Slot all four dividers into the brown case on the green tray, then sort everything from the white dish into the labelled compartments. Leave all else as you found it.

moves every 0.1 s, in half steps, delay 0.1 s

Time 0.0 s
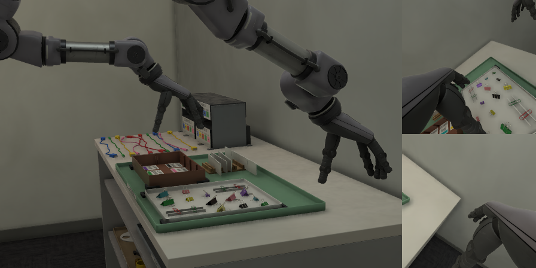C510 R573574528500600500596500528096t515488623i526605624m505606625r484606622l460602603e499478478 L483558609500600500404500472096t515512623i526395624m505394625r484394622l460398603e386497571

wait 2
R501498502502502499500
R502496506502504496500
R502494512505504493500
R505492516507506489500
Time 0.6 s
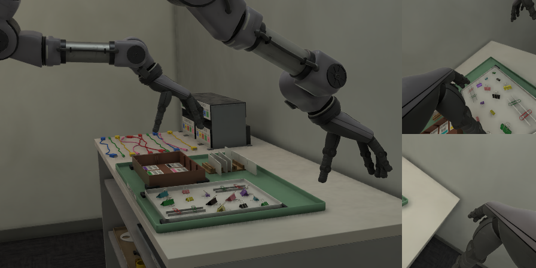C510 R573574530503600502596497526096t515488623i526605624m505606625r484606622l460602603e497479479 L483558609500600500404500472096t515512623i526395624m505394625r484394622l460398603e386497571

R508488517509510485500
R513482513512512483500
R517478505514514479500
R525474490516516475500
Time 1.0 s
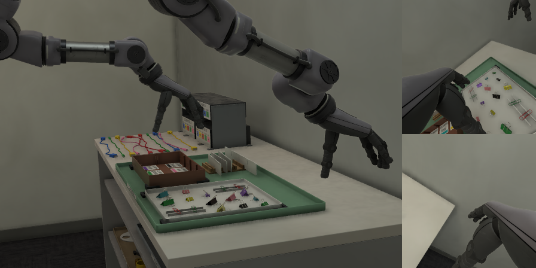C510 R576570532515598509597483517096t515488623i526605624m505606625r484606622l460602603e491484479 L483558609500600500404500472096t515512623i526395624m505394625r484394622l460398603e386497571

R534468473518518468500
R540462450521516463500
R541456429522512460500
R536452413520504458500
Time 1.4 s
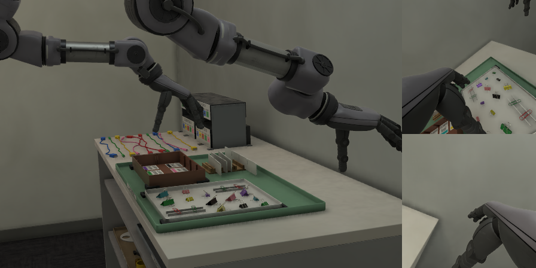C510 R585562523541589520591458503096t515488623i526605624m505606625r484606622l460602603e482490473 L483558609500600500404500472096t515512623i526395624m505394625r484394622l460398603e386497571

R527446402520496458500
R513442398517488461500
R494438400515478465500e446530420
R475440407512468473500e443524415
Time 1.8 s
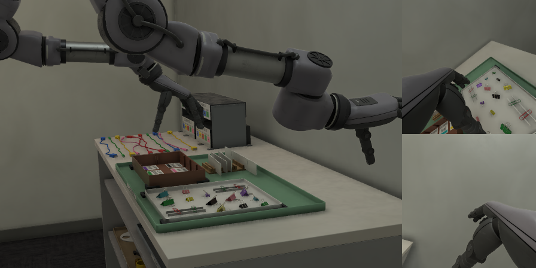C510 R589550504561571535575434503096t515488623i526605624m505606625r484606622l460602603e473497458 L483558609500600500404500472096t515512623i526395624m505394625r484394622l460398603e386497571

R455446418506462485500
R440452425499460496500
R427462430495458507500
R416472434488460517500
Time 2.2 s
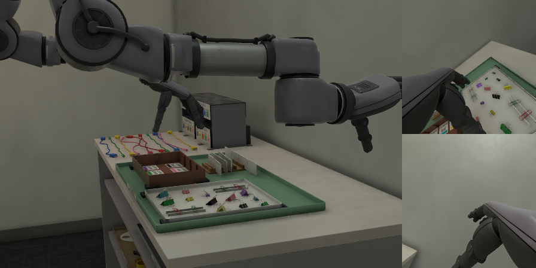C510 R577540489552568551569431523096t515488623i526605624m505606625r484606622l460602603e461500440 L483558609500600500404500472096t515512623i526395624m505394625r484394622l460398603e386497571

R411478433483466527500
R411482433476474531500
R411482430472482535500
R418480430470492536500
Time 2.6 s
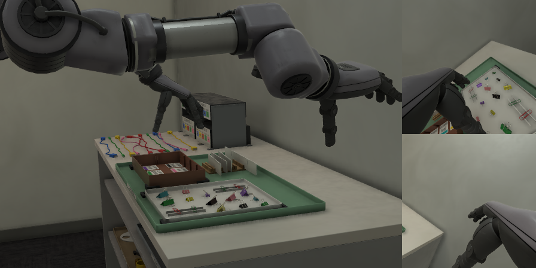C510 R557536474525585547574452547096t515488623i526605624m505606625r484606622l460602603e449496422 L483558609500600500404500472096t515512623i526395624m505394625r484394622l460398603e386497571

R422476431469500535500
R430470431466506532500
R438466435467512526500
R445462441471518521500
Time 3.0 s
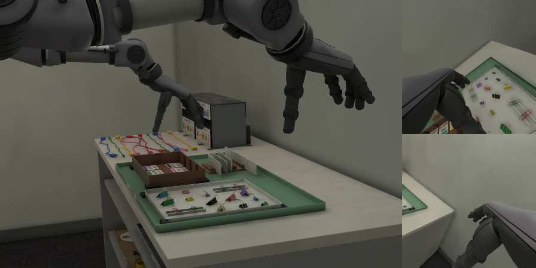C510 R541530459506597525584482551096t515488623i526605624m505606625r484606622l460602603e442489408 L483558609500600500404500472096t515512623i526395624m505394625r484394622l460398603e386497571

R453460448474522516500
R461458454476522511500
R467460462479520506500
R472462468484520502500
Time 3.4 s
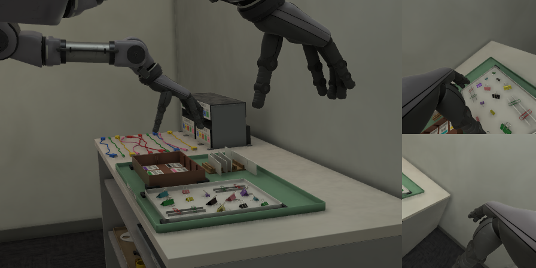C510 R532522449500600508592497539096t515488623i526605624m505606625r484606622l460602603e437483399 L483558609500600500404500472096t515512623i526395624m505394625r484394622l460398603e386497571

R477466475488518502500
R485472481490514500500
R490480487493508501500
R492488493496506501500
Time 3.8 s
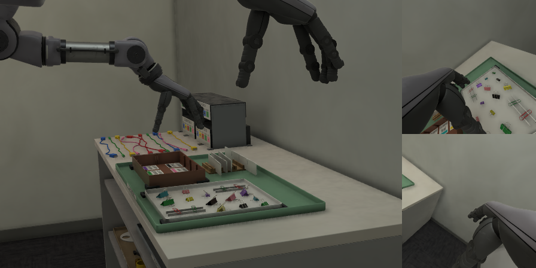C510 R528516445500600501596500529096t515488623i526605624m505606625r484606622l460602603e436479394 L483558609500600500404500472096t515512623i526395624m505394625r484394622l460398603e386497571

R496494495
hold
hold
hold
B500506499
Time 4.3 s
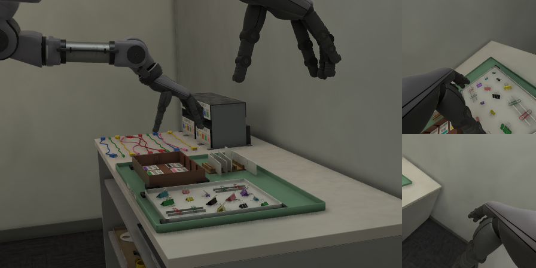C510 R528515444500600500596500528096t515488623i526605624m505606625r484606622l460602603e436479394 L483558609500600500404500472096t515512623i526395624m505394625r484394622l460398603e386497571

B499518496
B498533492
B497547489
B497556487
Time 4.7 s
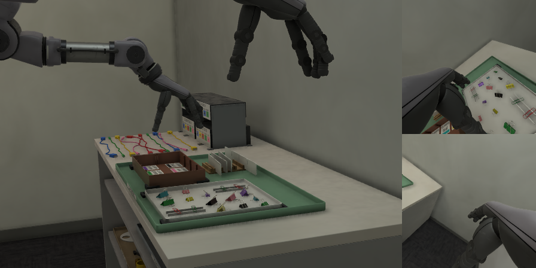C510 R524515451500600500596500527096t515488623i526605624m505606625r484606622l460602603e429478405 L482558616500600500404500473096t515512623i526395624m505394625r484394622l460398603e384497583

B497560486
B497562485
B497557486
B497548489
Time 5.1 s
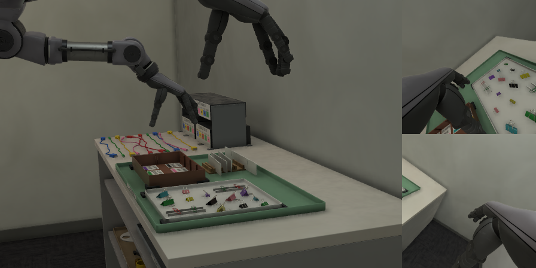C510 R513515471500600500597500523096t515488623i526605624m505606625r484606622l460602603e417479428 L478558638500600500403500477096t515512623i526395624m505394625r484394622l460398603e379497608

B498538491
B499523495
hold
hold
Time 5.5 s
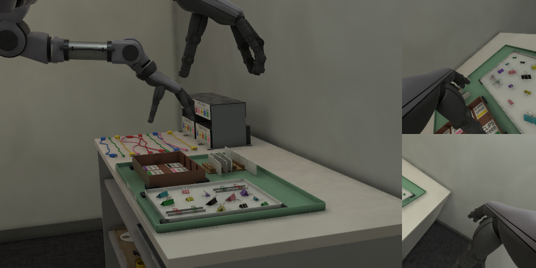C510 R508515482500600500598500521096t515488623i526605624m505606625r484606622l460602603e412479439 L476558650500600500402500479096t515512623i526395624m505394625r484394622l460398603e377497620

hold
hold
hold
hold
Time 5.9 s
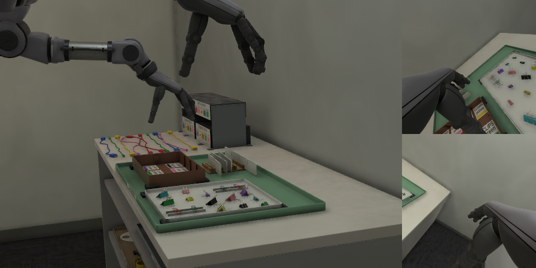C510 R508515481500600500598500521096t515488623i526605624m505606625r484606622l460602603e413479438 L477558649500600500402500479096t515512623i526395624m505394625r484394622l460398603e377497619

hold
R500506500e500506500 L500506500e500506500
R500518500e500518500 L500518500e500518500
R500530500e500530500 L500528500e500530500
R500538500e500538500 L500538500e500538500
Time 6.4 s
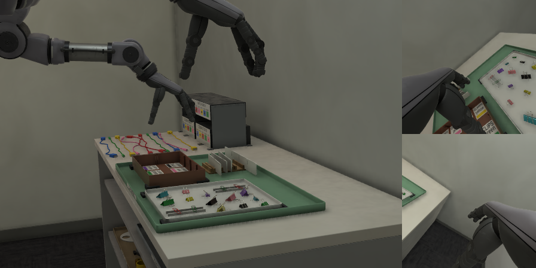C510 R508518481500600500598500521096t515488623i526605624m505606625r484606622l460602603e412482439 L476561649500600500402500479096t515512623i526395624m505394625r484394622l460398603e377500619

R500546500e498546504 L500546500e502542499
R500554500e494554512 L500554500e503544498
R500550500e496550508 L500550500e502544499
R500542500e500544500 L500542500e500542500
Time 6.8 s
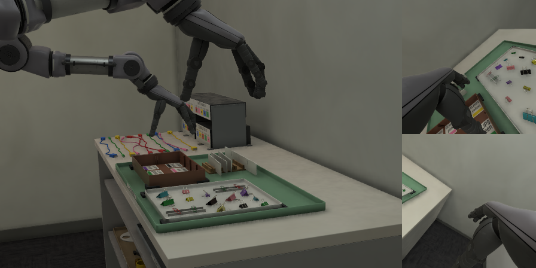C510 R508528481500600500598500521096t515488623i526605624m505606625r484606622l460602603e412492440 L476571649500600500402500479096t515512623i526395624m505394625r484394622l460398603e377509619

R500540500e502542499 L500540500e500542500
R500542500e500544500 L500544500e500542500
R500544500e500544503 L500546500e500544500
R500542500e500542500 L500542500e500542500
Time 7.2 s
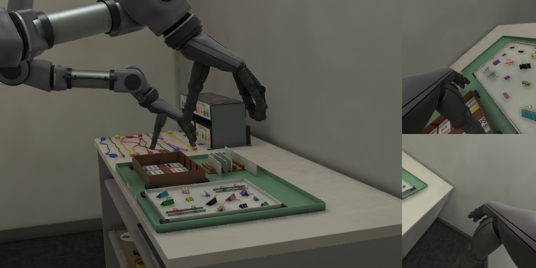C510 R508537481500600500598500521096t515488623i526605624m505606625r484606622l460602603e412501440 L476580649500600500402500479096t515512623i526395624m505394625r484394622l460398603e377518618

R500540500e502540499 L500538500e498542501
R500540500e502542499 L500540500e498542501
R500544500e500544500 L500544500e500544500
R500544500e498546501 L500546500e500544500
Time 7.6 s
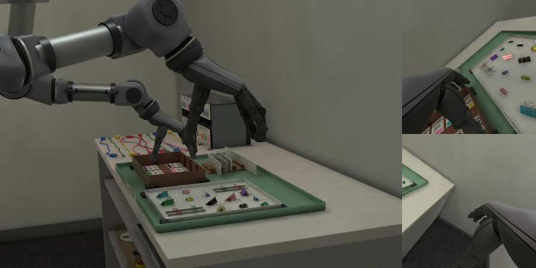C510 R508546481500600500598500521096t515488623i526605624m505606625r484606622l460602603e412510440 L476589649500600500402500479096t515512623i526395624m505394625r484394622l460398603e377527619

R500544500e498544501 L500544500e500544500
R500542500e500542500 L500540500e500542500
R500542500e502542499 L500540500e500542500
R500540500e502542499 L500542500e500542500
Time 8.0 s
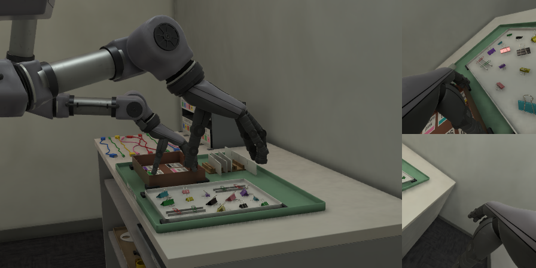C510 R508555481500600500598500521096t515488623i526605624m505606625r484606622l460602603e411519440 L477597649501600500402501479096t515514622i526395624m505394625r484394622l460398603e378536619

R500540500e502542499 L493554501e497542500
R496542498e502542499 L483564498t501491504e492542499
R493544498e500542497 L476574496t501484507e485540497
R490540497e502538493 L473578496t501476510e478538495
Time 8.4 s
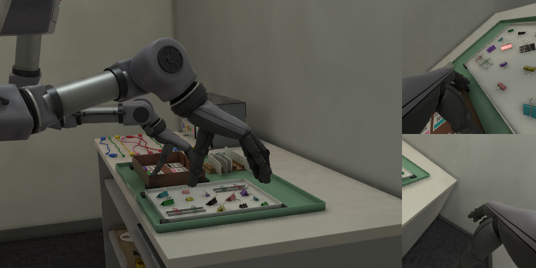C510 R509563481500600500598500521096t515488623i526605624m505606625r484606622l460602603e412528440 L480601650496600500402496479096t515531614i526395624m505393625r484394622l460398603e381546620

R490532497e506532485 L471576495t501469514e471536495
R496520498e507520487 L475562497t500489504m500502504e480526498
Re504510492 L479558496m500503504
Lm500503504
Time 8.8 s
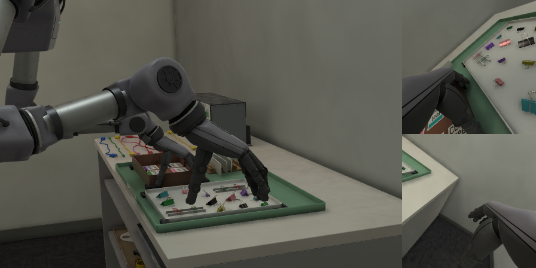C510 R509569482500600500598500521096t515488623i526605624m505606625r484606622l460602603e413533438 L480605650503600502402503480096t516516622i526395624m505393623r484394622l460398603e377551620

Lt500489503m500502504
Lm500502505
L495502497500500500500t500486504i500501500m500503505r500501500l500501500
Lt500484504
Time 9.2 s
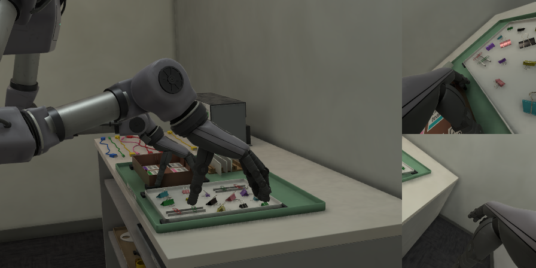C510 R509569482500600500598500521096t515488623i526605624m505606625r484606622l460602603e413533439 L479605650503600502402503480096t515515622i526395624m505393624r484394622l460398603e376551620

hold
Lt500492502m500501499l500501501
Lt500494502
Lt500495501m500499498l500501501
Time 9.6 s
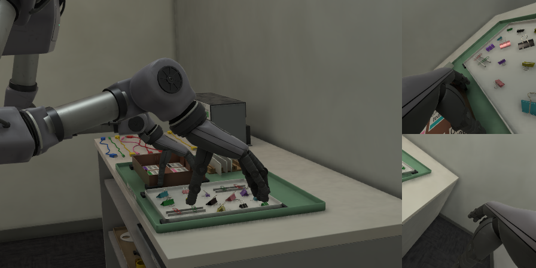C510 R508569481500600500598500521096t515488623i526605624m505606625r484606622l460602603e413533438 L479604649503600502402504480096t515507624i526396624m505396627r484395622l460399604e377551620

Lt500505499m500499499l500499500
Lr501507501l500499500
Lt500505499i500499500m500499500r503532497l504516505
Lm500499500r505560473l510547498
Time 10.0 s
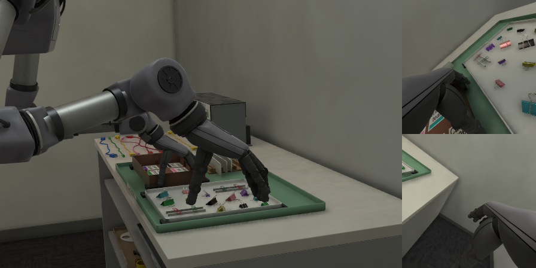C510 R509569481500600500598500521096t515488623i526605624m505606625r484606622l460602603e413533438 L480604649503600501402503480096t515508624i526395624m505395626r484400622l461400604e377551620

Lt500504499m500498500r504552452l512560473
Lr501527451l507540454
Lr500506470l502514460
Lt500504499r500501490
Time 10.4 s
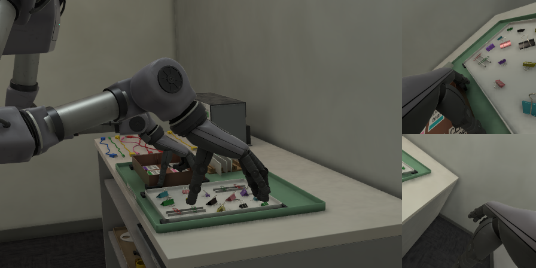C510 R509569481500600500598500521096t515488623i526605624m505606625r484606622l460602603e413533438 L480604649503600501402503480096t515509624i526395624m505394626r489460572l473463571e377551620

Lt501505499r500500497l500500494
L493500498t500497501i500503501m500503500
L493486498t500493500i499506501m500507499
L497464500t500489501i499509501m500510500
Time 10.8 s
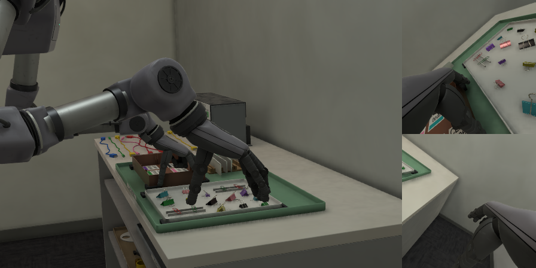C510 R508569481500600500598500521096t515488623i526605624m505606625r484606622l460602603e413533438 L479604649503600501402503480096t515508624i526396625m505395626r489460566l473463560e376551620

L501442502t500489500i499509500m500510500
L510438510t500490499i499509499m500510500
L526450526499500498500t500490500i499510500m500511500
L544468542500500497500t500490500i499510500m500511500
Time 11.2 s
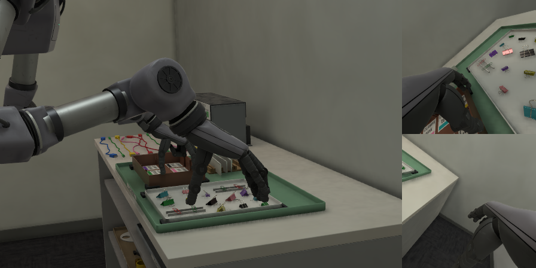C510 R508569481500600500598500521096t515488623i526605624m505606625r484606622l460602603e413533438 L480593650503600502402504480070t515494624i524409625m505409625r489460566l473463560e377549627

L552484553500500497500t500490500i499510500m500511500
L554498554500498497500t500490500i499510500m500511500
L555502556500498497500t500491500i499511500m500511500
L556502555t500491500i499511500m500511500
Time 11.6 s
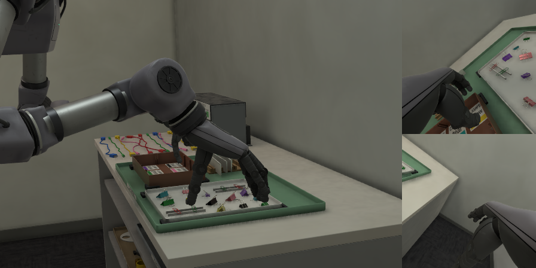C510 R508569481500600500598500521096t515488623i526605624m505606625r484606622l460602603e413533438 L491590661505600501402505479044t515481625i523422625m505423625r489460566l473463560e388549636

L555500553500500497500t500491500i499511500m500510500
L554500554502498496500i500505500m500504500
L554500554502498496500t501487496i499507498m500507497r500500499l500500499
L554500554t500500499i500502500m500501500r500500501l500499500
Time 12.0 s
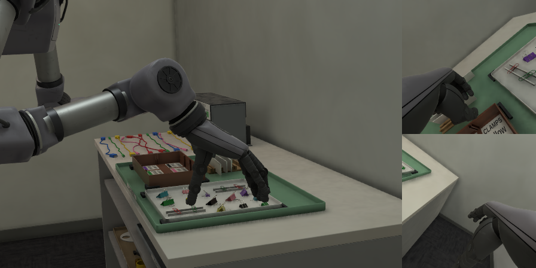C510 R508569481500600500598500521096t515488623i526605624m505606625r484606622l460602603e413533438 L503590672507600502403507478023t515472625i522434625m505433625r489460566l473463560e400548642

L554500554502500496500t500500501i500503500m500504500r500500501
L554500554t500495499i500502499m500502499r500500499l500500499
L554502554500498497500t502477492i499511496m500510496r500500497l500500497
L556500555500498497500t500501501i500500501m500501501r500500501l500501500
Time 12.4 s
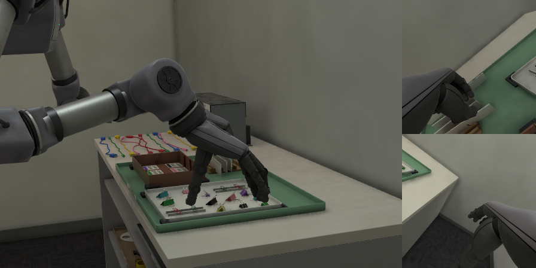C510 R508569481500600500598500521096t515488623i526605624m505606625r484606622l460602603e413533438 L514590684509600502403509478011t515465623i522439624m505438624r489460565l473462559e414545646

L555500553t500500501i500499501m500500501r500500501l500500501
L550500550502500496500t501491497i500505499m500505499r500500498l500500499
L545500544t499506502i500498501m500498501r500500501l500500501
L531500532r500500501
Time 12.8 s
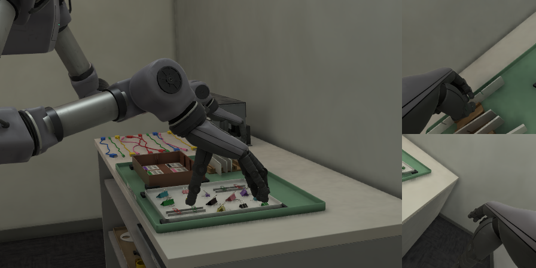C510 R508569481500600500598500521096t515488623i526605624m505606625r484606622l460602603e413533438 L526590695511599502403511478000t516455621i521443624m505443623r489460564l473462558e429540649

L515500516t499512503
hold
L499500498
hold
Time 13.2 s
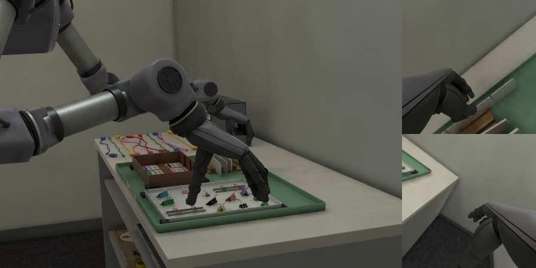C510 R508569481500600500598500521096t515488623i526605624m505606625r484606622l460602603e413533438 L528590698511599502403512478015t515468624i522438626m505438625r489460566l473463560e432538649

L501504507
L496514524
L493524536
L493534533500498500500
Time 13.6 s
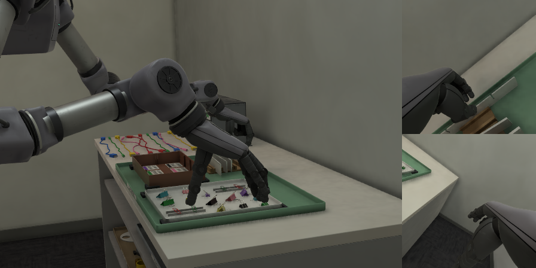C510 R508569481500600500598500521096t515488623i526605624m505606625r484606622l460602603e413533438 L528592701511599502403512478015t515468624i522438626m505438625r489460566l473463560e433537650

L497536522
L499534508
L500526503
hold
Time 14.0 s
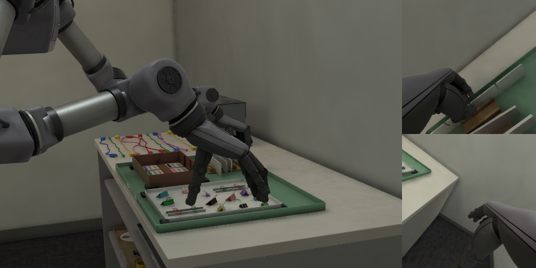C510 R508569481500600500598500521096t515488623i526605624m505606625r484606622l460602603e413533438 L528599705511599502403512477015t515468624i522438626m505438625r489460566l473463560e437535651

hold
hold
Lt500497500i500504500m500503500
Lt500495500i499506500m500505500
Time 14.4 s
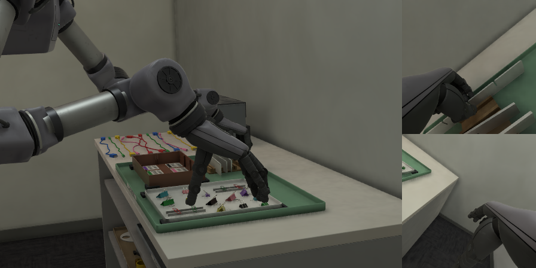C510 R508569481500600500598500521096t515488623i526605624m505606625r484606622l460602603e413533438 L528600705511599502403512477014t515467624i522439626m505439625r489460566l473463560e438535651

Li499506499m500505500
Lt500496500i499507499m500505500
Lt500496500i499506500m500505500
Lt500496500m500505500
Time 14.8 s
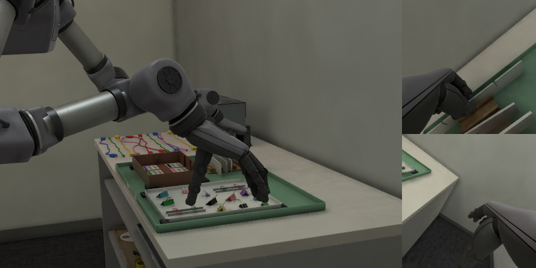C510 R508569481500600500598500521096t515488623i526605624m505606625r484606622l460602603e413533438 L528600705511599502403512477001t515462624i521446626m505446625r489460566l473463560e438535651

Lt501495499i500502499m500502499
Lt502480492i499510495m500508495r500500498l500499498
Lt505467483i499517491m500514491r500500497l500500497
Lt506464479i498519490m500516490r500500497
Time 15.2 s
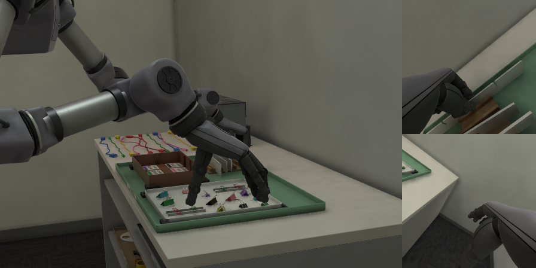C510 R508569481500600500598500521096t515488623i526605624m505606625r484606622l460602603e413533438 L527600705511599502403512477000t515459624i521447625m505448624r489460564l473462558e438535650

L500492500t506464479i498521489m500517489r500500497l500500498
L500474500r500500497l500500498
L500458500t506466480r500500497l500500498
L500448500m500517490r500500497l500500498
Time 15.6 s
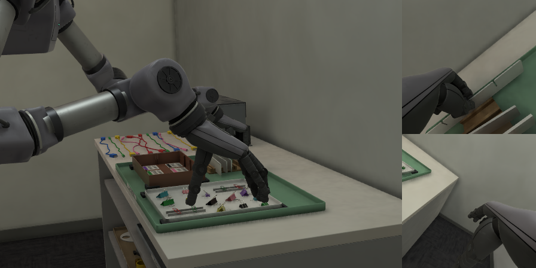C510 R508569481500600500598500521096t515488623i526605624m505606625r484606622l460602603e413533438 L528595705511599503403512477000t515458623i521447625m505448624r489460560l473462555e435535651

L488446497
L458452490i498522489r500499498l500499498
L428466480501500502500
L409486473
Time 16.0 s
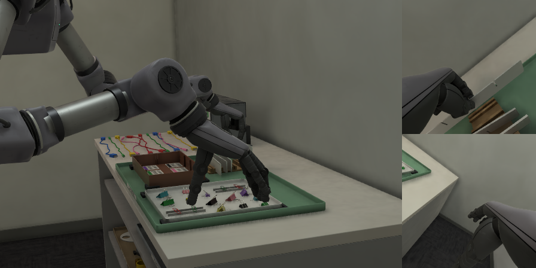C510 R508569481500600500598500521096t515488623i526605624m505606625r484606622l460602603e413533438 L520586703511599503403512477000t515458623i521447625m505448624r488459558l473462553e422538655

L404498469r500499498l500499498
L401500469500500500500
L398500468501500502500
L400502470
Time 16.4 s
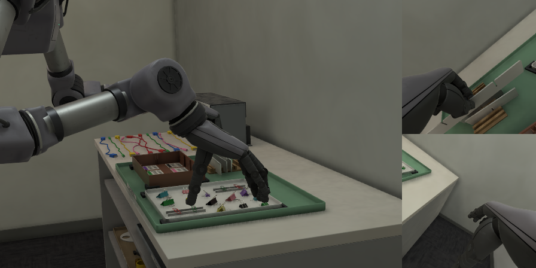C510 R508569481500600500598500521096t515488623i526605624m505606625r484606622l460602603e413533438 L500585697511599505403511477000t515458623i521447625m505448624r488458556l472461551e395536660

L398502471500502503500
L401500472
L406502472
L415506473498500501500
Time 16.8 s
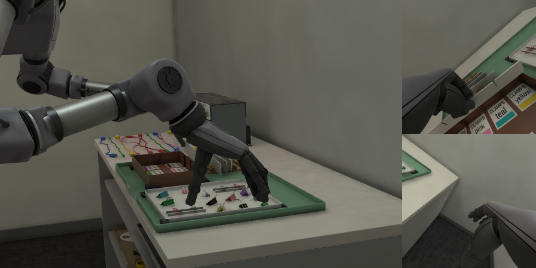C510 R508569481500600500598500521096t515488623i526605624m505606625r484606622l460602603e413533438 L479585691509599505403510477000t515458623i521447625m505448624r488458556l472461551e372520669

L434510478
L458518485
L481518492
hold
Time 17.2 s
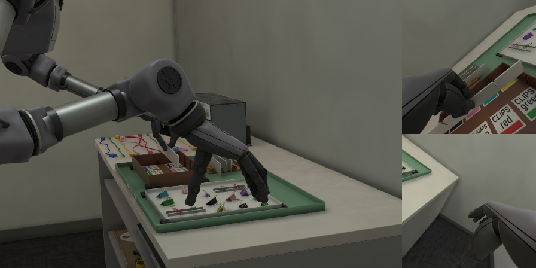C510 R508569481500600500598500521096t515488623i526605624m505606625r484606622l460602603e413533438 L469588687509599505403510477000t515458623i521447625m505448624r488458556l472461551e366512671

L498502501
hold
hold
L497506502499502498500
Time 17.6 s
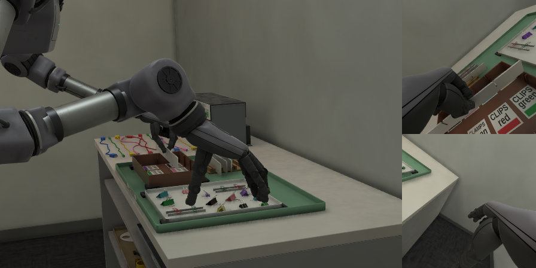C510 R508569481500600500598500521096t515488623i526605624m505606625r484606622l460602603e413533438 L468588687509599505403510477000t515458623i521447625m505448624r488458556l472461551e365512671

L494512505500502497500
L495514504500502497500
L500512500
L500510500
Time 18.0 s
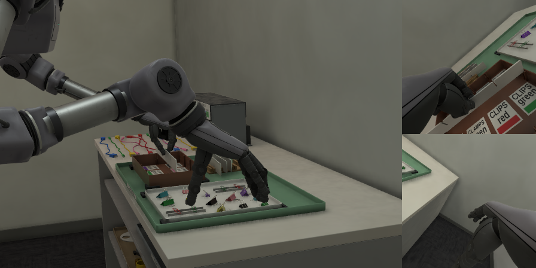C510 R508569481500600500598500521096t515488623i526605624m505606625r484606622l460602603e413533438 L468591688511599504403511479000t515458623i521447625m505448624r488458556l472461551e365514669

L500508500
hold
L502502496
hold
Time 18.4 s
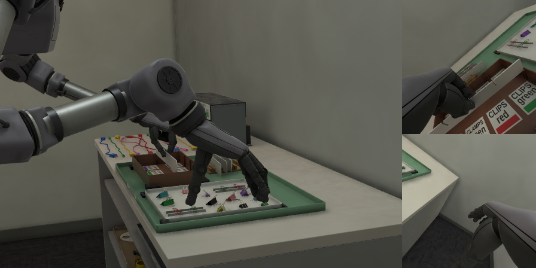C510 R508569481500600500598500521096t515488623i526605624m505606625r484606622l460602603e413533438 L468592688511599505403511479000t515458623i521447625m505448624r488458556l472461551e365516668

L500504497497500500500t506466481i498523488m500517491r500499500l500499500
L500506500496500498500
L498506501496500498500
L497510500
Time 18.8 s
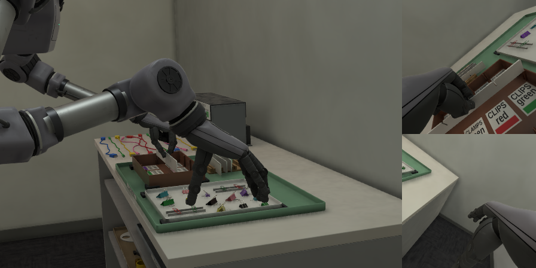C510 R508569481500600500598500521096t515488623i526605624m505606625r484606622l460602603e413533438 L468592688512599502403512479000t515459623i521447625m505448625r488457556l472460551e365516668

L497516500
L497522500
L497524500
L497518500
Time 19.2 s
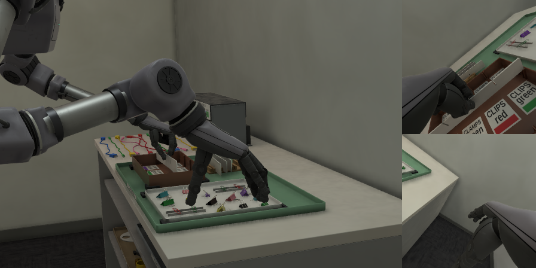C510 R508569481500600500598500521096t515488623i526605624m505606625r484606622l460602603e413533439 L468595688512599502403512479000t515459623i521447625m505448625r488457556l472460551e365519666

hold
L499508498
hold
hold
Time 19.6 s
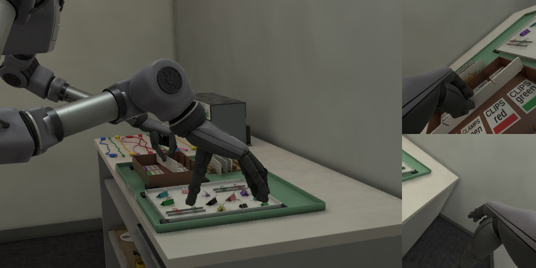C510 R508569481500600500598500521096t515488623i526605624m505606625r484606622l460602603e413533438 L468596688512599502403512479000t515459624i521447625m505448625r488457556l472460551e365520665

Lt504473487i499518492m500512493
Lt501490497i499506498m500504498
Lt500501500i500499500m500499500
hold
Li500499500m500499500
Lt500500499
Lt500502500i500498500m500498500
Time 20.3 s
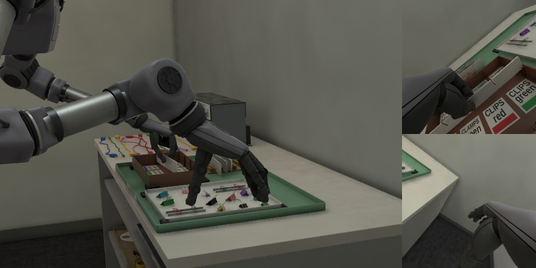C510 R508569481500600500598500521096t515488623i526605624m505606625r484606622l460602603e413533438 L468596688512599502403512478001t514461624i521445626m505446625r488457556l472460551e365520665

Lt500507500i501493499m500492499r500501503l500501502
Lt501508500i501492499m500491499r500501505l500501504
Lt501505501i500495500m500495500r500501505l500501504
L500498500r500501505l500501505
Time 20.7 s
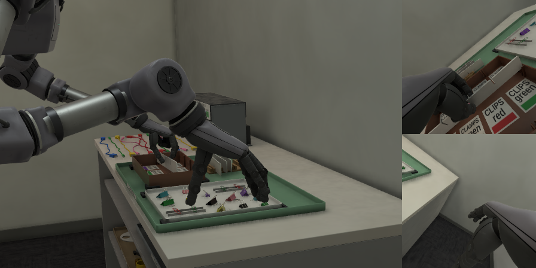C510 R508569481500600500598500521096t515488623i526605624m505606625r484606622l460602603e413533438 L468597688512599502403512478015t515468624i522438625m505438625r488458559l473461554e365520665

L500484500r500501505l500501504
L500472500500498500500r500501504l500501503
L504466499500494500500l500501502
L510468497500492500500
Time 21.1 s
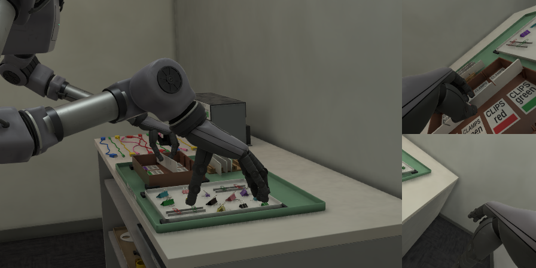C510 R508569481500600500598500521096t515488623i526605624m505606625r484606622l460602603e413533438 L468593688512599502403512477016t515469625i522438625m505438625r489459565l473462559e365515668

L521482494500492500500
L525500493502492499500
L518514493
L508522497
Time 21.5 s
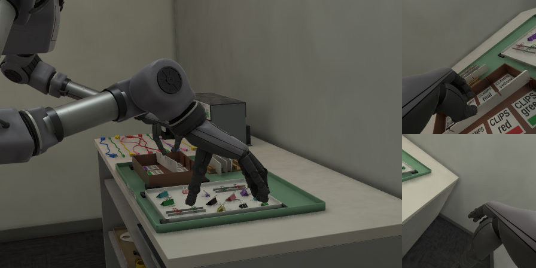C510 R508569481500600500598500521096t515488623i526605624m505606625r484606622l460602603e413533439 L472590687512599503405512472016t515469625i522438625m505438625r489460565l473463559e367521665

L498526501
L498534501
L500536500
L498532501t498500500
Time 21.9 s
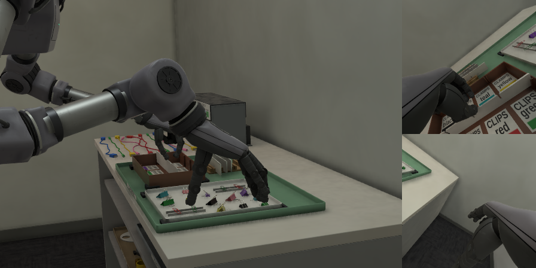C510 R508569481500600500598500521096t515488623i526605624m505606625r484606622l460602603e413533439 L472595686512599503405512472016t516469625i522438625m505438625r489460565l473463559e368526660

L498526501t498499500
hold
L497514500t498498500
L496508501500500500500
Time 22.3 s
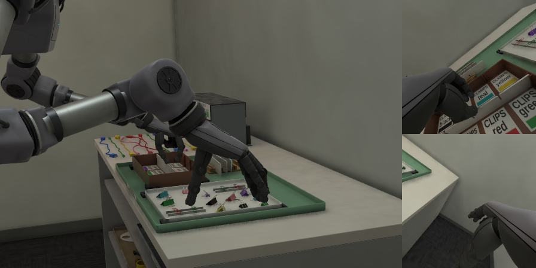C510 R508569481500600500598500521096t515488623i526605624m505606625r484606622l460602603e413533439 L473596686511599503405512472016t515469624i522438625m505438625r489460565l473463559e368527659

hold
hold
hold
L502490503t498500500
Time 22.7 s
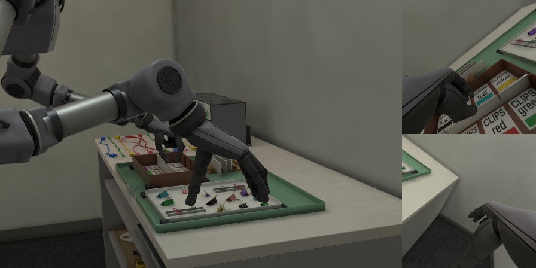C510 R508569481500600500598500521096t515488623i526605624m505606625r484606622l460602603e413533438 L472596686511599503405512472015t515467624i522438625m505438625r489460565l473463559e368527660

L508476507
L532470515501502502500t500501500
L557478526499504506500t501501500
L583490534498504507500
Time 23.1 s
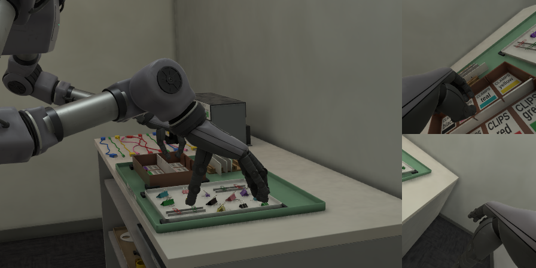C510 R508569481500600500598500521096t515488623i526605624m505606625r484606622l460602603e413533438 L476592689510599504404511473015t514468624i522438625m505438625r489460565l473463559e373527663

L595498539497506510500t501500500
L598502540499508511500
L599502541497508512500
L598504542499508511500
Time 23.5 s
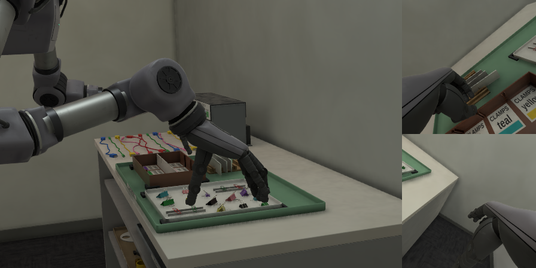C510 R508569481500600500598500521096t515488623i526605624m505606625r484606622l460602603e413533439 L496592697503600501403503477015t515468624i522438625m505438625r489460565l473463559e400538658

L595502539499506508500
L579502532501504507500
L557500524501504504500
L528500513
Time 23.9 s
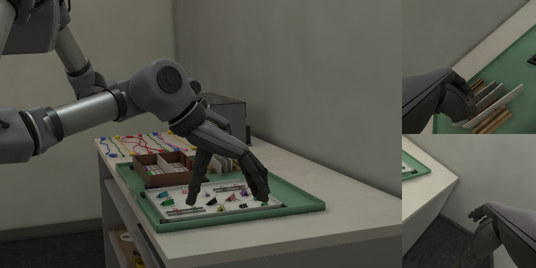C510 R508569481500600500598500521096t515488623i526605624m505606625r484606622l460602603e413533439 L513593704496600499402496481015t515468624i522438625m505438625r489460565l473463559e426536655

L509500505
hold
L500500500
L500502500
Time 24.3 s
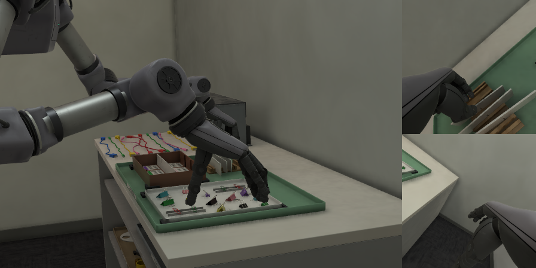C510 R508569481500600500598500521096t515488623i526605624m505606625r484606622l460602603e413533438 L516593705496600499402496482015t515468624i522438625m505438625r489460565l473463559e428536655

L500516500
L503532498
L503536498
L502530499
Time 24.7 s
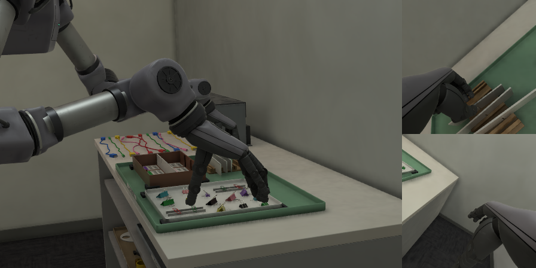C510 R508569481500600500598500521096t515488623i526605624m505606625r484606622l460602603e413533438 L516597704496600499402496482015t515468624i522438625m505438625r489460565l473463559e430536654

L500518500
hold
hold
hold
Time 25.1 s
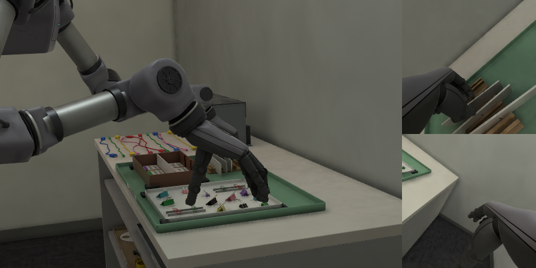C510 R508569481500600500598500521096t515488623i526605624m505606625r484606622l460602603e413533438 L516600704496600500402496482015t515468624i522438625m505438625r489460565l473463559e431536653

hold
Lt500496500i500504500m500503500
Lt500495500i500505500m500505500
Lt500495500i500505500
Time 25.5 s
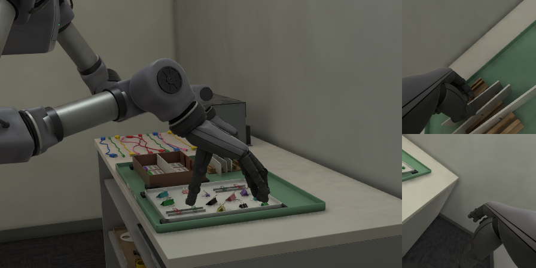C510 R508569481500600500598500521096t515488623i526605624m505606625r484606622l460602603e413533438 L516600704496600500402496482012t515466624i522440625m505440625r489460565l473463559e431536653

Lt500495500i499505500m500505500
Lt500496500i499505500m500505500
Lt500496500i499506500m500505500
Lt500499500i500502500m500501500
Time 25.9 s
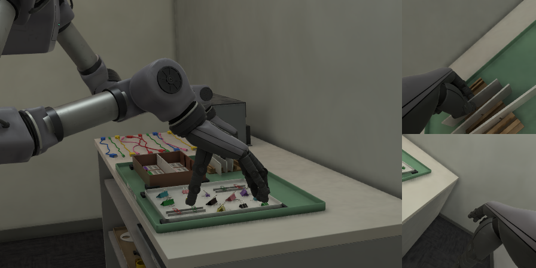C510 R508569481500600500598500521096t515488623i526605624m505606625r484606622l460602603e413533438 L516600704496600500402496482001t515461625i521445626m505446625r489460565l473463559e431536653

Lt502484493i499508496m500506496r500500499l500500499
Lt504469484i499515492m500512492r500500497l500500497
Lt506462478i498520490m500517490
L500488500t505465480i498520490r500500497l500500497
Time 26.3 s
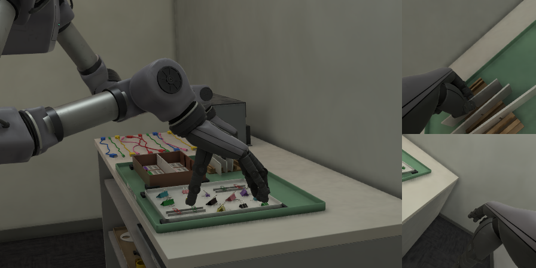C510 R508569481500600500598500521096t515488623i526605624m505606625r484606622l460602603e413533438 L516600704496600500402496482000t515458623i521446625m505447624r489459563l473463557e431536653

L500472500i498521490m500517490r500500497l500500498
L500456500l500500498
L500448500r500500497l500500498
L484446502500510500500
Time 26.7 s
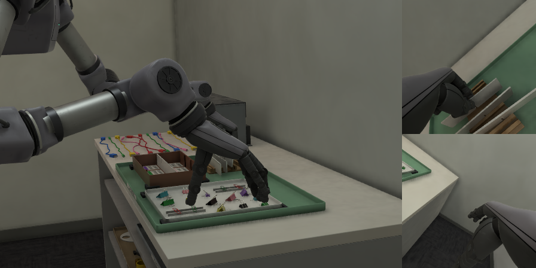C510 R508569481500600500598500521096t515488623i526605624m505606625r484606622l460602603e413533438 L516594704496600500402496482000t515458623i521447625m505447624r489459560l473463555e428536655

L457452504502528499500t506465480r500499497l500499498
L428466503500550497500
L412486501499566496500
L406496503499578493500i498521489r500499499l500499499
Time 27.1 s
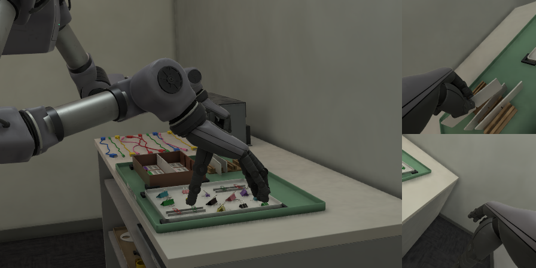C510 R508569481500600500598500521096t515488623i526605624m505606625r484606622l460602603e413533438 L506585705498600502400498507000t515458623i521447625m505447624r488459557l473462552e413531665

L408500504498580491500
L411498504497582492500
L414500504497582492500r500499499l500499499
L411500504494584492500
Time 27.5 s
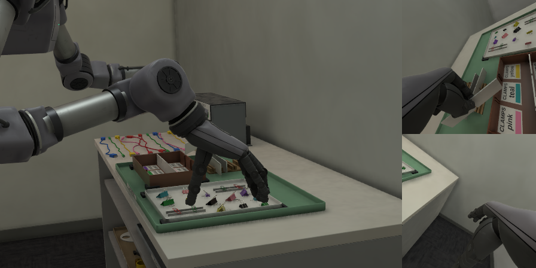C510 R508569481500600500598500521096t515488623i526605624m505606625r484606622l460602603e413533438 L488585705504600501420502560000t515458623i521447625m505447624r488458556l472461552e405521675

L405500506494582492500
L410500505493572495500
L418506504495558497500
L438512503496540498500
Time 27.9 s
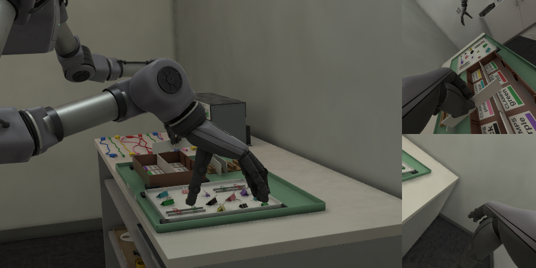C510 R508569481500600500598500521096t515488623i526605624m505606625r484606622l460602603e413533438 L469585706508600495462508592000t515458623i521447625m505447624r488457555l472460551e407518677

L460518501497522500500
L482516499
hold
L500502500500502503500
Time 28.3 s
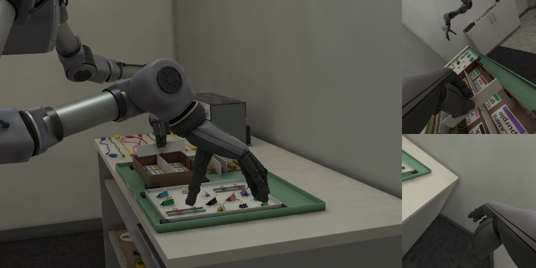C510 R508569481500600500598500521096t515488623i526605624m505606625r484606622l460602603e413533438 L462588707508599492476510597000t515458623i521447625m505447624r488457555l472460551e407518677

hold
L500500500500500500500
hold
hold
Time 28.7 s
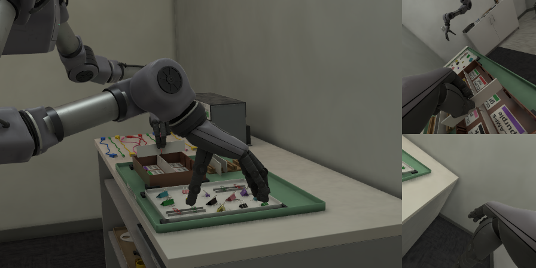C510 R508569481500600500598500521096t515488623i526605624m505606625r484606622l460602603e413533438 L462588706507599492476510597000t515458623i521447625m505447624r488457555l472460551e408518676

hold
B499505500
B496515499
B494525497
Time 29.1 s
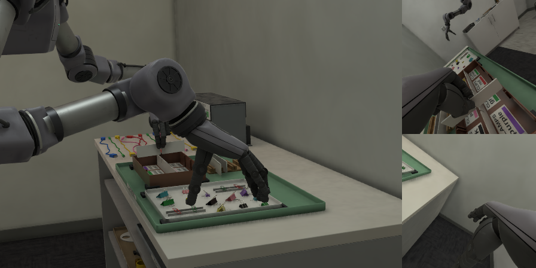C510 R508569482500600500598500521096t515488623i526605624m505606625r484606622l460602603e412533441 L462588707507599492476510597000t515458623i521447625m505447624r488457555l472460551e407518679

L498498507 B494525497
B497515499
hold
hold
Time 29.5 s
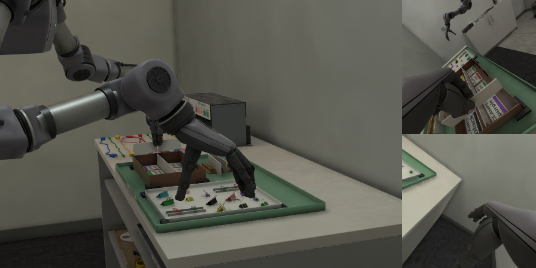C510 R503569490500600500598500520096t515488623i526605624m505606625r484606622l460602603e408533447 L458588716507599492477509597000t515458623i521447625m505447624r488457555l472460551e405518685

hold
hold
hold
hold
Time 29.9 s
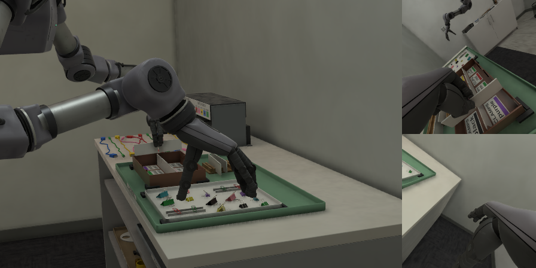C510 R504569489500600500598500520096t515488623i526605624m505606625r484606622l460602603e408533447 L459588715507599492477510597000t515458623i521447625m505447624r488457555l472460551e405518685

hold
hold
L504500486497502500500
L512500473496502498500
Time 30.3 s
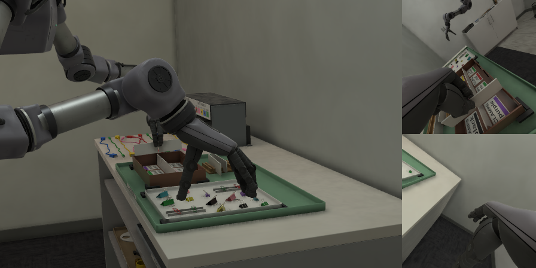C510 R504569489500600500598500520096t515488623i526605624m505606625r484606622l460602603e408533447 L459588714507599492477510597000t515458623i521447625m505447624r488457555l472460551e405519685

L514500466493504498500
L514500469
L508500481496502498500
hold
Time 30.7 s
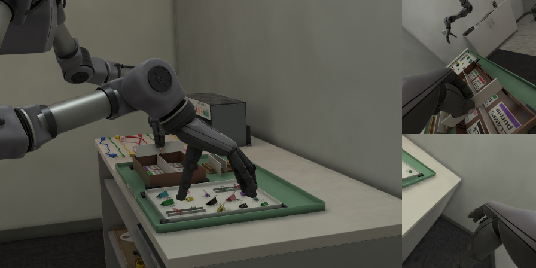C510 R504569489500600500598500520096t515488623i526605624m505606625r484606622l460602603e408533447 L462588708508599488479513597000t515458623i521447625m505447624r488457555l472460551e403520684

Lt507466480
hold
hold
L503506500
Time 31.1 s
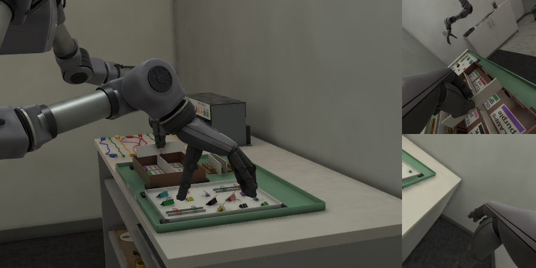C510 R504569489500600500598500520096t515488623i526605624m505606625r484606622l460602603e408533447 L462588708508599487479514597000t515458623i521447625m505448624r488457555l472460551e403520684

L503512500
L502514499
L498512501
L498510501
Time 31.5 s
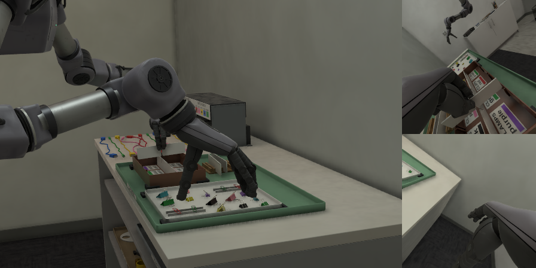C510 R504569489500600500598500520096t515488623i526605624m505606625r484606622l460602603e408533447 L462590708508599487479514597000t515458623i521447625m505448624r488457555l472460551e405521683

L500508500
L499504498
L496502498
L497502500500500503500
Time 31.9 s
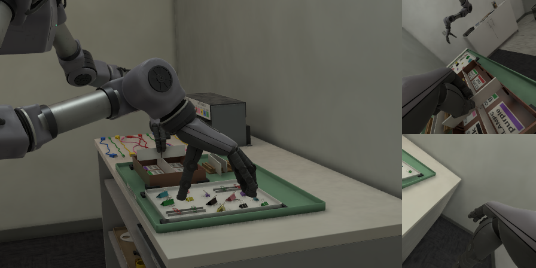C510 R504569489500600500598500520096t515488623i526605624m505606625r484606622l460602603e408533447 L462592707508599487479514597000t515458623i521447625m505447624r488457555l472460551e405522682

L500504500499500506500
L501506502498500507500
L501506502498500507500
L503508500
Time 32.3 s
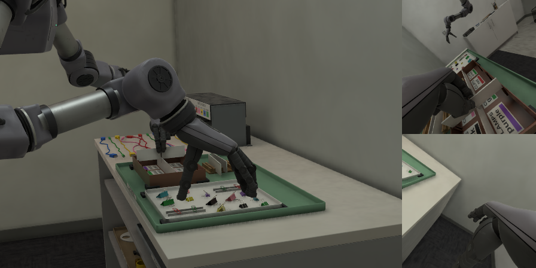C510 R504569489500600500598500520096t515488623i526605624m505606625r484606622l460602603e408533447 L462592708505599486479515597000t515458623i521447625m505447624r488457555l472460551e410522681

L502512499t506466481i498522488m500516490
L500518500
L501520502
L501514502
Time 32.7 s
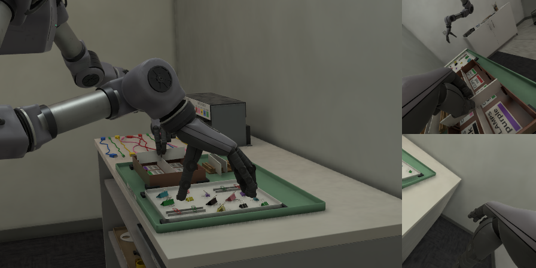C510 R504569489500600500598500520096t515488623i526605624m505606625r484606622l460602603e408533447 L462595708503599486479515597000t515458623i521447625m505447624r488457555l472460551e413523680

hold
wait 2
Lt503482492i499512495m500508496
Lt499500500i500501500m500501500
Lt500501500i500499500m500499500
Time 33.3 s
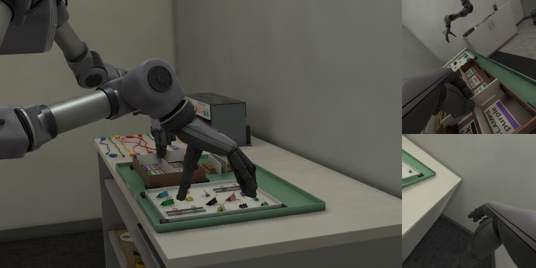C510 R504569489500600500598500520096t515488623i526605624m505606625r484606622l460602603e408533447 L462596708504599486479515597000t515459623i521446626m505447625r488457555l472460551e414523680

hold
Lt500500499i500500499m500500499
Lt500501500i500500499m500500499
Lt500505500i500496500m500496500r500500501
Lt500508501i501493500m500493501r500502505l500501504
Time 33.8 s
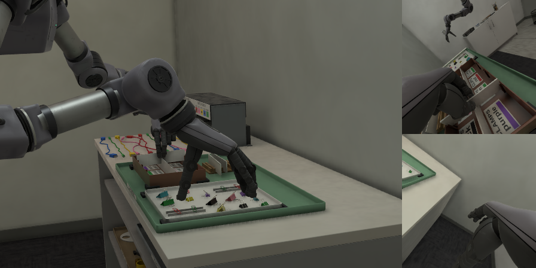C510 R504569489500600500598500520096t515488623i526605624m505606625r484606622l460602603e408533447 L462596708503599486479515597001t515460623i521444625m505445624r488457555l472460551e414523680

Lt500510501r500501505
Lt499509501i500497500r500501505l500501505
L499494498t499508501r500501505l500501504
L499482498t499507501i500501500r500501505l500501504
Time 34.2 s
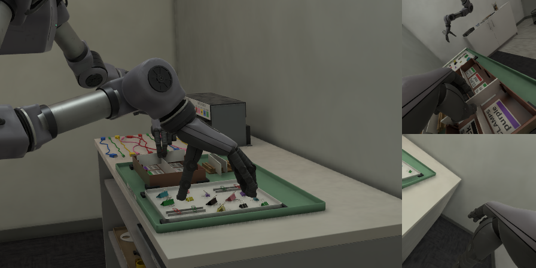C510 R504569489500600500598500520096t515488623i526605624m505606625r484606622l460602603e408533447 L462596708504599486479515597015t515468624i522437625m505438625r488458561l473461556e413523680

L502474499501496502500t500502501r500501504
L505470493503492500500t500497500
L509478485503492500500t500496500
L511492478503492500500
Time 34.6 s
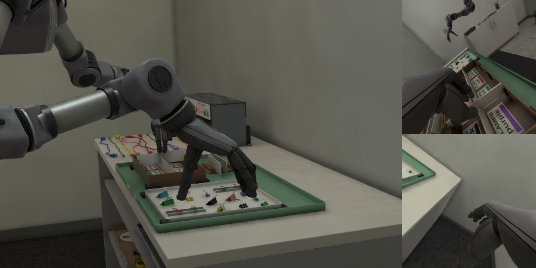C510 R504569489500600500598500520096t515488623i526605624m505606625r484606622l460602603e408533447 L463591707503599488475513596018t515471625i522438625m505438625r489460566l473462559e405522682

L512508483
L507518492t500499500
L502524499
L500524500
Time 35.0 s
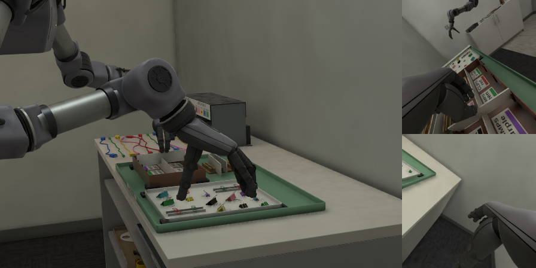C510 R504569489500600500598500520096t515488623i526605624m505606625r484606622l460602603e408533447 L465592704503599489472512595015t515468624i522438625m505438625r489460566l473462559e405524681

L499526498
L498528497
L498524497
L499520496t501502500
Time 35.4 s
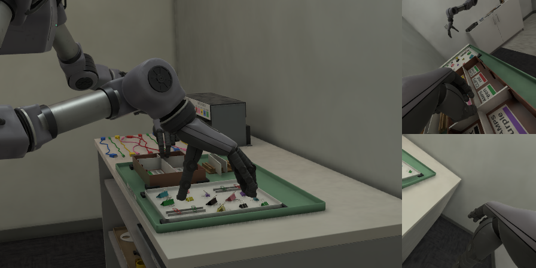C510 R504569489500600500598500520096t515488623i526605624m505606625r484606622l460602603e408533447 L465596705504599489472512595013t515466624i522438625m505438625r489460566l473462559e408525679

L499516493t500504501
L498508491t499506502
L497504490t499507502
Lt499507502
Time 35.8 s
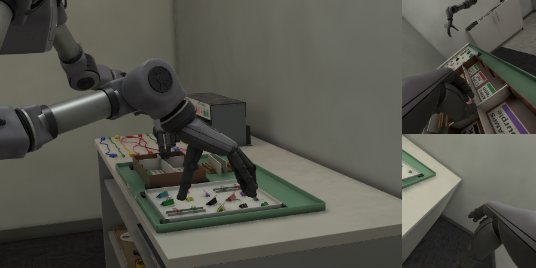C510 R504569489500600500598500520096t515488623i526605624m505606625r484606622l460602603e408533447 L465596705503599489472511595012t516465624i522438625m505438625r489460566l473462559e408525679

Lt499506502
hold
Lt499506501
L499500496
L502484496
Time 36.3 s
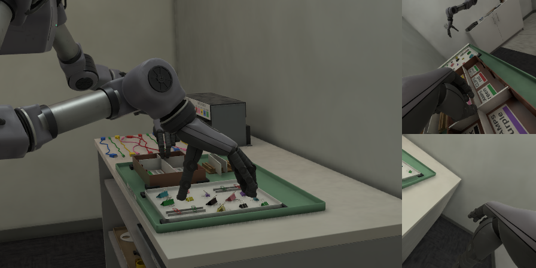C510 R504569489500600500598500520096t515488623i526605624m505606625r484606622l460602603e408533447 L465596704504599489472511595014t515467624i522438625m505438625r489460566l473462559e407525680

L516474495497488500500t499505501
L539472492494470499500t500499500
L557482485492450496500t500496499
L566494480491434492500
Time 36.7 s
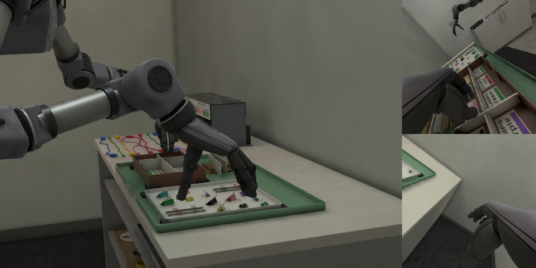C510 R504569489500600500598500520096t515488623i526605624m505606625r484606622l460602603e408533447 L470591703505599487459514590019t515472625i522438625m505438625r489460566l473462559e403524681

L565502482490424490500
L560504483491418489500
L559506481493416488500
L558506480494418487500
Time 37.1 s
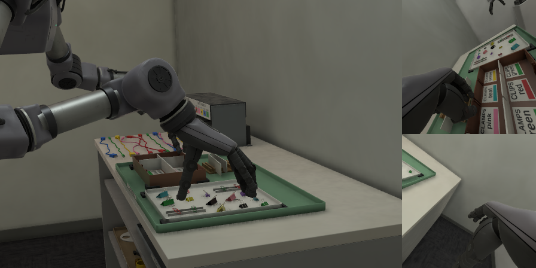C510 R504569489500600500598500520096t515488623i526605624m505606625r484606622l460602603e408533447 L484592699518598488419522555016t514469624i522438625m505438625r489460566l473462559e391524680

L559504478496422485500
L558502480499432486500
L556502481500440487500
L553502483501448489500
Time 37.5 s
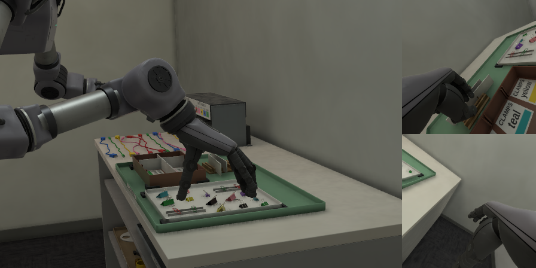C510 R504569489500600500598500520096t515488623i526605624m505606625r484606622l460602603e408533447 L496592695530595497405530507016t514469624i522438625m505438625r489460566l473462559e386536667

L550502483503458490500
L536502487503472495500
hold
L503500500
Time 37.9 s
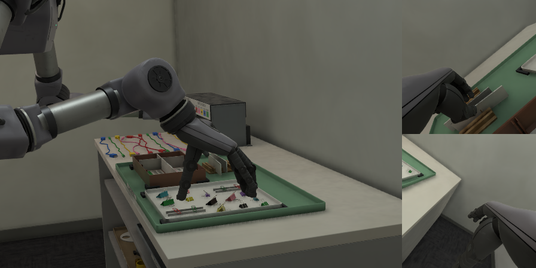C510 R504569489500600500598500520096t515488623i526605624m505606625r484606622l460602603e408533447 L505592692534594506408535483016t514469624i522438625m505438625r489460566l473462559e392545655

hold
hold
L500512500
L498528501
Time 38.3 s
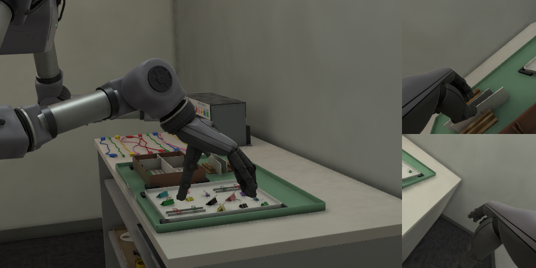C510 R504569489500600500598500520096t515488623i526605624m505606625r484606622l460602603e408533447 L505593693534594507408535483016t514469624i522438625m505438625r489460566l473462559e392545655

L500538500
L502534499
L500522500
hold
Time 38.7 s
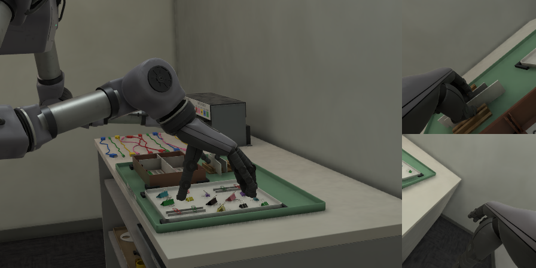C510 R504569489500600500598500520096t515488623i526605624m505606625r484606622l460602603e408533447 L505600693534594507408535483016t514469624i522438625m505438625r489460566l473462559e394547653

hold
hold
Lm500501500
Lt501496500i500504500m500504500
Lm500505500
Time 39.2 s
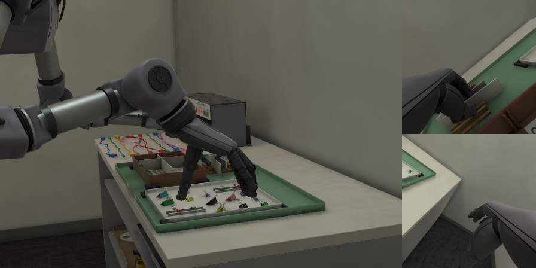C510 R504569489500600500598500520096t515488623i526605624m505606625r484606622l460602603e408533447 L505600693534594507408535483014t515468624i522439625m505439625r489460566l473462559e394547653

Lt500496500i500505500m500505500
Lt500496500i500505500m500505500
Lt500496500i500505500m500505500
Lt500496500i500505500m500505500
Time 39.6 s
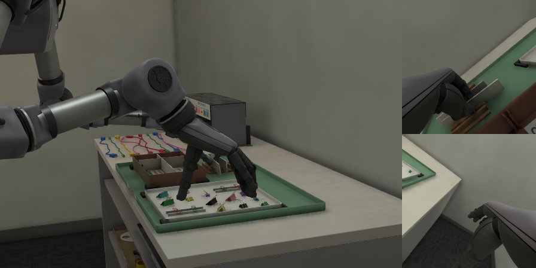C510 R504569489500600500598500520096t515488623i526605624m505606625r484606622l460602603e408533447 L505600693534594507408535483002t515463624i521445625m505446626r489460566l473462559e394547653

Lt500496500i500504500
Lt501490497i500505498m500505497r500500499
Lt503476489i499512494m500511493r500500497l500500498
Lt505464479i499518490m500517488
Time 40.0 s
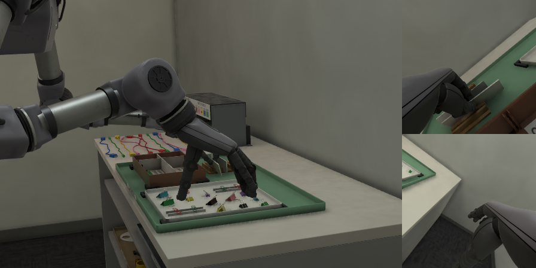C510 R504569489500600500598500520096t515488623i526605624m505606625r484606622l460602603e408533447 L505600693534594507408535483000t515460624i521447625m505449625r489460565l473462559e394547653

L500486500t505464479i498519490m500517489r500500497l500500498
L500468500i498521490m500518490r500500497l500500498
L501452502m500518489l500500498
L501442502500502500500r500500497l500500498
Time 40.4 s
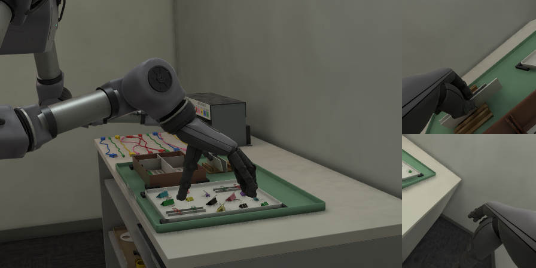C510 R504569489500600500598500520096t515488623i526605624m505606625r484606622l460602603e408533447 L505594693534594507408535483000t515459623i521447625m505449625r489460561l473462556e392545655

L482448499500520503500l500500498
L456460499501546507500r500499497l500499498
L440474499502564512500
L442486498503570513500i498521489r500499498l500499498
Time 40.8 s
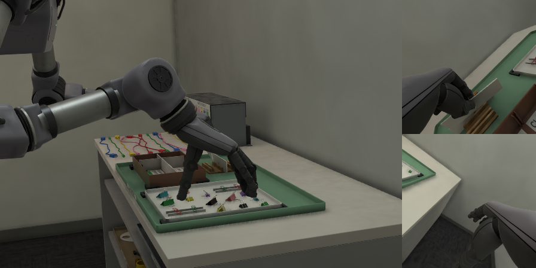C510 R504569489500600500598500520096t515488623i526605624m505606625r484606622l460602603e408533447 L497586692530595499405530508000t515459623i521447625m505449625r488459558l473461553e384533670

L445494495504574512500
L445498495504578512500
L442496495507584512500t506465480r500499499l500499499
L439496495510588510500
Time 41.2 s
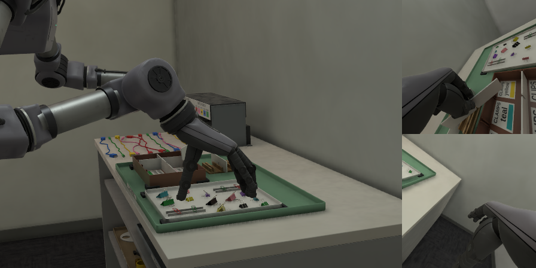C510 R504569489500600500598500520096t515488623i526605624m505606625r484606622l460602603e408533447 L485585691519598491422521559000t515459623i521448625m505449625r488458557l472461552e387521682

L435498493512588508500
L433502492511582507500
L434508491509572505500
L449516494505548503500
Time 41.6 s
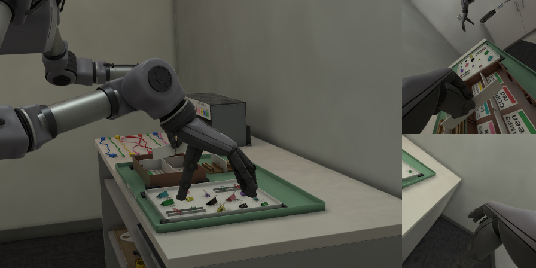C510 R504569489500600500598500520096t515488623i526605624m505606625r484606622l460602603e408533447 L471586689509599491466511593000t515459623i521448625m505449625r488458556l472460551e392521683

L471520495504526502500
L489514499
hold
hold
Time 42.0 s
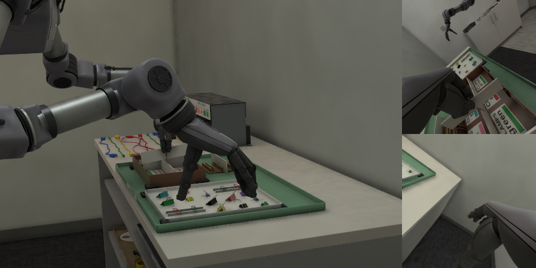C510 R504569489500600500598500520096t515488623i526605624m505606625r484606622l460602603e408533447 L468588689508599492477510597000t515459623i521448625m505449625r488458556l472460551e393523681

hold
L500500500497504502500
L500500503492506503500
L502498503491508502500
L502500503493508501500
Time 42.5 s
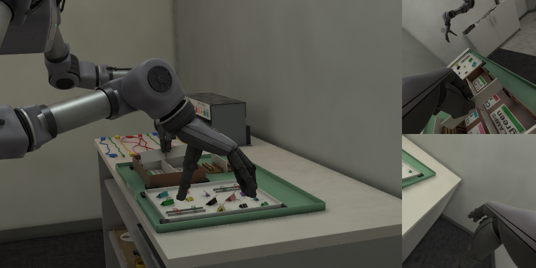C510 R504569489500600500598500520096t515488623i526605624m505606625r484606622l460602603e408533447 L468588689506599488479513597000t515459623i521448625m505449625r488458556l472460551e396524681

L501506502496506501500
L500512500
L500512500
L500512500
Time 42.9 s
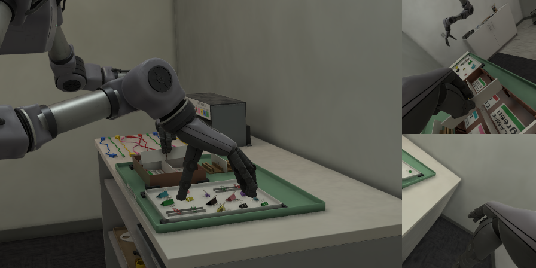C510 R504569489500600500598500520096t515488623i526605624m505606625r484606622l460602603e408533447 L468590689505599485483515597000t515459623i521448625m505449625r488458556l472460551e399526679

L500510500
L500508500
L497506500
L494504499
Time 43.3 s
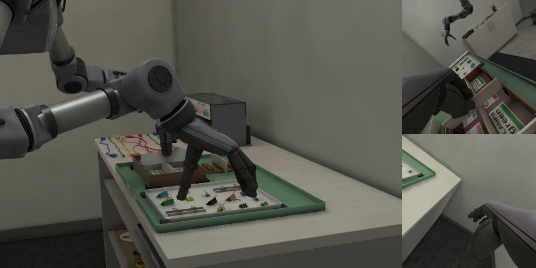C510 R504569489500600500598500520096t515488623i526605624m505606625r484606622l460602603e408533447 L468592689505599486483515597000t515459623i521447625m505449625r488458556l472460551e400527678

L496502498498500501500
L500502500498500504500
L503504500498500507500
L503506500498500507500
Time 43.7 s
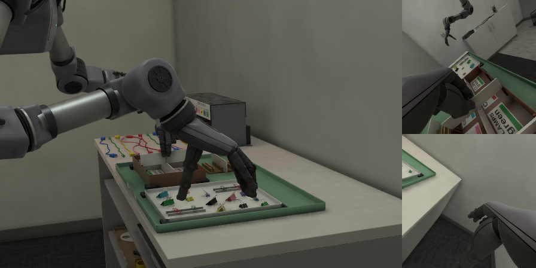C510 R504569489500600500598500520096t515488623i526605624m505606625r484606622l460602603e408533447 L467592689503599485482516597000t515459623i521447625m505449625r488458556l472460551e402528678

L503510500
L500514500
L500518500
L502520499
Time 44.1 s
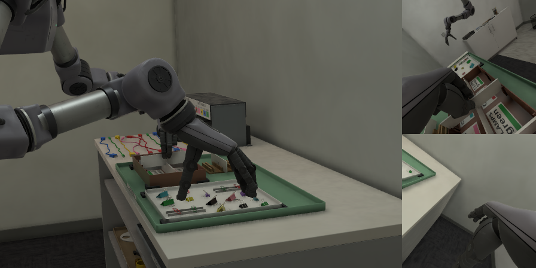C510 R504569489500600500598500520096t515488623i526605624m505606625r484606622l460602603e408533447 L468594689501599484482516597000t515459623i521447625m505449625r488458556l472460551e404529676

L502514499
Li498522489m500517490
hold
hold
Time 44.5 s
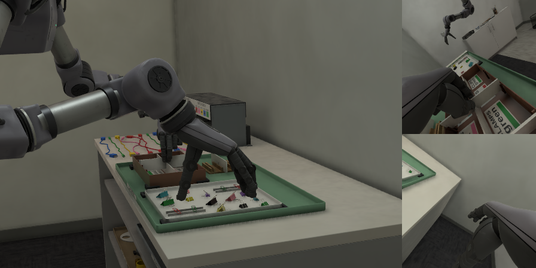C510 R504569489500600500598500520096t515488623i526605624m505606625r484606622l460602603e408533447 L468596689501599484482516597000t515459623i521447625m505449625r488458556l472460551e405530676

Lt503481492i499512495m500509495
Lt500501500i500501500m500501500
Li500499500m500499500
hold
Lt500500499i500499499m500499499
L500502500t500501500
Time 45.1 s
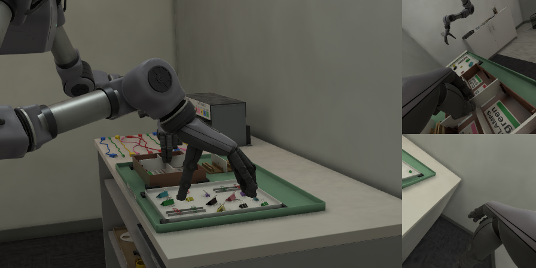C510 R504569489500600500598500520096t515488623i526605624m505606625r484606622l460602603e408533447 L468596689501599484482516597000t515461623i521445626m505447625r488458556l472460551e405530675

Lt499505500i500495500m500495500
Lt499509501i501492500m500490500r500502505l500501504
Lt499511501m500492500r500503506
Lt499511502i500497500r500502506l500501505
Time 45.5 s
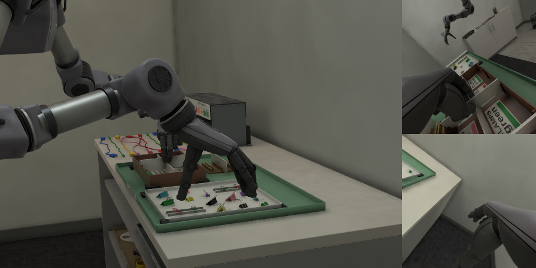C510 R504569489500600500598500520096t515488623i526605624m505606625r484606622l460602603e408533447 L468596689501599484482516597012t515465623i522438625m505438625r489460560l473461554e405530675

L498492501501498502500t499510502m500500501r500500505l500501504
L498474501503494500500t499510502r500500504l500501504
L503468495504488499500t500504501m500501500
L511476481506484498500t500496500
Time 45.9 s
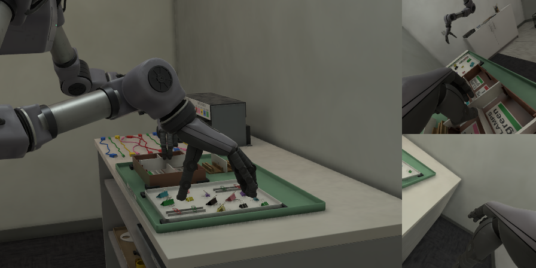C510 R504569489500600500598500520096t515488623i526605624m505606625r484606622l460602603e408533447 L468592689501599486478514596022t514475625i522438625m505438626r489460565l473462559e401528678

L511496476505486496500t501494500
L506512485t500495499
L502520496
L500524500500500500500t500499500
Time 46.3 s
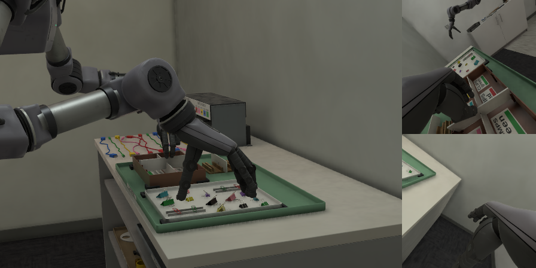C510 R504569489500600500598500520096t515488623i526605624m505606625r484606622l460602603e408533447 L470593686504599489472512595016t515469624i522438625m505439625r489460566l473462559e397528678

L499528498t500499500
L500528497
L500524497
L499522496
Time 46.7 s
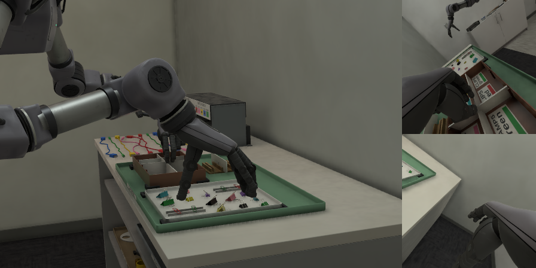C510 R504569490500600500598500520096t515488623i526605624m505606625r484606622l460602603e408533447 L470596687503599489472511595012t516465623i522438625m505439625r489460566l473462559e399530676

L498518491
L498508491t498505502
L498504491t498506502
hold
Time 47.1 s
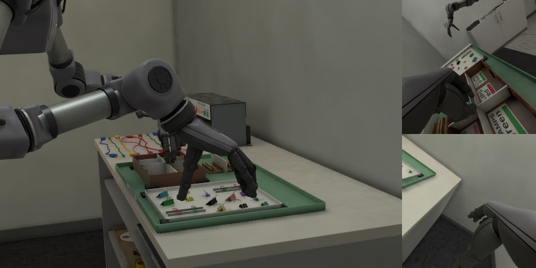C510 R504569489500600500598500520096t515488623i526605624m505606625r484606622l460602603e408533447 L470596687503599489472511595013t515466624i522438625m505438625r489460566l473462559e399530676

Lt499505501
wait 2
L500492500t498505501
L506476501500498500500
L529470510500480500500t499503501
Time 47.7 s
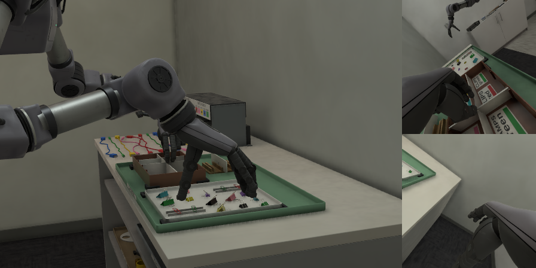C510 R504569489500600500598500520096t515488623i526605624m505606625r484606622l460602603e408533447 L470594686503599489471511595018t514471625i522438625m505438625r489460566l473462559e398529677

L552476520500458500500t501498500
L566490525499436498500
L568498525499422498500t501497499
L566504525500416500500
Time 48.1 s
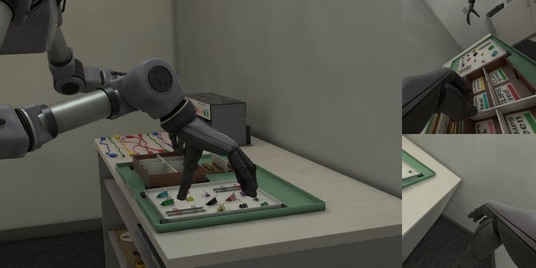C510 R504569489500600500598500520096t515488623i526605624m505606625r484606622l460602603e408533447 L483591691507599491435512576016t515469625i522438625m505438625r489460566l473462559e397528678

L561504523502416499500
L562504520502416499500
L560504521502418499500
L567504523500418497500
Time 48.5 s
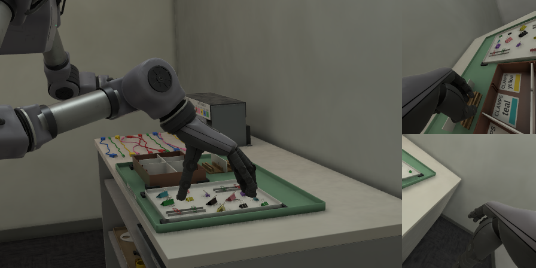C510 R504569489500600500598500520096t515488623i526605624m505606625r484606622l460602603e408533447 L495592696510599496404511526015t515468624i522438625m505438625r489460566l473462559e396534672

L571502525503420498500
L565502520503436498500
L554502516502454499500
L530502512503476500500
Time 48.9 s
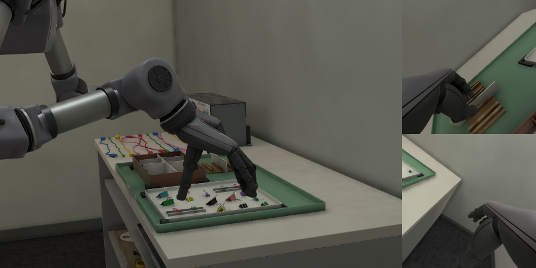C510 R504569489500600500598500520096t515488623i526605624m505606625r484606622l460602603e408533447 L508592700512599501403512480015t515468624i522438625m505438625r489460566l473462559e407542660

L512500506503490500500
hold
hold
L500518497
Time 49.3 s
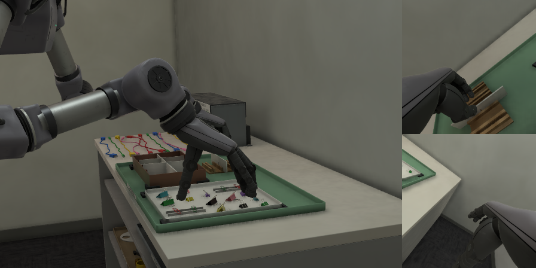C510 R504569489500600500598500520096t515488623i526605624m505606625r484606622l460602603e408533447 L510592701512599503404512476015t515468624i522438625m505438625r489460566l473462559e409543658

L500534497
L499538498
L500530500
L500518500
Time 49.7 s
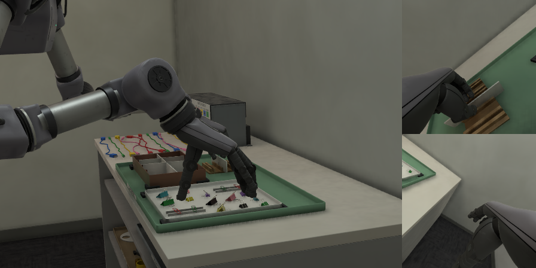C510 R504569489500600500598500520096t515488623i526605624m505606625r484606622l460602603e408533447 L510599701512599503404512476015t515468624i522438625m505438625r489460566l473462559e410544656

hold
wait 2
Lt500497500i500504500m500503500
Lt500496500i500505500m500505500
Lt500496500i500505500
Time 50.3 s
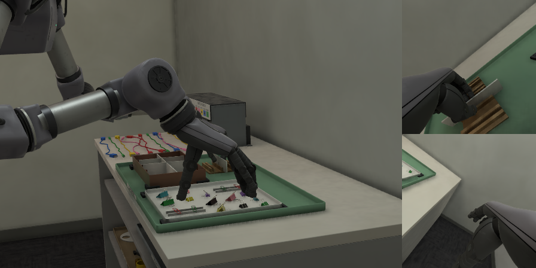C510 R504569489500600500598500520096t515488623i526605624m505606625r484606622l460602603e408533447 L510600701512599503404512476012t515467624i522440625m505440625r489460566l473462559e411544656

Lt500496500i499505500m500505500
Lt500496500i499505500m500505500
Lt500496500i499506500m500505500
Lt500496500m500504500
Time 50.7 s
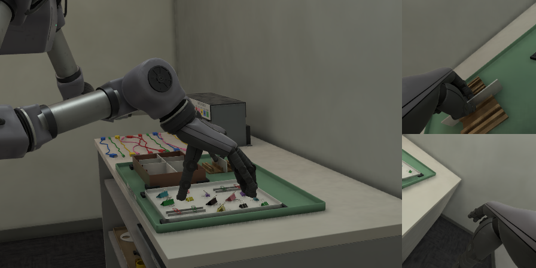C510 R504569489500600500598500520096t515488623i526605624m505606625r484606622l460602603e408533447 L510600701512599503404512476001t515462624i521446626m505446625r489460566l473462559e410544656

Lt501493497i500504498m500503498
Lt503478490i499511494m500509494r500499498l500500498
Lt505465481i499518491m500516490r500500497
L500490500t505464479i498520490m500517489r500500497l500500497
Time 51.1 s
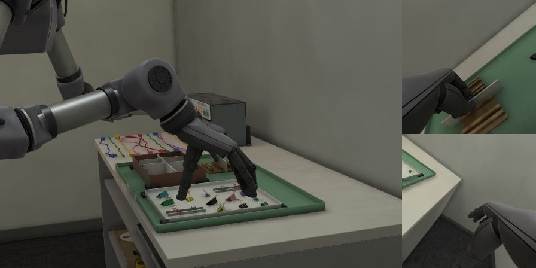C510 R504569489500600500598500520096t515488623i526605624m505606625r484606622l460602603e408533447 L510600701512599503404512476000t515460624i521447625m505448625r489460565l473462558e410544656

L500474500r500500497
L500458500t506465480r500500497l500500498
L501450502m500518489r500500497l500500498
L489448493500510500500r500499497l500500498
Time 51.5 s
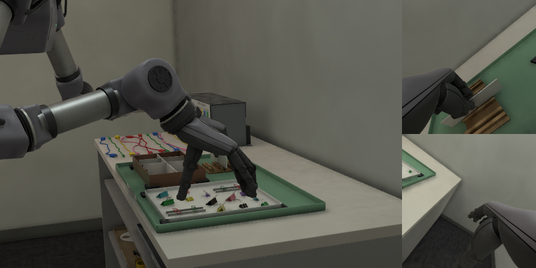C510 R504569489500600500598500520096t515488623i526605624m505606625r484606622l460602603e408533447 L510594701512599503404512476000t514459623i521447625m505448625r489460561l473462556e408543658

L470452478501530502500
L450464463501552502500r500499498l500499498
L440482453501568502500
L437496450501580502500r500499498l500499498
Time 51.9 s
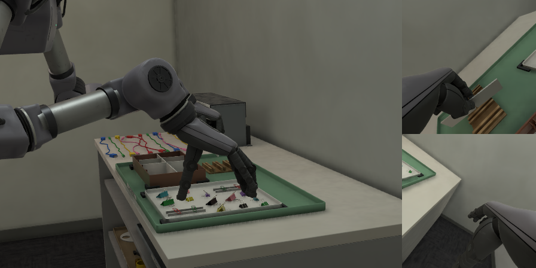C510 R504569489500600500598500520096t515488623i526605624m505606625r484606622l460602603e408533447 L503585695511599502401511502000t514459623i521447625m505448625r488459558l473461553e396537668

L441500452500582500500
L444500455500582500500
L445500457500580500500r500499499l500499499
L444500455500582500500
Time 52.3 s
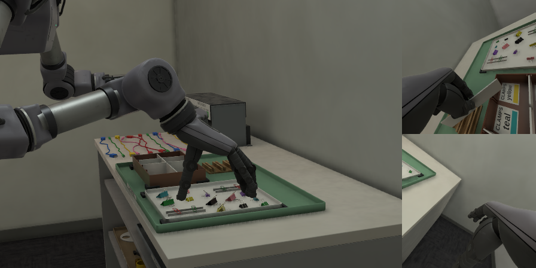C510 R504569489500600500598500520096t515488623i526605624m505606625r484606622l460602603e408533447 L491585686510599497417510555000t514459623i521447625m505448625r488458556l472461552e391529676

L441498452500584500500
L441500452500578500500
L443506454500566500500
L452512462500548500500
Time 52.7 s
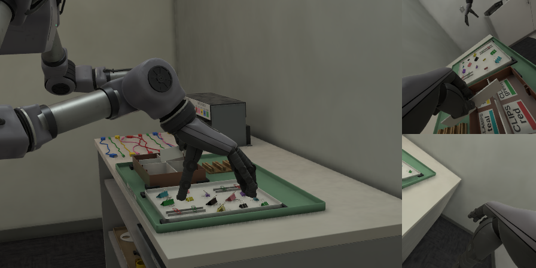C510 R504569489500600500598500520096t515488623i526605624m505606625r484606622l460602603e408533447 L479585676508599494459509591000t514459623i521447625m505448625r488457555l472460551e392528677

L467518475498528501500
L484516487498512501500
L496510495
hold
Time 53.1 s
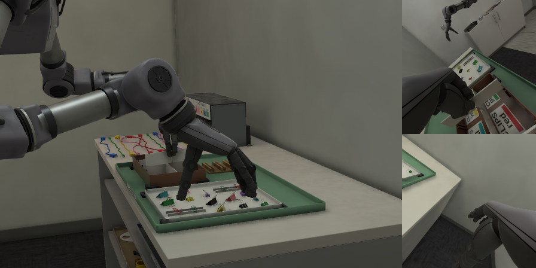C510 R504569489500600500598500520096t515488623i526605624m505606625r484606622l460602603e408533447 L473588671507599492477509597000t514459623i521447625m505448625r488457555l472460551e391530675

hold
hold
L500500500498502497500
L500500503495502497500
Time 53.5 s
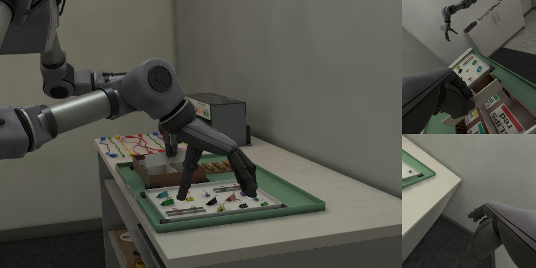C510 R504569489500600500598500520096t515488623i526605624m505606625r484606622l460602603e408533447 L473588671507599491477510597000t514459623i521447625m505448625r488457555l472460551e392530675

L500506503
L500512500
L500514497
L500512500i498521489
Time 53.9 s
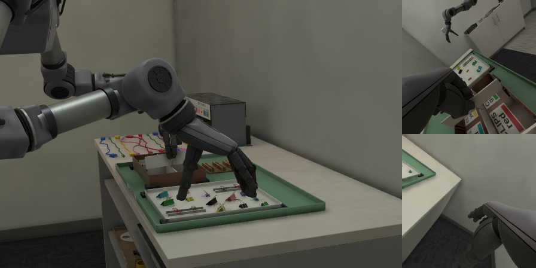C510 R504569489500600500598500520096t515488623i526605624m505606625r484606622l460602603e408533447 L473590671508599489477512597000t514459623i521447625m505448625r488457555l472460551e392531674

L500510500
L500508500
L497506500
L494504499
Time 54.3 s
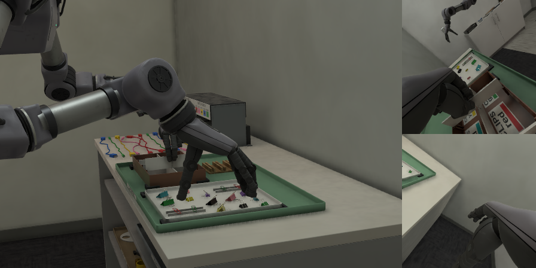C510 R504569489500600500598500520096t515488623i526605624m505606625r484606622l460602603e408533447 L473592671508599489477512597000t514459623i521448625m505448625r488457555l472460551e393532674

L496504498500500503500
L499504498498500504500
L501504502499500506500
L501506502499500506500t507466480
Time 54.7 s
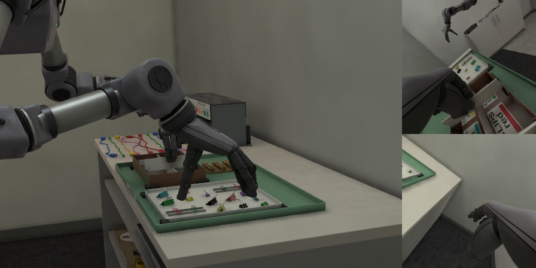C510 R504569489500600500598500520096t515488623i526605624m505606625r484606622l460602603e408533447 L472592671506599489477512597000t514459623i521447625m505448625r488457555l472460551e394532673

L503510500
L500514500
L500518500
L500520500
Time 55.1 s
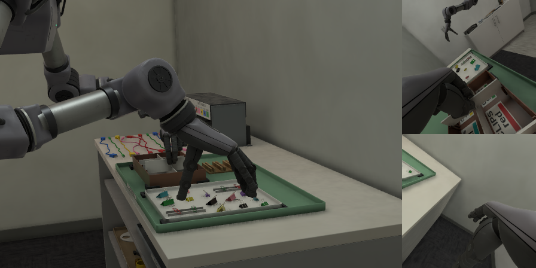C510 R504569489500600500598500520096t515488623i526605624m505606625r484606622l460602603e408533447 L473595671504599488477512597000t515459623i521447625m505448625r488457555l472460551e396534671

L500514500
L500506500500500500500
hold
hold
Lt503482492i499511495m500509495
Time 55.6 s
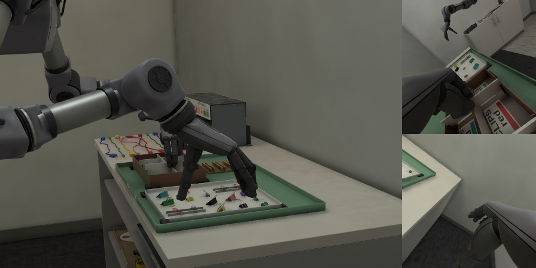C510 R504569489500600500598500520096t515488623i526605624m505606625r484606622l460602603e408533447 L473596671504599488477512597000t515459623i521447625m505448625r488457555l472460551e396535670

Lt499500500i500501500m500501500
Lt500501500i500499500m500499500
hold
Lt500501499i500500499m500500499
Lt500501500i500500499m500500499
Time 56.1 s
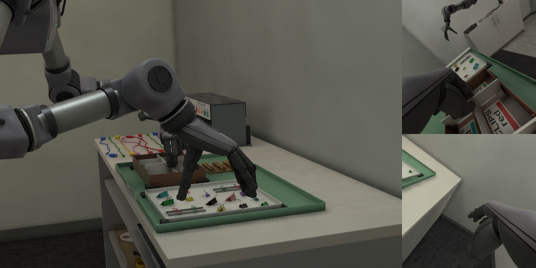C510 R504569489500600500598500520096t515488623i526605624m505606625r484606622l460602603e408533447 L473596671504599488477512597000t515460623i521445626m505446625r488457555l472460551e396535670

Lt500506500i500496499m500495499r500500501
Lt500510501i501492500m500492500r500502505l500501504
Lt500511502r500501505l501503505
Lt500511503i500497501m500497501r500501505l501502506
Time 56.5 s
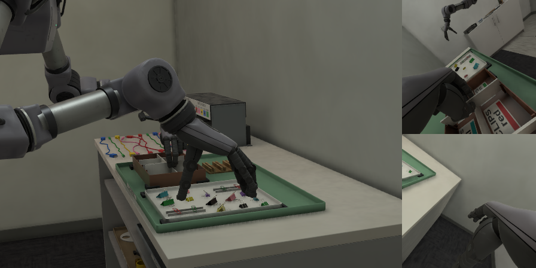C510 R504569489500600500598500520096t515488623i526605624m505606625r484606622l460602603e408533447 L473596671504599488477512597009t516464622i522439625m505440624r488458558l472461553e397535670

L500492500t499510503r500501505l500501504
L498474501500498500500t499511502i500501500r500501505l500500503
L503468495498494501500t499506501r500501504l500500502
L512478483500492503500t500497500
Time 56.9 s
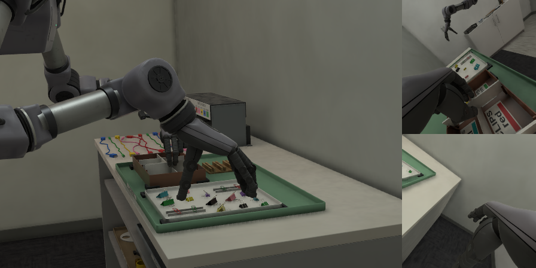C510 R504569489500600500598500520096t515488623i526605624m505606625r484606622l460602603e408533447 L473593671504599489476512596021t515474625i522438625m505438625r489459565l473463559e395533672

L515496478498492501500t500494499
L509512485500496500500t500494499
L502520496
L500522500
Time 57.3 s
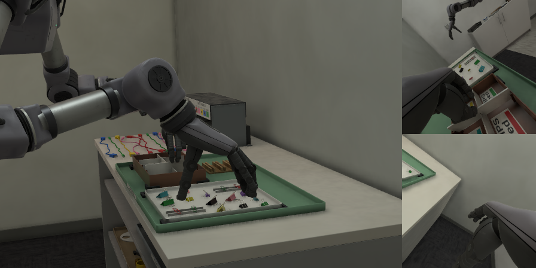C510 R504569489500600500598500520096t515488623i526605624m505606625r484606622l460602603e408533447 L475593668503599489472512595016t515469624i522438625m505438625r489460566l473462559e395535670

L500526497
L500528497t501498500
L499524496
L498522494
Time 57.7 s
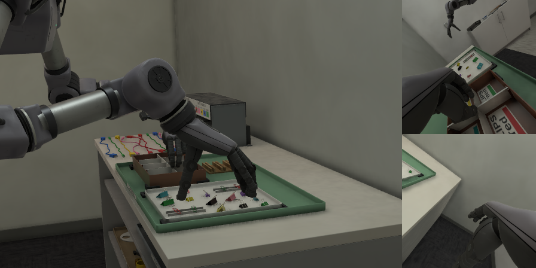C510 R504569489500600500598500520096t515488623i526605624m505606625r484606622l460602603e408533447 L475596669503599489472511595014t516467624i522438625m505438625r489460566l473462559e397536668

L498520491t498501501
L497512490
L497510490t498503502
L498510491t498503501
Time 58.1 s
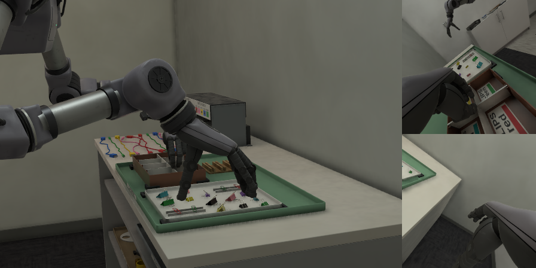C510 R504569489500600500598500520096t515488623i526605624m505606625r484606622l460602603e408533447 L475596669503599490472511595013t516466624i522438625m505438625r489460566l473462559e397536669

Lt498503501
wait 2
L498520494
L498528494t498503501
L498532494
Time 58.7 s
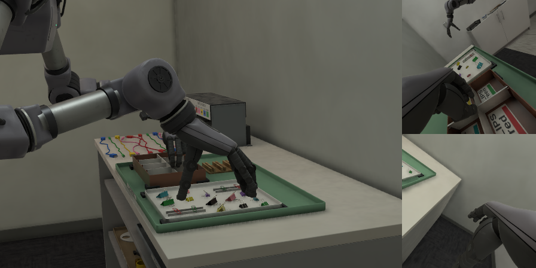C510 R504569490500600500598500520096t515488623i526605624m505606625r484606622l460602603e408533447 L475596669503599490472510595012t516465624i522438625m505438625r489460566l473462559e397536668

L497534490
L497534487t496508502
L498532484t495510502
L498520484t495511503
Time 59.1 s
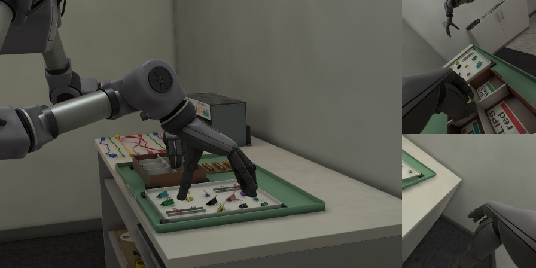C510 R504569490500600500598500520096t515488623i526605624m505606625r484606622l460602603e408533447 L475596670503600491472510596010t517463623i522438625m505438625r489460566l473462559e397537668

L498510484t494512503
L498508488t495512503
hold
hold
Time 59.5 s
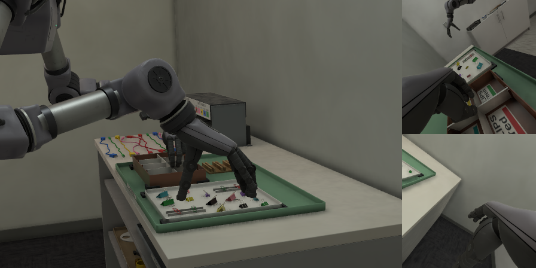C510 R504569489500600500598500520096t515488623i526605624m505606625r484606622l460602603e408533447 L475596668503599490472511595016t515469625i522438625m505438625r489460566l473462559e396536669

hold
L507498499
L517488505
L534488511t498503500
L548492515t502495499
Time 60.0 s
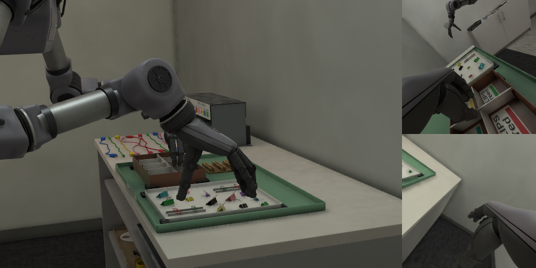C510 R504569489500600500598500520096t515488623i526605624m505606625r484606622l460602603e408533447 L478594669503599489472512595023t512476626i522438625m505438625r489460566l473462559e400537668

L548502513t503493499
L539508510
L523512507
L508514504
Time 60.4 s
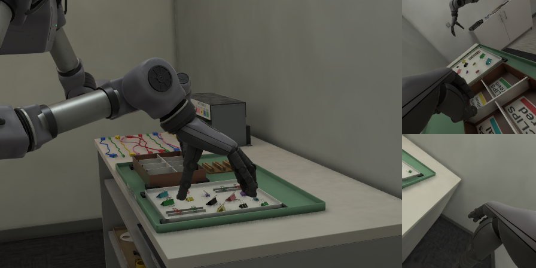C510 R504569489500600500598500520096t515488623i526605624m505606625r484606622l460602603e408533447 L487595671503599488472512595016t514469625i522438625m505438625r489460566l473462559e411538665

L500518500
L499518498
L499520498
L498520494t500502500
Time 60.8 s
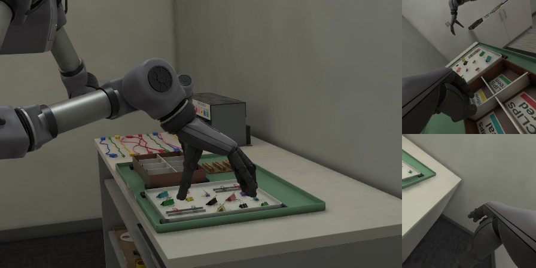C510 R504569489500600500598500520096t515488623i526605624m505606625r484606622l460602603e408533447 L487597672503599489472511595012t516465624i522438625m505438625r489460566l473462559e412538665

L497514492
L497506490t499505501
L498504491t499505502
hold
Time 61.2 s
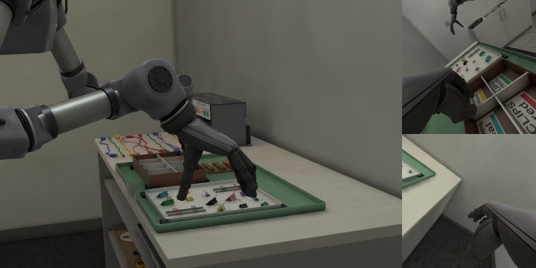C510 R504569489500600500598500520096t515488623i526605624m505606625r484606622l460602603e408533447 L487596672503599489472511595015t515468624i522438625m505438625r489460566l473462559e412538665

L498506497t499503501
hold
L498504497
L499492498t499503501
L499476498
L500462500t500501500
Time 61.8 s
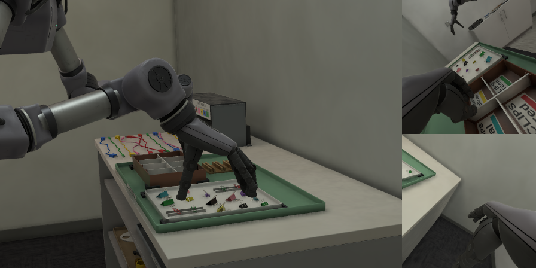C510 R504569489500600500598500520096t515488623i526605624m505606625r484606622l460602603e408533447 L487595671503599489472512595017t514470625i522438625m505438625r489460566l473462559e411538666

L500460500t501498499
L498474501
hold
hold
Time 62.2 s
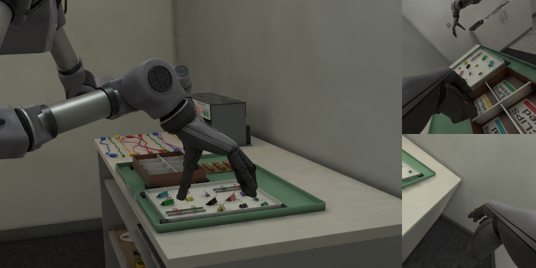C510 R504569489500600500598500520096t515488623i526605624m505606625r484606622l460602603e408533447 L487588672503599489472512595016t515469624i522438625m505438625r489460566l473462559e409536668

hold
L502500499t500501501i500498501m500501500
Lt499510503i501487503m500508494
Lt500525502i503472502m500518476
Lt500536499i503465499m500517461
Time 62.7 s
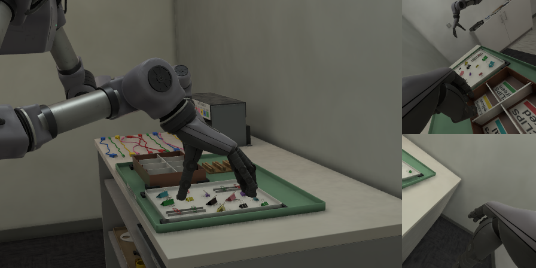C510 R504569489500600500598500520096t515488623i526605624m505606625r484606622l460602603e408533447 L487589671503599489472512595023t514475626i523429628m505444621r489460566l473462559e409536668

Lt501533496i503472496m500508461
Lm500501478
Lm500501492
Lm500499496
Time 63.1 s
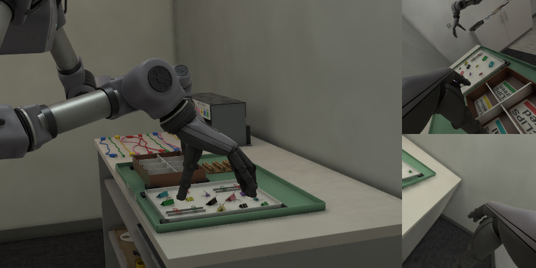C510 R504569489500600500598500520096t515488623i526605624m505606625r484606622l460602603e408533447 L487589671503599489472512595068t515511623i525400626m505457578r489460566l473462559e409536668

hold
R500498500 L500498500
R500488500e500488500 L500488500m500500499e500488500
R500472500e498472501 L500472500e500472500
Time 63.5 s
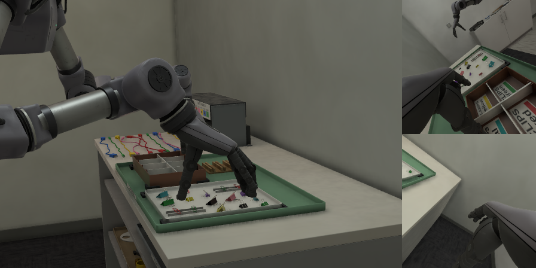C510 R504569489500600500598500520096t515488623i526605624m505606625r484606622l460602603e408532446 L487588671503599489472512595070t515512623i525400626m505456575r489460566l473462559e409536668

R500456500e500456497 L498458501e498458501
R500450500e504448492 L498450501e498454504
R500448500e506446488 L500446500e498452504
R500454500e502454496 L500452500e501456502
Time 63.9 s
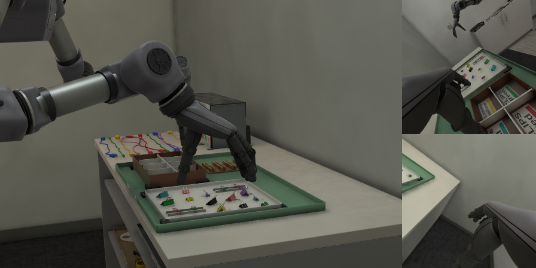C510 R504559489500600500598500520096t515488623i526605624m505606625r484606622l460602603e409522445 L486579671503599489472512595069t515513623i525400626m505457574r489460566l473462559e408526669

R500466500e496466511 L500466500e503460495
Re492484516 L500486500e505476493
hold
R500500500
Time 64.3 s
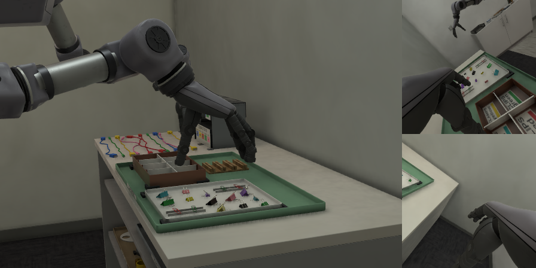C510 R504554489500600500598500520096t515488623i526605624m505606625r484606622l460602603e408517447 L487573671503599489472512595069t515513623i525400626m505457574r489460566l473462559e409521668

hold
hold
hold
B499498495
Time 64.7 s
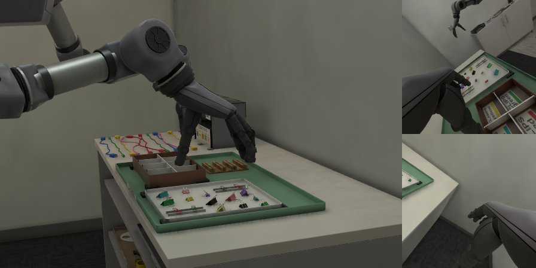C510 R504554489500600500598500520096t515488623i526605624m505606625r484606622l460602603e408517447 L487573671503599489472512595069t515513623i525400626m505457574r489460566l473462559e409521668

B497493484
B493486468
B490480452
B487476439
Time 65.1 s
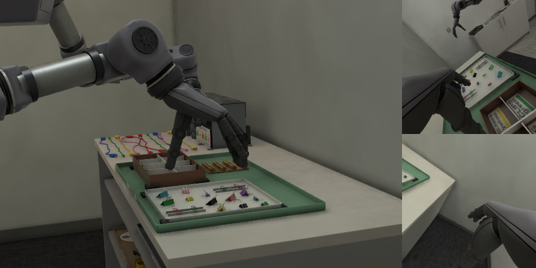C510 R497554475500600500599500512096t515488623i526605624m505606625r484606622l460602603e398517441 L495573659503599488480512597069t515513623i525400626m505457574r489460566l473462559e417521661

B485473432
B484471428
B484471429
B485473433
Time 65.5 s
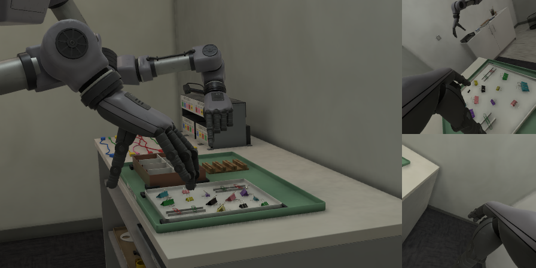C510 R473554445500600500600500491096t515488623i526605624m505606625r484606622l460602603e369517431 L509573624500599488500512599069t515513623i525400626m505457574r489460566l473462559e433521643

B487478444
B490482455
B494488471
B498495488
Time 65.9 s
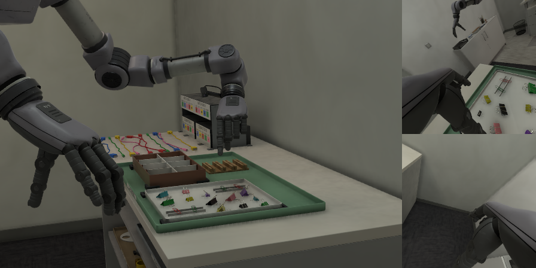C510 R454554427500600500598500478096t515488623i526605624m505606625r484606622l460602603e350517428 L514573600498599488514512598069t515513623i525400626m505457574r489460566l473462559e442521629

hold
hold
hold
hold
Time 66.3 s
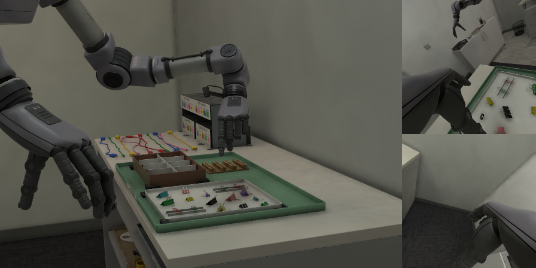C510 R454554427500600500597500478096t515488623i526605624m505606625r484606622l460602603e350517428 L514573600498599488514512598070t515513623i525400626m505457574r489460566l473462559e442521629

hold
hold
L497518490503498500500t500492502i500499500
L493538478504494499500t500489502i500503500
L489556463507488499500t500487501i500506499
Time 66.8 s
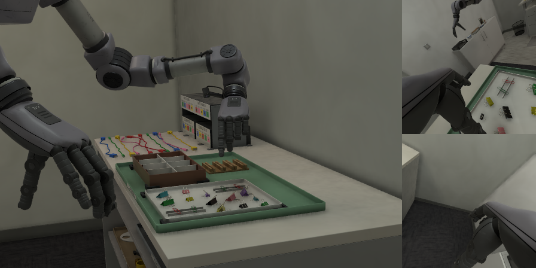C510 R455554427500600500597500478096t515488623i526605624m505606625r484606622l460602603e350517428 L514576599498599489513511599066t515508624i525400626m505457574r489460566l473462559e441523627

L485566458510484500500t499488500i499509499
L485570456512482498500t499490500i499509500
L486568457512482498500t500490500i499509500
L490556465510486500500t500490500i499510500
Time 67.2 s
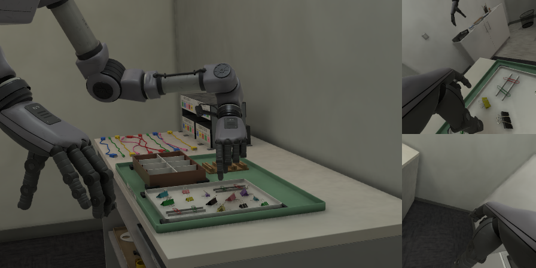C510 R454554427500600500597500478096t515488623i526605624m505606625r484606622l460602603e350517428 L511589591500600496501504600045t515493625i524411626m505457574r489460566l473462559e435531617

L492544473507492499500t500489500i499511500
L496524485t500497500i499507500
Lt500493499i499509499m500500499r500500499l500500499
Lt500503500i500501500m500500501r500501500l500500501
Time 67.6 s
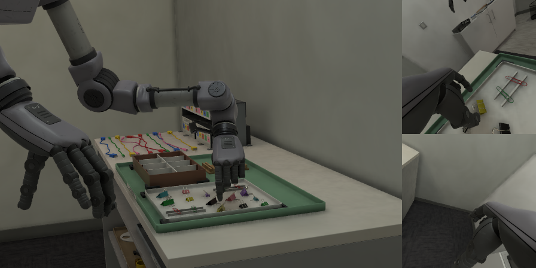C510 R454554427500600500597500478096t515488623i526605624m505606625r484606622l460602603e350517428 L509597586500600500496500600029t515484625i523423626m505457574r489460566l473462559e433533611

Lt500501500i500502500m500500501r500500501
L500502500t500499500i500502500r500500501l500500501
L500520500t501483497i499516496m500500497r500499498l500500498
L501536502498502501500t500499500i500500501m500500499r500500499l500500499
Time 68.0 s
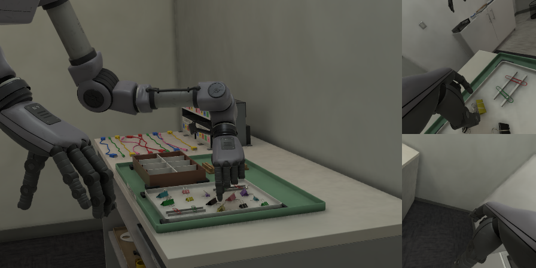C510 R454554427500600500597500478096t515488623i526605624m505606625r484606622l460602603e350517428 L510599586500600500496500600020t515479624i522431625m505456574r489460566l473462560e434533611

L500540500t500502500i500495501
L501532502r500500501l500500501
L498520501m500500501
hold
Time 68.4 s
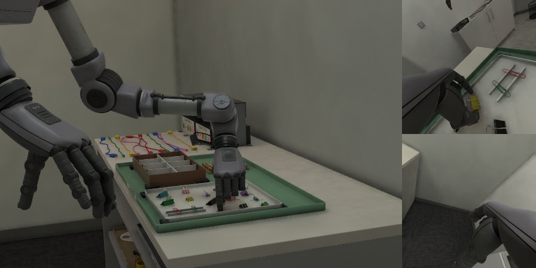C510 R454554427500600500597500478096t515488623i526605624m505606625r484606622l460602603e350517428 L509605586499600499497500600024t515480624i523426626m505457574r489460566l473463559e436533608

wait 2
Lt500497500i500503500
Lt500495500i500505500
hold
Lt500497500i500505500
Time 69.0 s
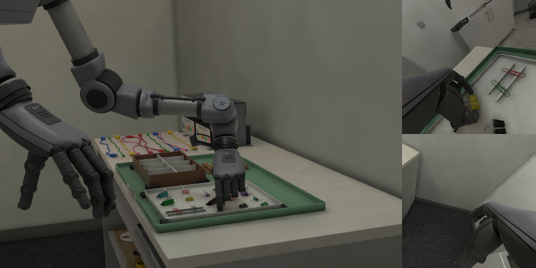C510 R454554427500600500597500478096t515488623i526605624m505606625r484606622l460602603e350517428 L509605586500600500497500600019t515477624i523429626m505457574r489460566l473462560e436533608

Lt500497500i500505500
Li500502500
Li500503499m500500499
Lt501494499i500507498m500500497r500500497l500500498
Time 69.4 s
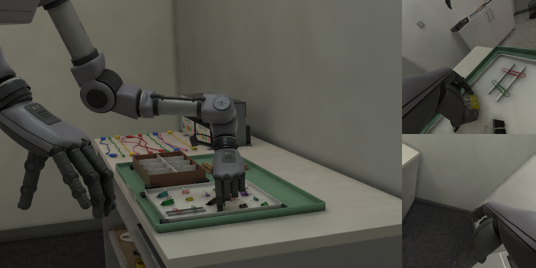C510 R454554427500600500597500478096t515488623i526605624m505606625r484606622l460602603e350517428 L509605586500600500497500600017t515476624i522432626m505457574r489460566l473462560e436533608

L500492500t501493499i499508498
L500476500t501491498i499508498m500500497r500500497l500500497
L499452506500496500500m500500497r500500497
L497428515500490500500m500500497l500500498
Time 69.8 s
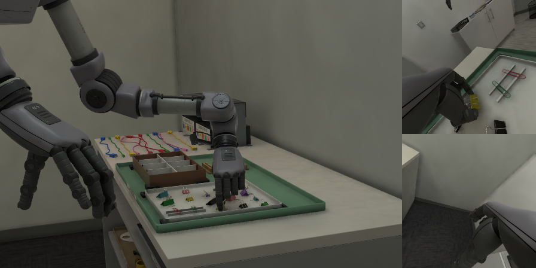C510 R454554427500600500597500478096t515488623i526605624m505606625r484606622l460602603e350517428 L509602586500600500497500600015t515475624i522434625m505456571r489460563l473462557e434533611

L489426544500480500500i499508498m500500497r500500497l500500498
L475448584500468500500m500500497r500499497l500500498
L464472615500456500500
L460488629500448500500m500500497r500499497l500499498
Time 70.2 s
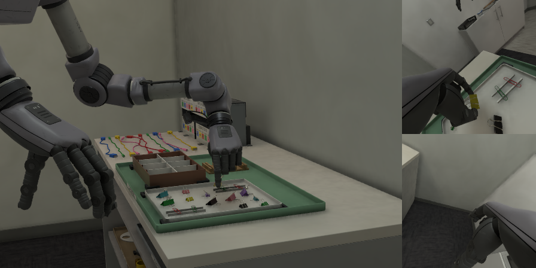C510 R455553427500600500597500478096t515488623i526605624m505606625r484606622l460602603e350517428 L506589598500600500479500598015t514475624i522434625m505456567r488459559l473462554e423525632

L462498630498442501500
L464500628497440500500
L462500630499440498500m500499498r500499499l500499498
L463500627502442499500
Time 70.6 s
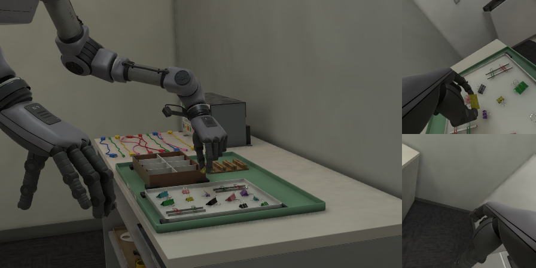C510 R454554427500600500597500478096t515488623i526605624m505606625r484606622l460602603e350517428 L498588625500600499442500581015t514475624i522434625m505456564r488458556l473461553e413502656

L463502627502444499500
L464500625500448500500
L466512621500458500500
L472532612502468499500
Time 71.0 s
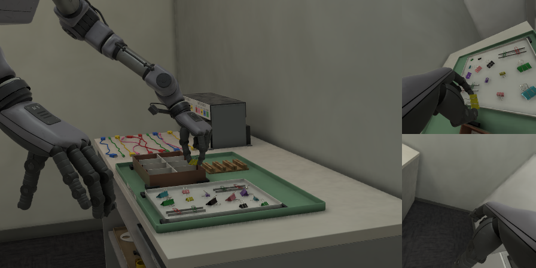C510 R454554427500600500597500478096t515488623i526605624m505606625r484606622l460602603e350517428 L491589652499600499415500553015t514475624i522434625m505455563r488457556l472461551e415482666

L477554580502480499500
L486568537
L497564505500498500500
L500552497
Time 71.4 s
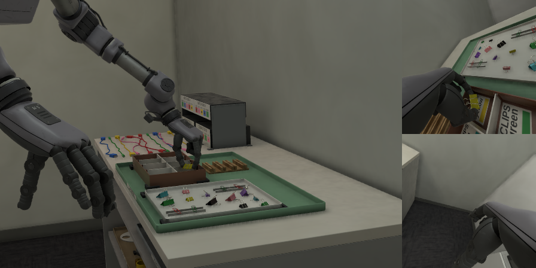C510 R454554427500600500597500478096t515488623i526605624m505606625r484606622l460602603e350517428 L487600666500600500409500542015t514475624i522434625m505455563r488457556l472461551e411496659

L500530500
L500514500
hold
hold
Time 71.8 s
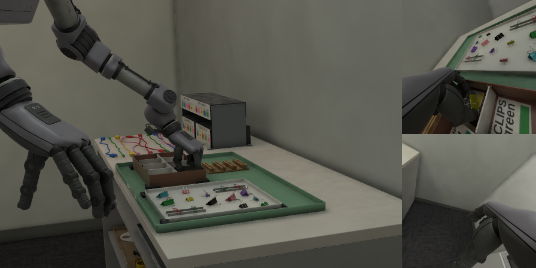C510 R454554427500600500597500478096t515488623i526605624m505606625r484606622l460602603e350517428 L487606665500600500409500542015t514475624i522434625m505455563r488457556l472461551e411501656

hold
L500498500t501496499i499504499
Lt501500500i500501500
L500498500t500501500i500499500
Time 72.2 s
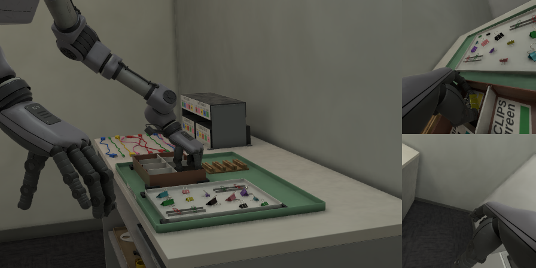C510 R454554427500600500597500478096t515488623i526605624m505606625r484606622l460602603e350517428 L487606665500600500409500542016t514475624i522433625m505455563r488457556l472461551e411501657

L500494500
L500482500t500501500i500499500
L501466502i500499500
L503440500t500504500i500495500
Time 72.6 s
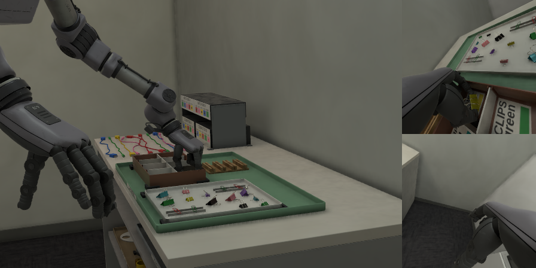C510 R454554427500600500597500478096t515488623i526605624m505606625r484606622l460602603e350517428 L487603665500600500409500542018t514477624i522432625m505455563r488457556l472461551e411497659

L508424497i500496500
L516444488500494500500i500496500m500501504r500501503l500501503
L524474479498486501500m500501506r500501505l500501504
L525492470498482501500t501501500m500500506r500501505l500501505
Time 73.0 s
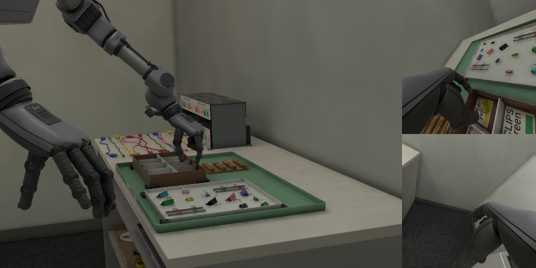C510 R455554427500600500597500478096t515488623i526605624m505606625r484606622l460602603e350517428 L489591664500600500408500539024t514480624i523427625m505456565r488458558l473461553e414482666

L528492470500480500500m500500506r500501506l500501505
L528490475499480498500m500500505r500501505
L528492478499480498500m500500504r500501504l500500502
L533496471500474500500l500500501
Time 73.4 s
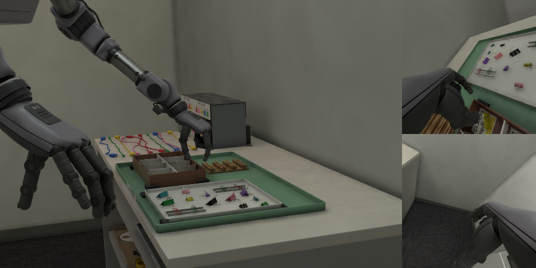C510 R454554427500600500597500478096t515488623i526605624m505606625r484606622l460602603e350517428 L495589658499600499404499526024t515481624i523426625m505456573r489460565l473463558e409490663

L542498459502460499500l500500501
L548500451502448499500
L550502445502440499500
L555500434502428499500
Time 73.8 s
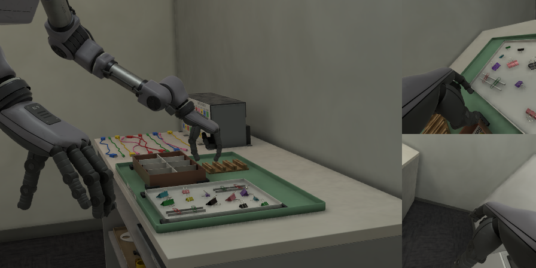C510 R454554427500600500597500478096t515488623i526605624m505606625r484606622l460602603e350517428 L503589650499600500400499496025t515481624i523426625m505456574r489460566l473462559e405509651

L547500421502420499500
L536500417502418499500
L527500409500416500500
L519500405500418500500
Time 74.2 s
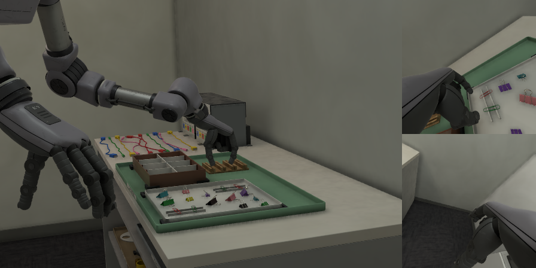C510 R454554427500600500597500478096t515488623i526605624m505606625r484606622l460602603e350518429 L512588634500600500418500442025t515481624i523426625m505456574r489460566l473462559e412532622

L512508403501422502500
L508522404501428502500
L508536420501440502500
L504544451501460502500
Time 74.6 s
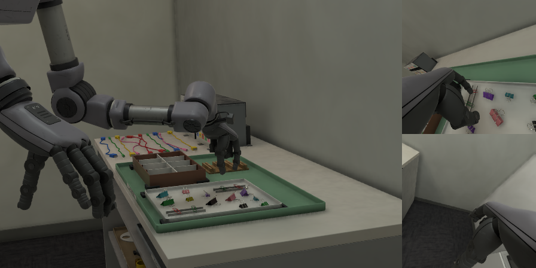C510 R454554427500600500597500478096t515488623i526605624m505606625r484606622l460602603e350518429 L515591614501600499460500408025t515481624i523426625m505456574r489460566l473462559e424539592

L501538482501480502500
L498520497501492502500
hold
hold
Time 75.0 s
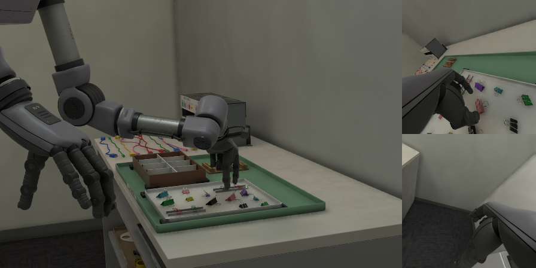C510 R454554427500600500597500478096t515488623i526605624m505606625r484606622l460602603e350517428 L515597610500600500474500403025t515481624i523426625m505456574r489460566l473462559e427539588

hold
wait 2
L501502502
hold
hold
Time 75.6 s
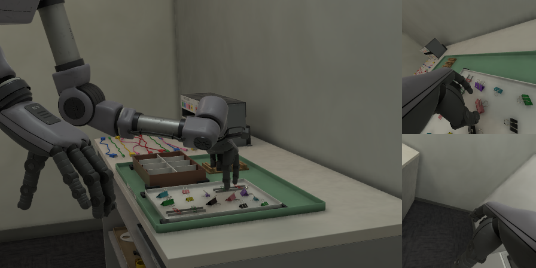C510 R454554427500600500597500478096t515488623i526605624m505606625r484606622l460602603e350517428 L515597610500600500474500404025t515481624i523426625m505456574r489460566l473462559e427539588

hold
L498518501
L498538504499502498500
L497542502
L498534501
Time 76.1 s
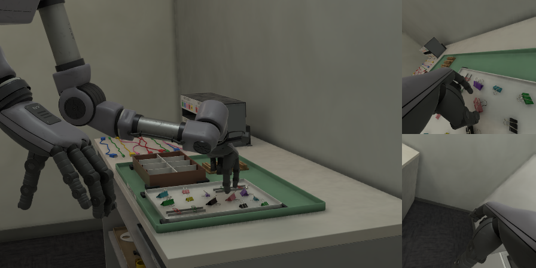C510 R454554427500600500597500478096t515488623i526605624m505606625r484606622l460602603e350517428 L515602610500600500473500404025t515481624i523426625m505456574r489460566l473462559e427539588

L502518499
hold
hold
L498500501
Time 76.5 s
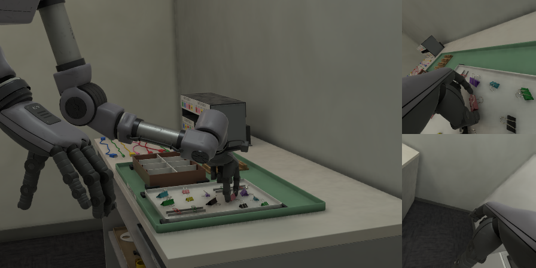C510 R454554427500600500597500478096t515488623i526605624m505606625r484606622l460602603e350517428 L515605610501600500473500404025t515481624i523426625m505456574r489460566l473462559e428539588

Lt500499500i500501500
Lt500496500i500505500
hold
Lt500496500i500505500
Lt500497500i500505500
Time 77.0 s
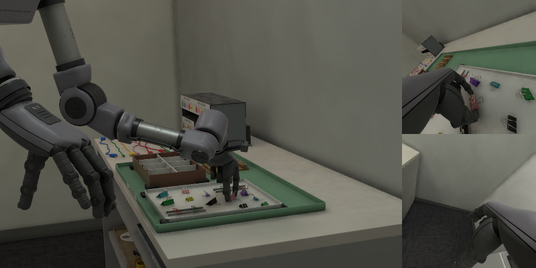C510 R454554427500600500597500478096t515488623i526605624m505606625r484606622l460602603e350517428 L515605610501600500473500404018t515477624i522432626m505456574r489460566l473462559e428539588

Lt500497500i500505500
Lt500499500i500502499
Lt501495499i500505498m500500499r500500499l500500499
L500498500t501492499i500507498m500500497r500500497l500500497
L500486500
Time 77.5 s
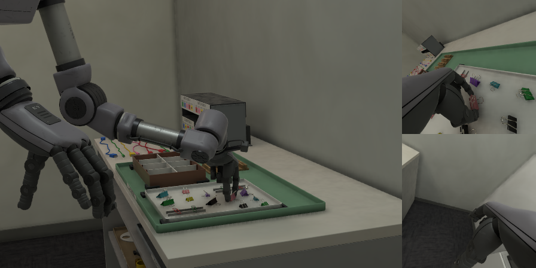C510 R454554427500600500597500478096t515488623i526605624m505606625r484606622l460602603e350517428 L515605610500600500473500404016t515476624i522434625m505456573r489460565l473462559e428539588

L500468500t500492498i499507498m500500497r500500497l500500497
L497444505500502500500t501492498i500508498m500500497r500500497l500500498
L492430516m500500497l500500498
L479436550500504500500m500500497r500500497l500500498
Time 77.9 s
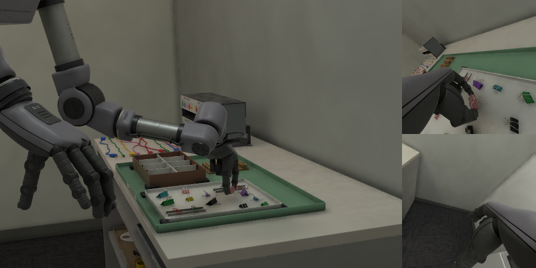C510 R454554427500600500597500478096t515488623i526605624m505606625r484606622l460602603e350517428 L515597611501600500472500404015t514475624i522434625m505456569r489460561l473462555e425539590

L465454584501508502500
L452474607501510502500m500500497r500499497l500499498
L449492612498510501500
L448500615498510501500m500500497r500499498l500499498
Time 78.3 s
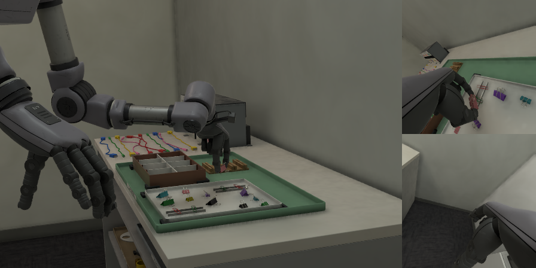C510 R454554427500600500597500478096t515488623i526605624m505606625r484606622l460602603e350517428 L507588629500600500467500406015t515475624i522434625m505456566r488459558l473462553e414536612

L450500617500510500500
L450498614500512500500
L448500615500512500500m500499499r500498499l500499499
L450500617500512500500
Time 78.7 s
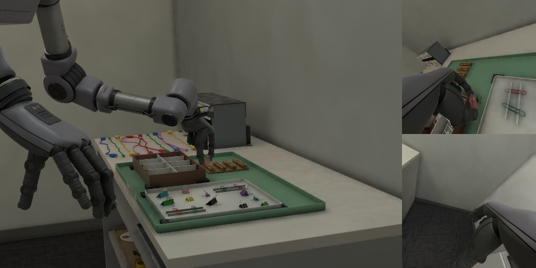C510 R454554427500600500597500478096t515488623i526605624m505606625r484606622l460602603e350517428 L496589653500600500459500409015t515475624i522434625m505456563r488459556l473461551e404521639

L450500614500512500500
L450500614500512500500
L448500615500510500500
L450498614500508500500
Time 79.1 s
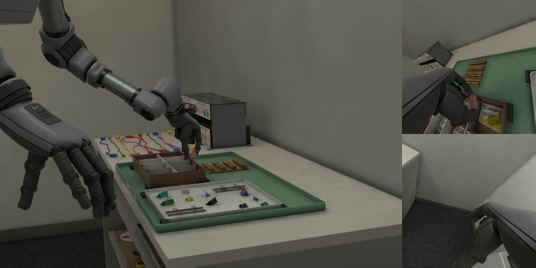C510 R454554427500600500597500478096t515488623i526605624m505606625r484606622l460602603e350517428 L486589677500600500451499413016t515475624i522434625m505455563r488457556l472460551e402498658

L450502611502508499500
L459526596502506499500
L466552576500504500500
L480568539
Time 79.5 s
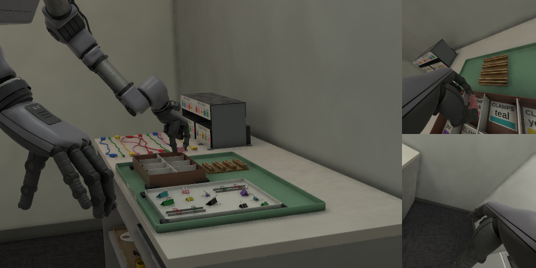C510 R454554427500600500597500478096t515488623i526605624m505606625r484606622l460602603e350517428 L477592699500600500447500415016t515475624i522434625m505455563r488457556l472460551e401494660

L493566511
L500554497
L501540494
L502522496
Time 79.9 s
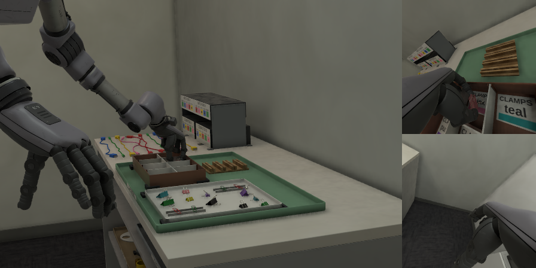C510 R454554427500600500597500478096t515488623i526605624m505606625r484606622l460602603e350517428 L475604702500600499447499416016t515475624i522434625m505455563r488457556l472460551e403508651

L502508499
hold
hold
hold
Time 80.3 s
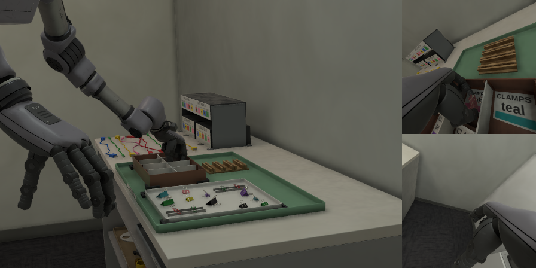C510 R454554427500600500597500478096t515488623i526605624m505606625r484606622l460602603e350517428 L475606702500600500447500415016t515475624i522434625m505455563r488457556l472460551e403509650

hold
L500498500t501496499i499504499
Lt501500500i500501500
L500498500t500501500i500499500
L500494500
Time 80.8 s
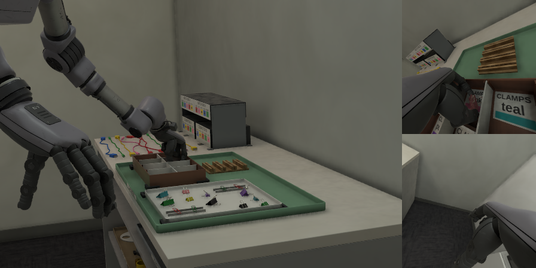C510 R454554427500600500597500478096t515488623i526605624m505606625r484606622l460602603e350517428 L475606702500600500447500415018t515477624i522433625m505455563r488457556l472460551e403509650

L500482500t500501500i500499500
L500466503i500499500
L500440500t500504500i500496500
L500422487
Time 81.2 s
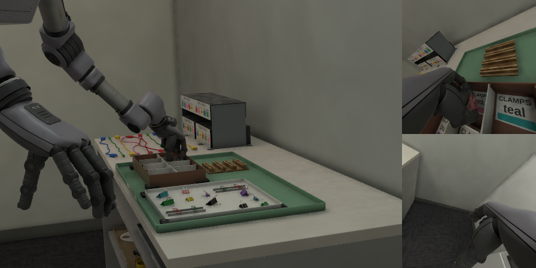C510 R454554427500600500597500478096t515488623i526605624m505606625r484606622l460602603e350517428 L475598702500600500447500415020t515478624i522431625m505455563r488457556l472460551e401501656

L496434447t500502500i500496500m500501504r500502504l500501503
L494460403498498501500i500497500m500501506r500503506l500501504
L490484375497494500500m500500506r500503507l500501504
L490496372499492498500t500501500m500500506r500501506l500501505
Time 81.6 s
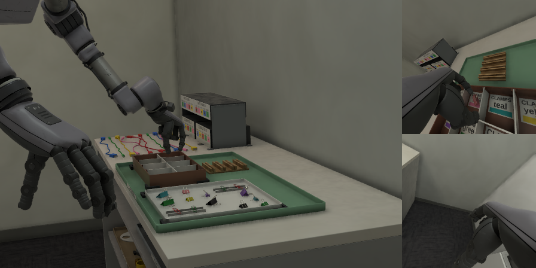C510 R454554427500600500597500478096t515488623i526605624m505606625r484606622l460602603e350517428 L474589685500600500448500414024t515481624i523427625m505456568r489460561l473461554e401484664

L490500375500492500500m500500505l500501504
L492502374498494501500m500501504r500500502l500501504
L492500374498494501500m500500502r500500501
L492500374500492500500r500500501l500500501
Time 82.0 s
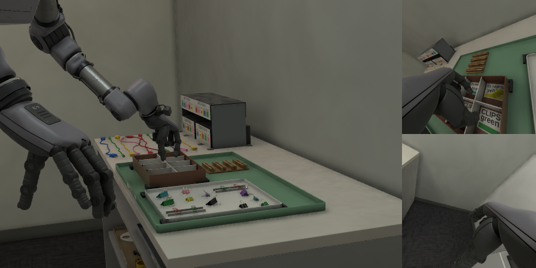C510 R454554427500600500597500478096t515488623i526605624m505606625r484606622l460602603e350517428 L471588659500600500453500412025t514481624i523426625m505457574r489460565l473463559e389501653

L492502374500492500500
L492504374498494501500
L492514384498494501500
L494528400
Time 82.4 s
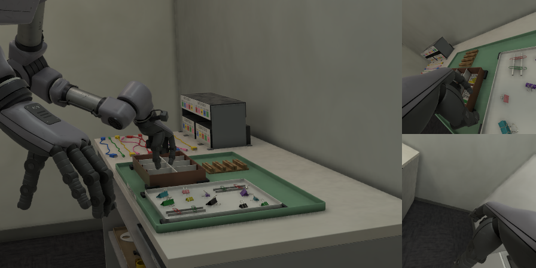C510 R454554427500600500597500478096t515488623i526605624m505606625r484606622l460602603e350518428 L469589633500600500458500409025t514481624i523426625m505456574r489460566l473463559e379524625

L496540434500496500500
L498544468
L499528493
L499512498
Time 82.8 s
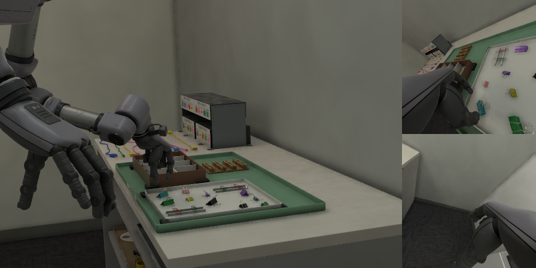C510 R454554427500600500597500478096t515488623i526605624m505606625r484606622l460602603e350517428 L469597624500600500459500409025t514481624i523426625m505456574r489460566l473463559e379531610

hold
hold
L498520501499506498500
L498538501499510498500
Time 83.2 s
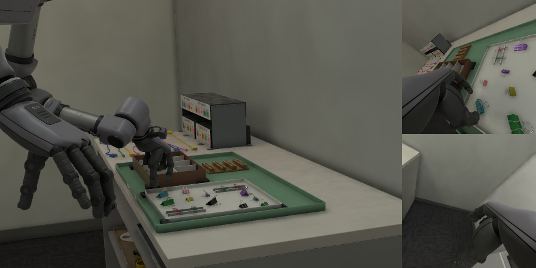C510 R454554427500600500597500478096t515488623i526605624m505606625r484606622l460602603e350517428 L469599624500600500458500409025t514481624i523426625m505456574r489460566l473463559e379531610

L497542500
L500534500500502500500
L502518499
L500506500
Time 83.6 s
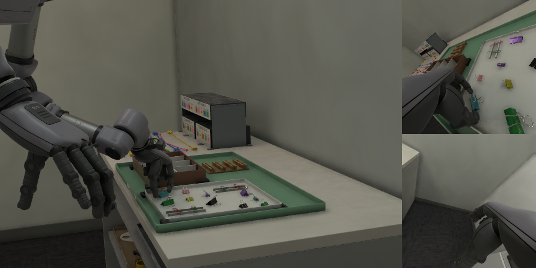C510 R454554427500600500597500478096t515488623i526605624m505606625r484606622l460602603e350517428 L469605624500600500455500411025t514481624i523426625m505456574r489460566l473463559e380531608

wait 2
Lt501499500i500501500
Lt501496500i500504500
hold
Lt500496500i500504500
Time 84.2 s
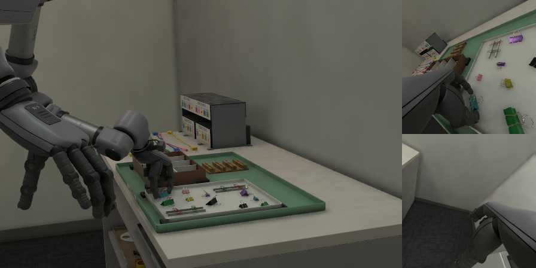C510 R454554427500600500597500478096t515488623i526605624m505606625r484606622l460602603e350517428 L469605624500600500455500411021t515479624i523430625m505456574r489460566l473463559e379531608

Lt500497500i500504500
Lt500497500i500504500
Lt500497500i500504500
Lt500498500i500502500
Lt500494499i499506498m500500498r500500498l500500498
Lt501492499i500507498m500500497r500500497
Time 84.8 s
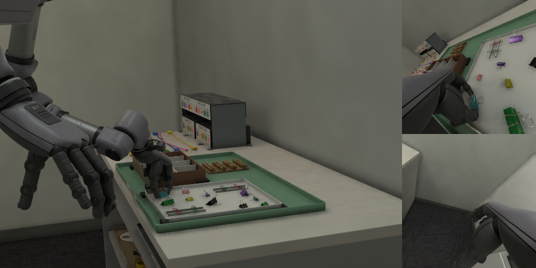C510 R454554427500600500597500478096t515488623i526605624m505606625r484606622l460602603e350517428 L469605624500600500455500411017t515476624i522433626m505456573r489460566l473463559e379531608

L500498500t501491498i499508498m500500497r500500497l500500497
L500484500t501491498m500500497r500500497
L501466502m500500497r500500497l500500498
L501444507i499508498m500500497r500500497l500500498
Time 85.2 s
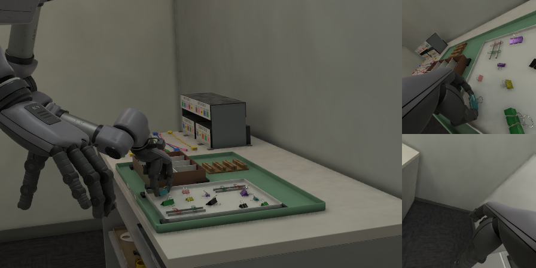C510 R454554427500600500597500478096t515488623i526605624m505606625r484606622l460602603e350517428 L469602624500600500455500411015t514475624i522434625m505456569r489460561l473463556e379531609

L503430520500502500500
L510436554500504500500m500500497r500499497l500499498
L518452590500504500500
L522474615500506500500t502493499m500500497r500499498l500499498
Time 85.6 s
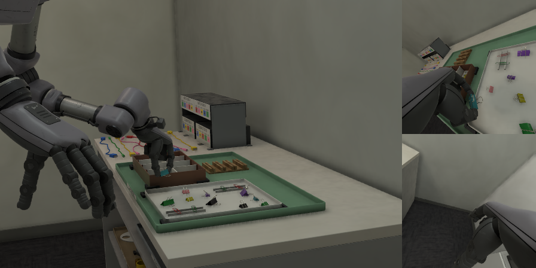C510 R454554427500600500597500478096t515488623i526605624m505606625r484606622l460602603e350517428 L470590634500600500453500412015t514475624i522434625m505456566r488459558l473462554e380522627

L524490624500506500500
L523498625501506502500m500499498r500499499l500499498
L523500622500506500500
L524500624500506500500
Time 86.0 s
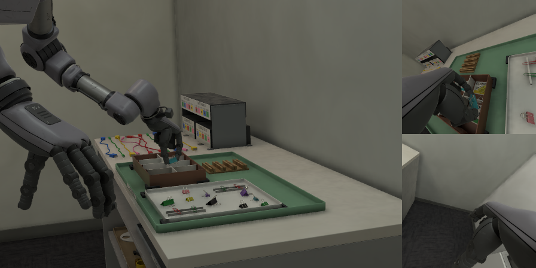C510 R454554427500600500597500478096t515488623i526605624m505606625r484606622l460602603e350517428 L476589660500600499449500414016t515475624i522434625m505455563r488458557l472461551e391502654

L523504619500506500500
L521524606
L515550583502502499500
L506566543
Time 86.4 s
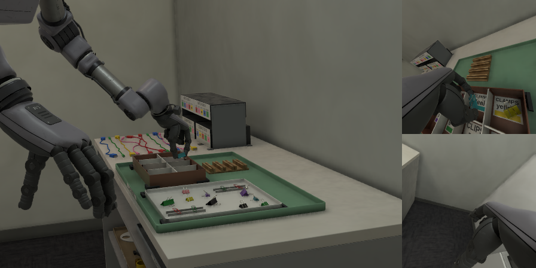C510 R454554427500600500597500478096t515488623i526605624m505606625r484606622l460602603e350517428 L480594683500600499447499415016t515475624i522434625m505455563r488458557l472461551e399499657

L502566512
L500556497
L499540496
L499522498
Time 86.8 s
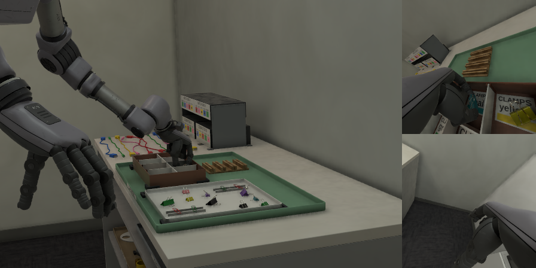C510 R454554427500600500597500478096t515488623i526605624m505606625r484606622l460602603e350517428 L480605684500600499447500415016t515475624i522434625m505455563r488458557l472461551e400512648

hold
hold
hold
L499498498t501494499i499506499r500499499l500499500
Lt501498500i500502500r500499500
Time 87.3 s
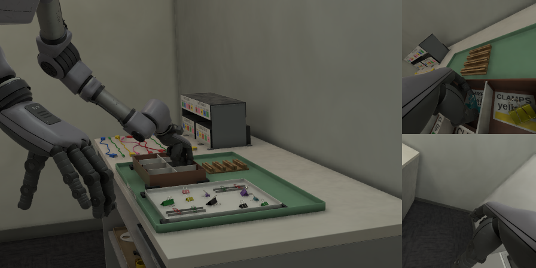C510 R454554427500600500597500478096t515488623i526605624m505606625r484606622l460602603e350517428 L480606684500600500447500415016t515475624i522434625m505455563r488458556l472461551e400513647

L500498500t500501500i500500499r500501500l500501500
L502494499i500500499r500501501l500501500
L500482500t500501500i500499500
L500464500
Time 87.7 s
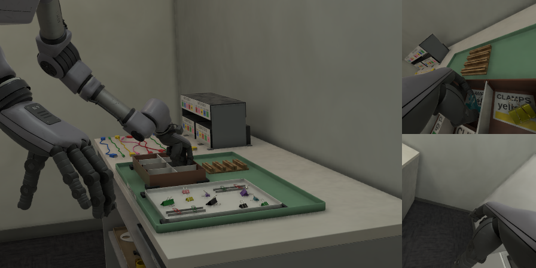C510 R454554427500600500597500478096t515488623i526605624m505606625r484606622l460602603e350517428 L480605684500600500447500415018t515477624i522433625m505455563r488458557l472461551e399511648

L500438500t500503500i500497500
L499422486t500505500i500495500m500501503r500501502l500501502
L496438444498502501500t500504500i500495500m500501507r500501505l500501505
L493462401498504501500t500502500m500502507r500501505l500502505
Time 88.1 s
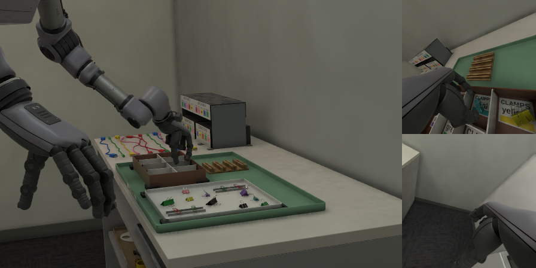C510 R454554427500600500597500478096t515488623i526605624m505606625r484606622l460602603e350517428 L480592682501600500447501415023t515481624i523428625m505456565r488459558l473461552e398495659

L491486377500506500500m500500506r500501506l500501505
L490496372500508500500i500499500m500500504
L489500368498510501500r500500503l500500502
L491502369498510501500m500500502
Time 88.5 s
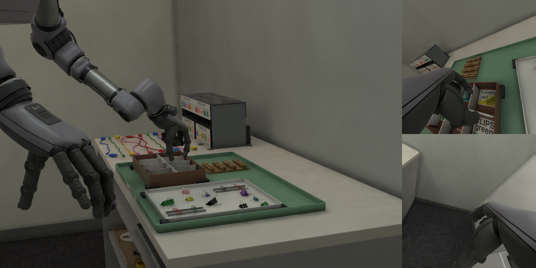C510 R454554427500600500597500478096t515488623i526605624m505606625r484606622l460602603e350517428 L478588657500600500443500418025t515482624i523426626m505457573r489460565l473463558e389507649

L490500372500508500500l500500501
L491500369500508500500
L491502369498510501500
L492504374498510501500
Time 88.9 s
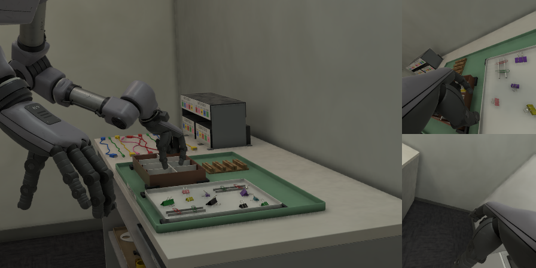C510 R454554427500600500597500478096t515488623i526605624m505606625r484606622l460602603e350518428 L476588630500600500438500422025t515482624i523426626m505457574r489460566l473463559e380526622

L492514384
L492528397499504498500
L495540433499504498500
L496542470500504500500
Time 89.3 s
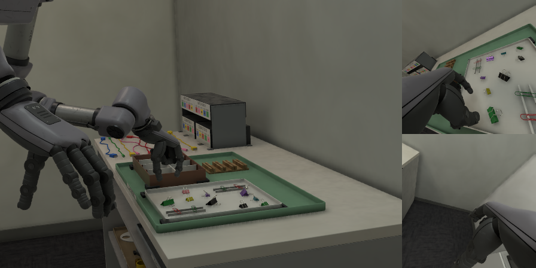C510 R454553427500600500597500478096t515488623i526605624m505606625r484606622l460602603e350518428 L474592607500600500434500425025t515482624i523426626m505457574r489460566l473463559e376533594

L499528493
L499512498
hold
hold
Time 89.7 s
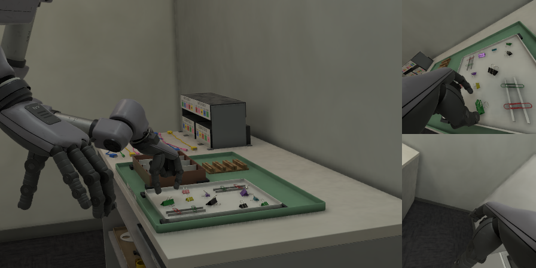C510 R454554427500600500597500478096t515488623i526605624m505606625r484606622l460602603e350517428 L474597605500600500433500426025t515482624i523426626m505457574r489460566l473463559e377533592

L498518501
L498538501
L498544501
L498532501
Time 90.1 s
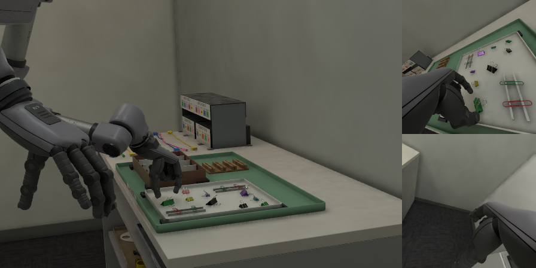C510 R454554427500600500597500478096t515488623i526605624m505606625r484606622l460602603e350517428 L473602605500600500433500426025t515482624i523426626m505457574r489460566l473463559e378534592

L498520501
hold
hold
hold
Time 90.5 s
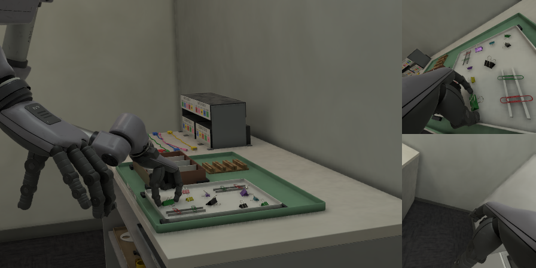C510 R454554427500600500597500478096t515488623i526605624m505606625r484606622l460602603e350517428 L473606605500600500433500426025t515481624i523426626m505457574r489460566l473463559e378534592

hold
Lt500498500i500501500
Lt500495500i500505500
hold
Lt500495500i500505500
Lt500496500i500505500
Lt500496500i500505500
Li500503499
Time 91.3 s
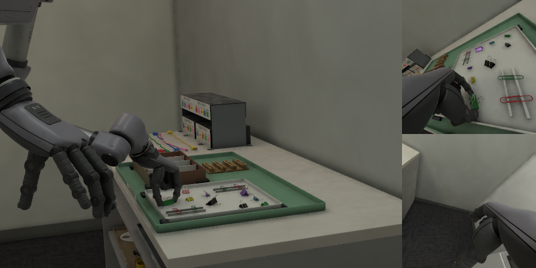C510 R454554427500600500597500478096t515488623i526605624m505606625r484606622l460602603e350517428 L473606605500600500433500426016t515476625i522432626m505457574r489460566l473463559e378534592

Lt501493498i500506498m500500497r500500498l500499498
L500498500t501491498i499507498r500500497l500500497
L500484500t501490498i499509498m500500497r500500497
L501464502500498500500t501491498m500500497r500500497l500500498
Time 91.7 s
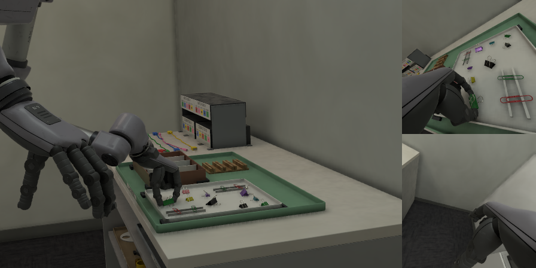C510 R454554427500600500597500478096t515488623i526605624m505606625r484606622l460602603e350517428 L473605605500600500433500426015t515474624i522433625m505457571r489460563l473462557e378534592

L499440508498490501500m500500497r500500497l500500498
L496426524500480500500m500500497r500500497l500500498
L487436561500462500500
L479456599500446500500m500500497r500499497l500499498
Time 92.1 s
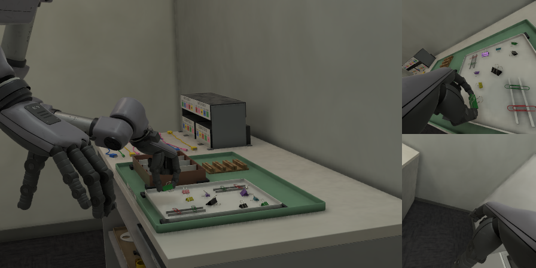C510 R454554427500600500597500478096t515488623i526605624m505606625r484606622l460602603e350517428 L473593608500600500441500419014t514474624i522433625m505457568r489460560l473463555e377533598

L475478622500432500500
L474494625501422502500t502492498m500500497r500499498l500499498
L473502624501418502500
L474500625501414502500m500499498r500499499l500499498
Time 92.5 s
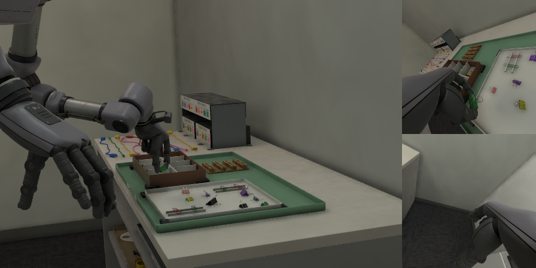C510 R454554427500600500597500478096t515488623i526605624m505606625r484606622l460602603e350517428 L467589633501600499488499401014t514474624i522433625m505457564r488458557l473461552e385527623

L473500626501414502500
L474500625501414502500
L473500626500414503500
L472498629500416503500
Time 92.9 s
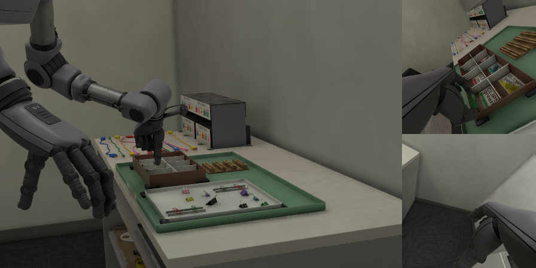C510 R454554427500600500597500478096t515488623i526605624m505606625r484606622l460602603e350517428 L462589658501600499546499411015t514474624i522433625m505456563r488458556l472461551e398511648

L472498632501422502500
L474502628501432502500
L477522616500448500500
L480544597500464500500
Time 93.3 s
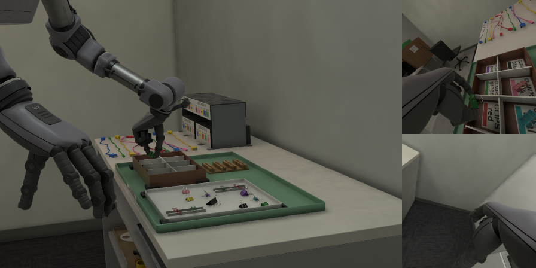C510 R454554427500600500597500478096t515488623i526605624m505606625r484606622l460602603e350517428 L457590685500600500585500447015t514474624i522433625m505456563r488458556l472461551e410500657

L485562552500482500500
L492570516
L500560497
L501544494501502502500
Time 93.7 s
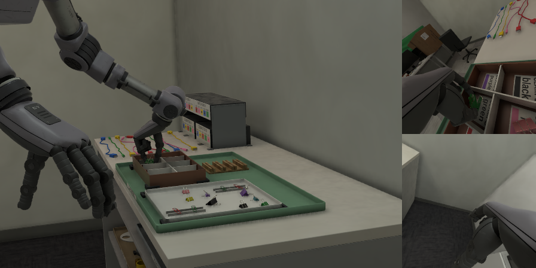C510 R454554427500600500597500478096t515488623i526605624m505606625r484606622l460602603e350517428 L454602695501600499591499459015t515474624i522433625m505456563r488458556l472461551e417513647

L500524497
hold
hold
L500500500t502493499i500506499l500499500
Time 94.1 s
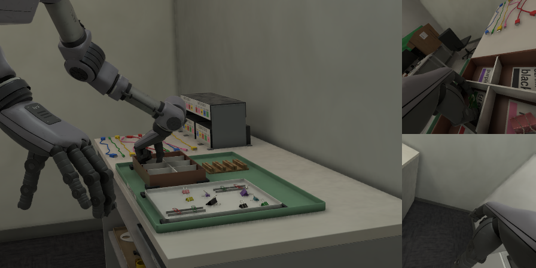C510 R454554427500600500597500478096t515488623i526605624m505606625r484606622l460602603e350517428 L454606695500600499591500458015t515474624i522433625m505456563r488458556l472461551e419516644

Lt501498500i500502500
L500498500t500501500i500499500l500501500
L500494500l500501500
L500482500t500501500i500499500
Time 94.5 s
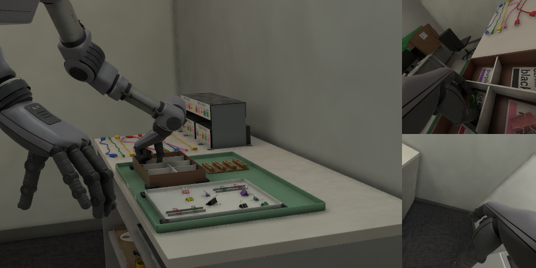C510 R454554427500600500597500478096t515488623i526605624m505606625r484606622l460602603e350517428 L454605695500600500591500458017t515476624i522432626m505456563r488458556l472461551e418515645

L500466500
L503442500t500503500i500497500
L509426493500502500500t500505500i500495500m500501503r500501503l500501502
L535436464500506500500m500500506r500501505l500501504
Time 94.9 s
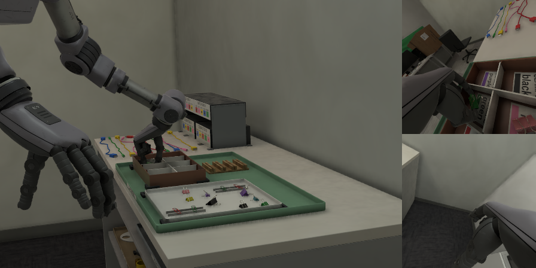C510 R454554427500600500597500478096t515488623i526605624m505606625r484606622l460602603e350517428 L455596694500600500591500458020t515478624i523430626m505456563r488458556l472461551e413505654

L562458433498514501500m500500506r500502506l500500506
L580482411497520500500m500500506r500501505l500501505
L587494407499526498500m500501505r500501504l500501504
L587500410500528500500r500500503
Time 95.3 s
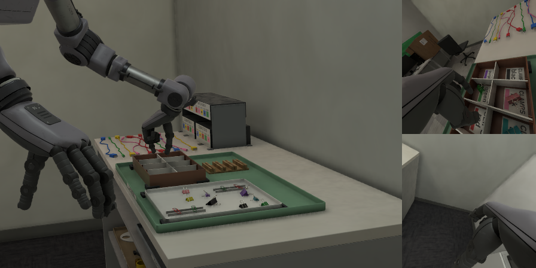C510 R454554427500600500597500478096t515488623i526605624m505606625r484606622l460602603e350517428 L468589680500600500585500448025t515481624i523426626m505456571r489460563l473462557e416511649

L587502407500532500500m500500502l500500502
L591502405500534500500r500500501
L587502407500536500500
L587502407500536500500
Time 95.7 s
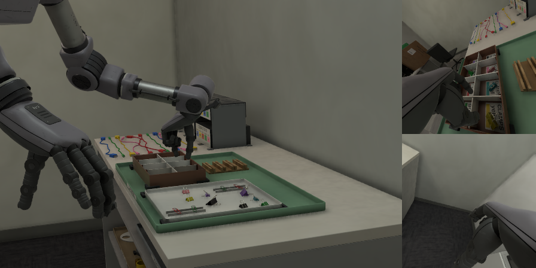C510 R454554427500600500597500478096t515488623i526605624m505606625r484606622l460602603e350518428 L486589662500600500571500430025t515481624i523426626m505457574r489460566l473462560e425526630

L587500407502536499500
L587500407502536499500
L586500412502534499500
L586502409500534500500
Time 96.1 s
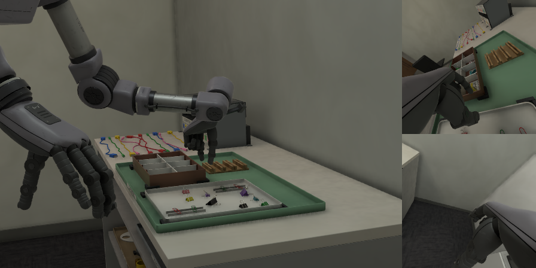C510 R454554427500600500597500478096t515488623i526605624m505606625r484606622l460602603e350518428 L504588642500600500550500414025t515481624i523426626m505457574r489460566l473462560e437533609

L584504410500530500500
L579514417500526497500
L566526432500520497500
L540538458500514500500
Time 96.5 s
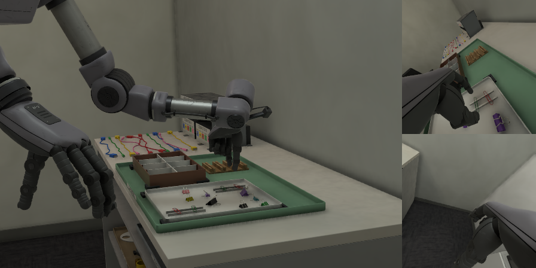C510 R455553427500600500597500478096t515488623i526605624m505606625r484606622l460602603e350518428 L521590624500600500531500405025t515481624i523426626m505457574r489460566l473462560e449532592

L519542479500508500500
L503530495
L499510498499502498500
L500500500
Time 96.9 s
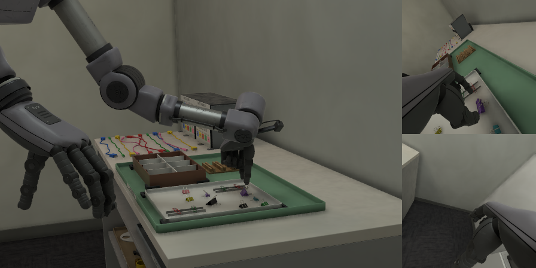C510 R454554427500600500597500478096t515488623i526605624m505606625r484606622l460602603e350517428 L525597620499600500526500404025t515481624i523426626m505457574r489460566l473462560e452530589

hold
L498504501
L500520503500496500500
L498538504500494500500
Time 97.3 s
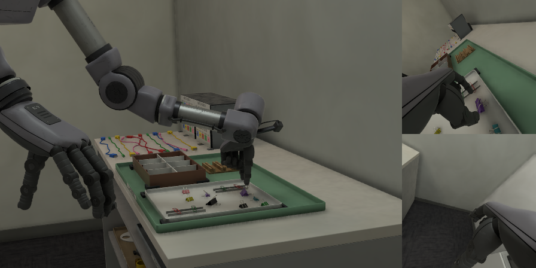C510 R454554427500600500597500478096t515488623i526605624m505606625r484606622l460602603e350517428 L525598620500600500526500403025t515481624i523426626m505457574r489460566l473462560e452530589

L501542502
L500532500
L500518500
L500506500
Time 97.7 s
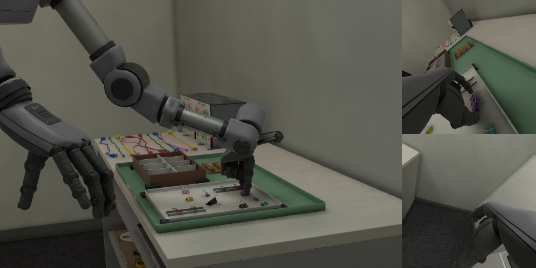C510 R454554427500600500597500478096t515488623i526605624m505606625r484606622l460602603e350517428 L524605620500600500528500404025t515481624i523426626m505457574r489460566l473462560e456528587

hold
hold
Lt501498500i500503500
Lt500495500i499506500
Lt500495500
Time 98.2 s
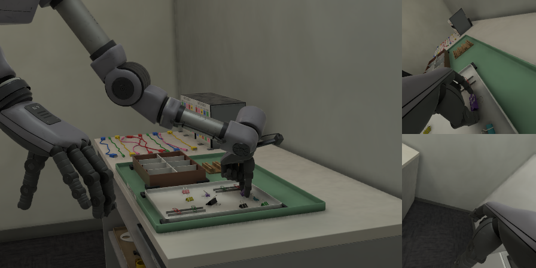C510 R454554427500600500597500478096t515488623i526605624m505606625r484606622l460602603e350517428 L525606620500600500528500404022t515479624i523429626m505457574r489460566l473462560e456528587

Lt500495500i499506500
Lt500496500i499506500
Lt500499500i500502500
Lt501495499i500506498m500500499r500500499l500500499
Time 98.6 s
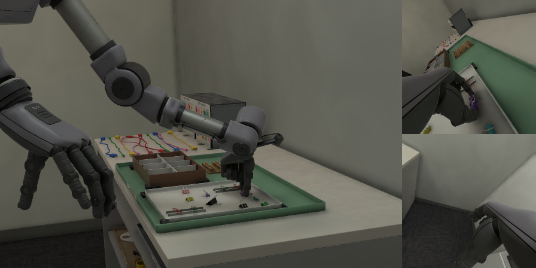C510 R454554427500600500597500478096t515488623i526605624m505606625r484606622l460602603e350517428 L525605620500600500528500404017t515476625i522433626m505457574r489460566l473462560e455528587

Lt501491498i499509497m500500497r500500497l500500497
L500498500
L500484500t501490498i499509498m500500497r500500497l500500497
L501466502m500500497r500500497l500500498
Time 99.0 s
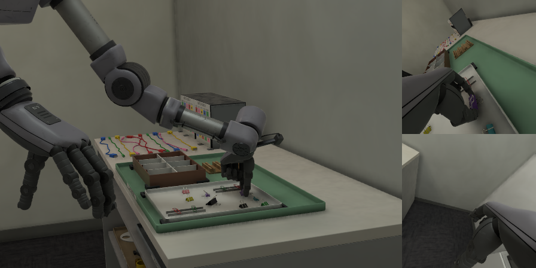C510 R454554427500600500597500478096t515488623i526605624m505606625r484606622l460602603e350517428 L524604620500600500528500404014t514475624i522435626m505456571r489460563l473462557e455529588

L495442507500496500500m500500497l500500498
L485426517500492500500m500500497r500500497l500500498
L461434547500488500500
L439458577501482502500m500500497r500499497l500499498
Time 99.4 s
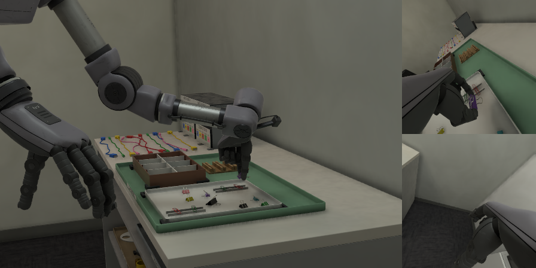C510 R455553427500600500597500478096t515488623i526605624m505606625r484606622l460602603e350517428 L521591624501600500533499406014t514475624i522435626m505456567r489460559l473462554e448532594

L421480596501478502500
L417492602500474500500m500500497r500499498l500499498
L417498602500472500500
L417500602498472501500
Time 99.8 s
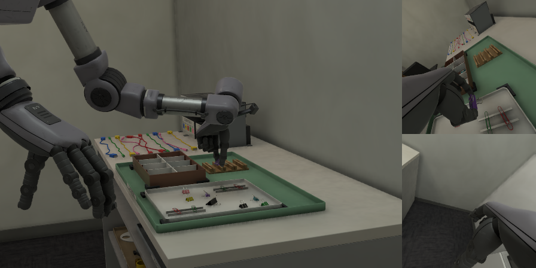C510 R454554427500600500597500478096t515488623i526605624m505606625r484606622l460602603e350517428 L504589645501600500549500413014t514475624i522435626m505456564r488459557l473461552e436532613

L417500602498470501500m500499499r500498499l500499499
L416500600501468502500
L416498600501468502500
L416500600500468500500
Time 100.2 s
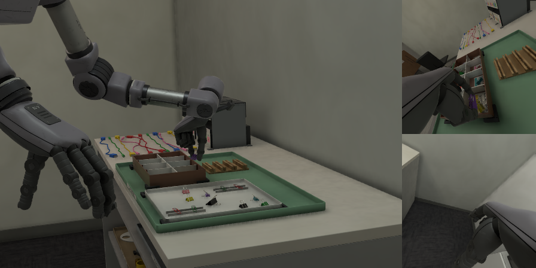C510 R454554427500600500597500478096t515488623i526605624m505606625r484606622l460602603e350517428 L487589666500600500568500426015t514475624i522435626m505455563r488457556l472460551e425524634

L419498600498470501500
L419500600498470501500
L419498600500472500500
L416500600500474500500
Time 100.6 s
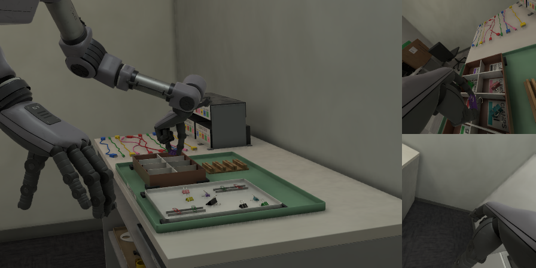C510 R454554427500600500597500478096t515488623i526605624m505606625r484606622l460602603e350517428 L470589687500600500582500442015t514475624i522435626m505455563r488457556l472460551e418509650

L416498600500476500500
L418502599500478500500
L429522587500484500500
L442546572500490500500
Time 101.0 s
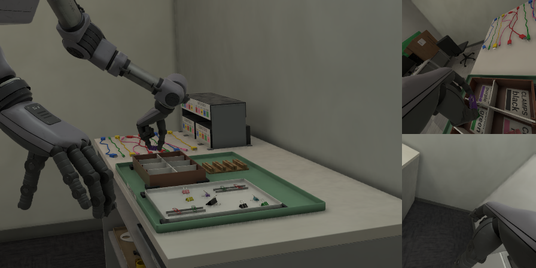C510 R454554427500600500597500478096t515488623i526605624m505606625r484606622l460602603e350517428 L453590708501600500590500456015t514475624i522435626m505455563r488457556l472460551e416501656

L466564537500494500500
L489570512
L502560496
L504544492
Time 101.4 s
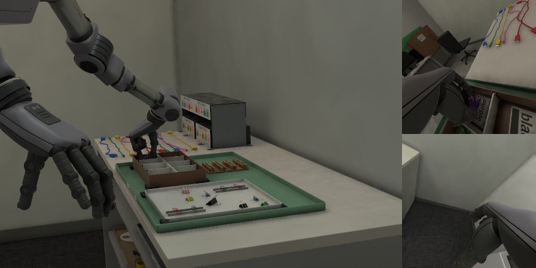C510 R454554427500600500597500478096t515488623i526605624m505606625r484606622l460602603e350517428 L449603713501600499591499459015t514475624i522435626m505455563r488457556l472460551e429513645

L502522496t503491498l500499500
L502508496501502502500
hold
hold
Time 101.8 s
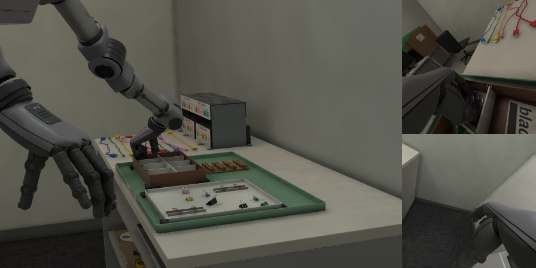C510 R454554427500600500597500478096t515488623i526605624m505606625r484606622l460602603e350517428 L449606713500600500591500458015t515475624i522435626m505455563r488457556l472459551e434514641

Lt501494499i499507498
L502500499t500498500i500502500
L502498499t500501500i500499500
L501494502
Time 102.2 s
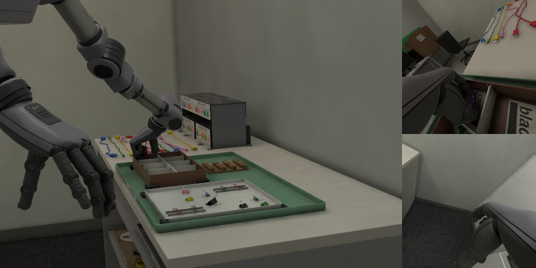C510 R454554427500600500597500478096t515488623i526605624m505606625r484606622l460602603e350517428 L449605712500600500591500458017t515476625i522433626m505455563r488457556l472459551e434515641

L500482503t500501500i500499500
L501464502
L502440499t500503500i500497500
L505422491t500506500i501493500m500501503r500501503l500501502
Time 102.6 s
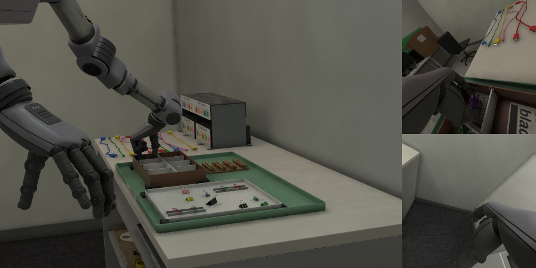C510 R454554427500600500597500478096t515488623i526605624m505606625r484606622l460602603e350517428 L449599713500600501591500458019t515477624i522432626m505455563r488457556l472459551e422510649

L522434454500508500500m500501507r500503506l501502505
L541460414497520500500t500503500m500501508r500503507l501502506
L552486385496530501500t500499500m500500506r500501506l500502505
L558496380498536501500t500499500m500500504r500500504l500501503
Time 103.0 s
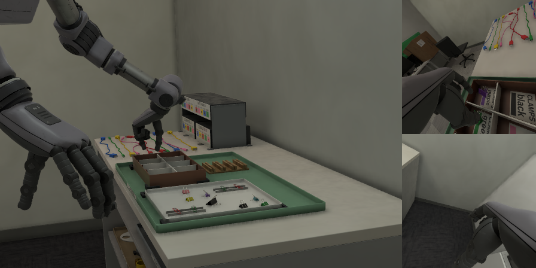C510 R454554427500600500597500478096t515488623i526605624m505606625r484606622l460602603e350517428 L456589698500600501585500447026t515482624i523426626m505457571r489460563l473462557e412498659

L559500379498540501500i500500499m500500503r500500503l500500502
L561502380497544500500
L561502380499548498500l500500501
L559502384499550498500
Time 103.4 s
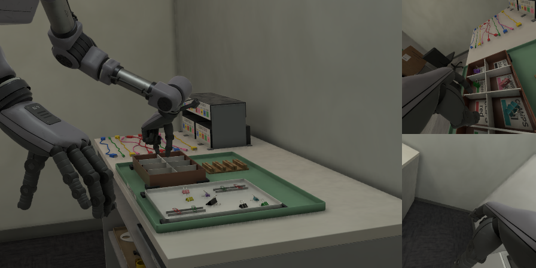C510 R454554427500600500597500478096t515488623i526605624m505606625r484606622l460602603e350518428 L468589673500600500564500423025t515481624i523426625m505457574r489460566l473462559e408511649

L559500381500552500500
L559500381500554500500
L559502379500554500500
L559502379499554498500
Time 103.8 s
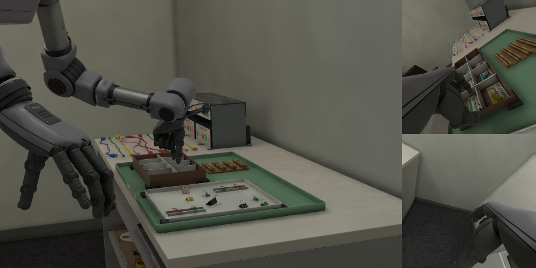C510 R454554427500600500597500478096t515488623i526605624m505606625r484606622l460602603e350518428 L480589649499600500531500405025t515481624i523426625m505457574r489460566l473462559e407529628

L561502380499552498500
L559500384502550499500
L561500380502548499500
L557502383499542498500
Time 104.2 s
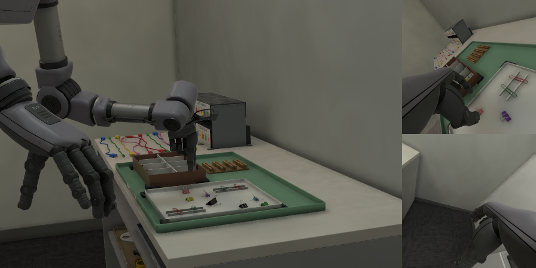C510 R454554427500600500597500478096t515488623i526605624m505606625r484606622l460602603e350518429 L492589623500600500495500400025t515481624i523426625m505457574r489460566l473462559e409539603

L552512392499536498500
L548524403499532498500
L534536430500522500500
L517544464500514500500
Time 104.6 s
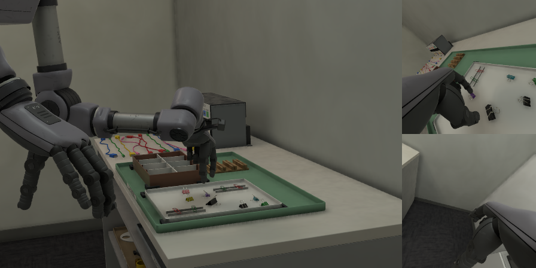C510 R454553427500600500597500478096t515488623i526605624m505606625r484606622l460602603e350518428 L502593603499600500473500404025t515481624i523426625m505457574r489460566l473462559e413541584

L505534491499508498500
L500514500
hold
hold
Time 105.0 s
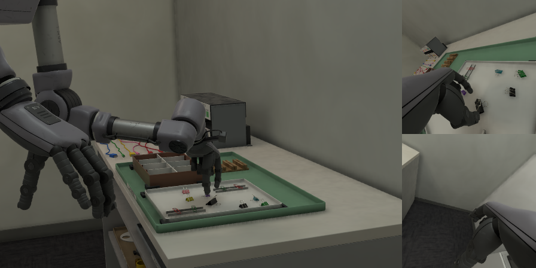C510 R454554427500600500597500478096t515488623i526605624m505606625r484606622l460602603e350517428 L503597602500600500469500405025t515481624i523426625m505457574r489460566l473462559e413541583

L497520502500502500500
L495538504500504500500
L496544501500504500500
L500532500
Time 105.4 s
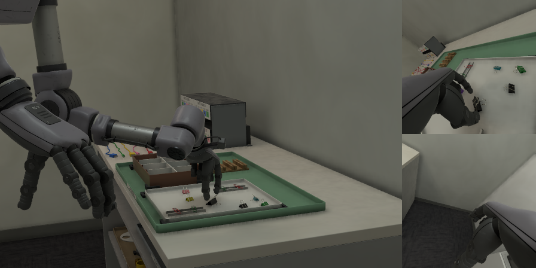C510 R454554427500600500597500478096t515488623i526605624m505606625r484606622l460602603e350517428 L502603602500600500467500405025t515481624i523426625m505457574r489460566l473462559e413541584

L502518499
hold
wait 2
Lt500496500i500502500
Lt500495500i500504500
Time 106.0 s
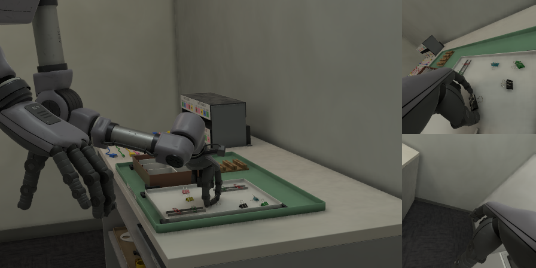C510 R454554427500600500597500478096t515488623i526605624m505606625r484606622l460602603e350517428 L502606602500600500467500405024t515480624i523426625m505457574r489460566l473462559e414541584

Lt500495500
Lt500495500i500504500
Lt500496500i500504500
Lt500496500
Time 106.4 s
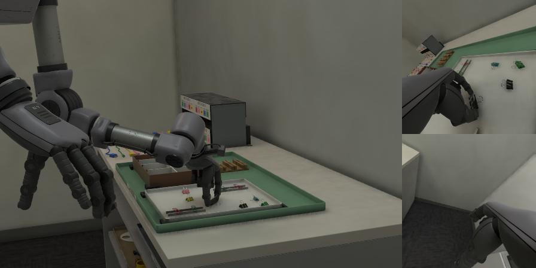C510 R454554427500600500597500478096t515488623i526605624m505606625r484606622l460602603e350517428 L502606602500600500467500405016t515475625i522431625m505457574r489460566l473462559e414541584

Lt500498499i500501500
Lt501494498i500505499m500500499r500500499l500500499
Lt501492498i499507498m500500497r500500497l500500497
hold
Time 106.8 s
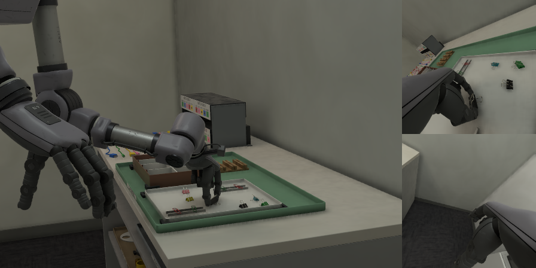C510 R454554427500600500597500478096t515488623i526605624m505606625r484606622l460602603e350517428 L502606602500600500467500405014t515473624i522431625m505457573r489460565l473462558e414541584

L500492500t501493499i500508498m500500497r500500497l500500498
L500476500m500500497r500500497l500500498
L498452504m500500497l500500498
L496430514m500500497r500500497l500500498
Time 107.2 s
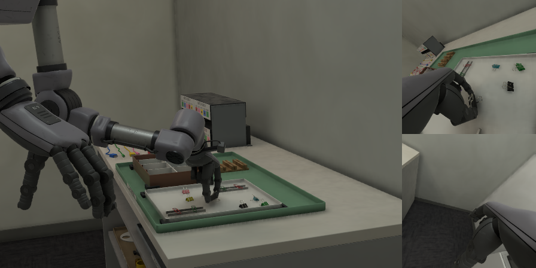C510 R454554427500600500597500478096t515488623i526605624m505606625r484606622l460602603e350517428 L502601602500600500467500405014t515473624i522432625m505457569r489460561l473462555e412541584

L490428542501502502500
L478446581501506502500m500500497r500499497l500499498
L469470612500506500500
L464488625500506500500
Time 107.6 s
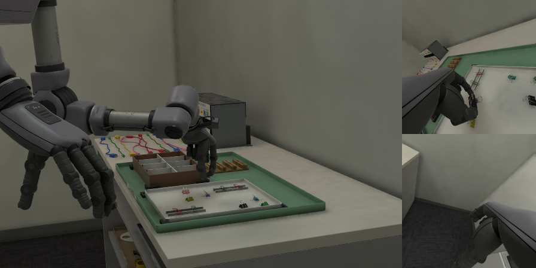C510 R454554427500600500597500478096t515488623i526605624m505606625r484606622l460602603e350517428 L498589617500600500465500407014t515473624i522432625m505457565r488459558l473462553e407539600

L466496627500506500500m500499498r500499499l500499498
L464498628500508500500
L464498625500508500500
L463500627500508500500m500499499r500499499l500499499
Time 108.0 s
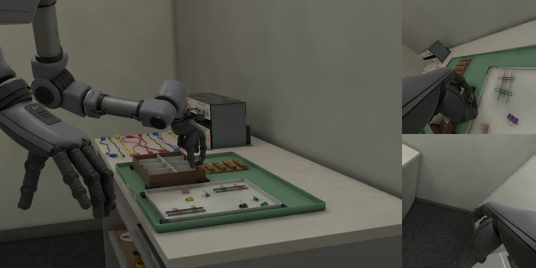C510 R454554427500600500597500478096t515488623i526605624m505606625r484606622l460602603e350517428 L491589644500600500460500409014t515473624i522432625m505456563r488458557l472461551e399526631

L464500628502508499500
L464498628502510499500
L464498625500508500500
L466498624500508500500
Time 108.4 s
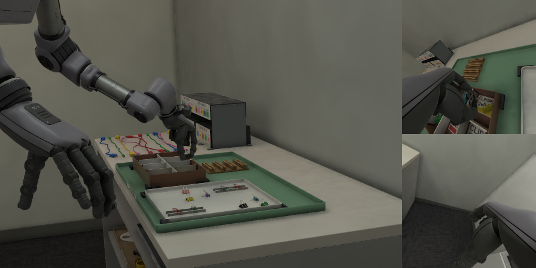C510 R454554427500600500597500478096t515488623i526605624m505606625r484606622l460602603e350517428 L483589671500600500454500411014t515473624i522432625m505455563r488457556l472460550e399502655

L466498624500508500500
L464500628501508502500
L466500627500506500500
L464500625500506500500
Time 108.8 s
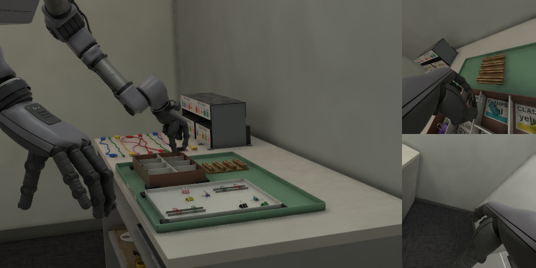C510 R454554427500600500597500478096t515488623i526605624m505606625r484606622l460602603e350517428 L476589697500600500449500414014t515473624i522432625m505455563r488457556l472460550e403486664

L465510620502506499500
L469532609
L477556574
L491570530
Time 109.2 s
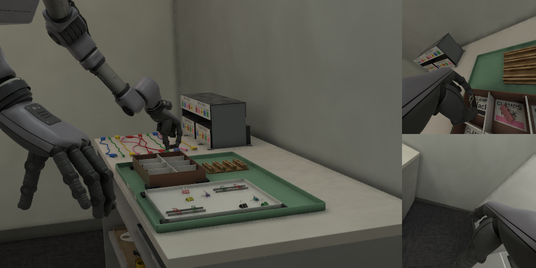C510 R454554427500600500597500478096t515488623i526605624m505606625r484606622l460602603e350517428 L470594719500600500447500415014t515473624i522432625m505455563r488457556l472460550e404497659

L499570506
L503554495
L503534495
L502516499
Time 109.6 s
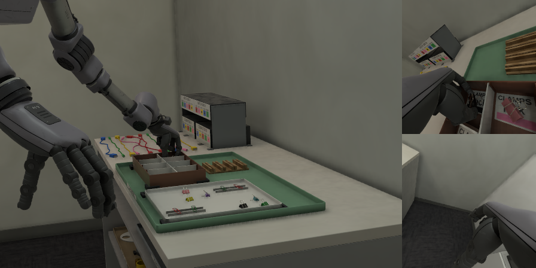C510 R454554427500600500597500478096t515488623i526605624m505606625r484606622l460602603e350517428 L470605720501600500447500415014t515473624i522432625m505455563r488457556l472460550e411510650

hold
hold
hold
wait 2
L500500497
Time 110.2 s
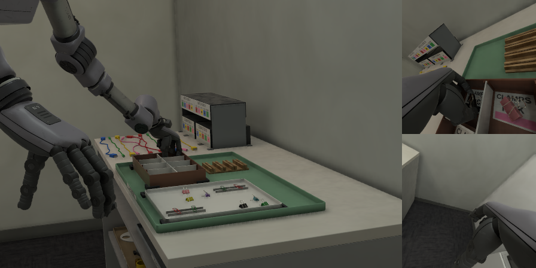C510 R454554427500600500597500478096t515488623i526605624m505606625r484606622l460602603e350517428 L470606720500600500447500415014t515473624i522432625m505455563r488457556l472460550e412511649

hold
hold
hold
L500498500t501496499i500503499
L500496500t500501500i500501500
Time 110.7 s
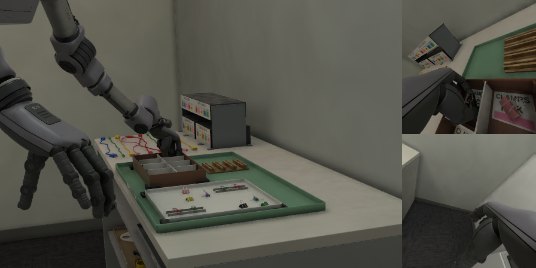C510 R454554427500600500597500478096t515488623i526605624m505606625r484606622l460602603e350517428 L470606720500600500447500415015t515473624i522432625m505455563r488457556l472460550e411511650

Li500499500
L500496500
L500484500t500501500i500499500
L501468502i500499500
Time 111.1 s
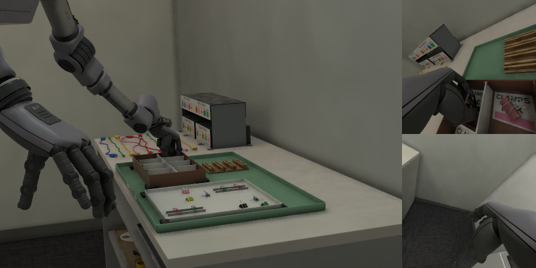C510 R454554427500600500597500478096t515488623i526605624m505606625r484606622l460602603e350517428 L470604720500600500447500415017t514475624i523430625m505455563r488457556l472460550e410509651

L500448503t500505500i500496500
L501434502t500504500
L500438500t500504500m500501502r500501502l500501502
L500450497t500503500m500501506r500501505l501502505
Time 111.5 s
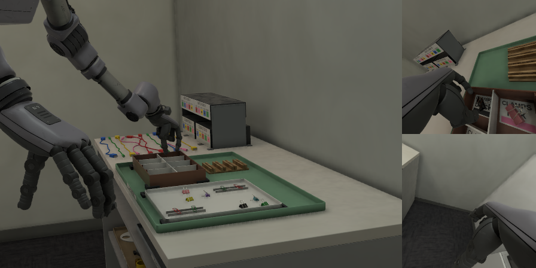C510 R454554427500600500597500478096t515488623i526605624m505606625r484606622l460602603e350517428 L470592720500600501447501415023t514479624i523427625m505455563r488457556l472460551e404494660

L500474497m500502507r500501505l501503505
L499490498t501501500m500501507r500501506l500501505
Lm500500505r500501505l500500504
Lm500500504r500501504l500500503
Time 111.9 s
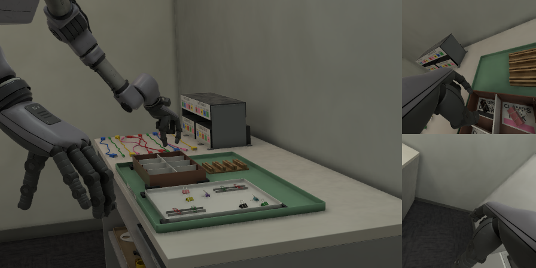C510 R454554427500600500597500478096t515488623i526605624m505606625r484606622l460602603e350517428 L470588720500600500447500415024t515481624i523427625m505457572r489459564l473462557e404488663

Ll500500502
Lm500500501
Lt500501500i500498501
Lt500508501i501490502
Lt500519502i502480502
Lt500526500i502477500
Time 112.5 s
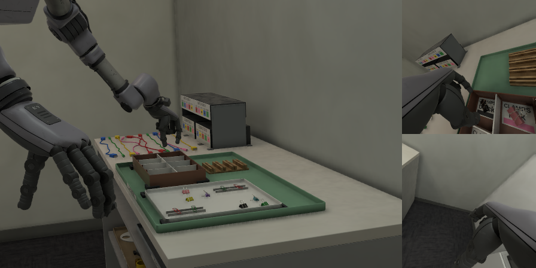C510 R454554427500600500597500478096t515488623i526605624m505606625r484606622l460602603e350517428 L470588720500600500447500415039t515490626i524415628m505457574r489460566l473462559e404489663

Lt500522497i502480497
Lt500513497
hold
hold
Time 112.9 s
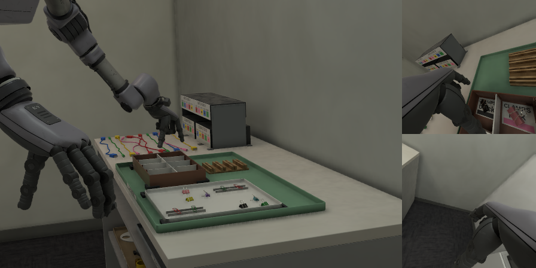C510 R454554427500600500597500478096t515488623i526605624m505606625r484606622l460602603e350517428 L470588720500600500447500415070t515512623i526395625m505457574r489460566l473462559e404489663

hold
L512500480500502500500t500495501i500503501
L524500460500504500500t500492501i499507501
L538502439500508500500t500489501i499510501
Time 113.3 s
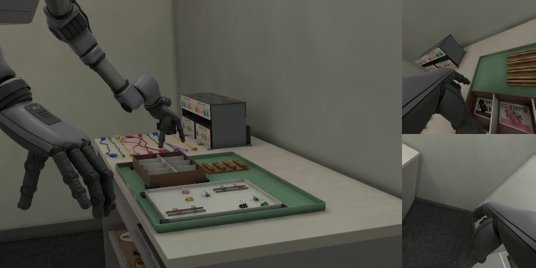C510 R454554427500600500597500478096t515488623i526605624m505606625r484606622l460602603e350517428 L472589716500600500446500416064t515507624i525399626m505457574r489460566l473462559e404488663

L547502427500508500500t500489500i499510500
L554504416498510501500t500490496i499509497
L552504415498512501500t500490491i499510493
L551504416500512500500t500490487i499510489
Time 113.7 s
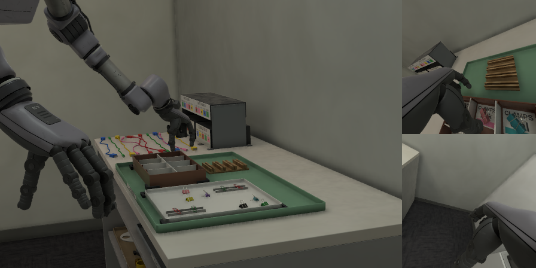C510 R454554427500600500597500478096t515488623i526605624m505606625r484606622l460602603e350517428 L482589699500600500440500420042t515493620i524414623m505457574r489460566l473462559e404491662

L552502415500512500500t500490488i499509487
L554502414500514500500t500490493i499509491
L554502416500514500500t500490497i499509496
L554504416500514500500i499510499
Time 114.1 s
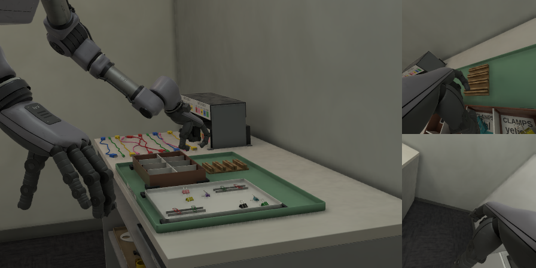C510 R454554427500600500597500478096t515488623i526605624m505606625r484606622l460602603e350517428 L493590682500600501433500426023t515480609i523426610m505457574r489460566l473462559e405501656

L552504415500514500500i499505499
L552502415497516500500i499505500
L552502418497516500500i500504500
L554502416500514500500t500499500i500504500
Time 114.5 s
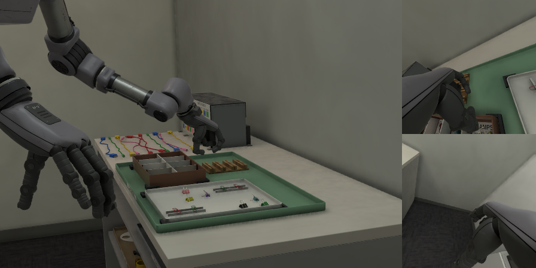C510 R454554427500600500597500478096t515488623i526605624m505606625r484606622l460602603e350517428 L504590664500600500425500434015t515476609i523434610m505457574r489460566l473462559e408514646

L551504416500512500500t500497500
L552504415500512500500t500496500
L552506418500512500500t500500499i500501500
L550520422500510500500t500498499i500503499m500500499r500500499l500500499
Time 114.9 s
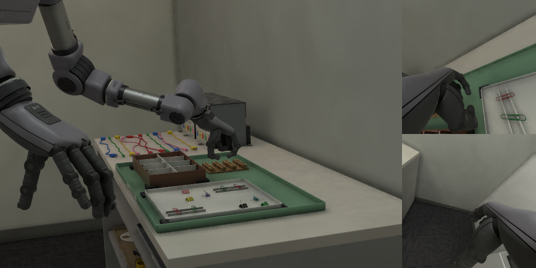C510 R454554427500600500597500478096t515488623i526605624m505606625r484606622l460602603e350518428 L515591646500600500419500441011t516473609i522437609m505457574r489460566l473462559e415527631

L542534434500508500500t500500499i500499500m500500501r500500501l500500501
L527544453500506500500i500499500m500500501r500500501l500500501
L513544477500504500500t500499501
L503528495t500498501
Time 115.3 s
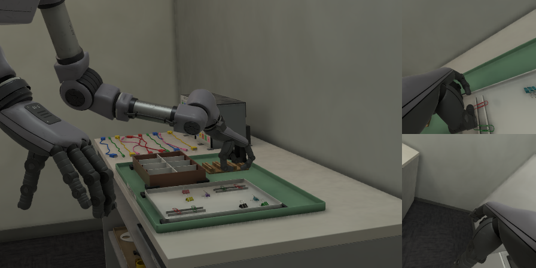C510 R454553427500600500597500478096t515488623i526605624m505606625r484606622l460602603e350517428 L521599636499600500417499445011t516472608i522437609m505457575r489460566l473462560e421533618

L502510499499502498500
hold
hold
hold
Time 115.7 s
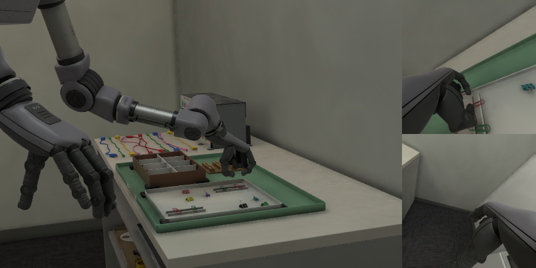C510 R454554427500600500597500478096t515488623i526605624m505606625r484606622l460602603e350517428 L521600636500600500416500446009t516471609i522437609m505457575r489460566l473462560e421533618

hold
L500500503
hold
hold
hold
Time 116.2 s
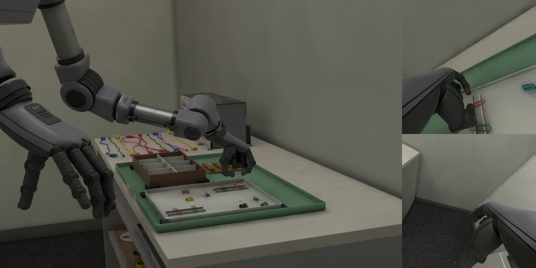C510 R454554427500600500597500478096t515488623i526605624m505606625r484606622l460602603e350517428 L521600636500600500416500446009t516470609i522437609m505457575r489460566l473462560e421533618

L498520501500496500500
L498538504500494500500
L498544501
L500532500
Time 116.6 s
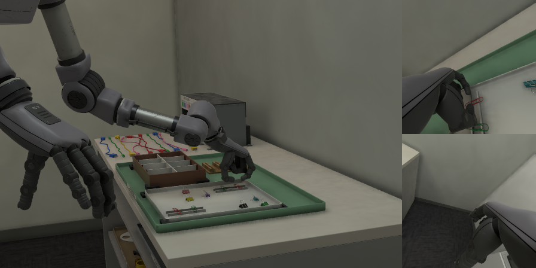C510 R454554427500600500597500478096t515488623i526605624m505606625r484606622l460602603e350517428 L521606636500600500418499443009t516470609i522437609m505457575r489460566l473462560e423534615

L500518500
hold
L500502500
hold
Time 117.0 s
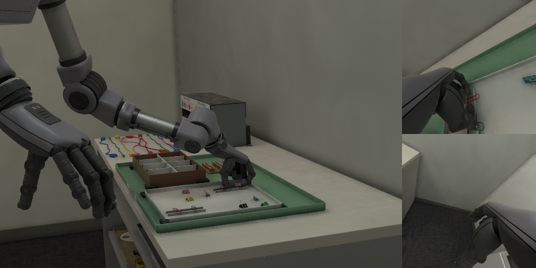C510 R454554427500600500597500478096t515488623i526605624m505606625r484606622l460602603e350517428 L521609636500600500418500443009t516470609i522437609m505457575r489460566l473462560e424534614

hold
Lt500499500i500501500
Lt500496500i500505500
hold
Lt500496500i500505500
Lt500497500i500505500
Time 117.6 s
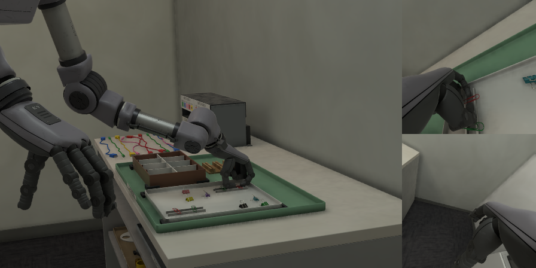C510 R454554427500600500597500478096t515488623i526605624m505606625r484606622l460602603e350517428 L521609636500600500418500443003t516467609i522442609m505457575r489460566l473462560e424534614

Li500505500
Lt500497500i500505500
Lt500500499i500501499l500500499
Lt501498498i500502498m500500498r500500498l500500498
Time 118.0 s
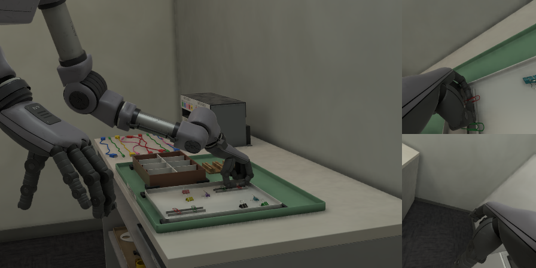C510 R454554427500600500597500478096t515488623i526605624m505606625r484606622l460602603e350517428 L521609636500600500418500443000t515465609i522445610m505457575r489460566l473462560e424534614

Lt501497498i500502498m500500497r500500497l500500497
L500498500t501496499i500503499m500500497r500500497
L500482500t500497499m500500497r500500497l500500498
L498462501t500497499m500500497r500500497l500500498
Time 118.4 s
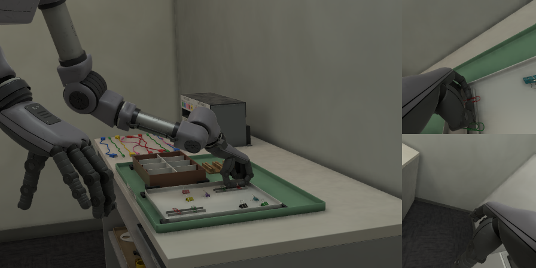C510 R454554427500600500597500478096t515488623i526605624m505606625r484606622l460602603e350517428 L521607636500600500418500443000t516464608i521446609m505457571r489460563l473462557e423534615

L492436506502496499500t500497499i500504499m500500497r500500497l500500498
L481422515500492500500m500500497r500500497l500500498
L447432537500488500500
L413458561500484500500i500503498m500500497r500499498l500499498
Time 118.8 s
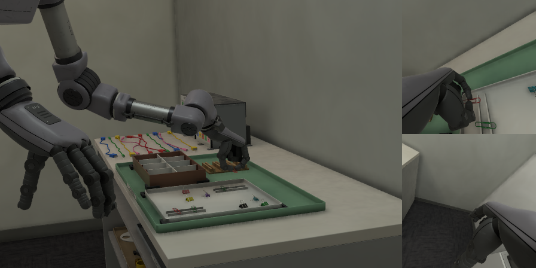C510 R455553427500600500597500478096t515488623i526605624m505606625r484606622l460602603e350517428 L517593640500600500421500439000t515464608i521447610m505457567r489460559l473462554e415530625

L390482574500480500500
L387494577498478501500
L390498574498478501500m500499499r500499499l500499499
L390500577500476500500
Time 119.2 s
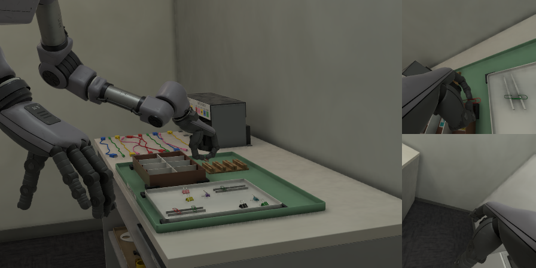C510 R454554427500600500597500478096t515488623i526605624m505606625r484606622l460602603e350517428 L494591655500600500431500428000t515464608i521447609m505456565r488458558l473461553e399514645

L387502580501476502500
L390502577500478500500
L392506573500482500500
L395516571498484501500
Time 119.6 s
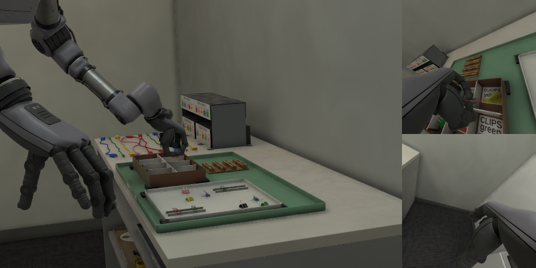C510 R455554427500600500597500478096t515488623i526605624m505606625r484606622l460602603e350517428 L470591672500600501443501418000t515464608i521447609m505456564r488458557l472461552e392492660

L431538548498490501500
L467558523
L490558503
L497542500
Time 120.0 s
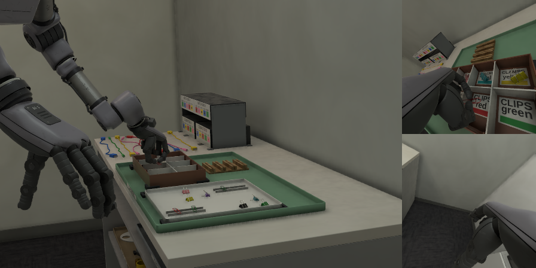C510 R454553427500600500597500478096t515488623i526605624m505606625r484606622l460602603e350517428 L461601678500600499446500416000t515464608i521447609m505456564r488458557l472461552e387498655

L500520503
hold
hold
hold
Lt501498499i500502499
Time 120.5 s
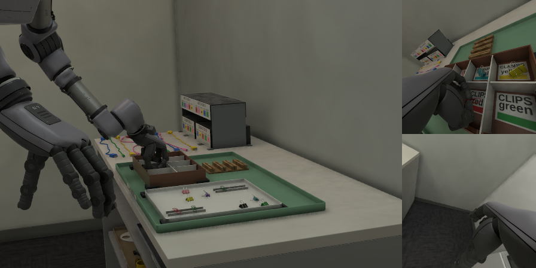C510 R454554427500600500597500478096t515488623i526605624m505606625r484606622l460602603e350517428 L461604679500600500446500416000t515464608i521447609m505456564r488458557l472461552e386501652

L500498500t499500500i500501500
Lt500501500i500499500
L500494500t500501500
L500482500t500502500i500498500
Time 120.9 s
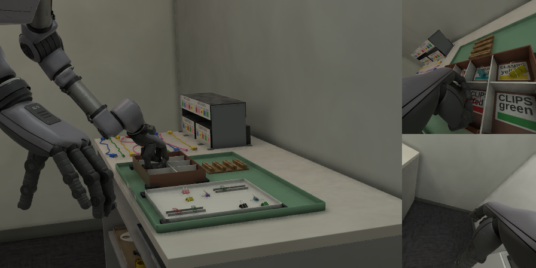C510 R454554427500600500597500478096t515488623i526605624m505606625r484606622l460602603e350517428 L461603679500600500446500416000t515465608i521446610m505456564r488458557l472461552e386501653

L503466498t500502500i500497500m500500501r500500501l500500501
L510446487500498500500t500503500i500494500m500501505r500501504l500501504
L524438469500494500500t501501500m500501507r500502506l500502505
L544456437500484500500m500500506r500502506l500501504
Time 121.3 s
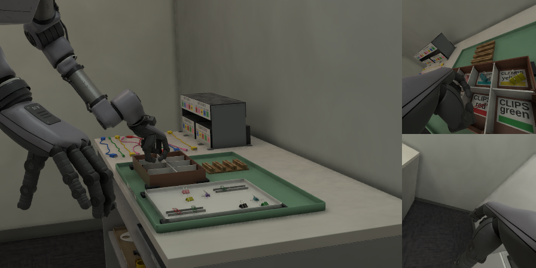C510 R454554427500600500597500478096t515488623i526605624m505606625r484606622l460602603e350517428 L463593676500600500448500415004t515468608i522441610m505457569r489459561l473462556e390489660

L561482410500474500500m500500504r500501504l500501503
L571498390500466500500m500500503r500500503l500500502
L572502389500462500500
L575502389500458500500l500500501
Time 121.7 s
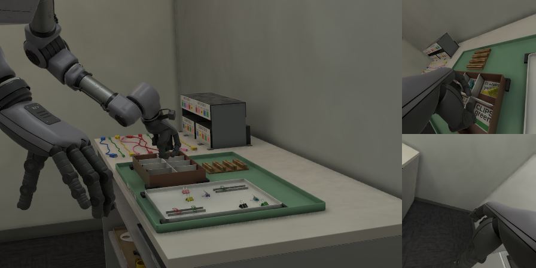C510 R454554427500600500597500478096t515488623i526605624m505606625r484606622l460602603e350518428 L476591656501600500469501405004t516467608i522440610m505457574r489460566l473462559e391514643

L573502393498456501500
L573502393498456501500
L573502393501458502500
L566518404501464502500
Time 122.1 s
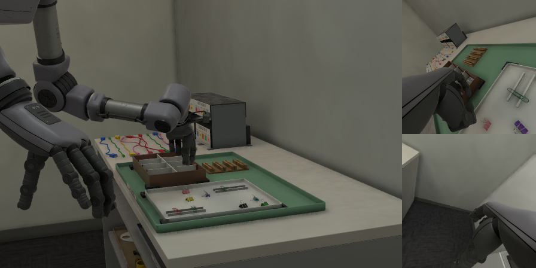C510 R454554427500600500597500478096t515488623i526605624m505606625r484606622l460602603e350518429 L491591633500600500499500400004t516467608i522440610m505457574r489460566l473462559e409536611

L555534421500472500500
L533544451502480499500
L514546476502488499500
L502530496500494500500
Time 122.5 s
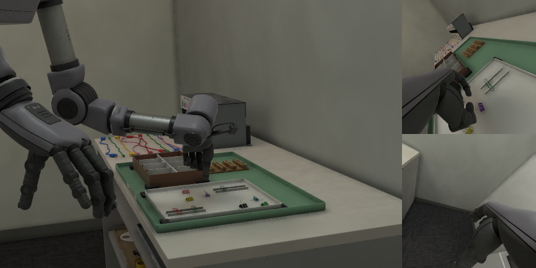C510 R455553427500600500597500478096t515488623i526605624m505606625r484606622l460602603e350517428 L499599621500600500515500401004t516467608i522440610m505457574r489460566l473462559e422539595

hold
hold
L500500500
L500504500t500502500i500498500
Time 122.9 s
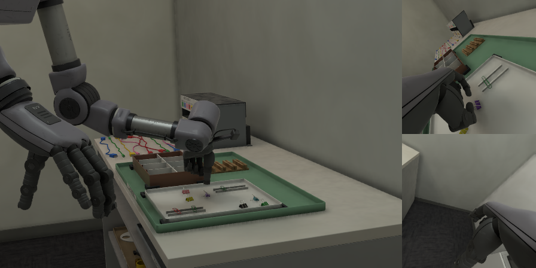C510 R454554427500600500597500478096t515488623i526605624m505606625r484606622l460602603e350517428 L499601621500600500516500401004t516467608i522440610m505457574r489460566l473462559e422539595

L498520501t500505500i501495500
L500536503500498500500t500507500i501494500
L498540501t500505500
L500534500
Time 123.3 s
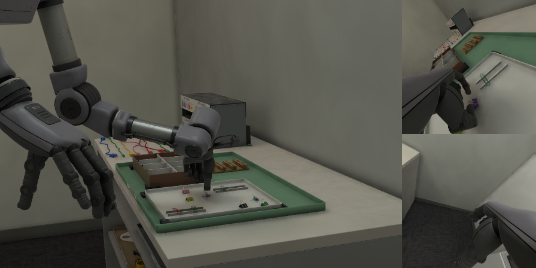C510 R454554427500600500597500478096t515488623i526605624m505606625r484606622l460602603e350517428 L499607621500600500517500401013t516474608i523434610m505457574r489460566l473462559e424539594

L500520500i500499500
hold
hold
hold
Lt500496500i500504500
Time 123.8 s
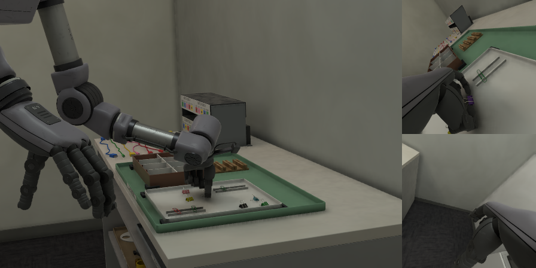C510 R454554427500600500597500478096t515488623i526605624m505606625r484606622l460602603e350517428 L499609621500600500517500401014t516474608i523433610m505457574r489460566l473462559e424539594

Lt500495500i500505500
Li500505500
Li500505500
Lt500499500i500505500
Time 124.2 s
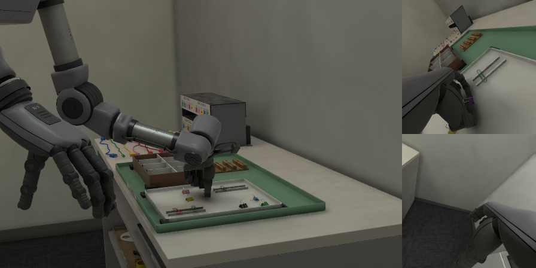C510 R454554427500600500597500478096t515488623i526605624m505606625r484606622l460602603e350517428 L499609621500600500517500401007t516470609i522439610m505457574r489460566l473462559e424539594

Lt500503500i500501500
Lt500500499i500502499m500500499r500500499l500500499
Lt501498498i500502498m500500497r500500497l500500497
L500492500t501495499i500504498
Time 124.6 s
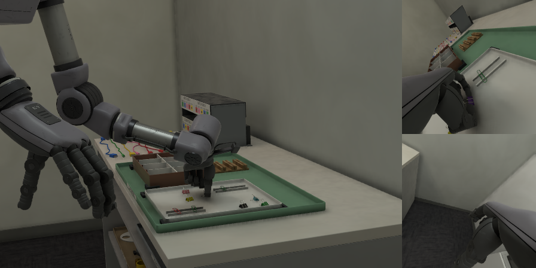C510 R454554427500600500597500478096t515488623i526605624m505606625r484606622l460602603e350517428 L499609621500600500517500401007t516470608i522441609m505457573r489460565l473462558e424539594

L500476500t500496499m500500497r500500497l500500498
L500454503500498500500t500497500m500500497r500500497l500500498
L497432505500494500500t500498499i500502499m500500497
L486428527500488500500r500499498l500499498
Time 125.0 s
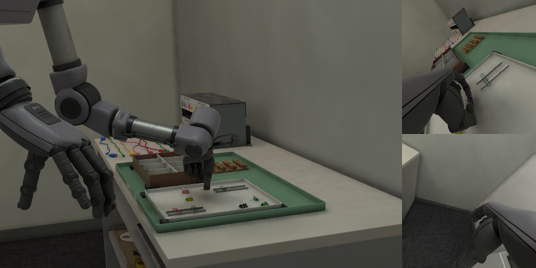C510 R454554427500600500597500478096t515488623i526605624m505606625r484606622l460602603e350517428 L499600622500600500519500402006t515470608i522441609m505457569r489460561l473462555e422539596

L468438559500482500500l500499499
L450456591500474500500t501497499i500503499
L441480606500470500500m500499499
L441496609498468501500t500497499
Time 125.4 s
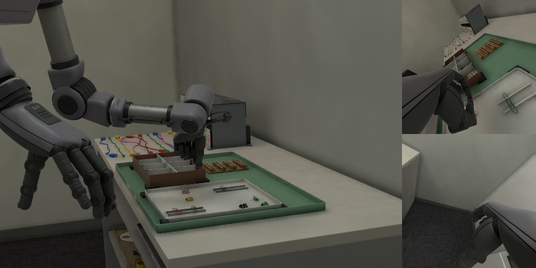C510 R454554427500600500597500478096t515488623i526605624m505606625r484606622l460602603e350517428 L490591638501600500535500406006t516470608i522442609m505456568r488459560l473461554e416535614

L439500610498464501500
L440498611501462502500
L438498611501462502500m500501501
L439500607500462500500
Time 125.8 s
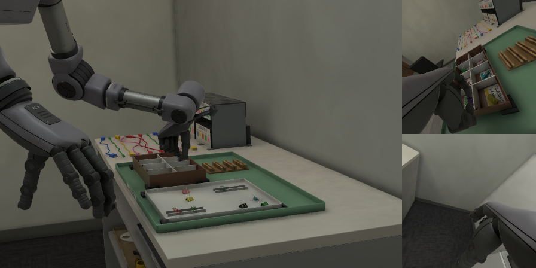C510 R454554427500600500597500478096t515488623i526605624m505606625r484606622l460602603e350517428 L477591661500600500558500419006t515470608i522442609m505456567r488459560l473461554e412524636

L436500612500460500500t501496499i500504499m500500499
L439498613498462501500t501495499r500500499l500499499
L441498609498464501500i500505498m500499498r500499498
L439498610500466500500m500500498l500499498
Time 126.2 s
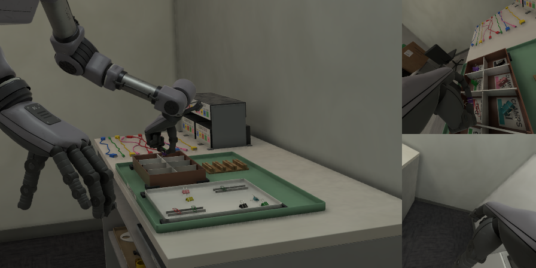C510 R454554427500600500597500478096t515488623i526605624m505606625r484606622l460602603e350517428 L464591685500600500579500438006t515469609i522442610m505456566r488458559l472461554e412507652

L438500608500468500500t501495498
L439506607500472500500m500500499
L446516602500478500500
L457532578500486500500
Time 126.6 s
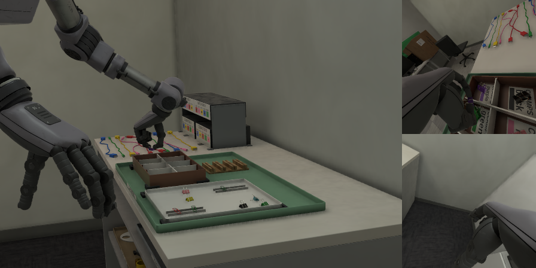C510 R454554427500600500597500478096t515488623i526605624m505606625r484606622l460602603e350517428 L452592708501600500590499456006t515470609i522442610m505456565r488458558l472460552e416503655

L474552541
L490556510
L499548496
L502532496
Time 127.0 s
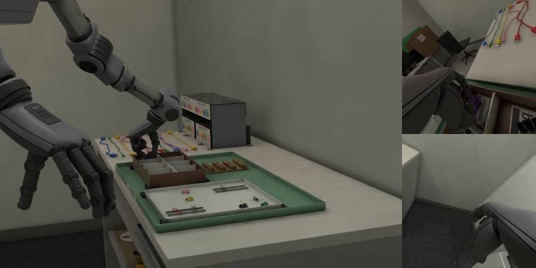C510 R454554427500600500597500478096t515488623i526605624m505606625r484606622l460602603e350517428 L448602713501600499591499458006t515470609i522442610m505456565r488458558l472460552e427512646

hold
Lt501496498i500504498
L502502499i500503498m500500502r500501501l500501501
Lr500501502l500501502
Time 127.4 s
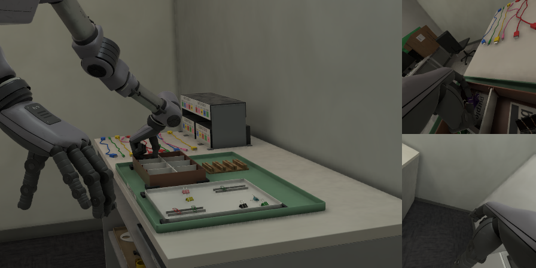C510 R454554427500600500597500478096t515488623i526605624m505606625r484606622l460602603e350517428 L449604713500600500591500458006t515470609i522442610m505456565r488458558l472461552e430514644

Lm500500502
Lt500498499i500502499m500501500r500499500l500500501
L500498500t500501500i500501500m500500499r500499499l500499499
Li500499500
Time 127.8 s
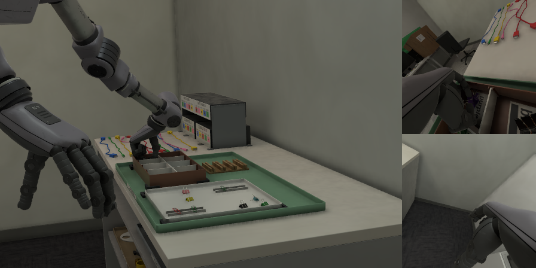C510 R454554427500600500597500478096t515488623i526605624m505606625r484606622l460602603e350517428 L449604713500600500591500458006t515470609i522442610m505456566r488458559l473461554e430514644

L500496500t500501500r500500499
L500488500t500502500i500496500m500500501r500501501l500501500
L500474500t500503500i500495500m500501503r500501502l500501502
L503458495500502500500t500502500m500501504r500501503l500501503
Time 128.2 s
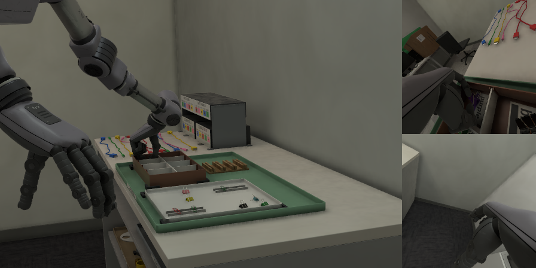C510 R454554427500600500597500478096t515488623i526605624m505606625r484606622l460602603e350517428 L449601713500600500591500458010t515472608i522438610m505456567r488459559l473461553e425512647

L509440483500504500500t501500500m500500505r500501504l500501504
L519444454500514500500t500498500m500500504r500501504l500501504
L532464415498530501500m500500503r500501504
L541490388497544502500m500500502l500500502
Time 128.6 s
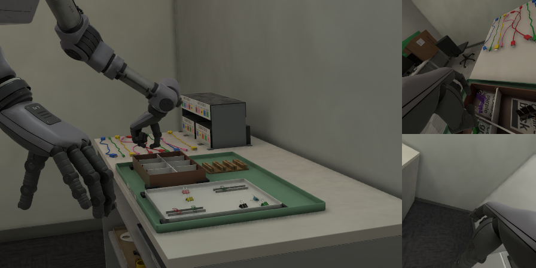C510 R454554427500600500597500478096t515488623i526605624m505606625r484606622l460602603e350517428 L453591704500600501585501448010t515471608i522436610m505457572r489460564l473462558e412499658

L547500376497556500500m500500502l500500501
L548502377497566500500
L546502381497572500500
L547502383499574498500
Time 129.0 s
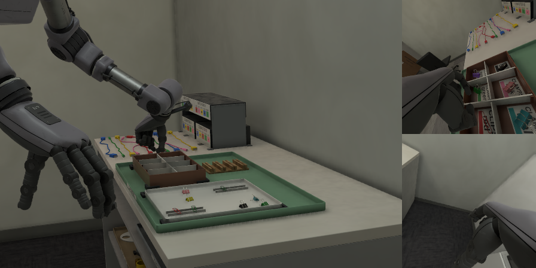C510 R454554427500600500597500478096t515488623i526605624m505606625r484606622l460602603e350517428 L462591678499600500554500416009t515471608i522436610m505457574r489460566l473462559e403505654

L549502382499578498500
L551502378500582500500
L548502380500582500500
L549502379499582498500
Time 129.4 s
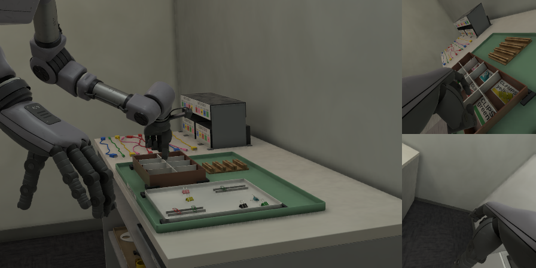C510 R454554427500600500597500478096t515488623i526605624m505606625r484606622l460602603e350518428 L472591654499600500501500400009t515470608i522436610m505457574r489460566l473462559e393519638

L548502380499580498500
L548502380500574497500
L548502380500570497500
L546510387499562498500
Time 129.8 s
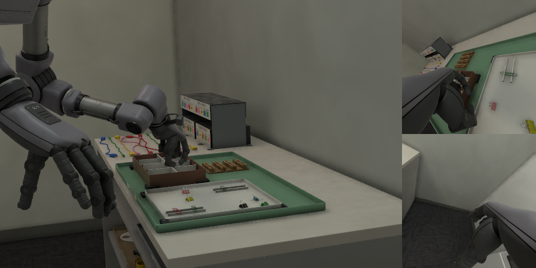C510 R454554427500600500597500478096t515488623i526605624m505606625r484606622l460602603e350518428 L481591629500600500449500414009t515470608i522436610m505457574r489460566l473462559e388530619

L541526401499554498500
L531540424500542500500
L518548455500528500500
L509542480499516498500
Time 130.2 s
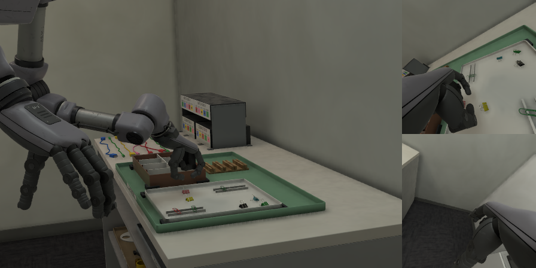C510 R454553427500600500597500478096t515488623i526605624m505606625r484606622l460602603e350517428 L488598613500600501425500433009t515470608i522436610m505457574r489460566l473462559e389536604

L502524496
L500508500
hold
hold
L498520501498506501500t500504500i500497500
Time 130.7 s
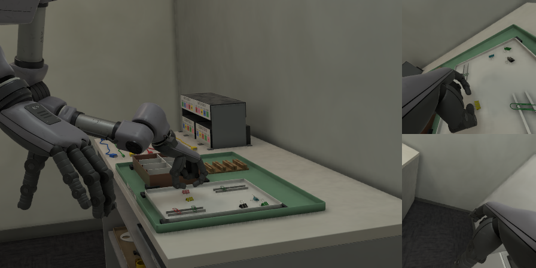C510 R454554427500600500597500478096t515488623i526605624m505606625r484606622l460602603e350517428 L488601612500600500424500436009t515470608i522436610m505457574r489460566l473462559e389536603

L500538503498510501500
L500542503500508500500
L500534500
L499518498
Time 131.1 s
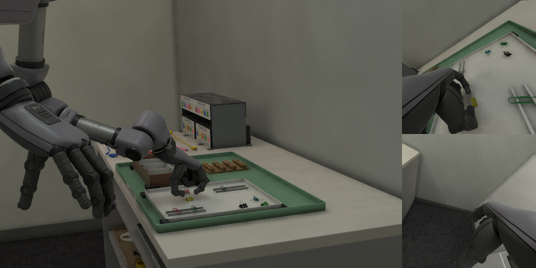C510 R454554427500600500597500478096t515488623i526605624m505606625r484606622l460602603e350517428 L488608613500600500420500440014t515474608i523433610m505457574r489460566l473462559e390536603

L500506500
hold
hold
Lt500498500i500502500
Lt500494500i499505500
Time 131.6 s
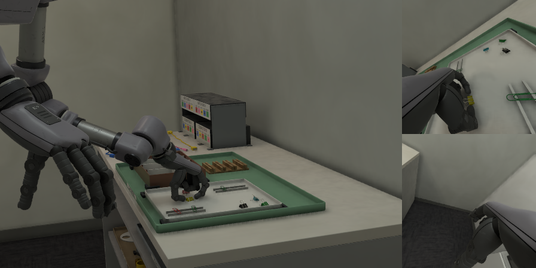C510 R454554427500600500597500478096t515488623i526605624m505606625r484606622l460602603e350517428 L488609613500600500420500439014t515474608i523434610m505457574r489460566l473462559e390536603

Lt500495500i499505500
Li499506500
Li499506500
Lt500503499i500501499
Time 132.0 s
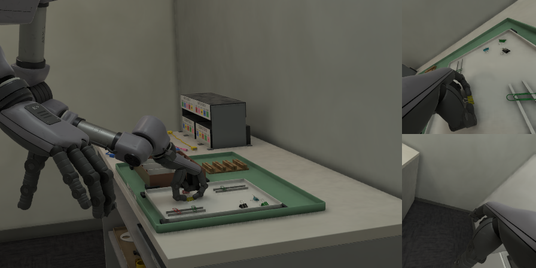C510 R454554427500600500597500478096t515488623i526605624m505606625r484606622l460602603e350517428 L488609613500600500420500440006t515470609i522440610m505457574r489460566l473462559e390536603

Lt501499499i500502498m500500498r500499499l500500499
Lt501498498m500500497r500500497l500500497
L500498500t501496499i500504499m500500497
L500484500m500500497r500500497l500500498
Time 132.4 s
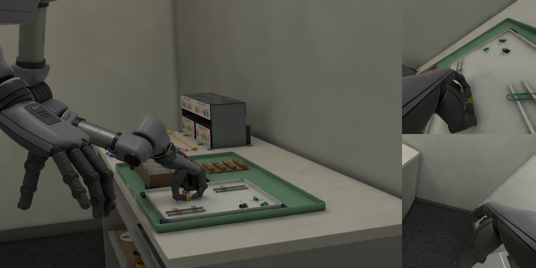C510 R454554427500600500597500478096t515488623i526605624m505606625r484606622l460602603e350517428 L488609613500600500420500439006t516470607i522441609m505457572r489460563l473462557e390536603

L500468500t500497500i500504499m500500497r500500497l500500498
L501444504500498500500t500498500i500503499m500500497
L500426516500494500500r500499498l500499498
L497430551500488500500t500497499l500499499
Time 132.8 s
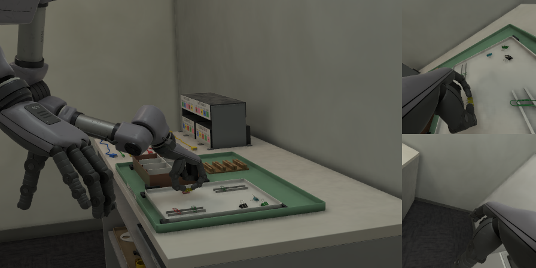C510 R454554427500600500597500478096t515488623i526605624m505606625r484606622l460602603e350517428 L488598614500600500422500438006t515470609i522442610m505457568r489460560l473462555e388535607

L497446587500482500500r500499500
L497468615501476502500
L496488623501474502500
L494500627500474500500
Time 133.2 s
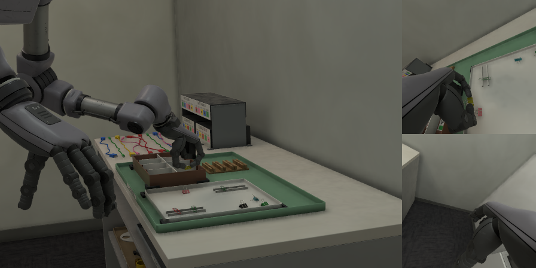C510 R454554427500600500597500478096t515488623i526605624m505606625r484606622l460602603e350517428 L487591635500600500432500427006t515470608i522442610m505457568r488459560l473461554e391525630

L495502629500474500500
L496504623500478500500
L496512611500482500500
L495532578t501496499i500504499
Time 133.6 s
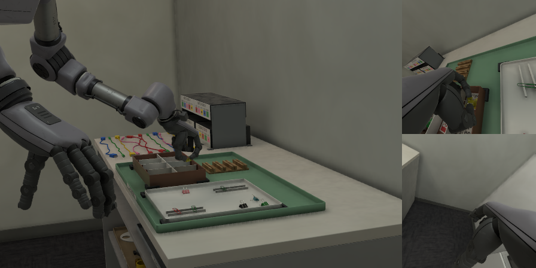C510 R454554427500600500597500478096t515488623i526605624m505606625r484606622l460602603e350517428 L486592661500600499445499417006t515470608i522442610m505457568r488459560l473461554e397512647

L498548540503496500500t501495498i500504498
L499548511i500505498m500499499r500500499
L500536500t501494498m500499498l500499499
L500520500t501495498r500499498
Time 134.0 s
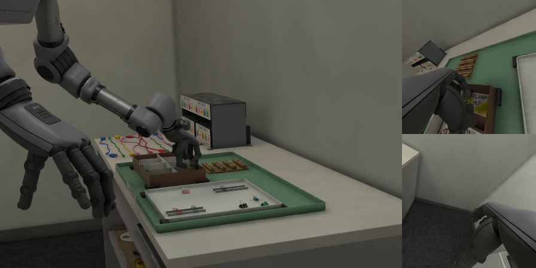C510 R454554427500600500597500478096t515488623i526605624m505606625r484606622l460602603e350517428 L486601666500600500446500416006t515470609i522442610m505456567r488459559l473461554e399517642

Lt501496499i500504498r500500499
L500500500m500500501r500500501l500501501
hold
Lt501497499i500503499
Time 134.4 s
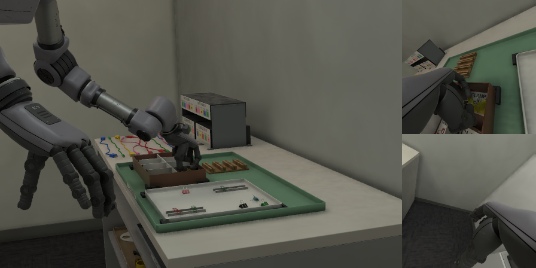C510 R454554427500600500597500478096t515488623i526605624m505606625r484606622l460602603e350517428 L486602666500600500446500416006t515470609i522442610m505456567r488459559l473461554e399518642

Lt500499500i500501500m500500499r500500499l500499499
L500498500t500501500i500499500
L500496500
L500494500t500502500i500498500
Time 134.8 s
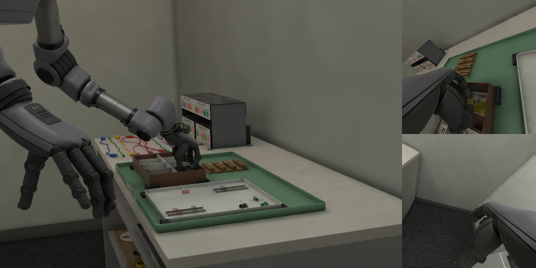C510 R454554427500600500597500478096t515488623i526605624m505606625r484606622l460602603e350517428 L486602666500600500446500416007t515470609i522442610m505456566r488459559l472460553e398517642

L502480499t500503500i500495500m500501503r500501503l500501503
L501466494500502500500t500501499m500501505r500501505l500501504
L499452470500508500500t500499499i500497499m500500506r500501505l500501504
L499450437498520501500t500498500m500500505r500500504l500501503
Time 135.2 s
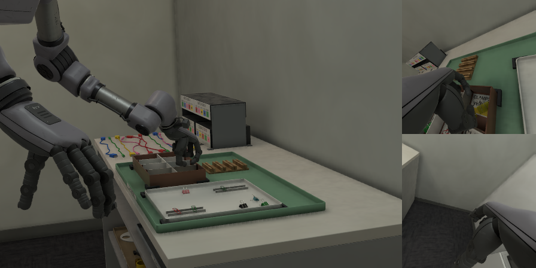C510 R454554427500600500597500478096t515488623i526605624m505606625r484606622l460602603e350517428 L486595664500600500444500417010t515472608i522437610m505457571r489460563l473461557e397513646

L497468400498540501500l500501502
L497492380500558500500r500500502
L496516373499566498500m500500501l500500501
L498532389499560498500
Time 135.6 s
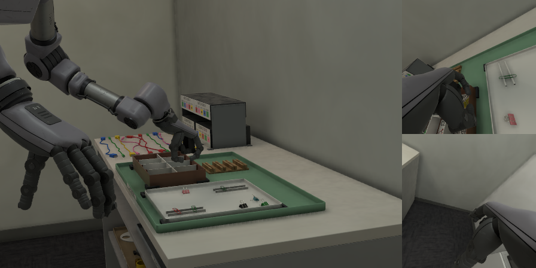C510 R454554427500600500597500478096t515488623i526605624m505606625r484606622l460602603e350517428 L485592641500600500418500442009t515471609i522437609m505457574r489460566l473462559e389516641

L501544428499544498500
L501548466498528501500
L500534490498514501500
L502514499
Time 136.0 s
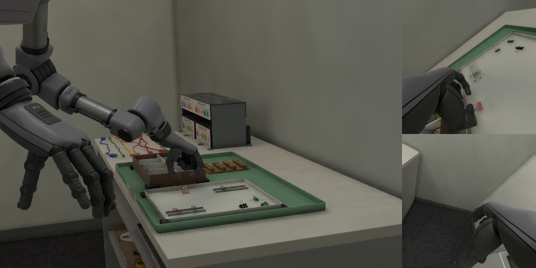C510 R454554427500600500597500478096t515488623i526605624m505606625r484606622l460602603e350517428 L485601631500600500407500462009t515471609i522437609m505457574r489460566l473462559e387523631

hold
hold
L498520501500506500500t500502500i500498500
L497540500500510500500t500504500i500496500
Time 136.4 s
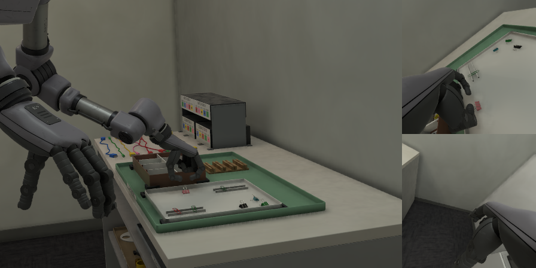C510 R454554427500600500597500478096t515488623i526605624m505606625r484606622l460602603e350517428 L485602631500600500407500464010t515471609i522436609m505457574r489460566l473462559e387523631

L497544500500508500500
L499534498
L500520500
L500506500
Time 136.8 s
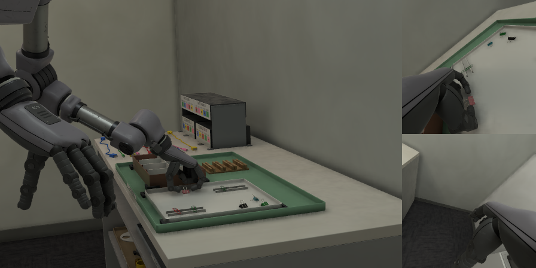C510 R454554427500600500597500478096t515488623i526605624m505606625r484606622l460602603e350517428 L485609631500600500406500467015t515474609i523433609m505457574r489460566l473462559e388526627

hold
hold
Lt501496500i500503500
Lt500494500i499505500
hold
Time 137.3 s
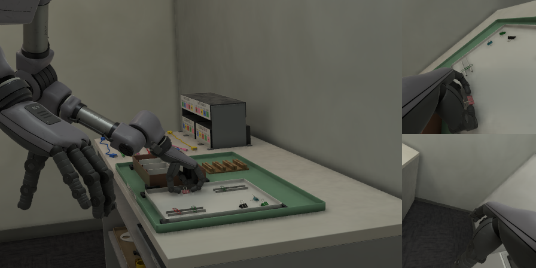C510 R454554427500600500597500478096t515488623i526605624m505606625r484606622l460602603e350517428 L485609631500600500406500467010t516471609i522436610m505457574r489460566l473462559e388526627

Li500505500
Li499505500
Lt500503500i500501500
Lt501500499i500501499m500500499r500500499l500500499
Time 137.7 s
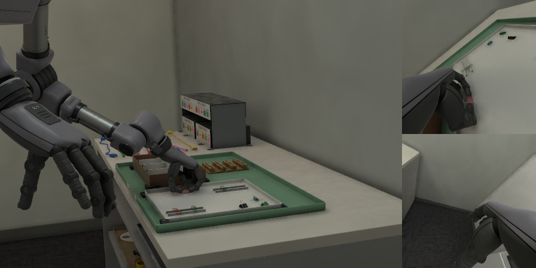C510 R454554427500600500597500478096t515488623i526605624m505606625r484606622l460602603e350517428 L485609631500600500406500467007t515470609i522440610m505457574r489460566l473462559e388526627

Lt501498498i500502498m500500497r500500497l500500497
L500492500t501496498i500504498
L500474500m500500497r500500497l500500498
L499450506500498500500t500498500i500503500m500500497r500500497l500500498
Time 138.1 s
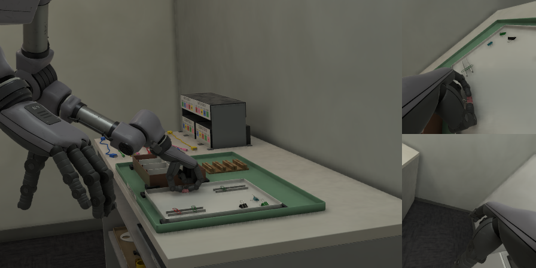C510 R454554427500600500597500478096t515488623i526605624m505606625r484606622l460602603e350517428 L485607631500600500406500467006t516469608i522441609m505457571r489460563l473462557e387525628

L499426511500494500500i500502500m500500497
L496422539500486500500r500499498l500499498
L489440580500476500500t500497499i500503499l500499499
L483464616500468500500
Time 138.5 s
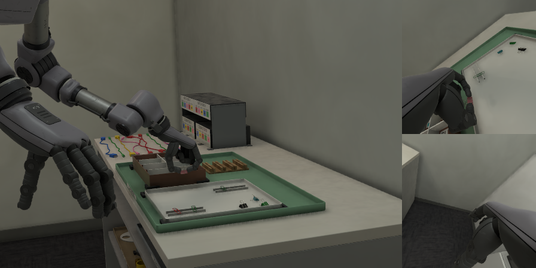C510 R454554427500600500597500478096t515488623i526605624m505606625r484606622l460602603e350517428 L484593640500600500409500458006t515469608i522441609m505457568r488459560l473461554e387512644

L482486629500464500500
L482496632500460500500
L484500631500458500500
L482500635500458500500
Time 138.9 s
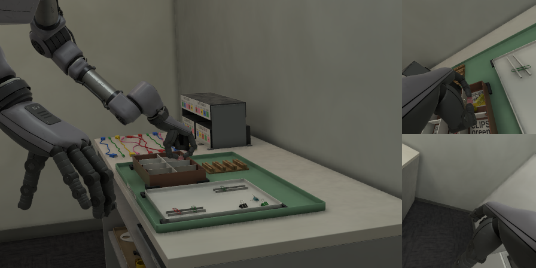C510 R454554427500600500597500478096t515488623i526605624m505606625r484606622l460602603e350517428 L480591667500600500424500435006t515469608i522441610m505457568r488459560l473461554e395495658

L480500636500462500500
L481504630503466500500
L482512625503472500500t501496499
L486528601500480500500i500504498m500500499
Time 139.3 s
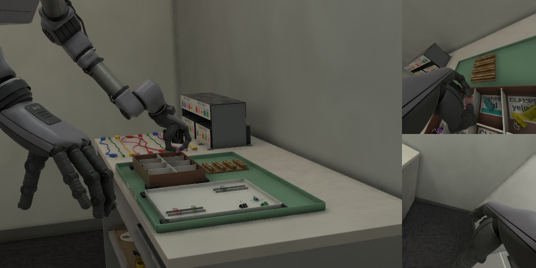C510 R454554427500600500597500478096t515488623i526605624m505606625r484606622l460602603e350517428 L477592695500600500443500418006t515469609i522441610m505457568r488459560l473461554e401491661

L492550560500490500500t501495499m500499498r500500499l500500499
L496562521t501495498i500505498
L499554498m500499498r500499498l500499499
L500534497l500499499
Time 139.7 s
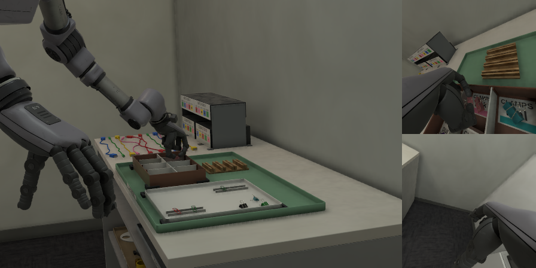C510 R454553427500600500597500478096t515488623i526605624m505606625r484606622l460602603e350517428 L475602703500600499447499415006t515469609i522442610m505455566r488458559l473461553e403505653

L502516499t500496498i500504498m500500499
Li500503498m500501501r500501501l500500501
Lm500501502r500501502l500501501
Ll500501501
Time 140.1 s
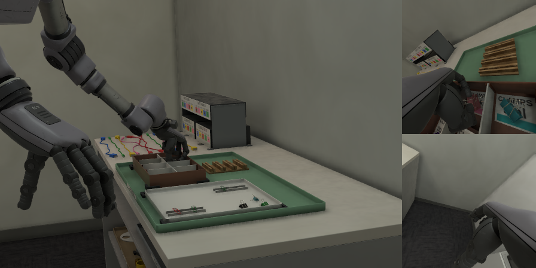C510 R454554427500600500597500478096t515488623i526605624m505606625r484606622l460602603e350517428 L476604703500600500447500416006t515469609i522442610m505456566r488459559l472461554e403508651

hold
hold
L500500497
hold
hold
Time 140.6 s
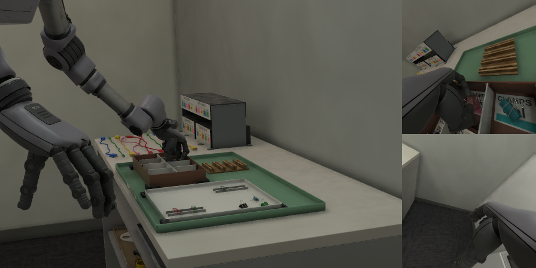C510 R454554427500600500597500478096t515488623i526605624m505606625r484606622l460602603e350517428 L476604702500600500446500416005t515469609i522441610m505456567r488459560l473461554e403508651

hold
Lt501498499i500502499
Lt500501500i500501500
L500498500i500499500
L500494500t500501500
L500482500t500502500i500496500m500500501r500500501l500500501
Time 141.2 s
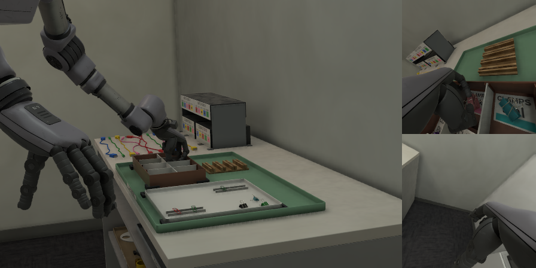C510 R454554427500600500597500478096t515488623i526605624m505606625r484606622l460602603e350517428 L476604702500600500446500416006t515470609i522441610m505456567r488459560l473461554e403507652

L502468499i500495500m500500504r500501504l500501503
L505448491t500501500m500500505r500501505l500501504
L514438473500504500500m500500505l500501504
L533454438500512500500r500500502
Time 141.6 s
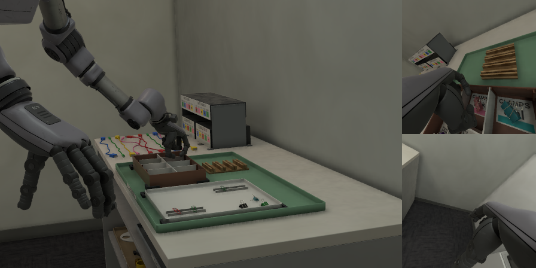C510 R454554427500600500597500478096t515488623i526605624m505606625r484606622l460602603e350517428 L476596701500600500446500416010t515472609i522436610m505456572r489460564l473462557e401496659

L549478407500518500500r500500501
L555496390498524501500m500500501r500500501
L555500390498528501500
L558500390500532500500
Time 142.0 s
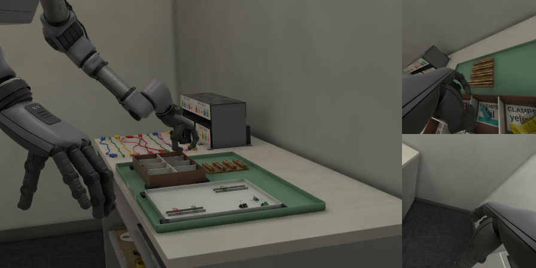C510 R454554427500600500597500478096t515488623i526605624m505606625r484606622l460602603e350517428 L486591682500600500435500424011t515472609i522436610m505456574r489460566l473463559e401499657

L558500390500534500500
L558500390499534498500
L559500391499534498500
L558500393500532500500
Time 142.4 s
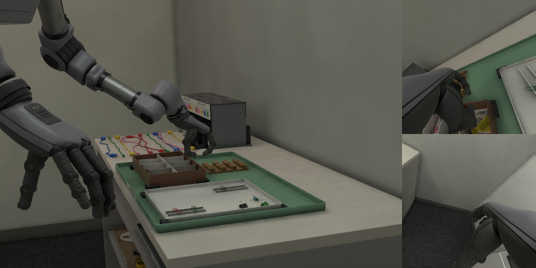C510 R454554427500600500597500478096t515488623i526605624m505606625r484606622l460602603e350518428 L498591659500600500419500442010t515472609i522436610m505456574r489460566l473463559e402513647

L557504391500530500500
L550518402500526500500
L542532418498522501500
L526542449498516501500
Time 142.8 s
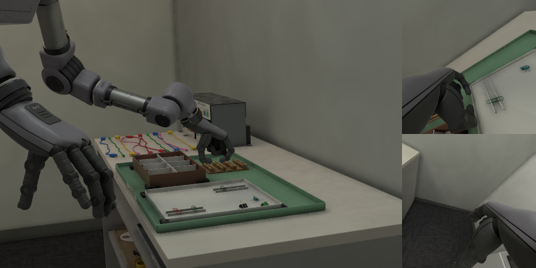C510 R454554427500600500597500478096t515488623i526605624m505606625r484606622l460602603e350518428 L509594637500600500409500459010t515472609i522436610m505456574r489460566l473463559e407528630

L513542477500510500500
L502528496
hold
L500500500
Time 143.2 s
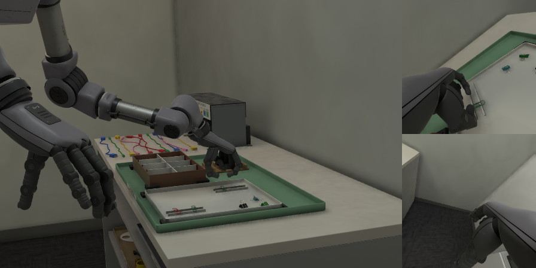C510 R454554427500600500597500478096t515488623i526605624m505606625r484606622l460602603e350517428 L511601633499600500406499465010t515472609i522436610m505456574r489460566l473463559e410531624

hold
hold
hold
L500520503499496498500t501499500
L498538504499492498500
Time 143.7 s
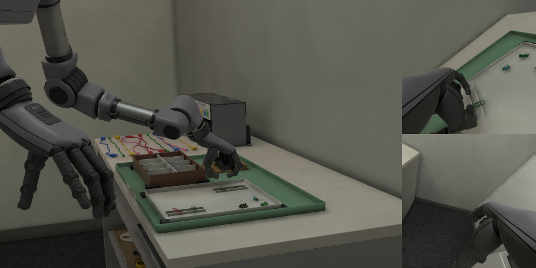C510 R454554427500600500597500478096t515488623i526605624m505606625r484606622l460602603e350517428 L511602633500600500407500464010t515471609i522436610m505456574r489460566l473463559e410531624

L497544502500492500500
L498534501
L498518501
hold
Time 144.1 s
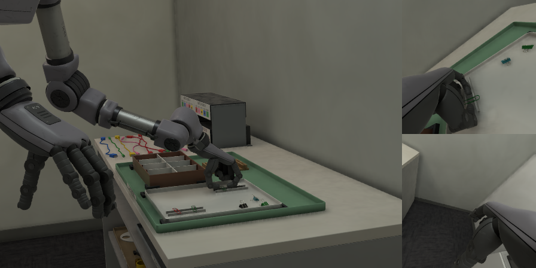C510 R454554427500600500597500478096t515488623i526605624m505606625r484606622l460602603e350517428 L511609633500600500408500461010t516471609i522436610m505456574r489460566l473463559e411533620

hold
L500500500
Lt500499500i500502500
Lt500496500i500505500
hold
Lt500496500i500505500
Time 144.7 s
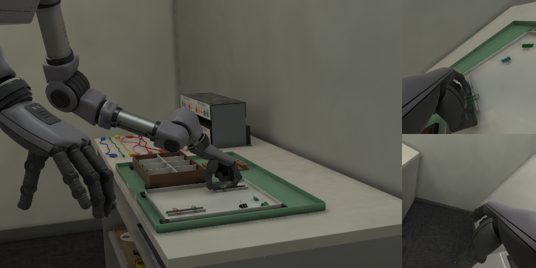C510 R454554427500600500597500478096t515488623i526605624m505606625r484606622l460602603e350517428 L511609633500600500408500461006t516469609i522439610m505456574r489460566l473463559e411533620

Li500505500
Lt500497500i500505500
Lt500497500i500505500
Lt500501499i500501499
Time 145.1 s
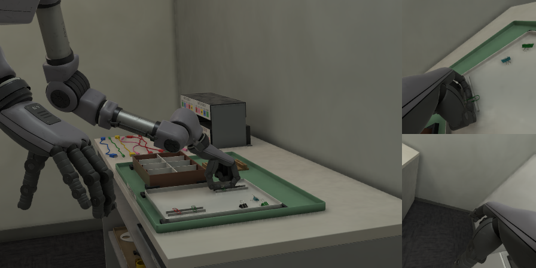C510 R454554427500600500597500478096t515488623i526605624m505606625r484606622l460602603e350517428 L511609633500600500408500461000t516466609i522445610m505456574r489460566l473463559e411533620

Lt500498498i500502498m500500499r500500499
Lt501496497i500503497m500500497r500500497l500500498
L500498500
L500486500i500503499m500500497r500500497l500500497
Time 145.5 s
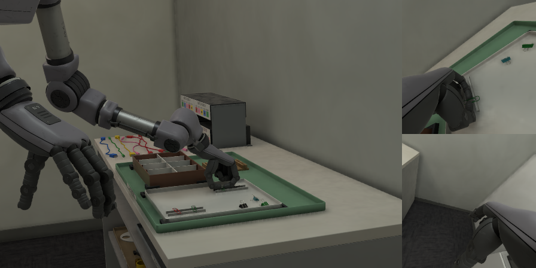C510 R454554427500600500597500478096t515488623i526605624m505606625r484606622l460602603e350517428 L511609633500600500408500461000t516464607i521446609m505456572r489460564l473463558e411533620

L500468500t500497499m500500497r500500497
L495442504500496500500m500500497l500500498
L487426510500490500500i500503499m500500497r500500497l500500498
L454432529500478500500
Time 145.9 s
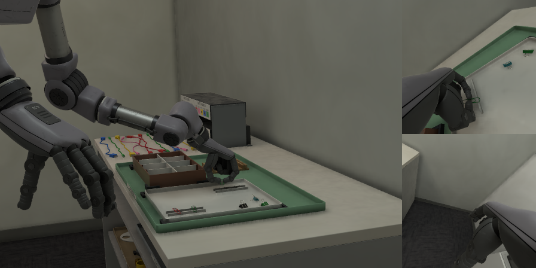C510 R454554427500600500597500478096t515488623i526605624m505606625r484606622l460602603e350517428 L510600633500600500409500459000t515464608i521447609m505456568r489460560l473463555e408530626

L422450547500466500500t501496499i500504498m500500497r500499498l500499498
L399474560498458501500
L395492563498456501500
L391500566500454500500m500499499r500499499l500499499
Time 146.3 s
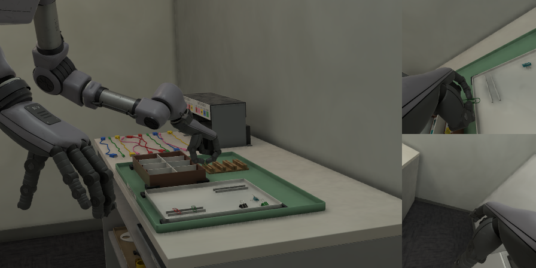C510 R454554427500600500597500478096t515488623i526605624m505606625r484606622l460602603e350517428 L494591644500600499422500438000t515464608i521447609m505456565r488459558l473462553e394517641

L390502564500456500500
L395512563500462500500
L408524558501472502500
L439542539501484502500
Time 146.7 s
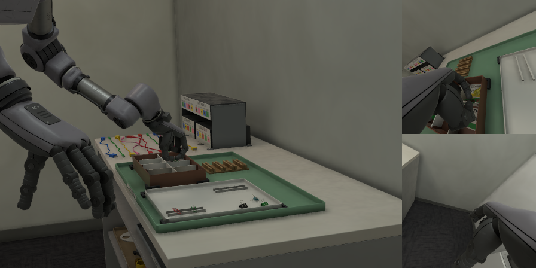C510 R454554427500600500597500478096t515488623i526605624m505606625r484606622l460602603e350517428 L472593657501600500443500418000t515464608i521447609m505455564r488458557l472461552e386504650

L473556514
L493552501
L499538498
L501518502
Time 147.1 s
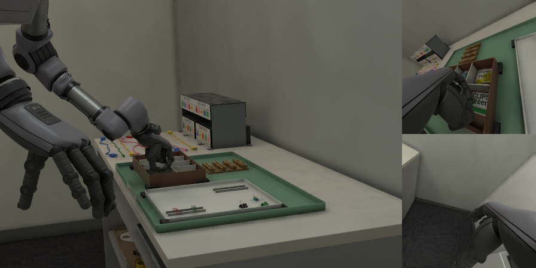C510 R454553427500600500597500478096t515488623i526605624m505606625r484606622l460602603e350517428 L466603660500600500446500416000t515464608i521447609m505455564r488458557l472461552e383511643

hold
L500500500
hold
hold
hold
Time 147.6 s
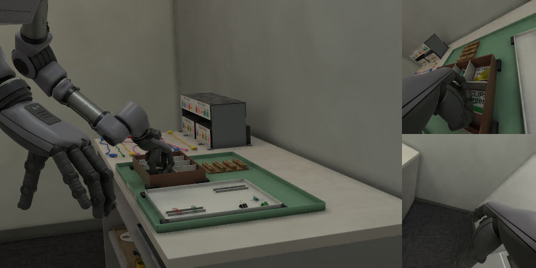C510 R454554427500600500597500478096t515488623i526605624m505606625r484606622l460602603e350517428 L466604660500600500446500416000t515464608i521447609m505455564r488458557l472461552e383512643

Lt501498499i500502499
L500498500t499500500i500501500
Lt500501500i500499500
L500494500
L500480500t500502500i500498500
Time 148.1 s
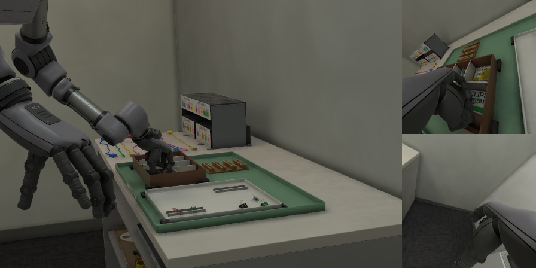C510 R454554427500600500597500478096t515488623i526605624m505606625r484606622l460602603e350517428 L466604660500600500446500416000t515465608i521446609m505455564r488458557l472461552e383511643

L500462497t500502500i500498500
L509444480500502500500t500503500i500494500m500501504r500501504l500501503
L518438452500506500500t501502500m500500506r500501505l500501505
L531456414498516501500t501500500m500500506r500502506l500501505
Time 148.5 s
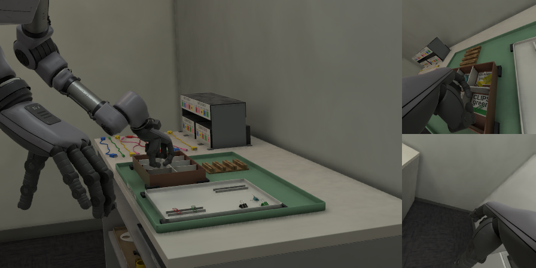C510 R454554427500600500597500478096t515488623i526605624m505606625r484606622l460602603e350517428 L468593656500600500445501417004t515468608i522441609m505456568r488459561l473462555e383504649

L542484385498526501500m500500505r500501505l500501504
L546500371499532498500m500501504
L548502370499536498500
L547500373500540500500r500500501
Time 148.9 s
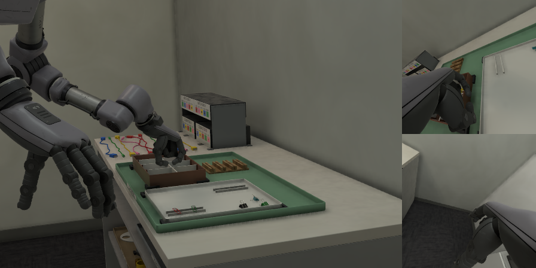C510 R454554427500600500597500478096t515488623i526605624m505606625r484606622l460602603e350518428 L476591631500600500428500430004t516467608i522440609m505457574r489460565l473463559e380522629

L549500372500542500500
L547500373500540500500
L546502374500538500500
L542512382499534498500
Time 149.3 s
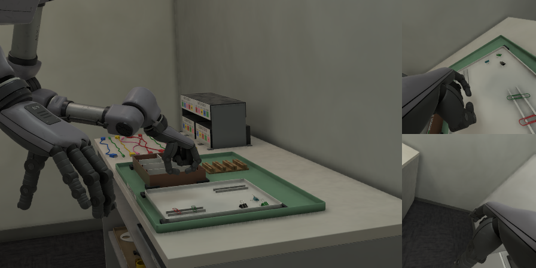C510 R454554427500600500597500478096t515488623i526605624m505606625r484606622l460602603e350518429 L486591604500600500411500454004t516467608i522440609m505457574r489460566l473463559e383535601

L536528397499528498500
L523542433498520501500
L512546467498512501500
L502532493
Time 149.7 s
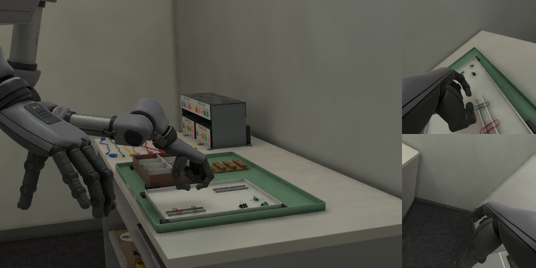C510 R455553427500600500597500478096t515488623i526605624m505606625r484606622l460602603e350517428 L492599588500600500405500468004t516467608i522440609m505457574r489460566l473463559e388538586

hold
L500502500
hold
L500502500t500502500i500498500
L498520501t500504500i500496500
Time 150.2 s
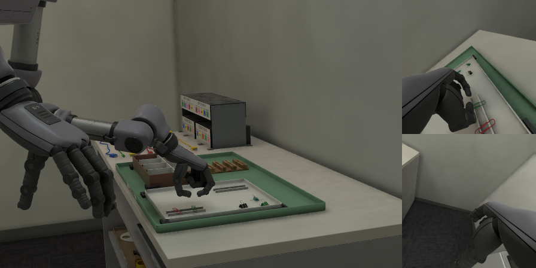C510 R454554427500600500597500478096t515488623i526605624m505606625r484606622l460602603e350517428 L492600588500600500405500468004t516467608i522440609m505457574r489460566l473463559e389538586

L497538502
L500540503t500502500
L498534501
L500518500
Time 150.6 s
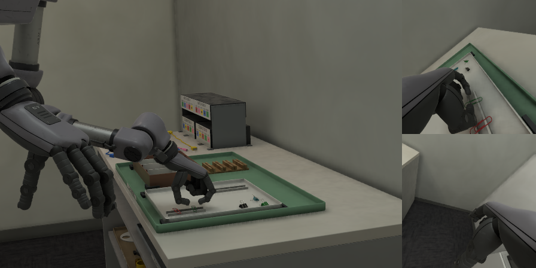C510 R454554427500600500597500478096t515488623i526605624m505606625r484606622l460602603e350517428 L492607588500600500405500468009t516471608i522436609m505457574r489460566l473463559e390538587

L500506500
hold
hold
Lt500497500i500501500
Lt500494500i500505500
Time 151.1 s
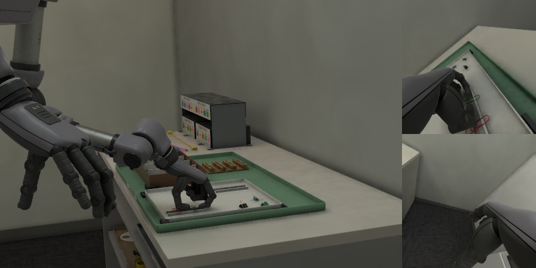C510 R454554427500600500597500478096t515488623i526605624m505606625r484606622l460602603e350517428 L492609588500600500405500468009t516471608i522436609m505457574r489460566l473463559e390538587

hold
Li500505500
Li500505500
Lt500499500i500505500
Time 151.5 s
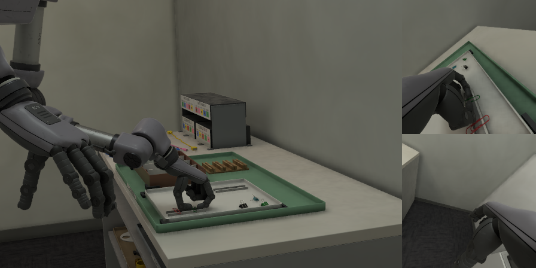C510 R454554427500600500597500478096t515488623i526605624m505606625r484606622l460602603e350517428 L492609588500600500405500468001t516465608i522442609m505457574r489460566l473463559e390538587

Lt500498500i500505500
Lt500501500i500501500
Lt500498499i500501499m500500499r500500499
Lt501497498i500502498m500500497r500500497l500500498
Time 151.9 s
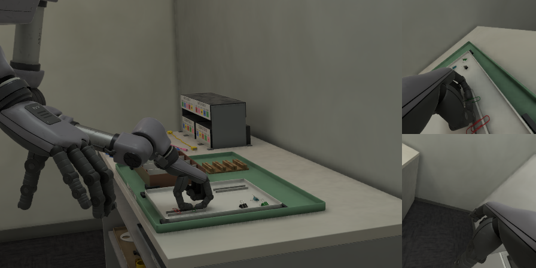C510 R454554427500600500597500478096t515488623i526605624m505606625r484606622l460602603e350517428 L492609589500600500405500468000t515465608i521446610m505457574r489460566l473463559e390538587

L500498500
L500486500t501496499i500504499m500500497r500500497l500500497
L500468500m500500497r500500497
L498444504500498500500i500504498m500500497l500500498
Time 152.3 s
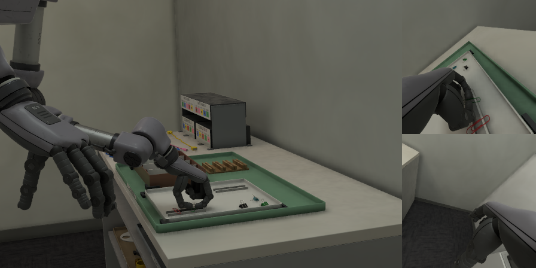C510 R454554427500600500597500478096t515488623i526605624m505606625r484606622l460602603e350517428 L492607589500600500405500468000t516464608i521446610m505457570r489460562l473463556e389538587

L494430515500494500500m500500497r500500497l500500498
L483434546500484500500
L472448581500478500500m500500497r500499498l500499498
L462470607500472500500
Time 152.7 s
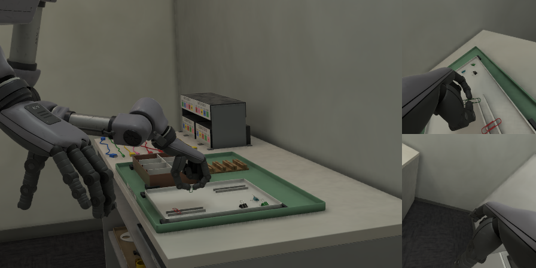C510 R455553427500600500597500478096t515488623i526605624m505606625r484606622l460602603e350517428 L489594595500600499408500461000t515464609i521446609m505457567r489460559l473463554e385536595

L458490615501468502500
L458500618501464502500m500499499r500499499l500499499
L457500619500462500500
L457500619502462499500
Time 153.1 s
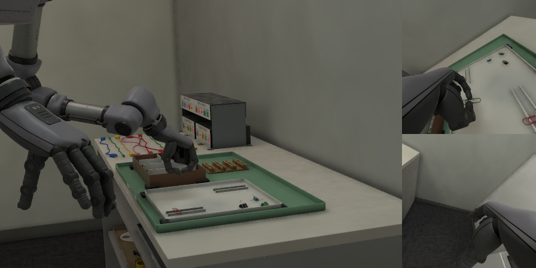C510 R454554427500600500597500478096t515488623i526605624m505606625r484606622l460602603e350517428 L481591619500600499420500441000t515464609i521446609m505456565r488458558l473461552e381527621

L457500619503464500500
L458500618501466502500
L460502616500468500500
L460512611500474500500
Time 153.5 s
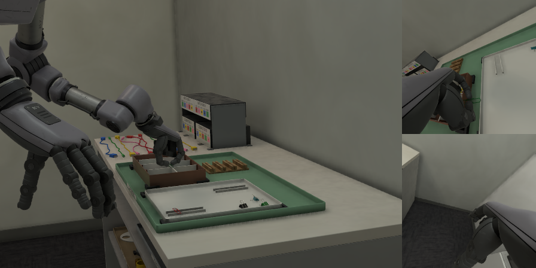C510 R454554427500600500597500478096t515488623i526605624m505606625r484606622l460602603e350517428 L472591643500600500437500422000t515464609i521446609m505456564r488458558l473461552e382510644

L466526596500482500500
L477542561500490500500
L490554526
L497552502
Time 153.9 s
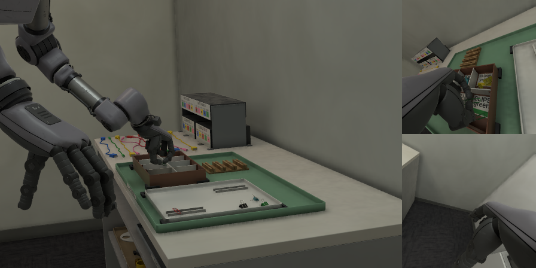C510 R454554427500600500597500478096t515488623i526605624m505606625r484606622l460602603e350517428 L466597661500600499446499416000t515464609i521446609m505456564r488458558l473461552e384506647

L499538498
L500518500
hold
hold
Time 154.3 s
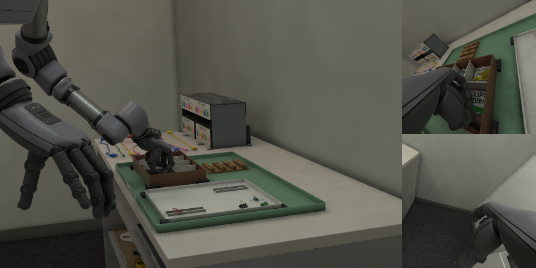C510 R454554427500600500597500478096t515488623i526605624m505606625r484606622l460602603e350517428 L466604660500600499446500416000t515464609i521446609m505456564r488458558l473461552e383511643

hold
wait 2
L500498503
hold
hold
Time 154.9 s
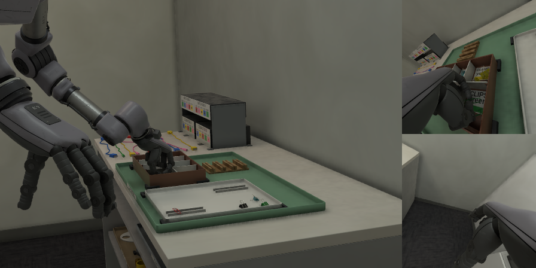C510 R454554427500600500597500478096t515488623i526605624m505606625r484606622l460602603e350517428 L466604661500600500446500416000t515464609i521446609m505456564r488458558l473461552e383511643

hold
Li500502499
L500498500t500499500i500501500
Lt500501500i500499500
L500494500
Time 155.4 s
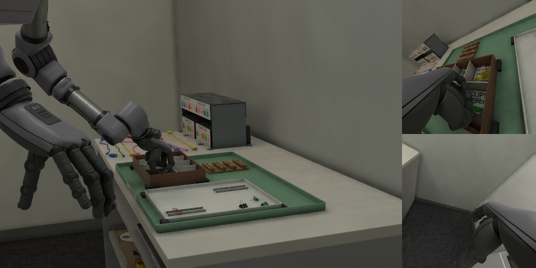C510 R454554427500600500597500478096t515488623i526605624m505606625r484606622l460602603e350517428 L466604661500600499446500416000t515464609i521446610m505456564r488458558l473461552e383511643

L500482500t500502500i500499500
L503464498t500502500i500497500m500500502r500500501l500500501
L515444483t500503500i500495500m500501505r500501505l500501504
L531438462500502500500t500501500m500500506r500501505l500501505
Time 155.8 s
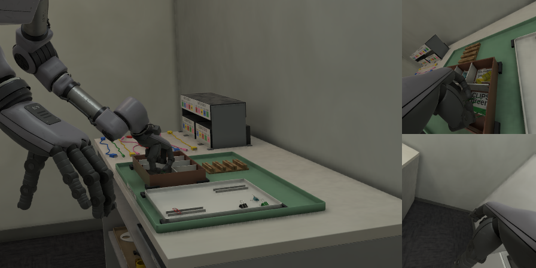C510 R454554427500600500597500478096t515488623i526605624m505606625r484606622l460602603e350517428 L466598660500600500446500416002t515466609i522444609m505456566r488458558l473461553e384505649

L555458434500506500500i500497500m500500506r500501505l500501505
L576482409500510500500m500500505r500501504
L587498395500514500500l500500502
L589500396501516502500l500500501
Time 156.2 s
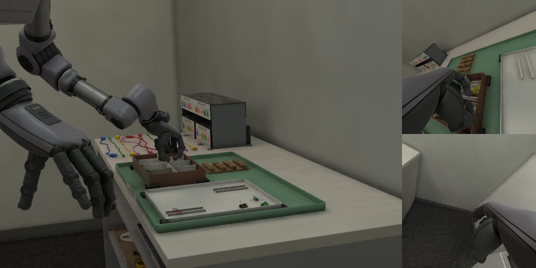C510 R454554427500600500597500478096t515488623i526605624m505606625r484606622l460602603e350518428 L479591645500600500442500419004t515467609i522440609m505456573r489460565l473462558e388519637

L587500397500518500500r500500501
L587500395500518500500
L587502395500518500500
L587500397500518500500
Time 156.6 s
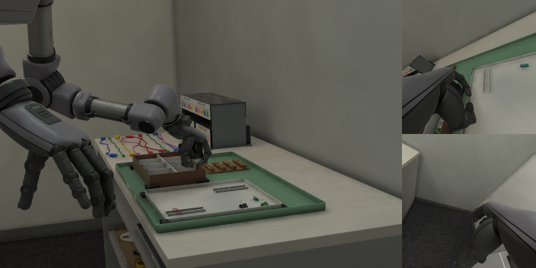C510 R454554427500600500597500478096t515488623i526605624m505606625r484606622l460602603e350518429 L497591624500600500432500426004t515467609i522440609m505456574r489460566l473462559e400536611

L587500397500518500500
L586502399499518498500
L579516407499514498500
L567532421500512500500
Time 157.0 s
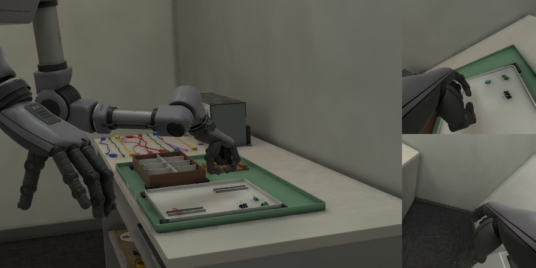C510 R454554427500600500597500478096t515488623i526605624m505606625r484606622l460602603e350518428 L515591602500600500423500436004t515467609i522440609m505456574r489460566l473462559e416541590

L543546448500508500500
L518546478499504498500
L502532496
hold
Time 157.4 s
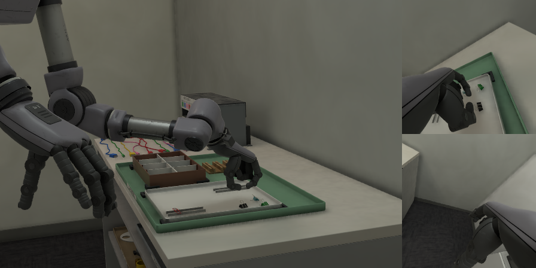C510 R454554427500600500597500478096t515488623i526605624m505606625r484606622l460602603e350517428 L522600593499600500420499440004t515467609i522440609m505456574r489460566l473462559e422540583

hold
hold
hold
hold
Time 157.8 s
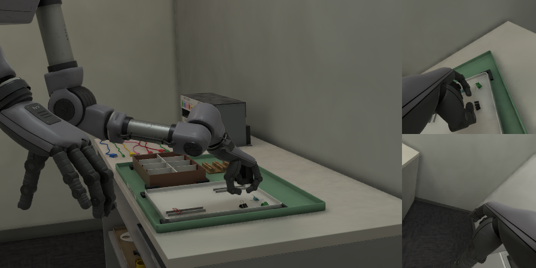C510 R454554427500600500597500478096t515488623i526605624m505606625r484606622l460602603e350517428 L522601593500600500420500439004t515467609i522440609m505456574r489460566l473462559e422540583

L500520503502506499500t500504500i500496500
L498540504502510499500t500507500i501493500
L497544502
L500534500500502500500
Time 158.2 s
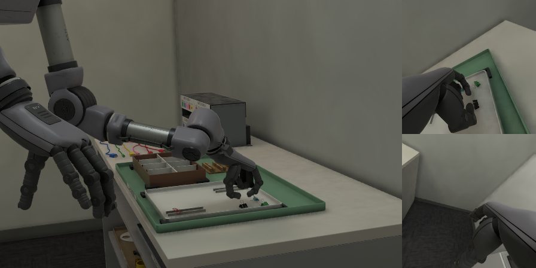C510 R454554427500600500597500478096t515488623i526605624m505606625r484606622l460602603e350517428 L522606593500600500418500443011t515472609i523435609m505456574r489460566l473462559e422540584

L502518499
L500506500
hold
hold
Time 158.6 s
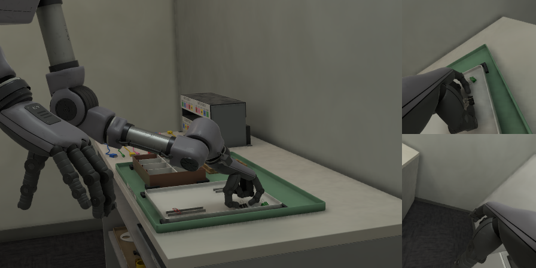C510 R454554427500600500597500478096t515488623i526605624m505606625r484606622l460602603e350517428 L522609593500600500418500443014t515474609i523433609m505456574r489460566l473462559e423540584

Lt500497500i500501500
Lt500494500i499505500
hold
Lt500497500i499505500
Li499505500
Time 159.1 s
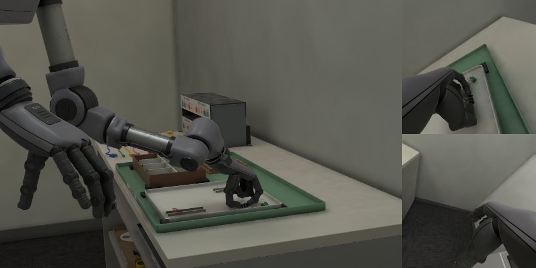C510 R454554427500600500597500478096t515488623i526605624m505606625r484606622l460602603e350517428 L522609593500600500418500443007t515469609i522438610m505456574r489460566l473462559e423540584

Lt500503499i500501499
Lt501500498i500502498m500500498r500500498l500500499
Lm500500497r500500497l500500497
L500498500t501496499i500503499m500500497r500500497
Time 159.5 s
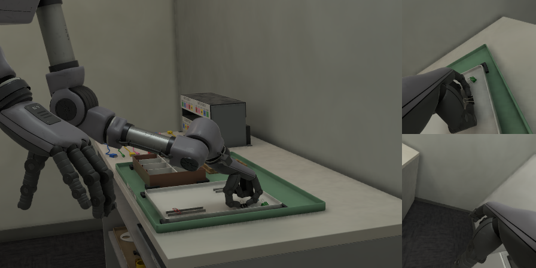C510 R454554427500600500597500478096t515488623i526605624m505606625r484606622l460602603e350517428 L522609593500600500418500443007t516470607i522440608m505456572r489460564l473462558e423540584

L500484500t500497500i500503500m500500497r500500497l500500498
L500466500m500500497r500500497l500500498
L498440504i500504499m500500497r500500497l500500498
L492424516500498500500i500503499m500500497r500499498l500499498
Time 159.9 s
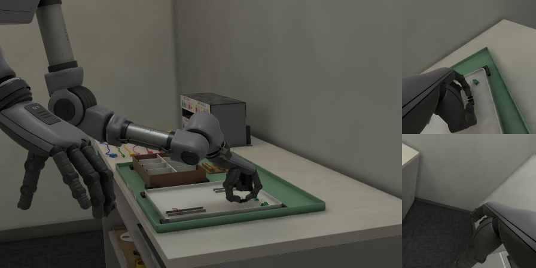C510 R454554427500600500597500478096t515488623i526605624m505606625r484606622l460602603e350517428 L522602593501600500418501443006t515469608i522441609m505456568r489460561l473462555e421540585

L478430553500494500500m500500499
L463450588501492502500l500499500
L453474611501492502500t500496499i500503499
L451490618500492500500t500497499
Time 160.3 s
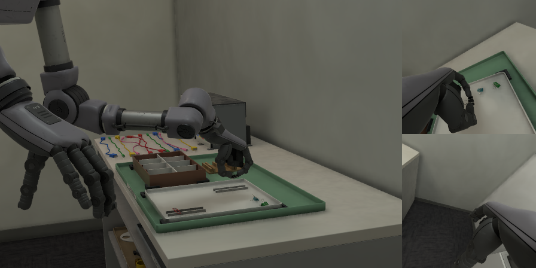C510 R454554427500600500597500478096t515488623i526605624m505606625r484606622l460602603e350517428 L516591609500600501421501439006t515469608i522441609m505456567r488459559l473461554e414539599

L449498622500490500500m500500501r500500501
L450500624500488500500
L450500624500486500500
L449500622500486500500
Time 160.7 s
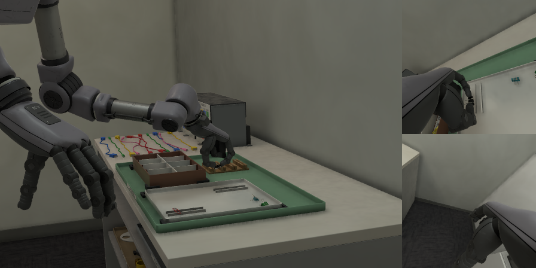C510 R454554427500600500597500478096t515488623i526605624m505606625r484606622l460602603e350517428 L505591635501600500426500433005t515469609i522441610m505456568r488459560l473461554e405530625

L449500619500488500500
L449500622500488500500
L449498622501486502500
L449500622501486502500
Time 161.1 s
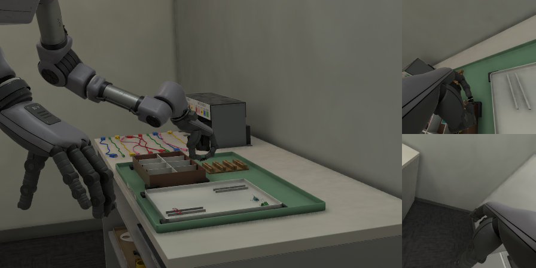C510 R454554427500600500597500478096t515488623i526605624m505606625r484606622l460602603e350517428 L495591660500600500432500426005t515469609i522441610m505456568r488459560l473461554e401513646

L449500622500488500500
L449500622500488500500
L448498624500488500500
L451500621500488500500
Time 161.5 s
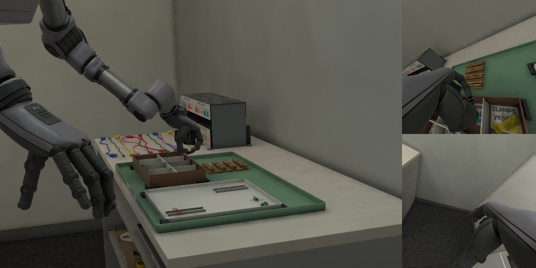C510 R454554427500600500597500478096t515488623i526605624m505606625r484606622l460602603e350517428 L485591685500600500439500421005t515469609i522441610m505456568r488459560l473461554e402496659

L449500622500488500500
L451500618502490499500
L450508617503492500500t501497499
L455520607501494502500t501496499i500504498m500500499r500500499
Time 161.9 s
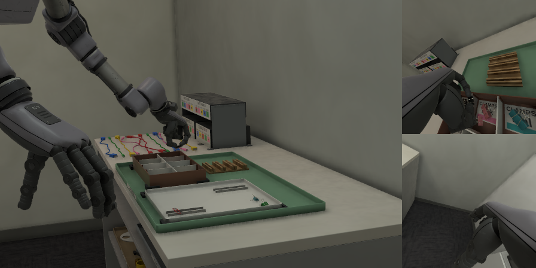C510 R454554427500600500597500478096t515488623i526605624m505606625r484606622l460602603e350517428 L474591711500600500445500416005t515469609i522441610m505456568r488459560l473461554e403492661

L471542569l500500499
L488558533t501495498i500505498m500499498r500499498
L497558505m500499498l500500499
L500544497l500499499
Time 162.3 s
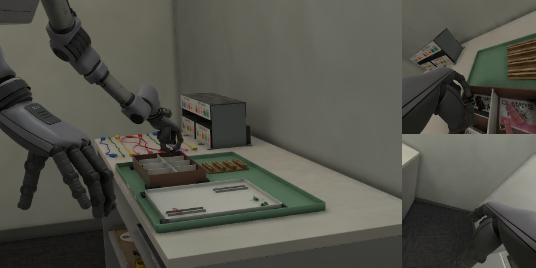C510 R454554427500600500597500478096t515488623i526605624m505606625r484606622l460602603e350517428 L470601721500600499446500416006t515469609i522441610m505455566r488458558l473461553e409506653

L502524499m500500499r500500499
Lt501496498i500504498
L502502499i500503498m500501501r500500501l500501501
Lm500501502
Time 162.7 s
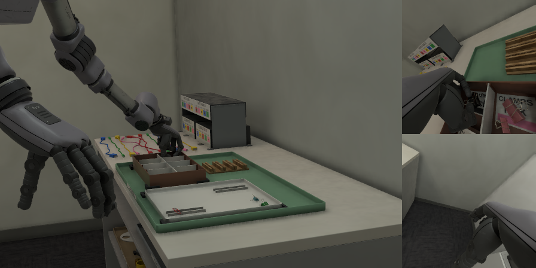C510 R454554427500600500597500478096t515488623i526605624m505606625r484606622l460602603e350517428 L470604721500600500446500416006t515469609i522441610m505456565r488458558l472460553e411509651

Lt500497499i500502499
Lt500499500i500501500m500499499r500500499l500499500
L500498500t500501500i500500501l500499499
L500496500i500499500
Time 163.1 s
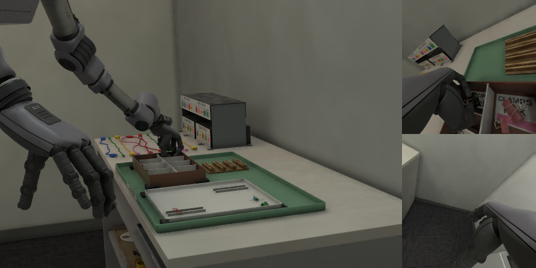C510 R454554427500600500597500478096t515488623i526605624m505606625r484606622l460602603e350517428 L470604721500600500446500416006t515469609i522441610m505455566r488458558l472460553e411509651

L500494500t500502500
L498480501t500502500i500496500m500501503r500501503l500501503
L502464499t500501500m500501505r500501505l500501504
L510444484500498500500m500500506r500501506l500501504
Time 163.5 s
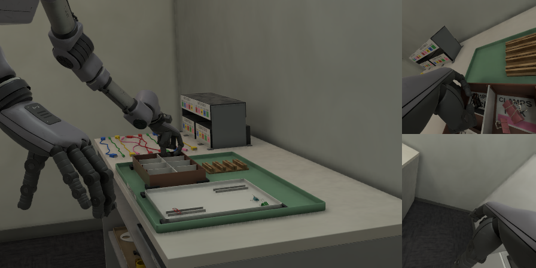C510 R454554427500600500597500478096t515488623i526605624m505606625r484606622l460602603e350517428 L470600721500600500446500416009t515471609i522438610m505456568r489459561l473461555e408505654

L522438460500496500500t500499500m500500505r500501505l500501504
L541456424497492500500m500500504
L555484395497488500500
L563498381497484500500
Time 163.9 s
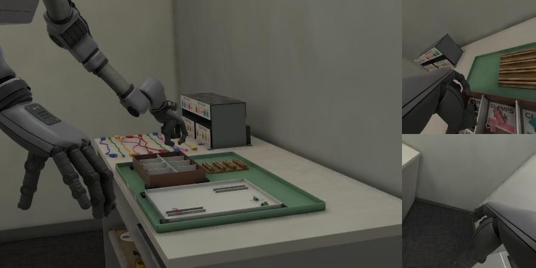C510 R454554427500600500597500478096t515488623i526605624m505606625r484606622l460602603e350517428 L478591706500600500451500413009t515470609i522437610m505456574r489460565l473462559e404493661

L562502382497482502500
L564500385497480502500
L567500382496478501500
L563502383496478501500
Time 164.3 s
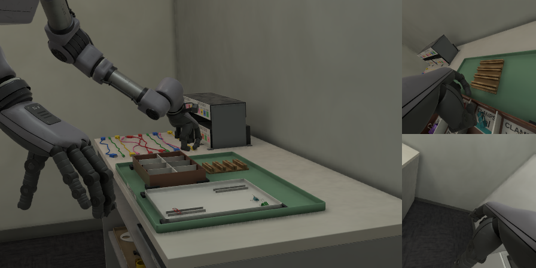C510 R454554427500600500597500478096t515488623i526605624m505606625r484606622l460602603e350518428 L491591682500600498464498407009t515470609i522437610m505456574r489460566l473462559e407508652

L563502383496476501500
L563502386497476502500
L563500386497476502500
L563500383496476501500
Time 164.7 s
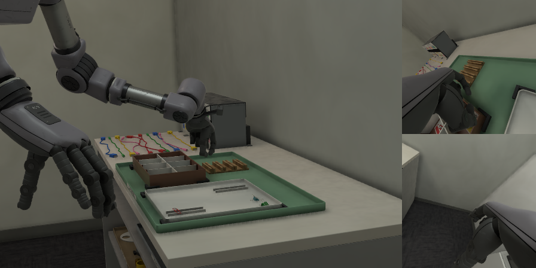C510 R454554427500600500597500478096t515488623i526605624m505606625r484606622l460602603e350518429 L504591657499600495481495402009t515470609i522437610m505456574r489460566l473462559e418527631

L563502386496476501500
L563502383497476500500
L564502385497478500500
L561502387497480500500
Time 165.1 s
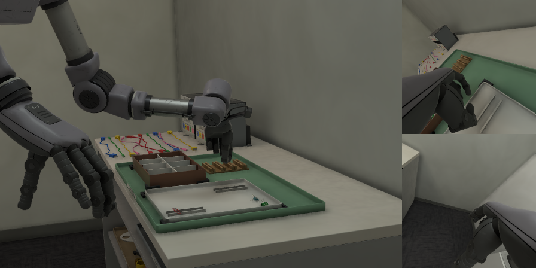C510 R454554427500600500597500478096t515488623i526605624m505606625r484606622l460602603e350518429 L517591633500600492498492400009t515470609i522437610m505456574r489460566l473462559e434534606

L561502387497480500500
L556516394497484500500
L549532407498486501500
L532546441498490501500
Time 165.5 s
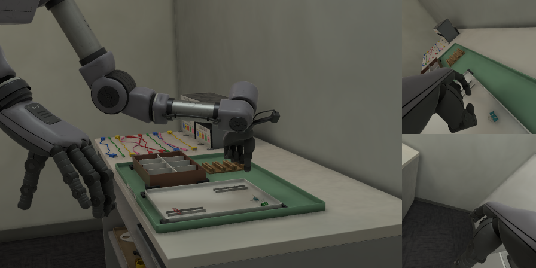C510 R454554427500600500597500478096t515488623i526605624m505606625r484606622l460602603e350518428 L529594611501600491511491401009t515470609i522437610m505456574r489460566l473462559e450531586

L514546473
L502530496499498498500
hold
hold
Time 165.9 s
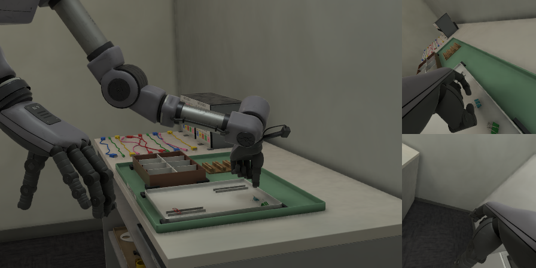C510 R454554427500600500597500478096t515488623i526605624m505606625r484606622l460602603e350517428 L531601607502600490513490401009t515470609i522437610m505456574r489460566l473462559e454529583

L500500500500500500500
hold
L500504500500498500500t500501500i500499500
L500520503500488500500t500504500i500496500
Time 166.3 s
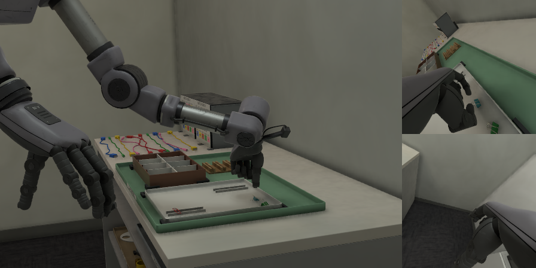C510 R454554427500600500597500478096t515488623i526605624m505606625r484606622l460602603e350517428 L531601607502600490514490401009t515470609i522437610m505456574r489460566l473462559e454529583

L499538506500478500500
L498540504500482500500
L498532501
L497520500
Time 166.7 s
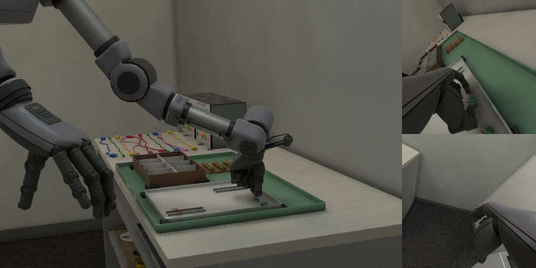C510 R454554427500600500597500478096t515488623i526605624m505606625r484606622l460602603e350517428 L531608608503599490525490404014t515474609i523433610m505456574r489460566l473462559e461525581

L500508500
hold
Li500499500
Lt500497500i500502500
Lt500494500i499506500
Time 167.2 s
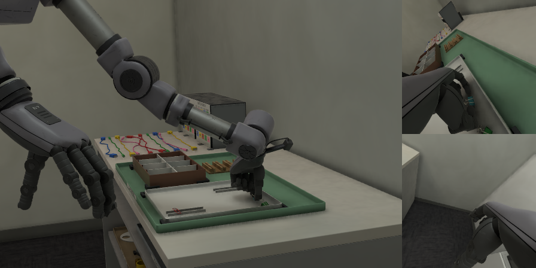C510 R454554427500600500597500478096t515488623i526605624m505606625r484606622l460602603e350517428 L531609608503599490524490404014t515474609i523433610m505456574r489460566l473462559e462524581

Lt500495500
Li499506500
Lt500501500
Lt501501499i500502498m500500499
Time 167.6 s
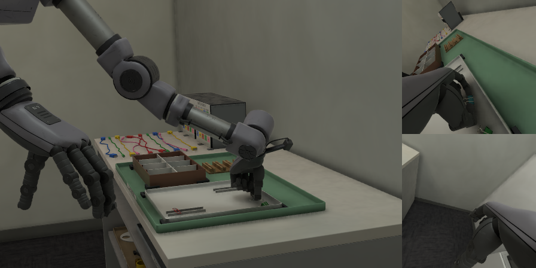C510 R454554427500600500597500478096t515488623i526605624m505606625r484606622l460602603e350517428 L531609608503599490524490404007t515469609i522439611m505456574r489460566l473462559e462524581

L500498500t501499498i500502497m500500497r500500497l500500497
L500484500t501496498i500504498
L500466500m500500497r500500497
L498444504501504502500t500497500m500500497r500500497l500500498
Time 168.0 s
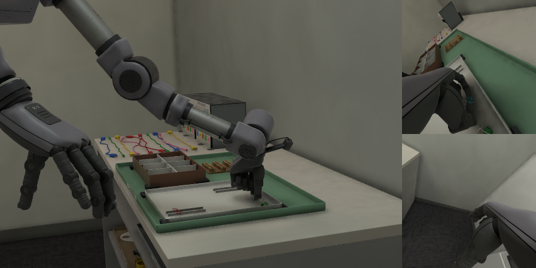C510 R454554427500600500597500478096t515488623i526605624m505606625r484606622l460602603e350517428 L531607608503599490524490404006t516470608i522442609m505456571r489460563l473462557e459526582

L493430513501508502500t500498499m500500497
L472430542503516500500t500498500i500502500m500500497r500499498l500499498
L450446573503522500500t500498500i500502500
L434470596504528502500t500498501i500501501m500500506r500500506l500501505
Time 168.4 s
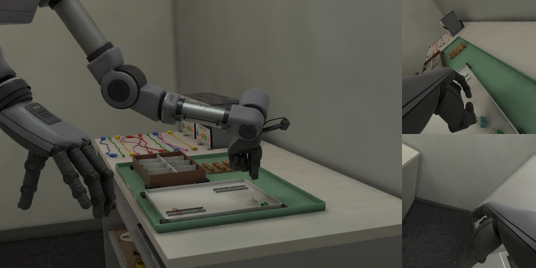C510 R455553427500600500597500478096t515488623i526605624m505606625r484606622l460602603e350517428 L527594613502600492517491402002t516467607i522445608m505456567r489459560l473461554e447533590

L431488606504532502500t500496501i500503501
L431500606503534500500t500496501i500504501
L454500570503524500500t500495500i500504500m500500502
L481500528t500496500
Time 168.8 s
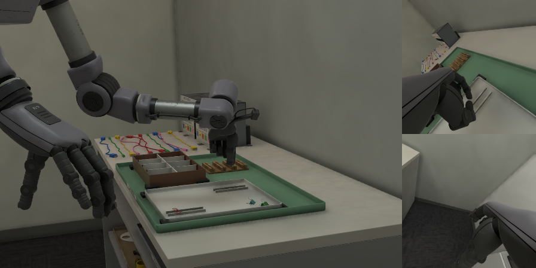C510 R454554427500600500597500478096t515488623i526605624m505606625r484606622l460602603e350517428 L513591635500600494494494400000t516463609i521449609m505456574r489460566l473463560e429535610

L502500499t500496500i500501500
Lt500498500
L498500501500500500500t500498498i500503498m500500499r500500499l500500499
Lt500498498i500504498m500500497r500500497l500500498
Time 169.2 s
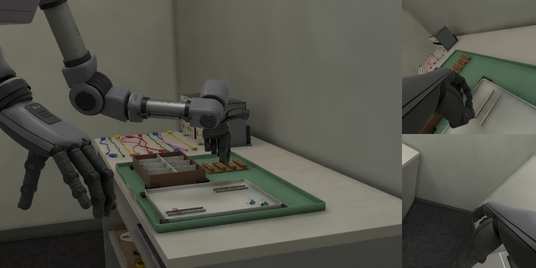C510 R454554427500600500597500478096t515488623i526605624m505606625r484606622l460602603e350517428 L512591636499600494493494400000t516460609i521449610m505456574r489460566l473463560e428535610

Ll500500497
L502502496i500502499m500500498r500500498
L508504481500502500500t500502500i500497500l500500499
L516510462502506499500t500509500i501488500m500500502r500500502l500500502
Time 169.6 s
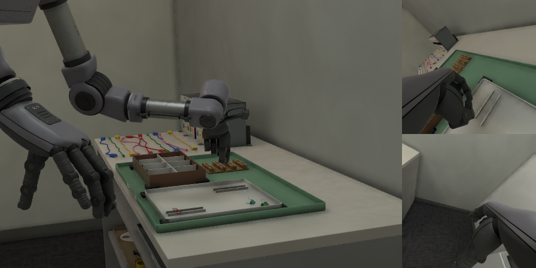C510 R454554427500600500597500478096t515488623i526605624m505606625r484606622l460602603e350517428 L513591635499600494492494400000t515460608i521450609m505456571r489460563l473463557e429535609

L528516439503510500500t500513502i501484501m500500503r500500503l500500503
L535522421503514500500t500512502
L542524408504518499500t500506500i501493500
L541526404506520498500
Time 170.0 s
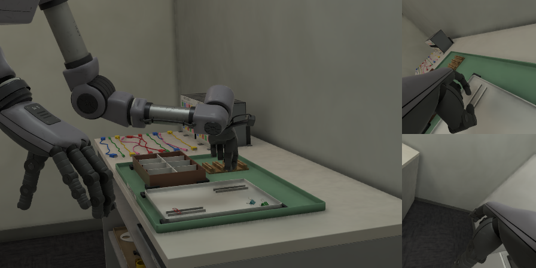C510 R454554427500600500597500478096t515488623i526605624m505606625r484606622l460602603e350517428 L519595622499600496484496401013t515473610i523434610m505456574r489460566l473463559e434537595

L539526408506518498500
L535522419503516498500
L528516439502510499500
L519512459502506499500
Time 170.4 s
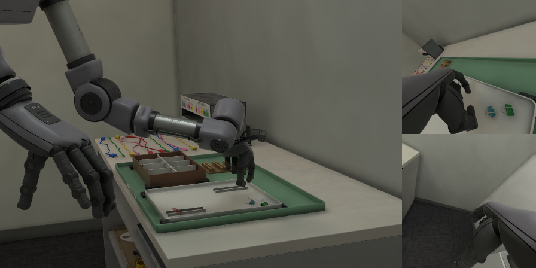C510 R454554427500600500597500478096t515488623i526605624m505606625r484606622l460602603e350517428 L526600604500600500472500404015t515474609i523433610m505456574r489460566l473463560e439536581

L509506480
hold
hold
L500502503
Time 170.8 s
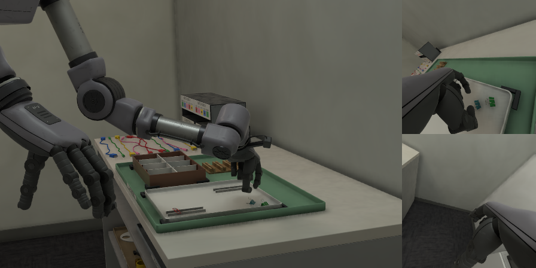C510 R454554427500600500597500478096t515488623i526605624m505606625r484606622l460602603e350517428 L528601599500600500470500405015t515474609i523433610m505456574r489460566l473463560e440535579

L500518503500496500500
L498536501498492501500
L500540500
L500534500
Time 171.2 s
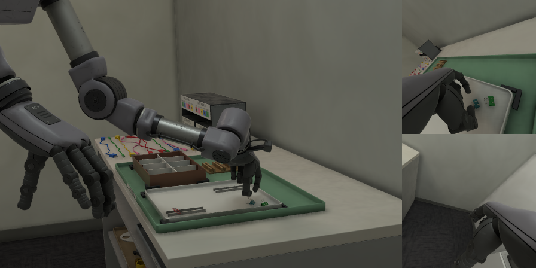C510 R454554427500600500597500478096t515488623i526605624m505606625r484606622l460602603e350517428 L528606600500600500473500404015t515474609i523433610m505456574r489460566l473463560e443534579

L500520500
hold
L500500500
hold
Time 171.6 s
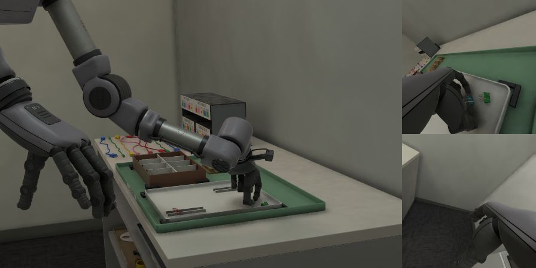C510 R454554427500600500597500478096t515488623i526605624m505606625r484606622l460602603e350517428 L528609600500600500474500404015t515474609i523433610m505456574r489460566l473463560e444534578

hold
hold
Lt500495500i500503500
Lt500494500i499505500
hold
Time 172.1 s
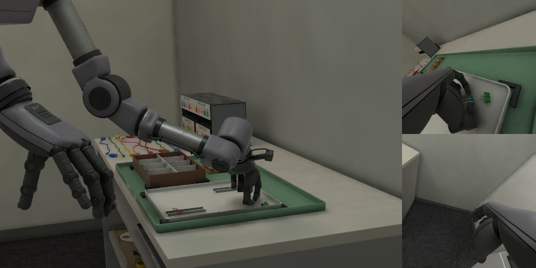C510 R454554427500600500597500478096t515488623i526605624m505606625r484606622l460602603e350517428 L528609600500600500474500404010t515470609i522435610m505456574r489460566l473463560e444534579

Li499505500
Li499505500
Lt500503500i500501500
Lt501500498i500501498m500500499r500500499l500500499
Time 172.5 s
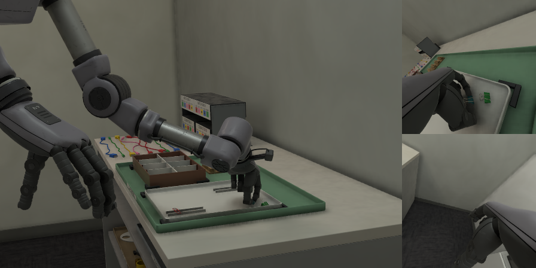C510 R454554427500600500597500478096t515488623i526605624m505606625r484606622l460602603e350517428 L528609600500600500474500404007t515470609i522440610m505456574r489460566l473463560e444534579

Lt501498498i500501498m500500497r500500497l500500497
L500492500t501496499i500504499
L500476500t500498500i500503500m500500497r500500497l500500497
L500452503m500500497r500500497l500499498
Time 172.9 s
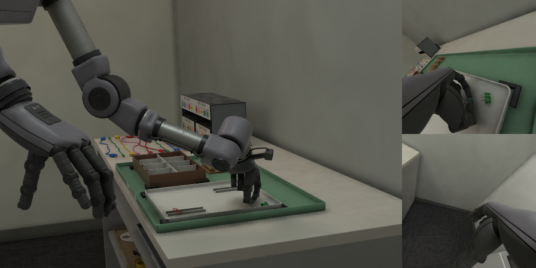C510 R454554427500600500597500478096t515488623i526605624m505606625r484606622l460602603e350517428 L528607600500600500474500404006t516469608i522441609m505456571r489460563l473463556e443534579

L496428508500502500500m500500497r500499498
L482424532500504500500t500497499
L462440568500506500500
L445464598500510500500i500503499
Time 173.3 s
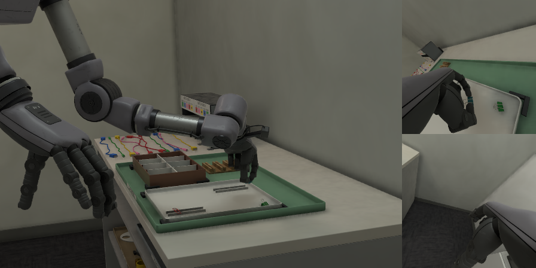C510 R455553427500600500597500478096t515488623i526605624m505606625r484606622l460602603e350517428 L524593607500600499471500404006t515469608i522441609m505456568r488459561l473462555e435537586

L438484611501512502500t501496499i500504499m500500499r500500499l500499499
L434496614501512502500t501497499i500503499
L436500615500512500500
L437500614500512500500m500500501
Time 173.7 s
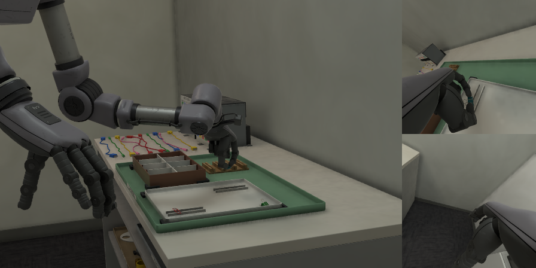C510 R454554427500600500597500478096t515488623i526605624m505606625r484606622l460602603e350517428 L511591630500600500463500407005t516469609i522441610m505456567r488459560l473461554e419537609

L436500615500514500500
L434500616500514500500
L433500618500514500500
L434500614500512500500
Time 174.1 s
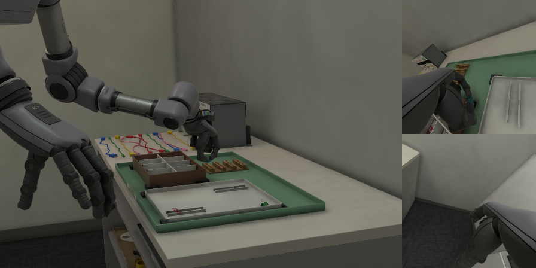C510 R454554427500600500597500478096t515488623i526605624m505606625r484606622l460602603e350517428 L498591654500600500454500411005t516469609i522441610m505456568r488459560l473461554e406523636

L436500615500512500500
L438504611500510500500
L439512610500508500500
L450528588
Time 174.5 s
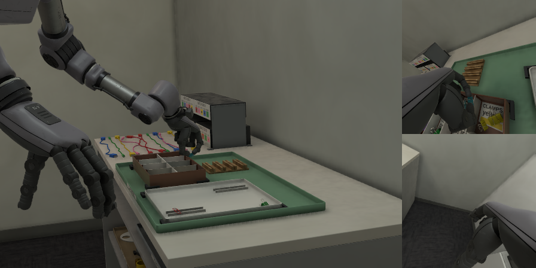C510 R454554427500600500597500478096t515488623i526605624m505606625r484606622l460602603e350517428 L485592678500600500447500415005t516469609i522441610m505456568r488459560l473461554e400503655

L470550552500502500500
L488558514
L496552498
L500532497t500495498i499504498m500500499
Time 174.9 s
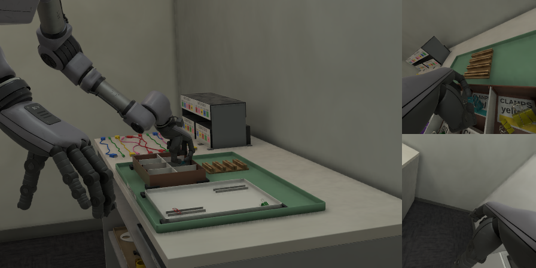C510 R454553427500600500597500478096t515488623i526605624m505606625r484606622l460602603e350517428 L481603684500600499446499416005t516469609i522441610m505456568r488459560l473461554e400509650

Lt500496498i500503498
hold
hold
Lt501498499i500502499
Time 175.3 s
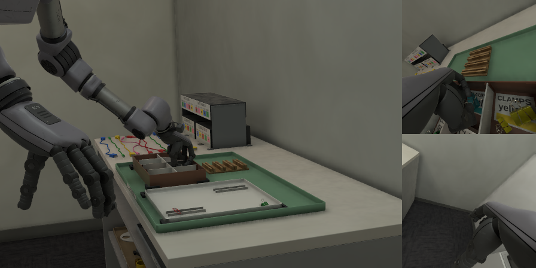C510 R454554427500600500597500478096t515488623i526605624m505606625r484606622l460602603e350517428 L481604684500600500446500416005t515469609i522441609m505456567r488459560l473461554e400511648

L500498500t500500501i500500501
Lt500501500i500499500
L501494502
L501480502t500503500i500496500m500500502r500501502l500501502
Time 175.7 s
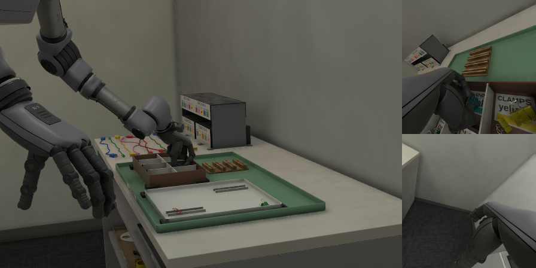C510 R454554427500600500597500478096t515488623i526605624m505606625r484606622l460602603e350517428 L481604684500600500446500416006t515470609i522440610m505456567r488459560l473461554e400511648

L500464497t500502500i500496500m500500505r500501504l500501503
L499446483t500501500m500500505r500501505l500501504
L500436459500502500500m500500504
L501456420500508500500r500500502
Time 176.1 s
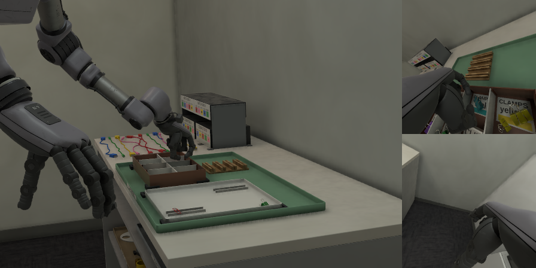C510 R454554427500600500597500478096t515488623i526605624m505606625r484606622l460602603e350517428 L481593681500600500446500416010t515471609i522437610m505456573r489460565l473462558e398500656

L500482385498512501500l500500501
L499500368497514502500m500500501r500500501
L503502362496516501500
L503502372497516500500
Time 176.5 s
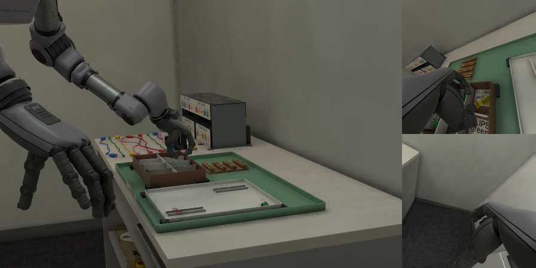C510 R454554427500600500597500478096t515488623i526605624m505606625r484606622l460602603e350517428 L481591655499600499438499422010t515471609i522436610m505457574r489460566l473462559e391508649

L503500372498518501500
L502500368498520501500
L501502369497520502500
L501502369497520502500
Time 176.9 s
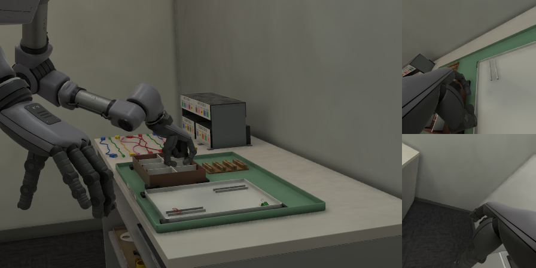C510 R454554427500600500597500478096t515488623i526605624m505606625r484606622l460602603e350518428 L481591628498600499428498431010t515471609i522436610m505457574r489460566l473462559e384525625

L502500371498520501500
L503500369498518501500
L502504374497516502500
L501516379497514502500
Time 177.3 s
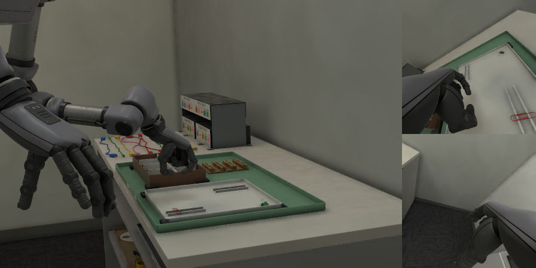C510 R454554427500600500597500478096t515488623i526605624m505606625r484606622l460602603e350518429 L481591601497600498420496441010t515471609i522436610m505457574r489460566l473462559e381535594

L500532398498512501500
L499544432498508501500
L501546469499506498500
L499530493
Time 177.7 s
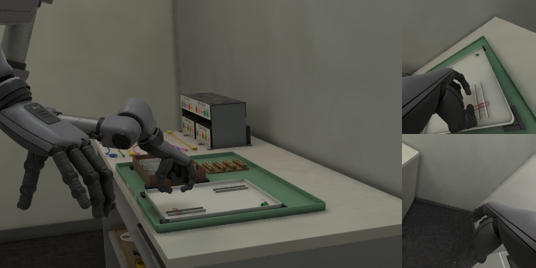C510 R454553427500600500597500478096t515488623i526605624m505606625r484606622l460602603e350517428 L481599585496600498416495446010t515471609i522436610m505457574r489460566l473462559e382536577

hold
hold
hold
L500520503498500501500
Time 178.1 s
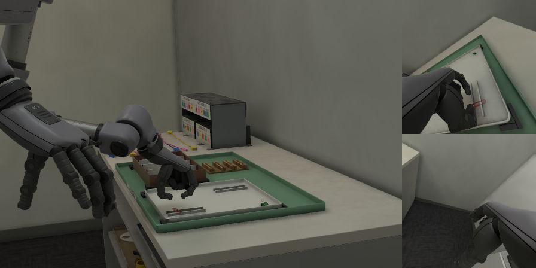C510 R454554427500600500597500478096t515488623i526605624m505606625r484606622l460602603e350517428 L481600585496600498416496446010t515471609i522436610m505457574r489460566l473462559e382536577

L500538503
L500542503
L500532500
L499520498
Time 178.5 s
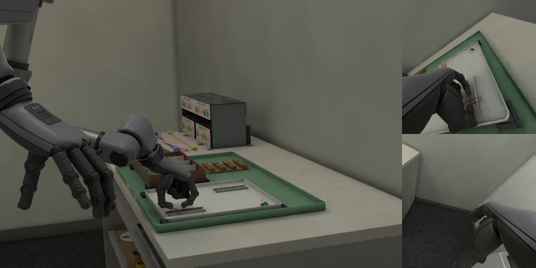C510 R454554427500600500597500478096t515488623i526605624m505606625r484606622l460602603e350517428 L481608585496600497416495446010t515471609i522436610m505457574r489460566l473462559e384536579

hold
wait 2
Lt500496500i499503500
Lt500495500i499505500
hold
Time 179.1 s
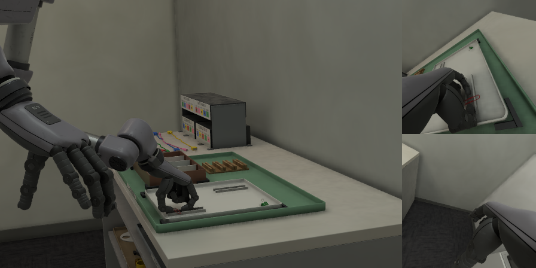C510 R454554427500600500597500478096t515488623i526605624m505606625r484606622l460602603e350517428 L481609585496600497416495446007t515469609i522438610m505457574r489460566l473462559e384536579

Lt500497500i499505500
Lt500498500i499505500
Lt500497500i499505500
Lt500497500i499505500
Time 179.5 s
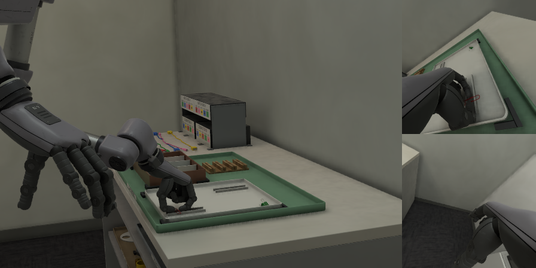C510 R454554427500600500597500478096t515488623i526605624m505606625r484606622l460602603e350517428 L481609585496600497416495446000t515466609i522445610m505457574r489460566l473462559e384536579

Lt501500499i500501499
Lt501497497i500503497m500500498r500500498l500500499
Lm500500497r500500497l500500497
L500492500t500496499i500503499m500500497r500500497
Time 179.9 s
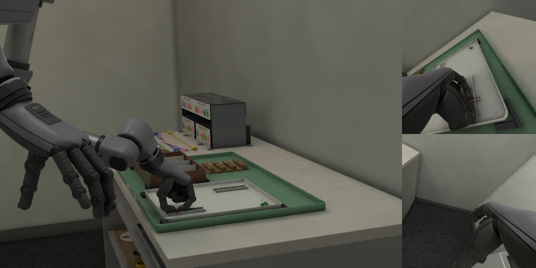C510 R454554427500600500597500478096t515488623i526605624m505606625r484606622l460602603e350517428 L481609585496600497416495446000t516465608i521447609m505456573r489460565l473462559e384536579

L501476502m500500497r500500497l500500498
L501452504m500500497r500500497l500500498
L497430510500498500500t501496498i500504498m500500497r500500497l500500498
L492426535500494500500m500500497r500500497l500500498
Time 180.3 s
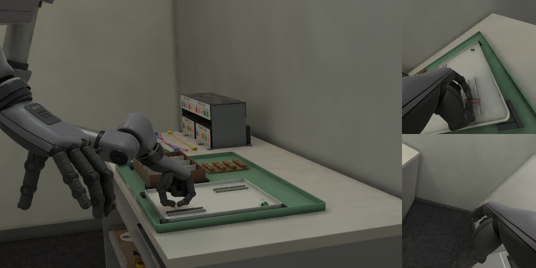C510 R454554427500600500597500478096t515488623i526605624m505606625r484606622l460602603e350517428 L481602586496600497416495446000t515464608i521447609m505456569r489460561l473462555e381536579

L483444575502490499500
L476464611502486499500m500500497r500499498l500499498
L473484626503484500500
L473496626502482499500
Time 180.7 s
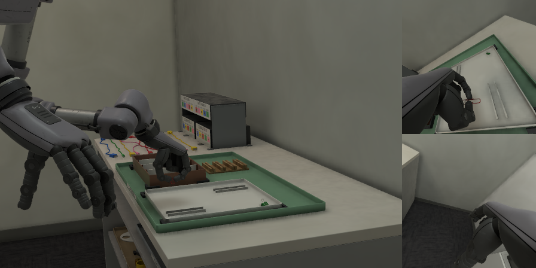C510 R454554427500600500597500478096t515488623i526605624m505606625r484606622l460602603e350517428 L477591603497600497420496440000t515464608i521447609m505456566r488459558l473461553e377532601

L472500625502480499500m500499499r500499499l500499499
L471500628502480499500
L471500628504480499500
L473500626503480498500
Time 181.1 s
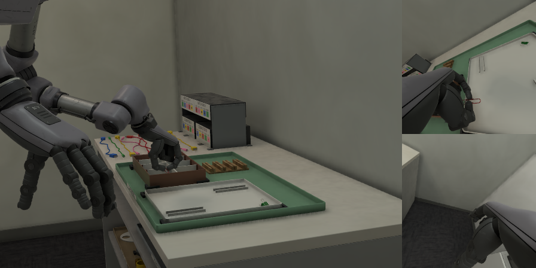C510 R454554427500600500597500478096t515488623i526605624m505606625r484606622l460602603e350517428 L471591629498600497429497429000t515464608i521447609m505455564r488458557l472460552e377518633

L472500625502480499500
L473498626502480499500
L473498626504482499500
L473504621503486500500
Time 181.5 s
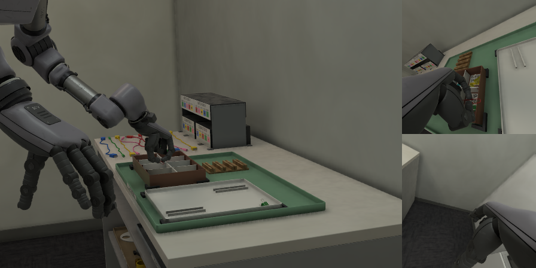C510 R454554427500600500597500478096t515488623i526605624m505606625r484606622l460602603e350517428 L466591656499600499440499420000t515464608i521447609m505455564r488458557l472460552e385495656

L474514615502488499500
L479530596502490499500
L487550551
L494558515
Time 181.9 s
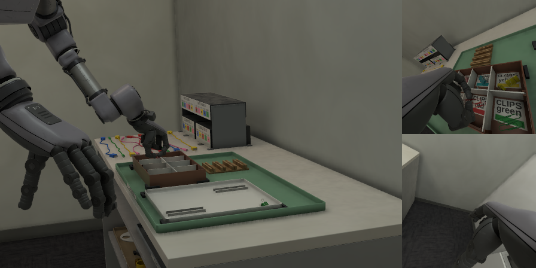C510 R454554427500600500597500478096t515488623i526605624m505606625r484606622l460602603e350517428 L461595678500600500447500415000t515464608i521447609m505455564r488458557l472460552e388492658

L499550498
L502530499
hold
hold
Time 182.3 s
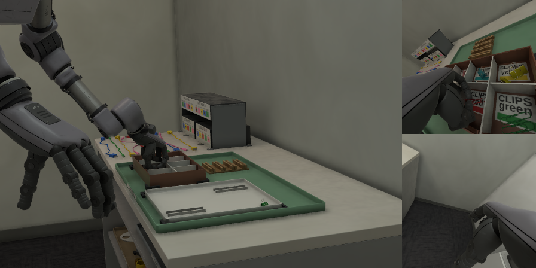C510 R454554427500600500597500478096t515488623i526605624m505606625r484606622l460602603e350517428 L461604679500600500447500415000t515464608i521447609m505455564r488458557l472460552e386502652

L499500498
hold
Lt501498499i500502499
L500498500t500499500i500501500
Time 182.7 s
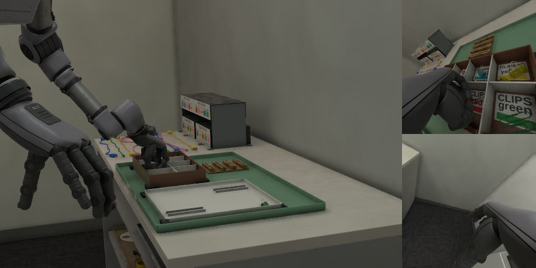C510 R454554427500600500597500478096t515488623i526605624m505606625r484606622l460602603e350517428 L461604679500600500447500415000t515464608i521447609m505455564r488458557l472460552e386502652

Lt500501500i500499500
L501496502
L500488500t500502500i500498500
L500474500t500502500i500498500
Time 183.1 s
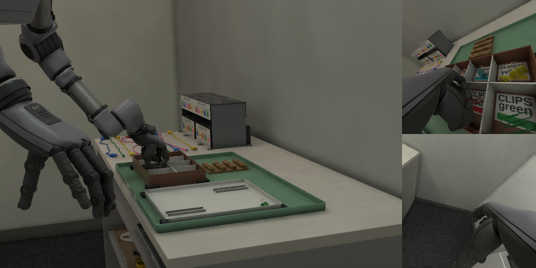C510 R454554427500600500597500478096t515488623i526605624m505606625r484606622l460602603e350517428 L461603679500600500447500415000t515465608i522446609m505455564r488458557l472460552e386500653

L508456494t500503500i500494500m500501504r500501504l500501503
L521438481t500502500m500500506r500501505l500501504
L542444454500502500500t501500500m500500506r500502506l500501505
L565470425m500500506r500501505l500501504
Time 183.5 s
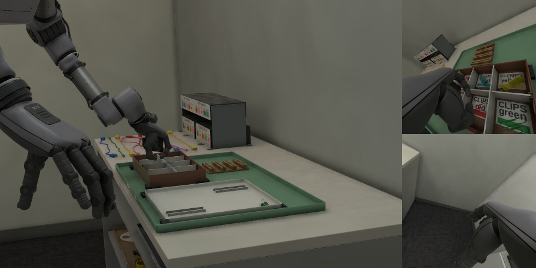C510 R454554427500600500597500478096t515488623i526605624m505606625r484606622l460602603e350517428 L465592674500600501446501416005t515468608i522440609m505456570r489460562l473461556e391489661

L581494405502502499500l500501503
L587500397502504499500r500500502l500501502
L588500402503504498500
L588500405503504498500m500500501
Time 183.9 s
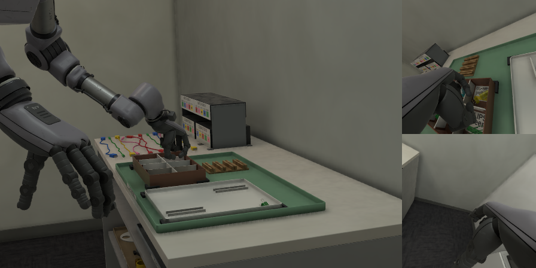C510 R454554427500600500597500478096t515488623i526605624m505606625r484606622l460602603e350517428 L482591654501600502444502417004t516467608i522440609m505456574r489460565l473463559e392513645

L588502399503504498500
L588500399503506498500
L586500403503506498500
L586500403503504498500
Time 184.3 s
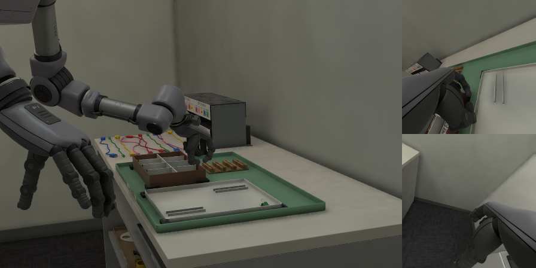C510 R454554427500600500597500478096t515488623i526605624m505606625r484606622l460602603e350518429 L500591634503600504442505419004t516467608i522440609m505456574r489460566l473463559e403533619

L588500399503504498500
L586500403503504498500
L588500402503504498500
L588500402502504496500
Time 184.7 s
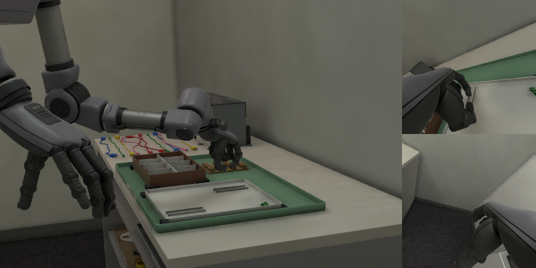C510 R454554427500600500597500478096t515488623i526605624m505606625r484606622l460602603e350518429 L519591613504600506440507421004t516467608i522440609m505456574r489460566l473463559e420540595

L582510407502504496500
L574524416503504498500
L556538435
L529544466
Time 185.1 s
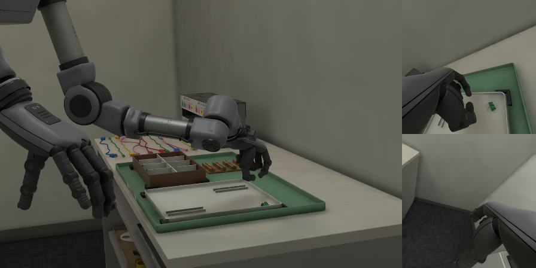C510 R455553427500600500597500478096t515488623i526605624m505606625r484606622l460602603e350518428 L534595595506600508438510422004t516467608i522440609m505456574r489460566l473463559e435537579

L510540490
L500522500
L500506500
hold
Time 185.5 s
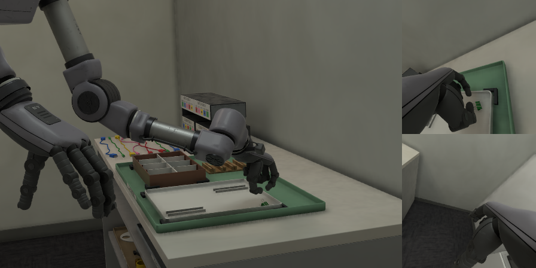C510 R454554427500600500597500478096t515488623i526605624m505606625r484606622l460602603e350517428 L535601594506600508438510422004t516467608i522440609m505456574r489460566l473463559e438536578

hold
L500518503500496500500t500504500i501496500
L499538506500492500500t500507500i501493500
L501542504
L501532502
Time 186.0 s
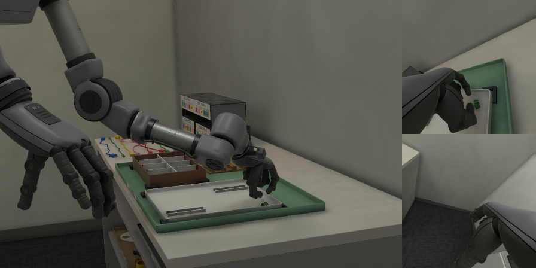C510 R454554427500600500597500478096t515488623i526605624m505606625r484606622l460602603e350517428 L535606594506600508440510420011t516472608i523435609m505456574r489460566l473463559e441535578

L500518500499498498500
hold
hold
hold
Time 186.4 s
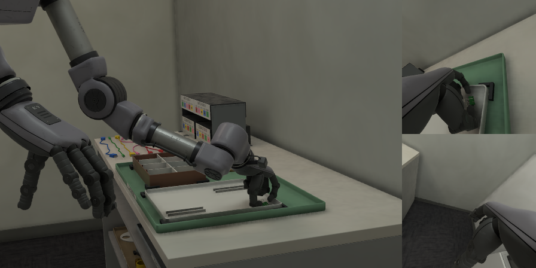C510 R454554427500600500597500478096t515488623i526605624m505606625r484606622l460602603e350517428 L536609595506600507441510420014t516474608i523433609m505456574r489460566l473463559e441535577

Lt500496500i500503500
Lt500495500i500505500
hold
Li500505500
Lt500499500i500505500
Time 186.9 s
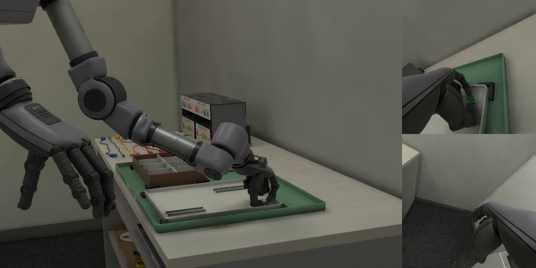C510 R454554427500600500597500478096t515488623i526605624m505606625r484606622l460602603e350517428 L535609595506600507441510420007t516469608i522438609m505456574r489460566l473463559e441535577

Lt500498500i500505500
L500502500t500501500i500501500
Lt500498498i500502498m500500498r500499499l500500499
Li500503498m500500497r500500497l500500497
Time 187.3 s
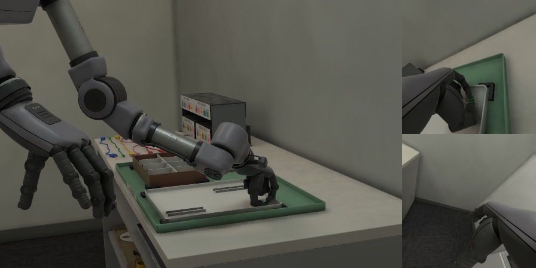C510 R454554427500600500597500478096t515488623i526605624m505606625r484606622l460602603e350517428 L536609595506600507441510420006t516469608i522441610m505456574r489460565l473463559e442535577

Lt500495499i499505498m500500497r500500497
L500490500m500500497r500500497l500500497
L499474498t501496499m500500497r500500497l500500498
L497452502500498500500m500500497r500500497l500500498
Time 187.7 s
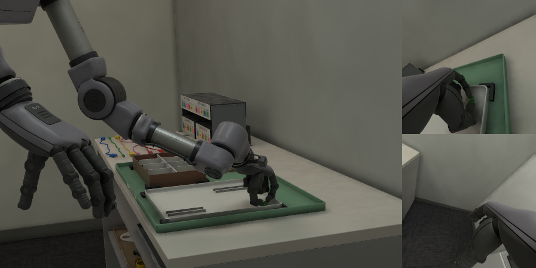C510 R454554427500600500597500478096t515488623i526605624m505606625r484606622l460602603e350517428 L535606595506600507441510420006t515469609i522441610m505456570r489460561l473463555e440535578

L492428509500490500500m500500497r500500497l500499498
L475424533501480502500i500504498m500500497r500499498
L449440564498470501500m500500497
L425468593498460501500r500499499l500499499
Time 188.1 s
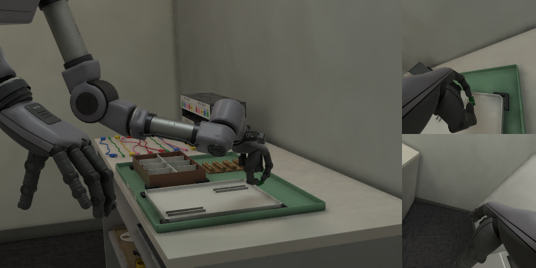C510 R455553427500600500597500478096t515488623i526605624m505606625r484606622l460602603e350517428 L530593601505600508452509413006t515469609i522441610m505456566r488459558l473462553e434538581

L415488606498452501500r500499499
L415498606497446502500r500499499l500499499
L415500608497442502500
L415500608497440502500
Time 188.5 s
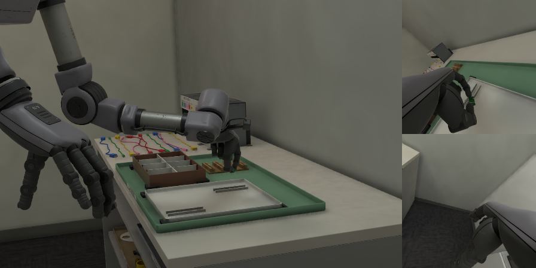C510 R454554427500600500597500478096t515488623i526605624m505606625r484606622l460602603e350517428 L513591623502600506486506401006t515469609i522441610m505456565r488458557l472461552e426539596

L414500607498438501500
L414500607498436501500
L413500610497434502500
L415500608497436500500
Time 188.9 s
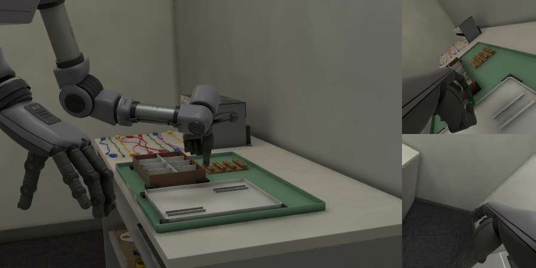C510 R454554427500600500597500478096t515488623i526605624m505606625r484606622l460602603e350517428 L495591644499600504530504405006t515469609i522441610m505456565r488458557l472461552e421534615

L413500610497436500500
L414500607497440500500
L414498607497442500500
L414498607497446500500
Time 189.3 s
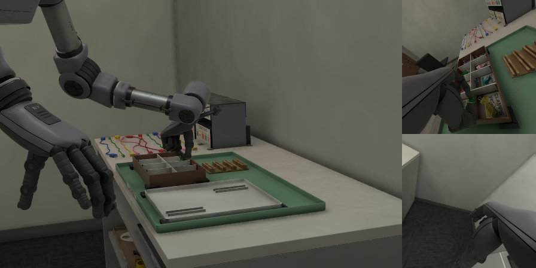C510 R454554427500600500597500478096t515488623i526605624m505606625r484606622l460602603e350517428 L477591667499600502569502427006t515469609i522441610m505456565r488458557l472461552e416522638

L415498606497450500500
L416502603497456500500
L419510598499464498500
L433528579499474498500
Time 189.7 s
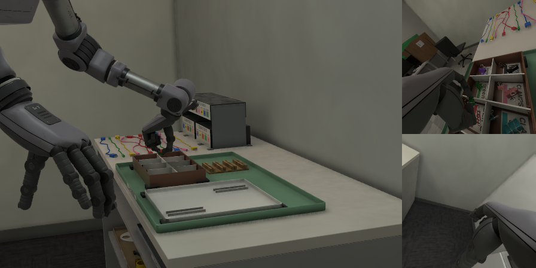C510 R454554427500600500597500478096t515488623i526605624m505606625r484606622l460602603e350517428 L460592689500600500588500452006t515469609i522441610m505456565r488458557l472461552e413506653

L462550548
L487560516
L498552497
L499532496501500502500
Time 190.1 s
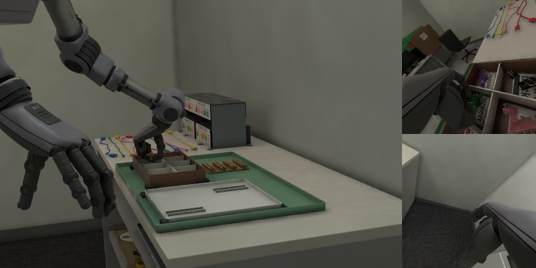C510 R454553427500600500597500478096t515488623i526605624m505606625r484606622l460602603e350517428 L454602695501600499591499458006t515469609i522441610m505456565r488458557l472461552e416512648

L502514499
Lt501497499i500503498m500500501r500500501l500500501
Lm500500502r500501502l500500502
hold
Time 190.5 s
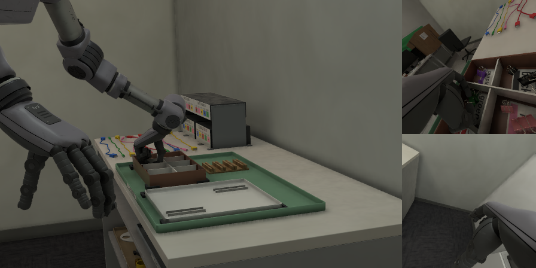C510 R454554427500600500597500478096t515488623i526605624m505606625r484606622l460602603e350517428 L454604695500600500591500458006t516469609i522441610m505456566r488458558l472461553e417514646

Lt500499499i500501499m500500501l500501500
L500498500t499500500i500500501m500500499r500499499l500500499
Lt500501500i500499500
L500496500
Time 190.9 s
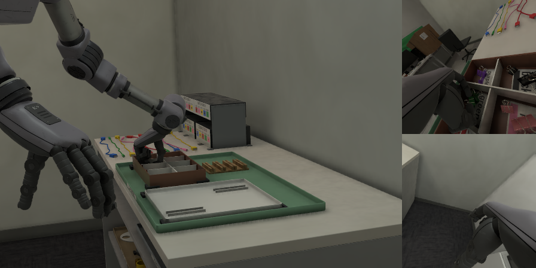C510 R454554427500600500597500478096t515488623i526605624m505606625r484606622l460602603e350517428 L454604695500600500591500458006t515470609i522441610m505456566r488458558l472461553e417514646

L500492500t500503500i500495500m500500502r500501502l500501502
L501482502t500501500m500501505r500502504l500501504
L501468502i500497500r500501505
L500456500m500500504r500501504l500501503
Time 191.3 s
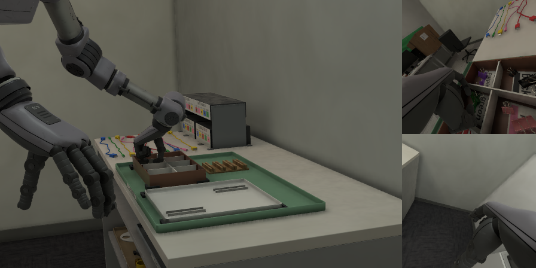C510 R454554427500600500597500478096t515488623i526605624m505606625r484606622l460602603e350517428 L454600695500600500591500458010t515471609i522436610m505457570r489460562l473462556e415511649

L500452500t500499500m500499503r500500503l500501503
L500456500m500500503r500500502
L500468500m500500502r500500502
hold
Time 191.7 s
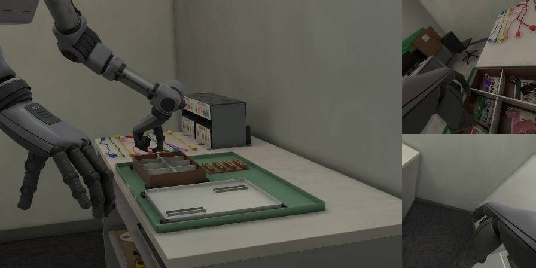C510 R454554427500600500597500478096t515488623i526605624m505606625r484606622l460602603e350517428 L454592695500600500591500458009t515470609i522436610m505457574r489460565l473463559e412501657

hold
hold
hold
L511482507t500504500i500496500
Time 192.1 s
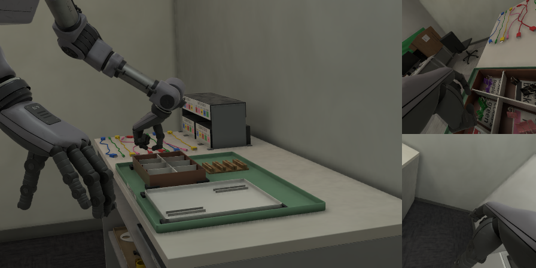C510 R454554427500600500597500478096t515488623i526605624m505606625r484606622l460602603e350517428 L454591695500600500591500458009t515470609i522436610m505457574r489460566l473463559e412500657

L524462514500502500500t500508500i501493500
L537444521t500510501i501491500
L541438523500502500500t500511500i501490500
L537444521500502500500t500511504i501489504
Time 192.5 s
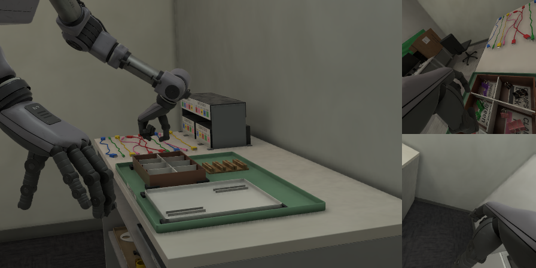C510 R454554427500600500597500478096t515488623i526605624m505606625r484606622l460602603e350517428 L461581699500600500590500457024t515481609i523427610m505457574r489460566l473463559e417493661

L529456518t500511509i501490509
L516476510t500511513i501489513
Lt500511511i501493511
Lt500509506i500493506
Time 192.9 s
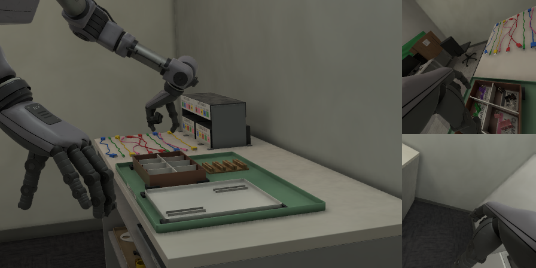C510 R454554427500600500597500478096t515488623i526605624m505606625r484606622l460602603e350517428 L465575701500600500590500456047t515496622i524412624m505457574r489460566l473463559e420489663

Lt500509502i501490502
Lt500510500i501489500
Lt500510499i501489499
Lt500507498
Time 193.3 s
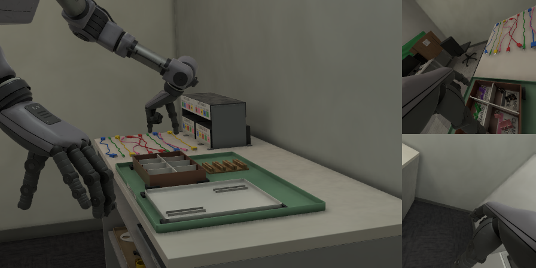C510 R454554427500600500597500478096t515488623i526605624m505606625r484606622l460602603e350517428 L465575701500600500590500456066t515509624i526398625m505457574r489460566l473463559e420489663

hold
hold
Lt500501500
hold
hold
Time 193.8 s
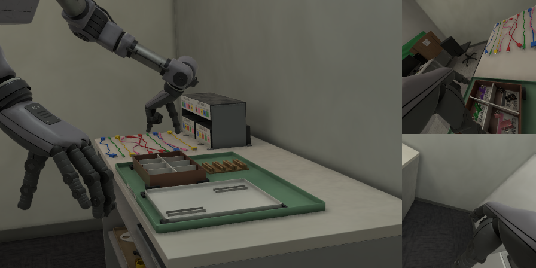C510 R454554427500600500597500478096t515488623i526605624m505606625r484606622l460602603e350517428 L465575701500600500590500456071t515512623i526395625m505457574r489460566l473463559e420489663

hold
hold
hold
hold
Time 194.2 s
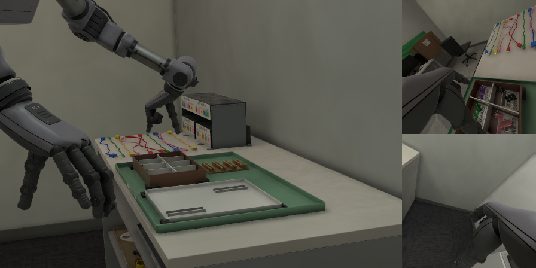C510 R454554427500600500597500478096t515488623i526605624m505606625r484606622l460602603e350517428 L465575701500600500590500456071t515512623i526395625m505457574r489460566l473463559e420489663

hold
hold
hold
hold
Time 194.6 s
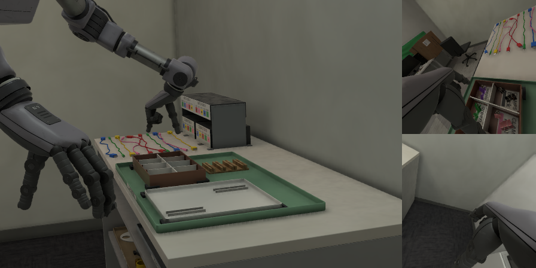C510 R454554427500600500597500478096t515488623i526605624m505606625r484606622l460602603e350517428 L465575701500600500590500456071t515512623i526395625m505457574r489460566l473463559e420489663

done
